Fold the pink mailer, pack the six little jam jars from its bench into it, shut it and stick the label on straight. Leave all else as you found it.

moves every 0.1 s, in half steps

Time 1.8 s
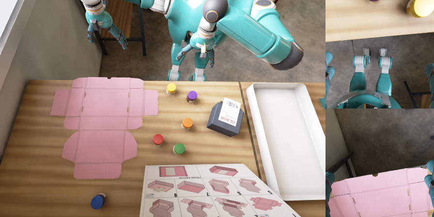C570 R447632375501600500599499488126t500425646i512574647m488574647e424607436 L542635358500600499401500512126t500575645i512426647m488426647e610602338

hold
R500496500 L500494500
R499482502e500486500 L500482500e498488501
R499466502e501468502 L499468502e497476503
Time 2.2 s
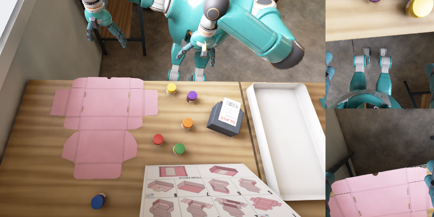C570 R447630375501600500599499488126t500425646i512574647m488574647e424606436 L542633358500600499401500512126t500575645i512426647m488426647e609601338

R500456500498500499500e501458502 L499456502498500499500e498464506
R500448500e502456499 L502448501e498456508
R500446500e502454499 L500448500e502454509
R501452502499500502500e503452503 L500452500e502456509
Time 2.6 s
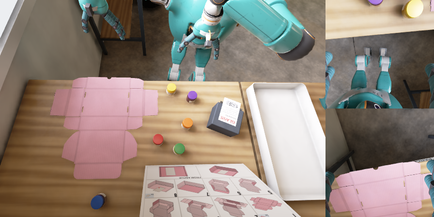C570 R447617375501600499599499488126t500425646i512574647m488574647e424596436 L542621358500600499401500512126t500575645i512426647m488426647e609591340

R499456502e503456503 L500456500e504458509
R499464502e501464502 L500464500e504462507
R500464500e501464502 L500466500e504462507
R500464500e501460504 L500466500e504464509
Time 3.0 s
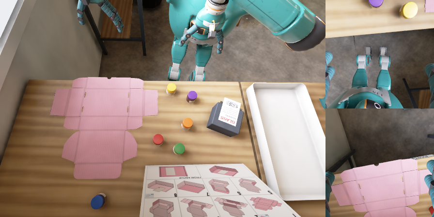C570 R447609375501600499599499488126t500425646i512574647m488574647e425587436 L542612358500600499401500512126t500575645i512426647m488426647e610582342

R500462500e502452507 L500462500e505460510
R500462500e504446509 L500462500e507456512
R498474499e504446514 L500474500e509464513
R499488498502502501500e503462511 L499490498502500501500e506480508
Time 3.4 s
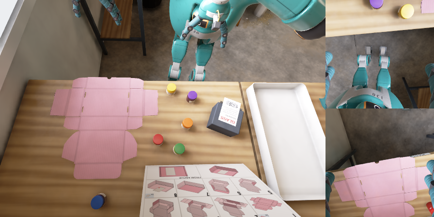C570 R447602375501600499599499488126t500425646i512574647m488574647e425575439 L542605358500600499401500512126t500575645i512426647m488426647e611573345

R499502498 L499504498
L501506498
hold
hold
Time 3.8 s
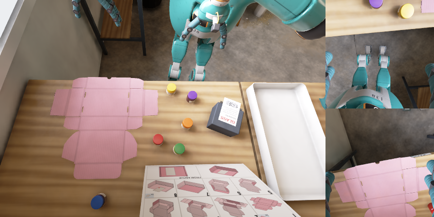C570 R447603375501600500599500488126t500425646i512574647m488574647e426574439 L542606358500600500401500512126t500575645i512426647m488426647e611573345

hold
hold
R502500499499496498500
R509502496498492493500
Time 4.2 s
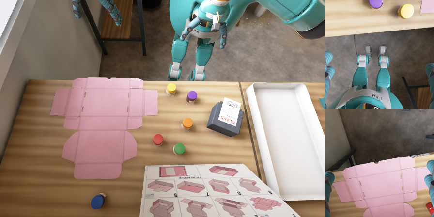C570 R447602374501600500599499489126t500425646i512574647m488574647e426574439 L542606358500600499401500512126t500575645i512426647m488426647e611573345

R517504492496488491500
R524506490496484486500
R531508488495480482500
R537508486492476479500
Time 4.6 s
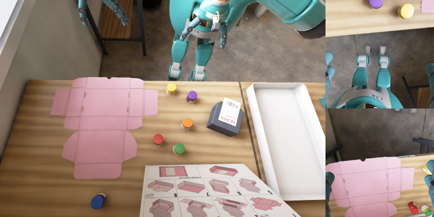C570 R453604372512599497599488501126t500425646i512574647m488574647e425574439 L542606358500600499401500512126t500575645i512426647m488426647e611573345

R544506486488472476500
R551502483484468470500e494516500
R558500479480464467500e494518498
R563494477477464464500e496514501
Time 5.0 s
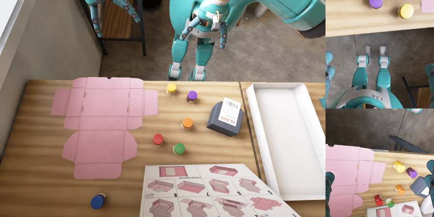C570 R464604368534594491591470527126t500425646i512574647m488574647e425576439 L542606358500600499401500512126t500575645i512426647m488426647e611572345

R567490476474464461500e494520498
R570480474469464458500
R570474474465468456500
R569464470461472453500
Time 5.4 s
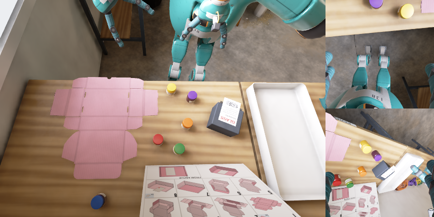C570 R481600362564576484568454557126t500425646i512574647m488574647e424580439 L542606358500600499401500512126t500575645i512426647m488426647e611573345

R566452467456476452500
R559444463452480451500
R549438460449488452500
R539434453449498452500e495532490
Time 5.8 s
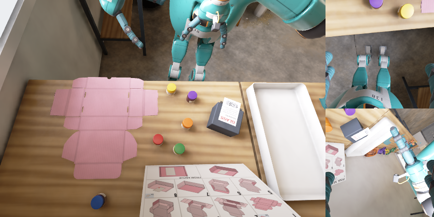C570 R495585352590535473540462583126t500425646i512574647m488574647e423584437 L542606358500600499401500512126t500575645i512426647m488426647e611572345

R526432447451506455500e496532486
R511436441452514457500e496532486
R499442433455524460500e498526487
R486454427462532466500e498524487
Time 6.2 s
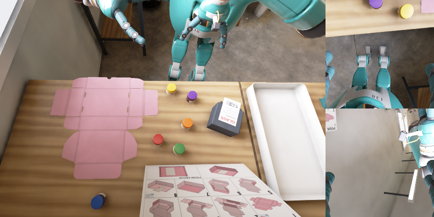C570 R498572340591499458541478589126t500425646i512574647m488574647e422589434 L542606358500600499401500512126t500575645i512426647m488426647e611572345

R473472421470540473500e499530483
R468484424486542471500e498528485
R465496434517534455500e501532484
R467504442546522436500e499538487
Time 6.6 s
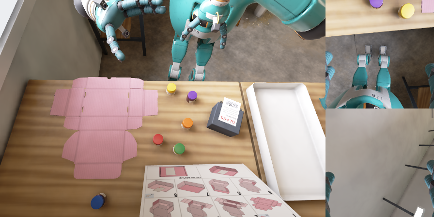C570 R491568323572475435558470576126t500425646i512574647m488574647e422596430 L542606358500600500401500512126t500575645i512426647m488426647e611573345

R473516450556514429500e503530484
R481534451554514443500
R492522454544518471500
R501522461540518491500e504470478
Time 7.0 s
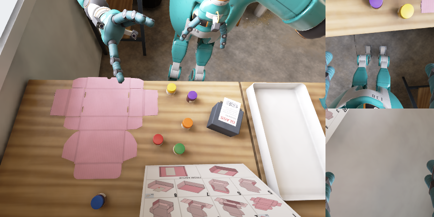C570 R487573312553479418544424548126t500425646i512574647m488574647e423599426 L542606358500600499401500512126t500575645i512426647m488426647e611573345

R506528473541516501500e503466484
R513540485544512506500e505466483
R517548499545506509500e503468488
R518550509544502515500
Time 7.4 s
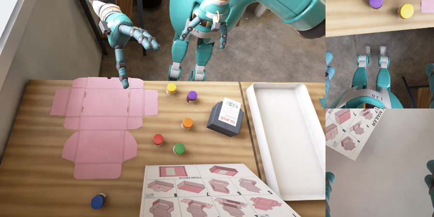C570 R490584308546514412552415514126t500425646i512574647m488574647e423592422 L542606358500600499401500512126t500575645i512426647m488426647e611572345

R512564510537502531500
R502562509528498548500
R497568512524494553500e506482481
R491560516522492552500e507476483
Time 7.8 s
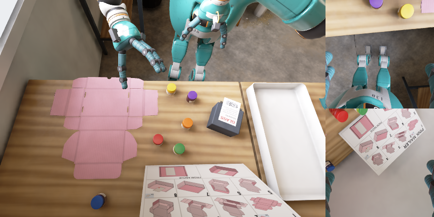C570 R490599311537547420578437500126t500425646i512574647m488574647e425587419 L542606358500600499401500512126t500575645i512426647m488426647e611573345

R488552521523490550500e507480483 Le499496502
R488548526522488546500e505486483
R486542527521486542500e504488485
R483530529520486539500e506484487 Le500498500
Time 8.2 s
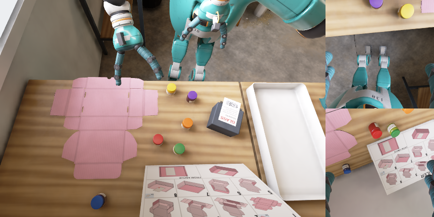C570 R487609317525569432595468502126t500425646i512574647m488574647e426583416 L542606358500600499401500512126t500575645i512426647m488426647e611572345

R483526529519488535500e507484490
R484522527518488530500e508486488
R485516525517488528500e504488493
R487514523514490523500e504490493
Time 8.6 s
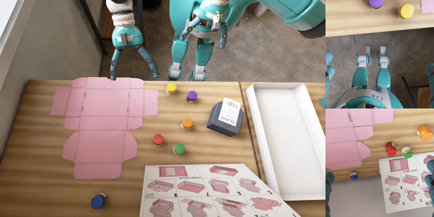C570 R483614324513582444599490509126t500425646i512574647m488574647e427580414 L542606358500600499401500512126t500575645i512426647m488426647e611572345

R488512519513492518500e504492493
R491506516510492515500
R492508512507494510500
R496502507505498506500
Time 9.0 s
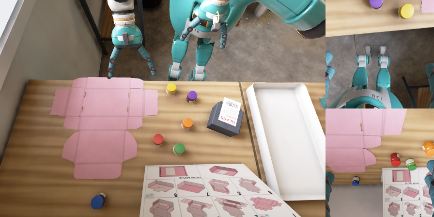C570 R481616327508586449599499514126t500425646i512574647m488574647e428579413 L542606358500600499401500512126t500575645i512426647m488426647e611572345

R497502503503500503500
hold
R500500500
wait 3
L499502504502500501500
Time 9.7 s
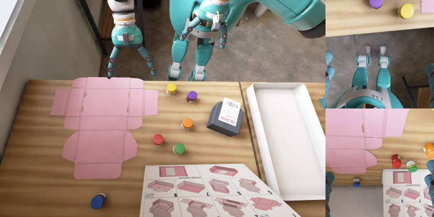C570 R481616327507587451599500514126t500425646i512574647m488574647e428579412 L542606358500600499401500512126t500575645i512426647m488426647e611572345

L497504510508502502500
L495506517511506505500
L493508525517508507500e507506498
L491510533523508509500e509504498
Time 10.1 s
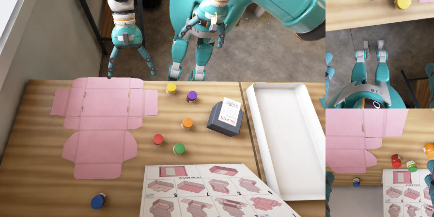C570 R481616327507587451599500514126t500425646i512574647m488574647e428579412 L541607361497600506401496515126t500575645i512426647m488426647e612574344

L488508540526508512500e513506498
L488506549532508513500e516512496
L486502554537508515500e520514495
L483496558543506519500e520516495
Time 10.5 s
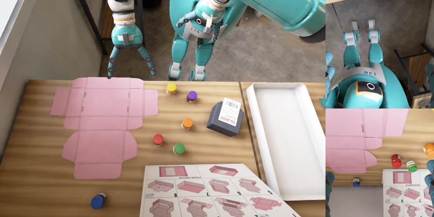C570 R481616327507587451599500514126t500425646i512574647m488574647e428579412 L538608371490596528403484519126t500575645i512426647m488426647e615576344

L482488561546504522500e520518495
L479478565549502525500e522520496
L476468562553498526500e522522496
L474458555555494524500e524522496
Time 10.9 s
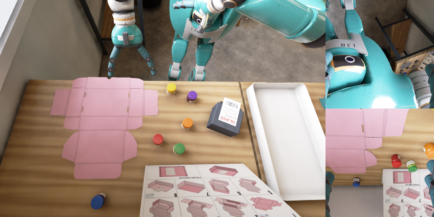C570 R481616327507587450599500514126t500425646i512574647m488574647e428579412 L533603388474573563409460509126t500575645i512426647m488426647e620580343

L468450545559488525500e524524496
L463440533561480526500e526524497
L460438517562472522500e528528498
L455438497561466518500e525526499
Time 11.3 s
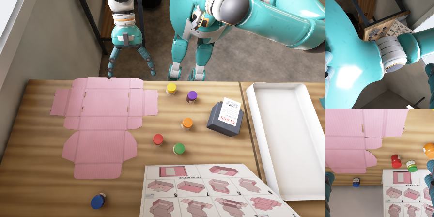C570 R481616327507587451599500514126t500425646i512574647m488574647e428579412 L524589396454533582419448475126t500575645i512426647m488426647e625585342

L451446475563460512500e523524500
L445458453561454505500e521524500
L444476434556450500500e521524500
L447494418552446492500e518522501
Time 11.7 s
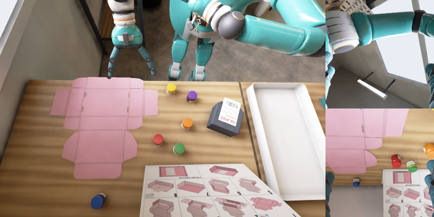C570 R481616327507587451599500514126t500425646i512574647m488574647e428579412 L512579386427495568437466430126t500575645i512426647m488426647e629589342

L451512403548442487500e520516502
L460530395541440481500e518510503
L471548392532442474500e516508503
L484556391526444468500
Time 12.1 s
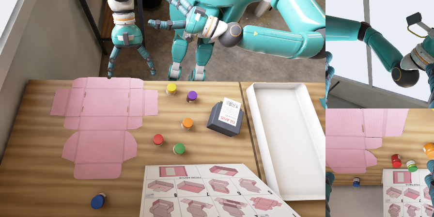C570 R481616327507587450599500514126t500425646i512574647m488574647e428579412 L502585363404493527473499404126t500575645i512426647m488426647e633591343

L498562391519446464500e514496502
L514560400513450462500e512490503
L529562408510454457500e513488504
L540558420509460455500e513484504
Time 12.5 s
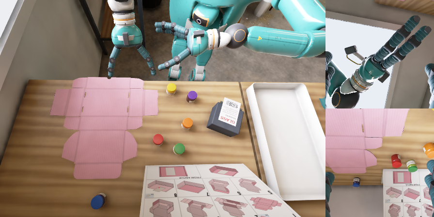C570 R481616327507587451599500514126t500425646i512574647m488574647e428579412 L504598342401516494508512401126t500575645i512426647m488426647e636590343

L550556435507466454500e512482503
L559550448507472454500e512480503
L565546463507478454500e509478505
L567542476507484454500e509480505
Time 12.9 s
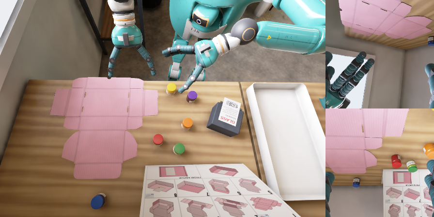C570 R481616327507587451599500514126t500425646i512574647m488574647e428579412 L518612327420553472537509408126t500575645i512426647m488426647e639586344

L568536486509490455500e509482505
L570534497512494458500e507484504
L567526507512496460500e507482504
L563522512511500462500e505486504
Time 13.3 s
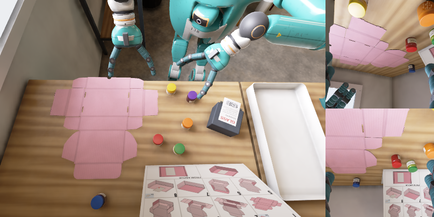C570 R481616327507587451599500514126t500425646i512574647m488574647e428579412 L532619325439575473544503410126t500575645i512426647m488426647e641582345

L558514515511502468500e505488504
L553510517512502472500e505488504
L549508518512504474500e503490503
L541502516509506477500e501490502
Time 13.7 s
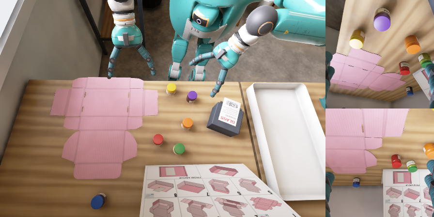C570 R481616327507587451599500514126t500425646i512574647m488574647e428579412 L546623330460590481542500409126t500575645i512426647m488426647e643580346

L535504516507504481500
L528502512508504486500
L518500509505504489500
L511500505504502495500
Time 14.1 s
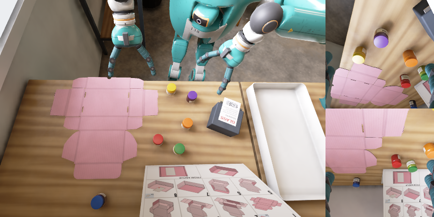C570 R481616327507587451599500514126t500425646i512574647m488574647e428579412 L553623333470595487539500408126t500575645i512426647m488426647e644579347

hold
hold
R504506493t500502500i500499500m500499500 L498502499t500498500i500502500m500502500
R507512483t500510500i500490500m500490500 L496506499t500490500i500510500m500510500
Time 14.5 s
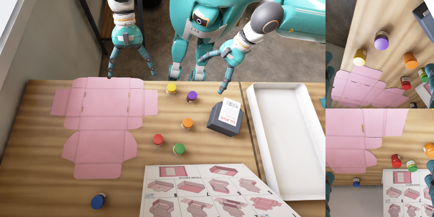C570 R481616327507587450599500514126t500425646i512574647m488574647e428579412 L553624333471595488539500408126t500575646i512426647m488426647e644579347

R513522470t500512500i500488500m500488500 L495512496t500488500i500512500m500512500
R518530459t500511500i500489500m500489500 L491516495t500489500i500511500m500511500
R520536452t500508499i500490499m500490499 L489520495501500498500t500492500i500511500m500511500
R520536452t500506500i500489500m500489500 L487524494t500494500i500511500m500511500
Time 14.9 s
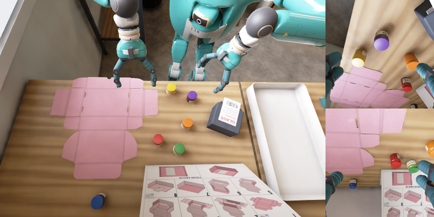C570 R484621320507587451599500514106t500438646i512561647m488561647e431584403 L552626332471595488539500408106t500562646i512439647m488439647e642580346

R522536454t500505500i500489500m500489500 L486528492t500495500i500511500m500511500
R522536454t500506500i500488500m500488500e520518460 L486528492t500494500i500511500m500511500
R522536454t500507500i500489500m500489500 L485528494t500493500i500511500m500511500
R520534454t500508500i500490500m500490500 L485528494t500492500i500510500m500510500
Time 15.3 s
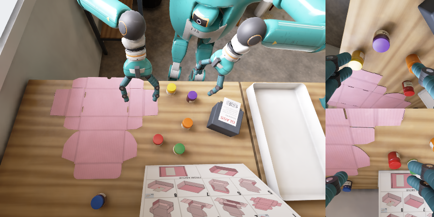C570 R490630308507587451599500514083t500446646i512546647m488546647e435589393 L548633330472595489539500408083t500554646i512454647m488454647e639584344

R520534452t500508500i500495500m500495500 L485528494t500492500i500504500m500504500
R520536452t500509500i500496500m500496500 L490532493498498499500t500491500i500504500m500504500
R522536454t500509500 L493532496t500491500
R522536454t500501500i500496500m500496500 L494530498t500500499i500504500m500504500
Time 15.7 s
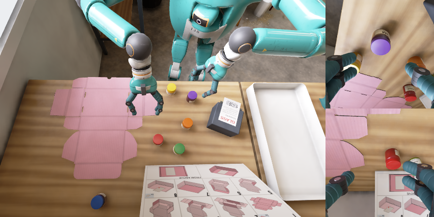C570 R494638298507587451599500514067t500456646i512540647m488540647e442594384 L546640329472595488540500408067t500544646i512460647m488460647e636588343

R520536454t500512498i500488498m500488498 L496530499t500489498i500513498m500513498
R520536454t500503500i500498500m500498500 L498526499t500498500i500502500m500502500
R519534457t500514498i500493499m500493499 L500520500t500486499i500507499m500507499
R517528461t500497501i500506501m500506501 L500516500t500502501i500494501m500494501
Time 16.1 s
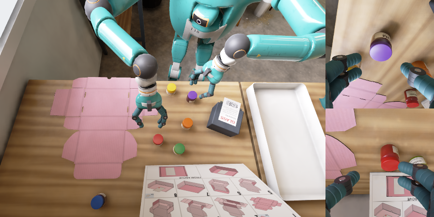C570 R499645289507587451599500514054t500462645i512534646m488534646e449599377 L545645329472595488540500408055t500539645i512466646m488466646e636591343

R512520472 L500512500i500495500m500495500
R509512484 L500506500t500506500
R504506493t500497500 L499502502
R501502498
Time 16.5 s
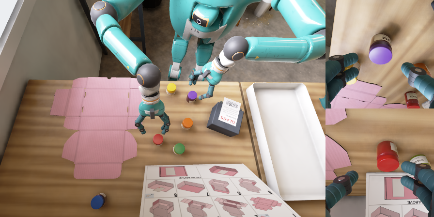C570 R501649283507587450599500514061t500460646i512538647m488538647e453601374 L545647329472595487540500408061t500540645i512462646m488462646e636592343

L500500500
hold
R501502498t500504500i500496500m500496500 L500502500t500496500i500504500m500504500
R506510493t500505500i500495500m500495500 L501510498t500495500i500505500m500505500
R513522489t500505500i500495500m500495500 L499520498t500495500i500505500m500505500
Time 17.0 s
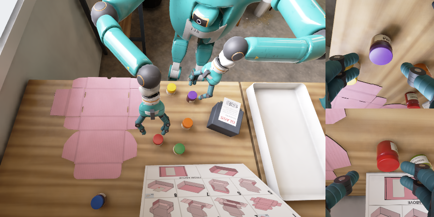C570 R502650283507586450599500514057t500462646i512536647m488536647e453602373 L545648329472595487540500408057t500538645i512464646m488464646e636592343

R519536485t500505500i500495500m500495500 L493536494t500495500i500505500m500505500
R518542480t500505500i500495500m500495500 L490546493t500495500i500505500m500505500e488520499
R512538481t500505500i500495500m500495500 L491542495t500495500i500505500m500505500e490516499
R504528485t500505500i500494500m500494500 L493526496t500495500i500505500m500505500
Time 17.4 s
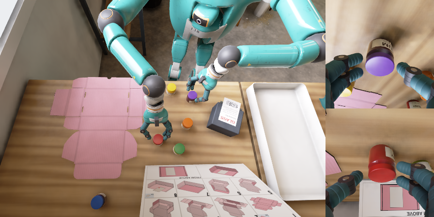C570 R505658279507586450599500514046t500468646i512531647m488531647e458606371 L543656327472595488540500408046t500532645i512469647m488469647e634596343

R503522490t500505500i500494500m500494500 L498514499t500495500i500505500m500505500
R502512494t500506500i500494500m500499500 Lt500495500i500505500m500505500
Rt500506500i500498500 Lt500501500i500505500m500505500
Rt500506499i500496499m500495499 Lt500501500i500501500m500501500
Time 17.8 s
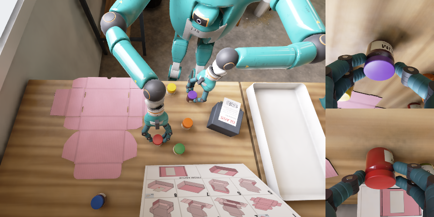C570 R505661277507586450599500514038t500473646i512527647m488528647e460607370 L543658327472595488540500408039t500530646i512474647m488474647e633597343

Rt500511496i500491497m500489497 Lt500494498i500504499m500503499
R501502498t500515494i500486496m500486496 L501498498t500486497i500507498m500507498
R501492498 L501490498t500482495i500511497m500511497
R502476501t500516495 L502480501
R516452503 L512468508i500513497m500512497
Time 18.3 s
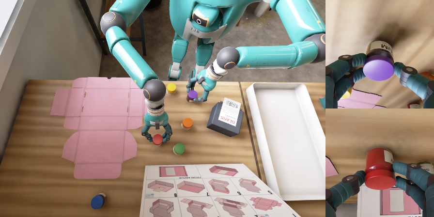C570 R506659277507586450599500514035t500473645i512526646m488526646e460607370 L543656327472595487540500408035t500526645i512474647m488474646e634596343

R533436508 L528460518
R559434513e519464485 L552472530
R577446514e531468478 L572490538
R591466510e547482474 L581500542
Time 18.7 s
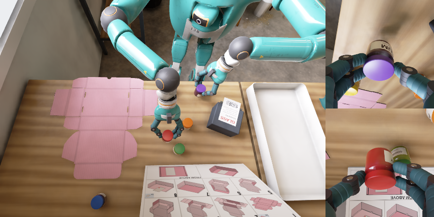C570 R517646280507586450599500514035t500474645i512526646m488526646e464600366 L554651333472595487540499408035t500526645i512474647m488475646e645593345

R597486503501500498500e560494472 L583502538
R593506494 L580500532
R587524486 L580504527
R579532477 L578504518
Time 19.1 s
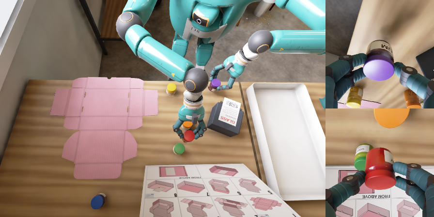C570 R537646279507586450599500514035t500474645i512526646m488526646e479600360 L572651341472595487540499408035t500526645i512474647m488475646e663591354

R572538473500498500500 L576506510
R566542473 L569512505
R557540477500500500500 L560516503
R535538485 L537520500
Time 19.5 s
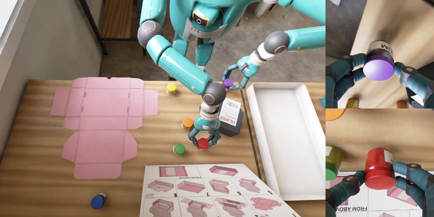C570 R551654274507587451599500515035t500474645i512526646m488526646e496604357 L586653342472595487540499408035t500526645i512474647m488475646e676589364

R514534494 L515524500
R502528499 L502522501
R500518500 L498516499
R500510500 L500508500
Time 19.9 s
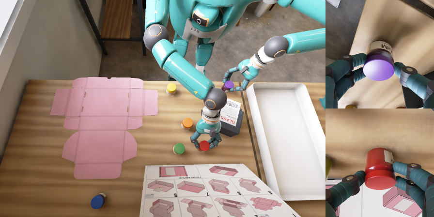C570 R554660272507586450599500514035t500474645i512526646m488526646e499607357 L589658342472595487540500408035t500526645i512474647m488475646e677591365

hold
hold
hold
R500504500t500508498i500493499m500494499 Lt500492498i500506498m500506498
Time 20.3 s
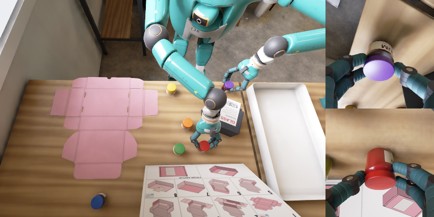C570 R554661272507586450599500514035t500474645i512526646m488526646e499607357 L589658342472595487540499408035t500526645i512475647m488475646e677591365

R500500500t500499500i500500501m500500501 Lt500499500i500501500m500501500
Rt500498500i500502500m500502500 Lt500502500i500498500m500498500
R500498500t500498500i500503500m500503500 L502498501t500503500i500497500m500497500
R500488500t500497500i500504500m500504500 L502488501t500503500i500496500m500496500
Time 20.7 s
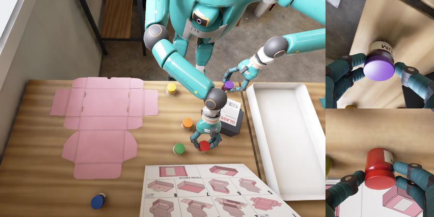C570 R554660272507586450599500514039t500471645i512527647m488528647e499607357 L589658342472595487540500408038t500529645i512473647m488473647e677591365

R500472500t500492500i500508500m500508500 L500476500t500508500i500492500m500492500
R499450502t500484500i500515500m500515500 L498454499t500510500i500489500m500489500e503468505
R495434503501502498500t500478500i500522500m500522500 L492438500m500491500
R468438511500512494500t500475500i500526500m500526500 L467444499500494500500
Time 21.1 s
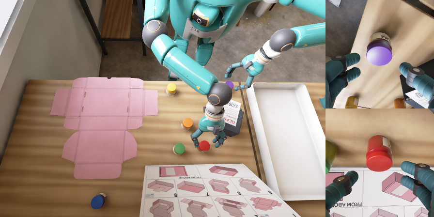C570 R554650272507586450599499514068t500457646i512541647m488542647e498602357 L589649342472595487540499408058t500538645i512463647m488463647e677585366

R438460522499522489500t500472500i500528500m500524500e422484504 L438462497500486500500
R418476526498530487500t500475500i500520500m500524499e406492515 L414482496500482500500
R410490530498532485500t500485499i500515499e407502521 L401498496500480500500
R410492530498534485500t500493499i500508499 L399504498500478500500
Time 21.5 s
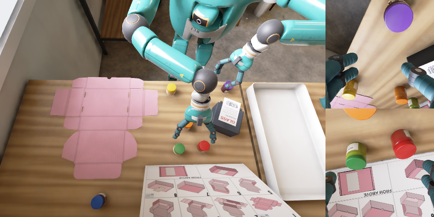C570 R537644278505585447599490493126t500426646i512570647m488572647e479600360 L572644341474595484551499414061t500540645i512461647m488461647e661586353

R410500532498534485500 L401508498500478500500e388508447
R412494531498532485500t500499500 L399506496500478500500e387502457
R410496532498532485500 L399508498500478500500e387502467
R410498532498534485500 L399508498499478502500e388508476
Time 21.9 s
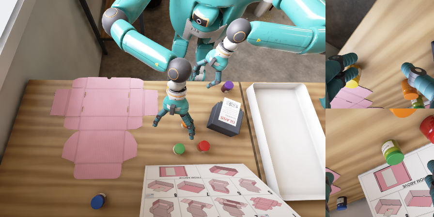C570 R517643285501584445592478469126t500424645i512574646m488574646e461602368 L549646341478596480565500424062t500540645i512461647m488461647e636588343

R412494531498532485500 L399504496498478501500
R412496531500532485500 L401506498500478500500
R410494530498532487500 L407506498500478500500
R410496532498534487500 L428506498499484502500
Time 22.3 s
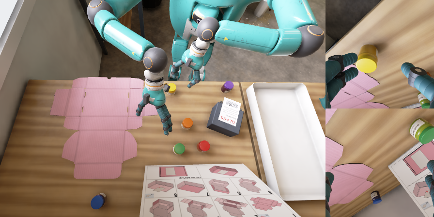C570 R500642291498583445581469450126t500425645i512574646m488574646e447602379 L530647340481595477576500435062t500540645i512461647m488461647e612589342

R410496532498534485500 L452504499498490501500
R412494531498532485500 L477500500
R412494531498532485500e457484556
R412494531498532485500e461480555
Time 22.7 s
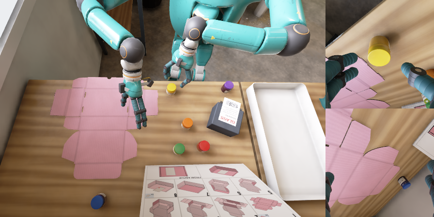C570 R477641298492583444558458430126t500425645i512574646m488574646e437600391 L521647340482595475580499440062t500540645i512461647m488461647e605590343

R410496530498532485500e462482558
R412498531498532485500e467484555
R412494531498532485500e472480554
R412492531498534487500
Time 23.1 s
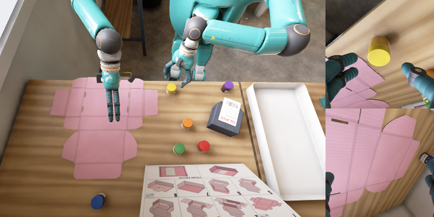C570 R457640305489583446534452419126t500425645i512574646m488574646e429596404 L521647340482595475580499440062t500540645i512461647m488461647e605590343

R412494531498534487500
R410494532498532485500
R410494530498532485500
R410494530498532485500
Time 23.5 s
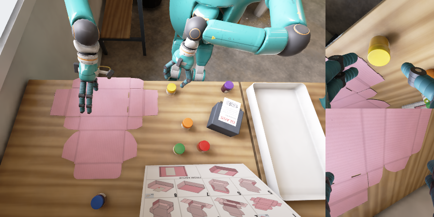C570 R440639311485584448510449415126t500425645i512574646m488574646e425591415 L521647340482595475580499440062t500540645i512461647m488461647e605590343

R412494531498532485500
R412494531496532484500
R416496530498532487500
R433496524499526489500
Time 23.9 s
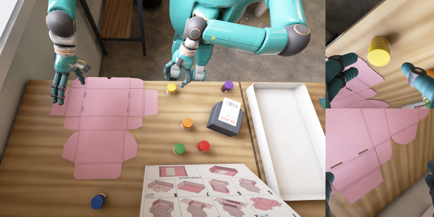C570 R418638319482585451479448417126t500425645i512574646m488574646e424587423 L521647340482595475580499440062t500540645i512461647m488461647e605590343

R456496514498516493500
R479498507499508498500
R493500502
hold
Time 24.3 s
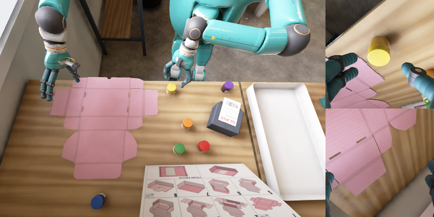C570 R412638321480585452471448420126t500425645i512574646m488574646e424585424 L521647340482595475580499440062t500540645i512461647m488461647e605590343

R500500500
L500502500t500496500i500504500m500504500
L497510497t500495500i500505500m500505500
L493520494t500495500i500505500m500505500
L491536489t500495500i500505500m500505500
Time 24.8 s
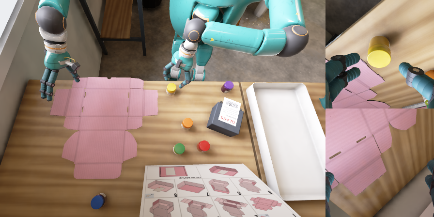C570 R412638321480585452471448420126t500425645i512574646m488574646e424585424 L520649339482595475580499440054t500536645i512465647m488465647e605591343

L489546487t500495500i500505500m500505500
L491542489t500495500i500505500m500505500
L494526492t500495500i500505500m500505500
L497512497t500495500i500505500m500505500
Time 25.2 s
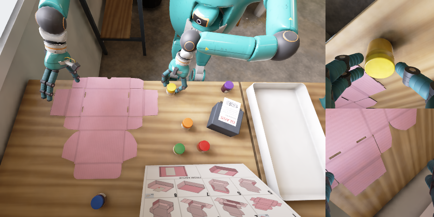C570 R412638321480585452471448420126t500425645i512574646m488574646e424585424 L518658337482595475580499440043t500530645i512470647m488470647e603596343

L500504500t500495500i500506500m500505500
Lt500501500i500505500m500505500
Lt500501500i500501500m500505500
Lt500496499i500503499m500502499
L500500500t500488497i500506498m500505498
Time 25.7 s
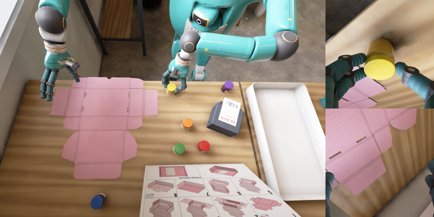C570 R412638321480585452471448420126t500425645i512574646m488574646e424585424 L518658337482595475580499440038t500530646i512473647m488475647e603596343

L500490500t500483495i500511497m500508497
L504476499t500483495i500512497m500511497e504480499
L525466501i500513496e526472495
L553464505
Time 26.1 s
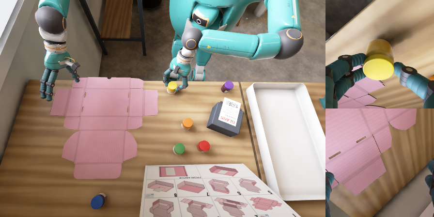C570 R412638321480585452471448420126t500425645i512574646m488574646e424585424 L521654337482595475580499440035t500526645i512474647m488475646e605593343

L579478506
L594494506
L600504508
L600504508
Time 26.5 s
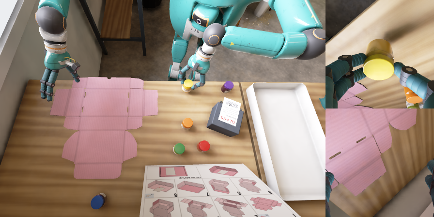C570 R412638321480585452471448420126t500425645i512574646m488574646e424585424 L540651338482595475580499440035t500526645i512474647m488475646e624591342

L595504509
L591504508e590490520
L588506507e585488524
L579508506
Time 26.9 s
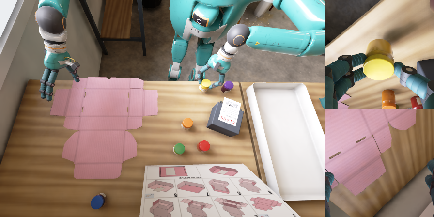C570 R412638321480585452471448420126t500425645i512574646m488574646e424585424 L561652340481595474580499440035t500526645i512474647m488475646e645590346

L551520504
L523526500
L508526502
L502518501
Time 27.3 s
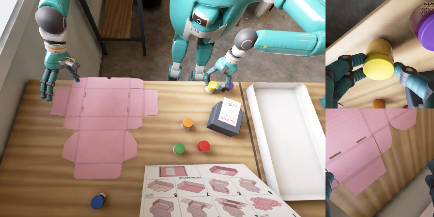C570 R412638321480585452471448420126t500425645i512574646m488574646e424585424 L568657341482595475580499440035t500526645i512474647m488475646e652592348

L500510500
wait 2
Lt500489497i500509498m500509498
Lt500496499i500503499m500503499
Lt500501500i500499500m500499500
L500502500t500502500i500498500m500498500
Lt500503500i500497500m500497500
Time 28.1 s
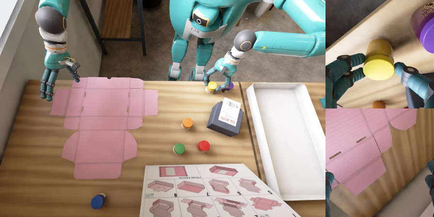C570 R412638321480585452471448420126t500425645i512574646m488574646e424585424 L568658341482595475580500440039t500528645i512472646m488473646e652593348

Lt500504500i500496500m500496500
Lt500512500i500488500m500488500
Lt500510500i500490500
Li500493500m500492500
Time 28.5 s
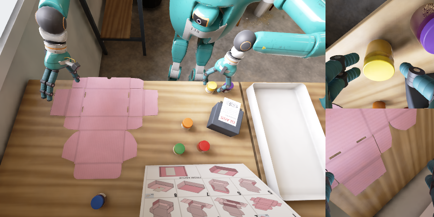C570 R412638321480585452471448420126t500425645i512574646m488574646e424585424 L568659341482595475580499440059t500538645i512462646m488463646e652593348

hold
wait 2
L500496500
L500486500
L500474500
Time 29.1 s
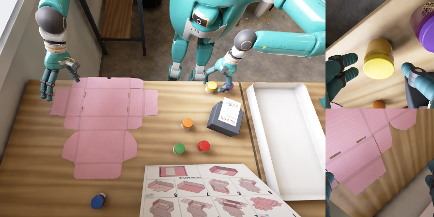C570 R412638321480585452471448420126t500425645i512574646m488574646e424585424 L568657341482595475580499440061t500540645i512461646m488462646e652592348

L500452500
L497436497502496501500
L481444488503486505500
L463460477503474511500
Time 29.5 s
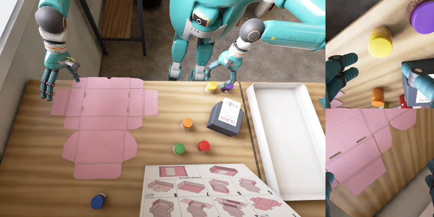C570 R412638321480585452471448420126t500425645i512574646m488574646e424585424 L566646340481595475583501444061t500540645i512461646m488462646e651586348

L456480473502468513500
L454494472502468513500
L453500470502468513500
L453500470502466513500e456502487
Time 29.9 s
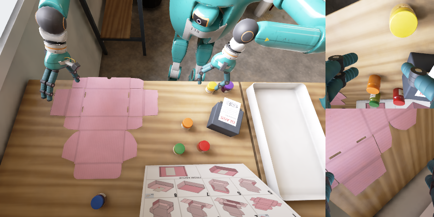C570 R412638321480585452471448420126t500425645i512574646m488574646e424585424 L556643333478594472593511466061t500540645i512461646m488462646e643588345

L453500470502466513500e458504488
L454500472501466513500
L454502472501466513500
L453500470502466513500
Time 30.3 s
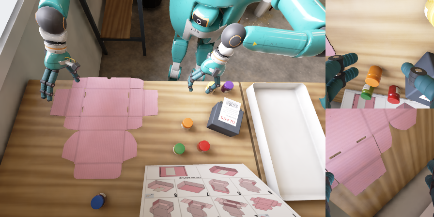C570 R412638321480585452471448420126t500425645i512574646m488574646e424585424 L545643327477592468597521491061t500540645i512461646m488462646e633589343

L454500470502468513500
L454500472502468513500
L452500472502466515500
L452500472500466515500
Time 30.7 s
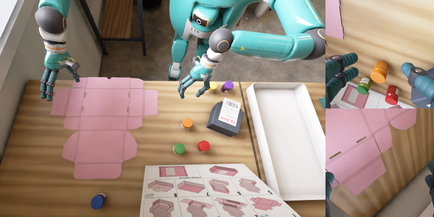C570 R412638321480585452471448420126t500425645i512574646m488574646e424585424 L535643320477591464594531517061t500540645i512461646m488462646e623592342

L454500472501466513500
L454500470502468513500
L453500470502468513500
L452500472502468513500e448502506
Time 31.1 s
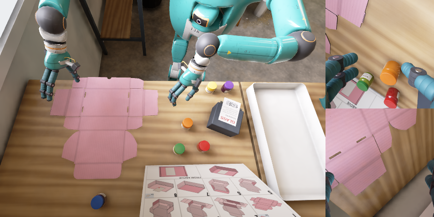C570 R412638321480585452471448420126t500425645i512574646m488574646e424585424 L525643313478589460583539540061t500540645i512461646m488462646e612594342

L452500472500466515500
L454500472500466515500
L454502472502468513500
L453498470502466513500
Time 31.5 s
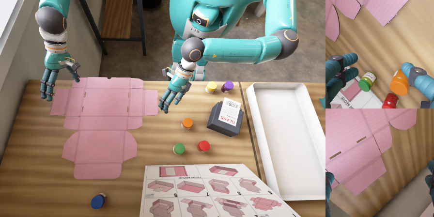C570 R412638321480586452471448420126t500425645i512574646m488574646e424585424 L515643308479588457567545558061t500540645i512461646m488462646e600595344

L452500472502466513500
L452500472501468513500
L454500472501468513500
L456498473501468513500
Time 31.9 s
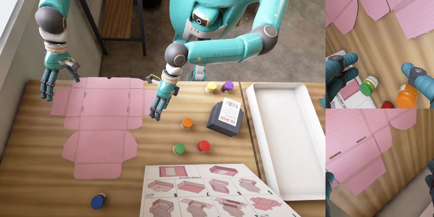C570 R412638321480585452471448420126t500425645i512574646m488574646e424585424 L503643300482587453543549576061t500540645i512461646m488462646e585596349

L464500479501476511500
L477500487500484508500
L490500493499492504500
hold
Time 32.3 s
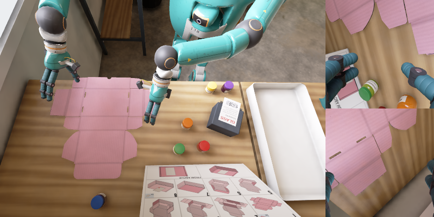C570 R412638321480585452471448420126t500425645i512574646m488574646e424585424 L498643297484586452529551581061t500540645i512461646m488462646e576596355

hold
hold
B500498502
B499494505
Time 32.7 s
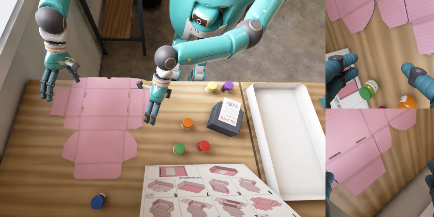C570 R412638320480585452471448419126t500425645i512574646m488574646e424585424 L498643297484586451529551581061t500540645i512461646m488462646e576596355

B498489508
B497485510
B497481513
B496478517
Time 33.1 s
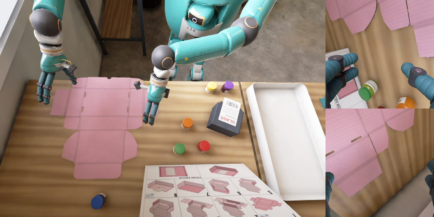C570 R410638318482585451474448419126t500425645i512574646m488574646e418585422 L496643297485586451527551582061t500540645i512461646m488462646e573596357

B496474520
B496471522
B495469523
B494466525
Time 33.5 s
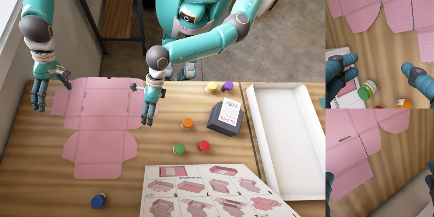C570 R406638310486586450480448417126t500425645i512574646m488574646e408585415 L494643296489586450520551584061t500540645i512461646m488462646e567596361

B494465526
B495464527
B495463527
B494462528
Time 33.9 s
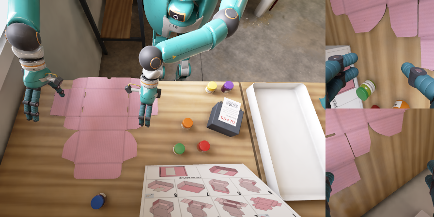C570 R402638301490586449487448415126t500425645i512574646m488574646e396585407 L491643295493586449513551585061t500540645i512461646m488462646e558596366

B494463528
B494464527
B495466526
B495467525
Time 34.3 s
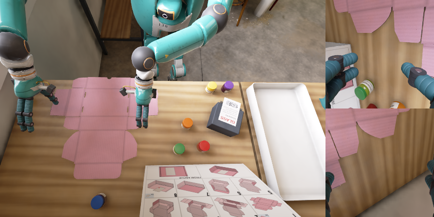C570 R399638293494585448494448415126t500425645i512574646m488574646e384585397 L489643294497586449506551586061t500540645i512461646m488462646e549596370

B495469523
B495472520
B496476518
B497479516
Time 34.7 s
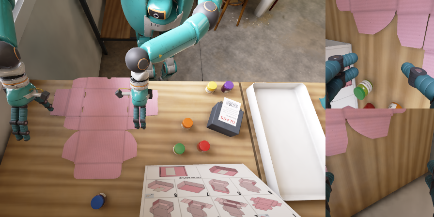C570 R397638286497585448499448415126t500425645i512574646m488574646e375585389 L486643292501586449501551586061t500540645i512461646m488462646e542596372

B497483513
B498487510
B499491506
B499495503
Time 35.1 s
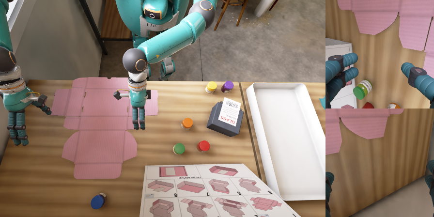C570 R397638283499585448501448415126t500425645i512574646m488574646e371585384 L486643292502586449499551586061t500540645i512461646m488462646e539596373

hold
hold
R500514500 L504514499
R496534499 L509532496
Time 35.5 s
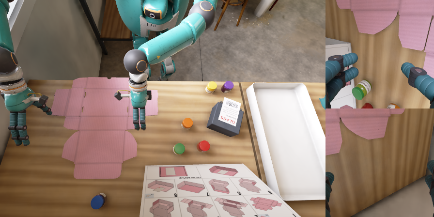C570 R397640283499586448501448414126t500425645i512574646m488574646e371586384 L486645292502586449498551586061t500540645i512461646m488461646e538597373

R494554498 L514548496
R494562498 L516554494
R496564499 L514560494498498499500
R496560499500498500500 L512556495
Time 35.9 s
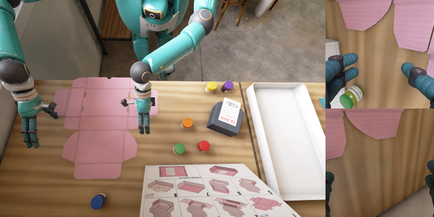C570 R396653283499586448501448414126t500425646i512574646m488574646e371590384 L489657290503586448498552586061t500540645i512461646m488461646e540604374

R499548502 L504542501
R505534506 L496530505
R511518513 L490516514
R513510520 L488512519
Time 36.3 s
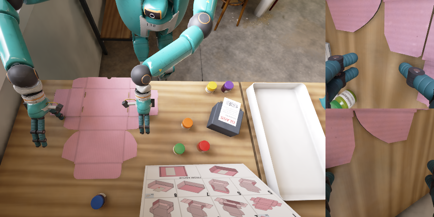C570 R397660285499585448502448415126t500425646i512574647m488574646e371593384 L489662291503585448498552585058t500536645i512461646m488461646e540607374

R508504517 L491508518t500505501
R505504512 L494506515t500508501
R502504507 Lt500509501
Rt500497499 Lt500511502
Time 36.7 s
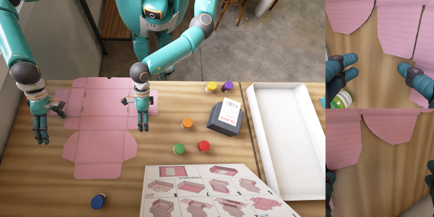C570 R398660287499586448502448414126t500427647i512574647m488574646e370591385 L488662294503585448498552585056t500534644i512461646m488461646e542608374

Lt500512502
Rt500496498 Lt500513502
Lt500514501
Rt500495497 Lt500515501
Lt500515501 B498503500
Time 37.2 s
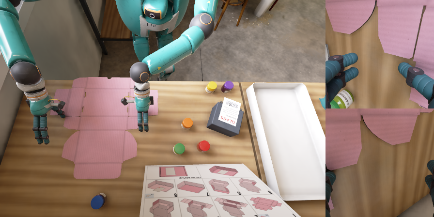C570 R398660287499586448502448414126t500427646i512574647m488574646e370591385 L488662294503585448498552585057t500535645i512461646m488461646e542608374

Rt500495498 Lt500516501 B494510500
Lt500517501 B490519500
Rt500494498 Lt500518500 B486526500
Lt500518500 B484529500
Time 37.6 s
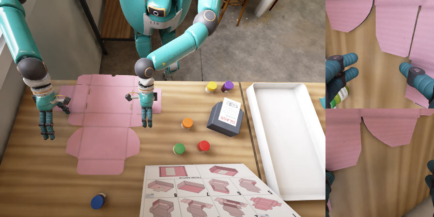C570 R404660293499586449502449414126t500425645i512574647m488574646e376591391 L493662300502585448498552585059t500537645i512461646m488461646e548608379

Lt500518500 B485528500
B487524500
B490517500
Rt500499500 B495509500
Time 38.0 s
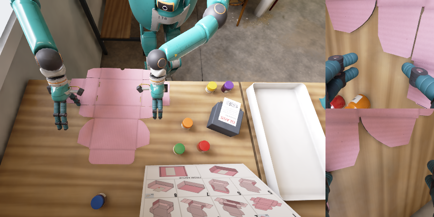C570 R413660302499586448502448414126t500422644i512574647m488574646e385591399 L502661308502585448497552585062t500540645i512461646m488462646e557608388

hold
Rt500501500
hold
Rt500503501
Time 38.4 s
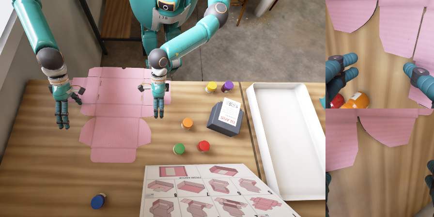C570 R414660302500586449502449414126t500421644i512574647m488574646e385591399 L503661309502586449498551586064t500542645i512461646m488461646e557607388

Rt500503502 Lt500511501
Rt500504502
Rt500504502 Lt500510501
Rt500505502 Lt500509501
hold
R499502498500500500500 L499502498500500500500t500509501
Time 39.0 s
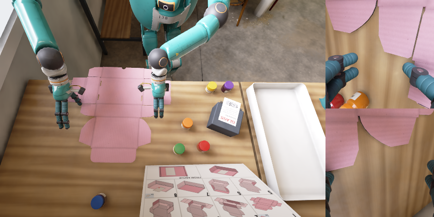C570 R414660302499586449502449414126t500425646i512574647m488574646e385591399 L503661309502586449498551586063t500542646i512461646m488461646e557607388

R504502499t500503501 L505502497t500508501
R513502499499498498500 L515504500499502502500
R529502502500496494500 L532508505501504504500t500504500
R545504503500496492500 L548510506500504508500t500503500
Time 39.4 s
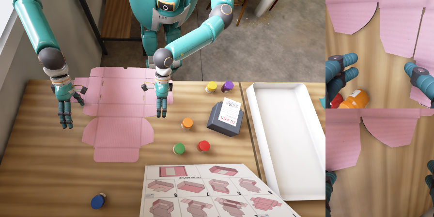C570 R418660303503587450502450413126t500428646i512574647m488574646e386591399 L507661309499586449498551586066t500544646i512461646m488461646e563608387

R551506502501496490500t500499500 L558512506502504509500t500502500
R553506505501494488500 L562514508502506509500t500502500
R555508505502494486500t500498499 L562514508503508511500t500502500
R555510503503492484500t500497499 L563514506504510514500
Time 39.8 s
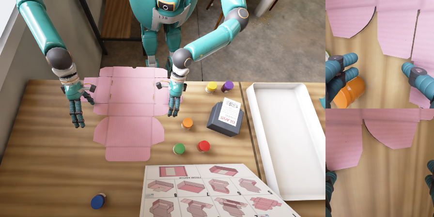C570 R429660304513587452502452413126t500428647i512574647m488574646e386593397 L519661311489587451498549587062t500540645i512461646m488461646e580611388

R555510503504490480500 L563512504503510518500e582514519
R553510505502490480500t500496498 L563512506503510518500e581514523
R540512512502490480500 L554512514503510518500
R527512522503492482500 L536512525503510518500
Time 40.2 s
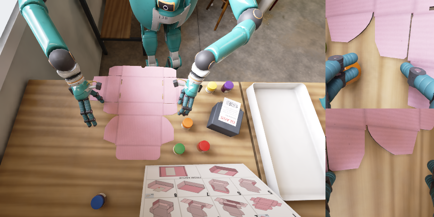C570 R439660306527586456502454411126t500427646i512574647m488574646e387596397 L529662313475585454498547588060t500538645i512461646m488462646e597614392

R512512522502494486500t500496498 L520512525502508513500
R503510518501496490500 L507510519502506507500
R498502508500498494500t500494498 L504500509503504503500
R497488497 L505484497t500509500
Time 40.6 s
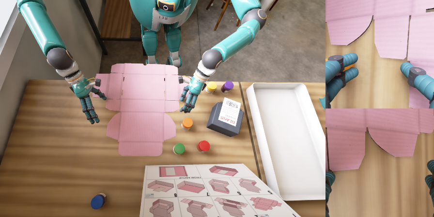C570 R440660310535584459502456410126t500425645i512574647m488574646e385594399 L532661317467584457498545589062t500541646i512461646m488462646e603616396

R493476473503500497500t500495498 L485470500503498505500
R492474448511498491500t500499500 L449464517505494512500t500501500
R494488436519496485500t500502501 L427474531508494517500t500496500
R497502432521494483500 L421486535510494517500
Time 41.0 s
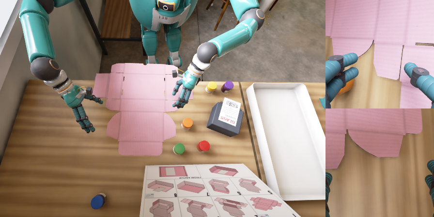C570 R439656298543585469501465406126t500423645i512574647m488574646e391601391 L520655321460583460491540591064t500543645i512461646m488461646e600615394

R501510438521494485500t500503501 L421492537510492517500t500496500e473508492
R502510451518496489500 L415492542509492519500e469508493
R502506465512498493500 L409492547511492520500
R499504483505500497500 L405496548511492520500
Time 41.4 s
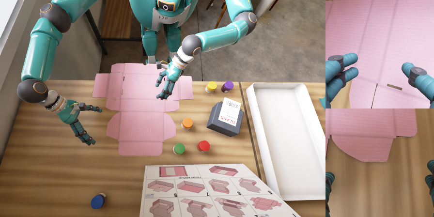C570 R441657289551584480503476403126t500425645i512574647m488574646e406607376 L501653331451579463480531593062t500540645i512461646m488461646e592618392

L406502546511492520500
R498502499500502500500 L405506548510492522500
L407508548510492522500
L408510546511492520500
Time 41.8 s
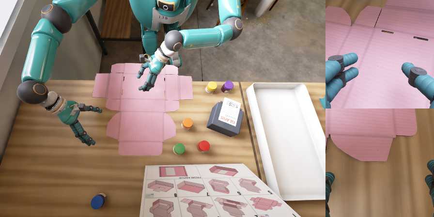C570 R440657289551584480502476403126t500425645i512574647m488574646e407608376 L480654341442574466470519594062t500540646i512461646m488461646e582625392

L413508543509492519500e449526504
L429508536508494515500
L454506524505496510500
L478504510503498505500
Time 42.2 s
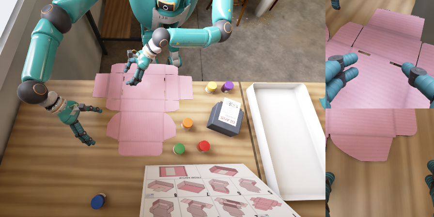C570 R440657289551584480502476403126t500425645i512574647m488574646e407608376 L466656348436570468465511593062t500540646i512461646m488461646e572629393

L495502503
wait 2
Rt500499500
Rt500494496i500506497m500506497
Rt500484490i500516491m500516491
Rt500477484i500524486m500524486
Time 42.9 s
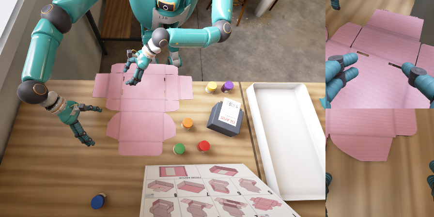C570 R440657289551584480502476403126t500422644i512577645m488577645e407608376 L466656348436570468465511593062t500540646i512461646m488461646e572629394

Rt500479484i500523485m500523485
Rt500486488i500515489m500515489
hold
hold
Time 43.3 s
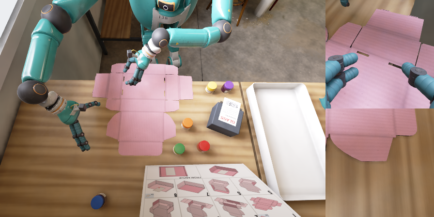C570 R440657289551584480502476403126t500399626i512601630m488601630e407608376 L466656348436570468465511593062t500540646i512461646m488461646e572629394

hold
R498502499 L502514499
R498504499501500498500 L504526499
R498508499 L504536499499502502500
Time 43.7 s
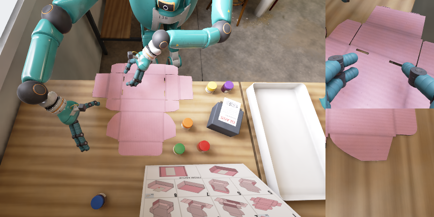C570 R440658289551584480502476403126t500398625i512602629m488602629e407608375 L466658348436570468465511593062t500540646i512461646m488461646e572631394

R496512499501500496500 L505538497499504502500
R496516499502502494500 L505536497
R494518498502502492500 L502530499
R492520498502502492500 L499522502
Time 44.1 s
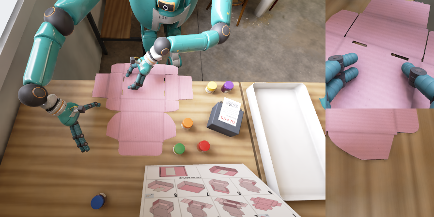C570 R439660288554582481500477403126t500398625i512602629m488602629e409610375 L467665348435569469467510594062t500540645i512461646m488461646e573635396

R494520498502502492500 L502526501499500498500
R494518498504502495500 L502526501491500495500
R495514496503502497500 L501526502481500494500t500502501
R497510495 L501524502473498494500e511522512
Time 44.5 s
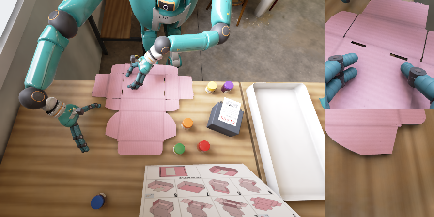C570 R438664288557580482498479402126t500398625i512602629m488602629e411612373 L467665348434567466467515593061t500539645i512461646m488460646e574637397

R497506495501500498500 L501524502468498495500t500503501m500502501e511526513
L502524501470498496500e508528517
R499502498 L503524497476498495500t500504501m500503501
L502524494485498494500t500505501
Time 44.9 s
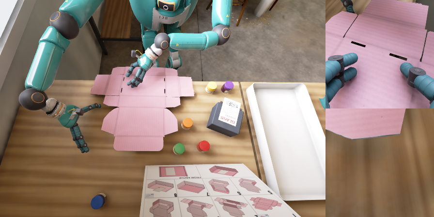C570 R438665288558579482497479402126t500398625i512602629m488602629e412613373 L467665350434557452467535588061t500538645i512461646m488459646e576641400

Lm500504500
L502524492499498496500
Lt500506501
hold
Lt500506502m500505501
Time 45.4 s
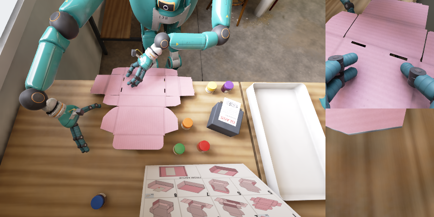C570 R438665288558579482497479402126t500398625i512602629m488602629e412613373 L467664350434556450467538586061t500538645i512461646m488460646e576642400

R497502497 Lt500507502
R497504495
Lm500505500
L500526492t500507501
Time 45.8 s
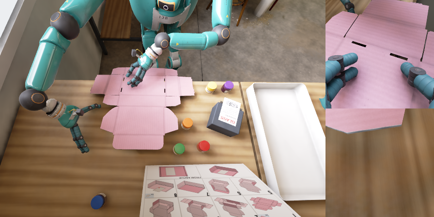C570 R438665288558579482497479402126t500398625i512602629m488602629e413613373 L467664350434556450467539586061t500539646i512461646m488461647e577641400

hold
Lt500508501
R505502497501500498500
R518502497500502494500 Lm500505499
R535504495499504487500
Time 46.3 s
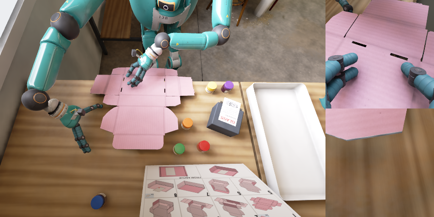C570 R441665288560577481495479402126t500398625i512602629m488602629e412613373 L467664350434556450467539586061t500539646i512461646m488461647e577641400

R551504496501504482500 Lt500508500
R559504498500504477500
R554506499499508475500e490524512 Lt500508500
R540506499500512473500
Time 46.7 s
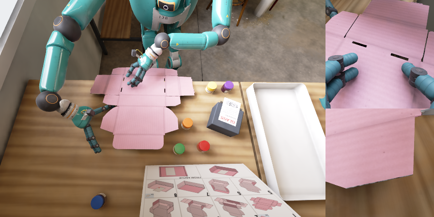C570 R452665288570568479489481402126t500398625i512602629m488602629e411618375 L467664349434556450467539586062t500540645i512461646m488461646e577641400

R527506501500516471500 Lt500508501
R513504504501518473500 L500526494506498495500
R504494509504522478500 L500528492518498497500
R496482515504522485500 L501528490526498495500
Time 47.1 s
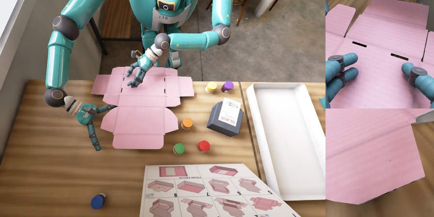C570 R456665289578554469472486405126t500398626i512602629m488602629e405624382 L467664349434558453467534588062t500540645i512461646m488461646e576640399

R491476523504516493500 L501530490533498495500m500504501
R494470527503510497500 L502530492534498497500
R501468532 L502530494532498499500t500503500i500501500m500503502
R505472535t500497497 L501530496523500498500t500493499i500505500m500505501
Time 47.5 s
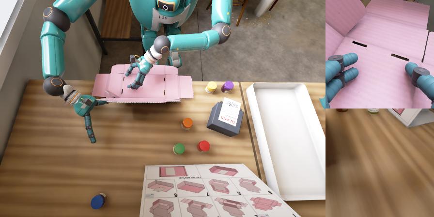C570 R455659296577552462463488408126t500401628i512602629m488602629e395622391 L467665348434567466467515593067t500545646i512462646m488462645e574635396

R505482539504500499500t500496496e468472526 L502528499515500498500t500486498i500509499m500509500
R505492541 L502528501t500481497i500512498m500512499
R503500540t500494495 Li500508499
R500504537t500494495 Lt500490499i500501500m500509500
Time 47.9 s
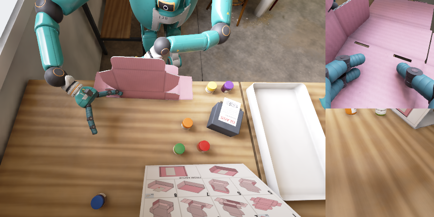C570 R455657304577552462462489408126t500402629i512602629m488602629e389617397 L467665348434568468467512594045t500531643i512472645m488465645e573635396

R501508534502498501500t500493494 Lt500499501i500496501m500503501
R503510518t500491492 Lt500504502i500494501m500500502
R502508492t500489490 Lt500506502i500494501m500499502
R503506470501496502500t500488489 Lt500507502i500495501m500498502
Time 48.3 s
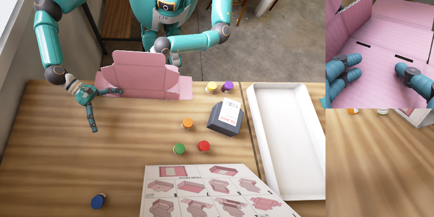C570 R455657305577552463463490408126t500402628i512602629m488602629e388616398 L467665348434568468467512594047t500530644i512466646m488466645e573635396

R504504457503494505500t500488489 Lt500507501i500496500
R503508453504492509500t500489490 L502518499t500507501i500497500m500496501
R504516451506490514500t500491491 L502508499
R496520457507486521500 L502498499505496497500t500507501
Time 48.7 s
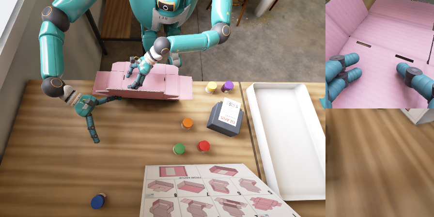C570 R456660295575560471471490405126t500397625i512602629m488602629e397619388 L467665348435569469466511594052t500534645i512463646m488466645e573634396

R476518466504484528500 L504488495506490495500t500506501i500499500m500495501e494482492
R450508479501486532500 L505482491508484494500
R423494492499486531500t500497497 L505488489511476491500t500503500i500498500
R418486516495486526500t500499499 L506498485513472489500m500498500
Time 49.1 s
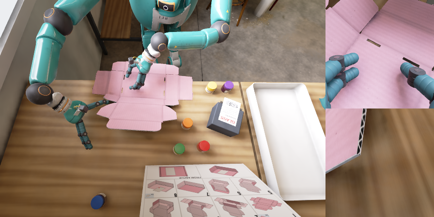C570 R446661291564574478484486402126t500397625i512602629m488602629e404614379 L469663346442574465456508589059t500538645i512463646m488462646e571631394

R439478545489488518500t500501500 L507500483514470487500
R464476573485492510500e414458581 L506500485514470487500
R488472592481492501500e411442599 L506498487512472489500
R502476594482492497500e429432594 L508498488512474489500
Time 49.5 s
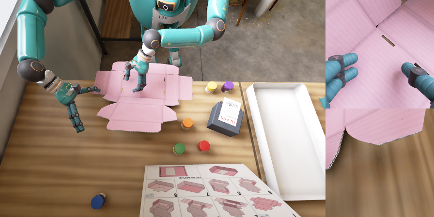C570 R436655308560575473492472404126t500399626i512602629m488602629e388604395 L471662342459583462436503577062t500540645i512461646m488461646e563627393

R506484579487494494500t500499499e454432574 L508500488509478490500
R505490568489494495500 L505502489509480492500
R506496558491494495500 L505504491508484494500
R504492537493496496500 L502496494503490497500
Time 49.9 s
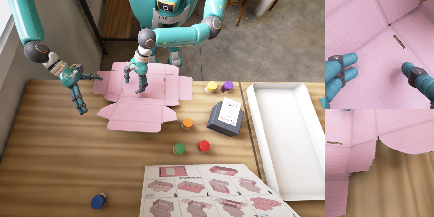C570 R436653322563571468494464407126t500399626i512602629m488602629e381588409 L472662340469587462426503567062t500540645i512461646m488461646e558624392

R504502524497498495500 L501502496503494497500
R501502519497498497500 L501502496503494497500
R501500519497498497500 L501500496502494499500
R505502520499496498500e505474506 L503500497502494499500
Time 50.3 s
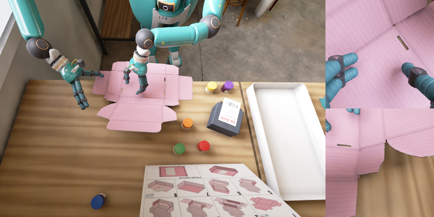C570 R436653326565569467494462408126t500399626i512602629m488602629e382580411 L472663339472588463423503564062t500540645i512461646m488461646e556623392

R507506519499496498500e497496510 L503500497503494497500
R505504520497498497500e493504517
R500502521e489510524 L499502498502496499500
R498502520499500498500e483522529 L501502498502494499500
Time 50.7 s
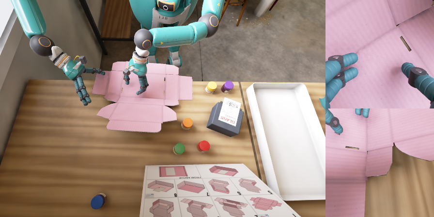C570 R437653330566567466494460409126t500399626i512602629m488602629e380580414 L473663338474589463421503561062t500540645i512461646m488461646e554621392

R499500525495498496500 L502500494503492497500
R501502554490496493500 L503498488506484493500
R497506582488496492500 L506502487511476491500
R495502574488496492500 L505508489509478490500
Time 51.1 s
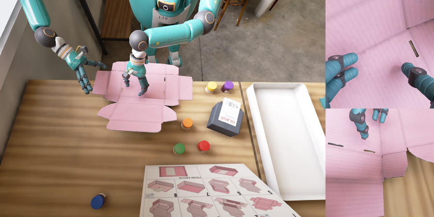C570 R437653344570561462494453412126t500399626i512602629m488602629e374591429 L474663336484593466413504550062t500540645i512461646m488461646e549618393

R498502549492496493500 L505516491507482492500
R502502523 L504526493506490495500
L502530499
R500502500500500500500 L502536499m500500501
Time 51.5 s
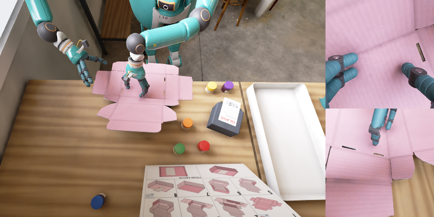C570 R437653349572558462494450413126t500399626i512602629m488602629e372596438 L474665335488594467411504545062t500539645i512461646m488460645e544617394

L502544499t500501501
Lm500501502
L504544499t500502502m500502502
Lm500503503
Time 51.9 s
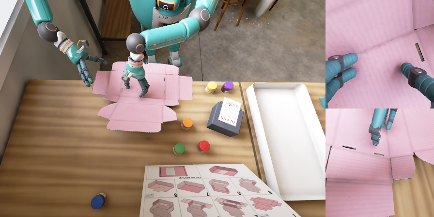C570 R437653349572558462494450414126t500399626i512602629m488602629e372596438 L474665335488594467411504545061t500538644i512461646m488459645e544617394

hold
Lt500503502m500504503
Lt500504502m500504503
hold
R498502493 Lt500504502m500505503
Lt500504502
R500500494 L505546497502498499500t500505502
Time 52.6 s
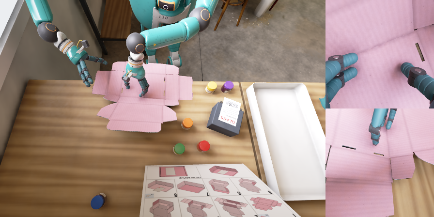C570 R437653349572558462494450414126t500399626i512602629m488602629e372596437 L474665335488594467411505545061t500539645i512461646m488460646e544617394

hold
hold
R495516503499500498500t500508508i500490506m500490506e500506508 Lm500504502
R493532510497502495500t500511510i500486508m500487508 Le499514504
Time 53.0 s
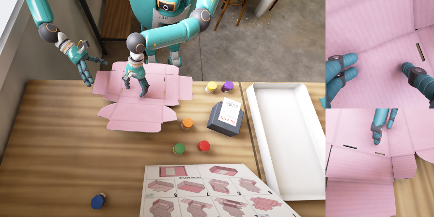C570 R437655350572557461493450414126t500402629i512598632m488598632e372596438 L474665335488593467411505545062t500540646i512461646m488461647e544617394

R493544517497504495500t500512510m500487508
R497550518497506495500t500514510i500489507m500488508
R506552516502508492500t500513508i500488508m500488508 Lm500504502
R518542511505512489500t500512508m500488508 Lt500505501
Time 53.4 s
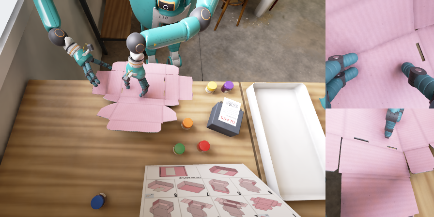C570 R437664354573553457487449415126t500416640i512585640m488585640e372603443 L474665335488593467411505545062t500540646i512461646m488461647e544616394

R536530506514514487500t500509506i500489507m500489507
R549518504522516488500t500501501i500499501m500498501
R556510502522518490500t500500499i500499501m500497502
R558508500521518492500t500500499i500498500m500497501e503466453
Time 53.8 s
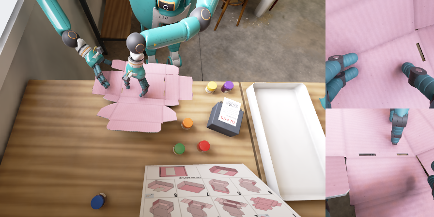C570 R447668356572553455473462411126t500422644i512578644m488577645e372602438 L474665335488594467411505545062t500540646i512461646m488461647e544616394

R556502502523518494500t500507503i500493503m500491504e508452442
R547494503522518496500t500513505i500488505m500487505
R529480502522516496500t500518506i500485505m500486504
R521468500523514498500t500499500i500501500m500504498 Lt500505501m500505501
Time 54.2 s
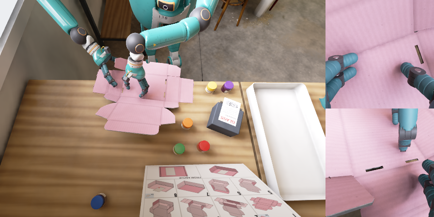C570 R455666358568559457461479410115t500432648i512566649m488564650e374590428 L474665335488593466411505546061t500538645i512461646m488458648e544616393

R515466492521514500500t500494498i500506498
R515472484519512499500t500490497m500510497 Lt500508501m500508500
R514476481518510501500t500491497e518458472 Lm500509500
R509476476516512503500e514472481 Lt500509502m500510500
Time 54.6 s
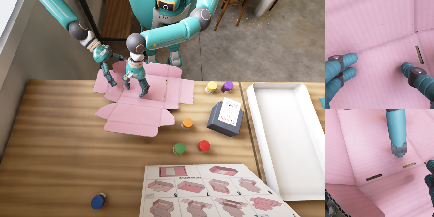C570 R457660356564566460456489411126t500422644i512573647m488574647e378578422 L474665334488593466411505546062t500539645i512461646m488458647e544616393

R498476470511514505500t500498499e509482492
R492480469507514506500t500501500e502492499 Lt500509501m500510500
R490482468503512505500t500503501e500498500 Lt500508501
R490492476501508504500t500505502 Lt500508502
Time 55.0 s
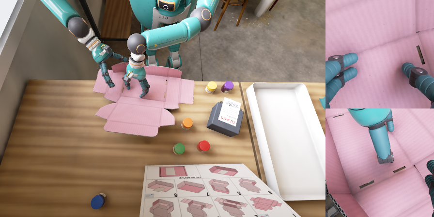C570 R457656352558570458450490414126t500419643i512574647m488574647e379576421 L475665334488593466411505546063t500540645i512461646m488460646e544616393

R491504495499500502500t500506503 Lm500509501
R490514512498490499500t500506503e492512514
R486526521496482501500t500507503e489522518 Lm500510501
R478532525490478505500t500506503e483528529
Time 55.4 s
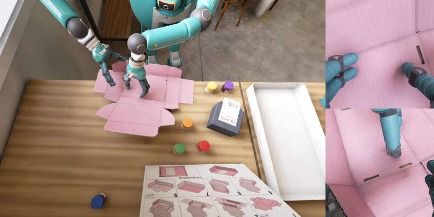C570 R456659355561569461456489411126t500423645i512574647m488574647e378578423 L475665334487593466411505546062t500540645i512461646m488460646e545616393

R469528520485476510500t500505502e481534538
R465522515486476513500
R465512506488480511500 Lm500511501
R470508502493486510500t500499500
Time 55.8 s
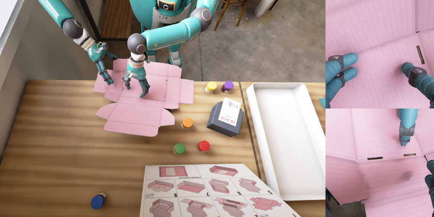C570 R450663360562570464473476407126t500428647i512574647m488574647e374585431 L475665334488593466411505546062t500540646i512461646m488460646e545616393

R484506499496494505500t500497499
R493504496 Lt500507501
R497502495
hold
Lm500511500
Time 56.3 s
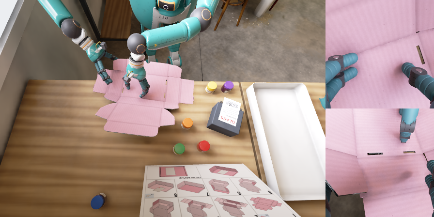C570 R448663360561571465476474407126t500425646i512574647m488574647e374586432 L475665334488593466411505546062t500540645i512461646m488460647e544616393

R497502495e495520511 Lt500506501m500512500
R495502496e491542523
Re493556525
Re495562526
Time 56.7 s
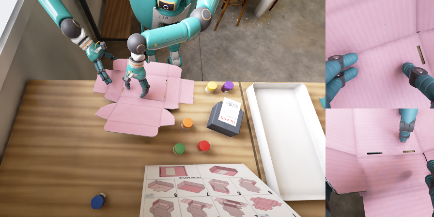C570 R448663360562570465476474406126t500425646i512574647m488574647e373593436 L475665334488593466411505546063t500541645i512461646m488460646e544616393

R495502494500502500500e497566526 Lt500505501
Re500570529
R495502496e507580525
R496504499502500501500e512586522 Lt500504502
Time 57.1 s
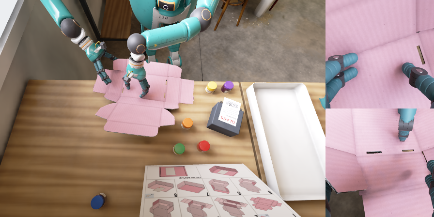C570 R448663360562570464476474407126t500425646i512574647m488574647e373609443 L475665334488593466411505546063t500540645i512461646m488460646e544616393

Re515580519
R495504494e522586517 Lm500513501
R495502494e527584514
R493502496500504500500e526564512
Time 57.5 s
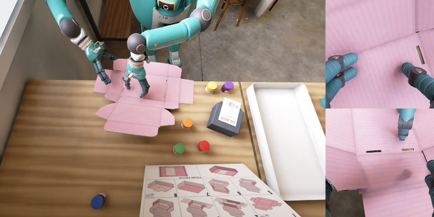C570 R448663360562570465476474406126t500425646i512574647m488574647e378628446 L475665334488593466411505546062t500540645i512461646m488460647e544616393

R487498494500508500500e513530512
R484490483504510499500 Lm500514500
R485482465511508499500
R494478450517508499500
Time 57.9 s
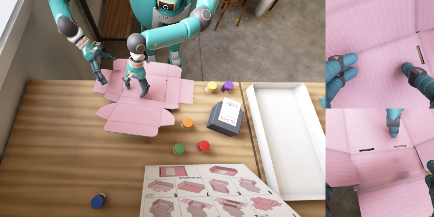C570 R446661358560571463471476407126t500425646i512574647m488574647e378630444 L475665334488593466411505546062t500540646i512461646m488460647e544616393

R505480447520508495500
R520484454518508495500 Lm500514499
R533492464516508494500
R541498472512506495500t500501500 Lt500504501m500515499
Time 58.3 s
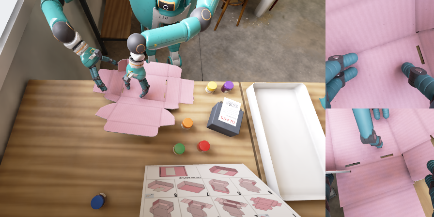C570 R450657348560574470465491407126t500424645i512574647m488574647e378625429 L475665334488593466411505546062t500540646i512461646m488460647e544616393

R542502477509506496500
R517500484511500499500
R473494494514488502500t500501500
R440492497519480506500
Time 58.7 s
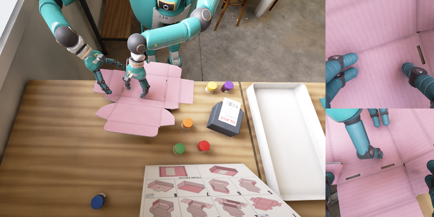C570 R452656345561576478467500406126t500425645i512574647m488574647e379622421 L475665334488593466411505546063t500541645i512461646m488461646e545616393

R429490492523476509500
R438492476525478507500 Lt500503501
R456496456527482506500t500499500
R472502446527484506500e537476409
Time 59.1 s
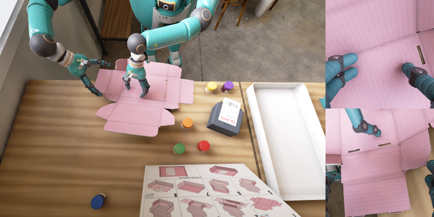C570 R440654342558581503483516403126t500425645i512574647m488574647e382615410 L475665334488593466411505546062t500540645i512461646m488460646e544616393

R488510449528482504500e548486406
R505520460527482501500 Lm500515499
R528526477519482499500
R537530502509482496500 Lt500502501
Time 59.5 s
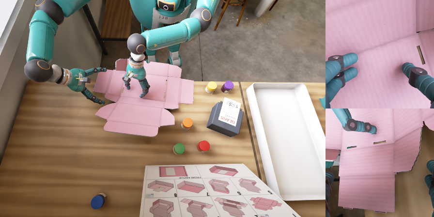C570 R442657334555579527497534406126t500425645i512574647m488574647e393616392 L475665334488593466411505546062t500540645i512461646m488460646e545617393

R525518530493484490500 Lt500502502
R511506549478488481500 L496546505m500515500
R506500550473490478500
R511502543473494478500e462518572
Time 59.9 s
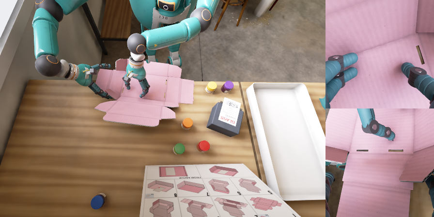C570 R446658344562575523510521403126t500425645i512576646m488574647e387618401 L475665334488593466411505545062t500539646i512461646m488460646e545617393

R522512531473502480500i500498501
R531518522476512483500 Lm500517499
R540520512483518487500i500496502
R549522502488520490500
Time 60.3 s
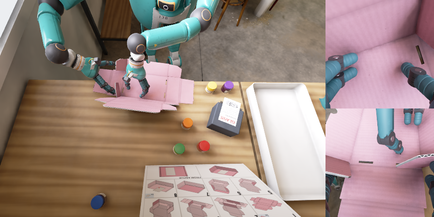C570 R451660349571570506505503400126t500425645i512577645m488574647e382624416 L475665334488593466411505545062t500539646i512461646m488460646e545617393

R554520495496520493500i500495502
R555516491500516494500i500495502
R551514488500510494500i500496502 Lm500518499
R547514489t500502501 Lt500504501
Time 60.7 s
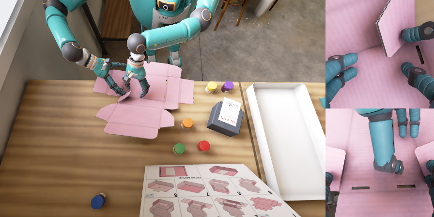C570 R464663348575566493491500400126t500423645i512572647m488574647e383629417 L475665334488593466411505545062t500539646i512461646m488460646e545617393

R538514490501502496500t500502501i500501500
R528510489501502496500t500502501i500502499
R512510493 Lm500518499
hold
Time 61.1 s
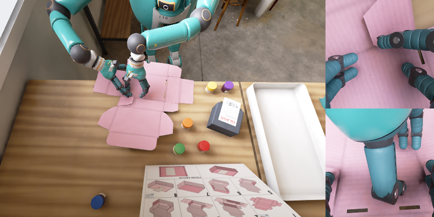C570 R471664347576564491489499401126t500425646i512573647m488574647e385632414 L475665334488593466411505545062t500540645i512461646m488460646e544617393

hold
R476502497501500502500t500502500i500499500m500498500
R452494501502500507500t500510500i500490500m500489500
R434486504502500509500t500511500i500489500m500488500
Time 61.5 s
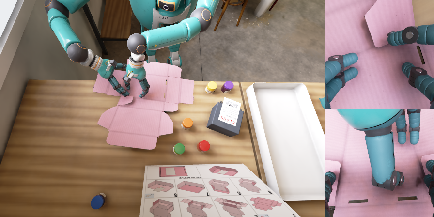C570 R466663348575566491489499401125t500429646i512571647m488571647e383629416 L475665334488593466411505545062t500540645i512461646m488461646e545617393

R427484508504500509500t500510499i500490499m500489499
R429480523502504507500t500508499i500490499m500489499
R435478544501508504500t500506500i500490500m500489500
R447478568502514501500t500506500i500488500m500488500
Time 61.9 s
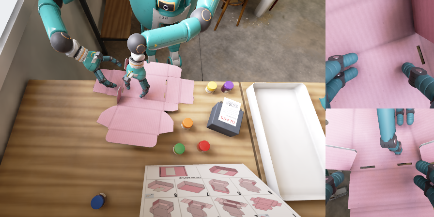C570 R451658354570570489485499401098t500441646i512556647m488555646e378622427 L475665334488593466411505545062t500540645i512461646m488461646e545617393

R458480580501520498500t500506500i500488500m500487500
R451492577499522496500t500507500i500489500m500488500
R435508567498522491500t500507500i500490500m500495500 Lt500502501
R422528546498518487500t500508500i500495500m500495500
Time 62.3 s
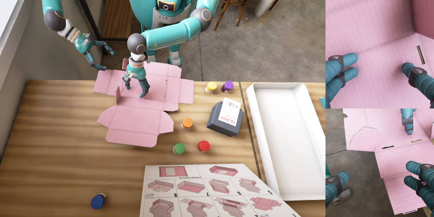C570 R439656371570567476468499405078t500448646i512543647m488542646e377625455 L475665334488593466411505545062t500540645i512461646m488461646e544617393

R418542524496514484500t500509500i500496500
R430540511498512485500t500509500
R450530506499508489500t500502500i500495500m500495500
R475518501499504496500i500499500m500499500 Lm500518500
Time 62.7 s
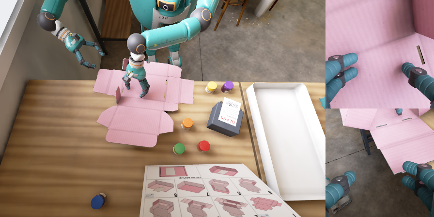C570 R426662375574560468460500408066t500457646i512540647m488540646e382632468 L475665334488593466411505545062t500540645i512461646m488461646e544617393

Rt500501500i500499500m500499500
Rt500509499i500495499m500495500
Rt500503500i500501500m500501500
Rt500502500i500501500
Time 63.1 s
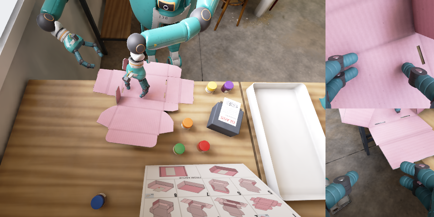C570 R424663375574559467459500409058t500461645i512536646m488536647e383632468 L475665334489593466411505545062t500540645i512461646m488461647e544616393

L498540501
Rt500499500 L498532499t500502502m500518499
L498526499m500518499
L498522499
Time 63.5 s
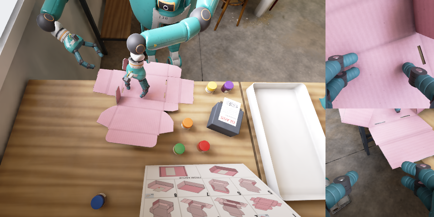C570 R424663375574559467459500409061t500460646i512538647m488539646e383632468 L475665334489594467411505545061t500541646i512461646m488465647e544616393

R495502494500498500500 L498522499502496501500t500500501m500513499
R493502490500496500500 L498522499500494500500m500508499
R491502487500494500500 L498522499500492500500m500504499
R490502485500494500500 L498522499501492498500m500502500
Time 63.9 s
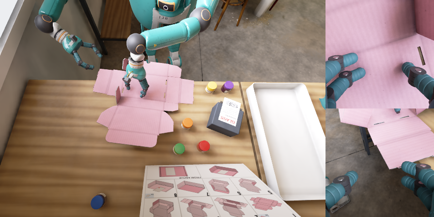C570 R423663373575559469462500408062t500460646i512538647m488539646e382632466 L475665334489594467410504542057t500541646i512461646m488472646e544616393

R489504482500492500500 L498522499501490498500t500500499m500499500
R487504480502492501500 L499522498501490498500m500496500
R489502480502492501500 L501522498501490498500m500494500
R491502481500492500500 L502520499501488498500m500493501
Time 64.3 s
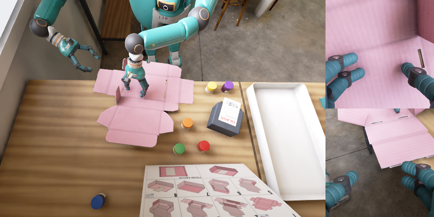C570 R421663370577559474467500405062t500460646i512538647m488539646e380632459 L474665334491594467407504537056t500539645i512461646m488471645e542616394

R492502485500492500500 L502520499501488498500m500491502
R495502490 L502520499501490498500t500502501m500490502
R497504495 L504520499501492498500m500489502
Lm500488502
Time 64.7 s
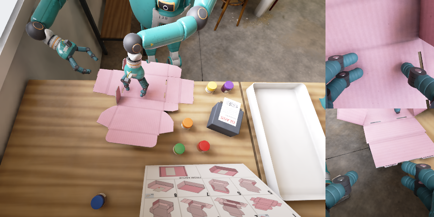C570 R420663368577559476471500404062t500460646i512538647m488539646e380632456 L474665334493594466405504532057t500539645i512461646m488469645e541616394

Lm500487502
L505520497t500503501m500486502
Lm500485502
Lm500485502
Lm500485501
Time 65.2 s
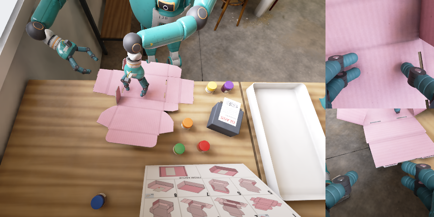C570 R420663368577559476471500404062t500460646i512538647m488539646e380632456 L474665335494594466405505531059t500539645i512461646m488464646e541615394

R500504500 Lt500504501
Lm500486501
hold
R501502498 Lm500493501
Lm500494501
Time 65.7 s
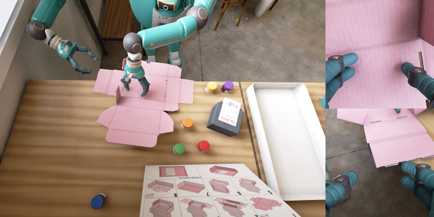C570 R420664368577559476471500404062t500460646i512538647m488539646e380632456 L474665334494594466405504531064t500539646i512461646m488456647e541616394

R505504504 Lm500495501
R513506514500502500500 Lt500504500m500496501
R519510526502506501500 Lm500497501
R527512535502510501500 Lm500498501
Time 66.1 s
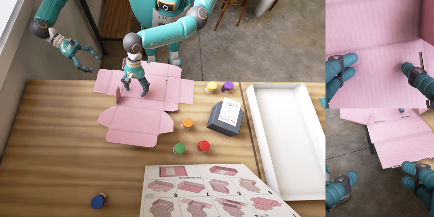C570 R422665372577559475469500405062t500460646i512538647m488539646e381632460 L475665334494594466405505530064t500540645i512461646m488457647e541615394

R532512540500510500500e514500558 L503520497500500500500m500499500
R532514540500510500500e516498559 Lm500499501
R531516538501508498500 Lm500500501
R527522531501506498500 Lm500501501
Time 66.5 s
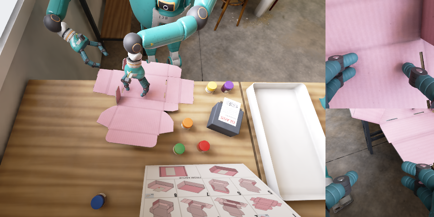C570 R430667380575559469462500408062t500460646i512538647m488539646e385633473 L475665334494594466405505530064t500541645i512461646m488457647e541615394

R520528518500504500500 Lm500501501
R512532503 Lt500502501m500502501
R505526489
R500514479 Lm500503501
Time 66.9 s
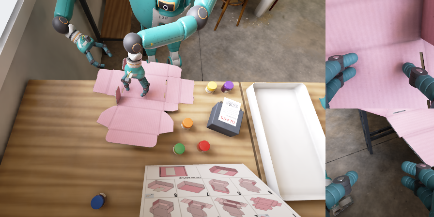C570 R433673382574559467460500408062t500460646i512538647m488539646e387635475 L475665334494594466405505530064t500541645i512461646m488458647e541615394

R493504475500498500500 Lt500501501m500504501
R488502478500494500500
R485502481502490501500i500501500 Lm500505500
R485502479502490501500i500504500
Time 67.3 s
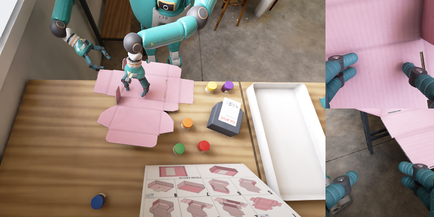C570 R431673378576559471464500407059t500460646i512533646m488539646e385636469 L475665334494594466405505530065t500541646i512461646m488458647e541615394

R484502477500490500500i500507500 Lm500506500
R484502477500490500500i500510501
R487502480502492501500i500512501 Lt500499500
R490502483502494501500i500513501
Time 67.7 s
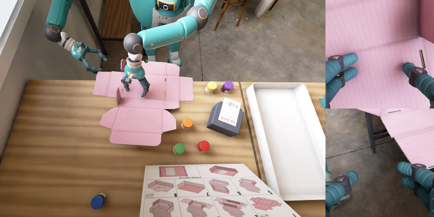C570 R428673375577559476471500404059t500460646i512532646m488539646e383636463 L475665334494594466405504529064t500541646i512461646m488460646e541615394

R493502488i500514501 Lm500505500
R496502491i500514500 Lt500499500
Ri500514500
Lm500505501
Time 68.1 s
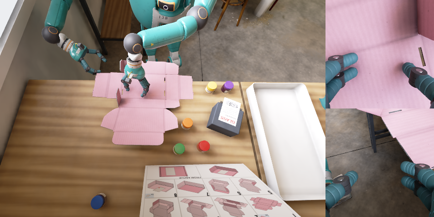C570 R427673374578559478472500404062t500460646i512538647m488539646e383636461 L475665334494594465405504529063t500541645i512461646m488460646e541615394

Lt500499500
R498502493500498500500i500510500
R496502491 Lm500506501
R495502490500496500500 Lt500499501
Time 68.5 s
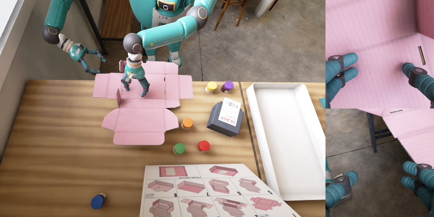C570 R427673373578559478473500404063t500460646i512540647m488539646e383636460 L475665334494594465405505530063t500541645i512461646m488460646e541615394

R495500490
R497502495 L501524502t500498501
R498508506502506499500i500508500 L501530502
R502516507501508498500 L501536502
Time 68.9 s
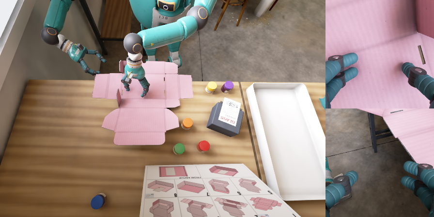C570 R427673373578559478473500404064t500460646i512543647m488539646e383636460 L475665334494593465405505530062t500540646i512461646m488461647e541616394

R506526495501504498500i500504500 L501542502
R511520478i500501500 L501544502
R515500461501500498500i500500499
R515476463500496500500i500498500
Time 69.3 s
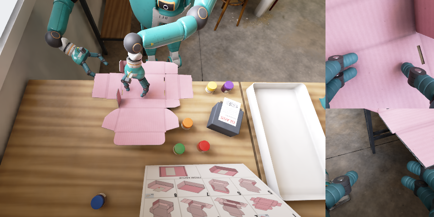C570 R429676370578557477471500404065t500460646i512546647m488539646e384638458 L475665334493593465405505530062t500539645i512461646m488459646e541616395

R506452479498490501500i500497500 Lm500508501
R503444490493482504500i500496500 Lt500500501
R503452490486474506500i500496500
R504460487483472510500i500496500 Lm500509501
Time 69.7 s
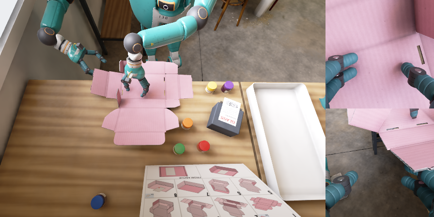C570 R430667368579559482481495402064t500460646i512542647m488539646e381634451 L475665334493593465405504530062t500539645i512461646m488459646e541616395

R504466487482470511500i500497500
R504472487480470511500i500498500 Lt500501500
R503480482478472510500 Lm500510501
R504486480478472510500 Lt500501501
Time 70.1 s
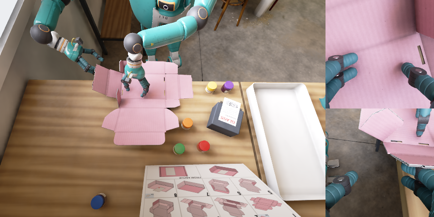C570 R431659365577564491507477403061t500460646i512538647m488539646e379631444 L475665334494593465405505530062t500540645i512461646m488460646e541616395

R504488478480474511500 Lm500510502
R506488479480474511500
R507488477480472511500i500501500
R507488475480472511500i500502500
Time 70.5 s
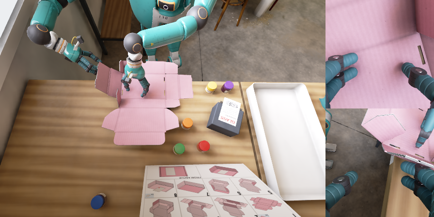C570 R432657362573569496529464411061t500460646i512537647m488539646e379629436 L475665334494593465405505530062t500540645i512461646m488460646e541616395

R510486474480472511500
R512488474480470511500
R512488474480472511500i500503500 Lm500510501
R514488473480472511500
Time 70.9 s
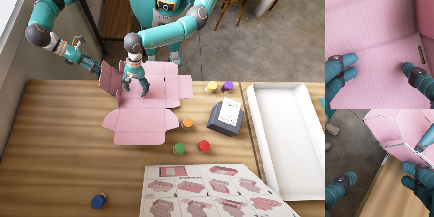C570 R434654358568573499548455425061t500460646i512538647m488539646e379626428 L475665334494593465405505530062t500540645i512461646m488460646e541616395

R516488473481472509500
R520488475481472509500 Lm500511501
R521488477480472511500
R523490478480472513500
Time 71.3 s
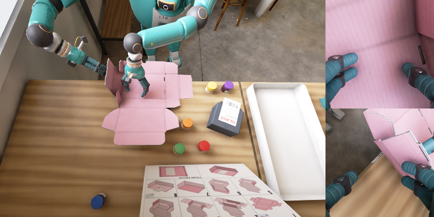C570 R439651352561579502568449448062t500460646i512539647m488539646e380623419 L475665334494593465405505530062t500540645i512461646m488460646e541616395

R525490478480472511500i500503500
R523490479483474510500
R520492481485478508500
R513486485488484507500
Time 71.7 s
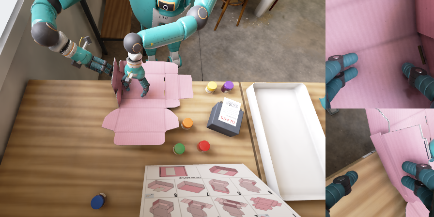C570 R444648349554584502580449470062t500460646i512539647m488539646e382620412 L475665334494593465405505530062t500540645i512461646m488460646e541616395

R500474492
R493464496i500502500
R491456495 Lm500511501
R491450495500500500500
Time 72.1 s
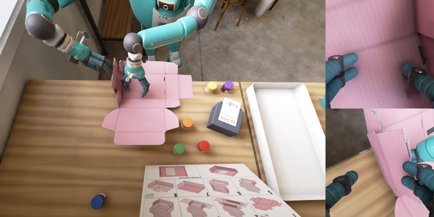C570 R443640348553585501582449474063t500460646i512540646m488539646e382616410 L475665334494593465405505530062t500540645i512461646m488460646e541616395

R491450495499498502500i500501500 Lt500500502
R495454494498496508500i500499500 L501534502
R502462494493494517500i500498500 L501514502
R506470495490494520500 L503488503502502499500
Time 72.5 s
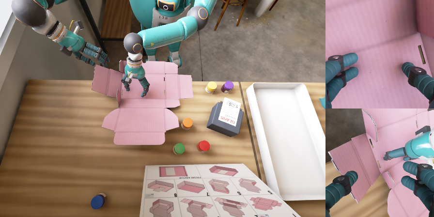C570 R442630347547588500586454478063t500460646i512540647m488539646e381608407 L475665334494594466405505530062t500541647i512461646m488462647e541616394

R506474495489492522500 L505458506500504500500t500499500
R507478498489492522500 L518438509494512500500t500499499m500498499e543480481
R508482500490494520500 L539444517489524501500m500492499
R521492498491494518500 L554456524487530502500t500500499m500491499
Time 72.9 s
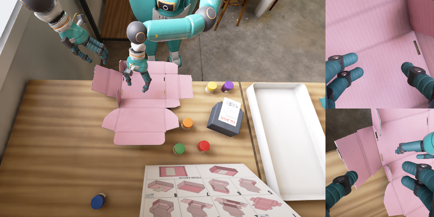C570 R443625347532595494594467486062t500460646i512539647m488539646e382598405 L479653336490592462408506539058t500540646i512461646m488467647e551613391

R541506495491494516500 L559462527487532502500
R558518494491492518500e529502450 L559464527487534502500
R573524494490492520500e543526429 L559466527487534502500
R583532493489492522500 L561470528487532502500
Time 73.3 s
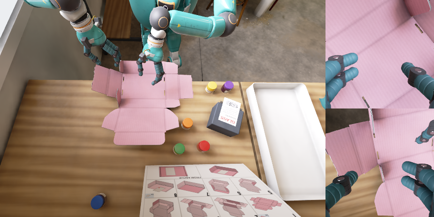C570 R455627346518598488598481494062t500460646i512539647m488539646e388597394 L492645342479587456420511560062t500540646i512461646m488461646e573617389

R585542493489492522500e561520424 L562474530485532502500e594504513
R585554495491494518500e564516431 L569486536485534502500
R578562497491494516500e563520441 L576500541487532501500
R565574498494494513500e550524456 L580512542487532501500
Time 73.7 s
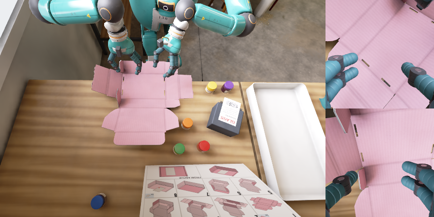C570 R471636344505598482600495499062t500460646i512539647m488539646e402602379 L505641349468582453435517574062t500540646i512461646m488461646e595620394

R540580497496498507500e531530478 L581516544485534502500
R521590500e516542494 L584522547485534502500
R508588500499498502500 L584520547487532502500
R502582501 L583526545487532502500
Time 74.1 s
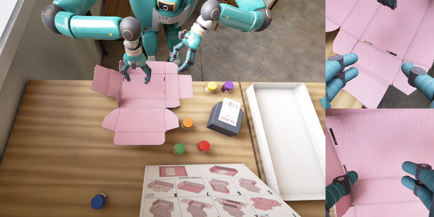C570 R479656344500598479600501502062t500460646i512539647m488539646e407609376 L525644360453575454458527586062t500540646i512461646m488461646e620624409

R502570501 L578536541485532502500
R500550500 L556550531487530502500
R498538499 L523574513491524502500
R498532499 L502582499494518500500
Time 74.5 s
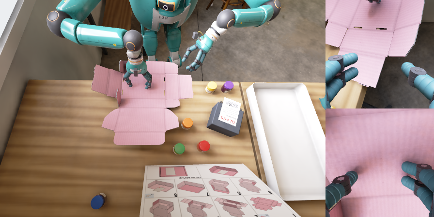C570 R480667344501598479600500502062t500460646i512538646m488539646e407615377 L537653367443570457475535590062t500540646i512461646m488461646e635627428

R496536501 L495572494494512500500
R494540500i500502503 L495550494496508501500
L497524495
Ri500503504
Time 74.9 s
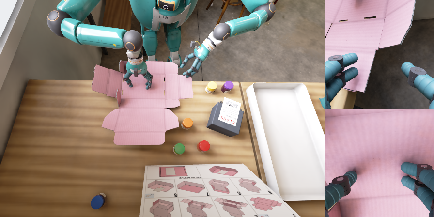C570 R481667344502598478600498502062t500459645i512537644m488539646e407615377 L536666367439568460483538591062t500540646i512461646m488461646e634633431

Ri500504504
Rt500502501i500504505
Ri500505505
hold
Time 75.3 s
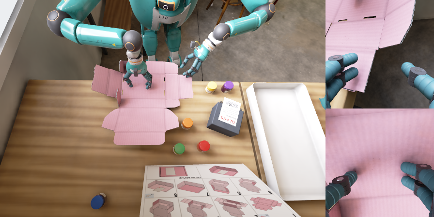C570 R481667344502598479600498502062t500459645i512537645m488539646e407615378 L536666367439568459483538591062t500540646i512461646m488461646e634633431

Ri500506505 L498500491
L499500489
Ri500507505 L498500491
Ri500508505
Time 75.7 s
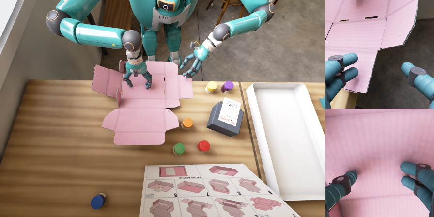C570 R481667344503598479600497503062t500459646i512537646m488539646e406615378 L536666366439568459483538591062t500540646i512461646m488461646e634633430

Rt500503500
Ri500509504
L490502493t500508499i500491500m500492500
Ri500510504 L472502488501500502500t500517499i500483500m500483500
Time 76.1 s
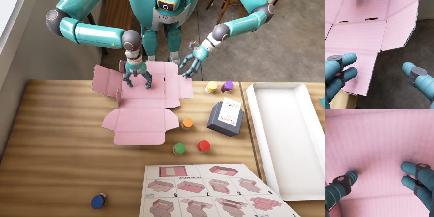C570 R480667344504598479600497503061t500460645i512537646m488539646e406615378 L534666365439568459482538591069t500543646i512458647m488458647e633633430

L457502481503500503500t500524500i500476500m500476500
Ri500511504 L449500475505500504500t500527500i500474500m500474500e464510458
L462488466513498504500t500521500i500479500m500479500
L489470453524494503500t500511500
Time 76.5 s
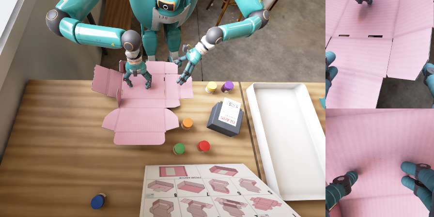C570 R480667344504598479600497503061t500460645i512537646m488539646e406615378 L526665361438569463481533593124t500571646i512430647m488430647e626635421

Ri500512504 L502460442530492503500t500504500
L492462440528492504500
Ri500513504 L477474443522492504500
L462482452518492503500t500499500
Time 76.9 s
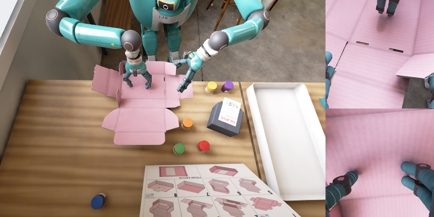C570 R480667344504598479600497503061t500460645i512537646m488539646e406615378 L523656349437574474474512596126t500577645i512426647m488426647e619628410

L455490456515494504500t500498500
R496542501i500514504 L457496454512494503500
L487498457511500499500
Ri500515504 L533498464510512493500
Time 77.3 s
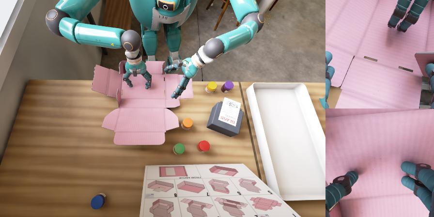C570 R480667344504598479600496503061t500460645i512538646m488539646e406615378 L518655341437576482474502597126t500575645i512426647m488426647e608626402

Rt500502501 L565496463512520489500
L573498457514524487500
Ri500515503 L559504448516524488500
Ri500516503 L534510439513520489500
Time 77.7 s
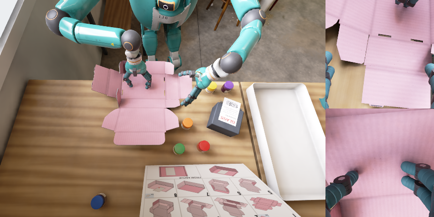C570 R480667344504598479600497503061t500460646i512538647m488539646e406615378 L531654333442581498490495599126t500574645i512426647m488426647e603618396

L513516439511516491500
Ri500516503 L497524451510514493500
Rt500501500 L484530468508514494500
Ri500517502 L474532488507514496500
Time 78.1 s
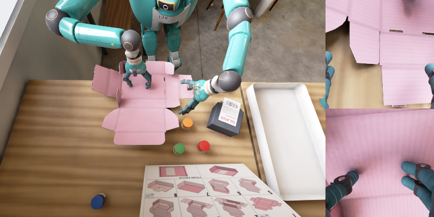C570 R480667344504598479600497503061t500461646i512538647m488539646e406615378 L530659324446583513503487599126t500574645i512426647m488426647e583611388

L469532506504514499500
L480522525501514504500
Rt500500499 L497510541497514510500
Rt500499500 L501496548493512519500
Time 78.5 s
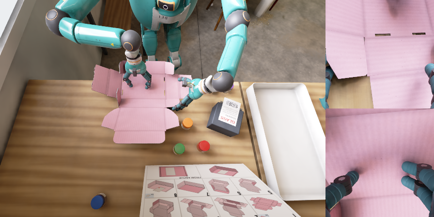C570 R480667344504598479600497503061t500461645i512538646m488539646e406615378 L527661331444581518514488598126t500574645i512420644m488426647e583615389

Rt500499500 L495488555492510527500t500501500e589548536
Ri500517503 L482492555492504529500i500509503
Ri500518503 L468496545493494525500i500510504
L455506533495486517500i500510503
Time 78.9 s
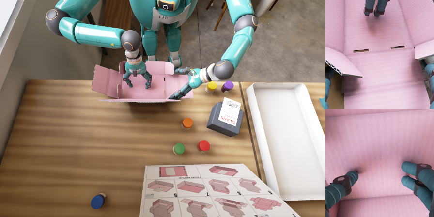C570 R480667344504598479600497503061t500461645i512538646m488539646e406615378 L522659342430571511514499599126t500576645i512423645m488426647e600626398

L447512518497480512500i500508503
Rt500499501 L442516506500480508500i500508503
Ri500519503 L438516497500484506500
L442512492501490504500
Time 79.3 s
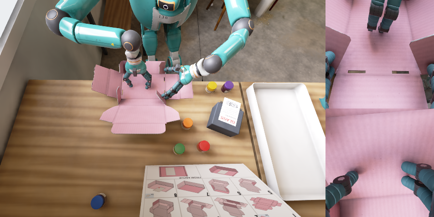C570 R480667344504598479600497503061t500461645i512538646m488539646e406615378 L510661344425567500500501600126t500577645i512430648m488425647e601632401

L446512493503494505500t500497501
L452514492501496504500i500498500m500501500
L469512493501498502500i500496499
Rt500498500 L502504492502500499500t500499501i500495499
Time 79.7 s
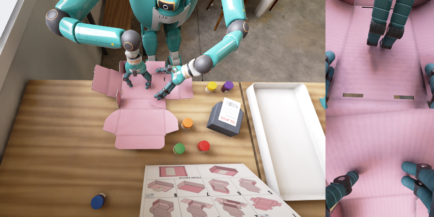C570 R480667344504598479600497503061t500461646i512538646m488539646e406615378 L502662344424565498498501600126t500575645i512429648m488425647e595634400

L533498493502500494500i500497499m500501500
L556488493500500492500e539478503
L566486494501502490500
Ri500520502 L573490486501506488500
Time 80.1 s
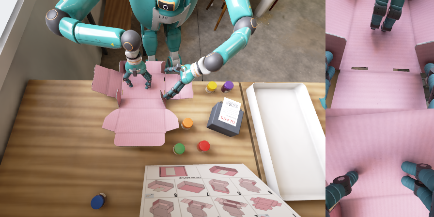C570 R480667344504598479600496503061t500460645i512538646m488539646e406615378 L515659343429570499499501600126t500574646i512426647m488426647e602630401

L573496471502512486500t500501500
Rt500497500 L565508454501520484500
L557516446500524485500
Rt500497501 L542516454501522490500
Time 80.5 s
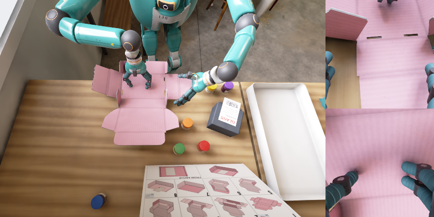C570 R480667344504598479600496503061t500460645i512538646m488539646e406615378 L529661334437577509514500599126t500575646i512426647m488426647e600623397

L528512467500516492500
L514508481
hold
hold
hold
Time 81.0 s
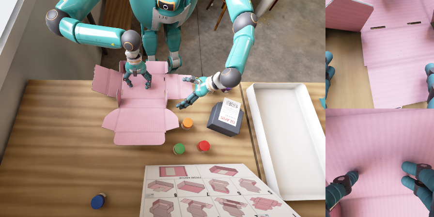C570 R480667344504598479600497503061t500461645i512538646m488539646e406615378 L532661332439579512519500598126t500575646i512426647m488426647e595620393

Rt500496501
hold
L501506496
L501508496
hold
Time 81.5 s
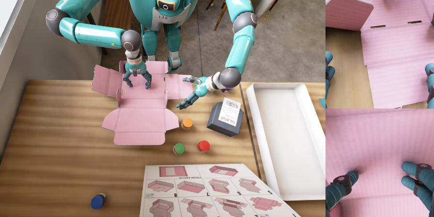C570 R480667344503598479600497503061t500461646i512538646m488539646e406615378 L532662332439579511519500598126t500575646i512426647m488426647e595620394

hold
Ri500521502
Rt500495500
Lt500504497i500496498m500496498
Lt500513492i500487493m500486493
Lt500521485i500478487m500477487
Lt500523482i500476484m500476484
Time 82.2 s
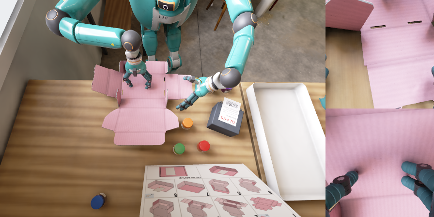C570 R480667344504598479600497503061t500460645i512538646m488539646e406615378 L532662332439579512519500598126t500586639i512415641m488415641e595620394

Li500482487m500483487
hold
Rt500495501
hold
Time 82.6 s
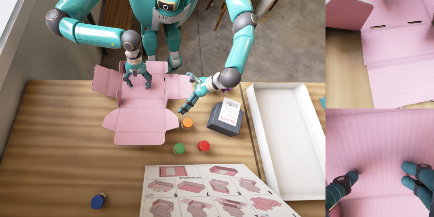C570 R480667344504598479600497503061t500460645i512538646m488539646e406615378 L532662332439579512519500598126t500602626i512398629m488399630e595620394

L499504496m500498499
L492512493501502504500
Rt500494501 L480522490503504511500
L473528486504506516500
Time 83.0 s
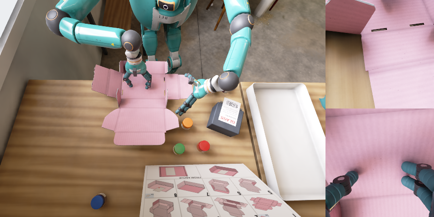C570 R480667344504598479600497503061t500460646i512538646m488539646e406615378 L530664331436576513520500598126t500602626i512398629m488397628e592621393

L467528484505508520500
L468518487505510520500
L474510490505510518500
Ri500522502 L480502496504506514500
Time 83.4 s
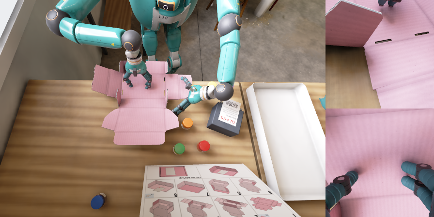C570 R480667344503598479600497503061t500460646i512538646m488539646e406615378 L523667329427565520527500596126t500602626i512398629m488397629e577619390

Rt500494500 L481496501504504509500
L481496509503504505500
L477496516501504504500
L481502524
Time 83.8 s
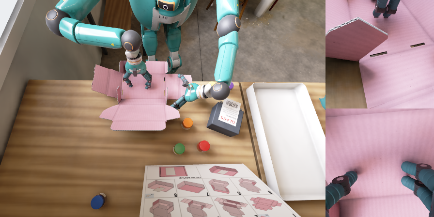C570 R480667344504598479600497503062t500459645i512538646m488539646e406615378 L518665333424561524530500595126t500602626i512397628m488397629e577621391

L481502530501502502500
L484508533497500503500
Rt500496501 L489514532490494505500e563546533
L487518530486488506500i500502501
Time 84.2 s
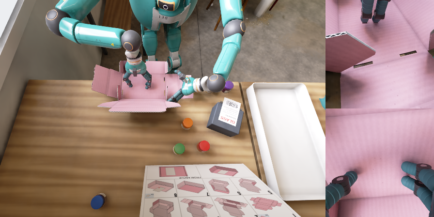C570 R480667344504598479600497503062t500459645i512538646m488539646e406615378 L515667340422560518527506596126t500602626i512396627m488397629e589631396

Ri500523502 L483518524483482508500
L477512516488474505500
L473506507495470503500
L472502502498474501500
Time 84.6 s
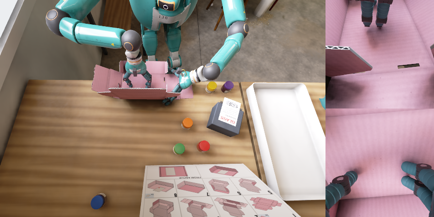C570 R480667344504598479600497503062t500459646i512538646m488539646e406615378 L511668343419558499509514599126t500602626i512399629m488397629e599640405

Rt500496500 L475502499500478500500
L482502499500488500500
Rt500497500 Li500498499
hold
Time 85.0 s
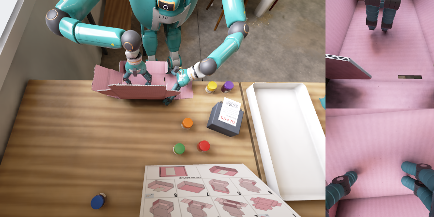C570 R480667344504598479600497503062t500459645i512538646m488539646e406615378 L508668343419558489497514599126t500602626i512398629m488397629e601642408

Li500499499
Rt500497501i500524501
Lt500498501m500502501
L495498496502502499500t500490509i500501501m500512507
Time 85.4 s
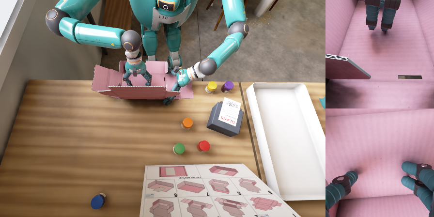C570 R480667344504598479600497503062t500460645i512539646m488539646e406615378 L508668343419558490497514599126t500602626i512397628m488398629e601642408

Rt500497501 L495494494507504498500t500488510m500513508
L493492494509504498500t500488510m500512507
L492490491509502498500t500499501i500503503m500498499
L491488489510500501500t500494503i500510507m500501501
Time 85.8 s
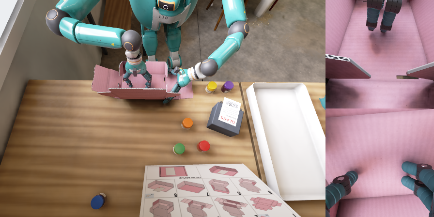C570 R480667344503598479600497503062t500460646i512539646m488539646e406615378 L508667344419559494498508600126t500595632i512396627m488410637e600640406

L491488489510500501500t500487507i500516512m500507504
L490484491510500501500t500482509i500518512m500513507
Ri500523502 L488484492513500499500t500484508
Rt500497500 L486484492513502499500t500483509i500517510m500512505
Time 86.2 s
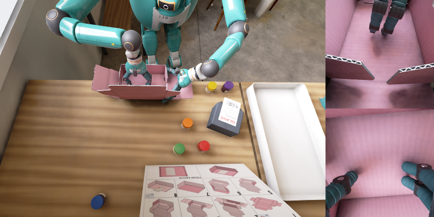C570 R480667344503598479600497503062t500460646i512538646m488539646e406615378 L509665343419559498498500600126t500586637i512406634m488418641e599639405

Ri500523502 L486484490513502499500t500485508i500516509m500511504
L488484490513502499500t500486507m500512504
Rt500498500 L488484492513502499500t500485507i500515506m500515506
L488486490510502501500t500486506i500510504m500516506
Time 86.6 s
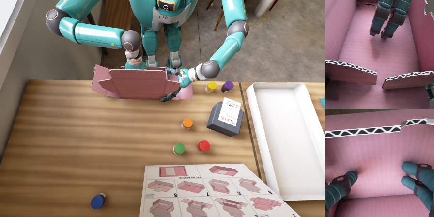C570 R480667344504598479600497502062t500459645i512538646m488539646e406615378 L508664343419559501497494600126t500581640i512416640m488421642e598637403

L488488490t500483508i500509504m500521508
Lt500485507i500503502
Lt500488506i500500501m500517507
Lt500492504i500496499m500515506
Lt500495503i500495498m500510504
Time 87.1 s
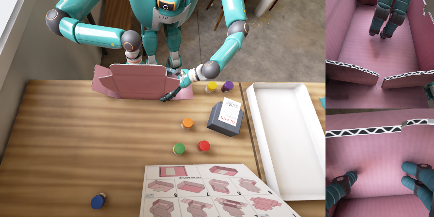C570 R480667344504598478600497502062t500459645i512538646m488539646e406615378 L509663343419559502498494600126t500581641i512419641m488421643e597637403

Rt500499501 Lt500497502i500495498m500505503
Re511528499 Lt500498501m500503501
Re514540502 Lt500498501m500502501
Re515548504 Lm500502501
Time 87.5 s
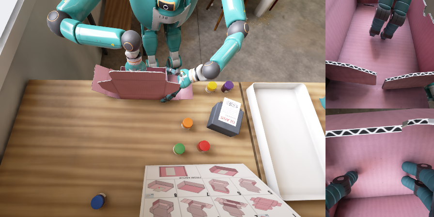C570 R480667344503598478600497502062t500460646i512539646m488539646e406617379 L508663342419559503498493600126t500584640i512412638m488419642e597637402

R497540503i500522502e515544504 Lm500501501
R497532503e512530501 Lt500497502
R499520504 Lm500501501
R499500504 Lt500497502
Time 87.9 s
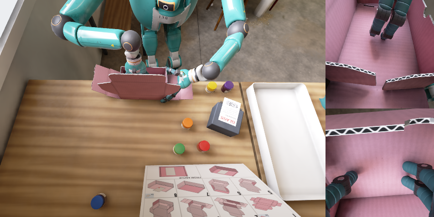C570 R480667344503598479600497502064t500459646i512540647m488539646e407620379 L508663342419558503499492600126t500586639i512411638m488418642e597636402

R503476505t500501500 Lm500501500
R502448501
R500426500499502502500t500501499i500492500e505458483
R495420503501504498500i500485500e495438488
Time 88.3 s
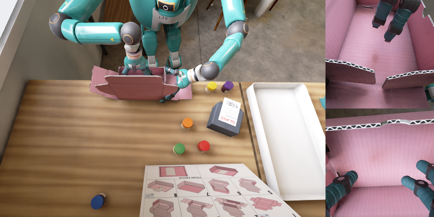C570 R480656344501598479600499502072t500460646i512558648m488539646e408615376 L507662342419558504499492600126t500586639i512411638m488417642e596636401

R488424505506510493500i500484499e486440498
R476432505510518486500i500487498
R467442507513524483500
R463444506516526482500
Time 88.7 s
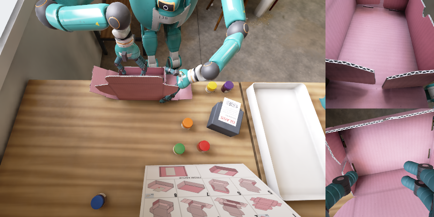C570 R475641345507599485599491489063t500460645i512541647m488539646e402604379 L507662342419558504498492600126t500586639i512411637m488417641e596636401

R463450506516526482500
R462458508516526482500
R460468509516526480500
R458480509514526481500
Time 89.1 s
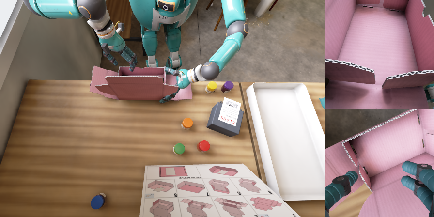C570 R468632347518598493594481470062t500460645i512539646m488539646e394598387 L507662342419558504498492600126t500586639i512411637m488417641e596636401

R455490510514526481500
R454500509514526481500
R452506509514526481500e463474562
R455508510515524484500e469482556 Le502500501
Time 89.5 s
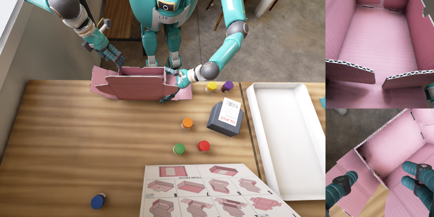C570 R457630349533594499580471447062t500460645i512539646m488539646e385591401 L507662342419558504498492600126t500586639i512411637m488417641e596636401

R457508511515522484500e475500549 Le502498499
R457510511513524483500e475526543
R453510511513526483500e478546541
R449510510516526482500e480556542
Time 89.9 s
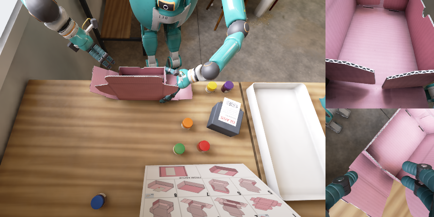C570 R447631352546589501563468430062t500460645i512539646m488539646e379596411 L507662342419558504498492600126t500585639i512411637m488417641e596635401

R449512512516526482500e484562541
R451508511516526482500e489556538
R453508511516526482500e491542539
R451514511516526482500
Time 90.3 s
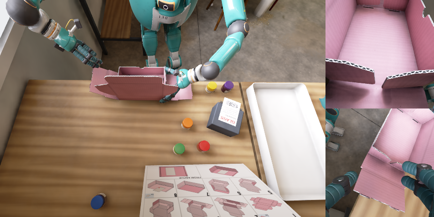C570 R436633354559581501543470415062t500460645i512539646m488539646e376608420 L507662342419558504498492600126t500585639i512411637m488417641e596635401

R451516511516526482500
R455520512513526483500
R459532511513526483500
R467550507515526484500
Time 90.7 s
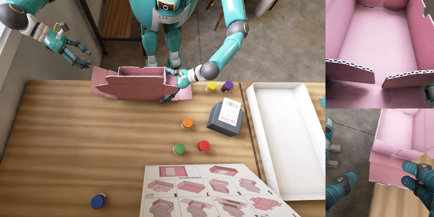C570 R426637357569572496520475405062t500460645i512539646m488539646e376617429 L507662342419558504498492600126t500585639i512411637m488417641e596635401

R476570504515524484500
R485582502513522485500
R489584501510520486500
R491578502507516490500
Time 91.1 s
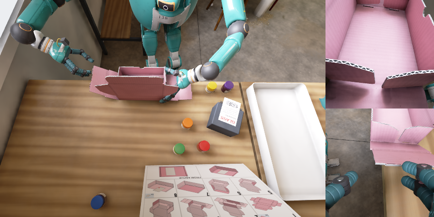C570 R423652357576564491503483402062t500460645i512539646m488539646e378628436 L507662342419558504498492600126t500585639i512411637m488417641e596635401

R493562502507512492500
R498534501
R500510500500502500500
hold
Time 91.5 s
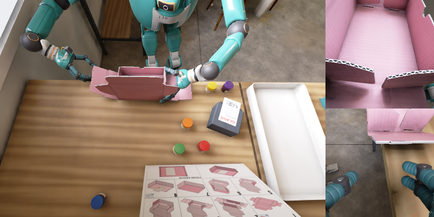C570 R422662357579561488495487401062t500460645i512539646m488539646e380632439 L507662342419558504498492600126t500585639i512411637m488417641e596635401

hold
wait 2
R500498500
R500496500
hold
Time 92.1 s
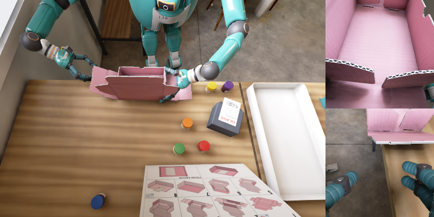C570 R422662357578561487495486401062t500460645i512539646m488539646e380632439 L507662342419558504498491600126t500585639i512411637m488417641e596635401

hold
hold
Lt500499501i500501501m500501501
hold
Lt500499500i500501500m500501500
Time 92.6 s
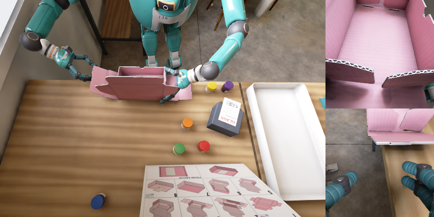C570 R422662357578561488495486401062t500460645i512539646m488539646e380632439 L507662342419558504498491600126t500587639i512409637m488416641e596635401

hold
hold
Li500504502
Lt500493504i500507504m500505503
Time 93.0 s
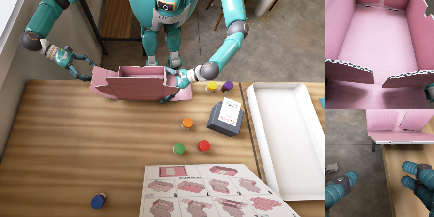C570 R422662357578561488495486401062t500460645i512539646m488539646e380632439 L507662342419558504498491600126t500587638i512410637m488416641e596635401

Lt500487507i500512507m500510505
Lt500479509i500516508m500516507
Lm500515506
Lt500488505i500507504m500511505
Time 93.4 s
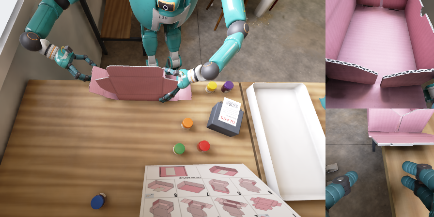C570 R422662357578561488495486401062t500460645i512539646m488539646e380632439 L507662342419558504498492600126t500579642i512419642m488419643e596635401

L499498504t500495502i500499500m500507503
L501498504t500499501i500498499m500506503
Lt500501500i500498499m500505502
Lt500501500i500497499m500504502
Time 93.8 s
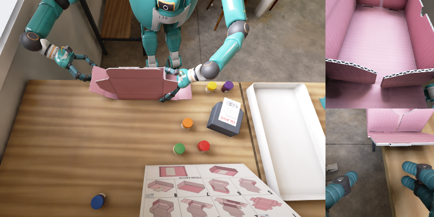C570 R422662357578561488495486401062t500460645i512539646m488539646e380632439 L507662342419558504498491600126t500582641i512415640m488419642e597635402

Lt500501500i500498499
Lm500503501
Lt500499500
Lm500502501
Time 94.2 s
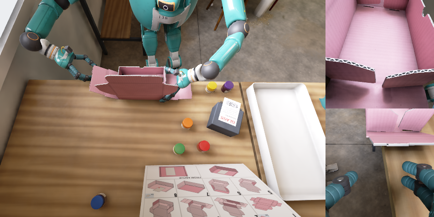C570 R422662357578561488495486401062t500460645i512539646m488539646e380632439 L507662342419558504498491600126t500585640i512412638m488419642e597635401

Lt500498501i500502501
Lm500501501
Lt500496502m500503501
Lt500496502
L500502500498500499500t500497502m500503501
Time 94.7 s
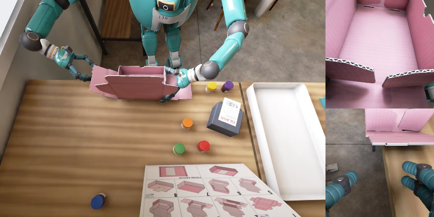C570 R422662357578561488495486401062t500460645i512539646m488539646e380632439 L507662342419558504498491600126t500585639i512412638m488418642e597635401

L500504500496500501500t500496502m500503502
L501506498494500500500t500493503i500504502m500505502
L501508498494500500500t500494503
L500508500494500500500i500503502
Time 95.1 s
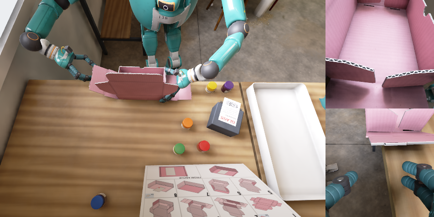C570 R422662357578561488495486401062t500460645i512539646m488539646e380632439 L507663342419558501499496600126t500584640i512413638m488419642e597636402

L500506500494500498500t500494503i500504502m500506502
L500506500t500491504i500506503m500507503
hold
Lt500490505i500506503m500507504
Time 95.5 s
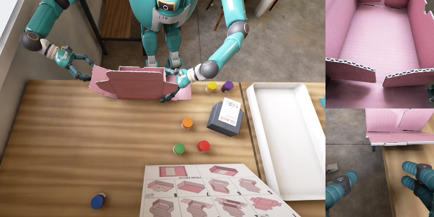C570 R422662357578561488495486401062t500460645i512539646m488539646e380632439 L507663342419559500499498600126t500583640i512415639m488420642e598637403

R500500500 Lt500489505i500506503m500509504
hold
Lt500492504i500503502m500508503
Lt500494503i500501500m500506502
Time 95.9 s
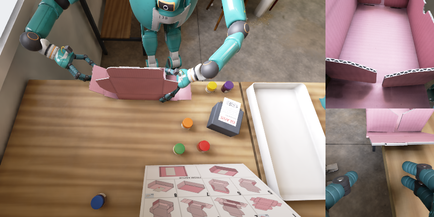C570 R422662357578561488495486401062t500460645i512539646m488539646e380632439 L507663342419559500499497600126t500582641i512417640m488421643e598637403

Lt500495503i500499500m500505502
R511496499498496501500 Lt500497501i500500501m500502501
R530492496493490504500 Lt500499500i500501500m500500501
R535488494485484508500 Lt500500499i500501501m500499500
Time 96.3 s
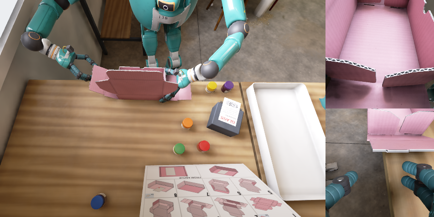C570 R425661357578562489499484401062t500460645i512539646m488539646e380632438 L507663342419559500499498600126t500583640i512414639m488419643e598637402

R527486493482478511500 Lt500499500i500502500
R517486492480474511500 Lt500498501m500501500
R510486493480472511500
R507486492480474511500 Lt500503499i500499500m500503502
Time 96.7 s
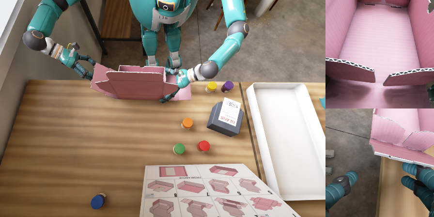C570 R429658356575566493516471405062t500460645i512539646m488539646e380630433 L507664342419559500498498600126t500586638i512414638m488418642e598637403

R507486492480474511500 Lt500499501i500501501m500505503
R509486492480472511500 Lt500494504i500505503m500508504
R509486490478472510500 Lt500489505i500508504m500509503
R512486489480472511500 Lt500493504i500505503m500506502
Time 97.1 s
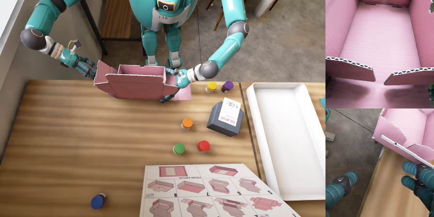C570 R431655354570572497540458418062t500460645i512539646m488539646e380628428 L507664342419559500498498600126t500587638i512414639m488420643e598637403

R513488489483472510500 Li500503502m500504502
R515486490481472509500 Lt500498502i500501501
R515486490480472511500
R518486489480472511500 Lt500498501i500501501m500503501
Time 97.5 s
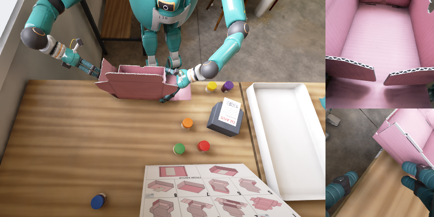C570 R434653352565576500557452433062t500460645i512539646m488539646e380626422 L507664342419559500499498600126t500587638i512414639m488420643e598637403

R522486488480474511500 Lt500498501m500502501
R522488490483476510500 Li500501501
R519488491483478508500 Lt500498501i500501501m500501501
R512492495488486505500 Lt500498501
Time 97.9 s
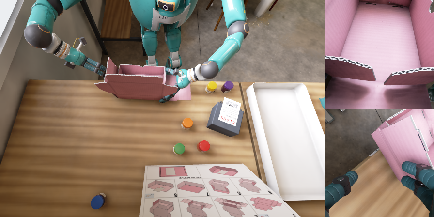C570 R438650349558581501573448456062t500460645i512539646m488539646e381623416 L507664342419559500499498600126t500588637i512412638m488419643e598637403

Li500502501
R500500500 Lt500498501i500502501
R500500500500500500500
Ri500500501 Lt500499501
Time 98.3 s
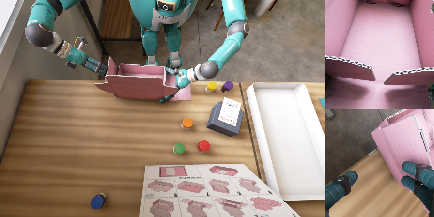C570 R439649349558582500574448458062t500460645i512539646m488539646e381623416 L507664342419559500499498600126t500589637i512412638m488419643e598637403

hold
Lt500494503i500504502
Lt500489506i500506503m500505502
Lt500488506i500507503m500506502
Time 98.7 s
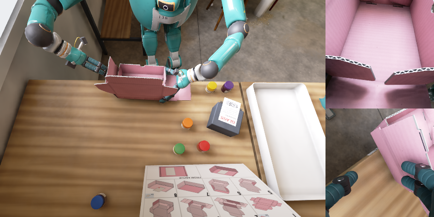C570 R439649349558582500574448458062t500460645i512538647m488539646e381623416 L507664342419559500499498600126t500588637i512413638m488419643e598637403

Lt500488506i500509504m500508503
Ri500501499 Lt500489505i500509504m500508503
Lt500489505i500509504m500510504
Lt500489505i500508504m500511504
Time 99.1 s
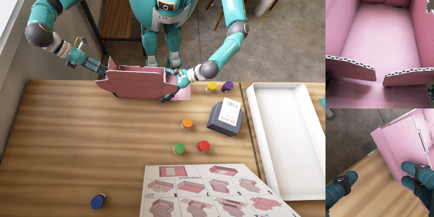C570 R439649349558582500574448458062t500460645i512538647m488539646e381623416 L507663342419559500499498600126t500582640i512418640m488421644e598637403

Ri500502500 Lm500511504
Li500505503
Lt500491504i500503502
Ri500502500 Lt500492504
Lt500496502i500502501m500505502
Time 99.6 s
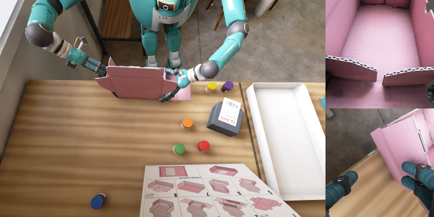C570 R439649349558582500574448458062t500460645i512539647m488539646e381623416 L507663342419559500499498600126t500582641i512419642m488422644e598637403

Lt500499500i500501500m500501500
Lt500499500m500500499
Lt500499500i500501500m500501500
Lt500504498i500496498m500499499
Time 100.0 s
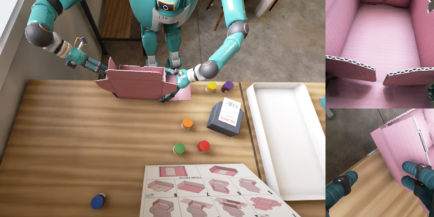C570 R439649349558582500574448458062t500460645i512539647m488539646e381623416 L507664342419559500499498600126t500584639i512417640m488420643e598637403

Lt500499501i500500501m500503501
Lt500492505i500505503m500507504
Lt500482509i500514507m500513506
Lt500480509i500517507m500515506
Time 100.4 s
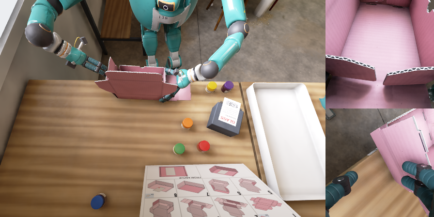C570 R439649349558582500574448458062t500460645i512539647m488539646e381623416 L507663342419559500498498600126t500582641i512418641m488422644e598637403

Lt500485507i500513506m500513505
Lt500492504i500505502m500510504
Lt500496502i500499500m500506503
Lt500499501i500496499m500504502
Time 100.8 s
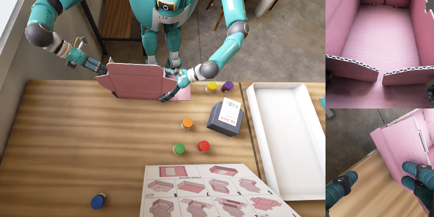C570 R439649349558582500574448458062t500460645i512539647m488539646e381623416 L507663342419559500499498600126t500582641i512421643m488422645e598637403

Lt500501500i500495498m500503501
Lm500502501
Ri500501500 Lt500499500m500501500
Ri500500501 Lt500498500m500501500
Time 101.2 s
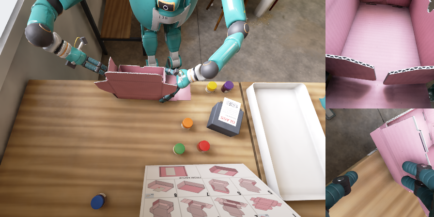C570 R439649349558582500574448458062t500460645i512540647m488539646e381623416 L507664342419559500499498600126t500586639i512415640m488420644e598637403

Ri500500501 Lt500498501m500501500
Ri500499500
Lt500496502i500504502m500502501
hold
R502500499499498502500 Lt500496502i500503501
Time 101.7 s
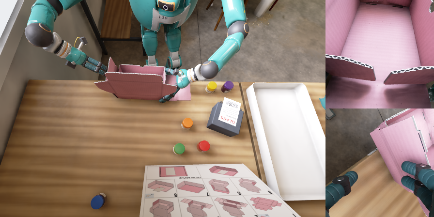C570 R439649349558582500574448458062t500460645i512538647m488539646e381623416 L507664342419559500499498600126t500587638i512415640m488420643e598637403

R509498498494492505500 Lt500496503i500504502
R515496498490486505500 Lt500493504i500506503m500505502
R520492495487480509500 Lt500491505i500507504m500506503
R523492494485478510500i500501499 Lt500493504i500505503m500504502
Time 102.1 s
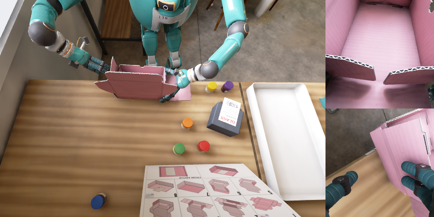C570 R442648348554584500580449470062t500460645i512538647m488539646e382621413 L507664342419559500499498600126t500586639i512416640m488420643e598637403

R518494495487482509500 Lt500496502i500503502m500503501
R513496499492488506500i500502500 Li500502501m500502501
R506496500495494503500 Lt500498501i500502501m500501500
hold
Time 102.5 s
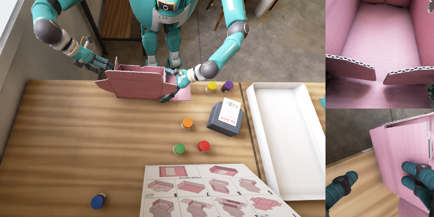C570 R444647348550587500585451481062t500460645i512538646m488539646e382620411 L507664342419559500499498600126t500585639i512416640m488420643e598637403

R500500500 Lt500498501i500502500
Ri500502500 Lt500498501i500501501
Li500502501m500501501
Lt500495503i500504503m500503502
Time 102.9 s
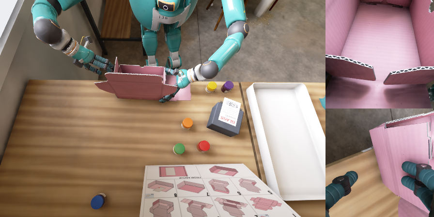C570 R444647348550587499585451482062t500460645i512539646m488539646e382620411 L507664342419559500499498600126t500587638i512414639m488419643e598637403

Lt500493504i500508504m500505502
Lt500494504i500506503m500504502
R511500499499498502500 Lt500495503i500504502m500502501
R525500499496494505500 Lt500497502
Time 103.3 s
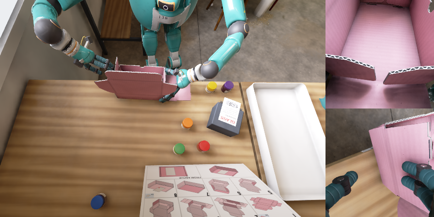C570 R445647348549587499585451482062t500460645i512539646m488539646e383620410 L507664342419559500499498600126t500586639i512416640m488420643e598637403

R537504496495488509500i500502501 Li500502501m500501500
R545508494492486512500i500502501 Lt500498501
R546516492492486514500 Li500502501
R543524494494486515500 Lt500498501i500502501
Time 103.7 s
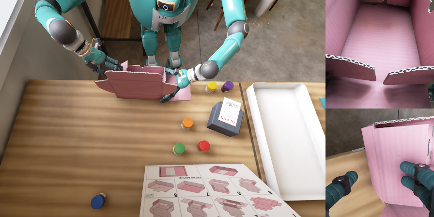C570 R454649347542591499591459493061t500460645i512536646m488539646e386618404 L507664342419559500499498600126t500587639i512415640m488420643e598637403

R535530495496490513500i500505501 Li500501501m500501501
R523532498499496510500i500505500
R513522499500498506500i500504500 Lt500498501
L498500499
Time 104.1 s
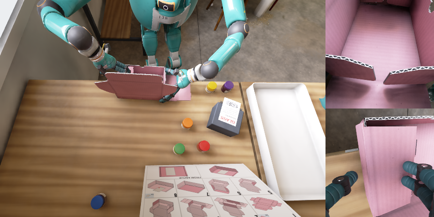C570 R459655346534594500594466499063t500460645i512541647m488539646e389619398 L507664342419559500499498600126t500587638i512414640m488419643e598637403

Ri500499500
R500502500i500498500
hold
R504504501499500502500t500505500i500495500m500495500
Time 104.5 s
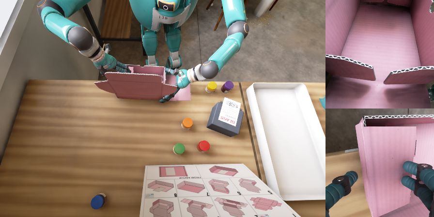C570 R460655346534594500594466499063t500460645i512540647m488539646e389619398 L507664342419559500499498600126t500587638i512414640m488419643e598637403

R511512499500502506500
R515518498500502508500t500505500i500495500
R509520498500500508500t500505500i500495500m500495500
R500520500500500508500t500501501i500495500m500496501 Li500502501
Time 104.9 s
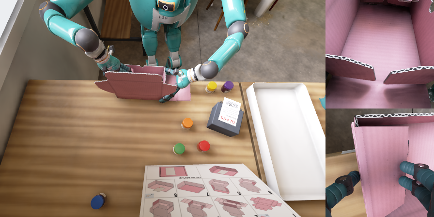C570 R462658346529596499596471498054t500464645i512536647m488534646e391620396 L507664342419559500499498600126t500587638i512414640m488419643e597637403

R498520499500502506500t500506499i500496499m500496500
R498520499502500507500
R498518499502500509500t500507499i500496500m500496500
R496518501500500508500i500496500m500496500
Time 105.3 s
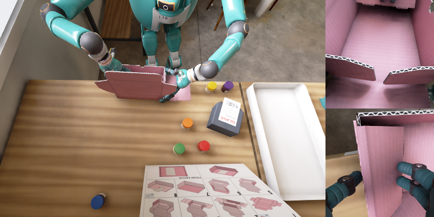C570 R461661346524597500597476498046t500468645i512532646m488531646e392621395 L507664342419559500499498600126t500587638i512414640m488419643e597637403

R496516501500500506500t500505500m500496500
R496516501500500506500t500505500i500496500m500496500
R496514499500500506500i500496500m500496500
R496512499502500507500t500504500i500496500m500496500
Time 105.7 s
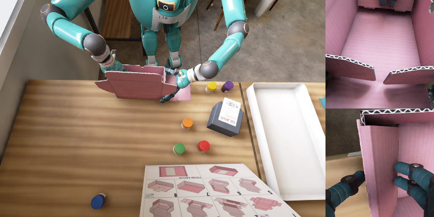C570 R460664346519598499598481498038t500473645i512528646m488528646e393621394 L507664342419559500499498600126t500587638i512414640m488419643e597637403

R496510501502502509500t500505499i500496499m500495499
R496510501500502508500t500506499i500496499m500494499
R494508500500500506500t500506499i500495499m500494499
R494506500500500506500t500506499i500495500m500494500
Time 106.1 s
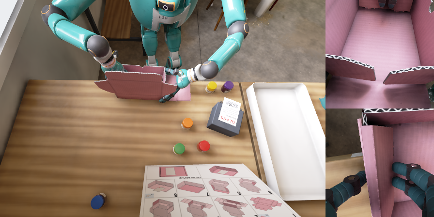C570 R459666346514599500599486498031t500476644i512525645m488524645e393621393 L507664342419559500499498600126t500587638i512414640m488419643e597637403

R494506500t500506498i500494499m500493499
R492504500t500507499i500494500m500493499
R492502500t500507498i500494499m500492498
R492500500t500507499i500494499m500492498
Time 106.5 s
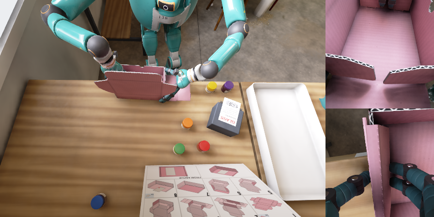C570 R458666346512599499599488498021t500482643i512520646m488520645e393621393 L507664342419559500499498600126t500587638i512414640m488419643e597637403

R494498500t500508498i500492498m500490498
Ri500491498 Lt500499501m500502501
R498496499t500510497i500491498m500489497
Rt500512496i500490497m500488496
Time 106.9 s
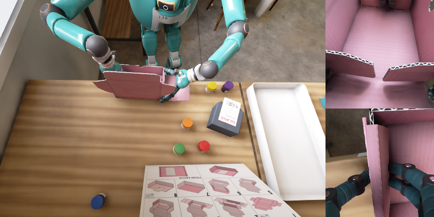C570 R457666346512599500599488498019t500482644i512518646m488518646e392620394 L507664342419559500498498600126t500586639i512415640m488420644e597637403

R498498499t500513495i500490497m500488496 Lt500499501i500502501m500502501
Rt500514495i500489497m500487496
Lt500498501
Rt500515494i500489496m500486495
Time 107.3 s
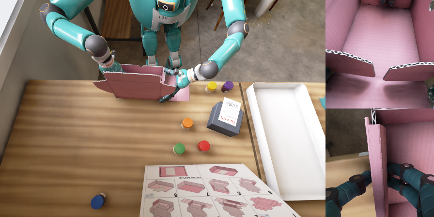C570 R456666346512599500599488498015t500484644i512516646m488516645e392620394 L507664342419559500498498600126t500586639i512415640m488421644e598637403

Rt500516493i500488496m500486495
Rt500517493m500486495
hold
Rt500518492i500489496m500486495
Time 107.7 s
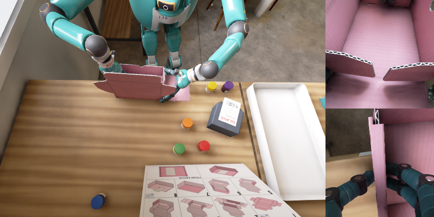C570 R456666346512599500599488498009t500486644i512512645m488513645e392620394 L507664342419559500498498600126t500586639i512415640m488421644e598637403

Rt500519491i500488495m500486494
hold
Rt500519491i500489496m500486494
Rt500519491i500489496m500486494
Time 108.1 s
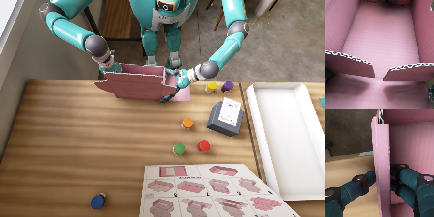C570 R456666346512599500599488498004t500489643i512510645m488510644e392620394 L507664342419559500498498600126t500586639i512415640m488421644e598637403

Rt500520490i500488495m500485493 Li500503501m500502501
R502502499t500521489i500487494m500484493 L494500500t500492504i500507504m500507503
R502506501 L492498498502504501500t500483507i500514506m500514505
R502506501i500487495 L490496497504506501500t500475509i500521508m500522506
R504504499t500520490i500488495m500485493 L488496497504506501500t500476509i500521508m500523507
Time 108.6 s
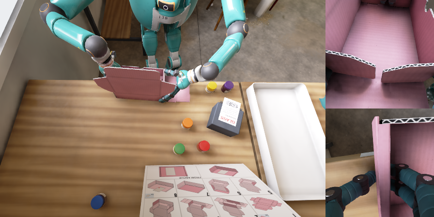C570 R456666346511599500599489498003t500489643i512510645m488509644e392620394 L507663341419559502500497600126t500578642i512420642m488424645e596636402

R504504499t500519490m500486493 L488498499504506501500m500523507
Rt500519491i500489495m500486494 L485496500504506501500m500523506
R504510499 Lt500481506i500517506m500524507
R506516500 Lt500483506i500516506
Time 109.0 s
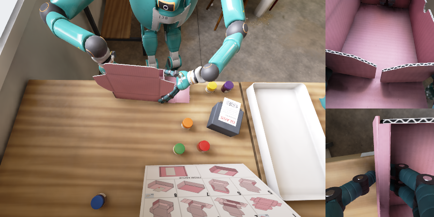C570 R456667346511599499599489497003t500489643i512509645m488509644e392620395 L507663340419559503502496600126t500578643i512420642m488423645e595635401

R506520500 L486500504504504501500t500486505i500514506m500518506
R506524500i500488495m500488495 Lt500490504i500511505m500516506
R506524500 Lt500493503i500508504m500514505
Lt500497501i500507503m500512504
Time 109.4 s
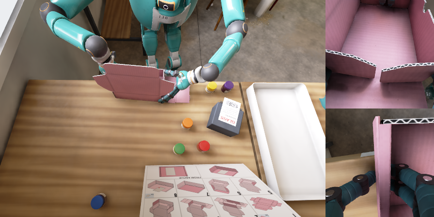C570 R456667346511599499599489497003t500489643i512509644m488509644e392620395 L507663340419559504502496600126t500579643i512419642m488422645e594635400

Lt500499500i500505502m500510504
Lt500501500i500504502m500509504
Lm500510504
R506520500t500512495i500492497m500492497 L489500503t500498501i500506502m500515505
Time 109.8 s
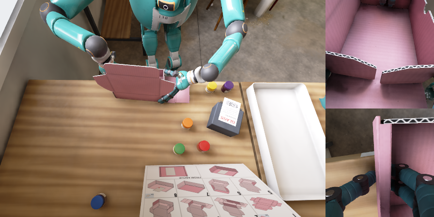C570 R456667346511599499599489497003t500489643i512509644m488509644e392620395 L506663340419559504502496600126t500581642i512419642m488421644e594635400

R504514499t500503499i500498499m500498499 L496500501i500505502m500514505
R504508499t500499500i500501500m500501500 L498500499m500515505
R506506500t500498500i500502500m500502500 Lt500494503i500505503m500517506
R508502500t500497500i500504500m500504500 L498498501t500488505i500509505m500521507
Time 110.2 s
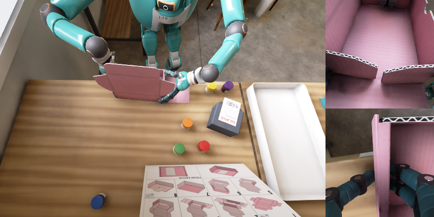C570 R456667346512599499599488498007t500486644i512511645m488510644e392621394 L507663340419559504502495600126t500581642i512420643m488423645e594635400

R506486500t500496500i500506500m500507500 Lt500487505i500510504m500522506
R504468501t500494501i500507501m500508501 Lt500489504i500509503m500518505
R502452499t500494501i500507502m500507502 Lt500490504i500509503m500517505
R500446500t500495501 Lt500493503i500505502m500512504
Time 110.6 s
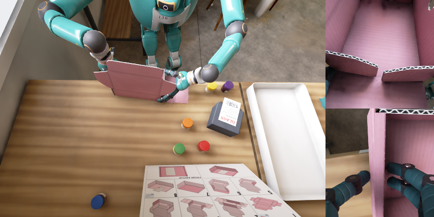C570 R457661346512599499599488498022t500478645i512517645m488518645e392618393 L506663340419559505503495600126t500581642i512422643m488427646e594635400

R491448502501502502500i500503501m500503501 Lt500495503i500502502m500509504
R483458501500506506500e490458497 Lt500497502m500500501
R477468502500508506500t500501500e487450502 Lt500499501i500502501m500495499
R475478501502506507500t500502500i500501500e488462507 Li500502501m500495498
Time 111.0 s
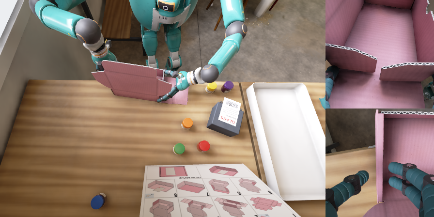C570 R453651346508600499599492494028t500476645i512520646m488520646e391609392 L506663340419558506504495600126t500580643i512420643m488431649e594635400

R481492501 Lt500499500m500495498
R489504501 Lt500499500m500498499
Lt500499500i500502501
R498502499 Lt500501500
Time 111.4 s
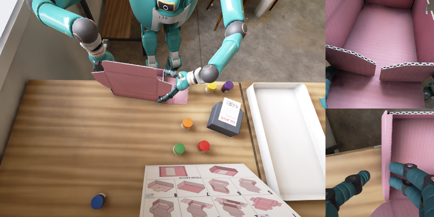C570 R450651347507600500600493493026t500478645i512521646m488521646e389607394 L506663340419558506504495600126t500580642i512419643m488428647e594635400

hold
Li500502500
Lm500499500
Lt500498501
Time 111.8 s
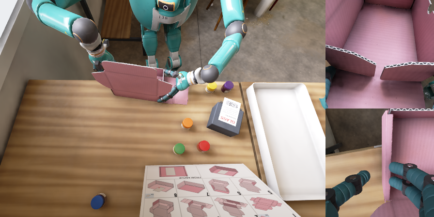C570 R450651346507600500600493493026t500478645i512521646m488521646e389607394 L506663340419558506504495600126t500583641i512419643m488427647e594635400

R498500501500504500500 Li500501501
R494500505500508500500
R492504506500506500500
R494512505500504500500
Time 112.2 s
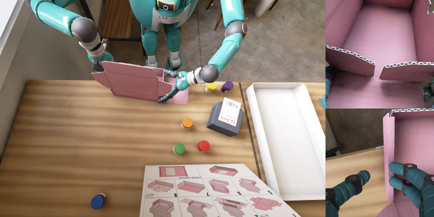C570 R449651347507600500599493489026t500478645i512521646m488521646e388606395 L506663340419558506504495600126t500582642i512418642m488426647e594635400

R498518501 L500500500
R500522500
R498530499 Lt500499500
R496536499i500503502m500503502
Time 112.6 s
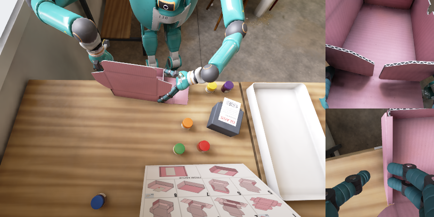C570 R450652347508600498599492488023t500478645i512518644m488518644e388607396 L506662341419558506504495600126t500582642i512418642m488426647e593635400

R494538498i500504503
R494536500i500505504m500505503
Ri500506505m500506504
Ri500506506m500506505
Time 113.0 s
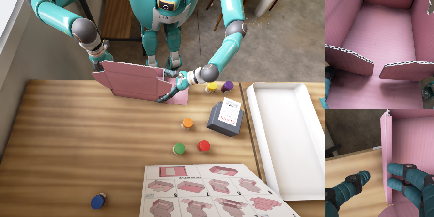C570 R450652347509600498599491489023t500478645i512518644m488518644e388607396 L507663341419558506504495600126t500581642i512417642m488426647e593635400

Ri500507506m500507505
Ri500508506m500508505 Li500502501
Rm500509505 Li500501500
Ri500509506m500509505 Lt500502499i500499499m500498499
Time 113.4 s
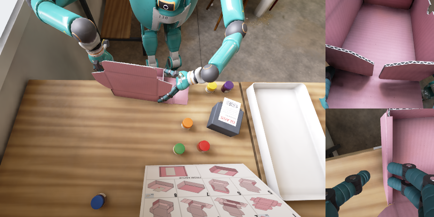C570 R450652347509600498599490489024t500478645i512519645m488519646e388607396 L507663341419558506504495600126t500581642i512417642m488426647e593635400

Rm500510504 Lt500503498i500497498m500497498
Ri500509505m500510504 Lt500505497i500496497m500495497
Ri500510505 Lt500507495i500494495m500489493
Rm500510504 Lt500512490i500488491m500482488
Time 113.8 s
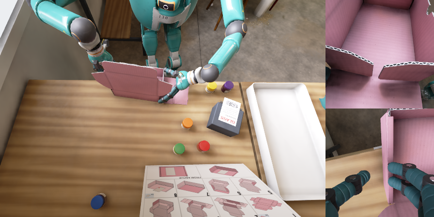C570 R450652347510600498599490489025t500478645i512519646m488519646e388607396 L507663341419558506504495600126t500586639i512413639m488421644e593635400

Ri500510505m500511504 Lt500509492i500492494
Ri500511505 Lt500506496
Lt500502499
R496538499i500511505m500511504
R496536499
R496534499m500512503 L497502495
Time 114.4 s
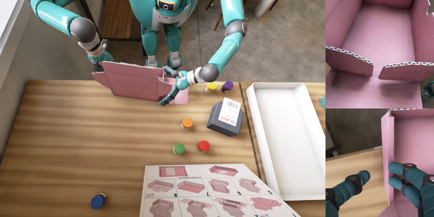C570 R449652347509600499599490489026t500478645i512520647m488520647e388607396 L506663341419558506504495600126t500595632i512406633m488406634e594635400

R498530499i500511504 L494500492500504500500
R498530499i500511504 L492500491500506500500
Ri500511504 L490500491501506498500
L490502491501508498500
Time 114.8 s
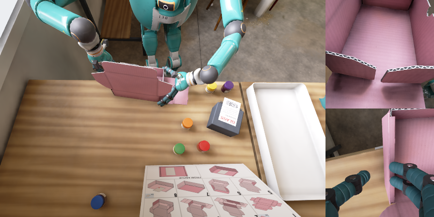C570 R449652347509600499599491488027t500478645i512521647m488522647e388606396 L505662340419559509507495600126t500595632i512406633m488406634e591633398

L490502491500508500500
Rm500509502 L490502491500506500500
Rm500508502 L490502491500506500500
L493502494
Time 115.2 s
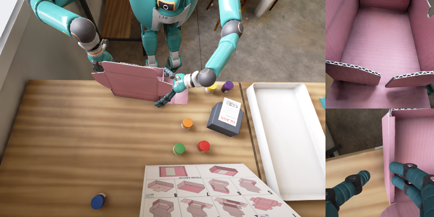C570 R449652347509600499599491488029t500478645i512521646m488528649e388607396 L503662339420559513513495599126t500595632i512406633m488406634e586631396

R498528499m500497499 L497500503
Rm500492498 L501502513500496500500
Ri500512504 L502502515502494501500
L501502517502492501500
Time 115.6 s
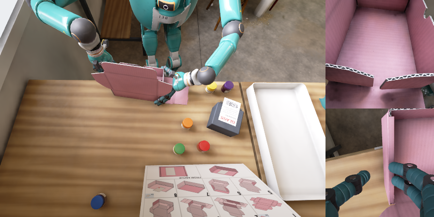C570 R449652347509600499599491488027t500478645i512520646m488523648e388607396 L503662341420558512511495599126t500595632i512406633m488406634e589633398

L499502516500490500500
Ri500512505m500499499 L499502516500492500500
Rm500498499 L498502514500494500500
L497502510500494500500
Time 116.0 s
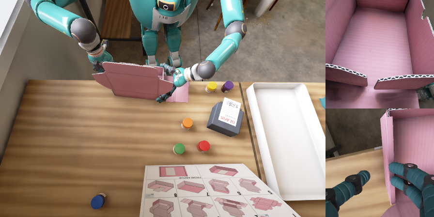C570 R449652347509600499599491489027t500478645i512521646m488523647e388607396 L503662345419559506504495600126t500595632i512405633m488406634e594636401

Rm500497499
Ri500513505 L498502499i500501501
Rm500496499
hold
R498524499m500495498
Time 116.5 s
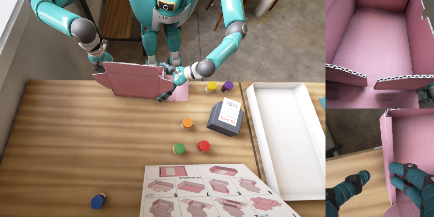C570 R449652347509600499599491489027t500478645i512520646m488523647e388607396 L503662346419558505503495600126t500595632i512404633m488406634e595637402

R498520499
R498516499i500514505m500494498 Li500503502
R498512499
R500512500i500514505m500493498 L498502499
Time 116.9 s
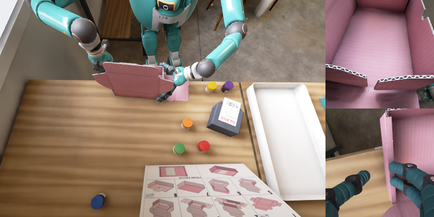C570 R449652347508600500599492489026t500478645i512521647m488520646e388607395 L503662345419558505503495600126t500595632i512405633m488406634e595637402

Ri500514505m500499500 L499502504500498500500
Rm500502501 L498502506i500503502
Rm500503501 L498502506500498500500
Ri500514503 L498502508500496500500
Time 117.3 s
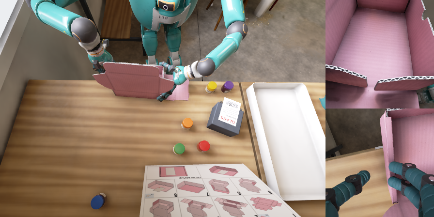C570 R449651347507600499599493488026t500478645i512521648m488519646e388606395 L503662346419558503500495600126t500595632i512405633m488406634e597637403

L498502508
Li500503502
Ri500513502 L498502501501500498500
Li500504502
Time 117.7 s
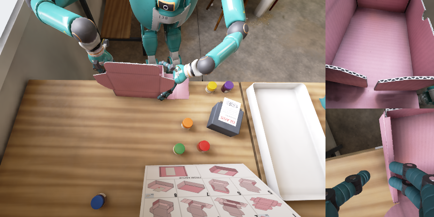C570 R449651347507600499599493488026t500478645i512521648m488520646e388606395 L503662347419559501498495600126t500595632i512405633m488406634e598638403

L498502499500502500500
hold
L498502501
R501508502499498502500t500492500i500521501m500509500 L499502498i500501501
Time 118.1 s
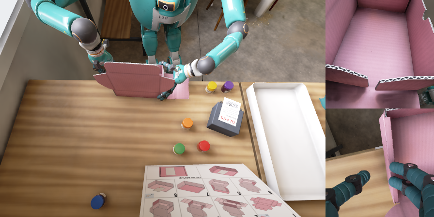C570 R449652347507600499599493488026t500478645i512522647m488520646e388607395 L503662347419559501498495600126t500595632i512407634m488406634e598638403

R503500505499494502500t500484500i500532499m500517500 L499502489500506500500
R504490509500490500500t500484500m500517500 L501500482500508500500
R504478509500490500500t500489500i500505498m500512500 L504498478500508500500i500499500
R500478508i500493499 L504500485500506500500i500498499
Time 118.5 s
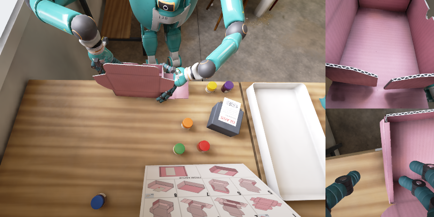C570 R450649349507600500600493494064t500462645i512550647m488537646e388605395 L504662344419558505503495600126t500595632i512408635m488406634e595636401

R493484504502506499500i500490500
R494490500506518495500i500493500 L501502498i500499499
R506492500506528493500
R519492499509532492500
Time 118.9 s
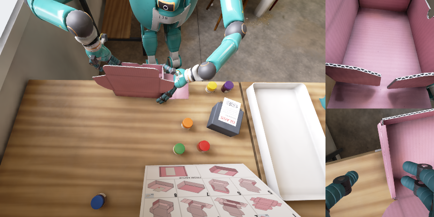C570 R449647349509600501599491486062t500460645i512540646m488539646e388604396 L504662343419558506504495600126t500595632i512406634m488406634e594636400

R525492499509534492500
R525492499509534492500
R525492499509532492500
R523492498509532492500
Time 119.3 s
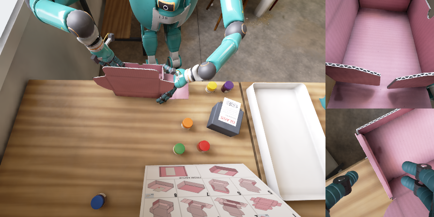C570 R455644349516599505590487458061t500460645i512539646m488539646e390606393 L504662343419558506504495600126t500595632i512406634m488406634e594636400

R523494498507534492500
R523496498507534492500
R523500498509534492500
R523502498509534492500
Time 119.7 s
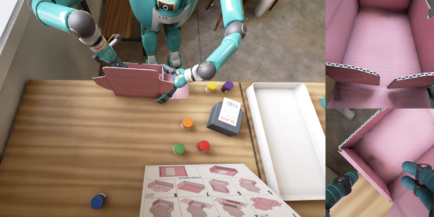C570 R461643349523597506575486435061t500460645i512539646m488539646e391607391 L504662343419558506504495600126t500595632i512406634m488406634e594636400

R523504498509532492500
R523508500509532492500
R523510500507534492500
R521510500507534492500
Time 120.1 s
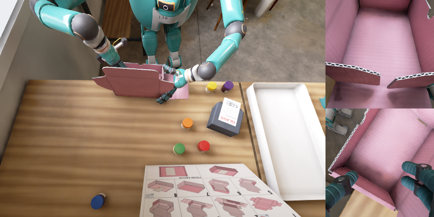C570 R466644349530595505555487417061t500460645i512539646m488539646e392609391 L504662343419558506504495600126t500595632i512406634m488406634e594636400

R521510498509534492500
R521514498509532492500
R523522498506532493500
R521536498506532493500
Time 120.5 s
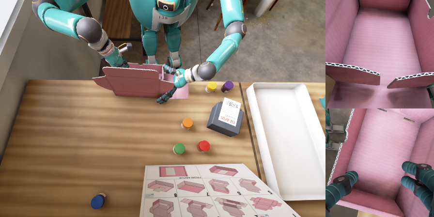C570 R470647349536593503534490407062t500460645i512539646m488539646e392612391 L504662343419558506504495600126t500595632i512406634m488406634e594636400

R518554497506528493500
R514568496506524493500
R511570497504518495500
R507562498503512497500
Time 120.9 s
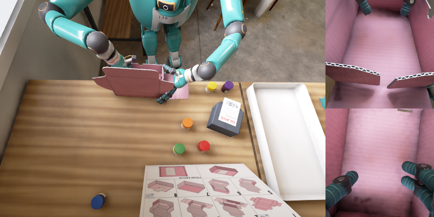C570 R475661348540592499513494401062t500460645i512539646m488539646e392620394 L504662343419558506504495600126t500595632i512406634m488406634e594636400

R504546499
R500532500
R500524500
R498526501499500502500
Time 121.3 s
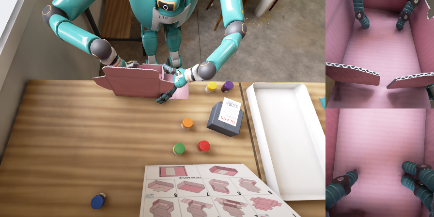C570 R475667348542591499510494401062t500460645i512539646m488538646e393623395 L504662343419558506504495600126t500595632i512406634m488406634e594636401

Rm500501501
hold
Rt500500501
hold
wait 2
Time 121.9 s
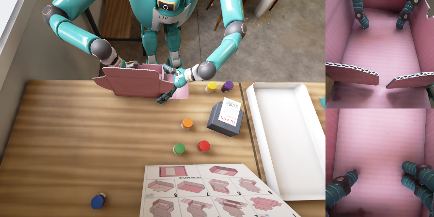C570 R475667348541591499510495401062t500460645i512539646m488539646e393623395 L504662343419558506504495600126t500595632i512406634m488406634e594636401

Rt500500502m500501502 L500500494
hold
hold
hold
L511496497t500497503i500504503m500503502
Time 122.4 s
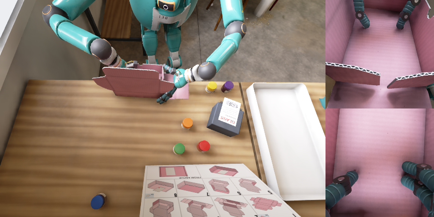C570 R475666348541591499510494401062t500460646i512539646m488538647e393623395 L504662343419558506504495600126t500595632i512406634m488406634e593636400

L526492497t500489509i500512509m500512508e523490500
Rm500502501 L536490498t500488509
L540488499t500486509i500512508m500511508
L542488498t500486507i500515507m500512507
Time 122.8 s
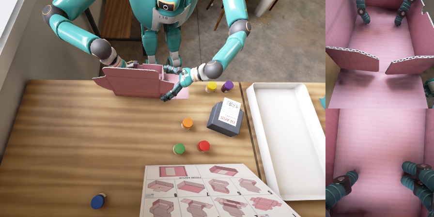C570 R475666348541591499510494401062t500460646i512539646m488538647e393623395 L510660343419558506504495600126t500585640i512416641m488416640e599634402

Rt500499501 L540488499t500489505i500515505m500512506
L532490503501498498500t500492503i500513503m500513504
L526490505500496500500t500495501i500511501m500511502
Rm500503500 L521490506500496500500t500496500i500512500m500512500
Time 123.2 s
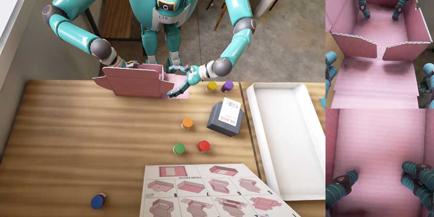C570 R475666348541591499510494401062t500460646i512539646m488538647e393623395 L519657344419559504502495600122t500572646i512434647m488431647e605634404

L521490508500496500500t500496500i500511500m500511500
L523490509500494500500t500492500i500511500m500510500
L521490508500494500500t500490500i500511500m500511500
L521490506500494500500t500490500i500511500m500511500
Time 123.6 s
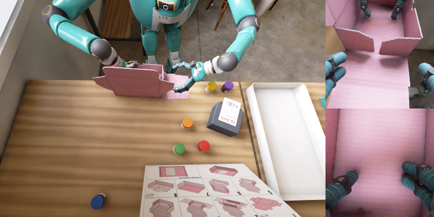C570 R475666348541591500511495401062t500460646i512539646m488539646e393623395 L523654346419559501498496600101t500563646i512447647m488444647e611634407

L523490509500496500500t500491500i500511500m500511500
L522492511500496500500t500492500i500510500m500511500
Rm500503501 L519494512498494499500t500491500i500505500m500510500
L516496515498492499500t500491500i500504500m500504500
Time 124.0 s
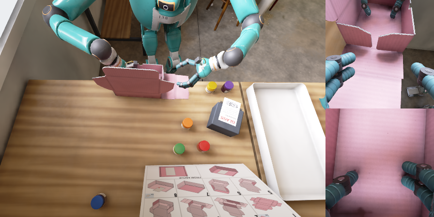C570 R475666348541591500511495401062t500460646i512539646m488539646e393623395 L528652349419559497494497600078t500553646i512459647m488457647e616634411

L516496517500492500500t500490500m500504500
L515498519500494500500t500490500
L515498519500494500500t500495499i500507499m500507499
L517498520500494500500t500501500i500501500m500501500
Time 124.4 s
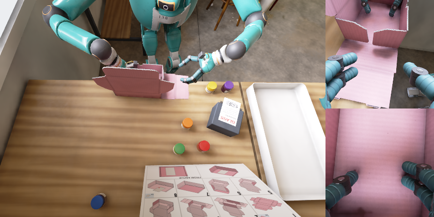C570 R475666348541591500511495401062t500460646i512539646m488539646e393623395 L532651354420559492488497599063t500542646i512461647m488462647e622634417

Rt500498501 L515500519498494499500t500496500i500503500m500502500
L515498519498492499500t500498500i500497500m500498500
L515498519500492500500i500498500
L515498519499494502500e525494528
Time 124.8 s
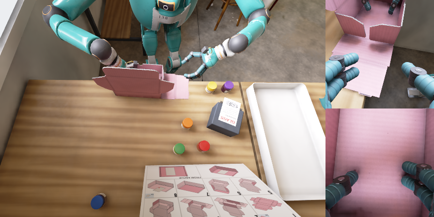C570 R475666348541591500511495401062t500460646i512539646m488539646e393623395 L535651358420559487483499599061t500540646i512462647m488462647e627634423

L517502521500494500500m500499500
L523514521500492500500
L530528519500492500500
L535540514498494499500
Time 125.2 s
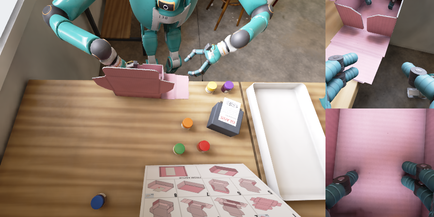C570 R475666348541591500511495401062t500460646i512539646m488539646e393623395 L540653363421559482478499597062t500540646i512461647m488462647e633634431

Rm500504501 L534546512498494499500
L525538507
L515524504500498500500
L506512500
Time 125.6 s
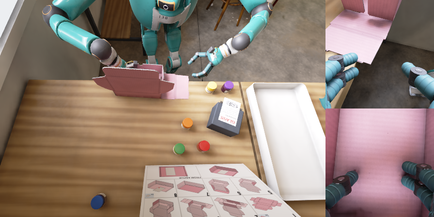C570 R475666348541591500511495401062t500460646i512539646m488539646e393623395 L546661365422559479474500597062t500540646i512461647m488461647e635637438

hold
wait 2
Rt500497500
hold
L501502498
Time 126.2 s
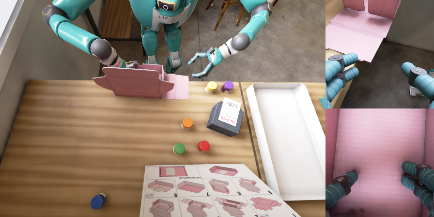C570 R475667348541591499510494401062t500460645i512539646m488538646e393623395 L547661366422559479474500596062t500540646i512461647m488461647e635637438

Rm500505502
Rt500498501
L499502498
hold
Rt500498502 L499506498
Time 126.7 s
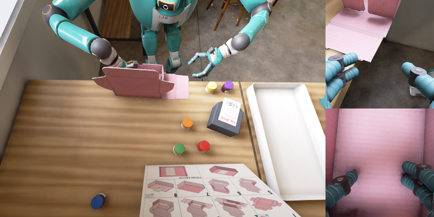C570 R475666348541591499510494401062t500460645i512539646m488538647e393623395 L547662366422559479474500596062t500540646i512461647m488461647e635637439

L499518498
Rm500506501 L498534499
L496548499501500502500
L494552498
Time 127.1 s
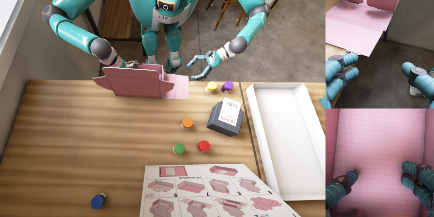C570 R475666348541591499510494401062t500460646i512539646m488538647e393623395 L546668366421558479474500597062t500540646i512461647m488462647e634640440

L484546499499498502500
Rm500506500 L474534497m500497500
L463522500
L455510497504502499500
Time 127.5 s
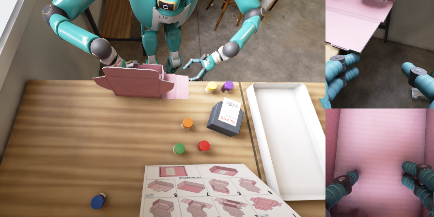C570 R475666348541591499510494401061t500461646i512539646m488539647e393623395 L543675367421557477473501596060t500540646i512464646m488462647e631645440

L467474492502506501500i500496500
Rt500497501 L485450494498510499500
L494444492493516496500i500495500
Rt500496501 L495450490488524492500m500499500
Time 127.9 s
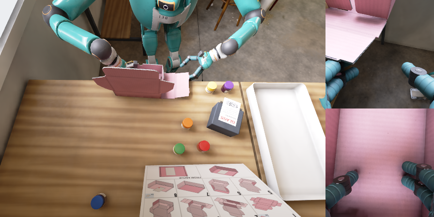C570 R475666348541591500511495401062t500460646i512539646m488539647e393623395 L537667366421558482480503598062t500540646i512461646m488461647e630642435

L495458490484528491500
L495464488482530491500
L496472486482530491500
L494478486480528490500
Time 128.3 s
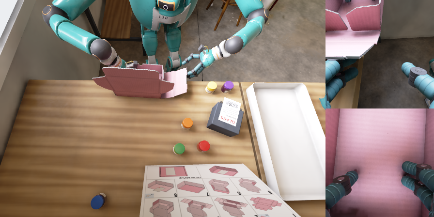C570 R475666348541591500510495401062t500460646i512539646m488539647e393623395 L536659364422562491502517599063t500540646i512460646m488461646e628637426

Rt500496500 L494484484478526489500i500499501
L495488482479526488500
L493490481481526488500
L492488479480526490500
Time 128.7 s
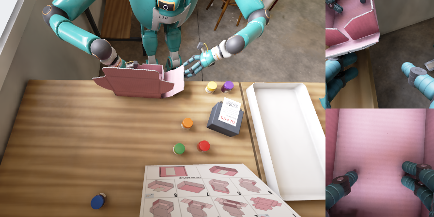C570 R475667348541591499510494401062t500460645i512539646m488539646e393623395 L535656361426567496523532592063t500540646i512460647m488461647e625633420

Rt500497501 L492488479480526490500
L492488479480526490500i500500499
L488488478480528490500
Rt500497502 L486488475482528491500
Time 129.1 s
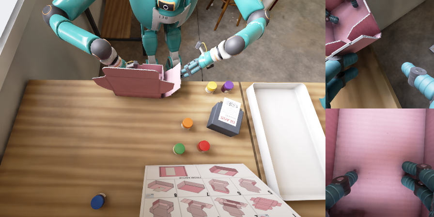C570 R475667348541591499510494401062t500460645i512539646m488539646e393623395 L533653358430571499541542581062t500540646i512461647m488461647e620630413

L484488475482528491500
L484490477480526490500
Rm500506501 L481490478480526490500
L479488477480526490500
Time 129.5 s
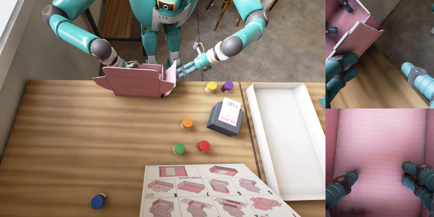C570 R475666348541591500510495401062t500460646i512539646m488539646e393623395 L530650353436577502562550561062t500540646i512462646m488461647e614625405

L478488477480526490500
L476488476480526490500
Rt500496501 L475490480481526488500i500498500
L474490482482528489500
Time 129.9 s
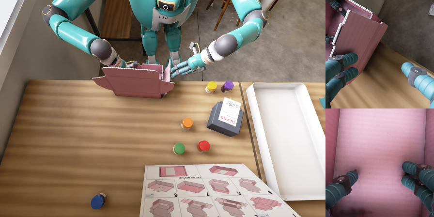C570 R475666348541591500511495401062t500460646i512539646m488539646e393623395 L525647348443582503576552538062t500540646i512461646m488461646e607620399

L473492484482528491500
L471494485482526491500
L463496489484524489500
L456498494487522488500
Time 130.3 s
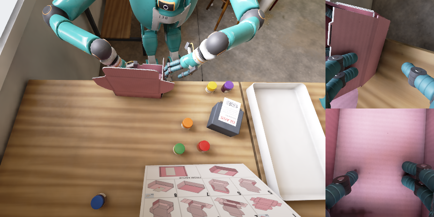C570 R475666348541591500511495401062t500460646i512539646m488539646e393623395 L518646346450586502586549515062t500540646i512461646m488461647e599616394

L452504494489518487500i500498501
L452512494491516487500
L454520495492514485500
L458528494494512486500e454486485
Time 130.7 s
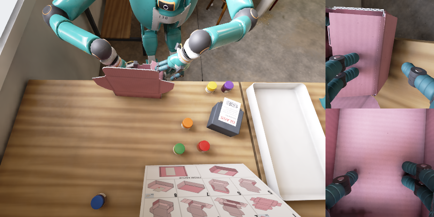C570 R475666348541591500511495401062t500460646i512539646m488539646e393623395 L509648345460591502591540500061t500540646i512463647m488462646e588612390

L468532497497508489500i500495500
L480530498498504491500
Rm500505502 L490518497
Li500501500
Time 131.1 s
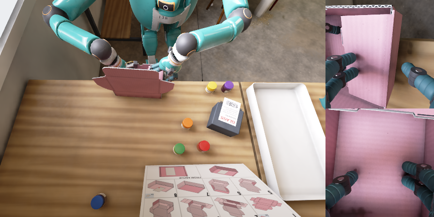C570 R475666348541591500510495401062t500460646i512539646m488539647e393623394 L504653345465594501594535495063t500540646i512459647m488461646e583611388

L499504498501498498500i500502500
hold
Rm500506501
Rt500492500i500504500m500511500 L499506498t500496500i500504500m500504500
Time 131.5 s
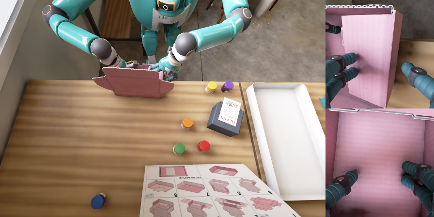C570 R475666348541591499510494401062t500460646i512539646m488539647e393623395 L504653345466594501594534496063t500540646i512460647m488461646e582611388

Rt500487500i500508500m500516499 L487512496501500496500t500495500i500505500m500505500
Rt500485500m500517499 L476520497500500492500t500495500i500505500
Rt500485500m500515499 L480522496498500491500t500495500i500505500m500505500
Rt500485500 L492522498500500492500t500495500i500505500m500500501
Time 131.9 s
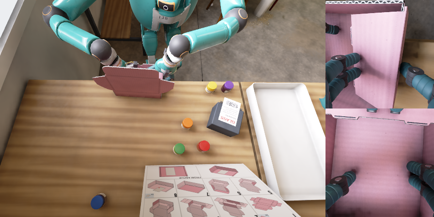C570 R475667347541591499510494401074t500457645i512546646m488550647e393623394 L501656345470595501595530496054t500536646i512465647m488465646e578611388

Rt500484500 L498520499500500492500t500499500i500501500
Rm500506499 L498522499500500494500t500494499i500504499m500504500
Rt500483500m500505500 L498522499500500494500m500505499
R498524506t500482500m500504500 L502520499500500492500t500493499m500506499
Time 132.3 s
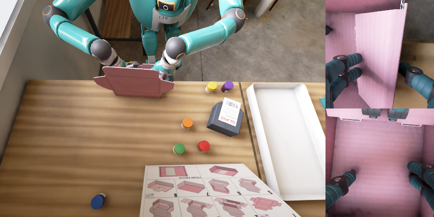C570 R475667347541591499510495401075t500457645i512547646m488551647e393623394 L501660345475597501597525496049t500534645i512468646m488467647e576612388

R498516506 L502518499500500492500i500502500
R498506506t500487501i500499500m500503500 L502518499500500494500t500495499i500503500m500505499
R503488505498500499500t500502501i500496500m500496500 L502516499500500494500
R510466503497500495500t500516500i500491500m500489500 L502512501500500492500t500496500i500504500m500503500
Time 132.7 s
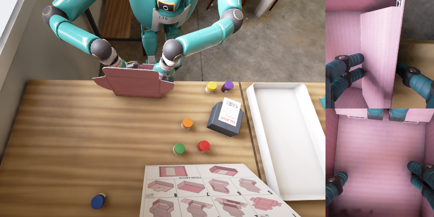C570 R476666348541591500510495401086t500446646i512546646m488552647e393623394 L502663344480598500598520496042t500530644i512471646m488471645e574612388

R516444501496500491500t500525498i500486499m500483499 L504510501500500492500t500496500i500504500m500503500
R521438500498500487500i500489500 L504510499500500494500t500495500i500504500m500504500
R525436499500500485500t500492500i500508500m500504500 L504510499500500494500t500494499i500505500m500505500
R529438500501500482500 L506510502500500492500t500493499i500506500m500506500
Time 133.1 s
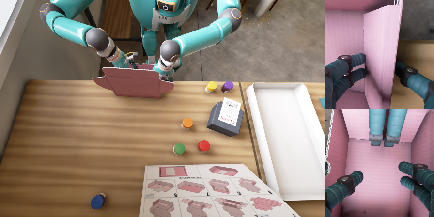C570 R479654348548588498509493401051t500468644i512534646m488537646e393619393 L503664344485599500599515496036t500527645i512474646m488474645e572611387

R533454501501500475500 L506508500t500493498i500506499m500506499
R537474500499500468500i500505500 L508508500t500493499i500507499m500507499
R539490501499500466500m500501500 L508506500t500493499i500507499m500507499
R537500500499500466500 L508502500t500493499i500508499m500508499
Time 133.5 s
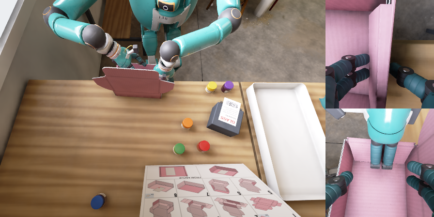C570 R489645348567575498507491401077t500453646i512547647m488547647e394624394 L505665344488599500599512496023t500519643i512479645m488479645e572611387

R537506500500502465500 L506500500t500493498i500508498m500508498
R539508501499502466500 L504498499t500491498i500509498m500510498
R546510499500500473500 Lt500490497i500509497m500510497
R552512498501500482500 L502498501t500489496i500510497m500510497
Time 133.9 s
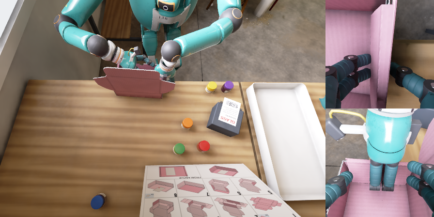C570 R498645348582556497504490401077t500452646i512547647m488547647e397636398 L506664344488599500599512496020t500519644i512481646m488482646e573611387

R548512499501500490500 Lt500487496i500511497m500511497
R536510498 L500500500t500487495m500512496
R521506500 Lt500486495i500512496m500512496
Lt500485494i500513495m500513495
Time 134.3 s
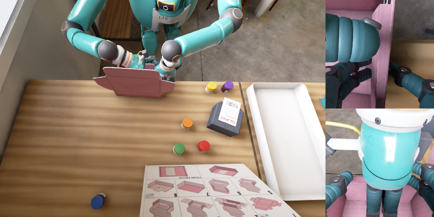C570 R506646348585553498504490401077t500452646i512547647m488547647e402640395 L506664344488599500599512496018t500517644i512483646m488483646e573611387

hold
Lt500484494i500513496m500514495
Lt500484493i500513495m500514495
Lt500483493i500513495m500514495
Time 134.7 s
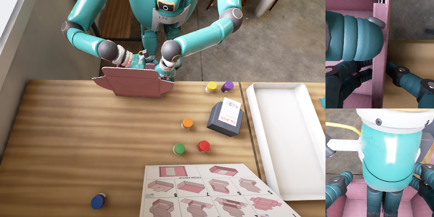C570 R506647348585553498504490401077t500452646i512547647m488547647e402640395 L506664344488599500599512496012t500515644i512485645m488486645e573611387

R498502499 L499500502t500483493i500514495m500514495
R498504499 L501500502
Lt500485493i500513495m500514494
Lt500484493i500515495m500515494
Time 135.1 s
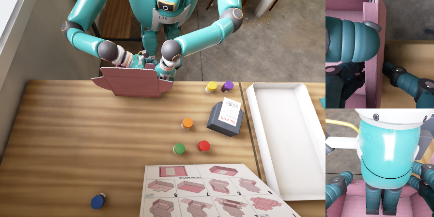C570 R506647348585553498504490401077t500452646i512547647m488547647e402640395 L506664345488599500599512496004t500510643i512489645m488490644e574611387

Lt500483492i500515494m500516493
Lt500482491i500516493m500516493
R500504500 L500502500t500480490i500517492m500518492
R496510499500498500500 L500508500
R494516500 L499510502t500479488i500518491m500519491
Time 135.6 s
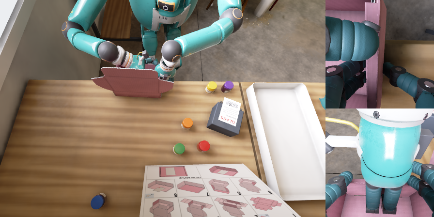C570 R506648348585553498504490401077t500452646i512547647m488547647e402640396 L506665345488599500599512496003t500510643i512490645m488490645e574611387

R496516501 Lt500478487i500519491m500520490
R498516499
R500516500499498502500 Lt500476487i500520491m500521490
R498516499 Lt500476486i500521490m500521489
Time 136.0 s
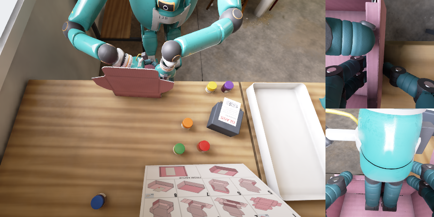C570 R506650348585552499505490401078t500452645i512547647m488547647e402641397 L506665345488599500599512496003t500510643i512490645m488490645e574611388

R498516499
hold
hold
hold
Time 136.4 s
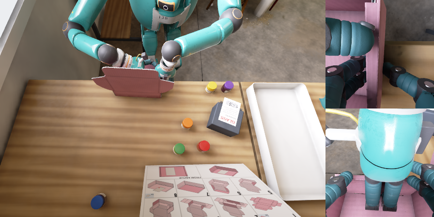C570 R506650348585552499505490401078t500452645i512547647m488547647e402641397 L506665345488599500599512496003t500510643i512490645m488490645e574611388

R498522499t500499500 L500504500
R498528499 L500508500
R496532499 L498512499
R496538499 L498516499
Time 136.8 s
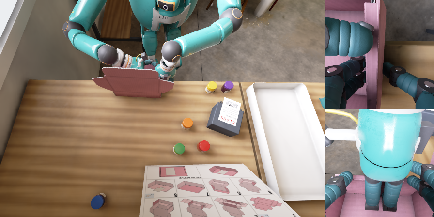C570 R505650348586551499505491401078t500452645i512547647m488548646e402642397 L506665345488599500599512496003t500510643i512490645m488490645e574612388

R496544499t500499501m500499500 L500520500
R496548499 L500522500
R496548499 Lt500478488i500522489m500522488
Rt500498501m500498501 L498520499t500476486i500521489m500521490
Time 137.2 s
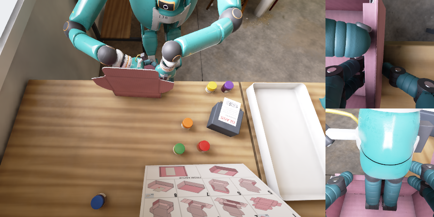C570 R505650348587550500505490401078t500453645i512547647m488548646e402642398 L506666345488599499599512496003t500509642i512489645m488490645e574612388

hold
Rm500497501
Lt500482491i500516493m500516493
R496538499t500497501m500497501 L498514499t500494497i500506498m500506498
R498528499 L498508499t500501500i500499500m500499500
R499518498t500497501m500496501 L496508499t500502500i500498500m500498500
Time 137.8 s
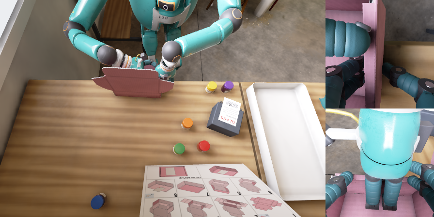C570 R505650348586550500505491401078t500453645i512547647m488548646e402642397 L506666345488599500599512496004t500510642i512488645m488489645e574612388

R498508499t500497501 L494508500t500503500i500497500m500497500
R498498499 L492504500t500503500i500496500m500496500
R498490499 L490502499t500509502i500491501m500491501
R500490500m500499500 Lt500511503i500489502m500489502
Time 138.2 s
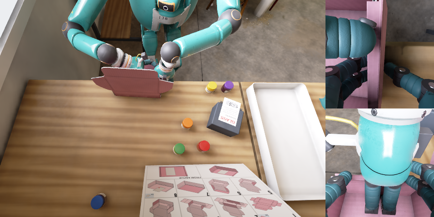C570 R505649348585553499505490401079t500450646i512547647m488545647e402641396 L505666345488599500599512496013t500515643i512485645m488485645e573612388

Rt500501499m500501499 Lt500512503i500489502m500489502
Rt500502499m500502499 Lt500510503i500496501m500496501
R500502500 Lt500509502i500500501
R498500501t500504500i500496500m500496500 Lt500514502i500496500m500496500
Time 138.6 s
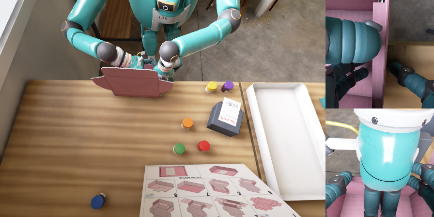C570 R505648348585553499505490401078t500452646i512547647m488546646e402640396 L504666345488599500599512496029t500523645i512476647m488477647e572612388

R484492499t500505500i500495500m500495500 Lt500524501i500488500m500487500
R466484501i500495500m500495500 Lt500529500i500485500m500485500
R446480501t500503500i500495500m500495500 L504498499t500527499
R431478501t500504500i500496500m500497500 L506486500t500521499
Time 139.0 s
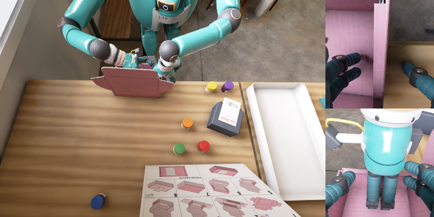C570 R499646348585553499505489401069t500456646i512542647m488542646e397637399 L504665345488599500599512495059t500541645i512465647m488465647e572611387

R425480501498496501500t500506500i500495500m500495500 L504466499t500505500
R426484504494492507500t500502500i500499500m500499500 L506452500t500490501
R449492502488484513500t500506500i500495500m500495500 L507450498t500486501e506466495
R475498499484478518500t500499500i500501500m500501500 L507450498
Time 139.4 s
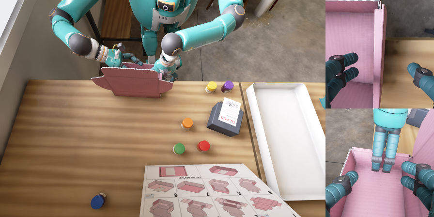C570 R483641348582557501512484402060t500461646i512538647m488538646e391632404 L506655345488599500599512496067t500546645i512462647m488462647e574606387

R490502497482476520500t500499500i500501500 L507450498t500494500
R494502498482476520500 L513452499
R496502501482476520500 L537462511498502499500
R496500499480476519500 L561476520492506498500
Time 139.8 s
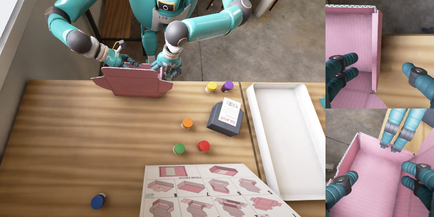C570 R481642348572569506533474409062t500460646i512539647m488539646e392626398 L510645345488599499599512495062t500540645i512462647m488462647e578601386

R498502499480476519500 L579490523490506497500
R498502501482476520500 L584496526490506499500
R496502501482478520500 L583498528490508499500
R496500499482478520500 L582498528492508498500e585498531
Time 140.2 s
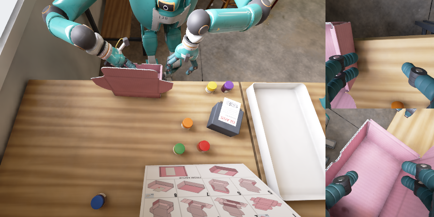C570 R480642348560580507552467422062t500460646i512539647m488539646e393622393 L528643351489599491599510489062t500540645i512462647m488462647e598602391

R496500499480476519500 L582498526492506498500
R496502501480476519500 L584498526490506497500
R498502501482476520500 L584498526490508497500
R498502501482476520500 L584498526490508497500
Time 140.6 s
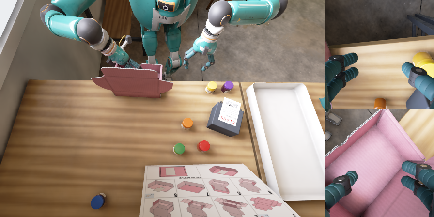C570 R478643348547588504571465438062t500460646i512539647m488539646e395618389 L547643356490598484598507483062t500540645i512462647m488462647e616602400

R496502501480476519500 L584498526490506497500
R496502501480476519500 L583498528490506497500
R498502501482478520500 L583498528490508497500
R498500501482478520500 L582498526490508497500
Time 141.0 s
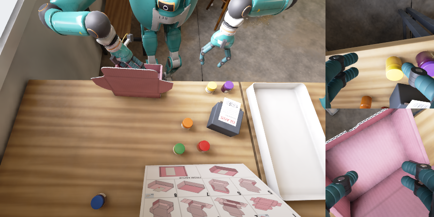C570 R477643348533594497585469458062t500460646i512539647m488539646e397615386 L565642362491597476597503477062t500540645i512462647m488462647e633601415

R495502503480476519500 L578498525492506498500
R495502503480476519500 L572498523492506498500
R496502501482476520500 L551498517494504498500
R496502501482476520500 L532500511496502499500
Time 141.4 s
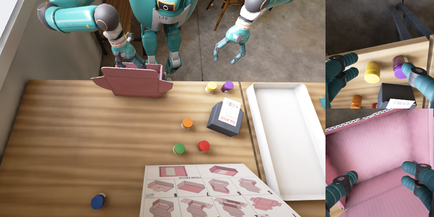C570 R476644348521597487595477479062t500460646i512539647m488539646e399612384 L580641367491595471596500473062t500540645i512462647m488462647e643598430

R496504501480476519500 L515502504
R498502501480478519500
R497502503482478520500
R495502503482476520500
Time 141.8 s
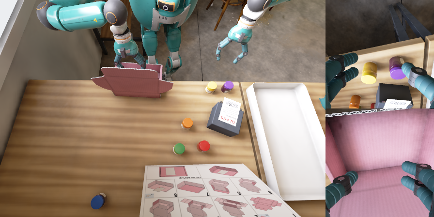C570 R475644348510596475599490499062t500460646i512539647m488539646e400610382 L582642368491595470596500472062t500540645i512462647m488462647e644598432

R496502501483478516500
R498502501486484513500
R498502501493492508500
hold
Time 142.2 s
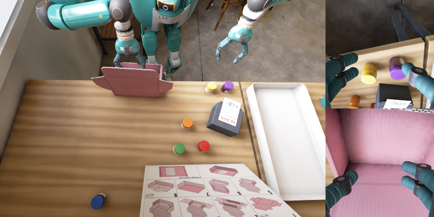C570 R474644348504594466599500512062t500460646i512539647m488539646e400609382 L582642368491595470596500472062t500540645i512462647m488462647e644598432

hold
R506522500 L493500496
R513546498 L485500494
R518564495 L475502486
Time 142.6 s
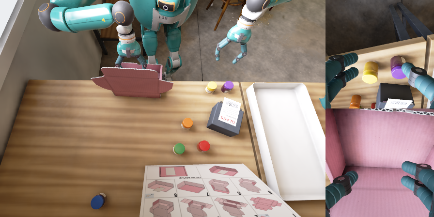C570 R475649348504594467599500512062t500460646i512539647m488539646e401612382 L580641367491595470596500472062t500540645i512462647m488462647e643598430

R521568493 L464502481e479502463
R517564484 L456502479
R509552476 L455500477
R503536468 L455502477
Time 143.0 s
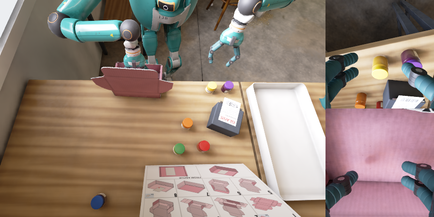C570 R479663345504594467599500512062t500460646i512539647m488539646e404620381 L572642362492595470596500472062t500540645i512462647m488462647e637600421

R500522463 L455500477
R498510462 L460500480
R498502462 L465502484
R501498461 L476502489
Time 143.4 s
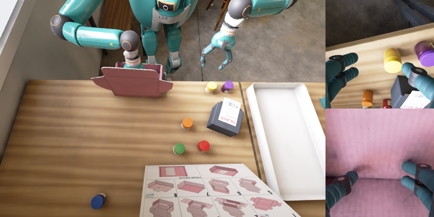C570 R479666338504594467599500512062t500460646i512539647m488539646e406621380 L564642358492595470596500472062t500540645i512462647m488462647e631601413

R501498461 L488502492
R501498454498502499500 L495500496
R500500448498504499500
R500500442500504500500
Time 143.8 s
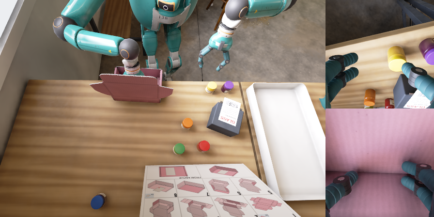C570 R479666326504594466599500510062t500460646i512539647m488539646e409621378 L561642357491595470596500472062t500540645i512462647m488462647e629602411

R499500437500504500500 L500500500
R500500435
R499500437500504500500
R501500438
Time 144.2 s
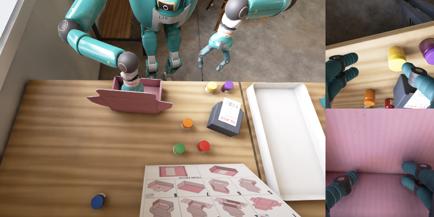C570 R479666314503594467600500508062t500460646i512539647m488539646e415621373 L561642357491595470596500472062t500540645i512462647m488462647e629602411

R501500438498504499500
R499500437498504499500
R499500437499504502500
R501500438500504500500
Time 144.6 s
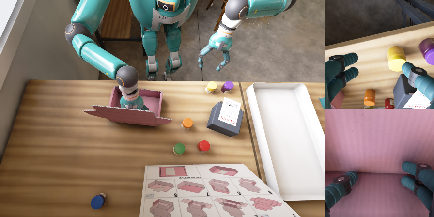C570 R480666298501594467600500505062t500460646i512539647m488539646e424620369 L561642357492595470596500472062t500540645i512462647m488462647e629602411

R501500438498504499500
R501500446
R500500456498502499500
R500500471
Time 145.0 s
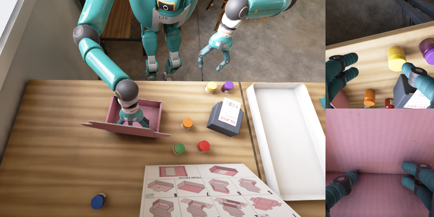C570 R480666286501594466600500503062t500460646i512539647m488539646e433618365 L561642357491595470596500472062t500540645i512462647m488462647e629602411

R501498484500502500500
R501492502
R503478518
R503452526
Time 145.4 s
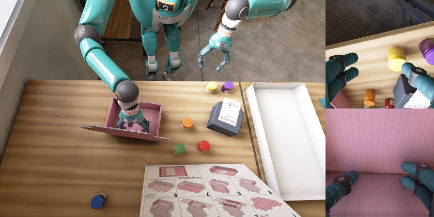C570 R481663286501594466600500502062t500460646i512539647m488539646e433617364 L561642357491595470596500472062t500540645i512462647m488462647e629602411

R502428528
R505414526
R502410528500498500500
R497412541498490499500
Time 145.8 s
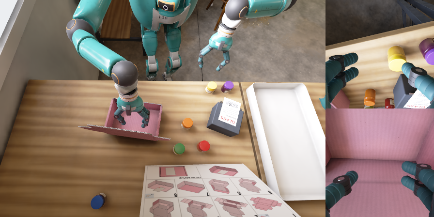C570 R481645292501594465600500503062t500460646i512539647m488539646e429610364 L561642357491595470596500472062t500540645i512462647m488462647e629602411

R490422557498482499500
R483436572498474499500
R480448584498468499500
R478452589498466499500
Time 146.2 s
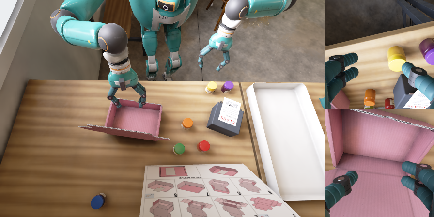C570 R478630307508593464598500521062t500460646i512539647m488539646e416605369 L561642357491595470596500472062t500540645i512462647m488462647e629602411

R478454589500466500500
R480454590498464499500
R480454590498464499500
R478454589499466498500e442464550
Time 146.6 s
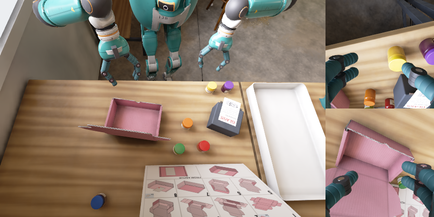C570 R473621324516592464590500543062t500460646i512539647m488539646e403601378 L561642357491595470596500472062t500540645i512462647m488462647e629602411

R480456584499466498500
R485466566500474500500
R492478543500482500500
R496490520
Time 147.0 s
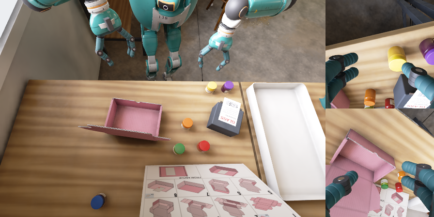C570 R469613342525591467579501562062t500460646i512539647m488539646e394594387 L561642357491595470596500472062t500540645i512462647m488462647e629602411

R498498506
hold
hold
B501499500
B506496499
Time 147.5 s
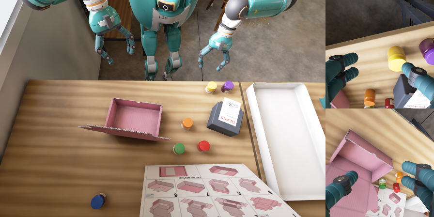C570 R469612342525591468578500562062t500460646i512539647m488539646e393594388 L561642357491595470596500472062t500540645i512462647m488462647e629602411

B516491497
B529484495
B539478493
B547473492
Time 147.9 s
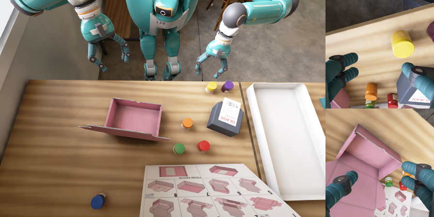C570 R464612331525591467579501561062t500460646i512539647m488539646e389594377 L556642344491595470596500471062t500540645i512462647m488462647e625601397

B551470491
B552469491
B550470491
B547473491
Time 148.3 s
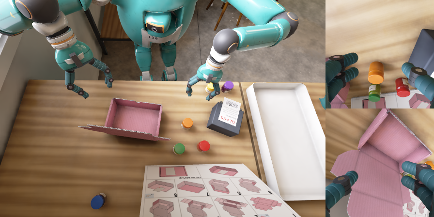C570 R453612309524591467581500559062t500460646i512539647m488539646e378594355 L546642320490595471595500469062t500540645i512462647m488462647e615601368

B540477492
R501498502500498500500 B530483495
B519489497
B508495498
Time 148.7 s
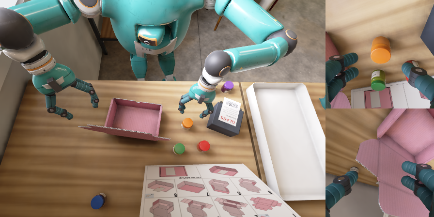C570 R444613291524591467581500558062t500460646i512539647m488539646e372594342 L537642300490595471594500467062t500540645i512462647m488462647e608601351

hold
hold
hold
hold
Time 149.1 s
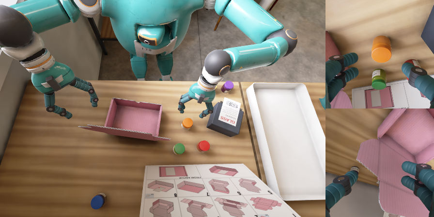C570 R444612292524591467581500558062t500460646i512539647m488539646e371594342 L537642301490595471594500466062t500540645i512462647m488462647e608601350

hold
hold
hold
R490496493 L499526489t500495500i500505500m500505500
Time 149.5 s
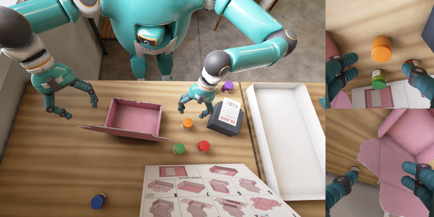C570 R444612291524591467581500558062t500460646i512539647m488539646e371594342 L537642300490595471594500466062t500540645i512462647m488462647e608602350

R476490483500502500500 L496552476
R458482467500504500500 L495564474t500495500i500505500m500505500
R441476454500504500500 L495562476t500495500i500506500m500505500
R436480440500506500500 L495550482t500495500i500506500m500505500
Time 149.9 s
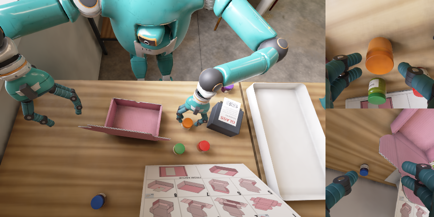C570 R435609284523591466583500556062t500460646i512539647m488539646e370592344 L536655295490595471594500467051t500535645i512467647m488467647e606608349

R444492428500506500500 L496530491t500495500i500506500m500505500
R469512420499506502500 L499514496t500495500i500506499m500505500
R491534416499506502500 Lt500495500i500506499m500505500
R509548417498506499500 Lt500495500i500501500m500505500
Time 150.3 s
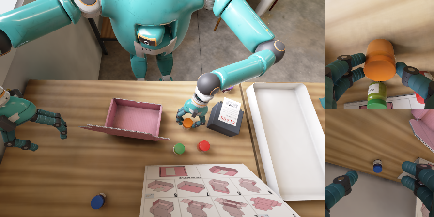C570 R428612265521592466585499552062t500460646i512539647m488539646e374595338 L535659294490595471594500467039t500529646i512472647m488473647e605611349

R522556423498506499500 Lt500501500m500505500
R529562427498506501500 Lt500501500m500505500
R533562430498506501500 L500498500t500498500m500501500
R534564433500506500500 L500488500t500491498i500506499m500503499
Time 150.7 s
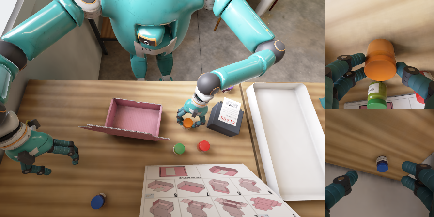C570 R433624251520592465587500549062t500460646i512539647m488539646e384602328 L535659294490595471594500466039t500530646i512472647m488476647e605611349

R534564433500506500500 L498472499t500485496i500510497m500507497
R533564435498506499500 L491450502500502500500t500490497i500507498m500506498
R533564435498506499500 L479430507500504500500t500491497i500508498m500508498
R533562435498506501500 L457426513500508500500t500489497i500509498m500509498
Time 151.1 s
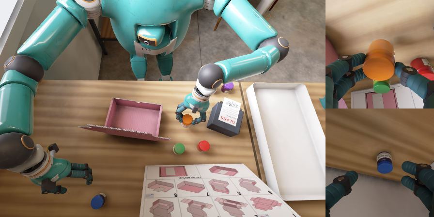C570 R441639235519592465589499545062t500460646i512539647m488539646e396608320 L532646295489595471593500464035t500527645i512473647m488476646e604606347

R533560437498506501500 L437430517500512500500t500488496i500510497m500510497
R527546451 L426438518500514500500t500486496i500511497m500511497
R517530470498502499500 L421442513500516500500t500485496i500512497
R508514486 L416456503500516500500
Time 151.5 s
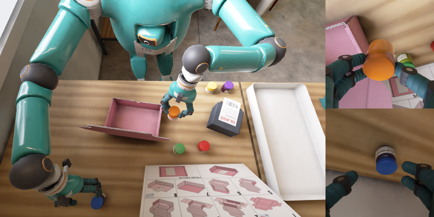C570 R446648226518592464590500543062t500460646i512539647m488539646e407610315 L518634298486595472590500455034t500526645i512474646m488476646e593599339

L411472491502514501500
L409494476500514500500
L413510462500514500500
L420522458500514500500
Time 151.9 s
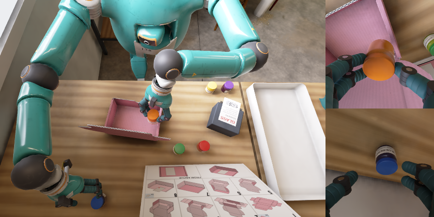C570 R446648225518591463590500543062t500460646i512539647m488539646e408611315 L498632293484595475584500446034t500526645i512474646m488476646e575597332

L429526459498514501500
L447522468498510501500
L469512478499506502500e470496496
L486506490
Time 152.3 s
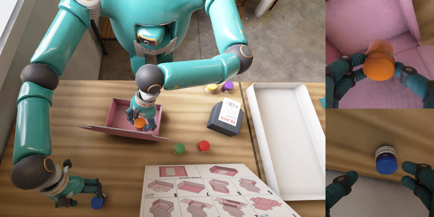C570 R446648225518591463590500543062t500460646i512539647m488539646e408611315 L485637286481595476579500439034t500526645i512474646m488476646e563598329

R502500501
hold
hold
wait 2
R500498500 L500498500
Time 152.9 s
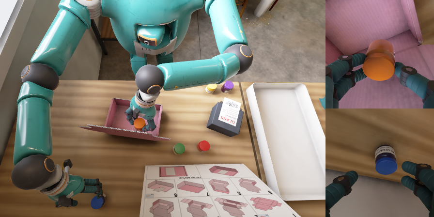C570 R447648225518591463590500543062t500460646i512539647m488539646e408610315 L485637286481595476579500439034t500526645i512474646m488476646e563597329

hold
L500498500
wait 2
R513516491t500505500i500495500m500495500 L500518500
R523534484 L498538499
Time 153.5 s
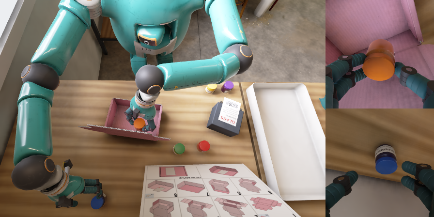C570 R447649224518591463590500543061t500460646i512538647m488538646e409611314 L485638286481595476580500439034t500526645i512474646m488476646e563598329

R526546481t500505500i500495500m500495500 L498556499
R520544481t500505500i500495500m500495500 L498566499
R511534484t500505500i500495500m500495500 L499566502
R505522491t500505500i500495500m500495500 L499560502
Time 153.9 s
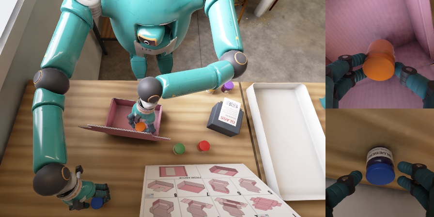C570 R452658220518591463590500543048t500467646i512532647m488532647e416613312 L485652286481595476580501439034t500526645i512474646m488476646e564606330

R501510496t500505500i500495500m500495500 L499540502
Rt500506500i500495500m500495500 L500522500
R500500500t500506500i500495500m500495500 L500508500
Rt500506500i500495500m500495500
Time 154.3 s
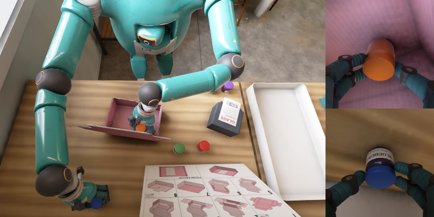C570 R452659220518591463590500543038t500472646i512528647m488527647e417613312 L485657286481595475580500439034t500526645i512474646m488476646e564609331

Rt500504499i500497500m500498500
Rt500509497i500493498m500494498
Rt500515495i500489497m500490497
Rt500516494i500488496m500488496
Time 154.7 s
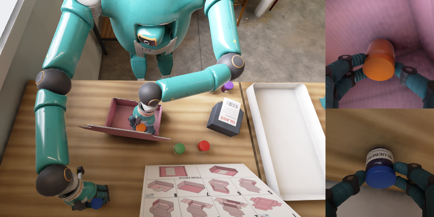C570 R452659220518591463590500543036t500474646i512527647m488526646e417613312 L485657286481595476580501439034t500526645i512474646m488476646e564609331

Rt500517495i500487497m500488497
Rt500516495
R500498500i500487497 Lt500489497i500509498m500509498
R500488500 Lt500496499i500503499m500503499
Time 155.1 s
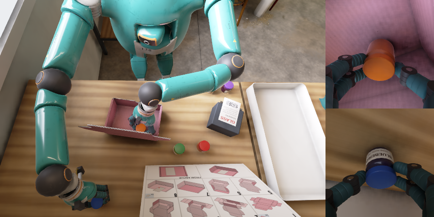C570 R452659220518591463590500543035t500474645i512527647m488526646e417613312 L485657286481595476580501439034t500526645i512474646m488476646e564609331

R500472500 L502500501t500501500i500499500m500499500
R497446510 Lt500502500i500498500m500498500
R493426523 L500498500t500503500i500497500m500497500
R485422544 L499488502t500504500i500496500m500496500
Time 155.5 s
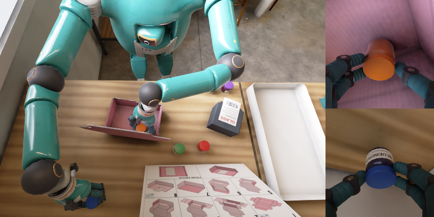C570 R451647224518591463590500543035t500474645i512527647m488526646e413610313 L485657286481595476580501439040t500530645i512471646m488474646e564609331

R478430562 L499472502t500512500i500488500m500487500
R475436572502502501500 L500450500t500510500i500490500
R474436576 L506434502
R476436574e437478532 L529438517498504499500
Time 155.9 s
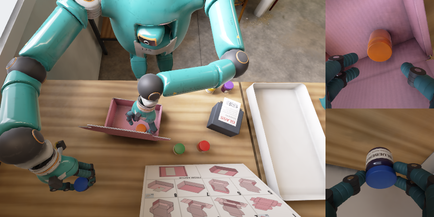C570 R445633240517591463591501542035t500474645i512527647m488526646e398608319 L486645286481595475579500439061t500539645i512462646m488462646e564604330

R476436574 L555452533498508501500
R476434574 L579470537497510503500e591490522
R476434574501500498500 L593488531497510503500
R476436574 L599504512497510503500
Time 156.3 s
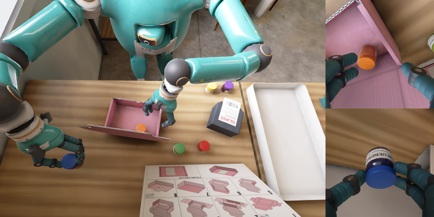C570 R440618256517591462591500542035t500474645i512527647m488526646e386602326 L504640293477594474575500433062t500540645i512461646m488461646e582602334

R474438576 L599514489497512503500
R474436576e455454541 L592520462497512503500
R478436577e455440547 L581524442497510503500
R487444582 L563524425497510503500
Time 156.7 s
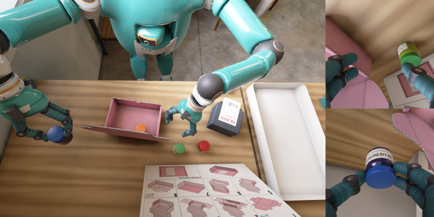C570 R434605273517591462591500542035t500474645i512527647m488526646e376592335 L523644284472592474569500427062t500540645i512461646m488461646e597605342

R500456585e468454545 L547524418497510503500
R521482587e473458542 L532522434498508501500
R540504584e483470530 L521512456498504501500
R556526572e498496506 L511504478498502501500
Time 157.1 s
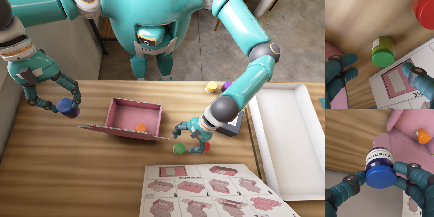C570 R439603292516591463591501541035t500474645i512527647m488526646e370584344 L529648271469591474565501424062t500540645i512461646m488461646e596607342

R567542557 L502502492
R572554539
R576562526
R577564514
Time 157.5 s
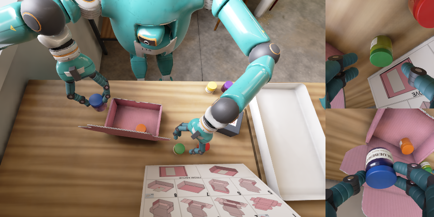C570 R455615300517591463591500542035t500474645i512527647m488526646e376589336 L529648270469591474565500424062t500540645i512461646m488461646e595607342

R577564508
R576566505501502498500
R574566505
R574564505
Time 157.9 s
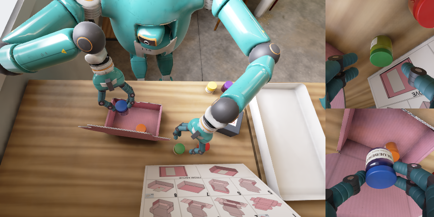C570 R472630301517591463591500541035t500474645i512527647m488526646e389599324 L529648270469591474565500424062t500540645i512461646m488461646e595607342

R570560503500500500500
R551546502
R530528503
R514512502
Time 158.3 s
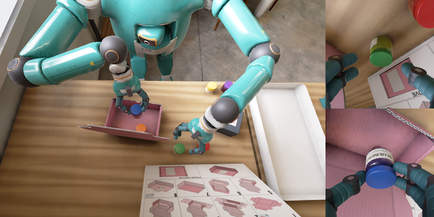C570 R482638302516591463591500541035t500474645i512527647m488526646e400607318 L529648270469591474565500424062t500540645i512461646m488461646e595607342

hold
hold
hold
R496518501 L497508495t500495500i500505500m500505500
R491538502 L493518490
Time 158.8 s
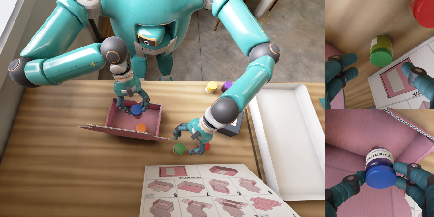C570 R482640302517591463591500541035t500474645i512527647m488526646e400608318 L529648270469591474565500424061t500539645i512462646m488462646e595607341

R493554502 L485534485t500495500m500505500
R498564501 L484542483t500495500i500505500m500505500
R500568500 L487538486t500495500i500505500m500505500
R500560500 L492526491t500495500i500505500m500505500
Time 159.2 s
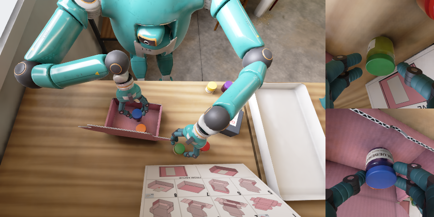C570 R481653302517591463591500541035t500474645i512527647m488526646e397615321 L526656267469591474565500424048t500533646i512468646m488468647e591611340

R500540500 L497514497t500495500i500505500m500505500
R498522501 Lt500495500i500505500m500505500
Lt500495500i500505500m500505500
Lt500501500i500501500m500505500
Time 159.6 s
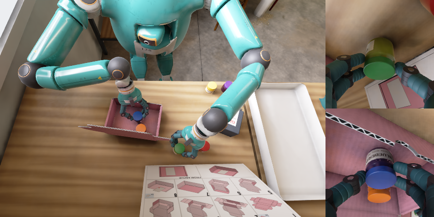C570 R481659302517591463591499541035t500474645i512527647m488526646e396618322 L525658266469591474565500424039t500528646i512472647m488474647e590612340

L500500500i500499500m500505500
Lt500495499i500503500m500502500
Lt500487497i500507499m500505499
Lt500485496i500509498m500506498
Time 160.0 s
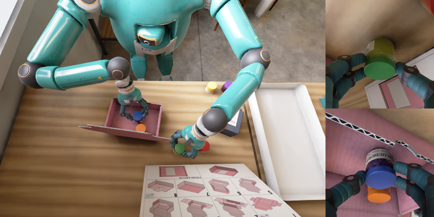C570 R481659302517591463591499541035t500474645i512527647m488526646e396618322 L525658266469591474565500424037t500528646i512473647m488475647e590612340

Lt500488497m500507498
Lt500489497i500510498m500509498
R500504500t500511497i500490497m500490497 Lt500489497m500509497
R500502500t500504499i500496499m500497499 L500494500m500510497
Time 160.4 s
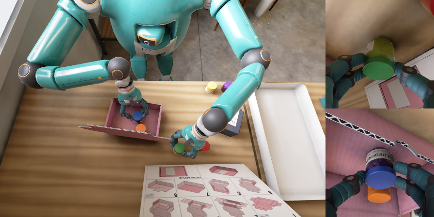C570 R481659302517591463591499541035t500474645i512527647m488526646e396618322 L525658266469591474565500424036t500526645i512473647m488475647e590612340

R499500502t500499500i500501500m500501500 L500488500t500488496
R499498502t500498500i500502500m500503500 L501476498i500510497
R500496500499500502500t500497500i500504500m500504500 L502466501
R500488500t500496500i500504500m500504500 L507454510500506500500t500488497
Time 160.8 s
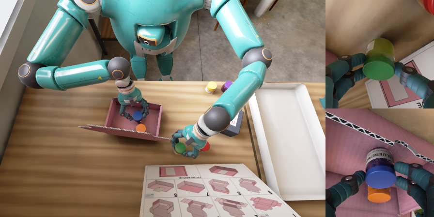C570 R481659302517591463591500541039t500472646i512528647m488528646e397618322 L525655266469591474565500424035t500526645i512473647m488475647e591610339

R500474500t500488500i500511500m500511500 L516452523500512500500t500486496i500512497m500511497
R500452500t500490500i500509500m500509500 L522460538500518500500t500485496i500513497m500512497
R498434501 L522470548500524500500
R484424499t500497500 L509474548500526500500
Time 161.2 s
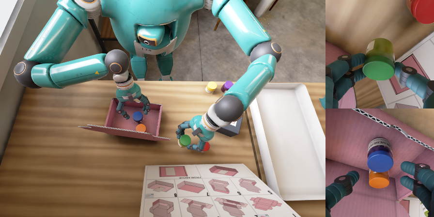C570 R481649302517591462591500541060t500461646i512538647m488538646e398613320 L530645274466591478554500416035t500526645i512473647m488475647e597607343

R465424498 L491474545502526501500m500512496e516486509
R439432495502498501500 L473474542502524501500e504484501
R421440492502496501500 L463472541500524500500
R414442488502496501500 L455472541500526500500
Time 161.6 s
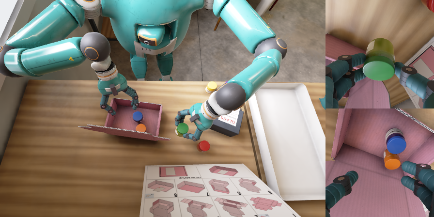C570 R471635301517591463591500542061t500460646i512539647m488539646e386601326 L526640283463591484540500408035t500526645i512473647m488476646e599604344

R415444484503494503500 L451474540502526501500
R419444477503492503500 L450474537500526500500
R420442468503490503500 L450474536500526500500
R422442461505488504500 L449480531502526501500
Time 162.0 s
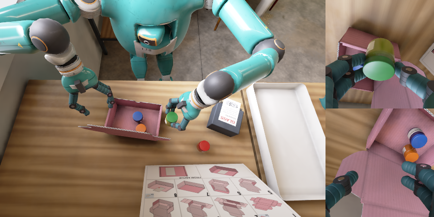C570 R453623297517593466589500546062t500460646i512539647m488539646e373590340 L515634292460591491520500402035t500526645i512473647m488476646e595602340

R425444456507486504500 L447488526502524501500
R431450445507486504500 L444500519500524500500
R440456435505486506500 L445510511500526500500
R456472421505488506500 L448518502500522500500
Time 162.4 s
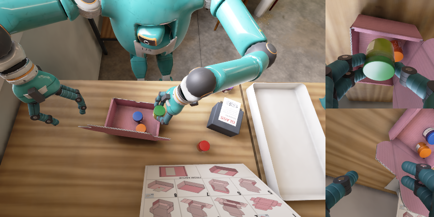C570 R435610284519595474582500557062t500460646i512539647m488539646e371587342 L502633298460592501498500400035t500526645i512473647m488476646e586602336

R473490407503490503500 L455522497499518502500
R493506400503492503500 L468518497499514502500
R508516400501494502500 L482510499500508500500
R514522402501496504500 L492502500
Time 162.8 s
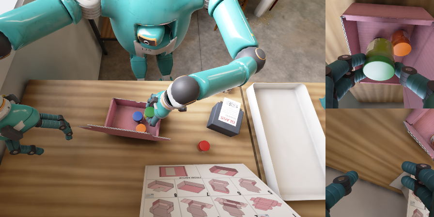C570 R433610263519596478578499562062t500460646i512539647m488539646e383590329 L494637297460591505488500401035t500526645i512473647m488476646e578604333

R516524407501496504500 L498500499
R515520427499496502500
R510514451
R505508474498500501500
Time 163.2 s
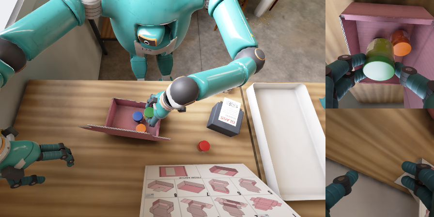C570 R436614247519596480576499565062t500460646i512539647m488539646e395591319 L494637297460591505488500401035t500526645i512473647m488476646e578604333

hold
hold
hold
L503518503
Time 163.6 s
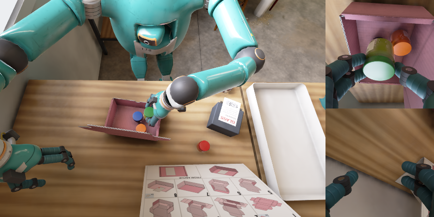C570 R436614246518596479576500565062t500460646i512539647m488539646e396591319 L494637297460591505488500401035t500526645i512473647m488476646e578604333

L505538506e511516505
L503556503e508524507
L500564500e504534507
L499566502e502536507
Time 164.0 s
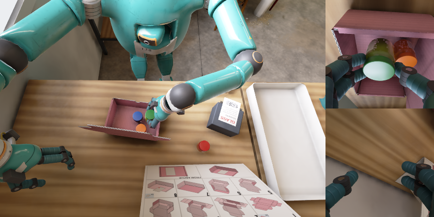C570 R436614246518596479576500565062t500460646i512539647m488539646e396591319 L495648298460591505488500401035t500526645i512473647m488476646e580610335

R500500500 L499560502
L500542500
L500520500
L500508500
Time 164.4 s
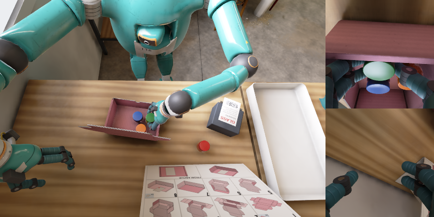C570 R436614246518596479576500565062t500460646i512539647m488539646e396591319 L495657298460591505488500401035t500526645i512473647m488476646e580615336

hold
hold
Lt500492498i500507498m500506498
L502500501t500499500i500501500m500500501
Lt500501500i500498500m500499500
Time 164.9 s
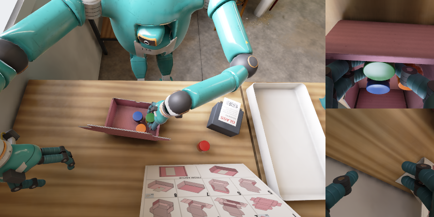C570 R436614246518596479576500565062t500460646i512539647m488539646e396591319 L495658298460591505488500401037t500527646i512473647m488475647e580615336

L500498500t500503500i500497500m500497500
L500490500t500503500i500496500m500496500
L500474500t500508500i500492500m500491500
L500454500t500511500i500491500m500488500
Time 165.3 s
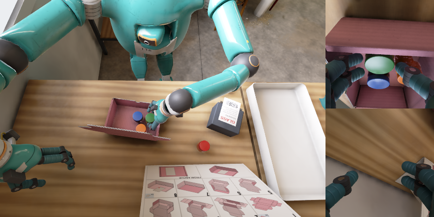C570 R436614246518596479576500565062t500460646i512539647m488539646e396591319 L495655298460591505488500401045t500531646i512468647m488471647e580614335

L504438499500498500500t500509500
L518440501500488500500m500494500
L537452502501478498500
L548474499503472497500
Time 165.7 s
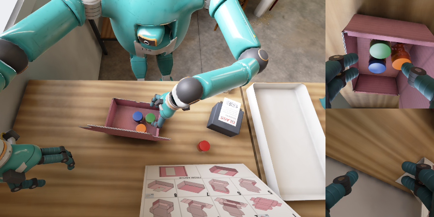C570 R436614246518596479576500565062t500460646i512539647m488539646e396591319 L500642298460592500500500400061t500540646i512462647m488461647e584608336

L552490494502468499500
L553500488502466499500e544490521
L554502484501466496500
L552504480501466496500
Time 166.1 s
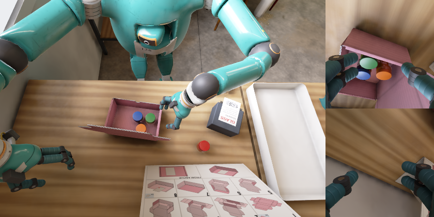C570 R436614246518596479576500565062t500460646i512539647m488539646e396591319 L511642295462592492522501403061t500540646i512462647m488461647e593605340

L552506480503466497500
L550504477502466499500
L548504477501466498500
L548508477501466496500
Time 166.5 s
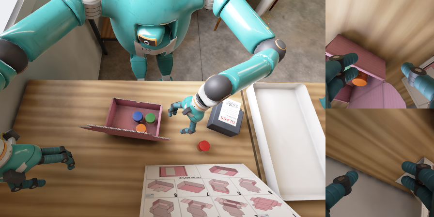C570 R436614246518596479576500565062t500460646i512539647m488539646e396591319 L523643290468593483550502413062t500540646i512462647m488461647e599605344

L549508475501466496500
L549508475501466496500
L549508475501464496500
L551508473501466496500
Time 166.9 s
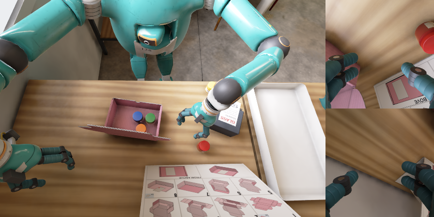C570 R436614246518596479576500565062t500460646i512539647m488539646e396591319 L534645284475594477571501430062t500540646i512462647m488461647e603604346

L549508475502466499500
L547508474502466499500
L549508475501466496500
L549508475501466496500
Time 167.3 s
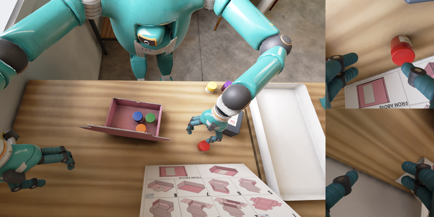C570 R436614246518596479576500565062t500460646i512539647m488539646e396591319 L545646278483595473587501451062t500540646i512462647m488461647e605604348

L545506475501468496500
L535504481501474498500
L522504490501484498500
L512502495501492498500
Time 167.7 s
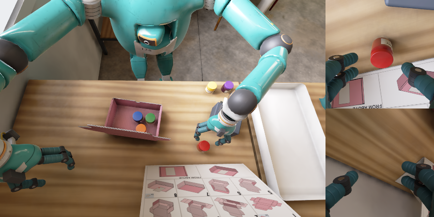C570 R436614246518596479576500565062t500460646i512539647m488539646e396591319 L552648274490595471594500466062t500540646i512462647m488461647e605604348

hold
hold
L498500499
L499502498t500496500i500504500m500504500
L500510494t500495500i500505500m500505500
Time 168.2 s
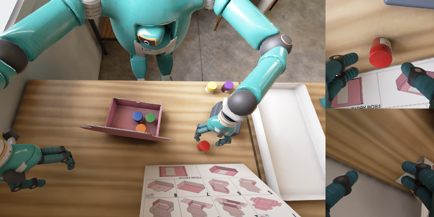C570 R436614246518596479576500565062t500460646i512539647m488539646e396591319 L552647274490595471594500466061t500539646i512462647m488462647e605604348

L499520489t500495500i500505500m500505500
L496534484t500495500i500505500m500505500
L495544482t500495500i500505500m500505500
L496540484t500495500i500505500m500505500
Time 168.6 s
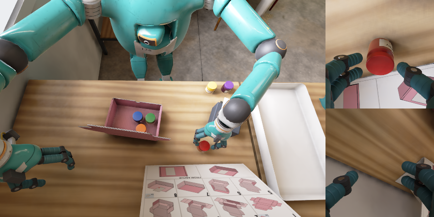C570 R436614246518596479576500565062t500460646i512539647m488539646e396591319 L552654271490595472594500466049t500533646i512468647m488468647e602607346

L499526489t500494500i500505500m500505500e495506496
L499514496t500494500i500505500m500506500
Lt500494500i500506500m500506500
Lt500499500i500501500m500506500
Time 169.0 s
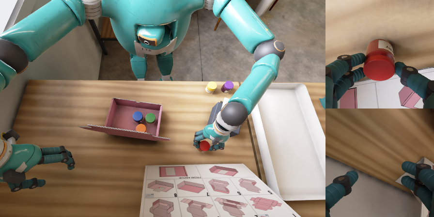C570 R436614246518596479576500565062t500460646i512539647m488539646e396591319 L551658269490595471594500466038t500528646i512472647m488474647e602608346

Lm500506500
Lt500493498i500505499m500504499
L500498500t500486496i500510498m500507498
L500488500t500486496
L498472501m500508497
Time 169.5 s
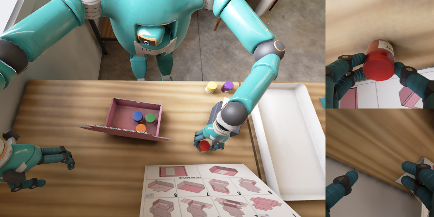C570 R436614246518596479576500565062t500460646i512539647m488539646e396591319 L551657269490595471594500466035t500526645i512473647m488475647e602608346

L490450507498498499500i500510497m500509497
L477434516500496500500m500510497
L456436531500490500500t500487496i500511497m500511497
L436450542500486500500t500485496i500512497m500512497
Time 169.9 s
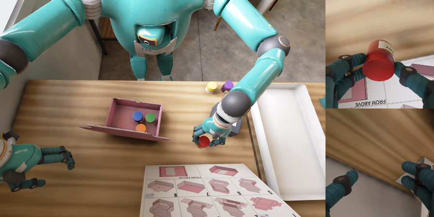C570 R436614246518596479576500565062t500460646i512539647m488539646e396591319 L548646272491595471595500469035t500526645i512473647m488475647e601602345

L422460546500486500500t500484495i500513496m500513496
L418464547500486500500
L416468545502486501500
L414474544502486501500e450480471
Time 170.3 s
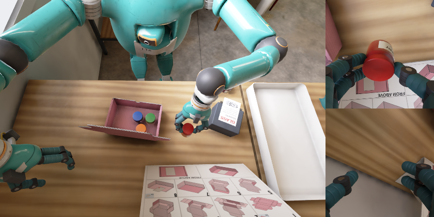C570 R436614246518596479576500565062t500460646i512539647m488539646e396591319 L529637283494595469598500481034t500526645i512474647m488475647e594599339

L411476543500486500500
L411476541500486500500
L411478541502486501500
L411478541502486501500
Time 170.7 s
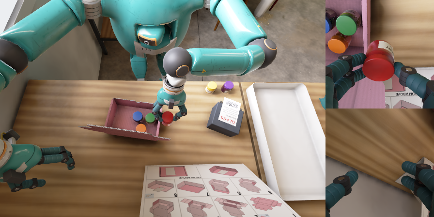C570 R436614246518596479576500565062t500460646i512539647m488539646e396591319 L509632293498595469600500492034t500526645i512474647m488475647e579595333

L411484541500486500500e425468478
L411490541500486500500e423458484
L412500539500486500500e420474487
L408510536499486502500
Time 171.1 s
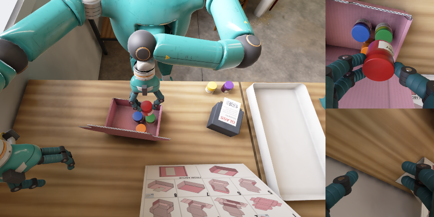C570 R436614246518596479576500565062t500460646i512539647m488539646e396591319 L489630302501595469600500503034t500526645i512474647m488475647e561588329

L414524531499486502500
L423528528500486500500
L442526521500490500500
L463516512499494502500
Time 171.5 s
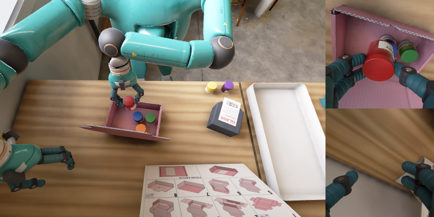C570 R436614246518596479576500565062t500460646i512539647m488539646e396591319 L473636308504595470599499513034t500526645i512474647m488475647e544590329

L484508506
hold
hold
hold
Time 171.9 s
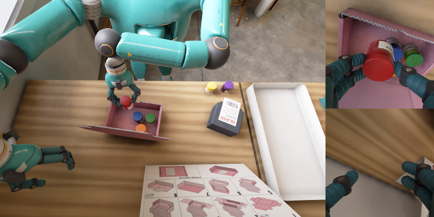C570 R436614246518596479576500565062t500460646i512539647m488539646e396591319 L471637309504595470599500514034t500526645i512474647m488475647e542591329

L498516501
L495538503
L497556503
L499564502
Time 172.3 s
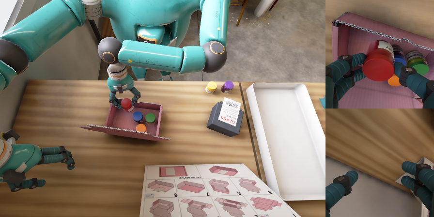C570 R436614246518596479576500565062t500460646i512539647m488539646e396591319 L470646309504595470599500514034t500526645i512474647m488475647e542596329

L500566500
L499560502
L499542502
L500522500
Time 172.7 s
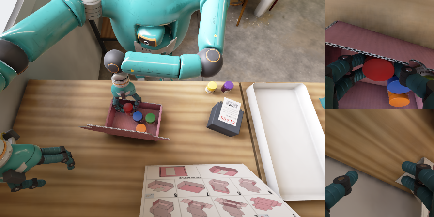C570 R436614246518596479576500565062t500460646i512539647m488539646e396591319 L470657309504595470599500514034t500526645i512474647m488475647e542603329

hold
hold
hold
L500502500t500492498i500507498m500507498
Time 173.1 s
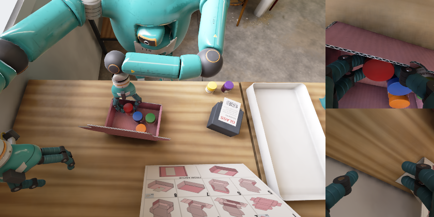C570 R436614246518596479576500565062t500460646i512539647m488539646e396591319 L470658309504595470599500514034t500526645i512474647m488475647e542603330

Lt500501500i500501500m500501500
L500500500t500502500i500499500m500498500
Lt500502500i500497500m500497500
Lt500503500i500496500m500496500
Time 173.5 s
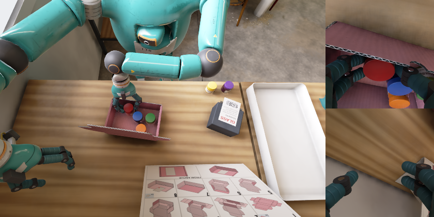C570 R436614246518596479576500565062t500460646i512539647m488539646e396591319 L470658309504595470599500514039t500529646i512472647m488473647e542603330

Lt500507500i500492500m500491500
Lt500512500i500490500m500488500
Lt500509500
Lm500494500
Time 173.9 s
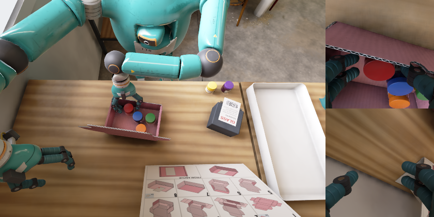C570 R436614246518596479576500565062t500460646i512539647m488539646e396591319 L470658309504595470599500514058t500538646i512463647m488463647e542603330

Lm500498500
hold
hold
L500492500
L500480500
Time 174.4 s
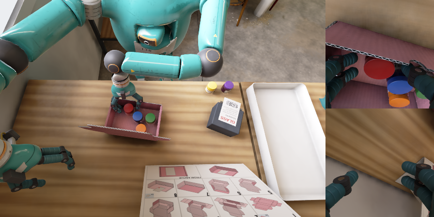C570 R436614246518596479576500565062t500460646i512539647m488539646e396591319 L470656309504595470599500514061t500540646i512461647m488461647e542603330

L500462500
L502442501e499460498
L520436504500506500500
L553446511500516500500
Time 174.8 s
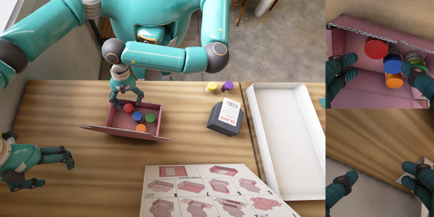C570 R436614246518596479576500565062t500460646i512539647m488539646e396591319 L473644310503595469599500510061t500540646i512461647m488461647e544596329

L582468518500526500500
L598484522498530499500
L603492526498532499500
L602494527500532500500
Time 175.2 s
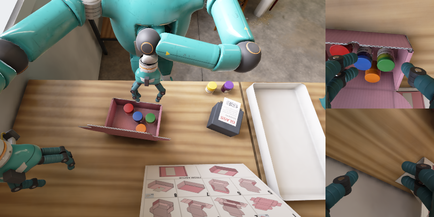C570 R436614246518596479576500565062t500460646i512539647m488539646e396591319 L495641315495595468599501487061t500540646i512461647m488461647e568595330

L602498527500532500500
L602498527500532500500
L602498527500532500500
L602496527500532500500
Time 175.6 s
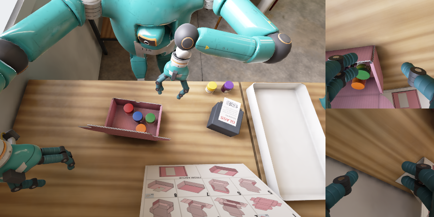C570 R436614246518596479576500565062t500460646i512539647m488539646e396591319 L517640321487594469593501463061t500540646i512461647m488461647e595596340

L602496527500534500500
L602498527500534500500e611482607
L604500530500532500500
L601504533498532499500
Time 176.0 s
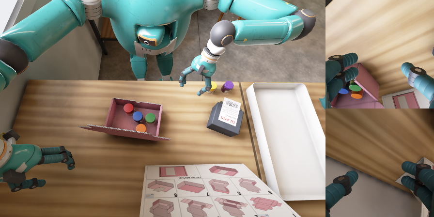C570 R436614246518596479576500565062t500460646i512539647m488539646e396591319 L540640328479594473581501441061t500540646i512461647m488461647e620593364

L600510537498534499500
L597518540499534502500
L594524544499532502500
L591526547498532499500
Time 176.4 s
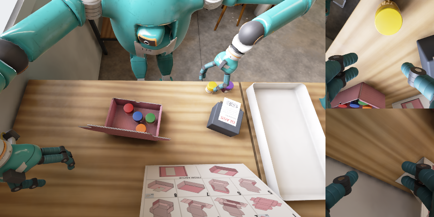C570 R436614246518596479576500565062t500460646i512539647m488539646e396591319 L561644337472593478563501423061t500540646i512461647m488461647e632584396

L578524541498528499500
L558518531498522499500
L534512518499514498500
hold
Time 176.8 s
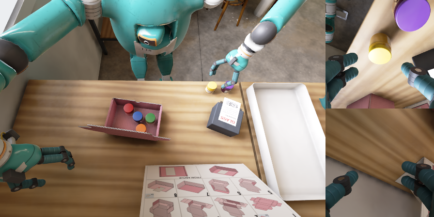C570 R436614246518596479576500565062t500460646i512539647m488539646e396591319 L571648343470593481552499415061t500540646i512461647m488461647e631573412

hold
hold
L499510498t500495500i500505500m500505500
L495522496502500501500
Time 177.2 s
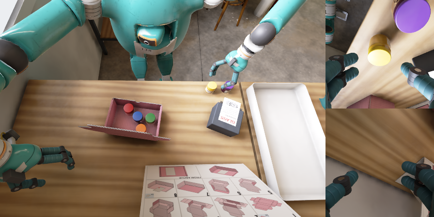C570 R436614246518596479576500565062t500460646i512539647m488539646e396591319 L571649343470593481552499415058t500538646i512463647m488463647e631573412

L489536495t500495500i500505500m500505500
L486546492t500495500i500505500m500505500
L488540492t500495500i500505500m500505500
L491526495t500495500i500505500m500505500
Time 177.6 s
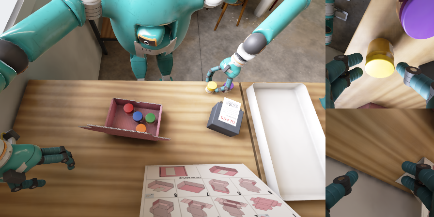C570 R436614246518596479576500565062t500460646i512539647m488539646e396591319 L568658341469593482552500415046t500532646i512469647m488469647e633580406

Lt500495500i500505500m500506500
L498502499t500494500i500505500m500506500
Lt500499500i500505500m500506500
Li500505500m500506500
Lt500495499i500502499m500503499
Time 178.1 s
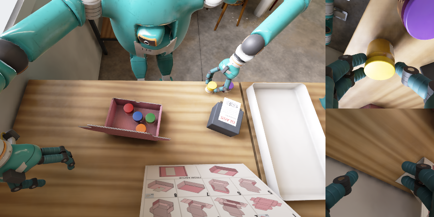C570 R436614246518596479576500565062t500460646i512539647m488539646e396591319 L568658341470593482552500415038t500530646i512474647m488475647e633582405

L500498500t500488497i500505498m500506498
L500488500t500482494i500509497m500509496
L498474499t500483494i500511497m500511496
L487452494t500484495i500512497m500513496
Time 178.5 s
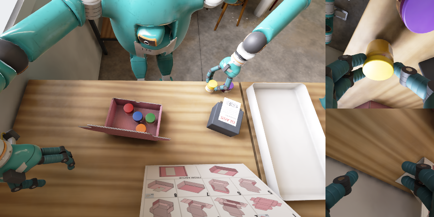C570 R436614246518596479576500565062t500460646i512539647m488539646e396591319 L567654341470594482552500415035t500526645i512474646m488474646e633580406

L471438485500502500500
L443446475e498522441
L421460465500502500500
L414468460500504500500
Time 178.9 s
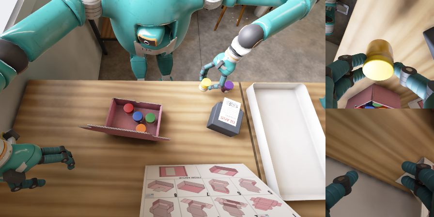C570 R436614246518596479576500565062t500460646i512539647m488539646e396591319 L554643335469594482550500414035t500526645i512474646m488474646e632585393

L413470462
L412470464499504502500
L411470464
L411470464500504500500e438506397
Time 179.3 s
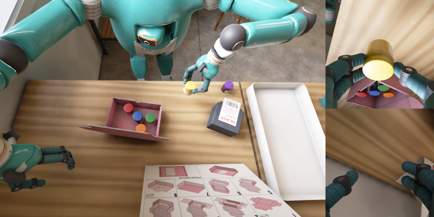C570 R436614246518596479576500565062t500460646i512539647m488539646e396591319 L534637327469593483548500412035t500526645i512474646m488474646e623593368

L413470462
L411472464500502500500
L411476464499504502500
L411476464
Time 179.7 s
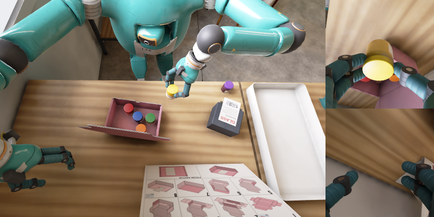C570 R436614246518596479576500565062t500460646i512539647m488539646e396591319 L517632320468593484546500411035t500526645i512474646m488474646e606593348

L411480464500504500500
L410486466
L408490465498502501500
L408500465498504501500
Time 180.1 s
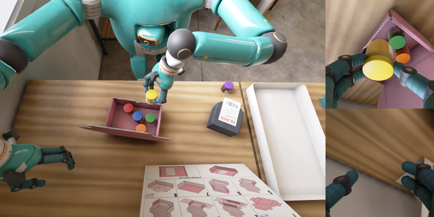C570 R436614246518596479576500565062t500460646i512539647m488539646e396591319 L494628311468593485544500410035t500526645i512474646m488474646e587591336

L408508467e412494466
L409516468500504500500
L412522466
L413526469498502501500
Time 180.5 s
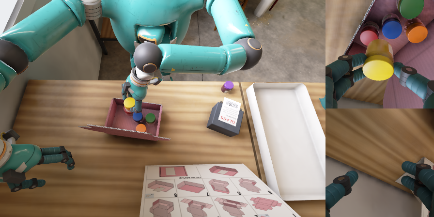C570 R436614246518596479576500565062t500460646i512539647m488539646e396591319 L476632305468594486541501409035t500526645i512474646m488474646e566591329

L423528471498502501500
L442522479498502501500
L462514487
L483504493
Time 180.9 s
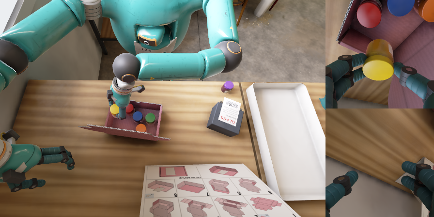C570 R436614246518596479576500565062t500460646i512539647m488539646e396591319 L463636300467593486540500408035t500526645i512474646m488474646e553594328

hold
L502500501
hold
L500502500
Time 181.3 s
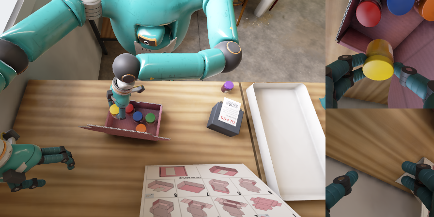C570 R436614246518596479576500565062t500460646i512539647m488539646e396591319 L462637300467593485540500408035t500526645i512474646m488474646e553594328

L500518500
L501538502
L501554502
L499564502e501530502
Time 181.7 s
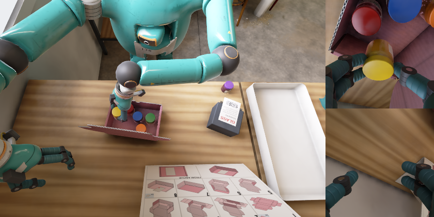C570 R436614246518596479576500565062t500460646i512539647m488539646e396591319 L463644300467593485540500408035t500526645i512474646m488474646e553598328

L499566502
L500560500
L500544500
L500520500
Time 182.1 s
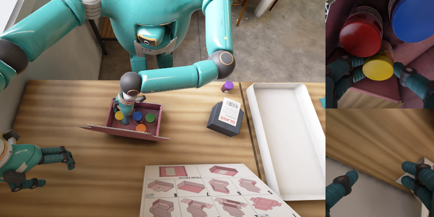C570 R436614246518596479576500565062t500460646i512539647m488539646e396591319 L462657300467593485540500408035t500526645i512474646m488474646e553605329

L500506500
L502504501
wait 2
L502502501t500489497i500509498m500510498
Lt500496499i500503499m500503499
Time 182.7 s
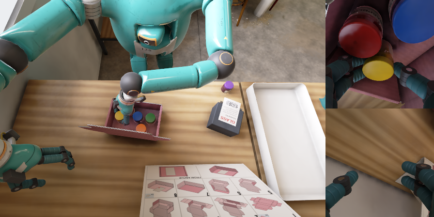C570 R436614246518596479576500565062t500460646i512539647m488539646e396591319 L462657300467593485540500408035t500526645i512474646m488474646e553605329

L502500501t500501500i500499500m500499500
L500498500t500502500i500498500m500498500
L500488500t500503500i500497500m500497500
L500474500t500504500i500496500m500496500
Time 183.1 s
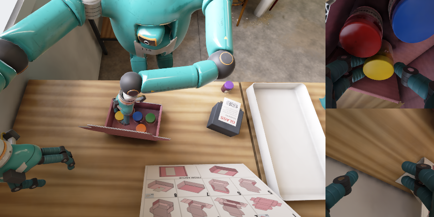C570 R436614246518596479576500565062t500460646i512539647m488539646e396591319 L462656300467593485540500408040t500529645i512472646m488472647e553605329

L500452500t500511500i500489500m500489500
L506438502
L530440511
L558454523502500499500
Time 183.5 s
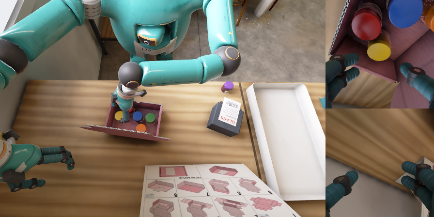C570 R436614246518596479576500565062t500460646i512539647m488539646e396591319 L465645301467593485540499408059t500538645i512462646m488462647e556599329

L578472531e579482506
L590488534t500501500
L596494536
L595496538
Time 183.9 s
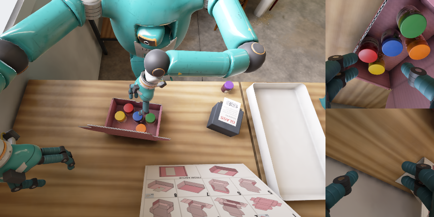C570 R436614246518596479576500565062t500460646i512539647m488539646e396591319 L484640308467593485540500408061t500540645i512461646m488461647e576597332

L594500535502500499500
L596500536503498497500
L596500536
L594500534e588492557
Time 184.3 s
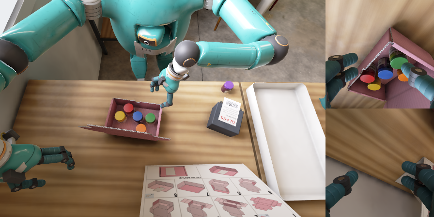C570 R436614246518596479576500565062t500460646i512539647m488539646e396591319 L506640316469594486541500409061t500540645i512461646m488461647e596597341

L594500534e584488564
L596500534501500498500e581488571
L594502534e575488578
L596500534502500499500
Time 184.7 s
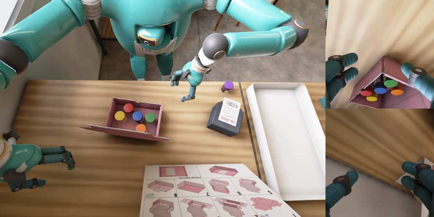C570 R436614246518596479576500565062t500460646i512539647m488539646e396591319 L524640323469594486541500409061t500540645i512461646m488461647e615594357

L596500534
L594500534501500498500
L596500534
L596502534501498498500
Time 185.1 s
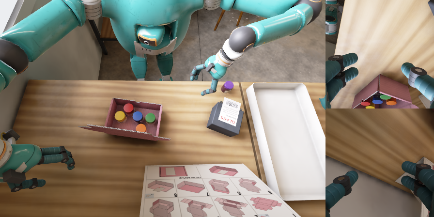C570 R436614246518596479576500565062t500460646i512539647m488539646e396591319 L548640331470594486541500409061t500540645i512461646m488461647e628589380

L597506532
L597510530502500499500
L598514528
L595518525501500498500
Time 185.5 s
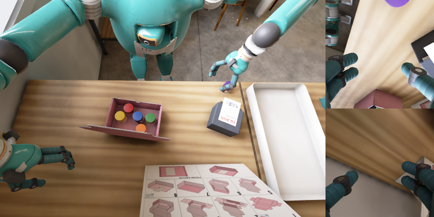C570 R436614246518596479576500565062t500460646i512539647m488539646e396591319 L570642338471595487542500409061t500540645i512461646m488461647e632578404

L597522526
L593522525501500498500
L570516516
L547512511501500498500
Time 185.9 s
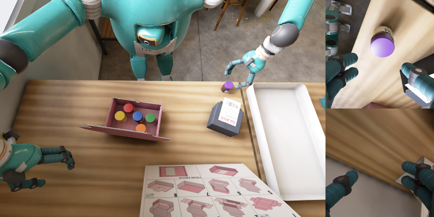C570 R436614246518596479576500565062t500460646i512539647m488539646e396591319 L588647343471595486542500409061t500540645i512461646m488461647e629568417

L523506507
hold
L500500500
hold
L498502499t500496500i500504500m500504500
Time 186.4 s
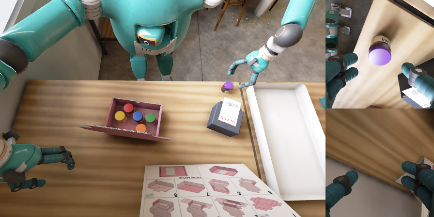C570 R436614246518596479576500565062t500460646i512539647m488539646e396591319 L591647344472595487542500409061t500540645i512461646m488461647e628567419

L496510499t500495500i500505500m500505500
L494520498t500495500m500505500
L491536495t500495500i500505500m500505500
L487546494t500495500i500505500m500505500
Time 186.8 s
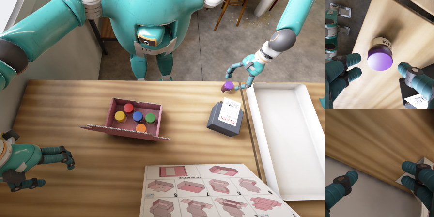C570 R436614246518596479576500565062t500460646i512539647m488539646e396591319 L590653343472595487542500409050t500534645i512467646m488467647e630569416

L489540495t500495500m500505500
L493526496t500495500i500505500m500505500
L496512499t500495500i500504500m500505500
Lt500495500i500504500m500505500
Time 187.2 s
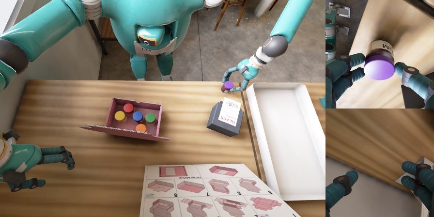C570 R436614246518596479576500565062t500460646i512539647m488539646e396591319 L588658342472595487542500409039t500528645i512472646m488472647e631573413

Lt500501500i500504500m500505500
Li500504500m500501500
Lt500497499i500501500m500502499
L501498498t500489498i500504499m500505499
L501488498t500484496i500508498m500510498
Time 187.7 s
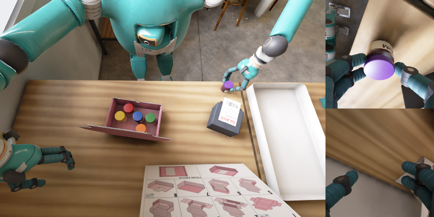C570 R436614246518596479576500565062t500460646i512539647m488539646e396591319 L588658342472595487542500409037t500528645i512474647m488474647e631573413

L498472499500498500500t500483495i500510497m500512497
L483450495500494500500i500512497m500513496
L462436489500490500500
L435446481500482500500m500513496
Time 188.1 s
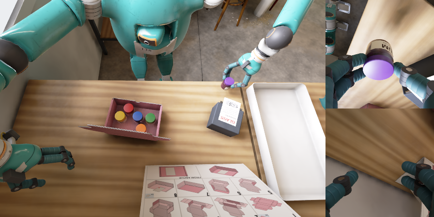C570 R436614246518596479576500565062t500460646i512539647m488539646e396591319 L583647341473595485548500412035t500526645i512474646m488474647e630571414

L414462473500474500500
L405472468500472500500e511548420
L404476466500472500500
L403478462499472502500
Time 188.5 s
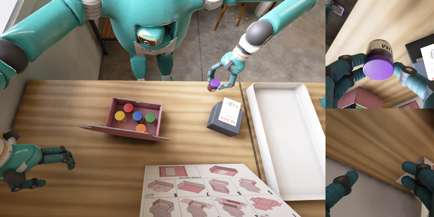C570 R436614246518596479576500565062t500460646i512539647m488539646e396591319 L562641334477595480565499424034t500526645i512474646m488474646e632581397

L405482460501470502500
L405482460501470502500
L405484460500472500500
L405484460500472500500e431514380
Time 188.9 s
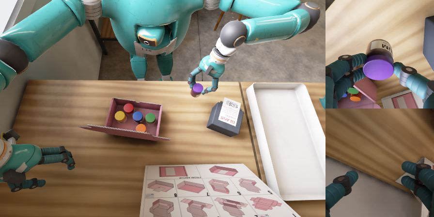C570 R436614246518596479576500565062t500460646i512539647m488539646e396591319 L544637326481595476578500438034t500526645i512474646m488474646e623591369

L404484458500470500500
L406484458500470500500
L407486461499472502500
L405484460499472502500
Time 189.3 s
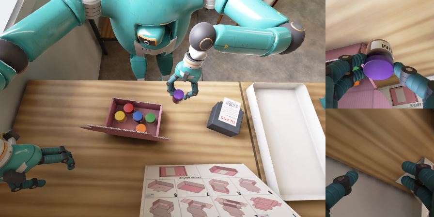C570 R436614246518596479576500565062t500460646i512539647m488539646e396591319 L523634316487595472590500456034t500526645i512474646m488474646e603591346

L406484458500472500500
L406488458500472500500
L406494456498472499500
L407502454498472499500
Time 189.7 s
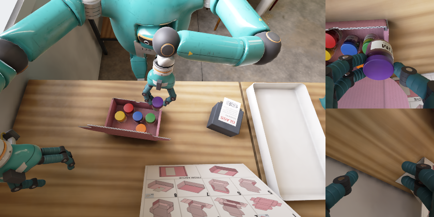C570 R436614246518596479576500565062t500460646i512539647m488539646e396591319 L500632306494595470598500480034t500526645i512474646m488474646e579589333

L409506455498472501500
L411510454499472502500e395492482
L409514453499472502500
L411516454498474501500
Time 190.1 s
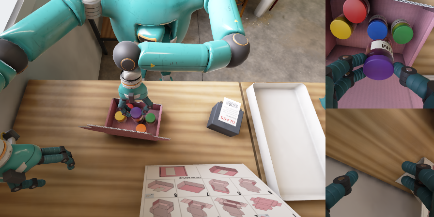C570 R436614246518596479576500565062t500460646i512539647m488539646e396591319 L480634295501595470600500502034t500526645i512474646m488474646e555588329

L419514456498476499500
L441510466498482499500
L462506479498488501500
L482502489
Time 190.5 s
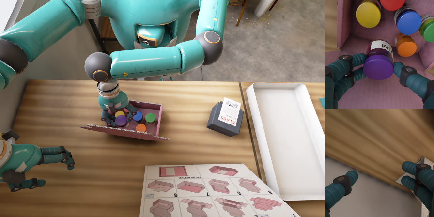C570 R436614246518596479576500565062t500460646i512539647m488539646e396591319 L468636289505595470599500514034t500526645i512474646m488474646e536588330

hold
hold
hold
L499518498
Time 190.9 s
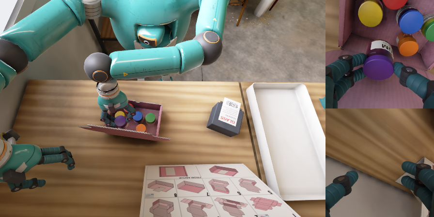C570 R436614246518596479576500565062t500460646i512539647m488539646e396591319 L468637289504595469599500514034t500526645i512474646m488474646e536588331

L497540495
L499558498
L500566500
L500566500
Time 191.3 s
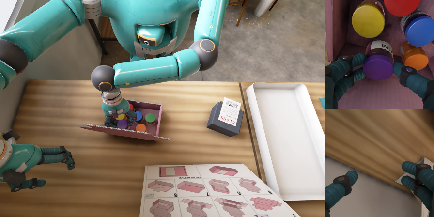C570 R436614246518596479576500565062t500460646i512539647m488539646e396591319 L467648288504595469599500514034t500526645i512474646m488474646e535595330

L500560500e498526499
L500542500
L500522500
L500508500
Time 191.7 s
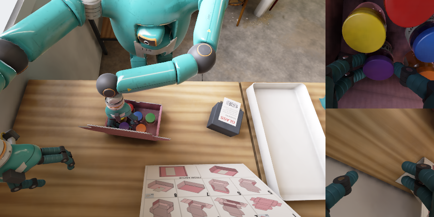C570 R436614246518596479576500565062t500460646i512539647m488539646e396591319 L467657288504595469599500514034t500526645i512474646m488475646e535599330

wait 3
L499504502t500489497i500509498m500510498
L499502502t500496499i500503499m500503499
L500500500t500501500i500499500m500499500
L500498500t500502500i500498500m500498500
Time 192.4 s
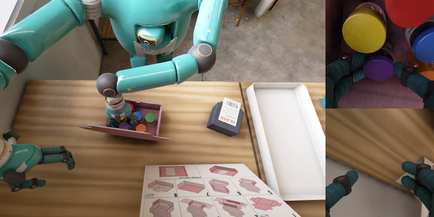C570 R436614246518596479576500565062t500460646i512539647m488539646e396591319 L467657288504595469599500514036t500527645i512474646m488474647e535599330

L499490502t500503500i500497500m500497500
L501476504t500504500i500496500m500496500
L501456504t500511500i500488500m500489500
L505440506i500490500
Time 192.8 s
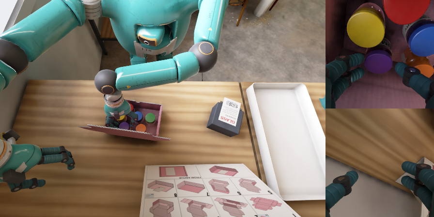C570 R436614246518596479576500565062t500460646i512539647m488539646e396591319 L467652289504595469599500514046t500532645i512469646m488469647e536597330

L525436507502506501500
L550444508501512502500
L575460507501518504500
L591476503501522504500t500501500e613490497
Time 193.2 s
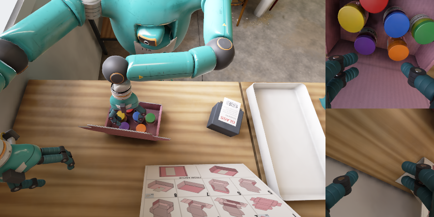C570 R436614246518596479576500565062t500460646i512539647m488539646e396591319 L477640291500595469600502505061t500539645i512462646m488462647e549591329

L597480497501524504500
L596480492501524504500
L596480490500522506500
L597482488500522506500
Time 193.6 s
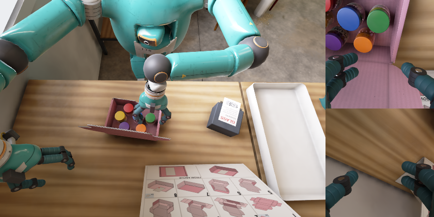C570 R436614246518596479576500565062t500460646i512539647m488539646e396591319 L496636290491595469599505489061t500540645i512462646m488462647e574591331

L597482488501524504500
L597482488501524504500
L596480486501524504500
L596482484501524504500
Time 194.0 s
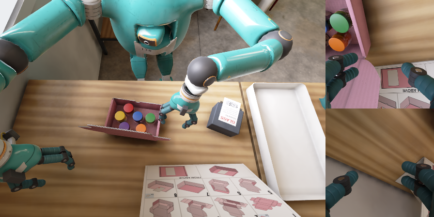C570 R436614246518596479576500565062t500460646i512539647m488539646e396591319 L520631287481594472595510469061t500540645i512461646m488462647e594592340

L595482482500524506500e563496543
L597484480500524506500e556494543
L595484480499522504500
L595486480499522504500
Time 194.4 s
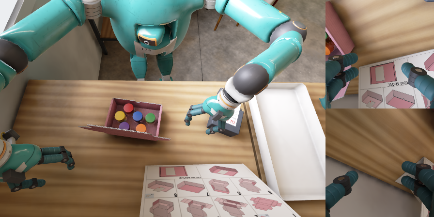C570 R436614246518596479576500565062t500460646i512539647m488539646e396591319 L538628283473593476588514455061t500540645i512461646m488462647e607591349

L594484477499524504500
L596484478501524504500
L593486479501524504500
L587486479499522504500
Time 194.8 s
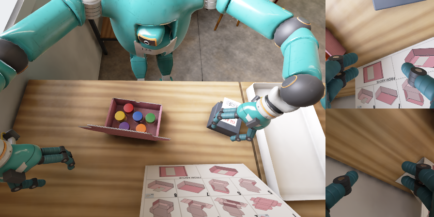C570 R436614246518596479576500565062t500460646i512539647m488539646e396591319 L562623278465592482576517438061t500540645i512461646m488462647e611592353

L569488485499518504500
L543492489499512502500
L519496493
hold
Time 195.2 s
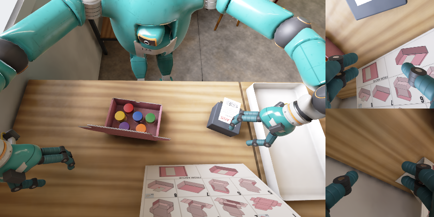C570 R436614246518596479576500565062t500460646i512539647m488539646e396591319 L572621275461591485570519431061t500540645i512461646m488462647e611591353

L500500500
hold
B499500499
B496501490
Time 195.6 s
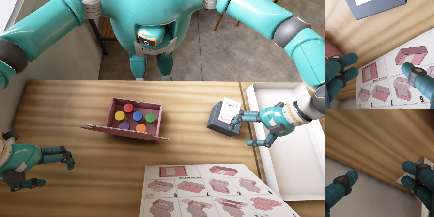C570 R435614246518596479577500564062t500460646i512539647m488539646e396591319 L572622275461591485570518431061t500540645i512461646m488462647e611591353

B489503474
B482505457
B478507445
B475508438
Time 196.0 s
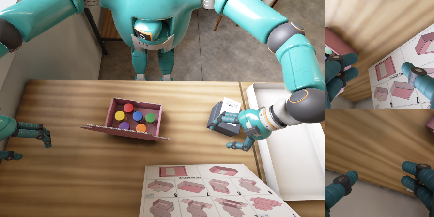C570 R413614264515596477585500553062t500460646i512539647m488539646e386591338 L552621274460591491559518421061t500540645i512461646m488462647e604591346

B475508438
B478506445
B483505457
L501502498 B490503474
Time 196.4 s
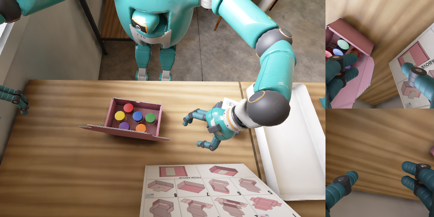C570 R393614286511596474592500540062t500460646i512539647m488539646e376591368 L532621276459591496547518414061t500540645i512461646m488462647e592591339

hold
hold
hold
hold
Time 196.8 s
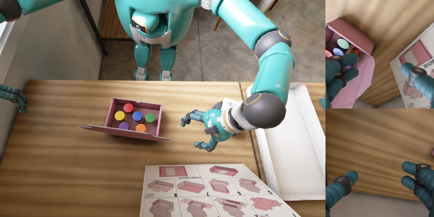C570 R391614288511596475592500539062t500460646i512539647m488539646e375591370 L530622275459591497546518413061t500540645i512461646m488462647e591591338

hold
hold
hold
R513506498501496498500t500502500i500498500m500498500 L497502497t500498500i500502500m500502500
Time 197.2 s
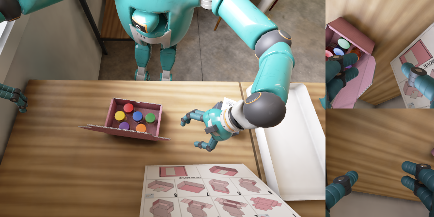C570 R391614288511596475592500539062t500460646i512539647m488539646e375591370 L530622275459591497546518413061t500540645i512461646m488462647e591591338

R531510494499490496500t500510500i500490500m500490500 L491502495t500490500i500510500m500510500
R550516492500482492500t500505500i500497500m500497500 L484502491t500496500i500503500m500503500
R565520490501478490500t500515497i500488498m500488498 L477504487t500485497i500511498m500511498
R572522488501476488500t500505500i500495500m500495500 L471508483t500495500i500505500m500505500
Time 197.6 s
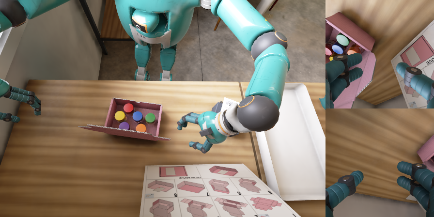C570 R404618286520595477585494552042t500471645i512530646m488530646e378594367 L526622273459591497546518413043t500529644i512470646m488470646e587592336

R572522488501476488500 L470508483
R572524488501476488500t500508498i500493499m500494499 L473506486t500494500i500505500m500506500
R572524488499476487500t500499500i500499500m500500501 L478504489t500482495i500514497m500514497
R570522489499478489500 L486504492t500502500i500500501m500499500
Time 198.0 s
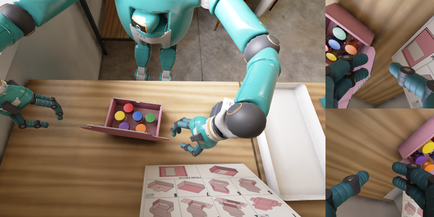C570 R420623284533593483574486566034t500475644i512526646m488527646e384598362 L520624270459591497546518413022t500518643i512479645m488479645e581592334

R565520490501478490500i500503501m500502501 L493502494i500496501
R552516492500484492500 L497500497m500492502
R533512495500490494500
R515506498 Lt500501501
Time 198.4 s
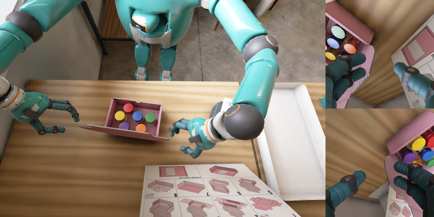C570 R430626283540591487565482574039t500471645i512528647m488528647e389601358 L520624270459591497546518413040t500529645i512472646m488472647e580592333

hold
hold
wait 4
R499500498
hold
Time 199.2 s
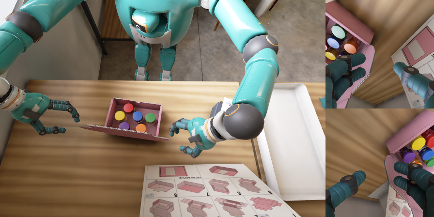C570 R430626282540591487565482574039t500471645i512528647m488528647e389601358 L520624270459591497546518413040t500529646i512472646m488472647e580592333

R500500500
hold
hold
R515502498 L484502504
R535504495 L467504507
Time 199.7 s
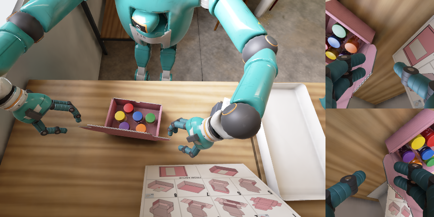C570 R431626282540591487565482574039t500471645i512528647m488528647e390602357 L518624270459591497546518413040t500529646i512472646m488472647e579592333

R552504494 L450504508
R559504492 L443502509
R552502494504508499500 L449502510504490501500
R537502496509520496500 L462502508508480500500
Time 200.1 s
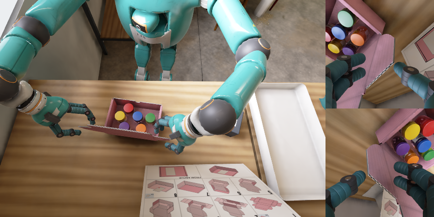C570 R443627281539591488567481572039t500471645i512528647m488528647e395602354 L507624272459591497549519415040t500529646i512472646m488472647e574593331

R521500498512528495500e507496496 L478500504512474501500
R511500499514530496500e502494499 L489500501514470502500
R506498500514530496500 L494500500514468502500e500492500
R506500500514532496500 L496500501515468500500
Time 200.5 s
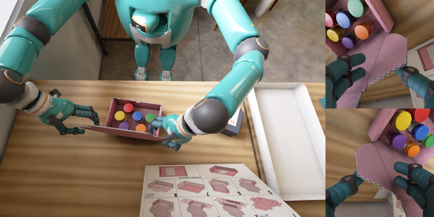C570 R446627281539591488582471550039t500471645i512528647m488528647e397602353 L504625273459591497568529432040t500529646i512472646m488472647e572592331

R506498502514532496500 L497496503515468500500
R505498506514532494500 L498500508514468502500
R502498507514532494500 L500498508514468502500
R504498509514532496500 L499496510515468500500
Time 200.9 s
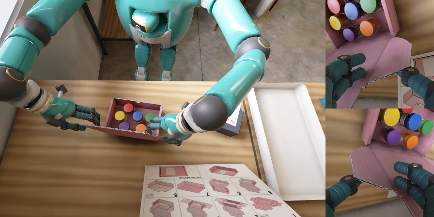C570 R447626282540591488590464525040t500471645i512528647m488528647e397602353 L503624274459591497582536455040t500529646i512472646m488472647e573592331

R504496509514532496500 L497496510515468500500
R504496507514532496500t500500501 L497496510514468502500
R508496509514534494500 L495496511516468503500t500499499
R510496509514534494500 L493496510516466503500
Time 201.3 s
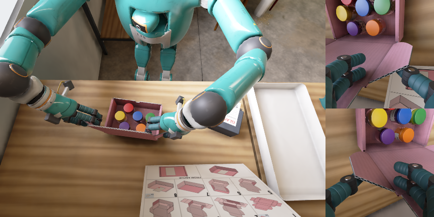C570 R449626284539591487592460502041t500470646i512528647m488528647e396603354 L503624276459591497589540477041t500530646i512472646m488472647e574592332

R510496507514532494500t500501500 L488496511515466500500
R514498508514532496500m500501500 L488496511515466500500
R518498509514532496500 L484496512514468502500m500498500e500492500
R525498507514532494500t500502499 L477496514514470502500t500497500m500496500e496492499
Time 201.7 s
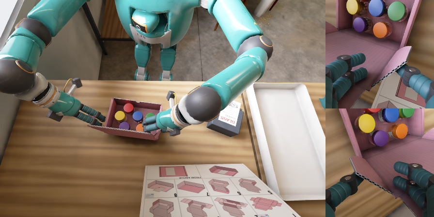C570 R452625286539591487587459472041t500470646i512528647m488527646e396604354 L500623279459591497591541507040t500531645i512472646m488475646e575591332

R536498506512526495500m500503500 L466498515512474501500e485494496
R543498502509520496500 L459498513510480501500m500496500
R538498498 L462498508t500496499m500497500
R528500498t500504499 L472502504
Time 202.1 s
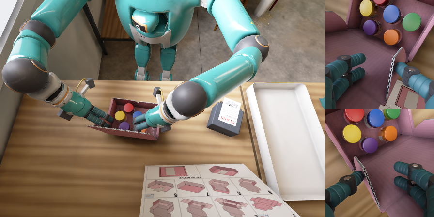C570 R459625286539591488582459459042t500469646i512528647m488528646e400604352 L493623281459591497589541520042t500530646i512472646m488471646e571590331

R517500499498498499500 L483502501
Rt500504499 L492500500t500496499
Lt500498499
Rt500504500m500499500 Lt500495499i500503500m500503500
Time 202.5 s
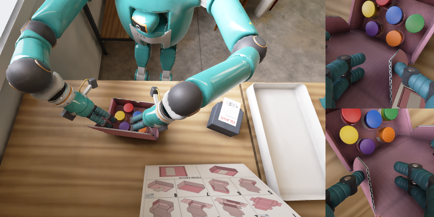C570 R461625286540591487582459460041t500470645i512528647m488529646e401604351 L491623281459591497589541520041t500530645i512472646m488471646e569590330

R498500499t500499500i500505500m500504500 L502500501t500494499i500504499m500504499
R485500500500498500500t500498500 L515498498498502501500t500497500i500502500m500502500
R469498506t500497500 L530496496t500502500i500496500m500497500
R454492516501500498500t500497500 L549492502501500502500t500506501i500492501m500494501
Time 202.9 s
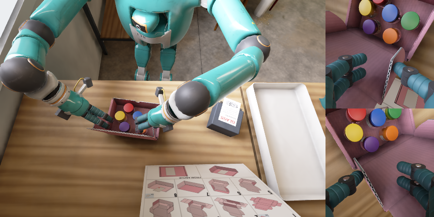C570 R456625287540591487582458461048t500468645i512532647m488532646e399604352 L496622281458591497589542519040t500529645i512473646m488472646e572590331

R443486523504502495500 L562488510505498504500t500507500
R438478520509508492500 L565480504510492507500t500505500
R437476509512514487500e465488519 L562474493516488511500t500502500i500498500m500498500
R446476486514518481500 L549476475519482512500
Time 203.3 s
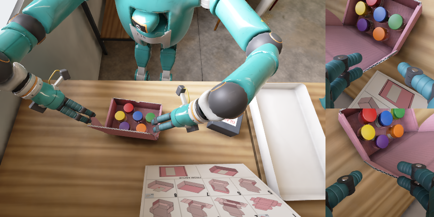C570 R443620290546588490575455452049t500466645i512533647m488533646e390603357 L509617280452588501584545529050t500535645i512467647m488468647e582590334

R459480467516518480500 L531482459521480514500
R482488453518520480500 L506488450523480515500
R502500451518520480500 L487500451523480515500
R520510458518520480500 L471510464521478514500
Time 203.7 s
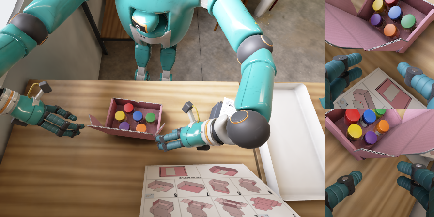C570 R440617281557582494561452437049t500466645i512533647m488533646e396599353 L510615271443582507574548547050t500534645i512467647m488467647e574590331

R530518469516520480500 L462518479519478514500
R529518487511516484500 L469520493515484513500
R521516500507510492500 L480516505510490509500e506512502
R512508503503506497500 L490508505
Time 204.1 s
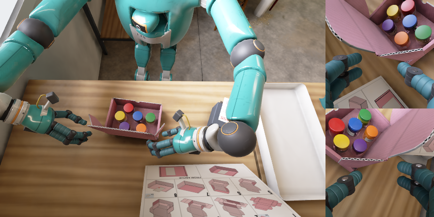C570 R446621277566575494547453426049t500466645i512533647m488533646e400602351 L503619269434575510563547562050t500534645i512467647m488467647e570593330

R504502501501502498500
hold
hold
hold
hold
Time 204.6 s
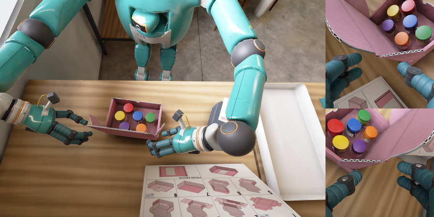C570 R446621277566575494547453425049t500466645i512533647m488533646e400602352 L503619269434575509563547562050t500534645i512467647m488467647e570593331

R505500504493504494500 L494498505496496507500
R513498506487508488500 L490498507492490514500
R516498509482510482500 L489498509488486521500
R518494511479512477500 L488496511484486527500
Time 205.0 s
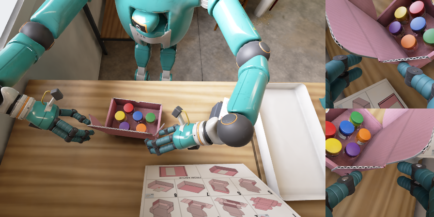C570 R449621278570570487541445427049t500466645i512533647m488533646e394610356 L501619270429570503556554563050t500534645i512467647m488467647e579598333

R511498512476512476500 L492496512482488528500
R510498509474510476500 L492496512481490530500
R512498510473502478500 L490496514479496529500
R516498511471494483500 L487498517476506524500t500498500
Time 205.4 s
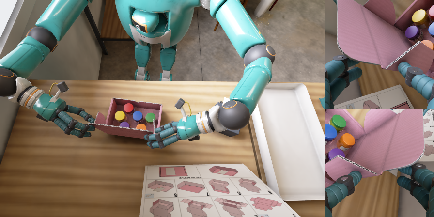C570 R451620280579552469524427436050t500465645i512533647m488533646e388623365 L499618273416553488538573558051t500535646i512467647m488467647e591608339

R515500515472484490500 L489498518476514518500
R511502518473478494500t500502500 L490500520475522514500
R511502520474474497500 L492502521474526509500
R509504519473472499500t500503500 L494502521475526507500t500497500
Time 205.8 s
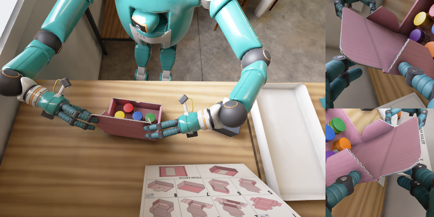C570 R454619285588539471525413458052t500464646i512533647m488533646e388629368 L498617277409540491535587535052t500536646i512467647m488467647e592615342

R508504521473472499500 L494502521477526508500
R510504522475472501500 L494504521477528508500t500496500
R511502518476472505500t500504500 L494502521476528504500e487506494
R512500516476472510500 L493502519476526497500t500495500
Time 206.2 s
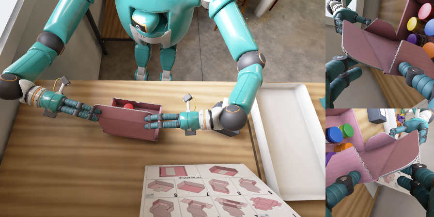C570 R454620289591536482533408480052t500464646i512533647m488533646e390631367 L498618282407536502536592512052t500536646i512467647m488467647e591618342

R515500515477474514500 L491500516476526491500t500495499
R515502513477476521500t500506499 L490502514477524485500t500494499
R516502511478476525500 L488502513476522481500t500493499
R518502511480478525500t500504499i500499500 L485500515476522481500t500495500i500502500m500502500
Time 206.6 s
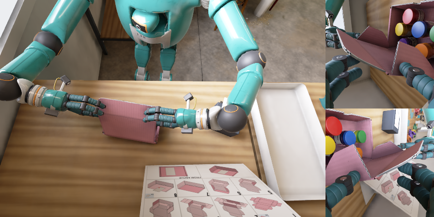C570 R455621292588547492548412500053t500463646i512533646m488533646e391626364 L498619285413548510547588489053t500537646i512466647m488467647e588614339

R518500511480478525500t500506499i500496500m500497500 L485500515476522481500t500493499i500505499m500505499
R516502509482478526500t500508499i500495500m500496500 L486500513477522479500
R513500504482482528500i500496500 L490498507476518476500i500503500
R508500500482488532500 L491498502476512474500m500501500
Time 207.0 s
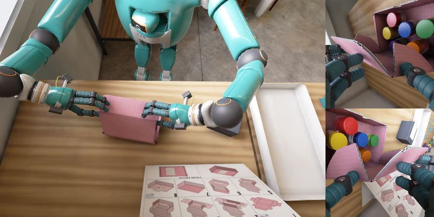C570 R457621294578563496562424518052t500462646i512531646m488530646e392620360 L497619288423563512557576469051t500538646i512469646m488471646e584608336

R507500498482492534500t500508499i500498500 L494498498477510472500
R506502495482492532500 L495498496475508470500
R502502494480492532500 L498500493472508473500
R500504492478492531500i500497500 L499500489471508477500
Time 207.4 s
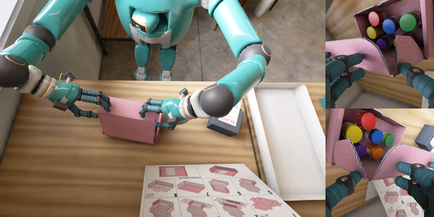C570 R457622294563577491575441529048t500465645i512531646m488529646e392613358 L497620287437577505568558455050t500537646i512468646m488471646e582602334

R497506489477494529500m500499500 L499502487469508478500i500504499
R494508486474494526500e489484501 L500504485469506478500t500497499i500503499m500499500e502476499
R494510486472496525500t500500501i500499500m500502500 L500506485468504480500t500497500i500504500m500500501
R494510486471500527500t500497501i500499500m500504500 L502508486468502482500
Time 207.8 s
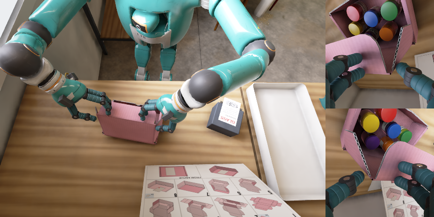C570 R456622291548585478583464542045t500469645i512534647m488529646e391610358 L497621284449585489573536441046t500532645i512468646m488471646e582597334

R496512486471502527500i500499500 L500508485468498482500t500502501i500499501m500496501
R498516485474506526500m500503501 L500514485468494482500i500498500m500496500
R499520483474512524500m500502501 L496520484468490482500m500496501
R500526479476514524500t500499500 L494524484471488483500m500497501
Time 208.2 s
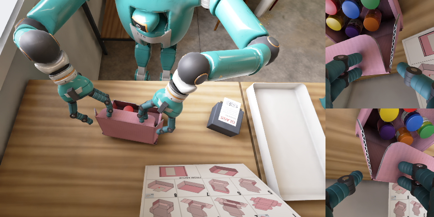C570 R456623289531584456589490545050t500467646i512534647m488534646e389610359 L497621281461584463578508437050t500533646i512467647m488466646e583595335

R500520479482514520500 L492518483479488488500
R501506490485510515500 L495502490484490491500m500501500
R499504496491506510500 L499500498492494493500
hold
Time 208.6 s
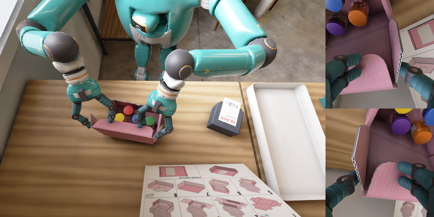C570 R456625286520581445592503539051t500465646i512533647m488534646e389611359 L496623279469581451582496442051t500534646i512467647m488465647e581595334

R497504495501502502500m500499501 Lm500501500
L501502498m500502500
hold
hold
Rt500501500m500498501 L501502498
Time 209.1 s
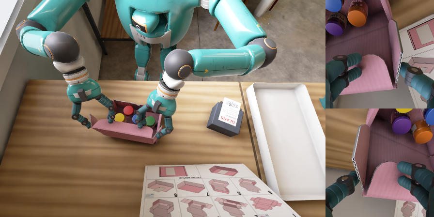C570 R456625286520581445592504539051t500465646i512533647m488534647e389610359 L496623279470582450582495443051t500534646i512467647m488466647e581595334

Rm500498500 L499502498m500502500
L499502498t500500499
hold
Rt500502499 L501502498
Lt500499500
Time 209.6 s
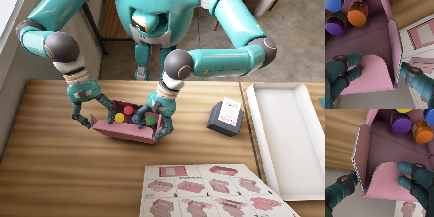C570 R456625286519581445592504539051t500465646i512533647m488533647e390610359 L496624279470582450582495443051t500535645i512467647m488467647e581595334

R498502499504500499500 L501500498503500503500
R498500501510500493500 L501498498509504505500m500502500
R496496501518498487500 L501498496517508507500
R496494501524496482500m500498499 L500496494524512511500
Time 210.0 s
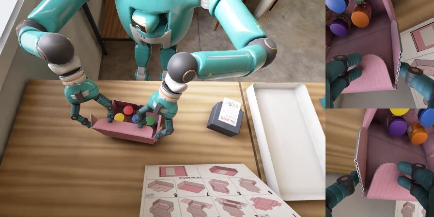C570 R455625286525584451592496539050t500466645i512533647m488533647e390610359 L496623279466584457580502440051t500534645i512467647m488467647e581595334

R497490503527496479500m500499499 L500496494530512513500
R498490506527500479500 L500496494530512513500
R500488508525508484500t500502500m500501500 L498496499530510513500t500499501
R501484513524518490500 L498498506530504511500i500501500
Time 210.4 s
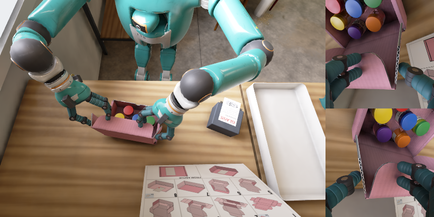C570 R455623288537588468590475535050t500466645i512533647m488532646e392609357 L496622278454587480573524436051t500535645i512466647m488467647e579596333

R502482513522526496500 L499502510531496509500
R502484509523528498500 L498504514533492509500
R501482498523528498500 L496506515526492505500
R497484489522528496500t500500501 L493508517513496499500
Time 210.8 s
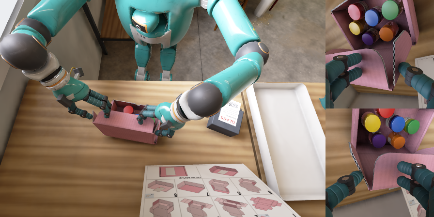C570 R455619290533591476594469515048t500467645i512533647m488532646e396604354 L496621281449586496573540445051t500535646i512467647m488467647e576597332

R494484484522528496500t500499500 L492508514505498497500t500498499e500494500
R495484480521528498500 Lt500497499
R496488478521526498500t500499500e525458486 L495506503
R494496477521526498500e522456488 Lt500496499m500501500
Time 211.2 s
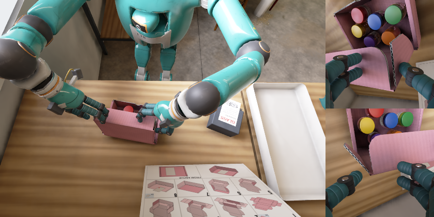C570 R455616286531594486593467486049t500466645i512533647m488532646e402597350 L496622283450587498574542447051t500536646i512467647m488467647e576596332

R492498477521528498500
R496506478521528498500 Lt500496499
R497512480521528498500
R497514482521528498500 Lt500495499
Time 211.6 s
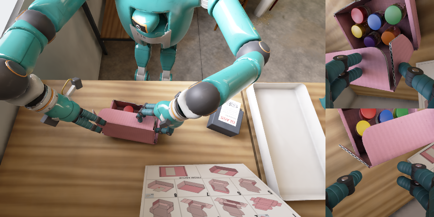C570 R454616281530595496587471461050t500466646i512533647m488532646e409591347 L496622283450587498574542447051t500535645i512467647m488467646e576596332

R497516489521528498500 Lm500501500
R499520498521528498500
R499526502521528498500
R501528504521526498500
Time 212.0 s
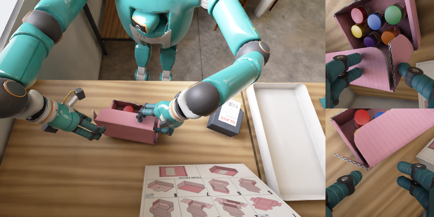C570 R453621280532595505576478439050t500466646i512533647m488532646e415590346 L496622283450587499574542447051t500535645i512467647m488467646e576597332

R502528509520524497500 Lt500495500
R506526514515520498500
R510520515509510498500
R515512515501498498500 Lm500501501
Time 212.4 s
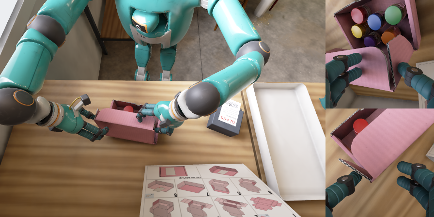C570 R454626283534594511566484427050t500466646i512533647m488532646e415594346 L496622283450587499574542447050t500534645i512467647m488467646e576597332

R513506512496494499500
hold
hold
R502500501
Ri500501500 Lm500503500
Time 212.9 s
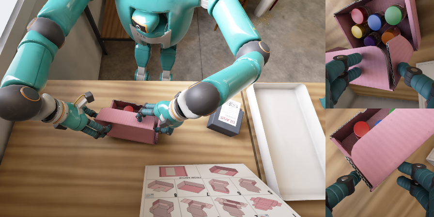C570 R456627284534593510568483428050t500465646i512533647m488532646e413596346 L496622283450587499574542447050t500534646i512467647m488466647e576597332

R503502505498498499500 L496506507497502497500
R506504514493496496500 L496510520493504494500
R509508527488496492500 L497516532490508491500
R508510538482494489500t500502500 L498522543485512487500m500503500
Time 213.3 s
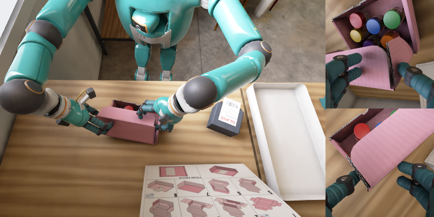C570 R457628288536593506569478431051t500465646i512533647m488532646e407601348 L496624287453588496574537443050t500534646i512467647m488466647e579597333

R508514544479490488500 L498528549485514485500t500496499m500503500
R508518544479486488500 L500532550486514483500t500496499
R505522541481484488500t500503499i500499499 L502536544489514482500
R503522534484484491500 L505536535488512484500
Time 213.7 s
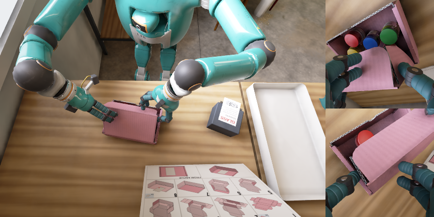C570 R459632297545589496572461443052t500465646i512534647m488532646e395613356 L497630296463592491571522433051t500535645i512467647m488467647e583598334

R498522529487484496500i500498500 L506536529488510484500
R497522526488482499500i500498500 L508534523488508484500
R497526524490480499500 L509534519488506484500
R498528520490482499500t500502500i500497500e482516520 L508534517488506484500m500503499
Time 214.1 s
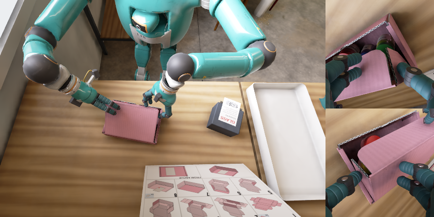C570 R459636303548587493578454457050t500467645i512535647m488532646e390619361 L499637301473595484568507427049t500533645i512467647m488466647e584599335

R499530518489482501500t500500501i500496500 L504536516487504486500t500498500
R499532516489482501500 L501536513487502486500
R501530513492486500500t500499500 L501532511491500489500t500499500
R502520509496490501500t500499500i500496500 L500522506493500494500
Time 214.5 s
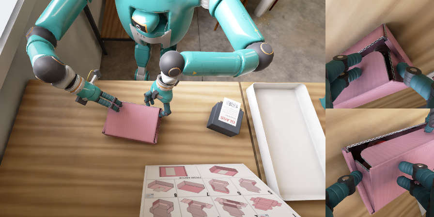C570 R459643306549587492582451470050t500467646i512534647m488532646e387623365 L500645304482595476567494426049t500532645i512467647m488466646e583601335

R501510504498494501500i500495499 L501514504m500504500
R501506502 L499508502t500499500
Lt500501500
hold
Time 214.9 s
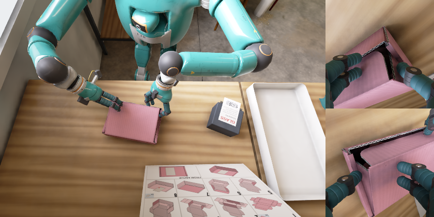C570 R459644307549587492583451473049t500466646i512532646m488532646e387623366 L500647305482595475567493426049t500533645i512467647m488467647e583601335

hold
R499506502500498500500
R499510502498496499500i500498500 L501500498
R499510502498496501500 L503498503
R499508502 L507494506
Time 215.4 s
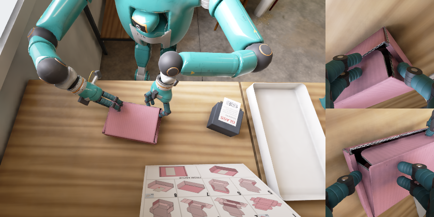C570 R459645307550587492583450475050t500466646i512533646m488532646e386624366 L500647305482595475567493426049t500534645i512467647m488467647e583601335

R501504502499498502500 L510490509m500503499
L513488512m500502499
Ri500497500 L516480509m500498500
R500502500 L520474504
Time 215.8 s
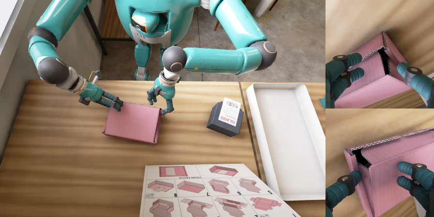C570 R459646308549587492584451476050t500466646i512533646m488532646e386624366 L503645307483595475567492426048t500534645i512467647m488470646e586600336

L518476501
L512484501
L506490500m500499500
hold
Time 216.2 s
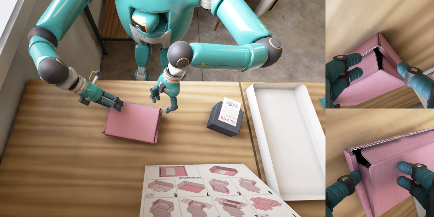C570 R459646308549587493584451476050t500466646i512533647m488532646e386624366 L506640307482595475567493426049t500534645i512467647m488468646e588597337

hold
hold
R502504501498496506500 L517488499t500495500i500505500m500505500
R504508501498492514500 L534474497498502499500
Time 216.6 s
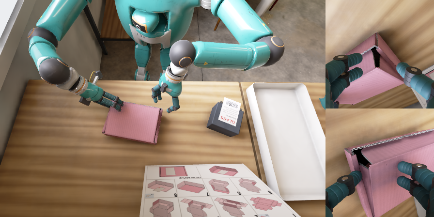C570 R459646308547588493585453478049t500466646i512533647m488532646e387624366 L509638307483595474567492426046t500532645i512469647m488469646e590597338

R506506502500490523500 L550464494494508498500t500495500i500505500
R508504502500488529500 L553460488488514497500t500496500i500505500m500505500
R508504500501490534500 L542468485481518494500t500493499i500505499m500505499
R508506500500490535500i500499500 L526480482477522493500t500498500i500503500m500503500
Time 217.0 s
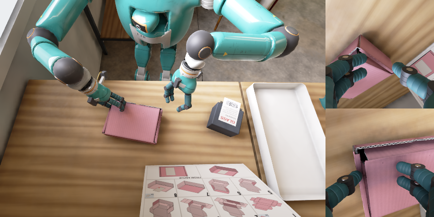C570 R460648308526596496595473485049t500466646i512531646m488532646e392619360 L518631304482592466557482420034t500525645i512475646m488475646e599592343

R508506502500492535500e532460468 L518490482476524495500t500493498i500506499m500505499
R510508503501494534500e530452469 L513492483476526495500t500501500i500500501m500500501
R508512502503496534500i500501500e531452472 L511494484475526493500i500499500e524490519
R508514502503496532500e534456475 L511494484475524493500
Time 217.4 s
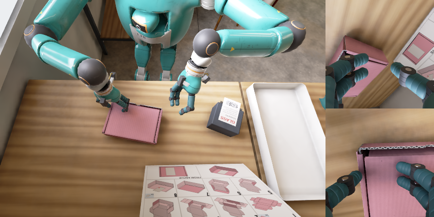C570 R461650308500600497599499490049t500466646i512531646m488532646e399609353 L521629300478586453540464416032t500525645i512476647m488476647e604591347

R506514502502498528500i500502501e531462480 L511492482476524495500t500502501m500499500
R504514501500500521500e523468486 L511494482476524495500
R501508502501500511500i500502501e512482493 L511494482474524495500
R499508502 L511494482474524495500
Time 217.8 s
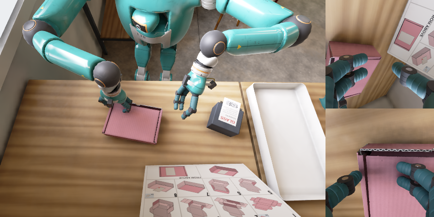C570 R461651309488599498599512490049t500466646i512531646m488532646e404602350 L523627296472577442522447418034t500526646i512475646m488475647e610590353

Ri500503501 L509494484477526493500
Rm500501501 L509494482477526493500
Ri500504501 L512494481474524495500
L513494483474524495500
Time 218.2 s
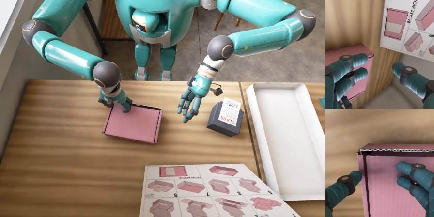C570 R461651309488599498599511490049t500466646i512531646m488532646e404602350 L526625292464567435504432427034t500526646i512475646m488475647e615590358

Rm500502501 L511494482476524495500
L511494482476524495500
Ri500505501 L511494482475524493500
L512494481475524493500
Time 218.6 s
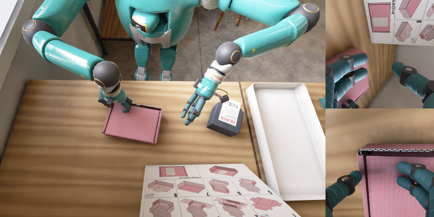C570 R461651309488599498599511490049t500466646i512532646m488532646e404602350 L528624288454556431488420442034t500526646i512475646m488475647e619589364

L512496481476524495500
Rm500502501 L514494481476526495500
Ri500506502 L511496482476524495500
L511496482478522496500
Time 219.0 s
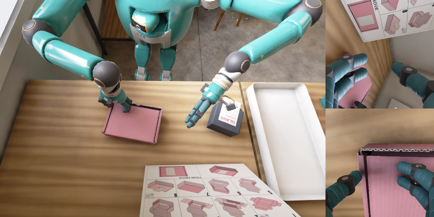C570 R461651309488599497599511490049t500466646i512532646m488533647e404602350 L530622284443546432476411460034t500526646i512475646m488475647e622587369

L508496486485516496500
Ri500506501m500502501 L505496491488510497500
L504498495
hold
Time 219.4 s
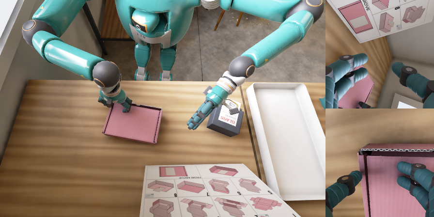C570 R461651309488599498599511490049t500466646i512532647m488533647e404602350 L531622283440542432472409469034t500526646i512475646m488475647e622586370

Ri500507501
L498502499
Rm500503500
R502508501t500504500i500499501m500497500
R502500501t500512500i500489500m500488500
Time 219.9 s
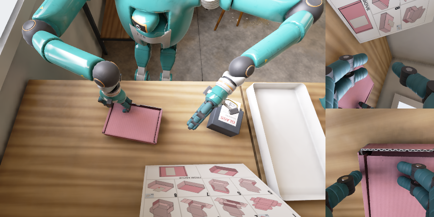C570 R461651309488599498599511490049t500467646i512532647m488533647e404602350 L531622283440542432472409468034t500526646i512475646m488475647e622587370

R502488501t500512500i500488500e499480498
R501470498496494499500t500504499i500496499m500497499e494460500
R499456496495486496500t500514496i500488497m500489497e489462503
R500462492492478493500t500502500i500497500m500497500
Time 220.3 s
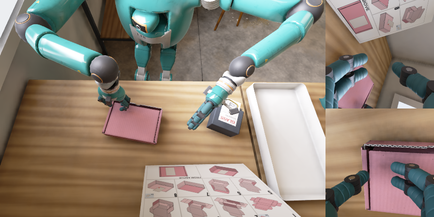C570 R461646308488599496599511493030t500476645i512523646m488524646e403595350 L531621283440542432472409468034t500526646i512475646m488475647e622587370

R501478490490474493500t500508498i500494499m500494499
R498480487488472492500t500496502i500501501m500501501
R499484489488470492500t500497501
R499484489490470493500i500502501
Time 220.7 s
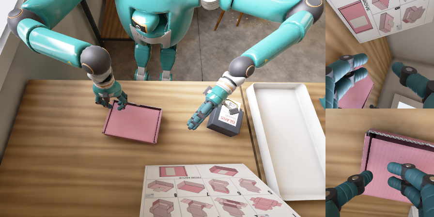C570 R461641306497599485599505516021t500481645i512519646m488519646e398594352 L531622283440542432472409468034t500526646i512475646m488475647e622587370

R499482487490472493500
R499484487488472492500
R499484489488470492500
R497484489490472493500
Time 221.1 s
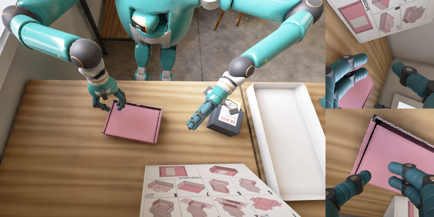C570 R461637303506597478594502534024t500479645i512520647m488520646e393594355 L531622283440542432472409468034t500526646i512475646m488475647e622587370

R499486489490474493500
R498490491492480493500e487512509
R500492494495486496500
hold
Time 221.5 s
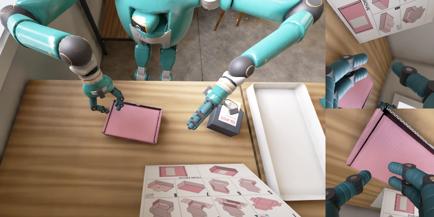C570 R461634301515595474586500551024t500479645i512520647m488520646e391596357 L531622283440542432472409468034t500526646i512475646m488475647e622587370

hold
hold
B500500501
B496501510
B489504525
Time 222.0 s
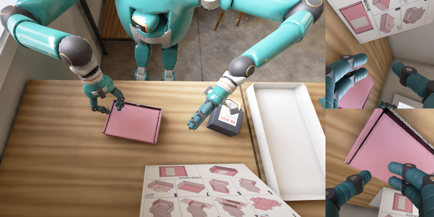C570 R463634300516595474585500552024t500479645i512520647m488520646e392596356 L532622283440543432472409468034t500526646i512475646m488475647e623587372

B481507541
B475508554
B471509563
R498500501 B470509565
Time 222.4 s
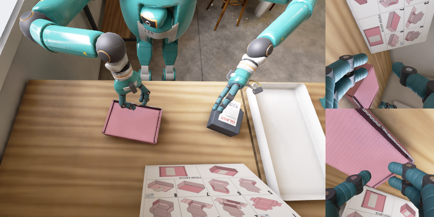C570 R489634307520595477576500565024t500479645i512520647m488520646e409596350 L560622301452542423478409464034t500526646i512475646m488475647e636587402

B472509561
B477507552
B483505540
B490503524
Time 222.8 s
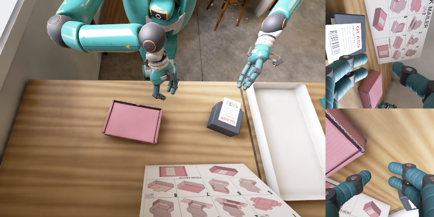C570 R514634318523595480564501577024t500479645i512520647m488520646e428596348 L586621324465542416484409461034t500526646i512475646m488475647e644587436

hold
hold
hold
hold
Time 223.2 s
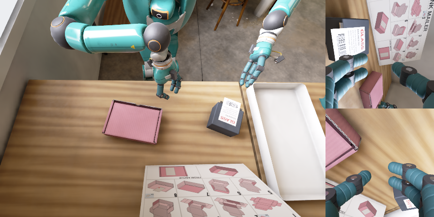C570 R515634318523595480563500577024t500479645i512520647m488520646e430596348 L587622325466542416484409461034t500526646i512475646m488475647e644587438

hold
hold
hold
R476502489 L500510500
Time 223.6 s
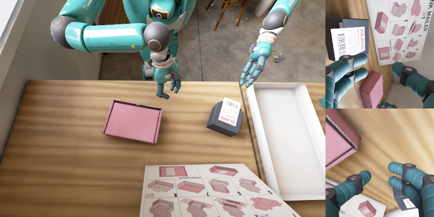C570 R516634319524595480563500577024t500479645i512520647m488520646e430596348 L587622325466542416484409461034t500526646i512475646m488475647e644587438

R450504477500498500500 L501520502
R428506467498496499500 L501534504
R414506460498496499500 L503546505
R406508458499496498500 L504556507
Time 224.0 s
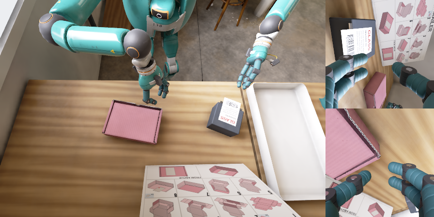C570 R501635312525595480562501579024t500479645i512520647m488520646e418596351 L587629326466542416484409461034t500526646i512475646m488475647e644590438

R406508458501496498500 L504558507
R406506456500496500500 L505556506
R406506456498496499500 L505550506
R408508459498496499500e454492528 L505542506
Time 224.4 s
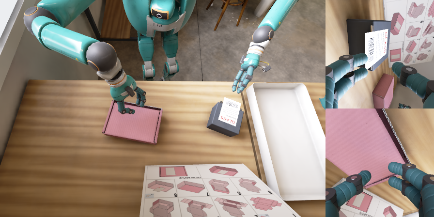C570 R481637302527594481559500581024t500479645i512520647m488520646e405597358 L588641327466542416484409461034t500526646i512475646m488475647e645598439

R408508459498496499500 L503534505
R406506458498496499500 L501522502
R410506459500496500500 L500512500
R428506467500496500500 L500506500
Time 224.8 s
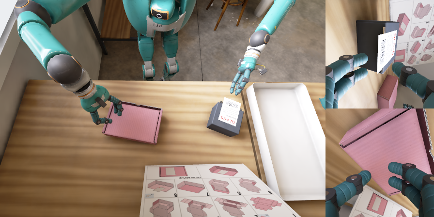C570 R460638293528594481556500583024t500479645i512520647m488520646e398596363 L589646328466542416484409461034t500526646i512475646m488475647e645602439

R450506477
R474502488
hold
hold
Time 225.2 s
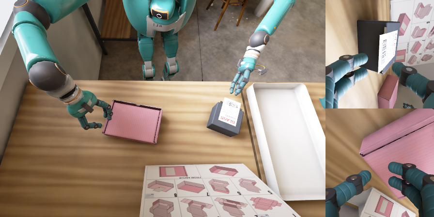C570 R454639290529594481556499583024t500479645i512520647m488520646e397596364 L589647328466542416484409461034t500526646i512475646m488475647e645602440

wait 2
R500500500
hold
L498498499
hold
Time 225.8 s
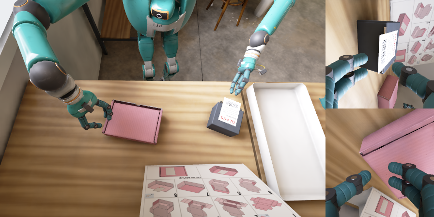C570 R454639290528594481556500583024t500479645i512520647m488520646e397596364 L589646328466542416484409461034t500526646i512475646m488475647e645602439

hold
hold
L496510491t500495500i500505500m500505500
L493520479
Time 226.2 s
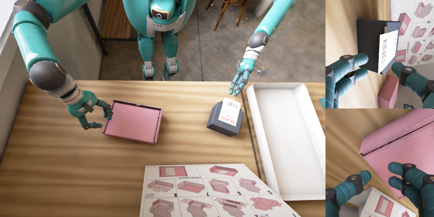C570 R454639290528594481556500583024t500479645i512520647m488520646e397596364 L588648326466542416484409461030t500524646i512477646m488477647e644603439

L489522472t500495500m500505500
L489518468t500495500i500505500m500505500
L490512470t500495500i500504500m500505500
L491504474t500495500i500504500m500505500
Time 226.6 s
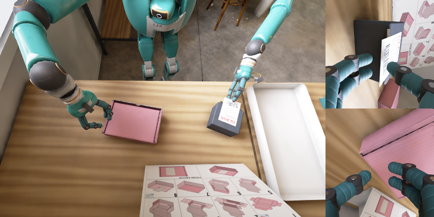C570 R454639290528594481556500583024t500479645i512520647m488520646e397596364 L586651320466542416484409461019t500518646i512482646m488483647e642608432

L492500483t500495500i500505500m500505500
L495500490t500495500m500505500
L499500496t500495500i500505500m500505500
Lt500495500i500505500m500505500
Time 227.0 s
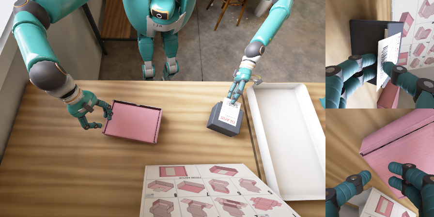C570 R454639290528594481556500583024t500479645i512520647m488520646e397596364 L585651318466542416484409461008t500512646i512487646m488488647e642609430

Lt500495500i500505500m500505500
Lt500495500i500505500m500505500
Lt500500499i500505500m500505500
Lt500501500i500505500m500504500
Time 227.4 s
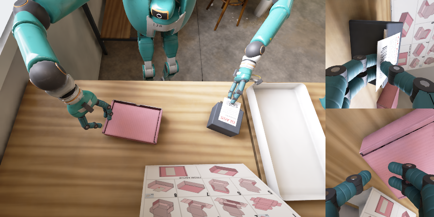C570 R454639290528594481556500583024t500479645i512520647m488520646e397596364 L585651318466542416484409461000t500509646i512492647m488492647e642609430

Lt500496498i500502499m500502499
Lt500489496i500505497m500505497
Lt500483492i500508495m500508495
Lt500484492i500509495m500510494
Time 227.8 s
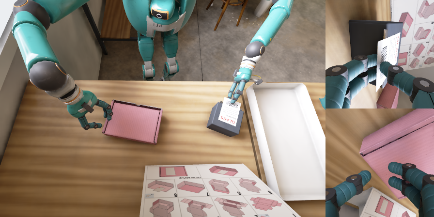C570 R454639290528594481556500583024t500479645i512520647m488520646e397596364 L585651318466542416484409461000t500508645i512494646m488494646e642609430

Lt500485493m500510495
hold
Li500509496
L501496504
L502490507
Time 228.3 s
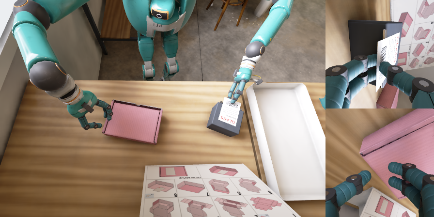C570 R454639290528594481556500583024t500479645i512520647m488520646e397596364 L585650318466542416484409461000t500507645i512494646m488494646e642609430

L504480509
L506470514
L507454519
L505442520
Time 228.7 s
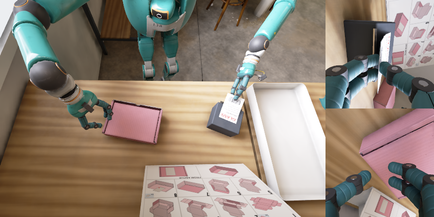C570 R454639290528594481556500583024t500479645i512520647m488520646e397596364 L586645320466542416484409461000t500506645i512494646m488494646e643602432

L489436516500498500500
L468438510
L439454495500496500500
L414470481502494501500
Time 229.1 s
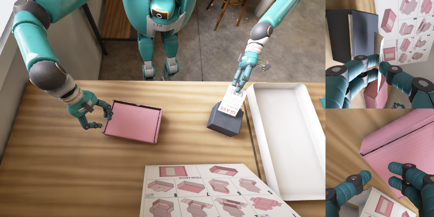C570 R454639290528594481556500583024t500479645i512520647m488520646e397596364 L579631322468542415485409460000t500506645i512494646m488494646e643597431

L402480478502496499500
L402482480502496499500e462546416
L401486482500494500500e452548413
L401490482500494500500
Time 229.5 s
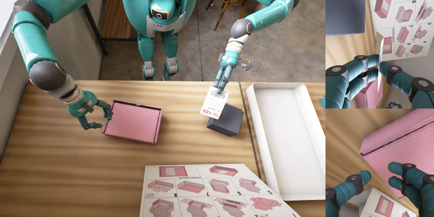C570 R454639290528594481556500583024t500479645i512520647m488520646e397596364 L560628318471544415486410459000t500506645i512494646m488494646e634607412

L401494484500496500500
L400494486502496501500
L400496486502494499500
L402494486501494498500
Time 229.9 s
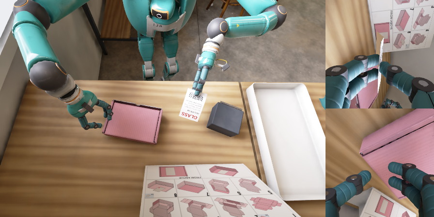C570 R454639290528594481556500583024t500479645i512520647m488520646e397596364 L538626315474544414488410457000t500506645i512494646m488494646e618612394

L400494486500494500500
L400494486
L402498486502496501500
L400502486502494499500
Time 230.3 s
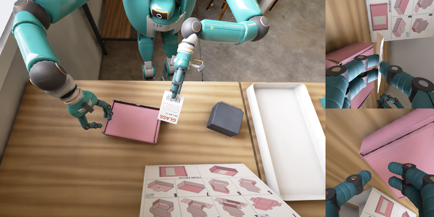C570 R454639290528594481556500583024t500479645i512520647m488520646e397596364 L514625311478545414489411456000t500506645i512494646m488494646e598614380

L403506484501494498500
L403512484500496500500
L405518483500496500500
L407524484502496501500
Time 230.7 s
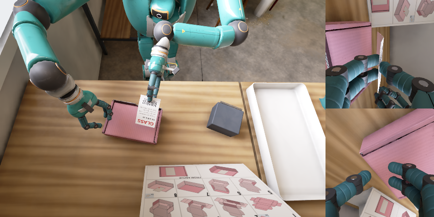C570 R454639290528594481556500583024t500479645i512520647m488520646e397596364 L492628308482546413490411455000t500506645i512494646m488494646e575614374

L411526483502496501500
L421526484500496500500
L445518488500496500500
L466512494
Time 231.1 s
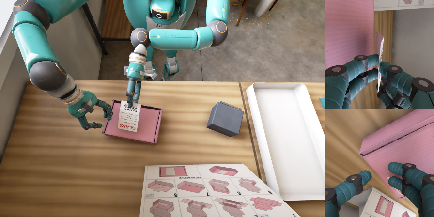C570 R454639290528594481556500583024t500479645i512520647m488520646e397596364 L476633304484547413492412454000t500506645i512494646m488494646e556614373

L484506497
hold
hold
hold
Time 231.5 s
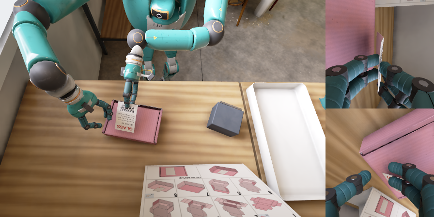C570 R454639290528594481556500583024t500479645i512520647m488520646e397596364 L473634304485547413492412454000t500506645i512494646m488494646e554614374

R505502497 L501508498502500499500
R513504491 L499516498504498499500
R523506484 L499522498504498499500
R531508480 L499526498506498500500
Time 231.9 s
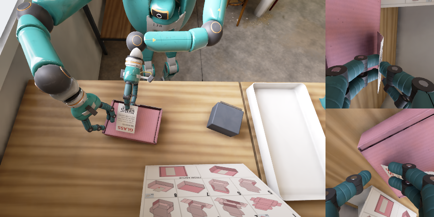C570 R457640288529594481556500583024t500479645i512520647m488520646e400597362 L473637304486549414492413451000t500506645i512494646m488494646e553615374

R534508476 L500528500509498498500
R536510477 L499526504511498499500
R535514479 L500524506511500499500
R532514482 L500522506509500498500
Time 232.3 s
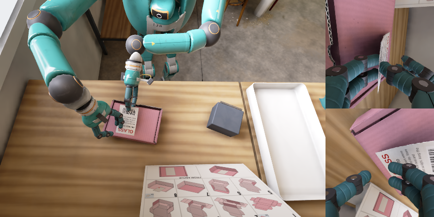C570 R465642282528594481555500583024t500479645i512520647m488520646e408599357 L473643304487556418492417444000t500506645i512494646m488494646e552616375

R526518489 L502522507509500498500
R521522493 L500522506509500498500
R518522495 L501516504507500498500
R516520496 L501510502504500499500
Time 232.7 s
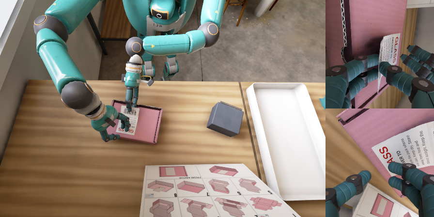C570 R470647281528594481555500583024t500479645i512520647m488520646e412601355 L473648305488561421490421440000t500506645i512494646m488494646e551617375

R509520498
R504518501e499502502 L500502500502500501500
R501518502e498500501 Le499506504
R500516500
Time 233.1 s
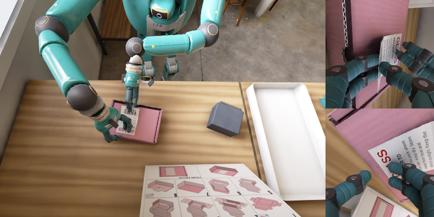C570 R471650281528594481556500583024t500479645i512520646m488520646e412602355 L473648305488562422491421439000t500506645i512494646m488494646e551618375

R498518499
R498522499
L500500500
hold
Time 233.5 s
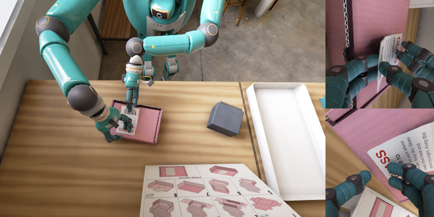C570 R471651281529594481556500583023t500479645i512519645m488520646e412603355 L473648306488562422491421439000t500506645i512494646m488494646e551618376

hold
R497504497i500502503
R498490501i500503503
R500486515i500502503
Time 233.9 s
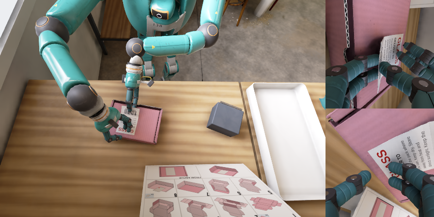C570 R471650282528594482556500583024t500479645i512521647m488520646e412602354 L473648305488562422491421439000t500506645i512494646m488494646e551619375

R504486528i500501501
R505498533i500499499
R505508526
R502514513
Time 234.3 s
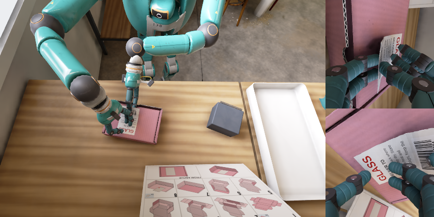C570 R472649287528594481556500583024t500479645i512520647m488520646e408602357 L473648305488562422491421439000t500506645i512494646m488494646e551618375

R501518504 L500502500
R500518500 L501502498
R498522499 L499502498
hold
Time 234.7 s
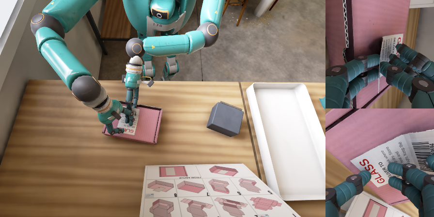C570 R472651288529594481556500583023t500479645i512519645m488520646e407603357 L473648305488562422491421439000t500506645i512494646m488494646e551618376

Ri500502502
hold
Ri500503503
hold
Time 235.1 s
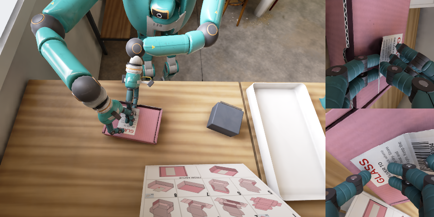C570 R472651288529594481556499583023t500479645i512519645m488520646e407603357 L473649305488562422491421439000t500506645i512494646m488494646e551618376

Ri500503504
Ri500504504
hold
Ri500505504 L500500500t500493497i500505498m500506498
Lt500501500i500501500m500501500
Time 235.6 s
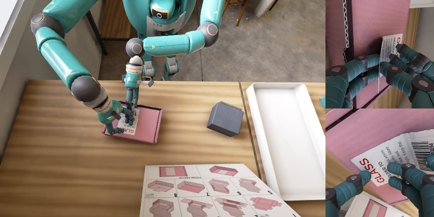C570 R472651288529594481556499583023t500479645i512518646m488520646e407603357 L473648305488562422491421439000t500507645i512494646m488494646e551618376

L499498502t500502500i500498500m500498500
Ri500506503 L500496506t500503500i500497500m500497500
L500496506t500503499i500496499m500496499
Ri500506503 L500496506t500508500i500492499m500492499
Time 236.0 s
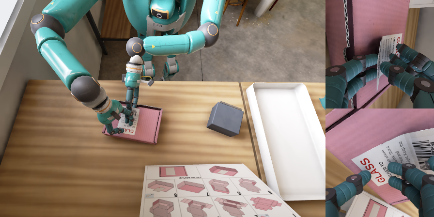C570 R472650288529594481556499583024t500479645i512519646m488520646e407603357 L474648306488561422491421439002t500510645i512491647m488491647e551618375

L501496511t500509500i500489499m500489499
L502498515i500488500m500489500
L502502521i500489500m500489500
L502504530i500489500m500490501
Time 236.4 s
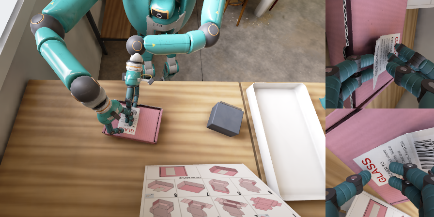C570 R472650288529594482556499583025t500479645i512521647m488520646e407603357 L474647307488561422491421440016t500518645i512485646m488485646e552618375

L503506534t500501500m500490501
Ri500502503 L503506534i500491501
L501504534i500492502
Ri500499502 L500504527
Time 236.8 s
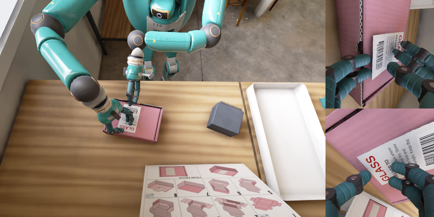C570 R472650288529594482555499583026t500479645i512524647m488520646e407603357 L474647313488561422491421439022t500519645i512479645m488481646e554620375

Ri500499502 L504504509i500497502
Ri500499502 Li500504500m500503500
Ri500498501 Li500507500m500505500
Lm500506500
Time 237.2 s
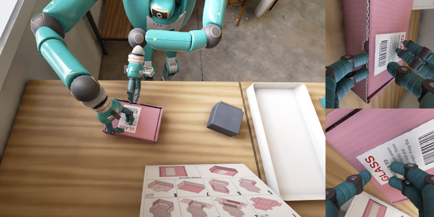C570 R472650288529594482555499583025t500479645i512523647m488520646e407603357 L475647315488561422491421439025t500519645i512476647m488477646e555620376

Ri500497501 Li500504500
Ri500497501 Li500502500
Ri500496501
L499504496
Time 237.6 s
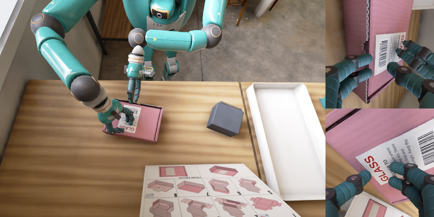C570 R472650288529594482556499583025t500479645i512522647m488520646e407603357 L475647315488562422491421439020t500519645i512481647m488482646e555620375

Ri500496501 L498504493
hold
L499502498
Ri500497500
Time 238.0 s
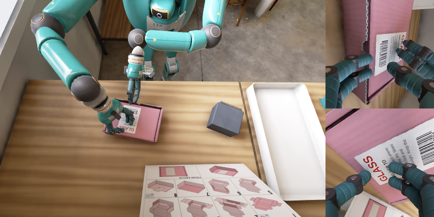C570 R472650288530594482556499583024t500479645i512520647m488520646e407603357 L475647315488562422491421439020t500519645i512482647m488482646e554620376

Ri500497500
L503500497t500505500i500496500m500495500
L515492498503496503500t500513500i500487500m500487500
R495520496 L531480501506490508500t500520500i500480500m500480500
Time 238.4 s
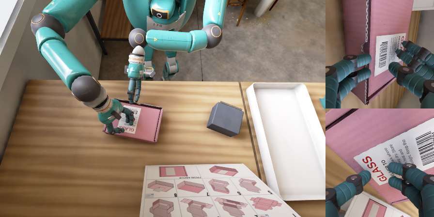C570 R472650288530594481556499583024t500479645i512520646m488520646e407603357 L476646315488562422492422438029t500524645i512478647m488478646e556620375

R495506496 L553466503509484513500
R496494501 L570456503512480516500t500510500
R502490521 L571454506516476517500
R509494542i500501500 L566460511515474519500m500498500
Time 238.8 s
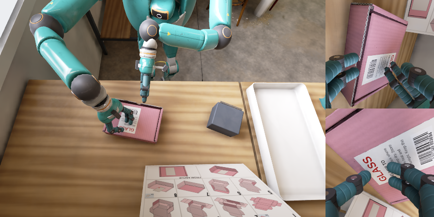C570 R472649290528594481556500583023t500479645i512518647m488520646e406602358 L490638316492568427510428432060t500539645i512462647m488462646e565619374

R505508533 L559468513513476518500
R503520511500498500500 L554476514515476519500
R500522500 L552480513515474519500
R501520498i500501500 L551482513515474519500
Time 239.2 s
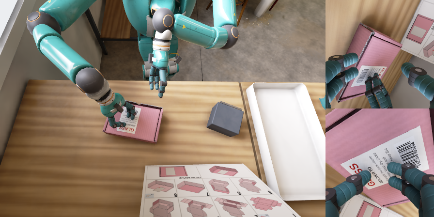C570 R473651294529594481555500584023t500479645i512518646m488520646e404603360 L503631320494574433534439429061t500540645i512462647m488461646e572620375

L551482513516476517500e527496501
R499516498i500503501 L549482512516476517500e534484499
R497502497i500503502 L549480510513476518500e540478499
R495488503i500504502 L549480512513476518500e541476501
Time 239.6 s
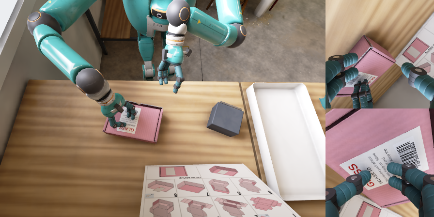C570 R473651294529594482555500584023t500479645i512519645m488520646e404603359 L514627323495580441555453431061t500540645i512461647m488461646e580618375

R489486530i500503502 L548480514515476519500e543476504
R484492554 L546480515513476518500e540476505
R488510542i500499500 L537486511511482513500e534482506
R496518513 L524490505508490509500e522486504
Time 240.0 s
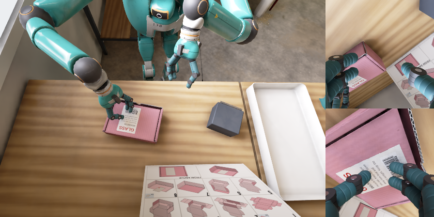C570 R470650302529594481555500583025t500479645i512522647m488520646e398601364 L524623326493585448571467438061t500540645i512461647m488461646e588613376

R501520498 L512496501505494504500e510492501
R499516498 Le504496501
R499516498
R499514498
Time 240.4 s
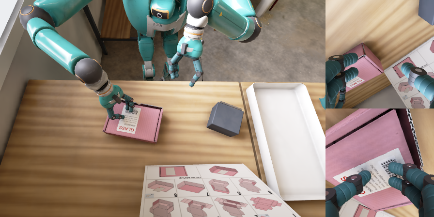C570 R471651303529594481555500583024t500479645i512520646m488520646e398601364 L525622327493586449573470439061t500540645i512461647m488461646e590611377

R499500498
R503486497
R529486494i500500501
R552494492e537502473
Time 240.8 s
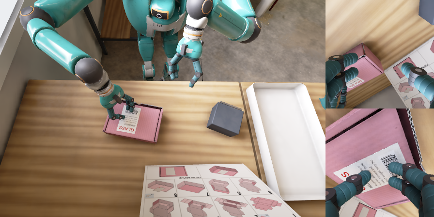C570 R472649302529594482555500583024t500479645i512520647m488520646e400601362 L525623326493586450573470439061t500540645i512461647m488461646e590611377

R542510493e526504481
R516518496
R500520500
R496518499
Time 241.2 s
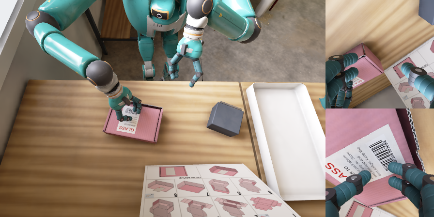C570 R479651301529594481555500584024t500479645i512520647m488520646e403602360 L525622327493586449573470439061t500540645i512461647m488461646e589612376

hold
R496514499
R496500499i500501501
R496482499
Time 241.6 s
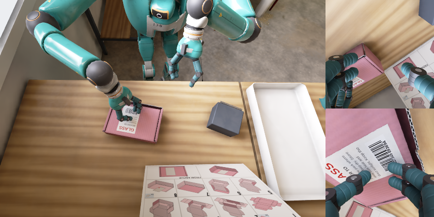C570 R479651301529594482555499584024t500479645i512519646m488520646e403602360 L525623326493586449573470439061t500540645i512461647m488461646e590612377

R496462493
R498450487
R498468491
hold
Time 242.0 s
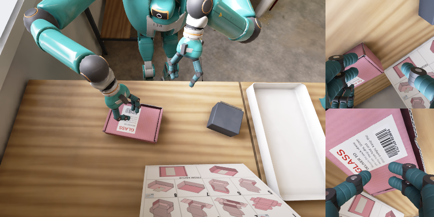C570 R478643299528594481555500584024t500479645i512520647m488520646e404599359 L525622326493586449573470439061t500540645i512461647m488461646e590612376

hold
hold
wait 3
L501500502
hold
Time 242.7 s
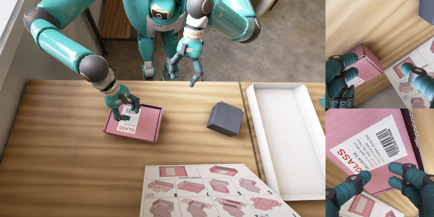C570 R478643299528594481555500584024t500479645i512520647m488520646e404599359 L525622327493586449573470439061t500540645i512461647m488461646e590612377

hold
hold
R499484502500502500500t500491500i500509500m500509500
R498462508t500483500i500517500m500517500
R494442521499502498500t500482500i500518500m500518500
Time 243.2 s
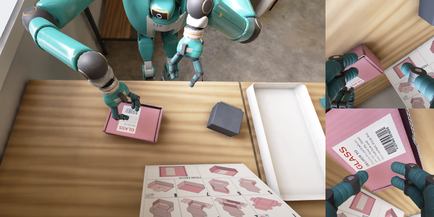C570 R478639300528594481556500583038t500472645i512527647m488527646e404597359 L525622327493586449573470439061t500540645i512461647m488461646e590612377

R489430537499504498500t500488500
R479434558499506498500
R471446579499506498500i500502500
R468454589499508498500e442458556
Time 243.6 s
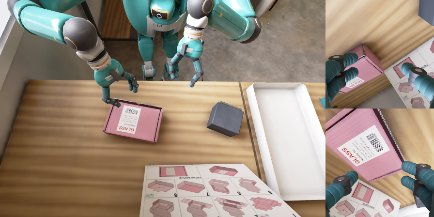C570 R474626310529593478559500581061t500460645i512539647m488538646e395590366 L525622327493586449573470439061t500540645i512461647m488461646e590612377

R471460587499506498500e447454560
R478468569501504498500
R485480546501504498500
R491492523
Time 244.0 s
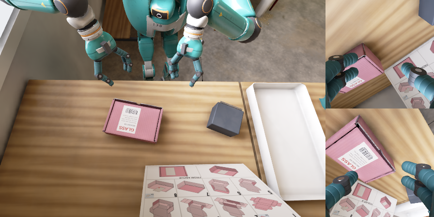C570 R468618327530592475563501578062t500460645i512539647m488539646e386582377 L525622327493586449573470439061t500540645i512461647m488461646e590612377

hold
hold
hold
hold
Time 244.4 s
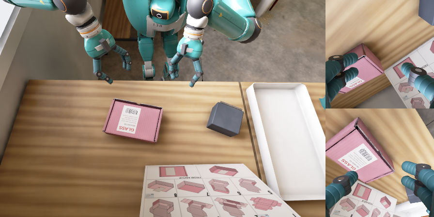C570 R467618328530592476563500578062t500460645i512539647m488539646e386582378 L525622327493586449573470439061t500540645i512461647m488461646e590612377

hold
hold
hold
hold
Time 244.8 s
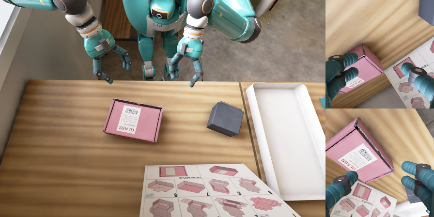C570 R467618328530592476563500578062t500460645i512539647m488539646e386582378 L525622327493586449573470439061t500540645i512461647m488461646e590612377

hold
hold
hold
hold
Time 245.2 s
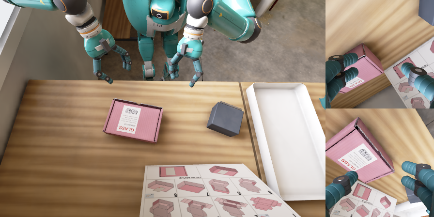C570 R467618328530592476563500578062t500460645i512539647m488539646e386582378 L525622327493586449573470439061t500540645i512461647m488461646e590612377

done
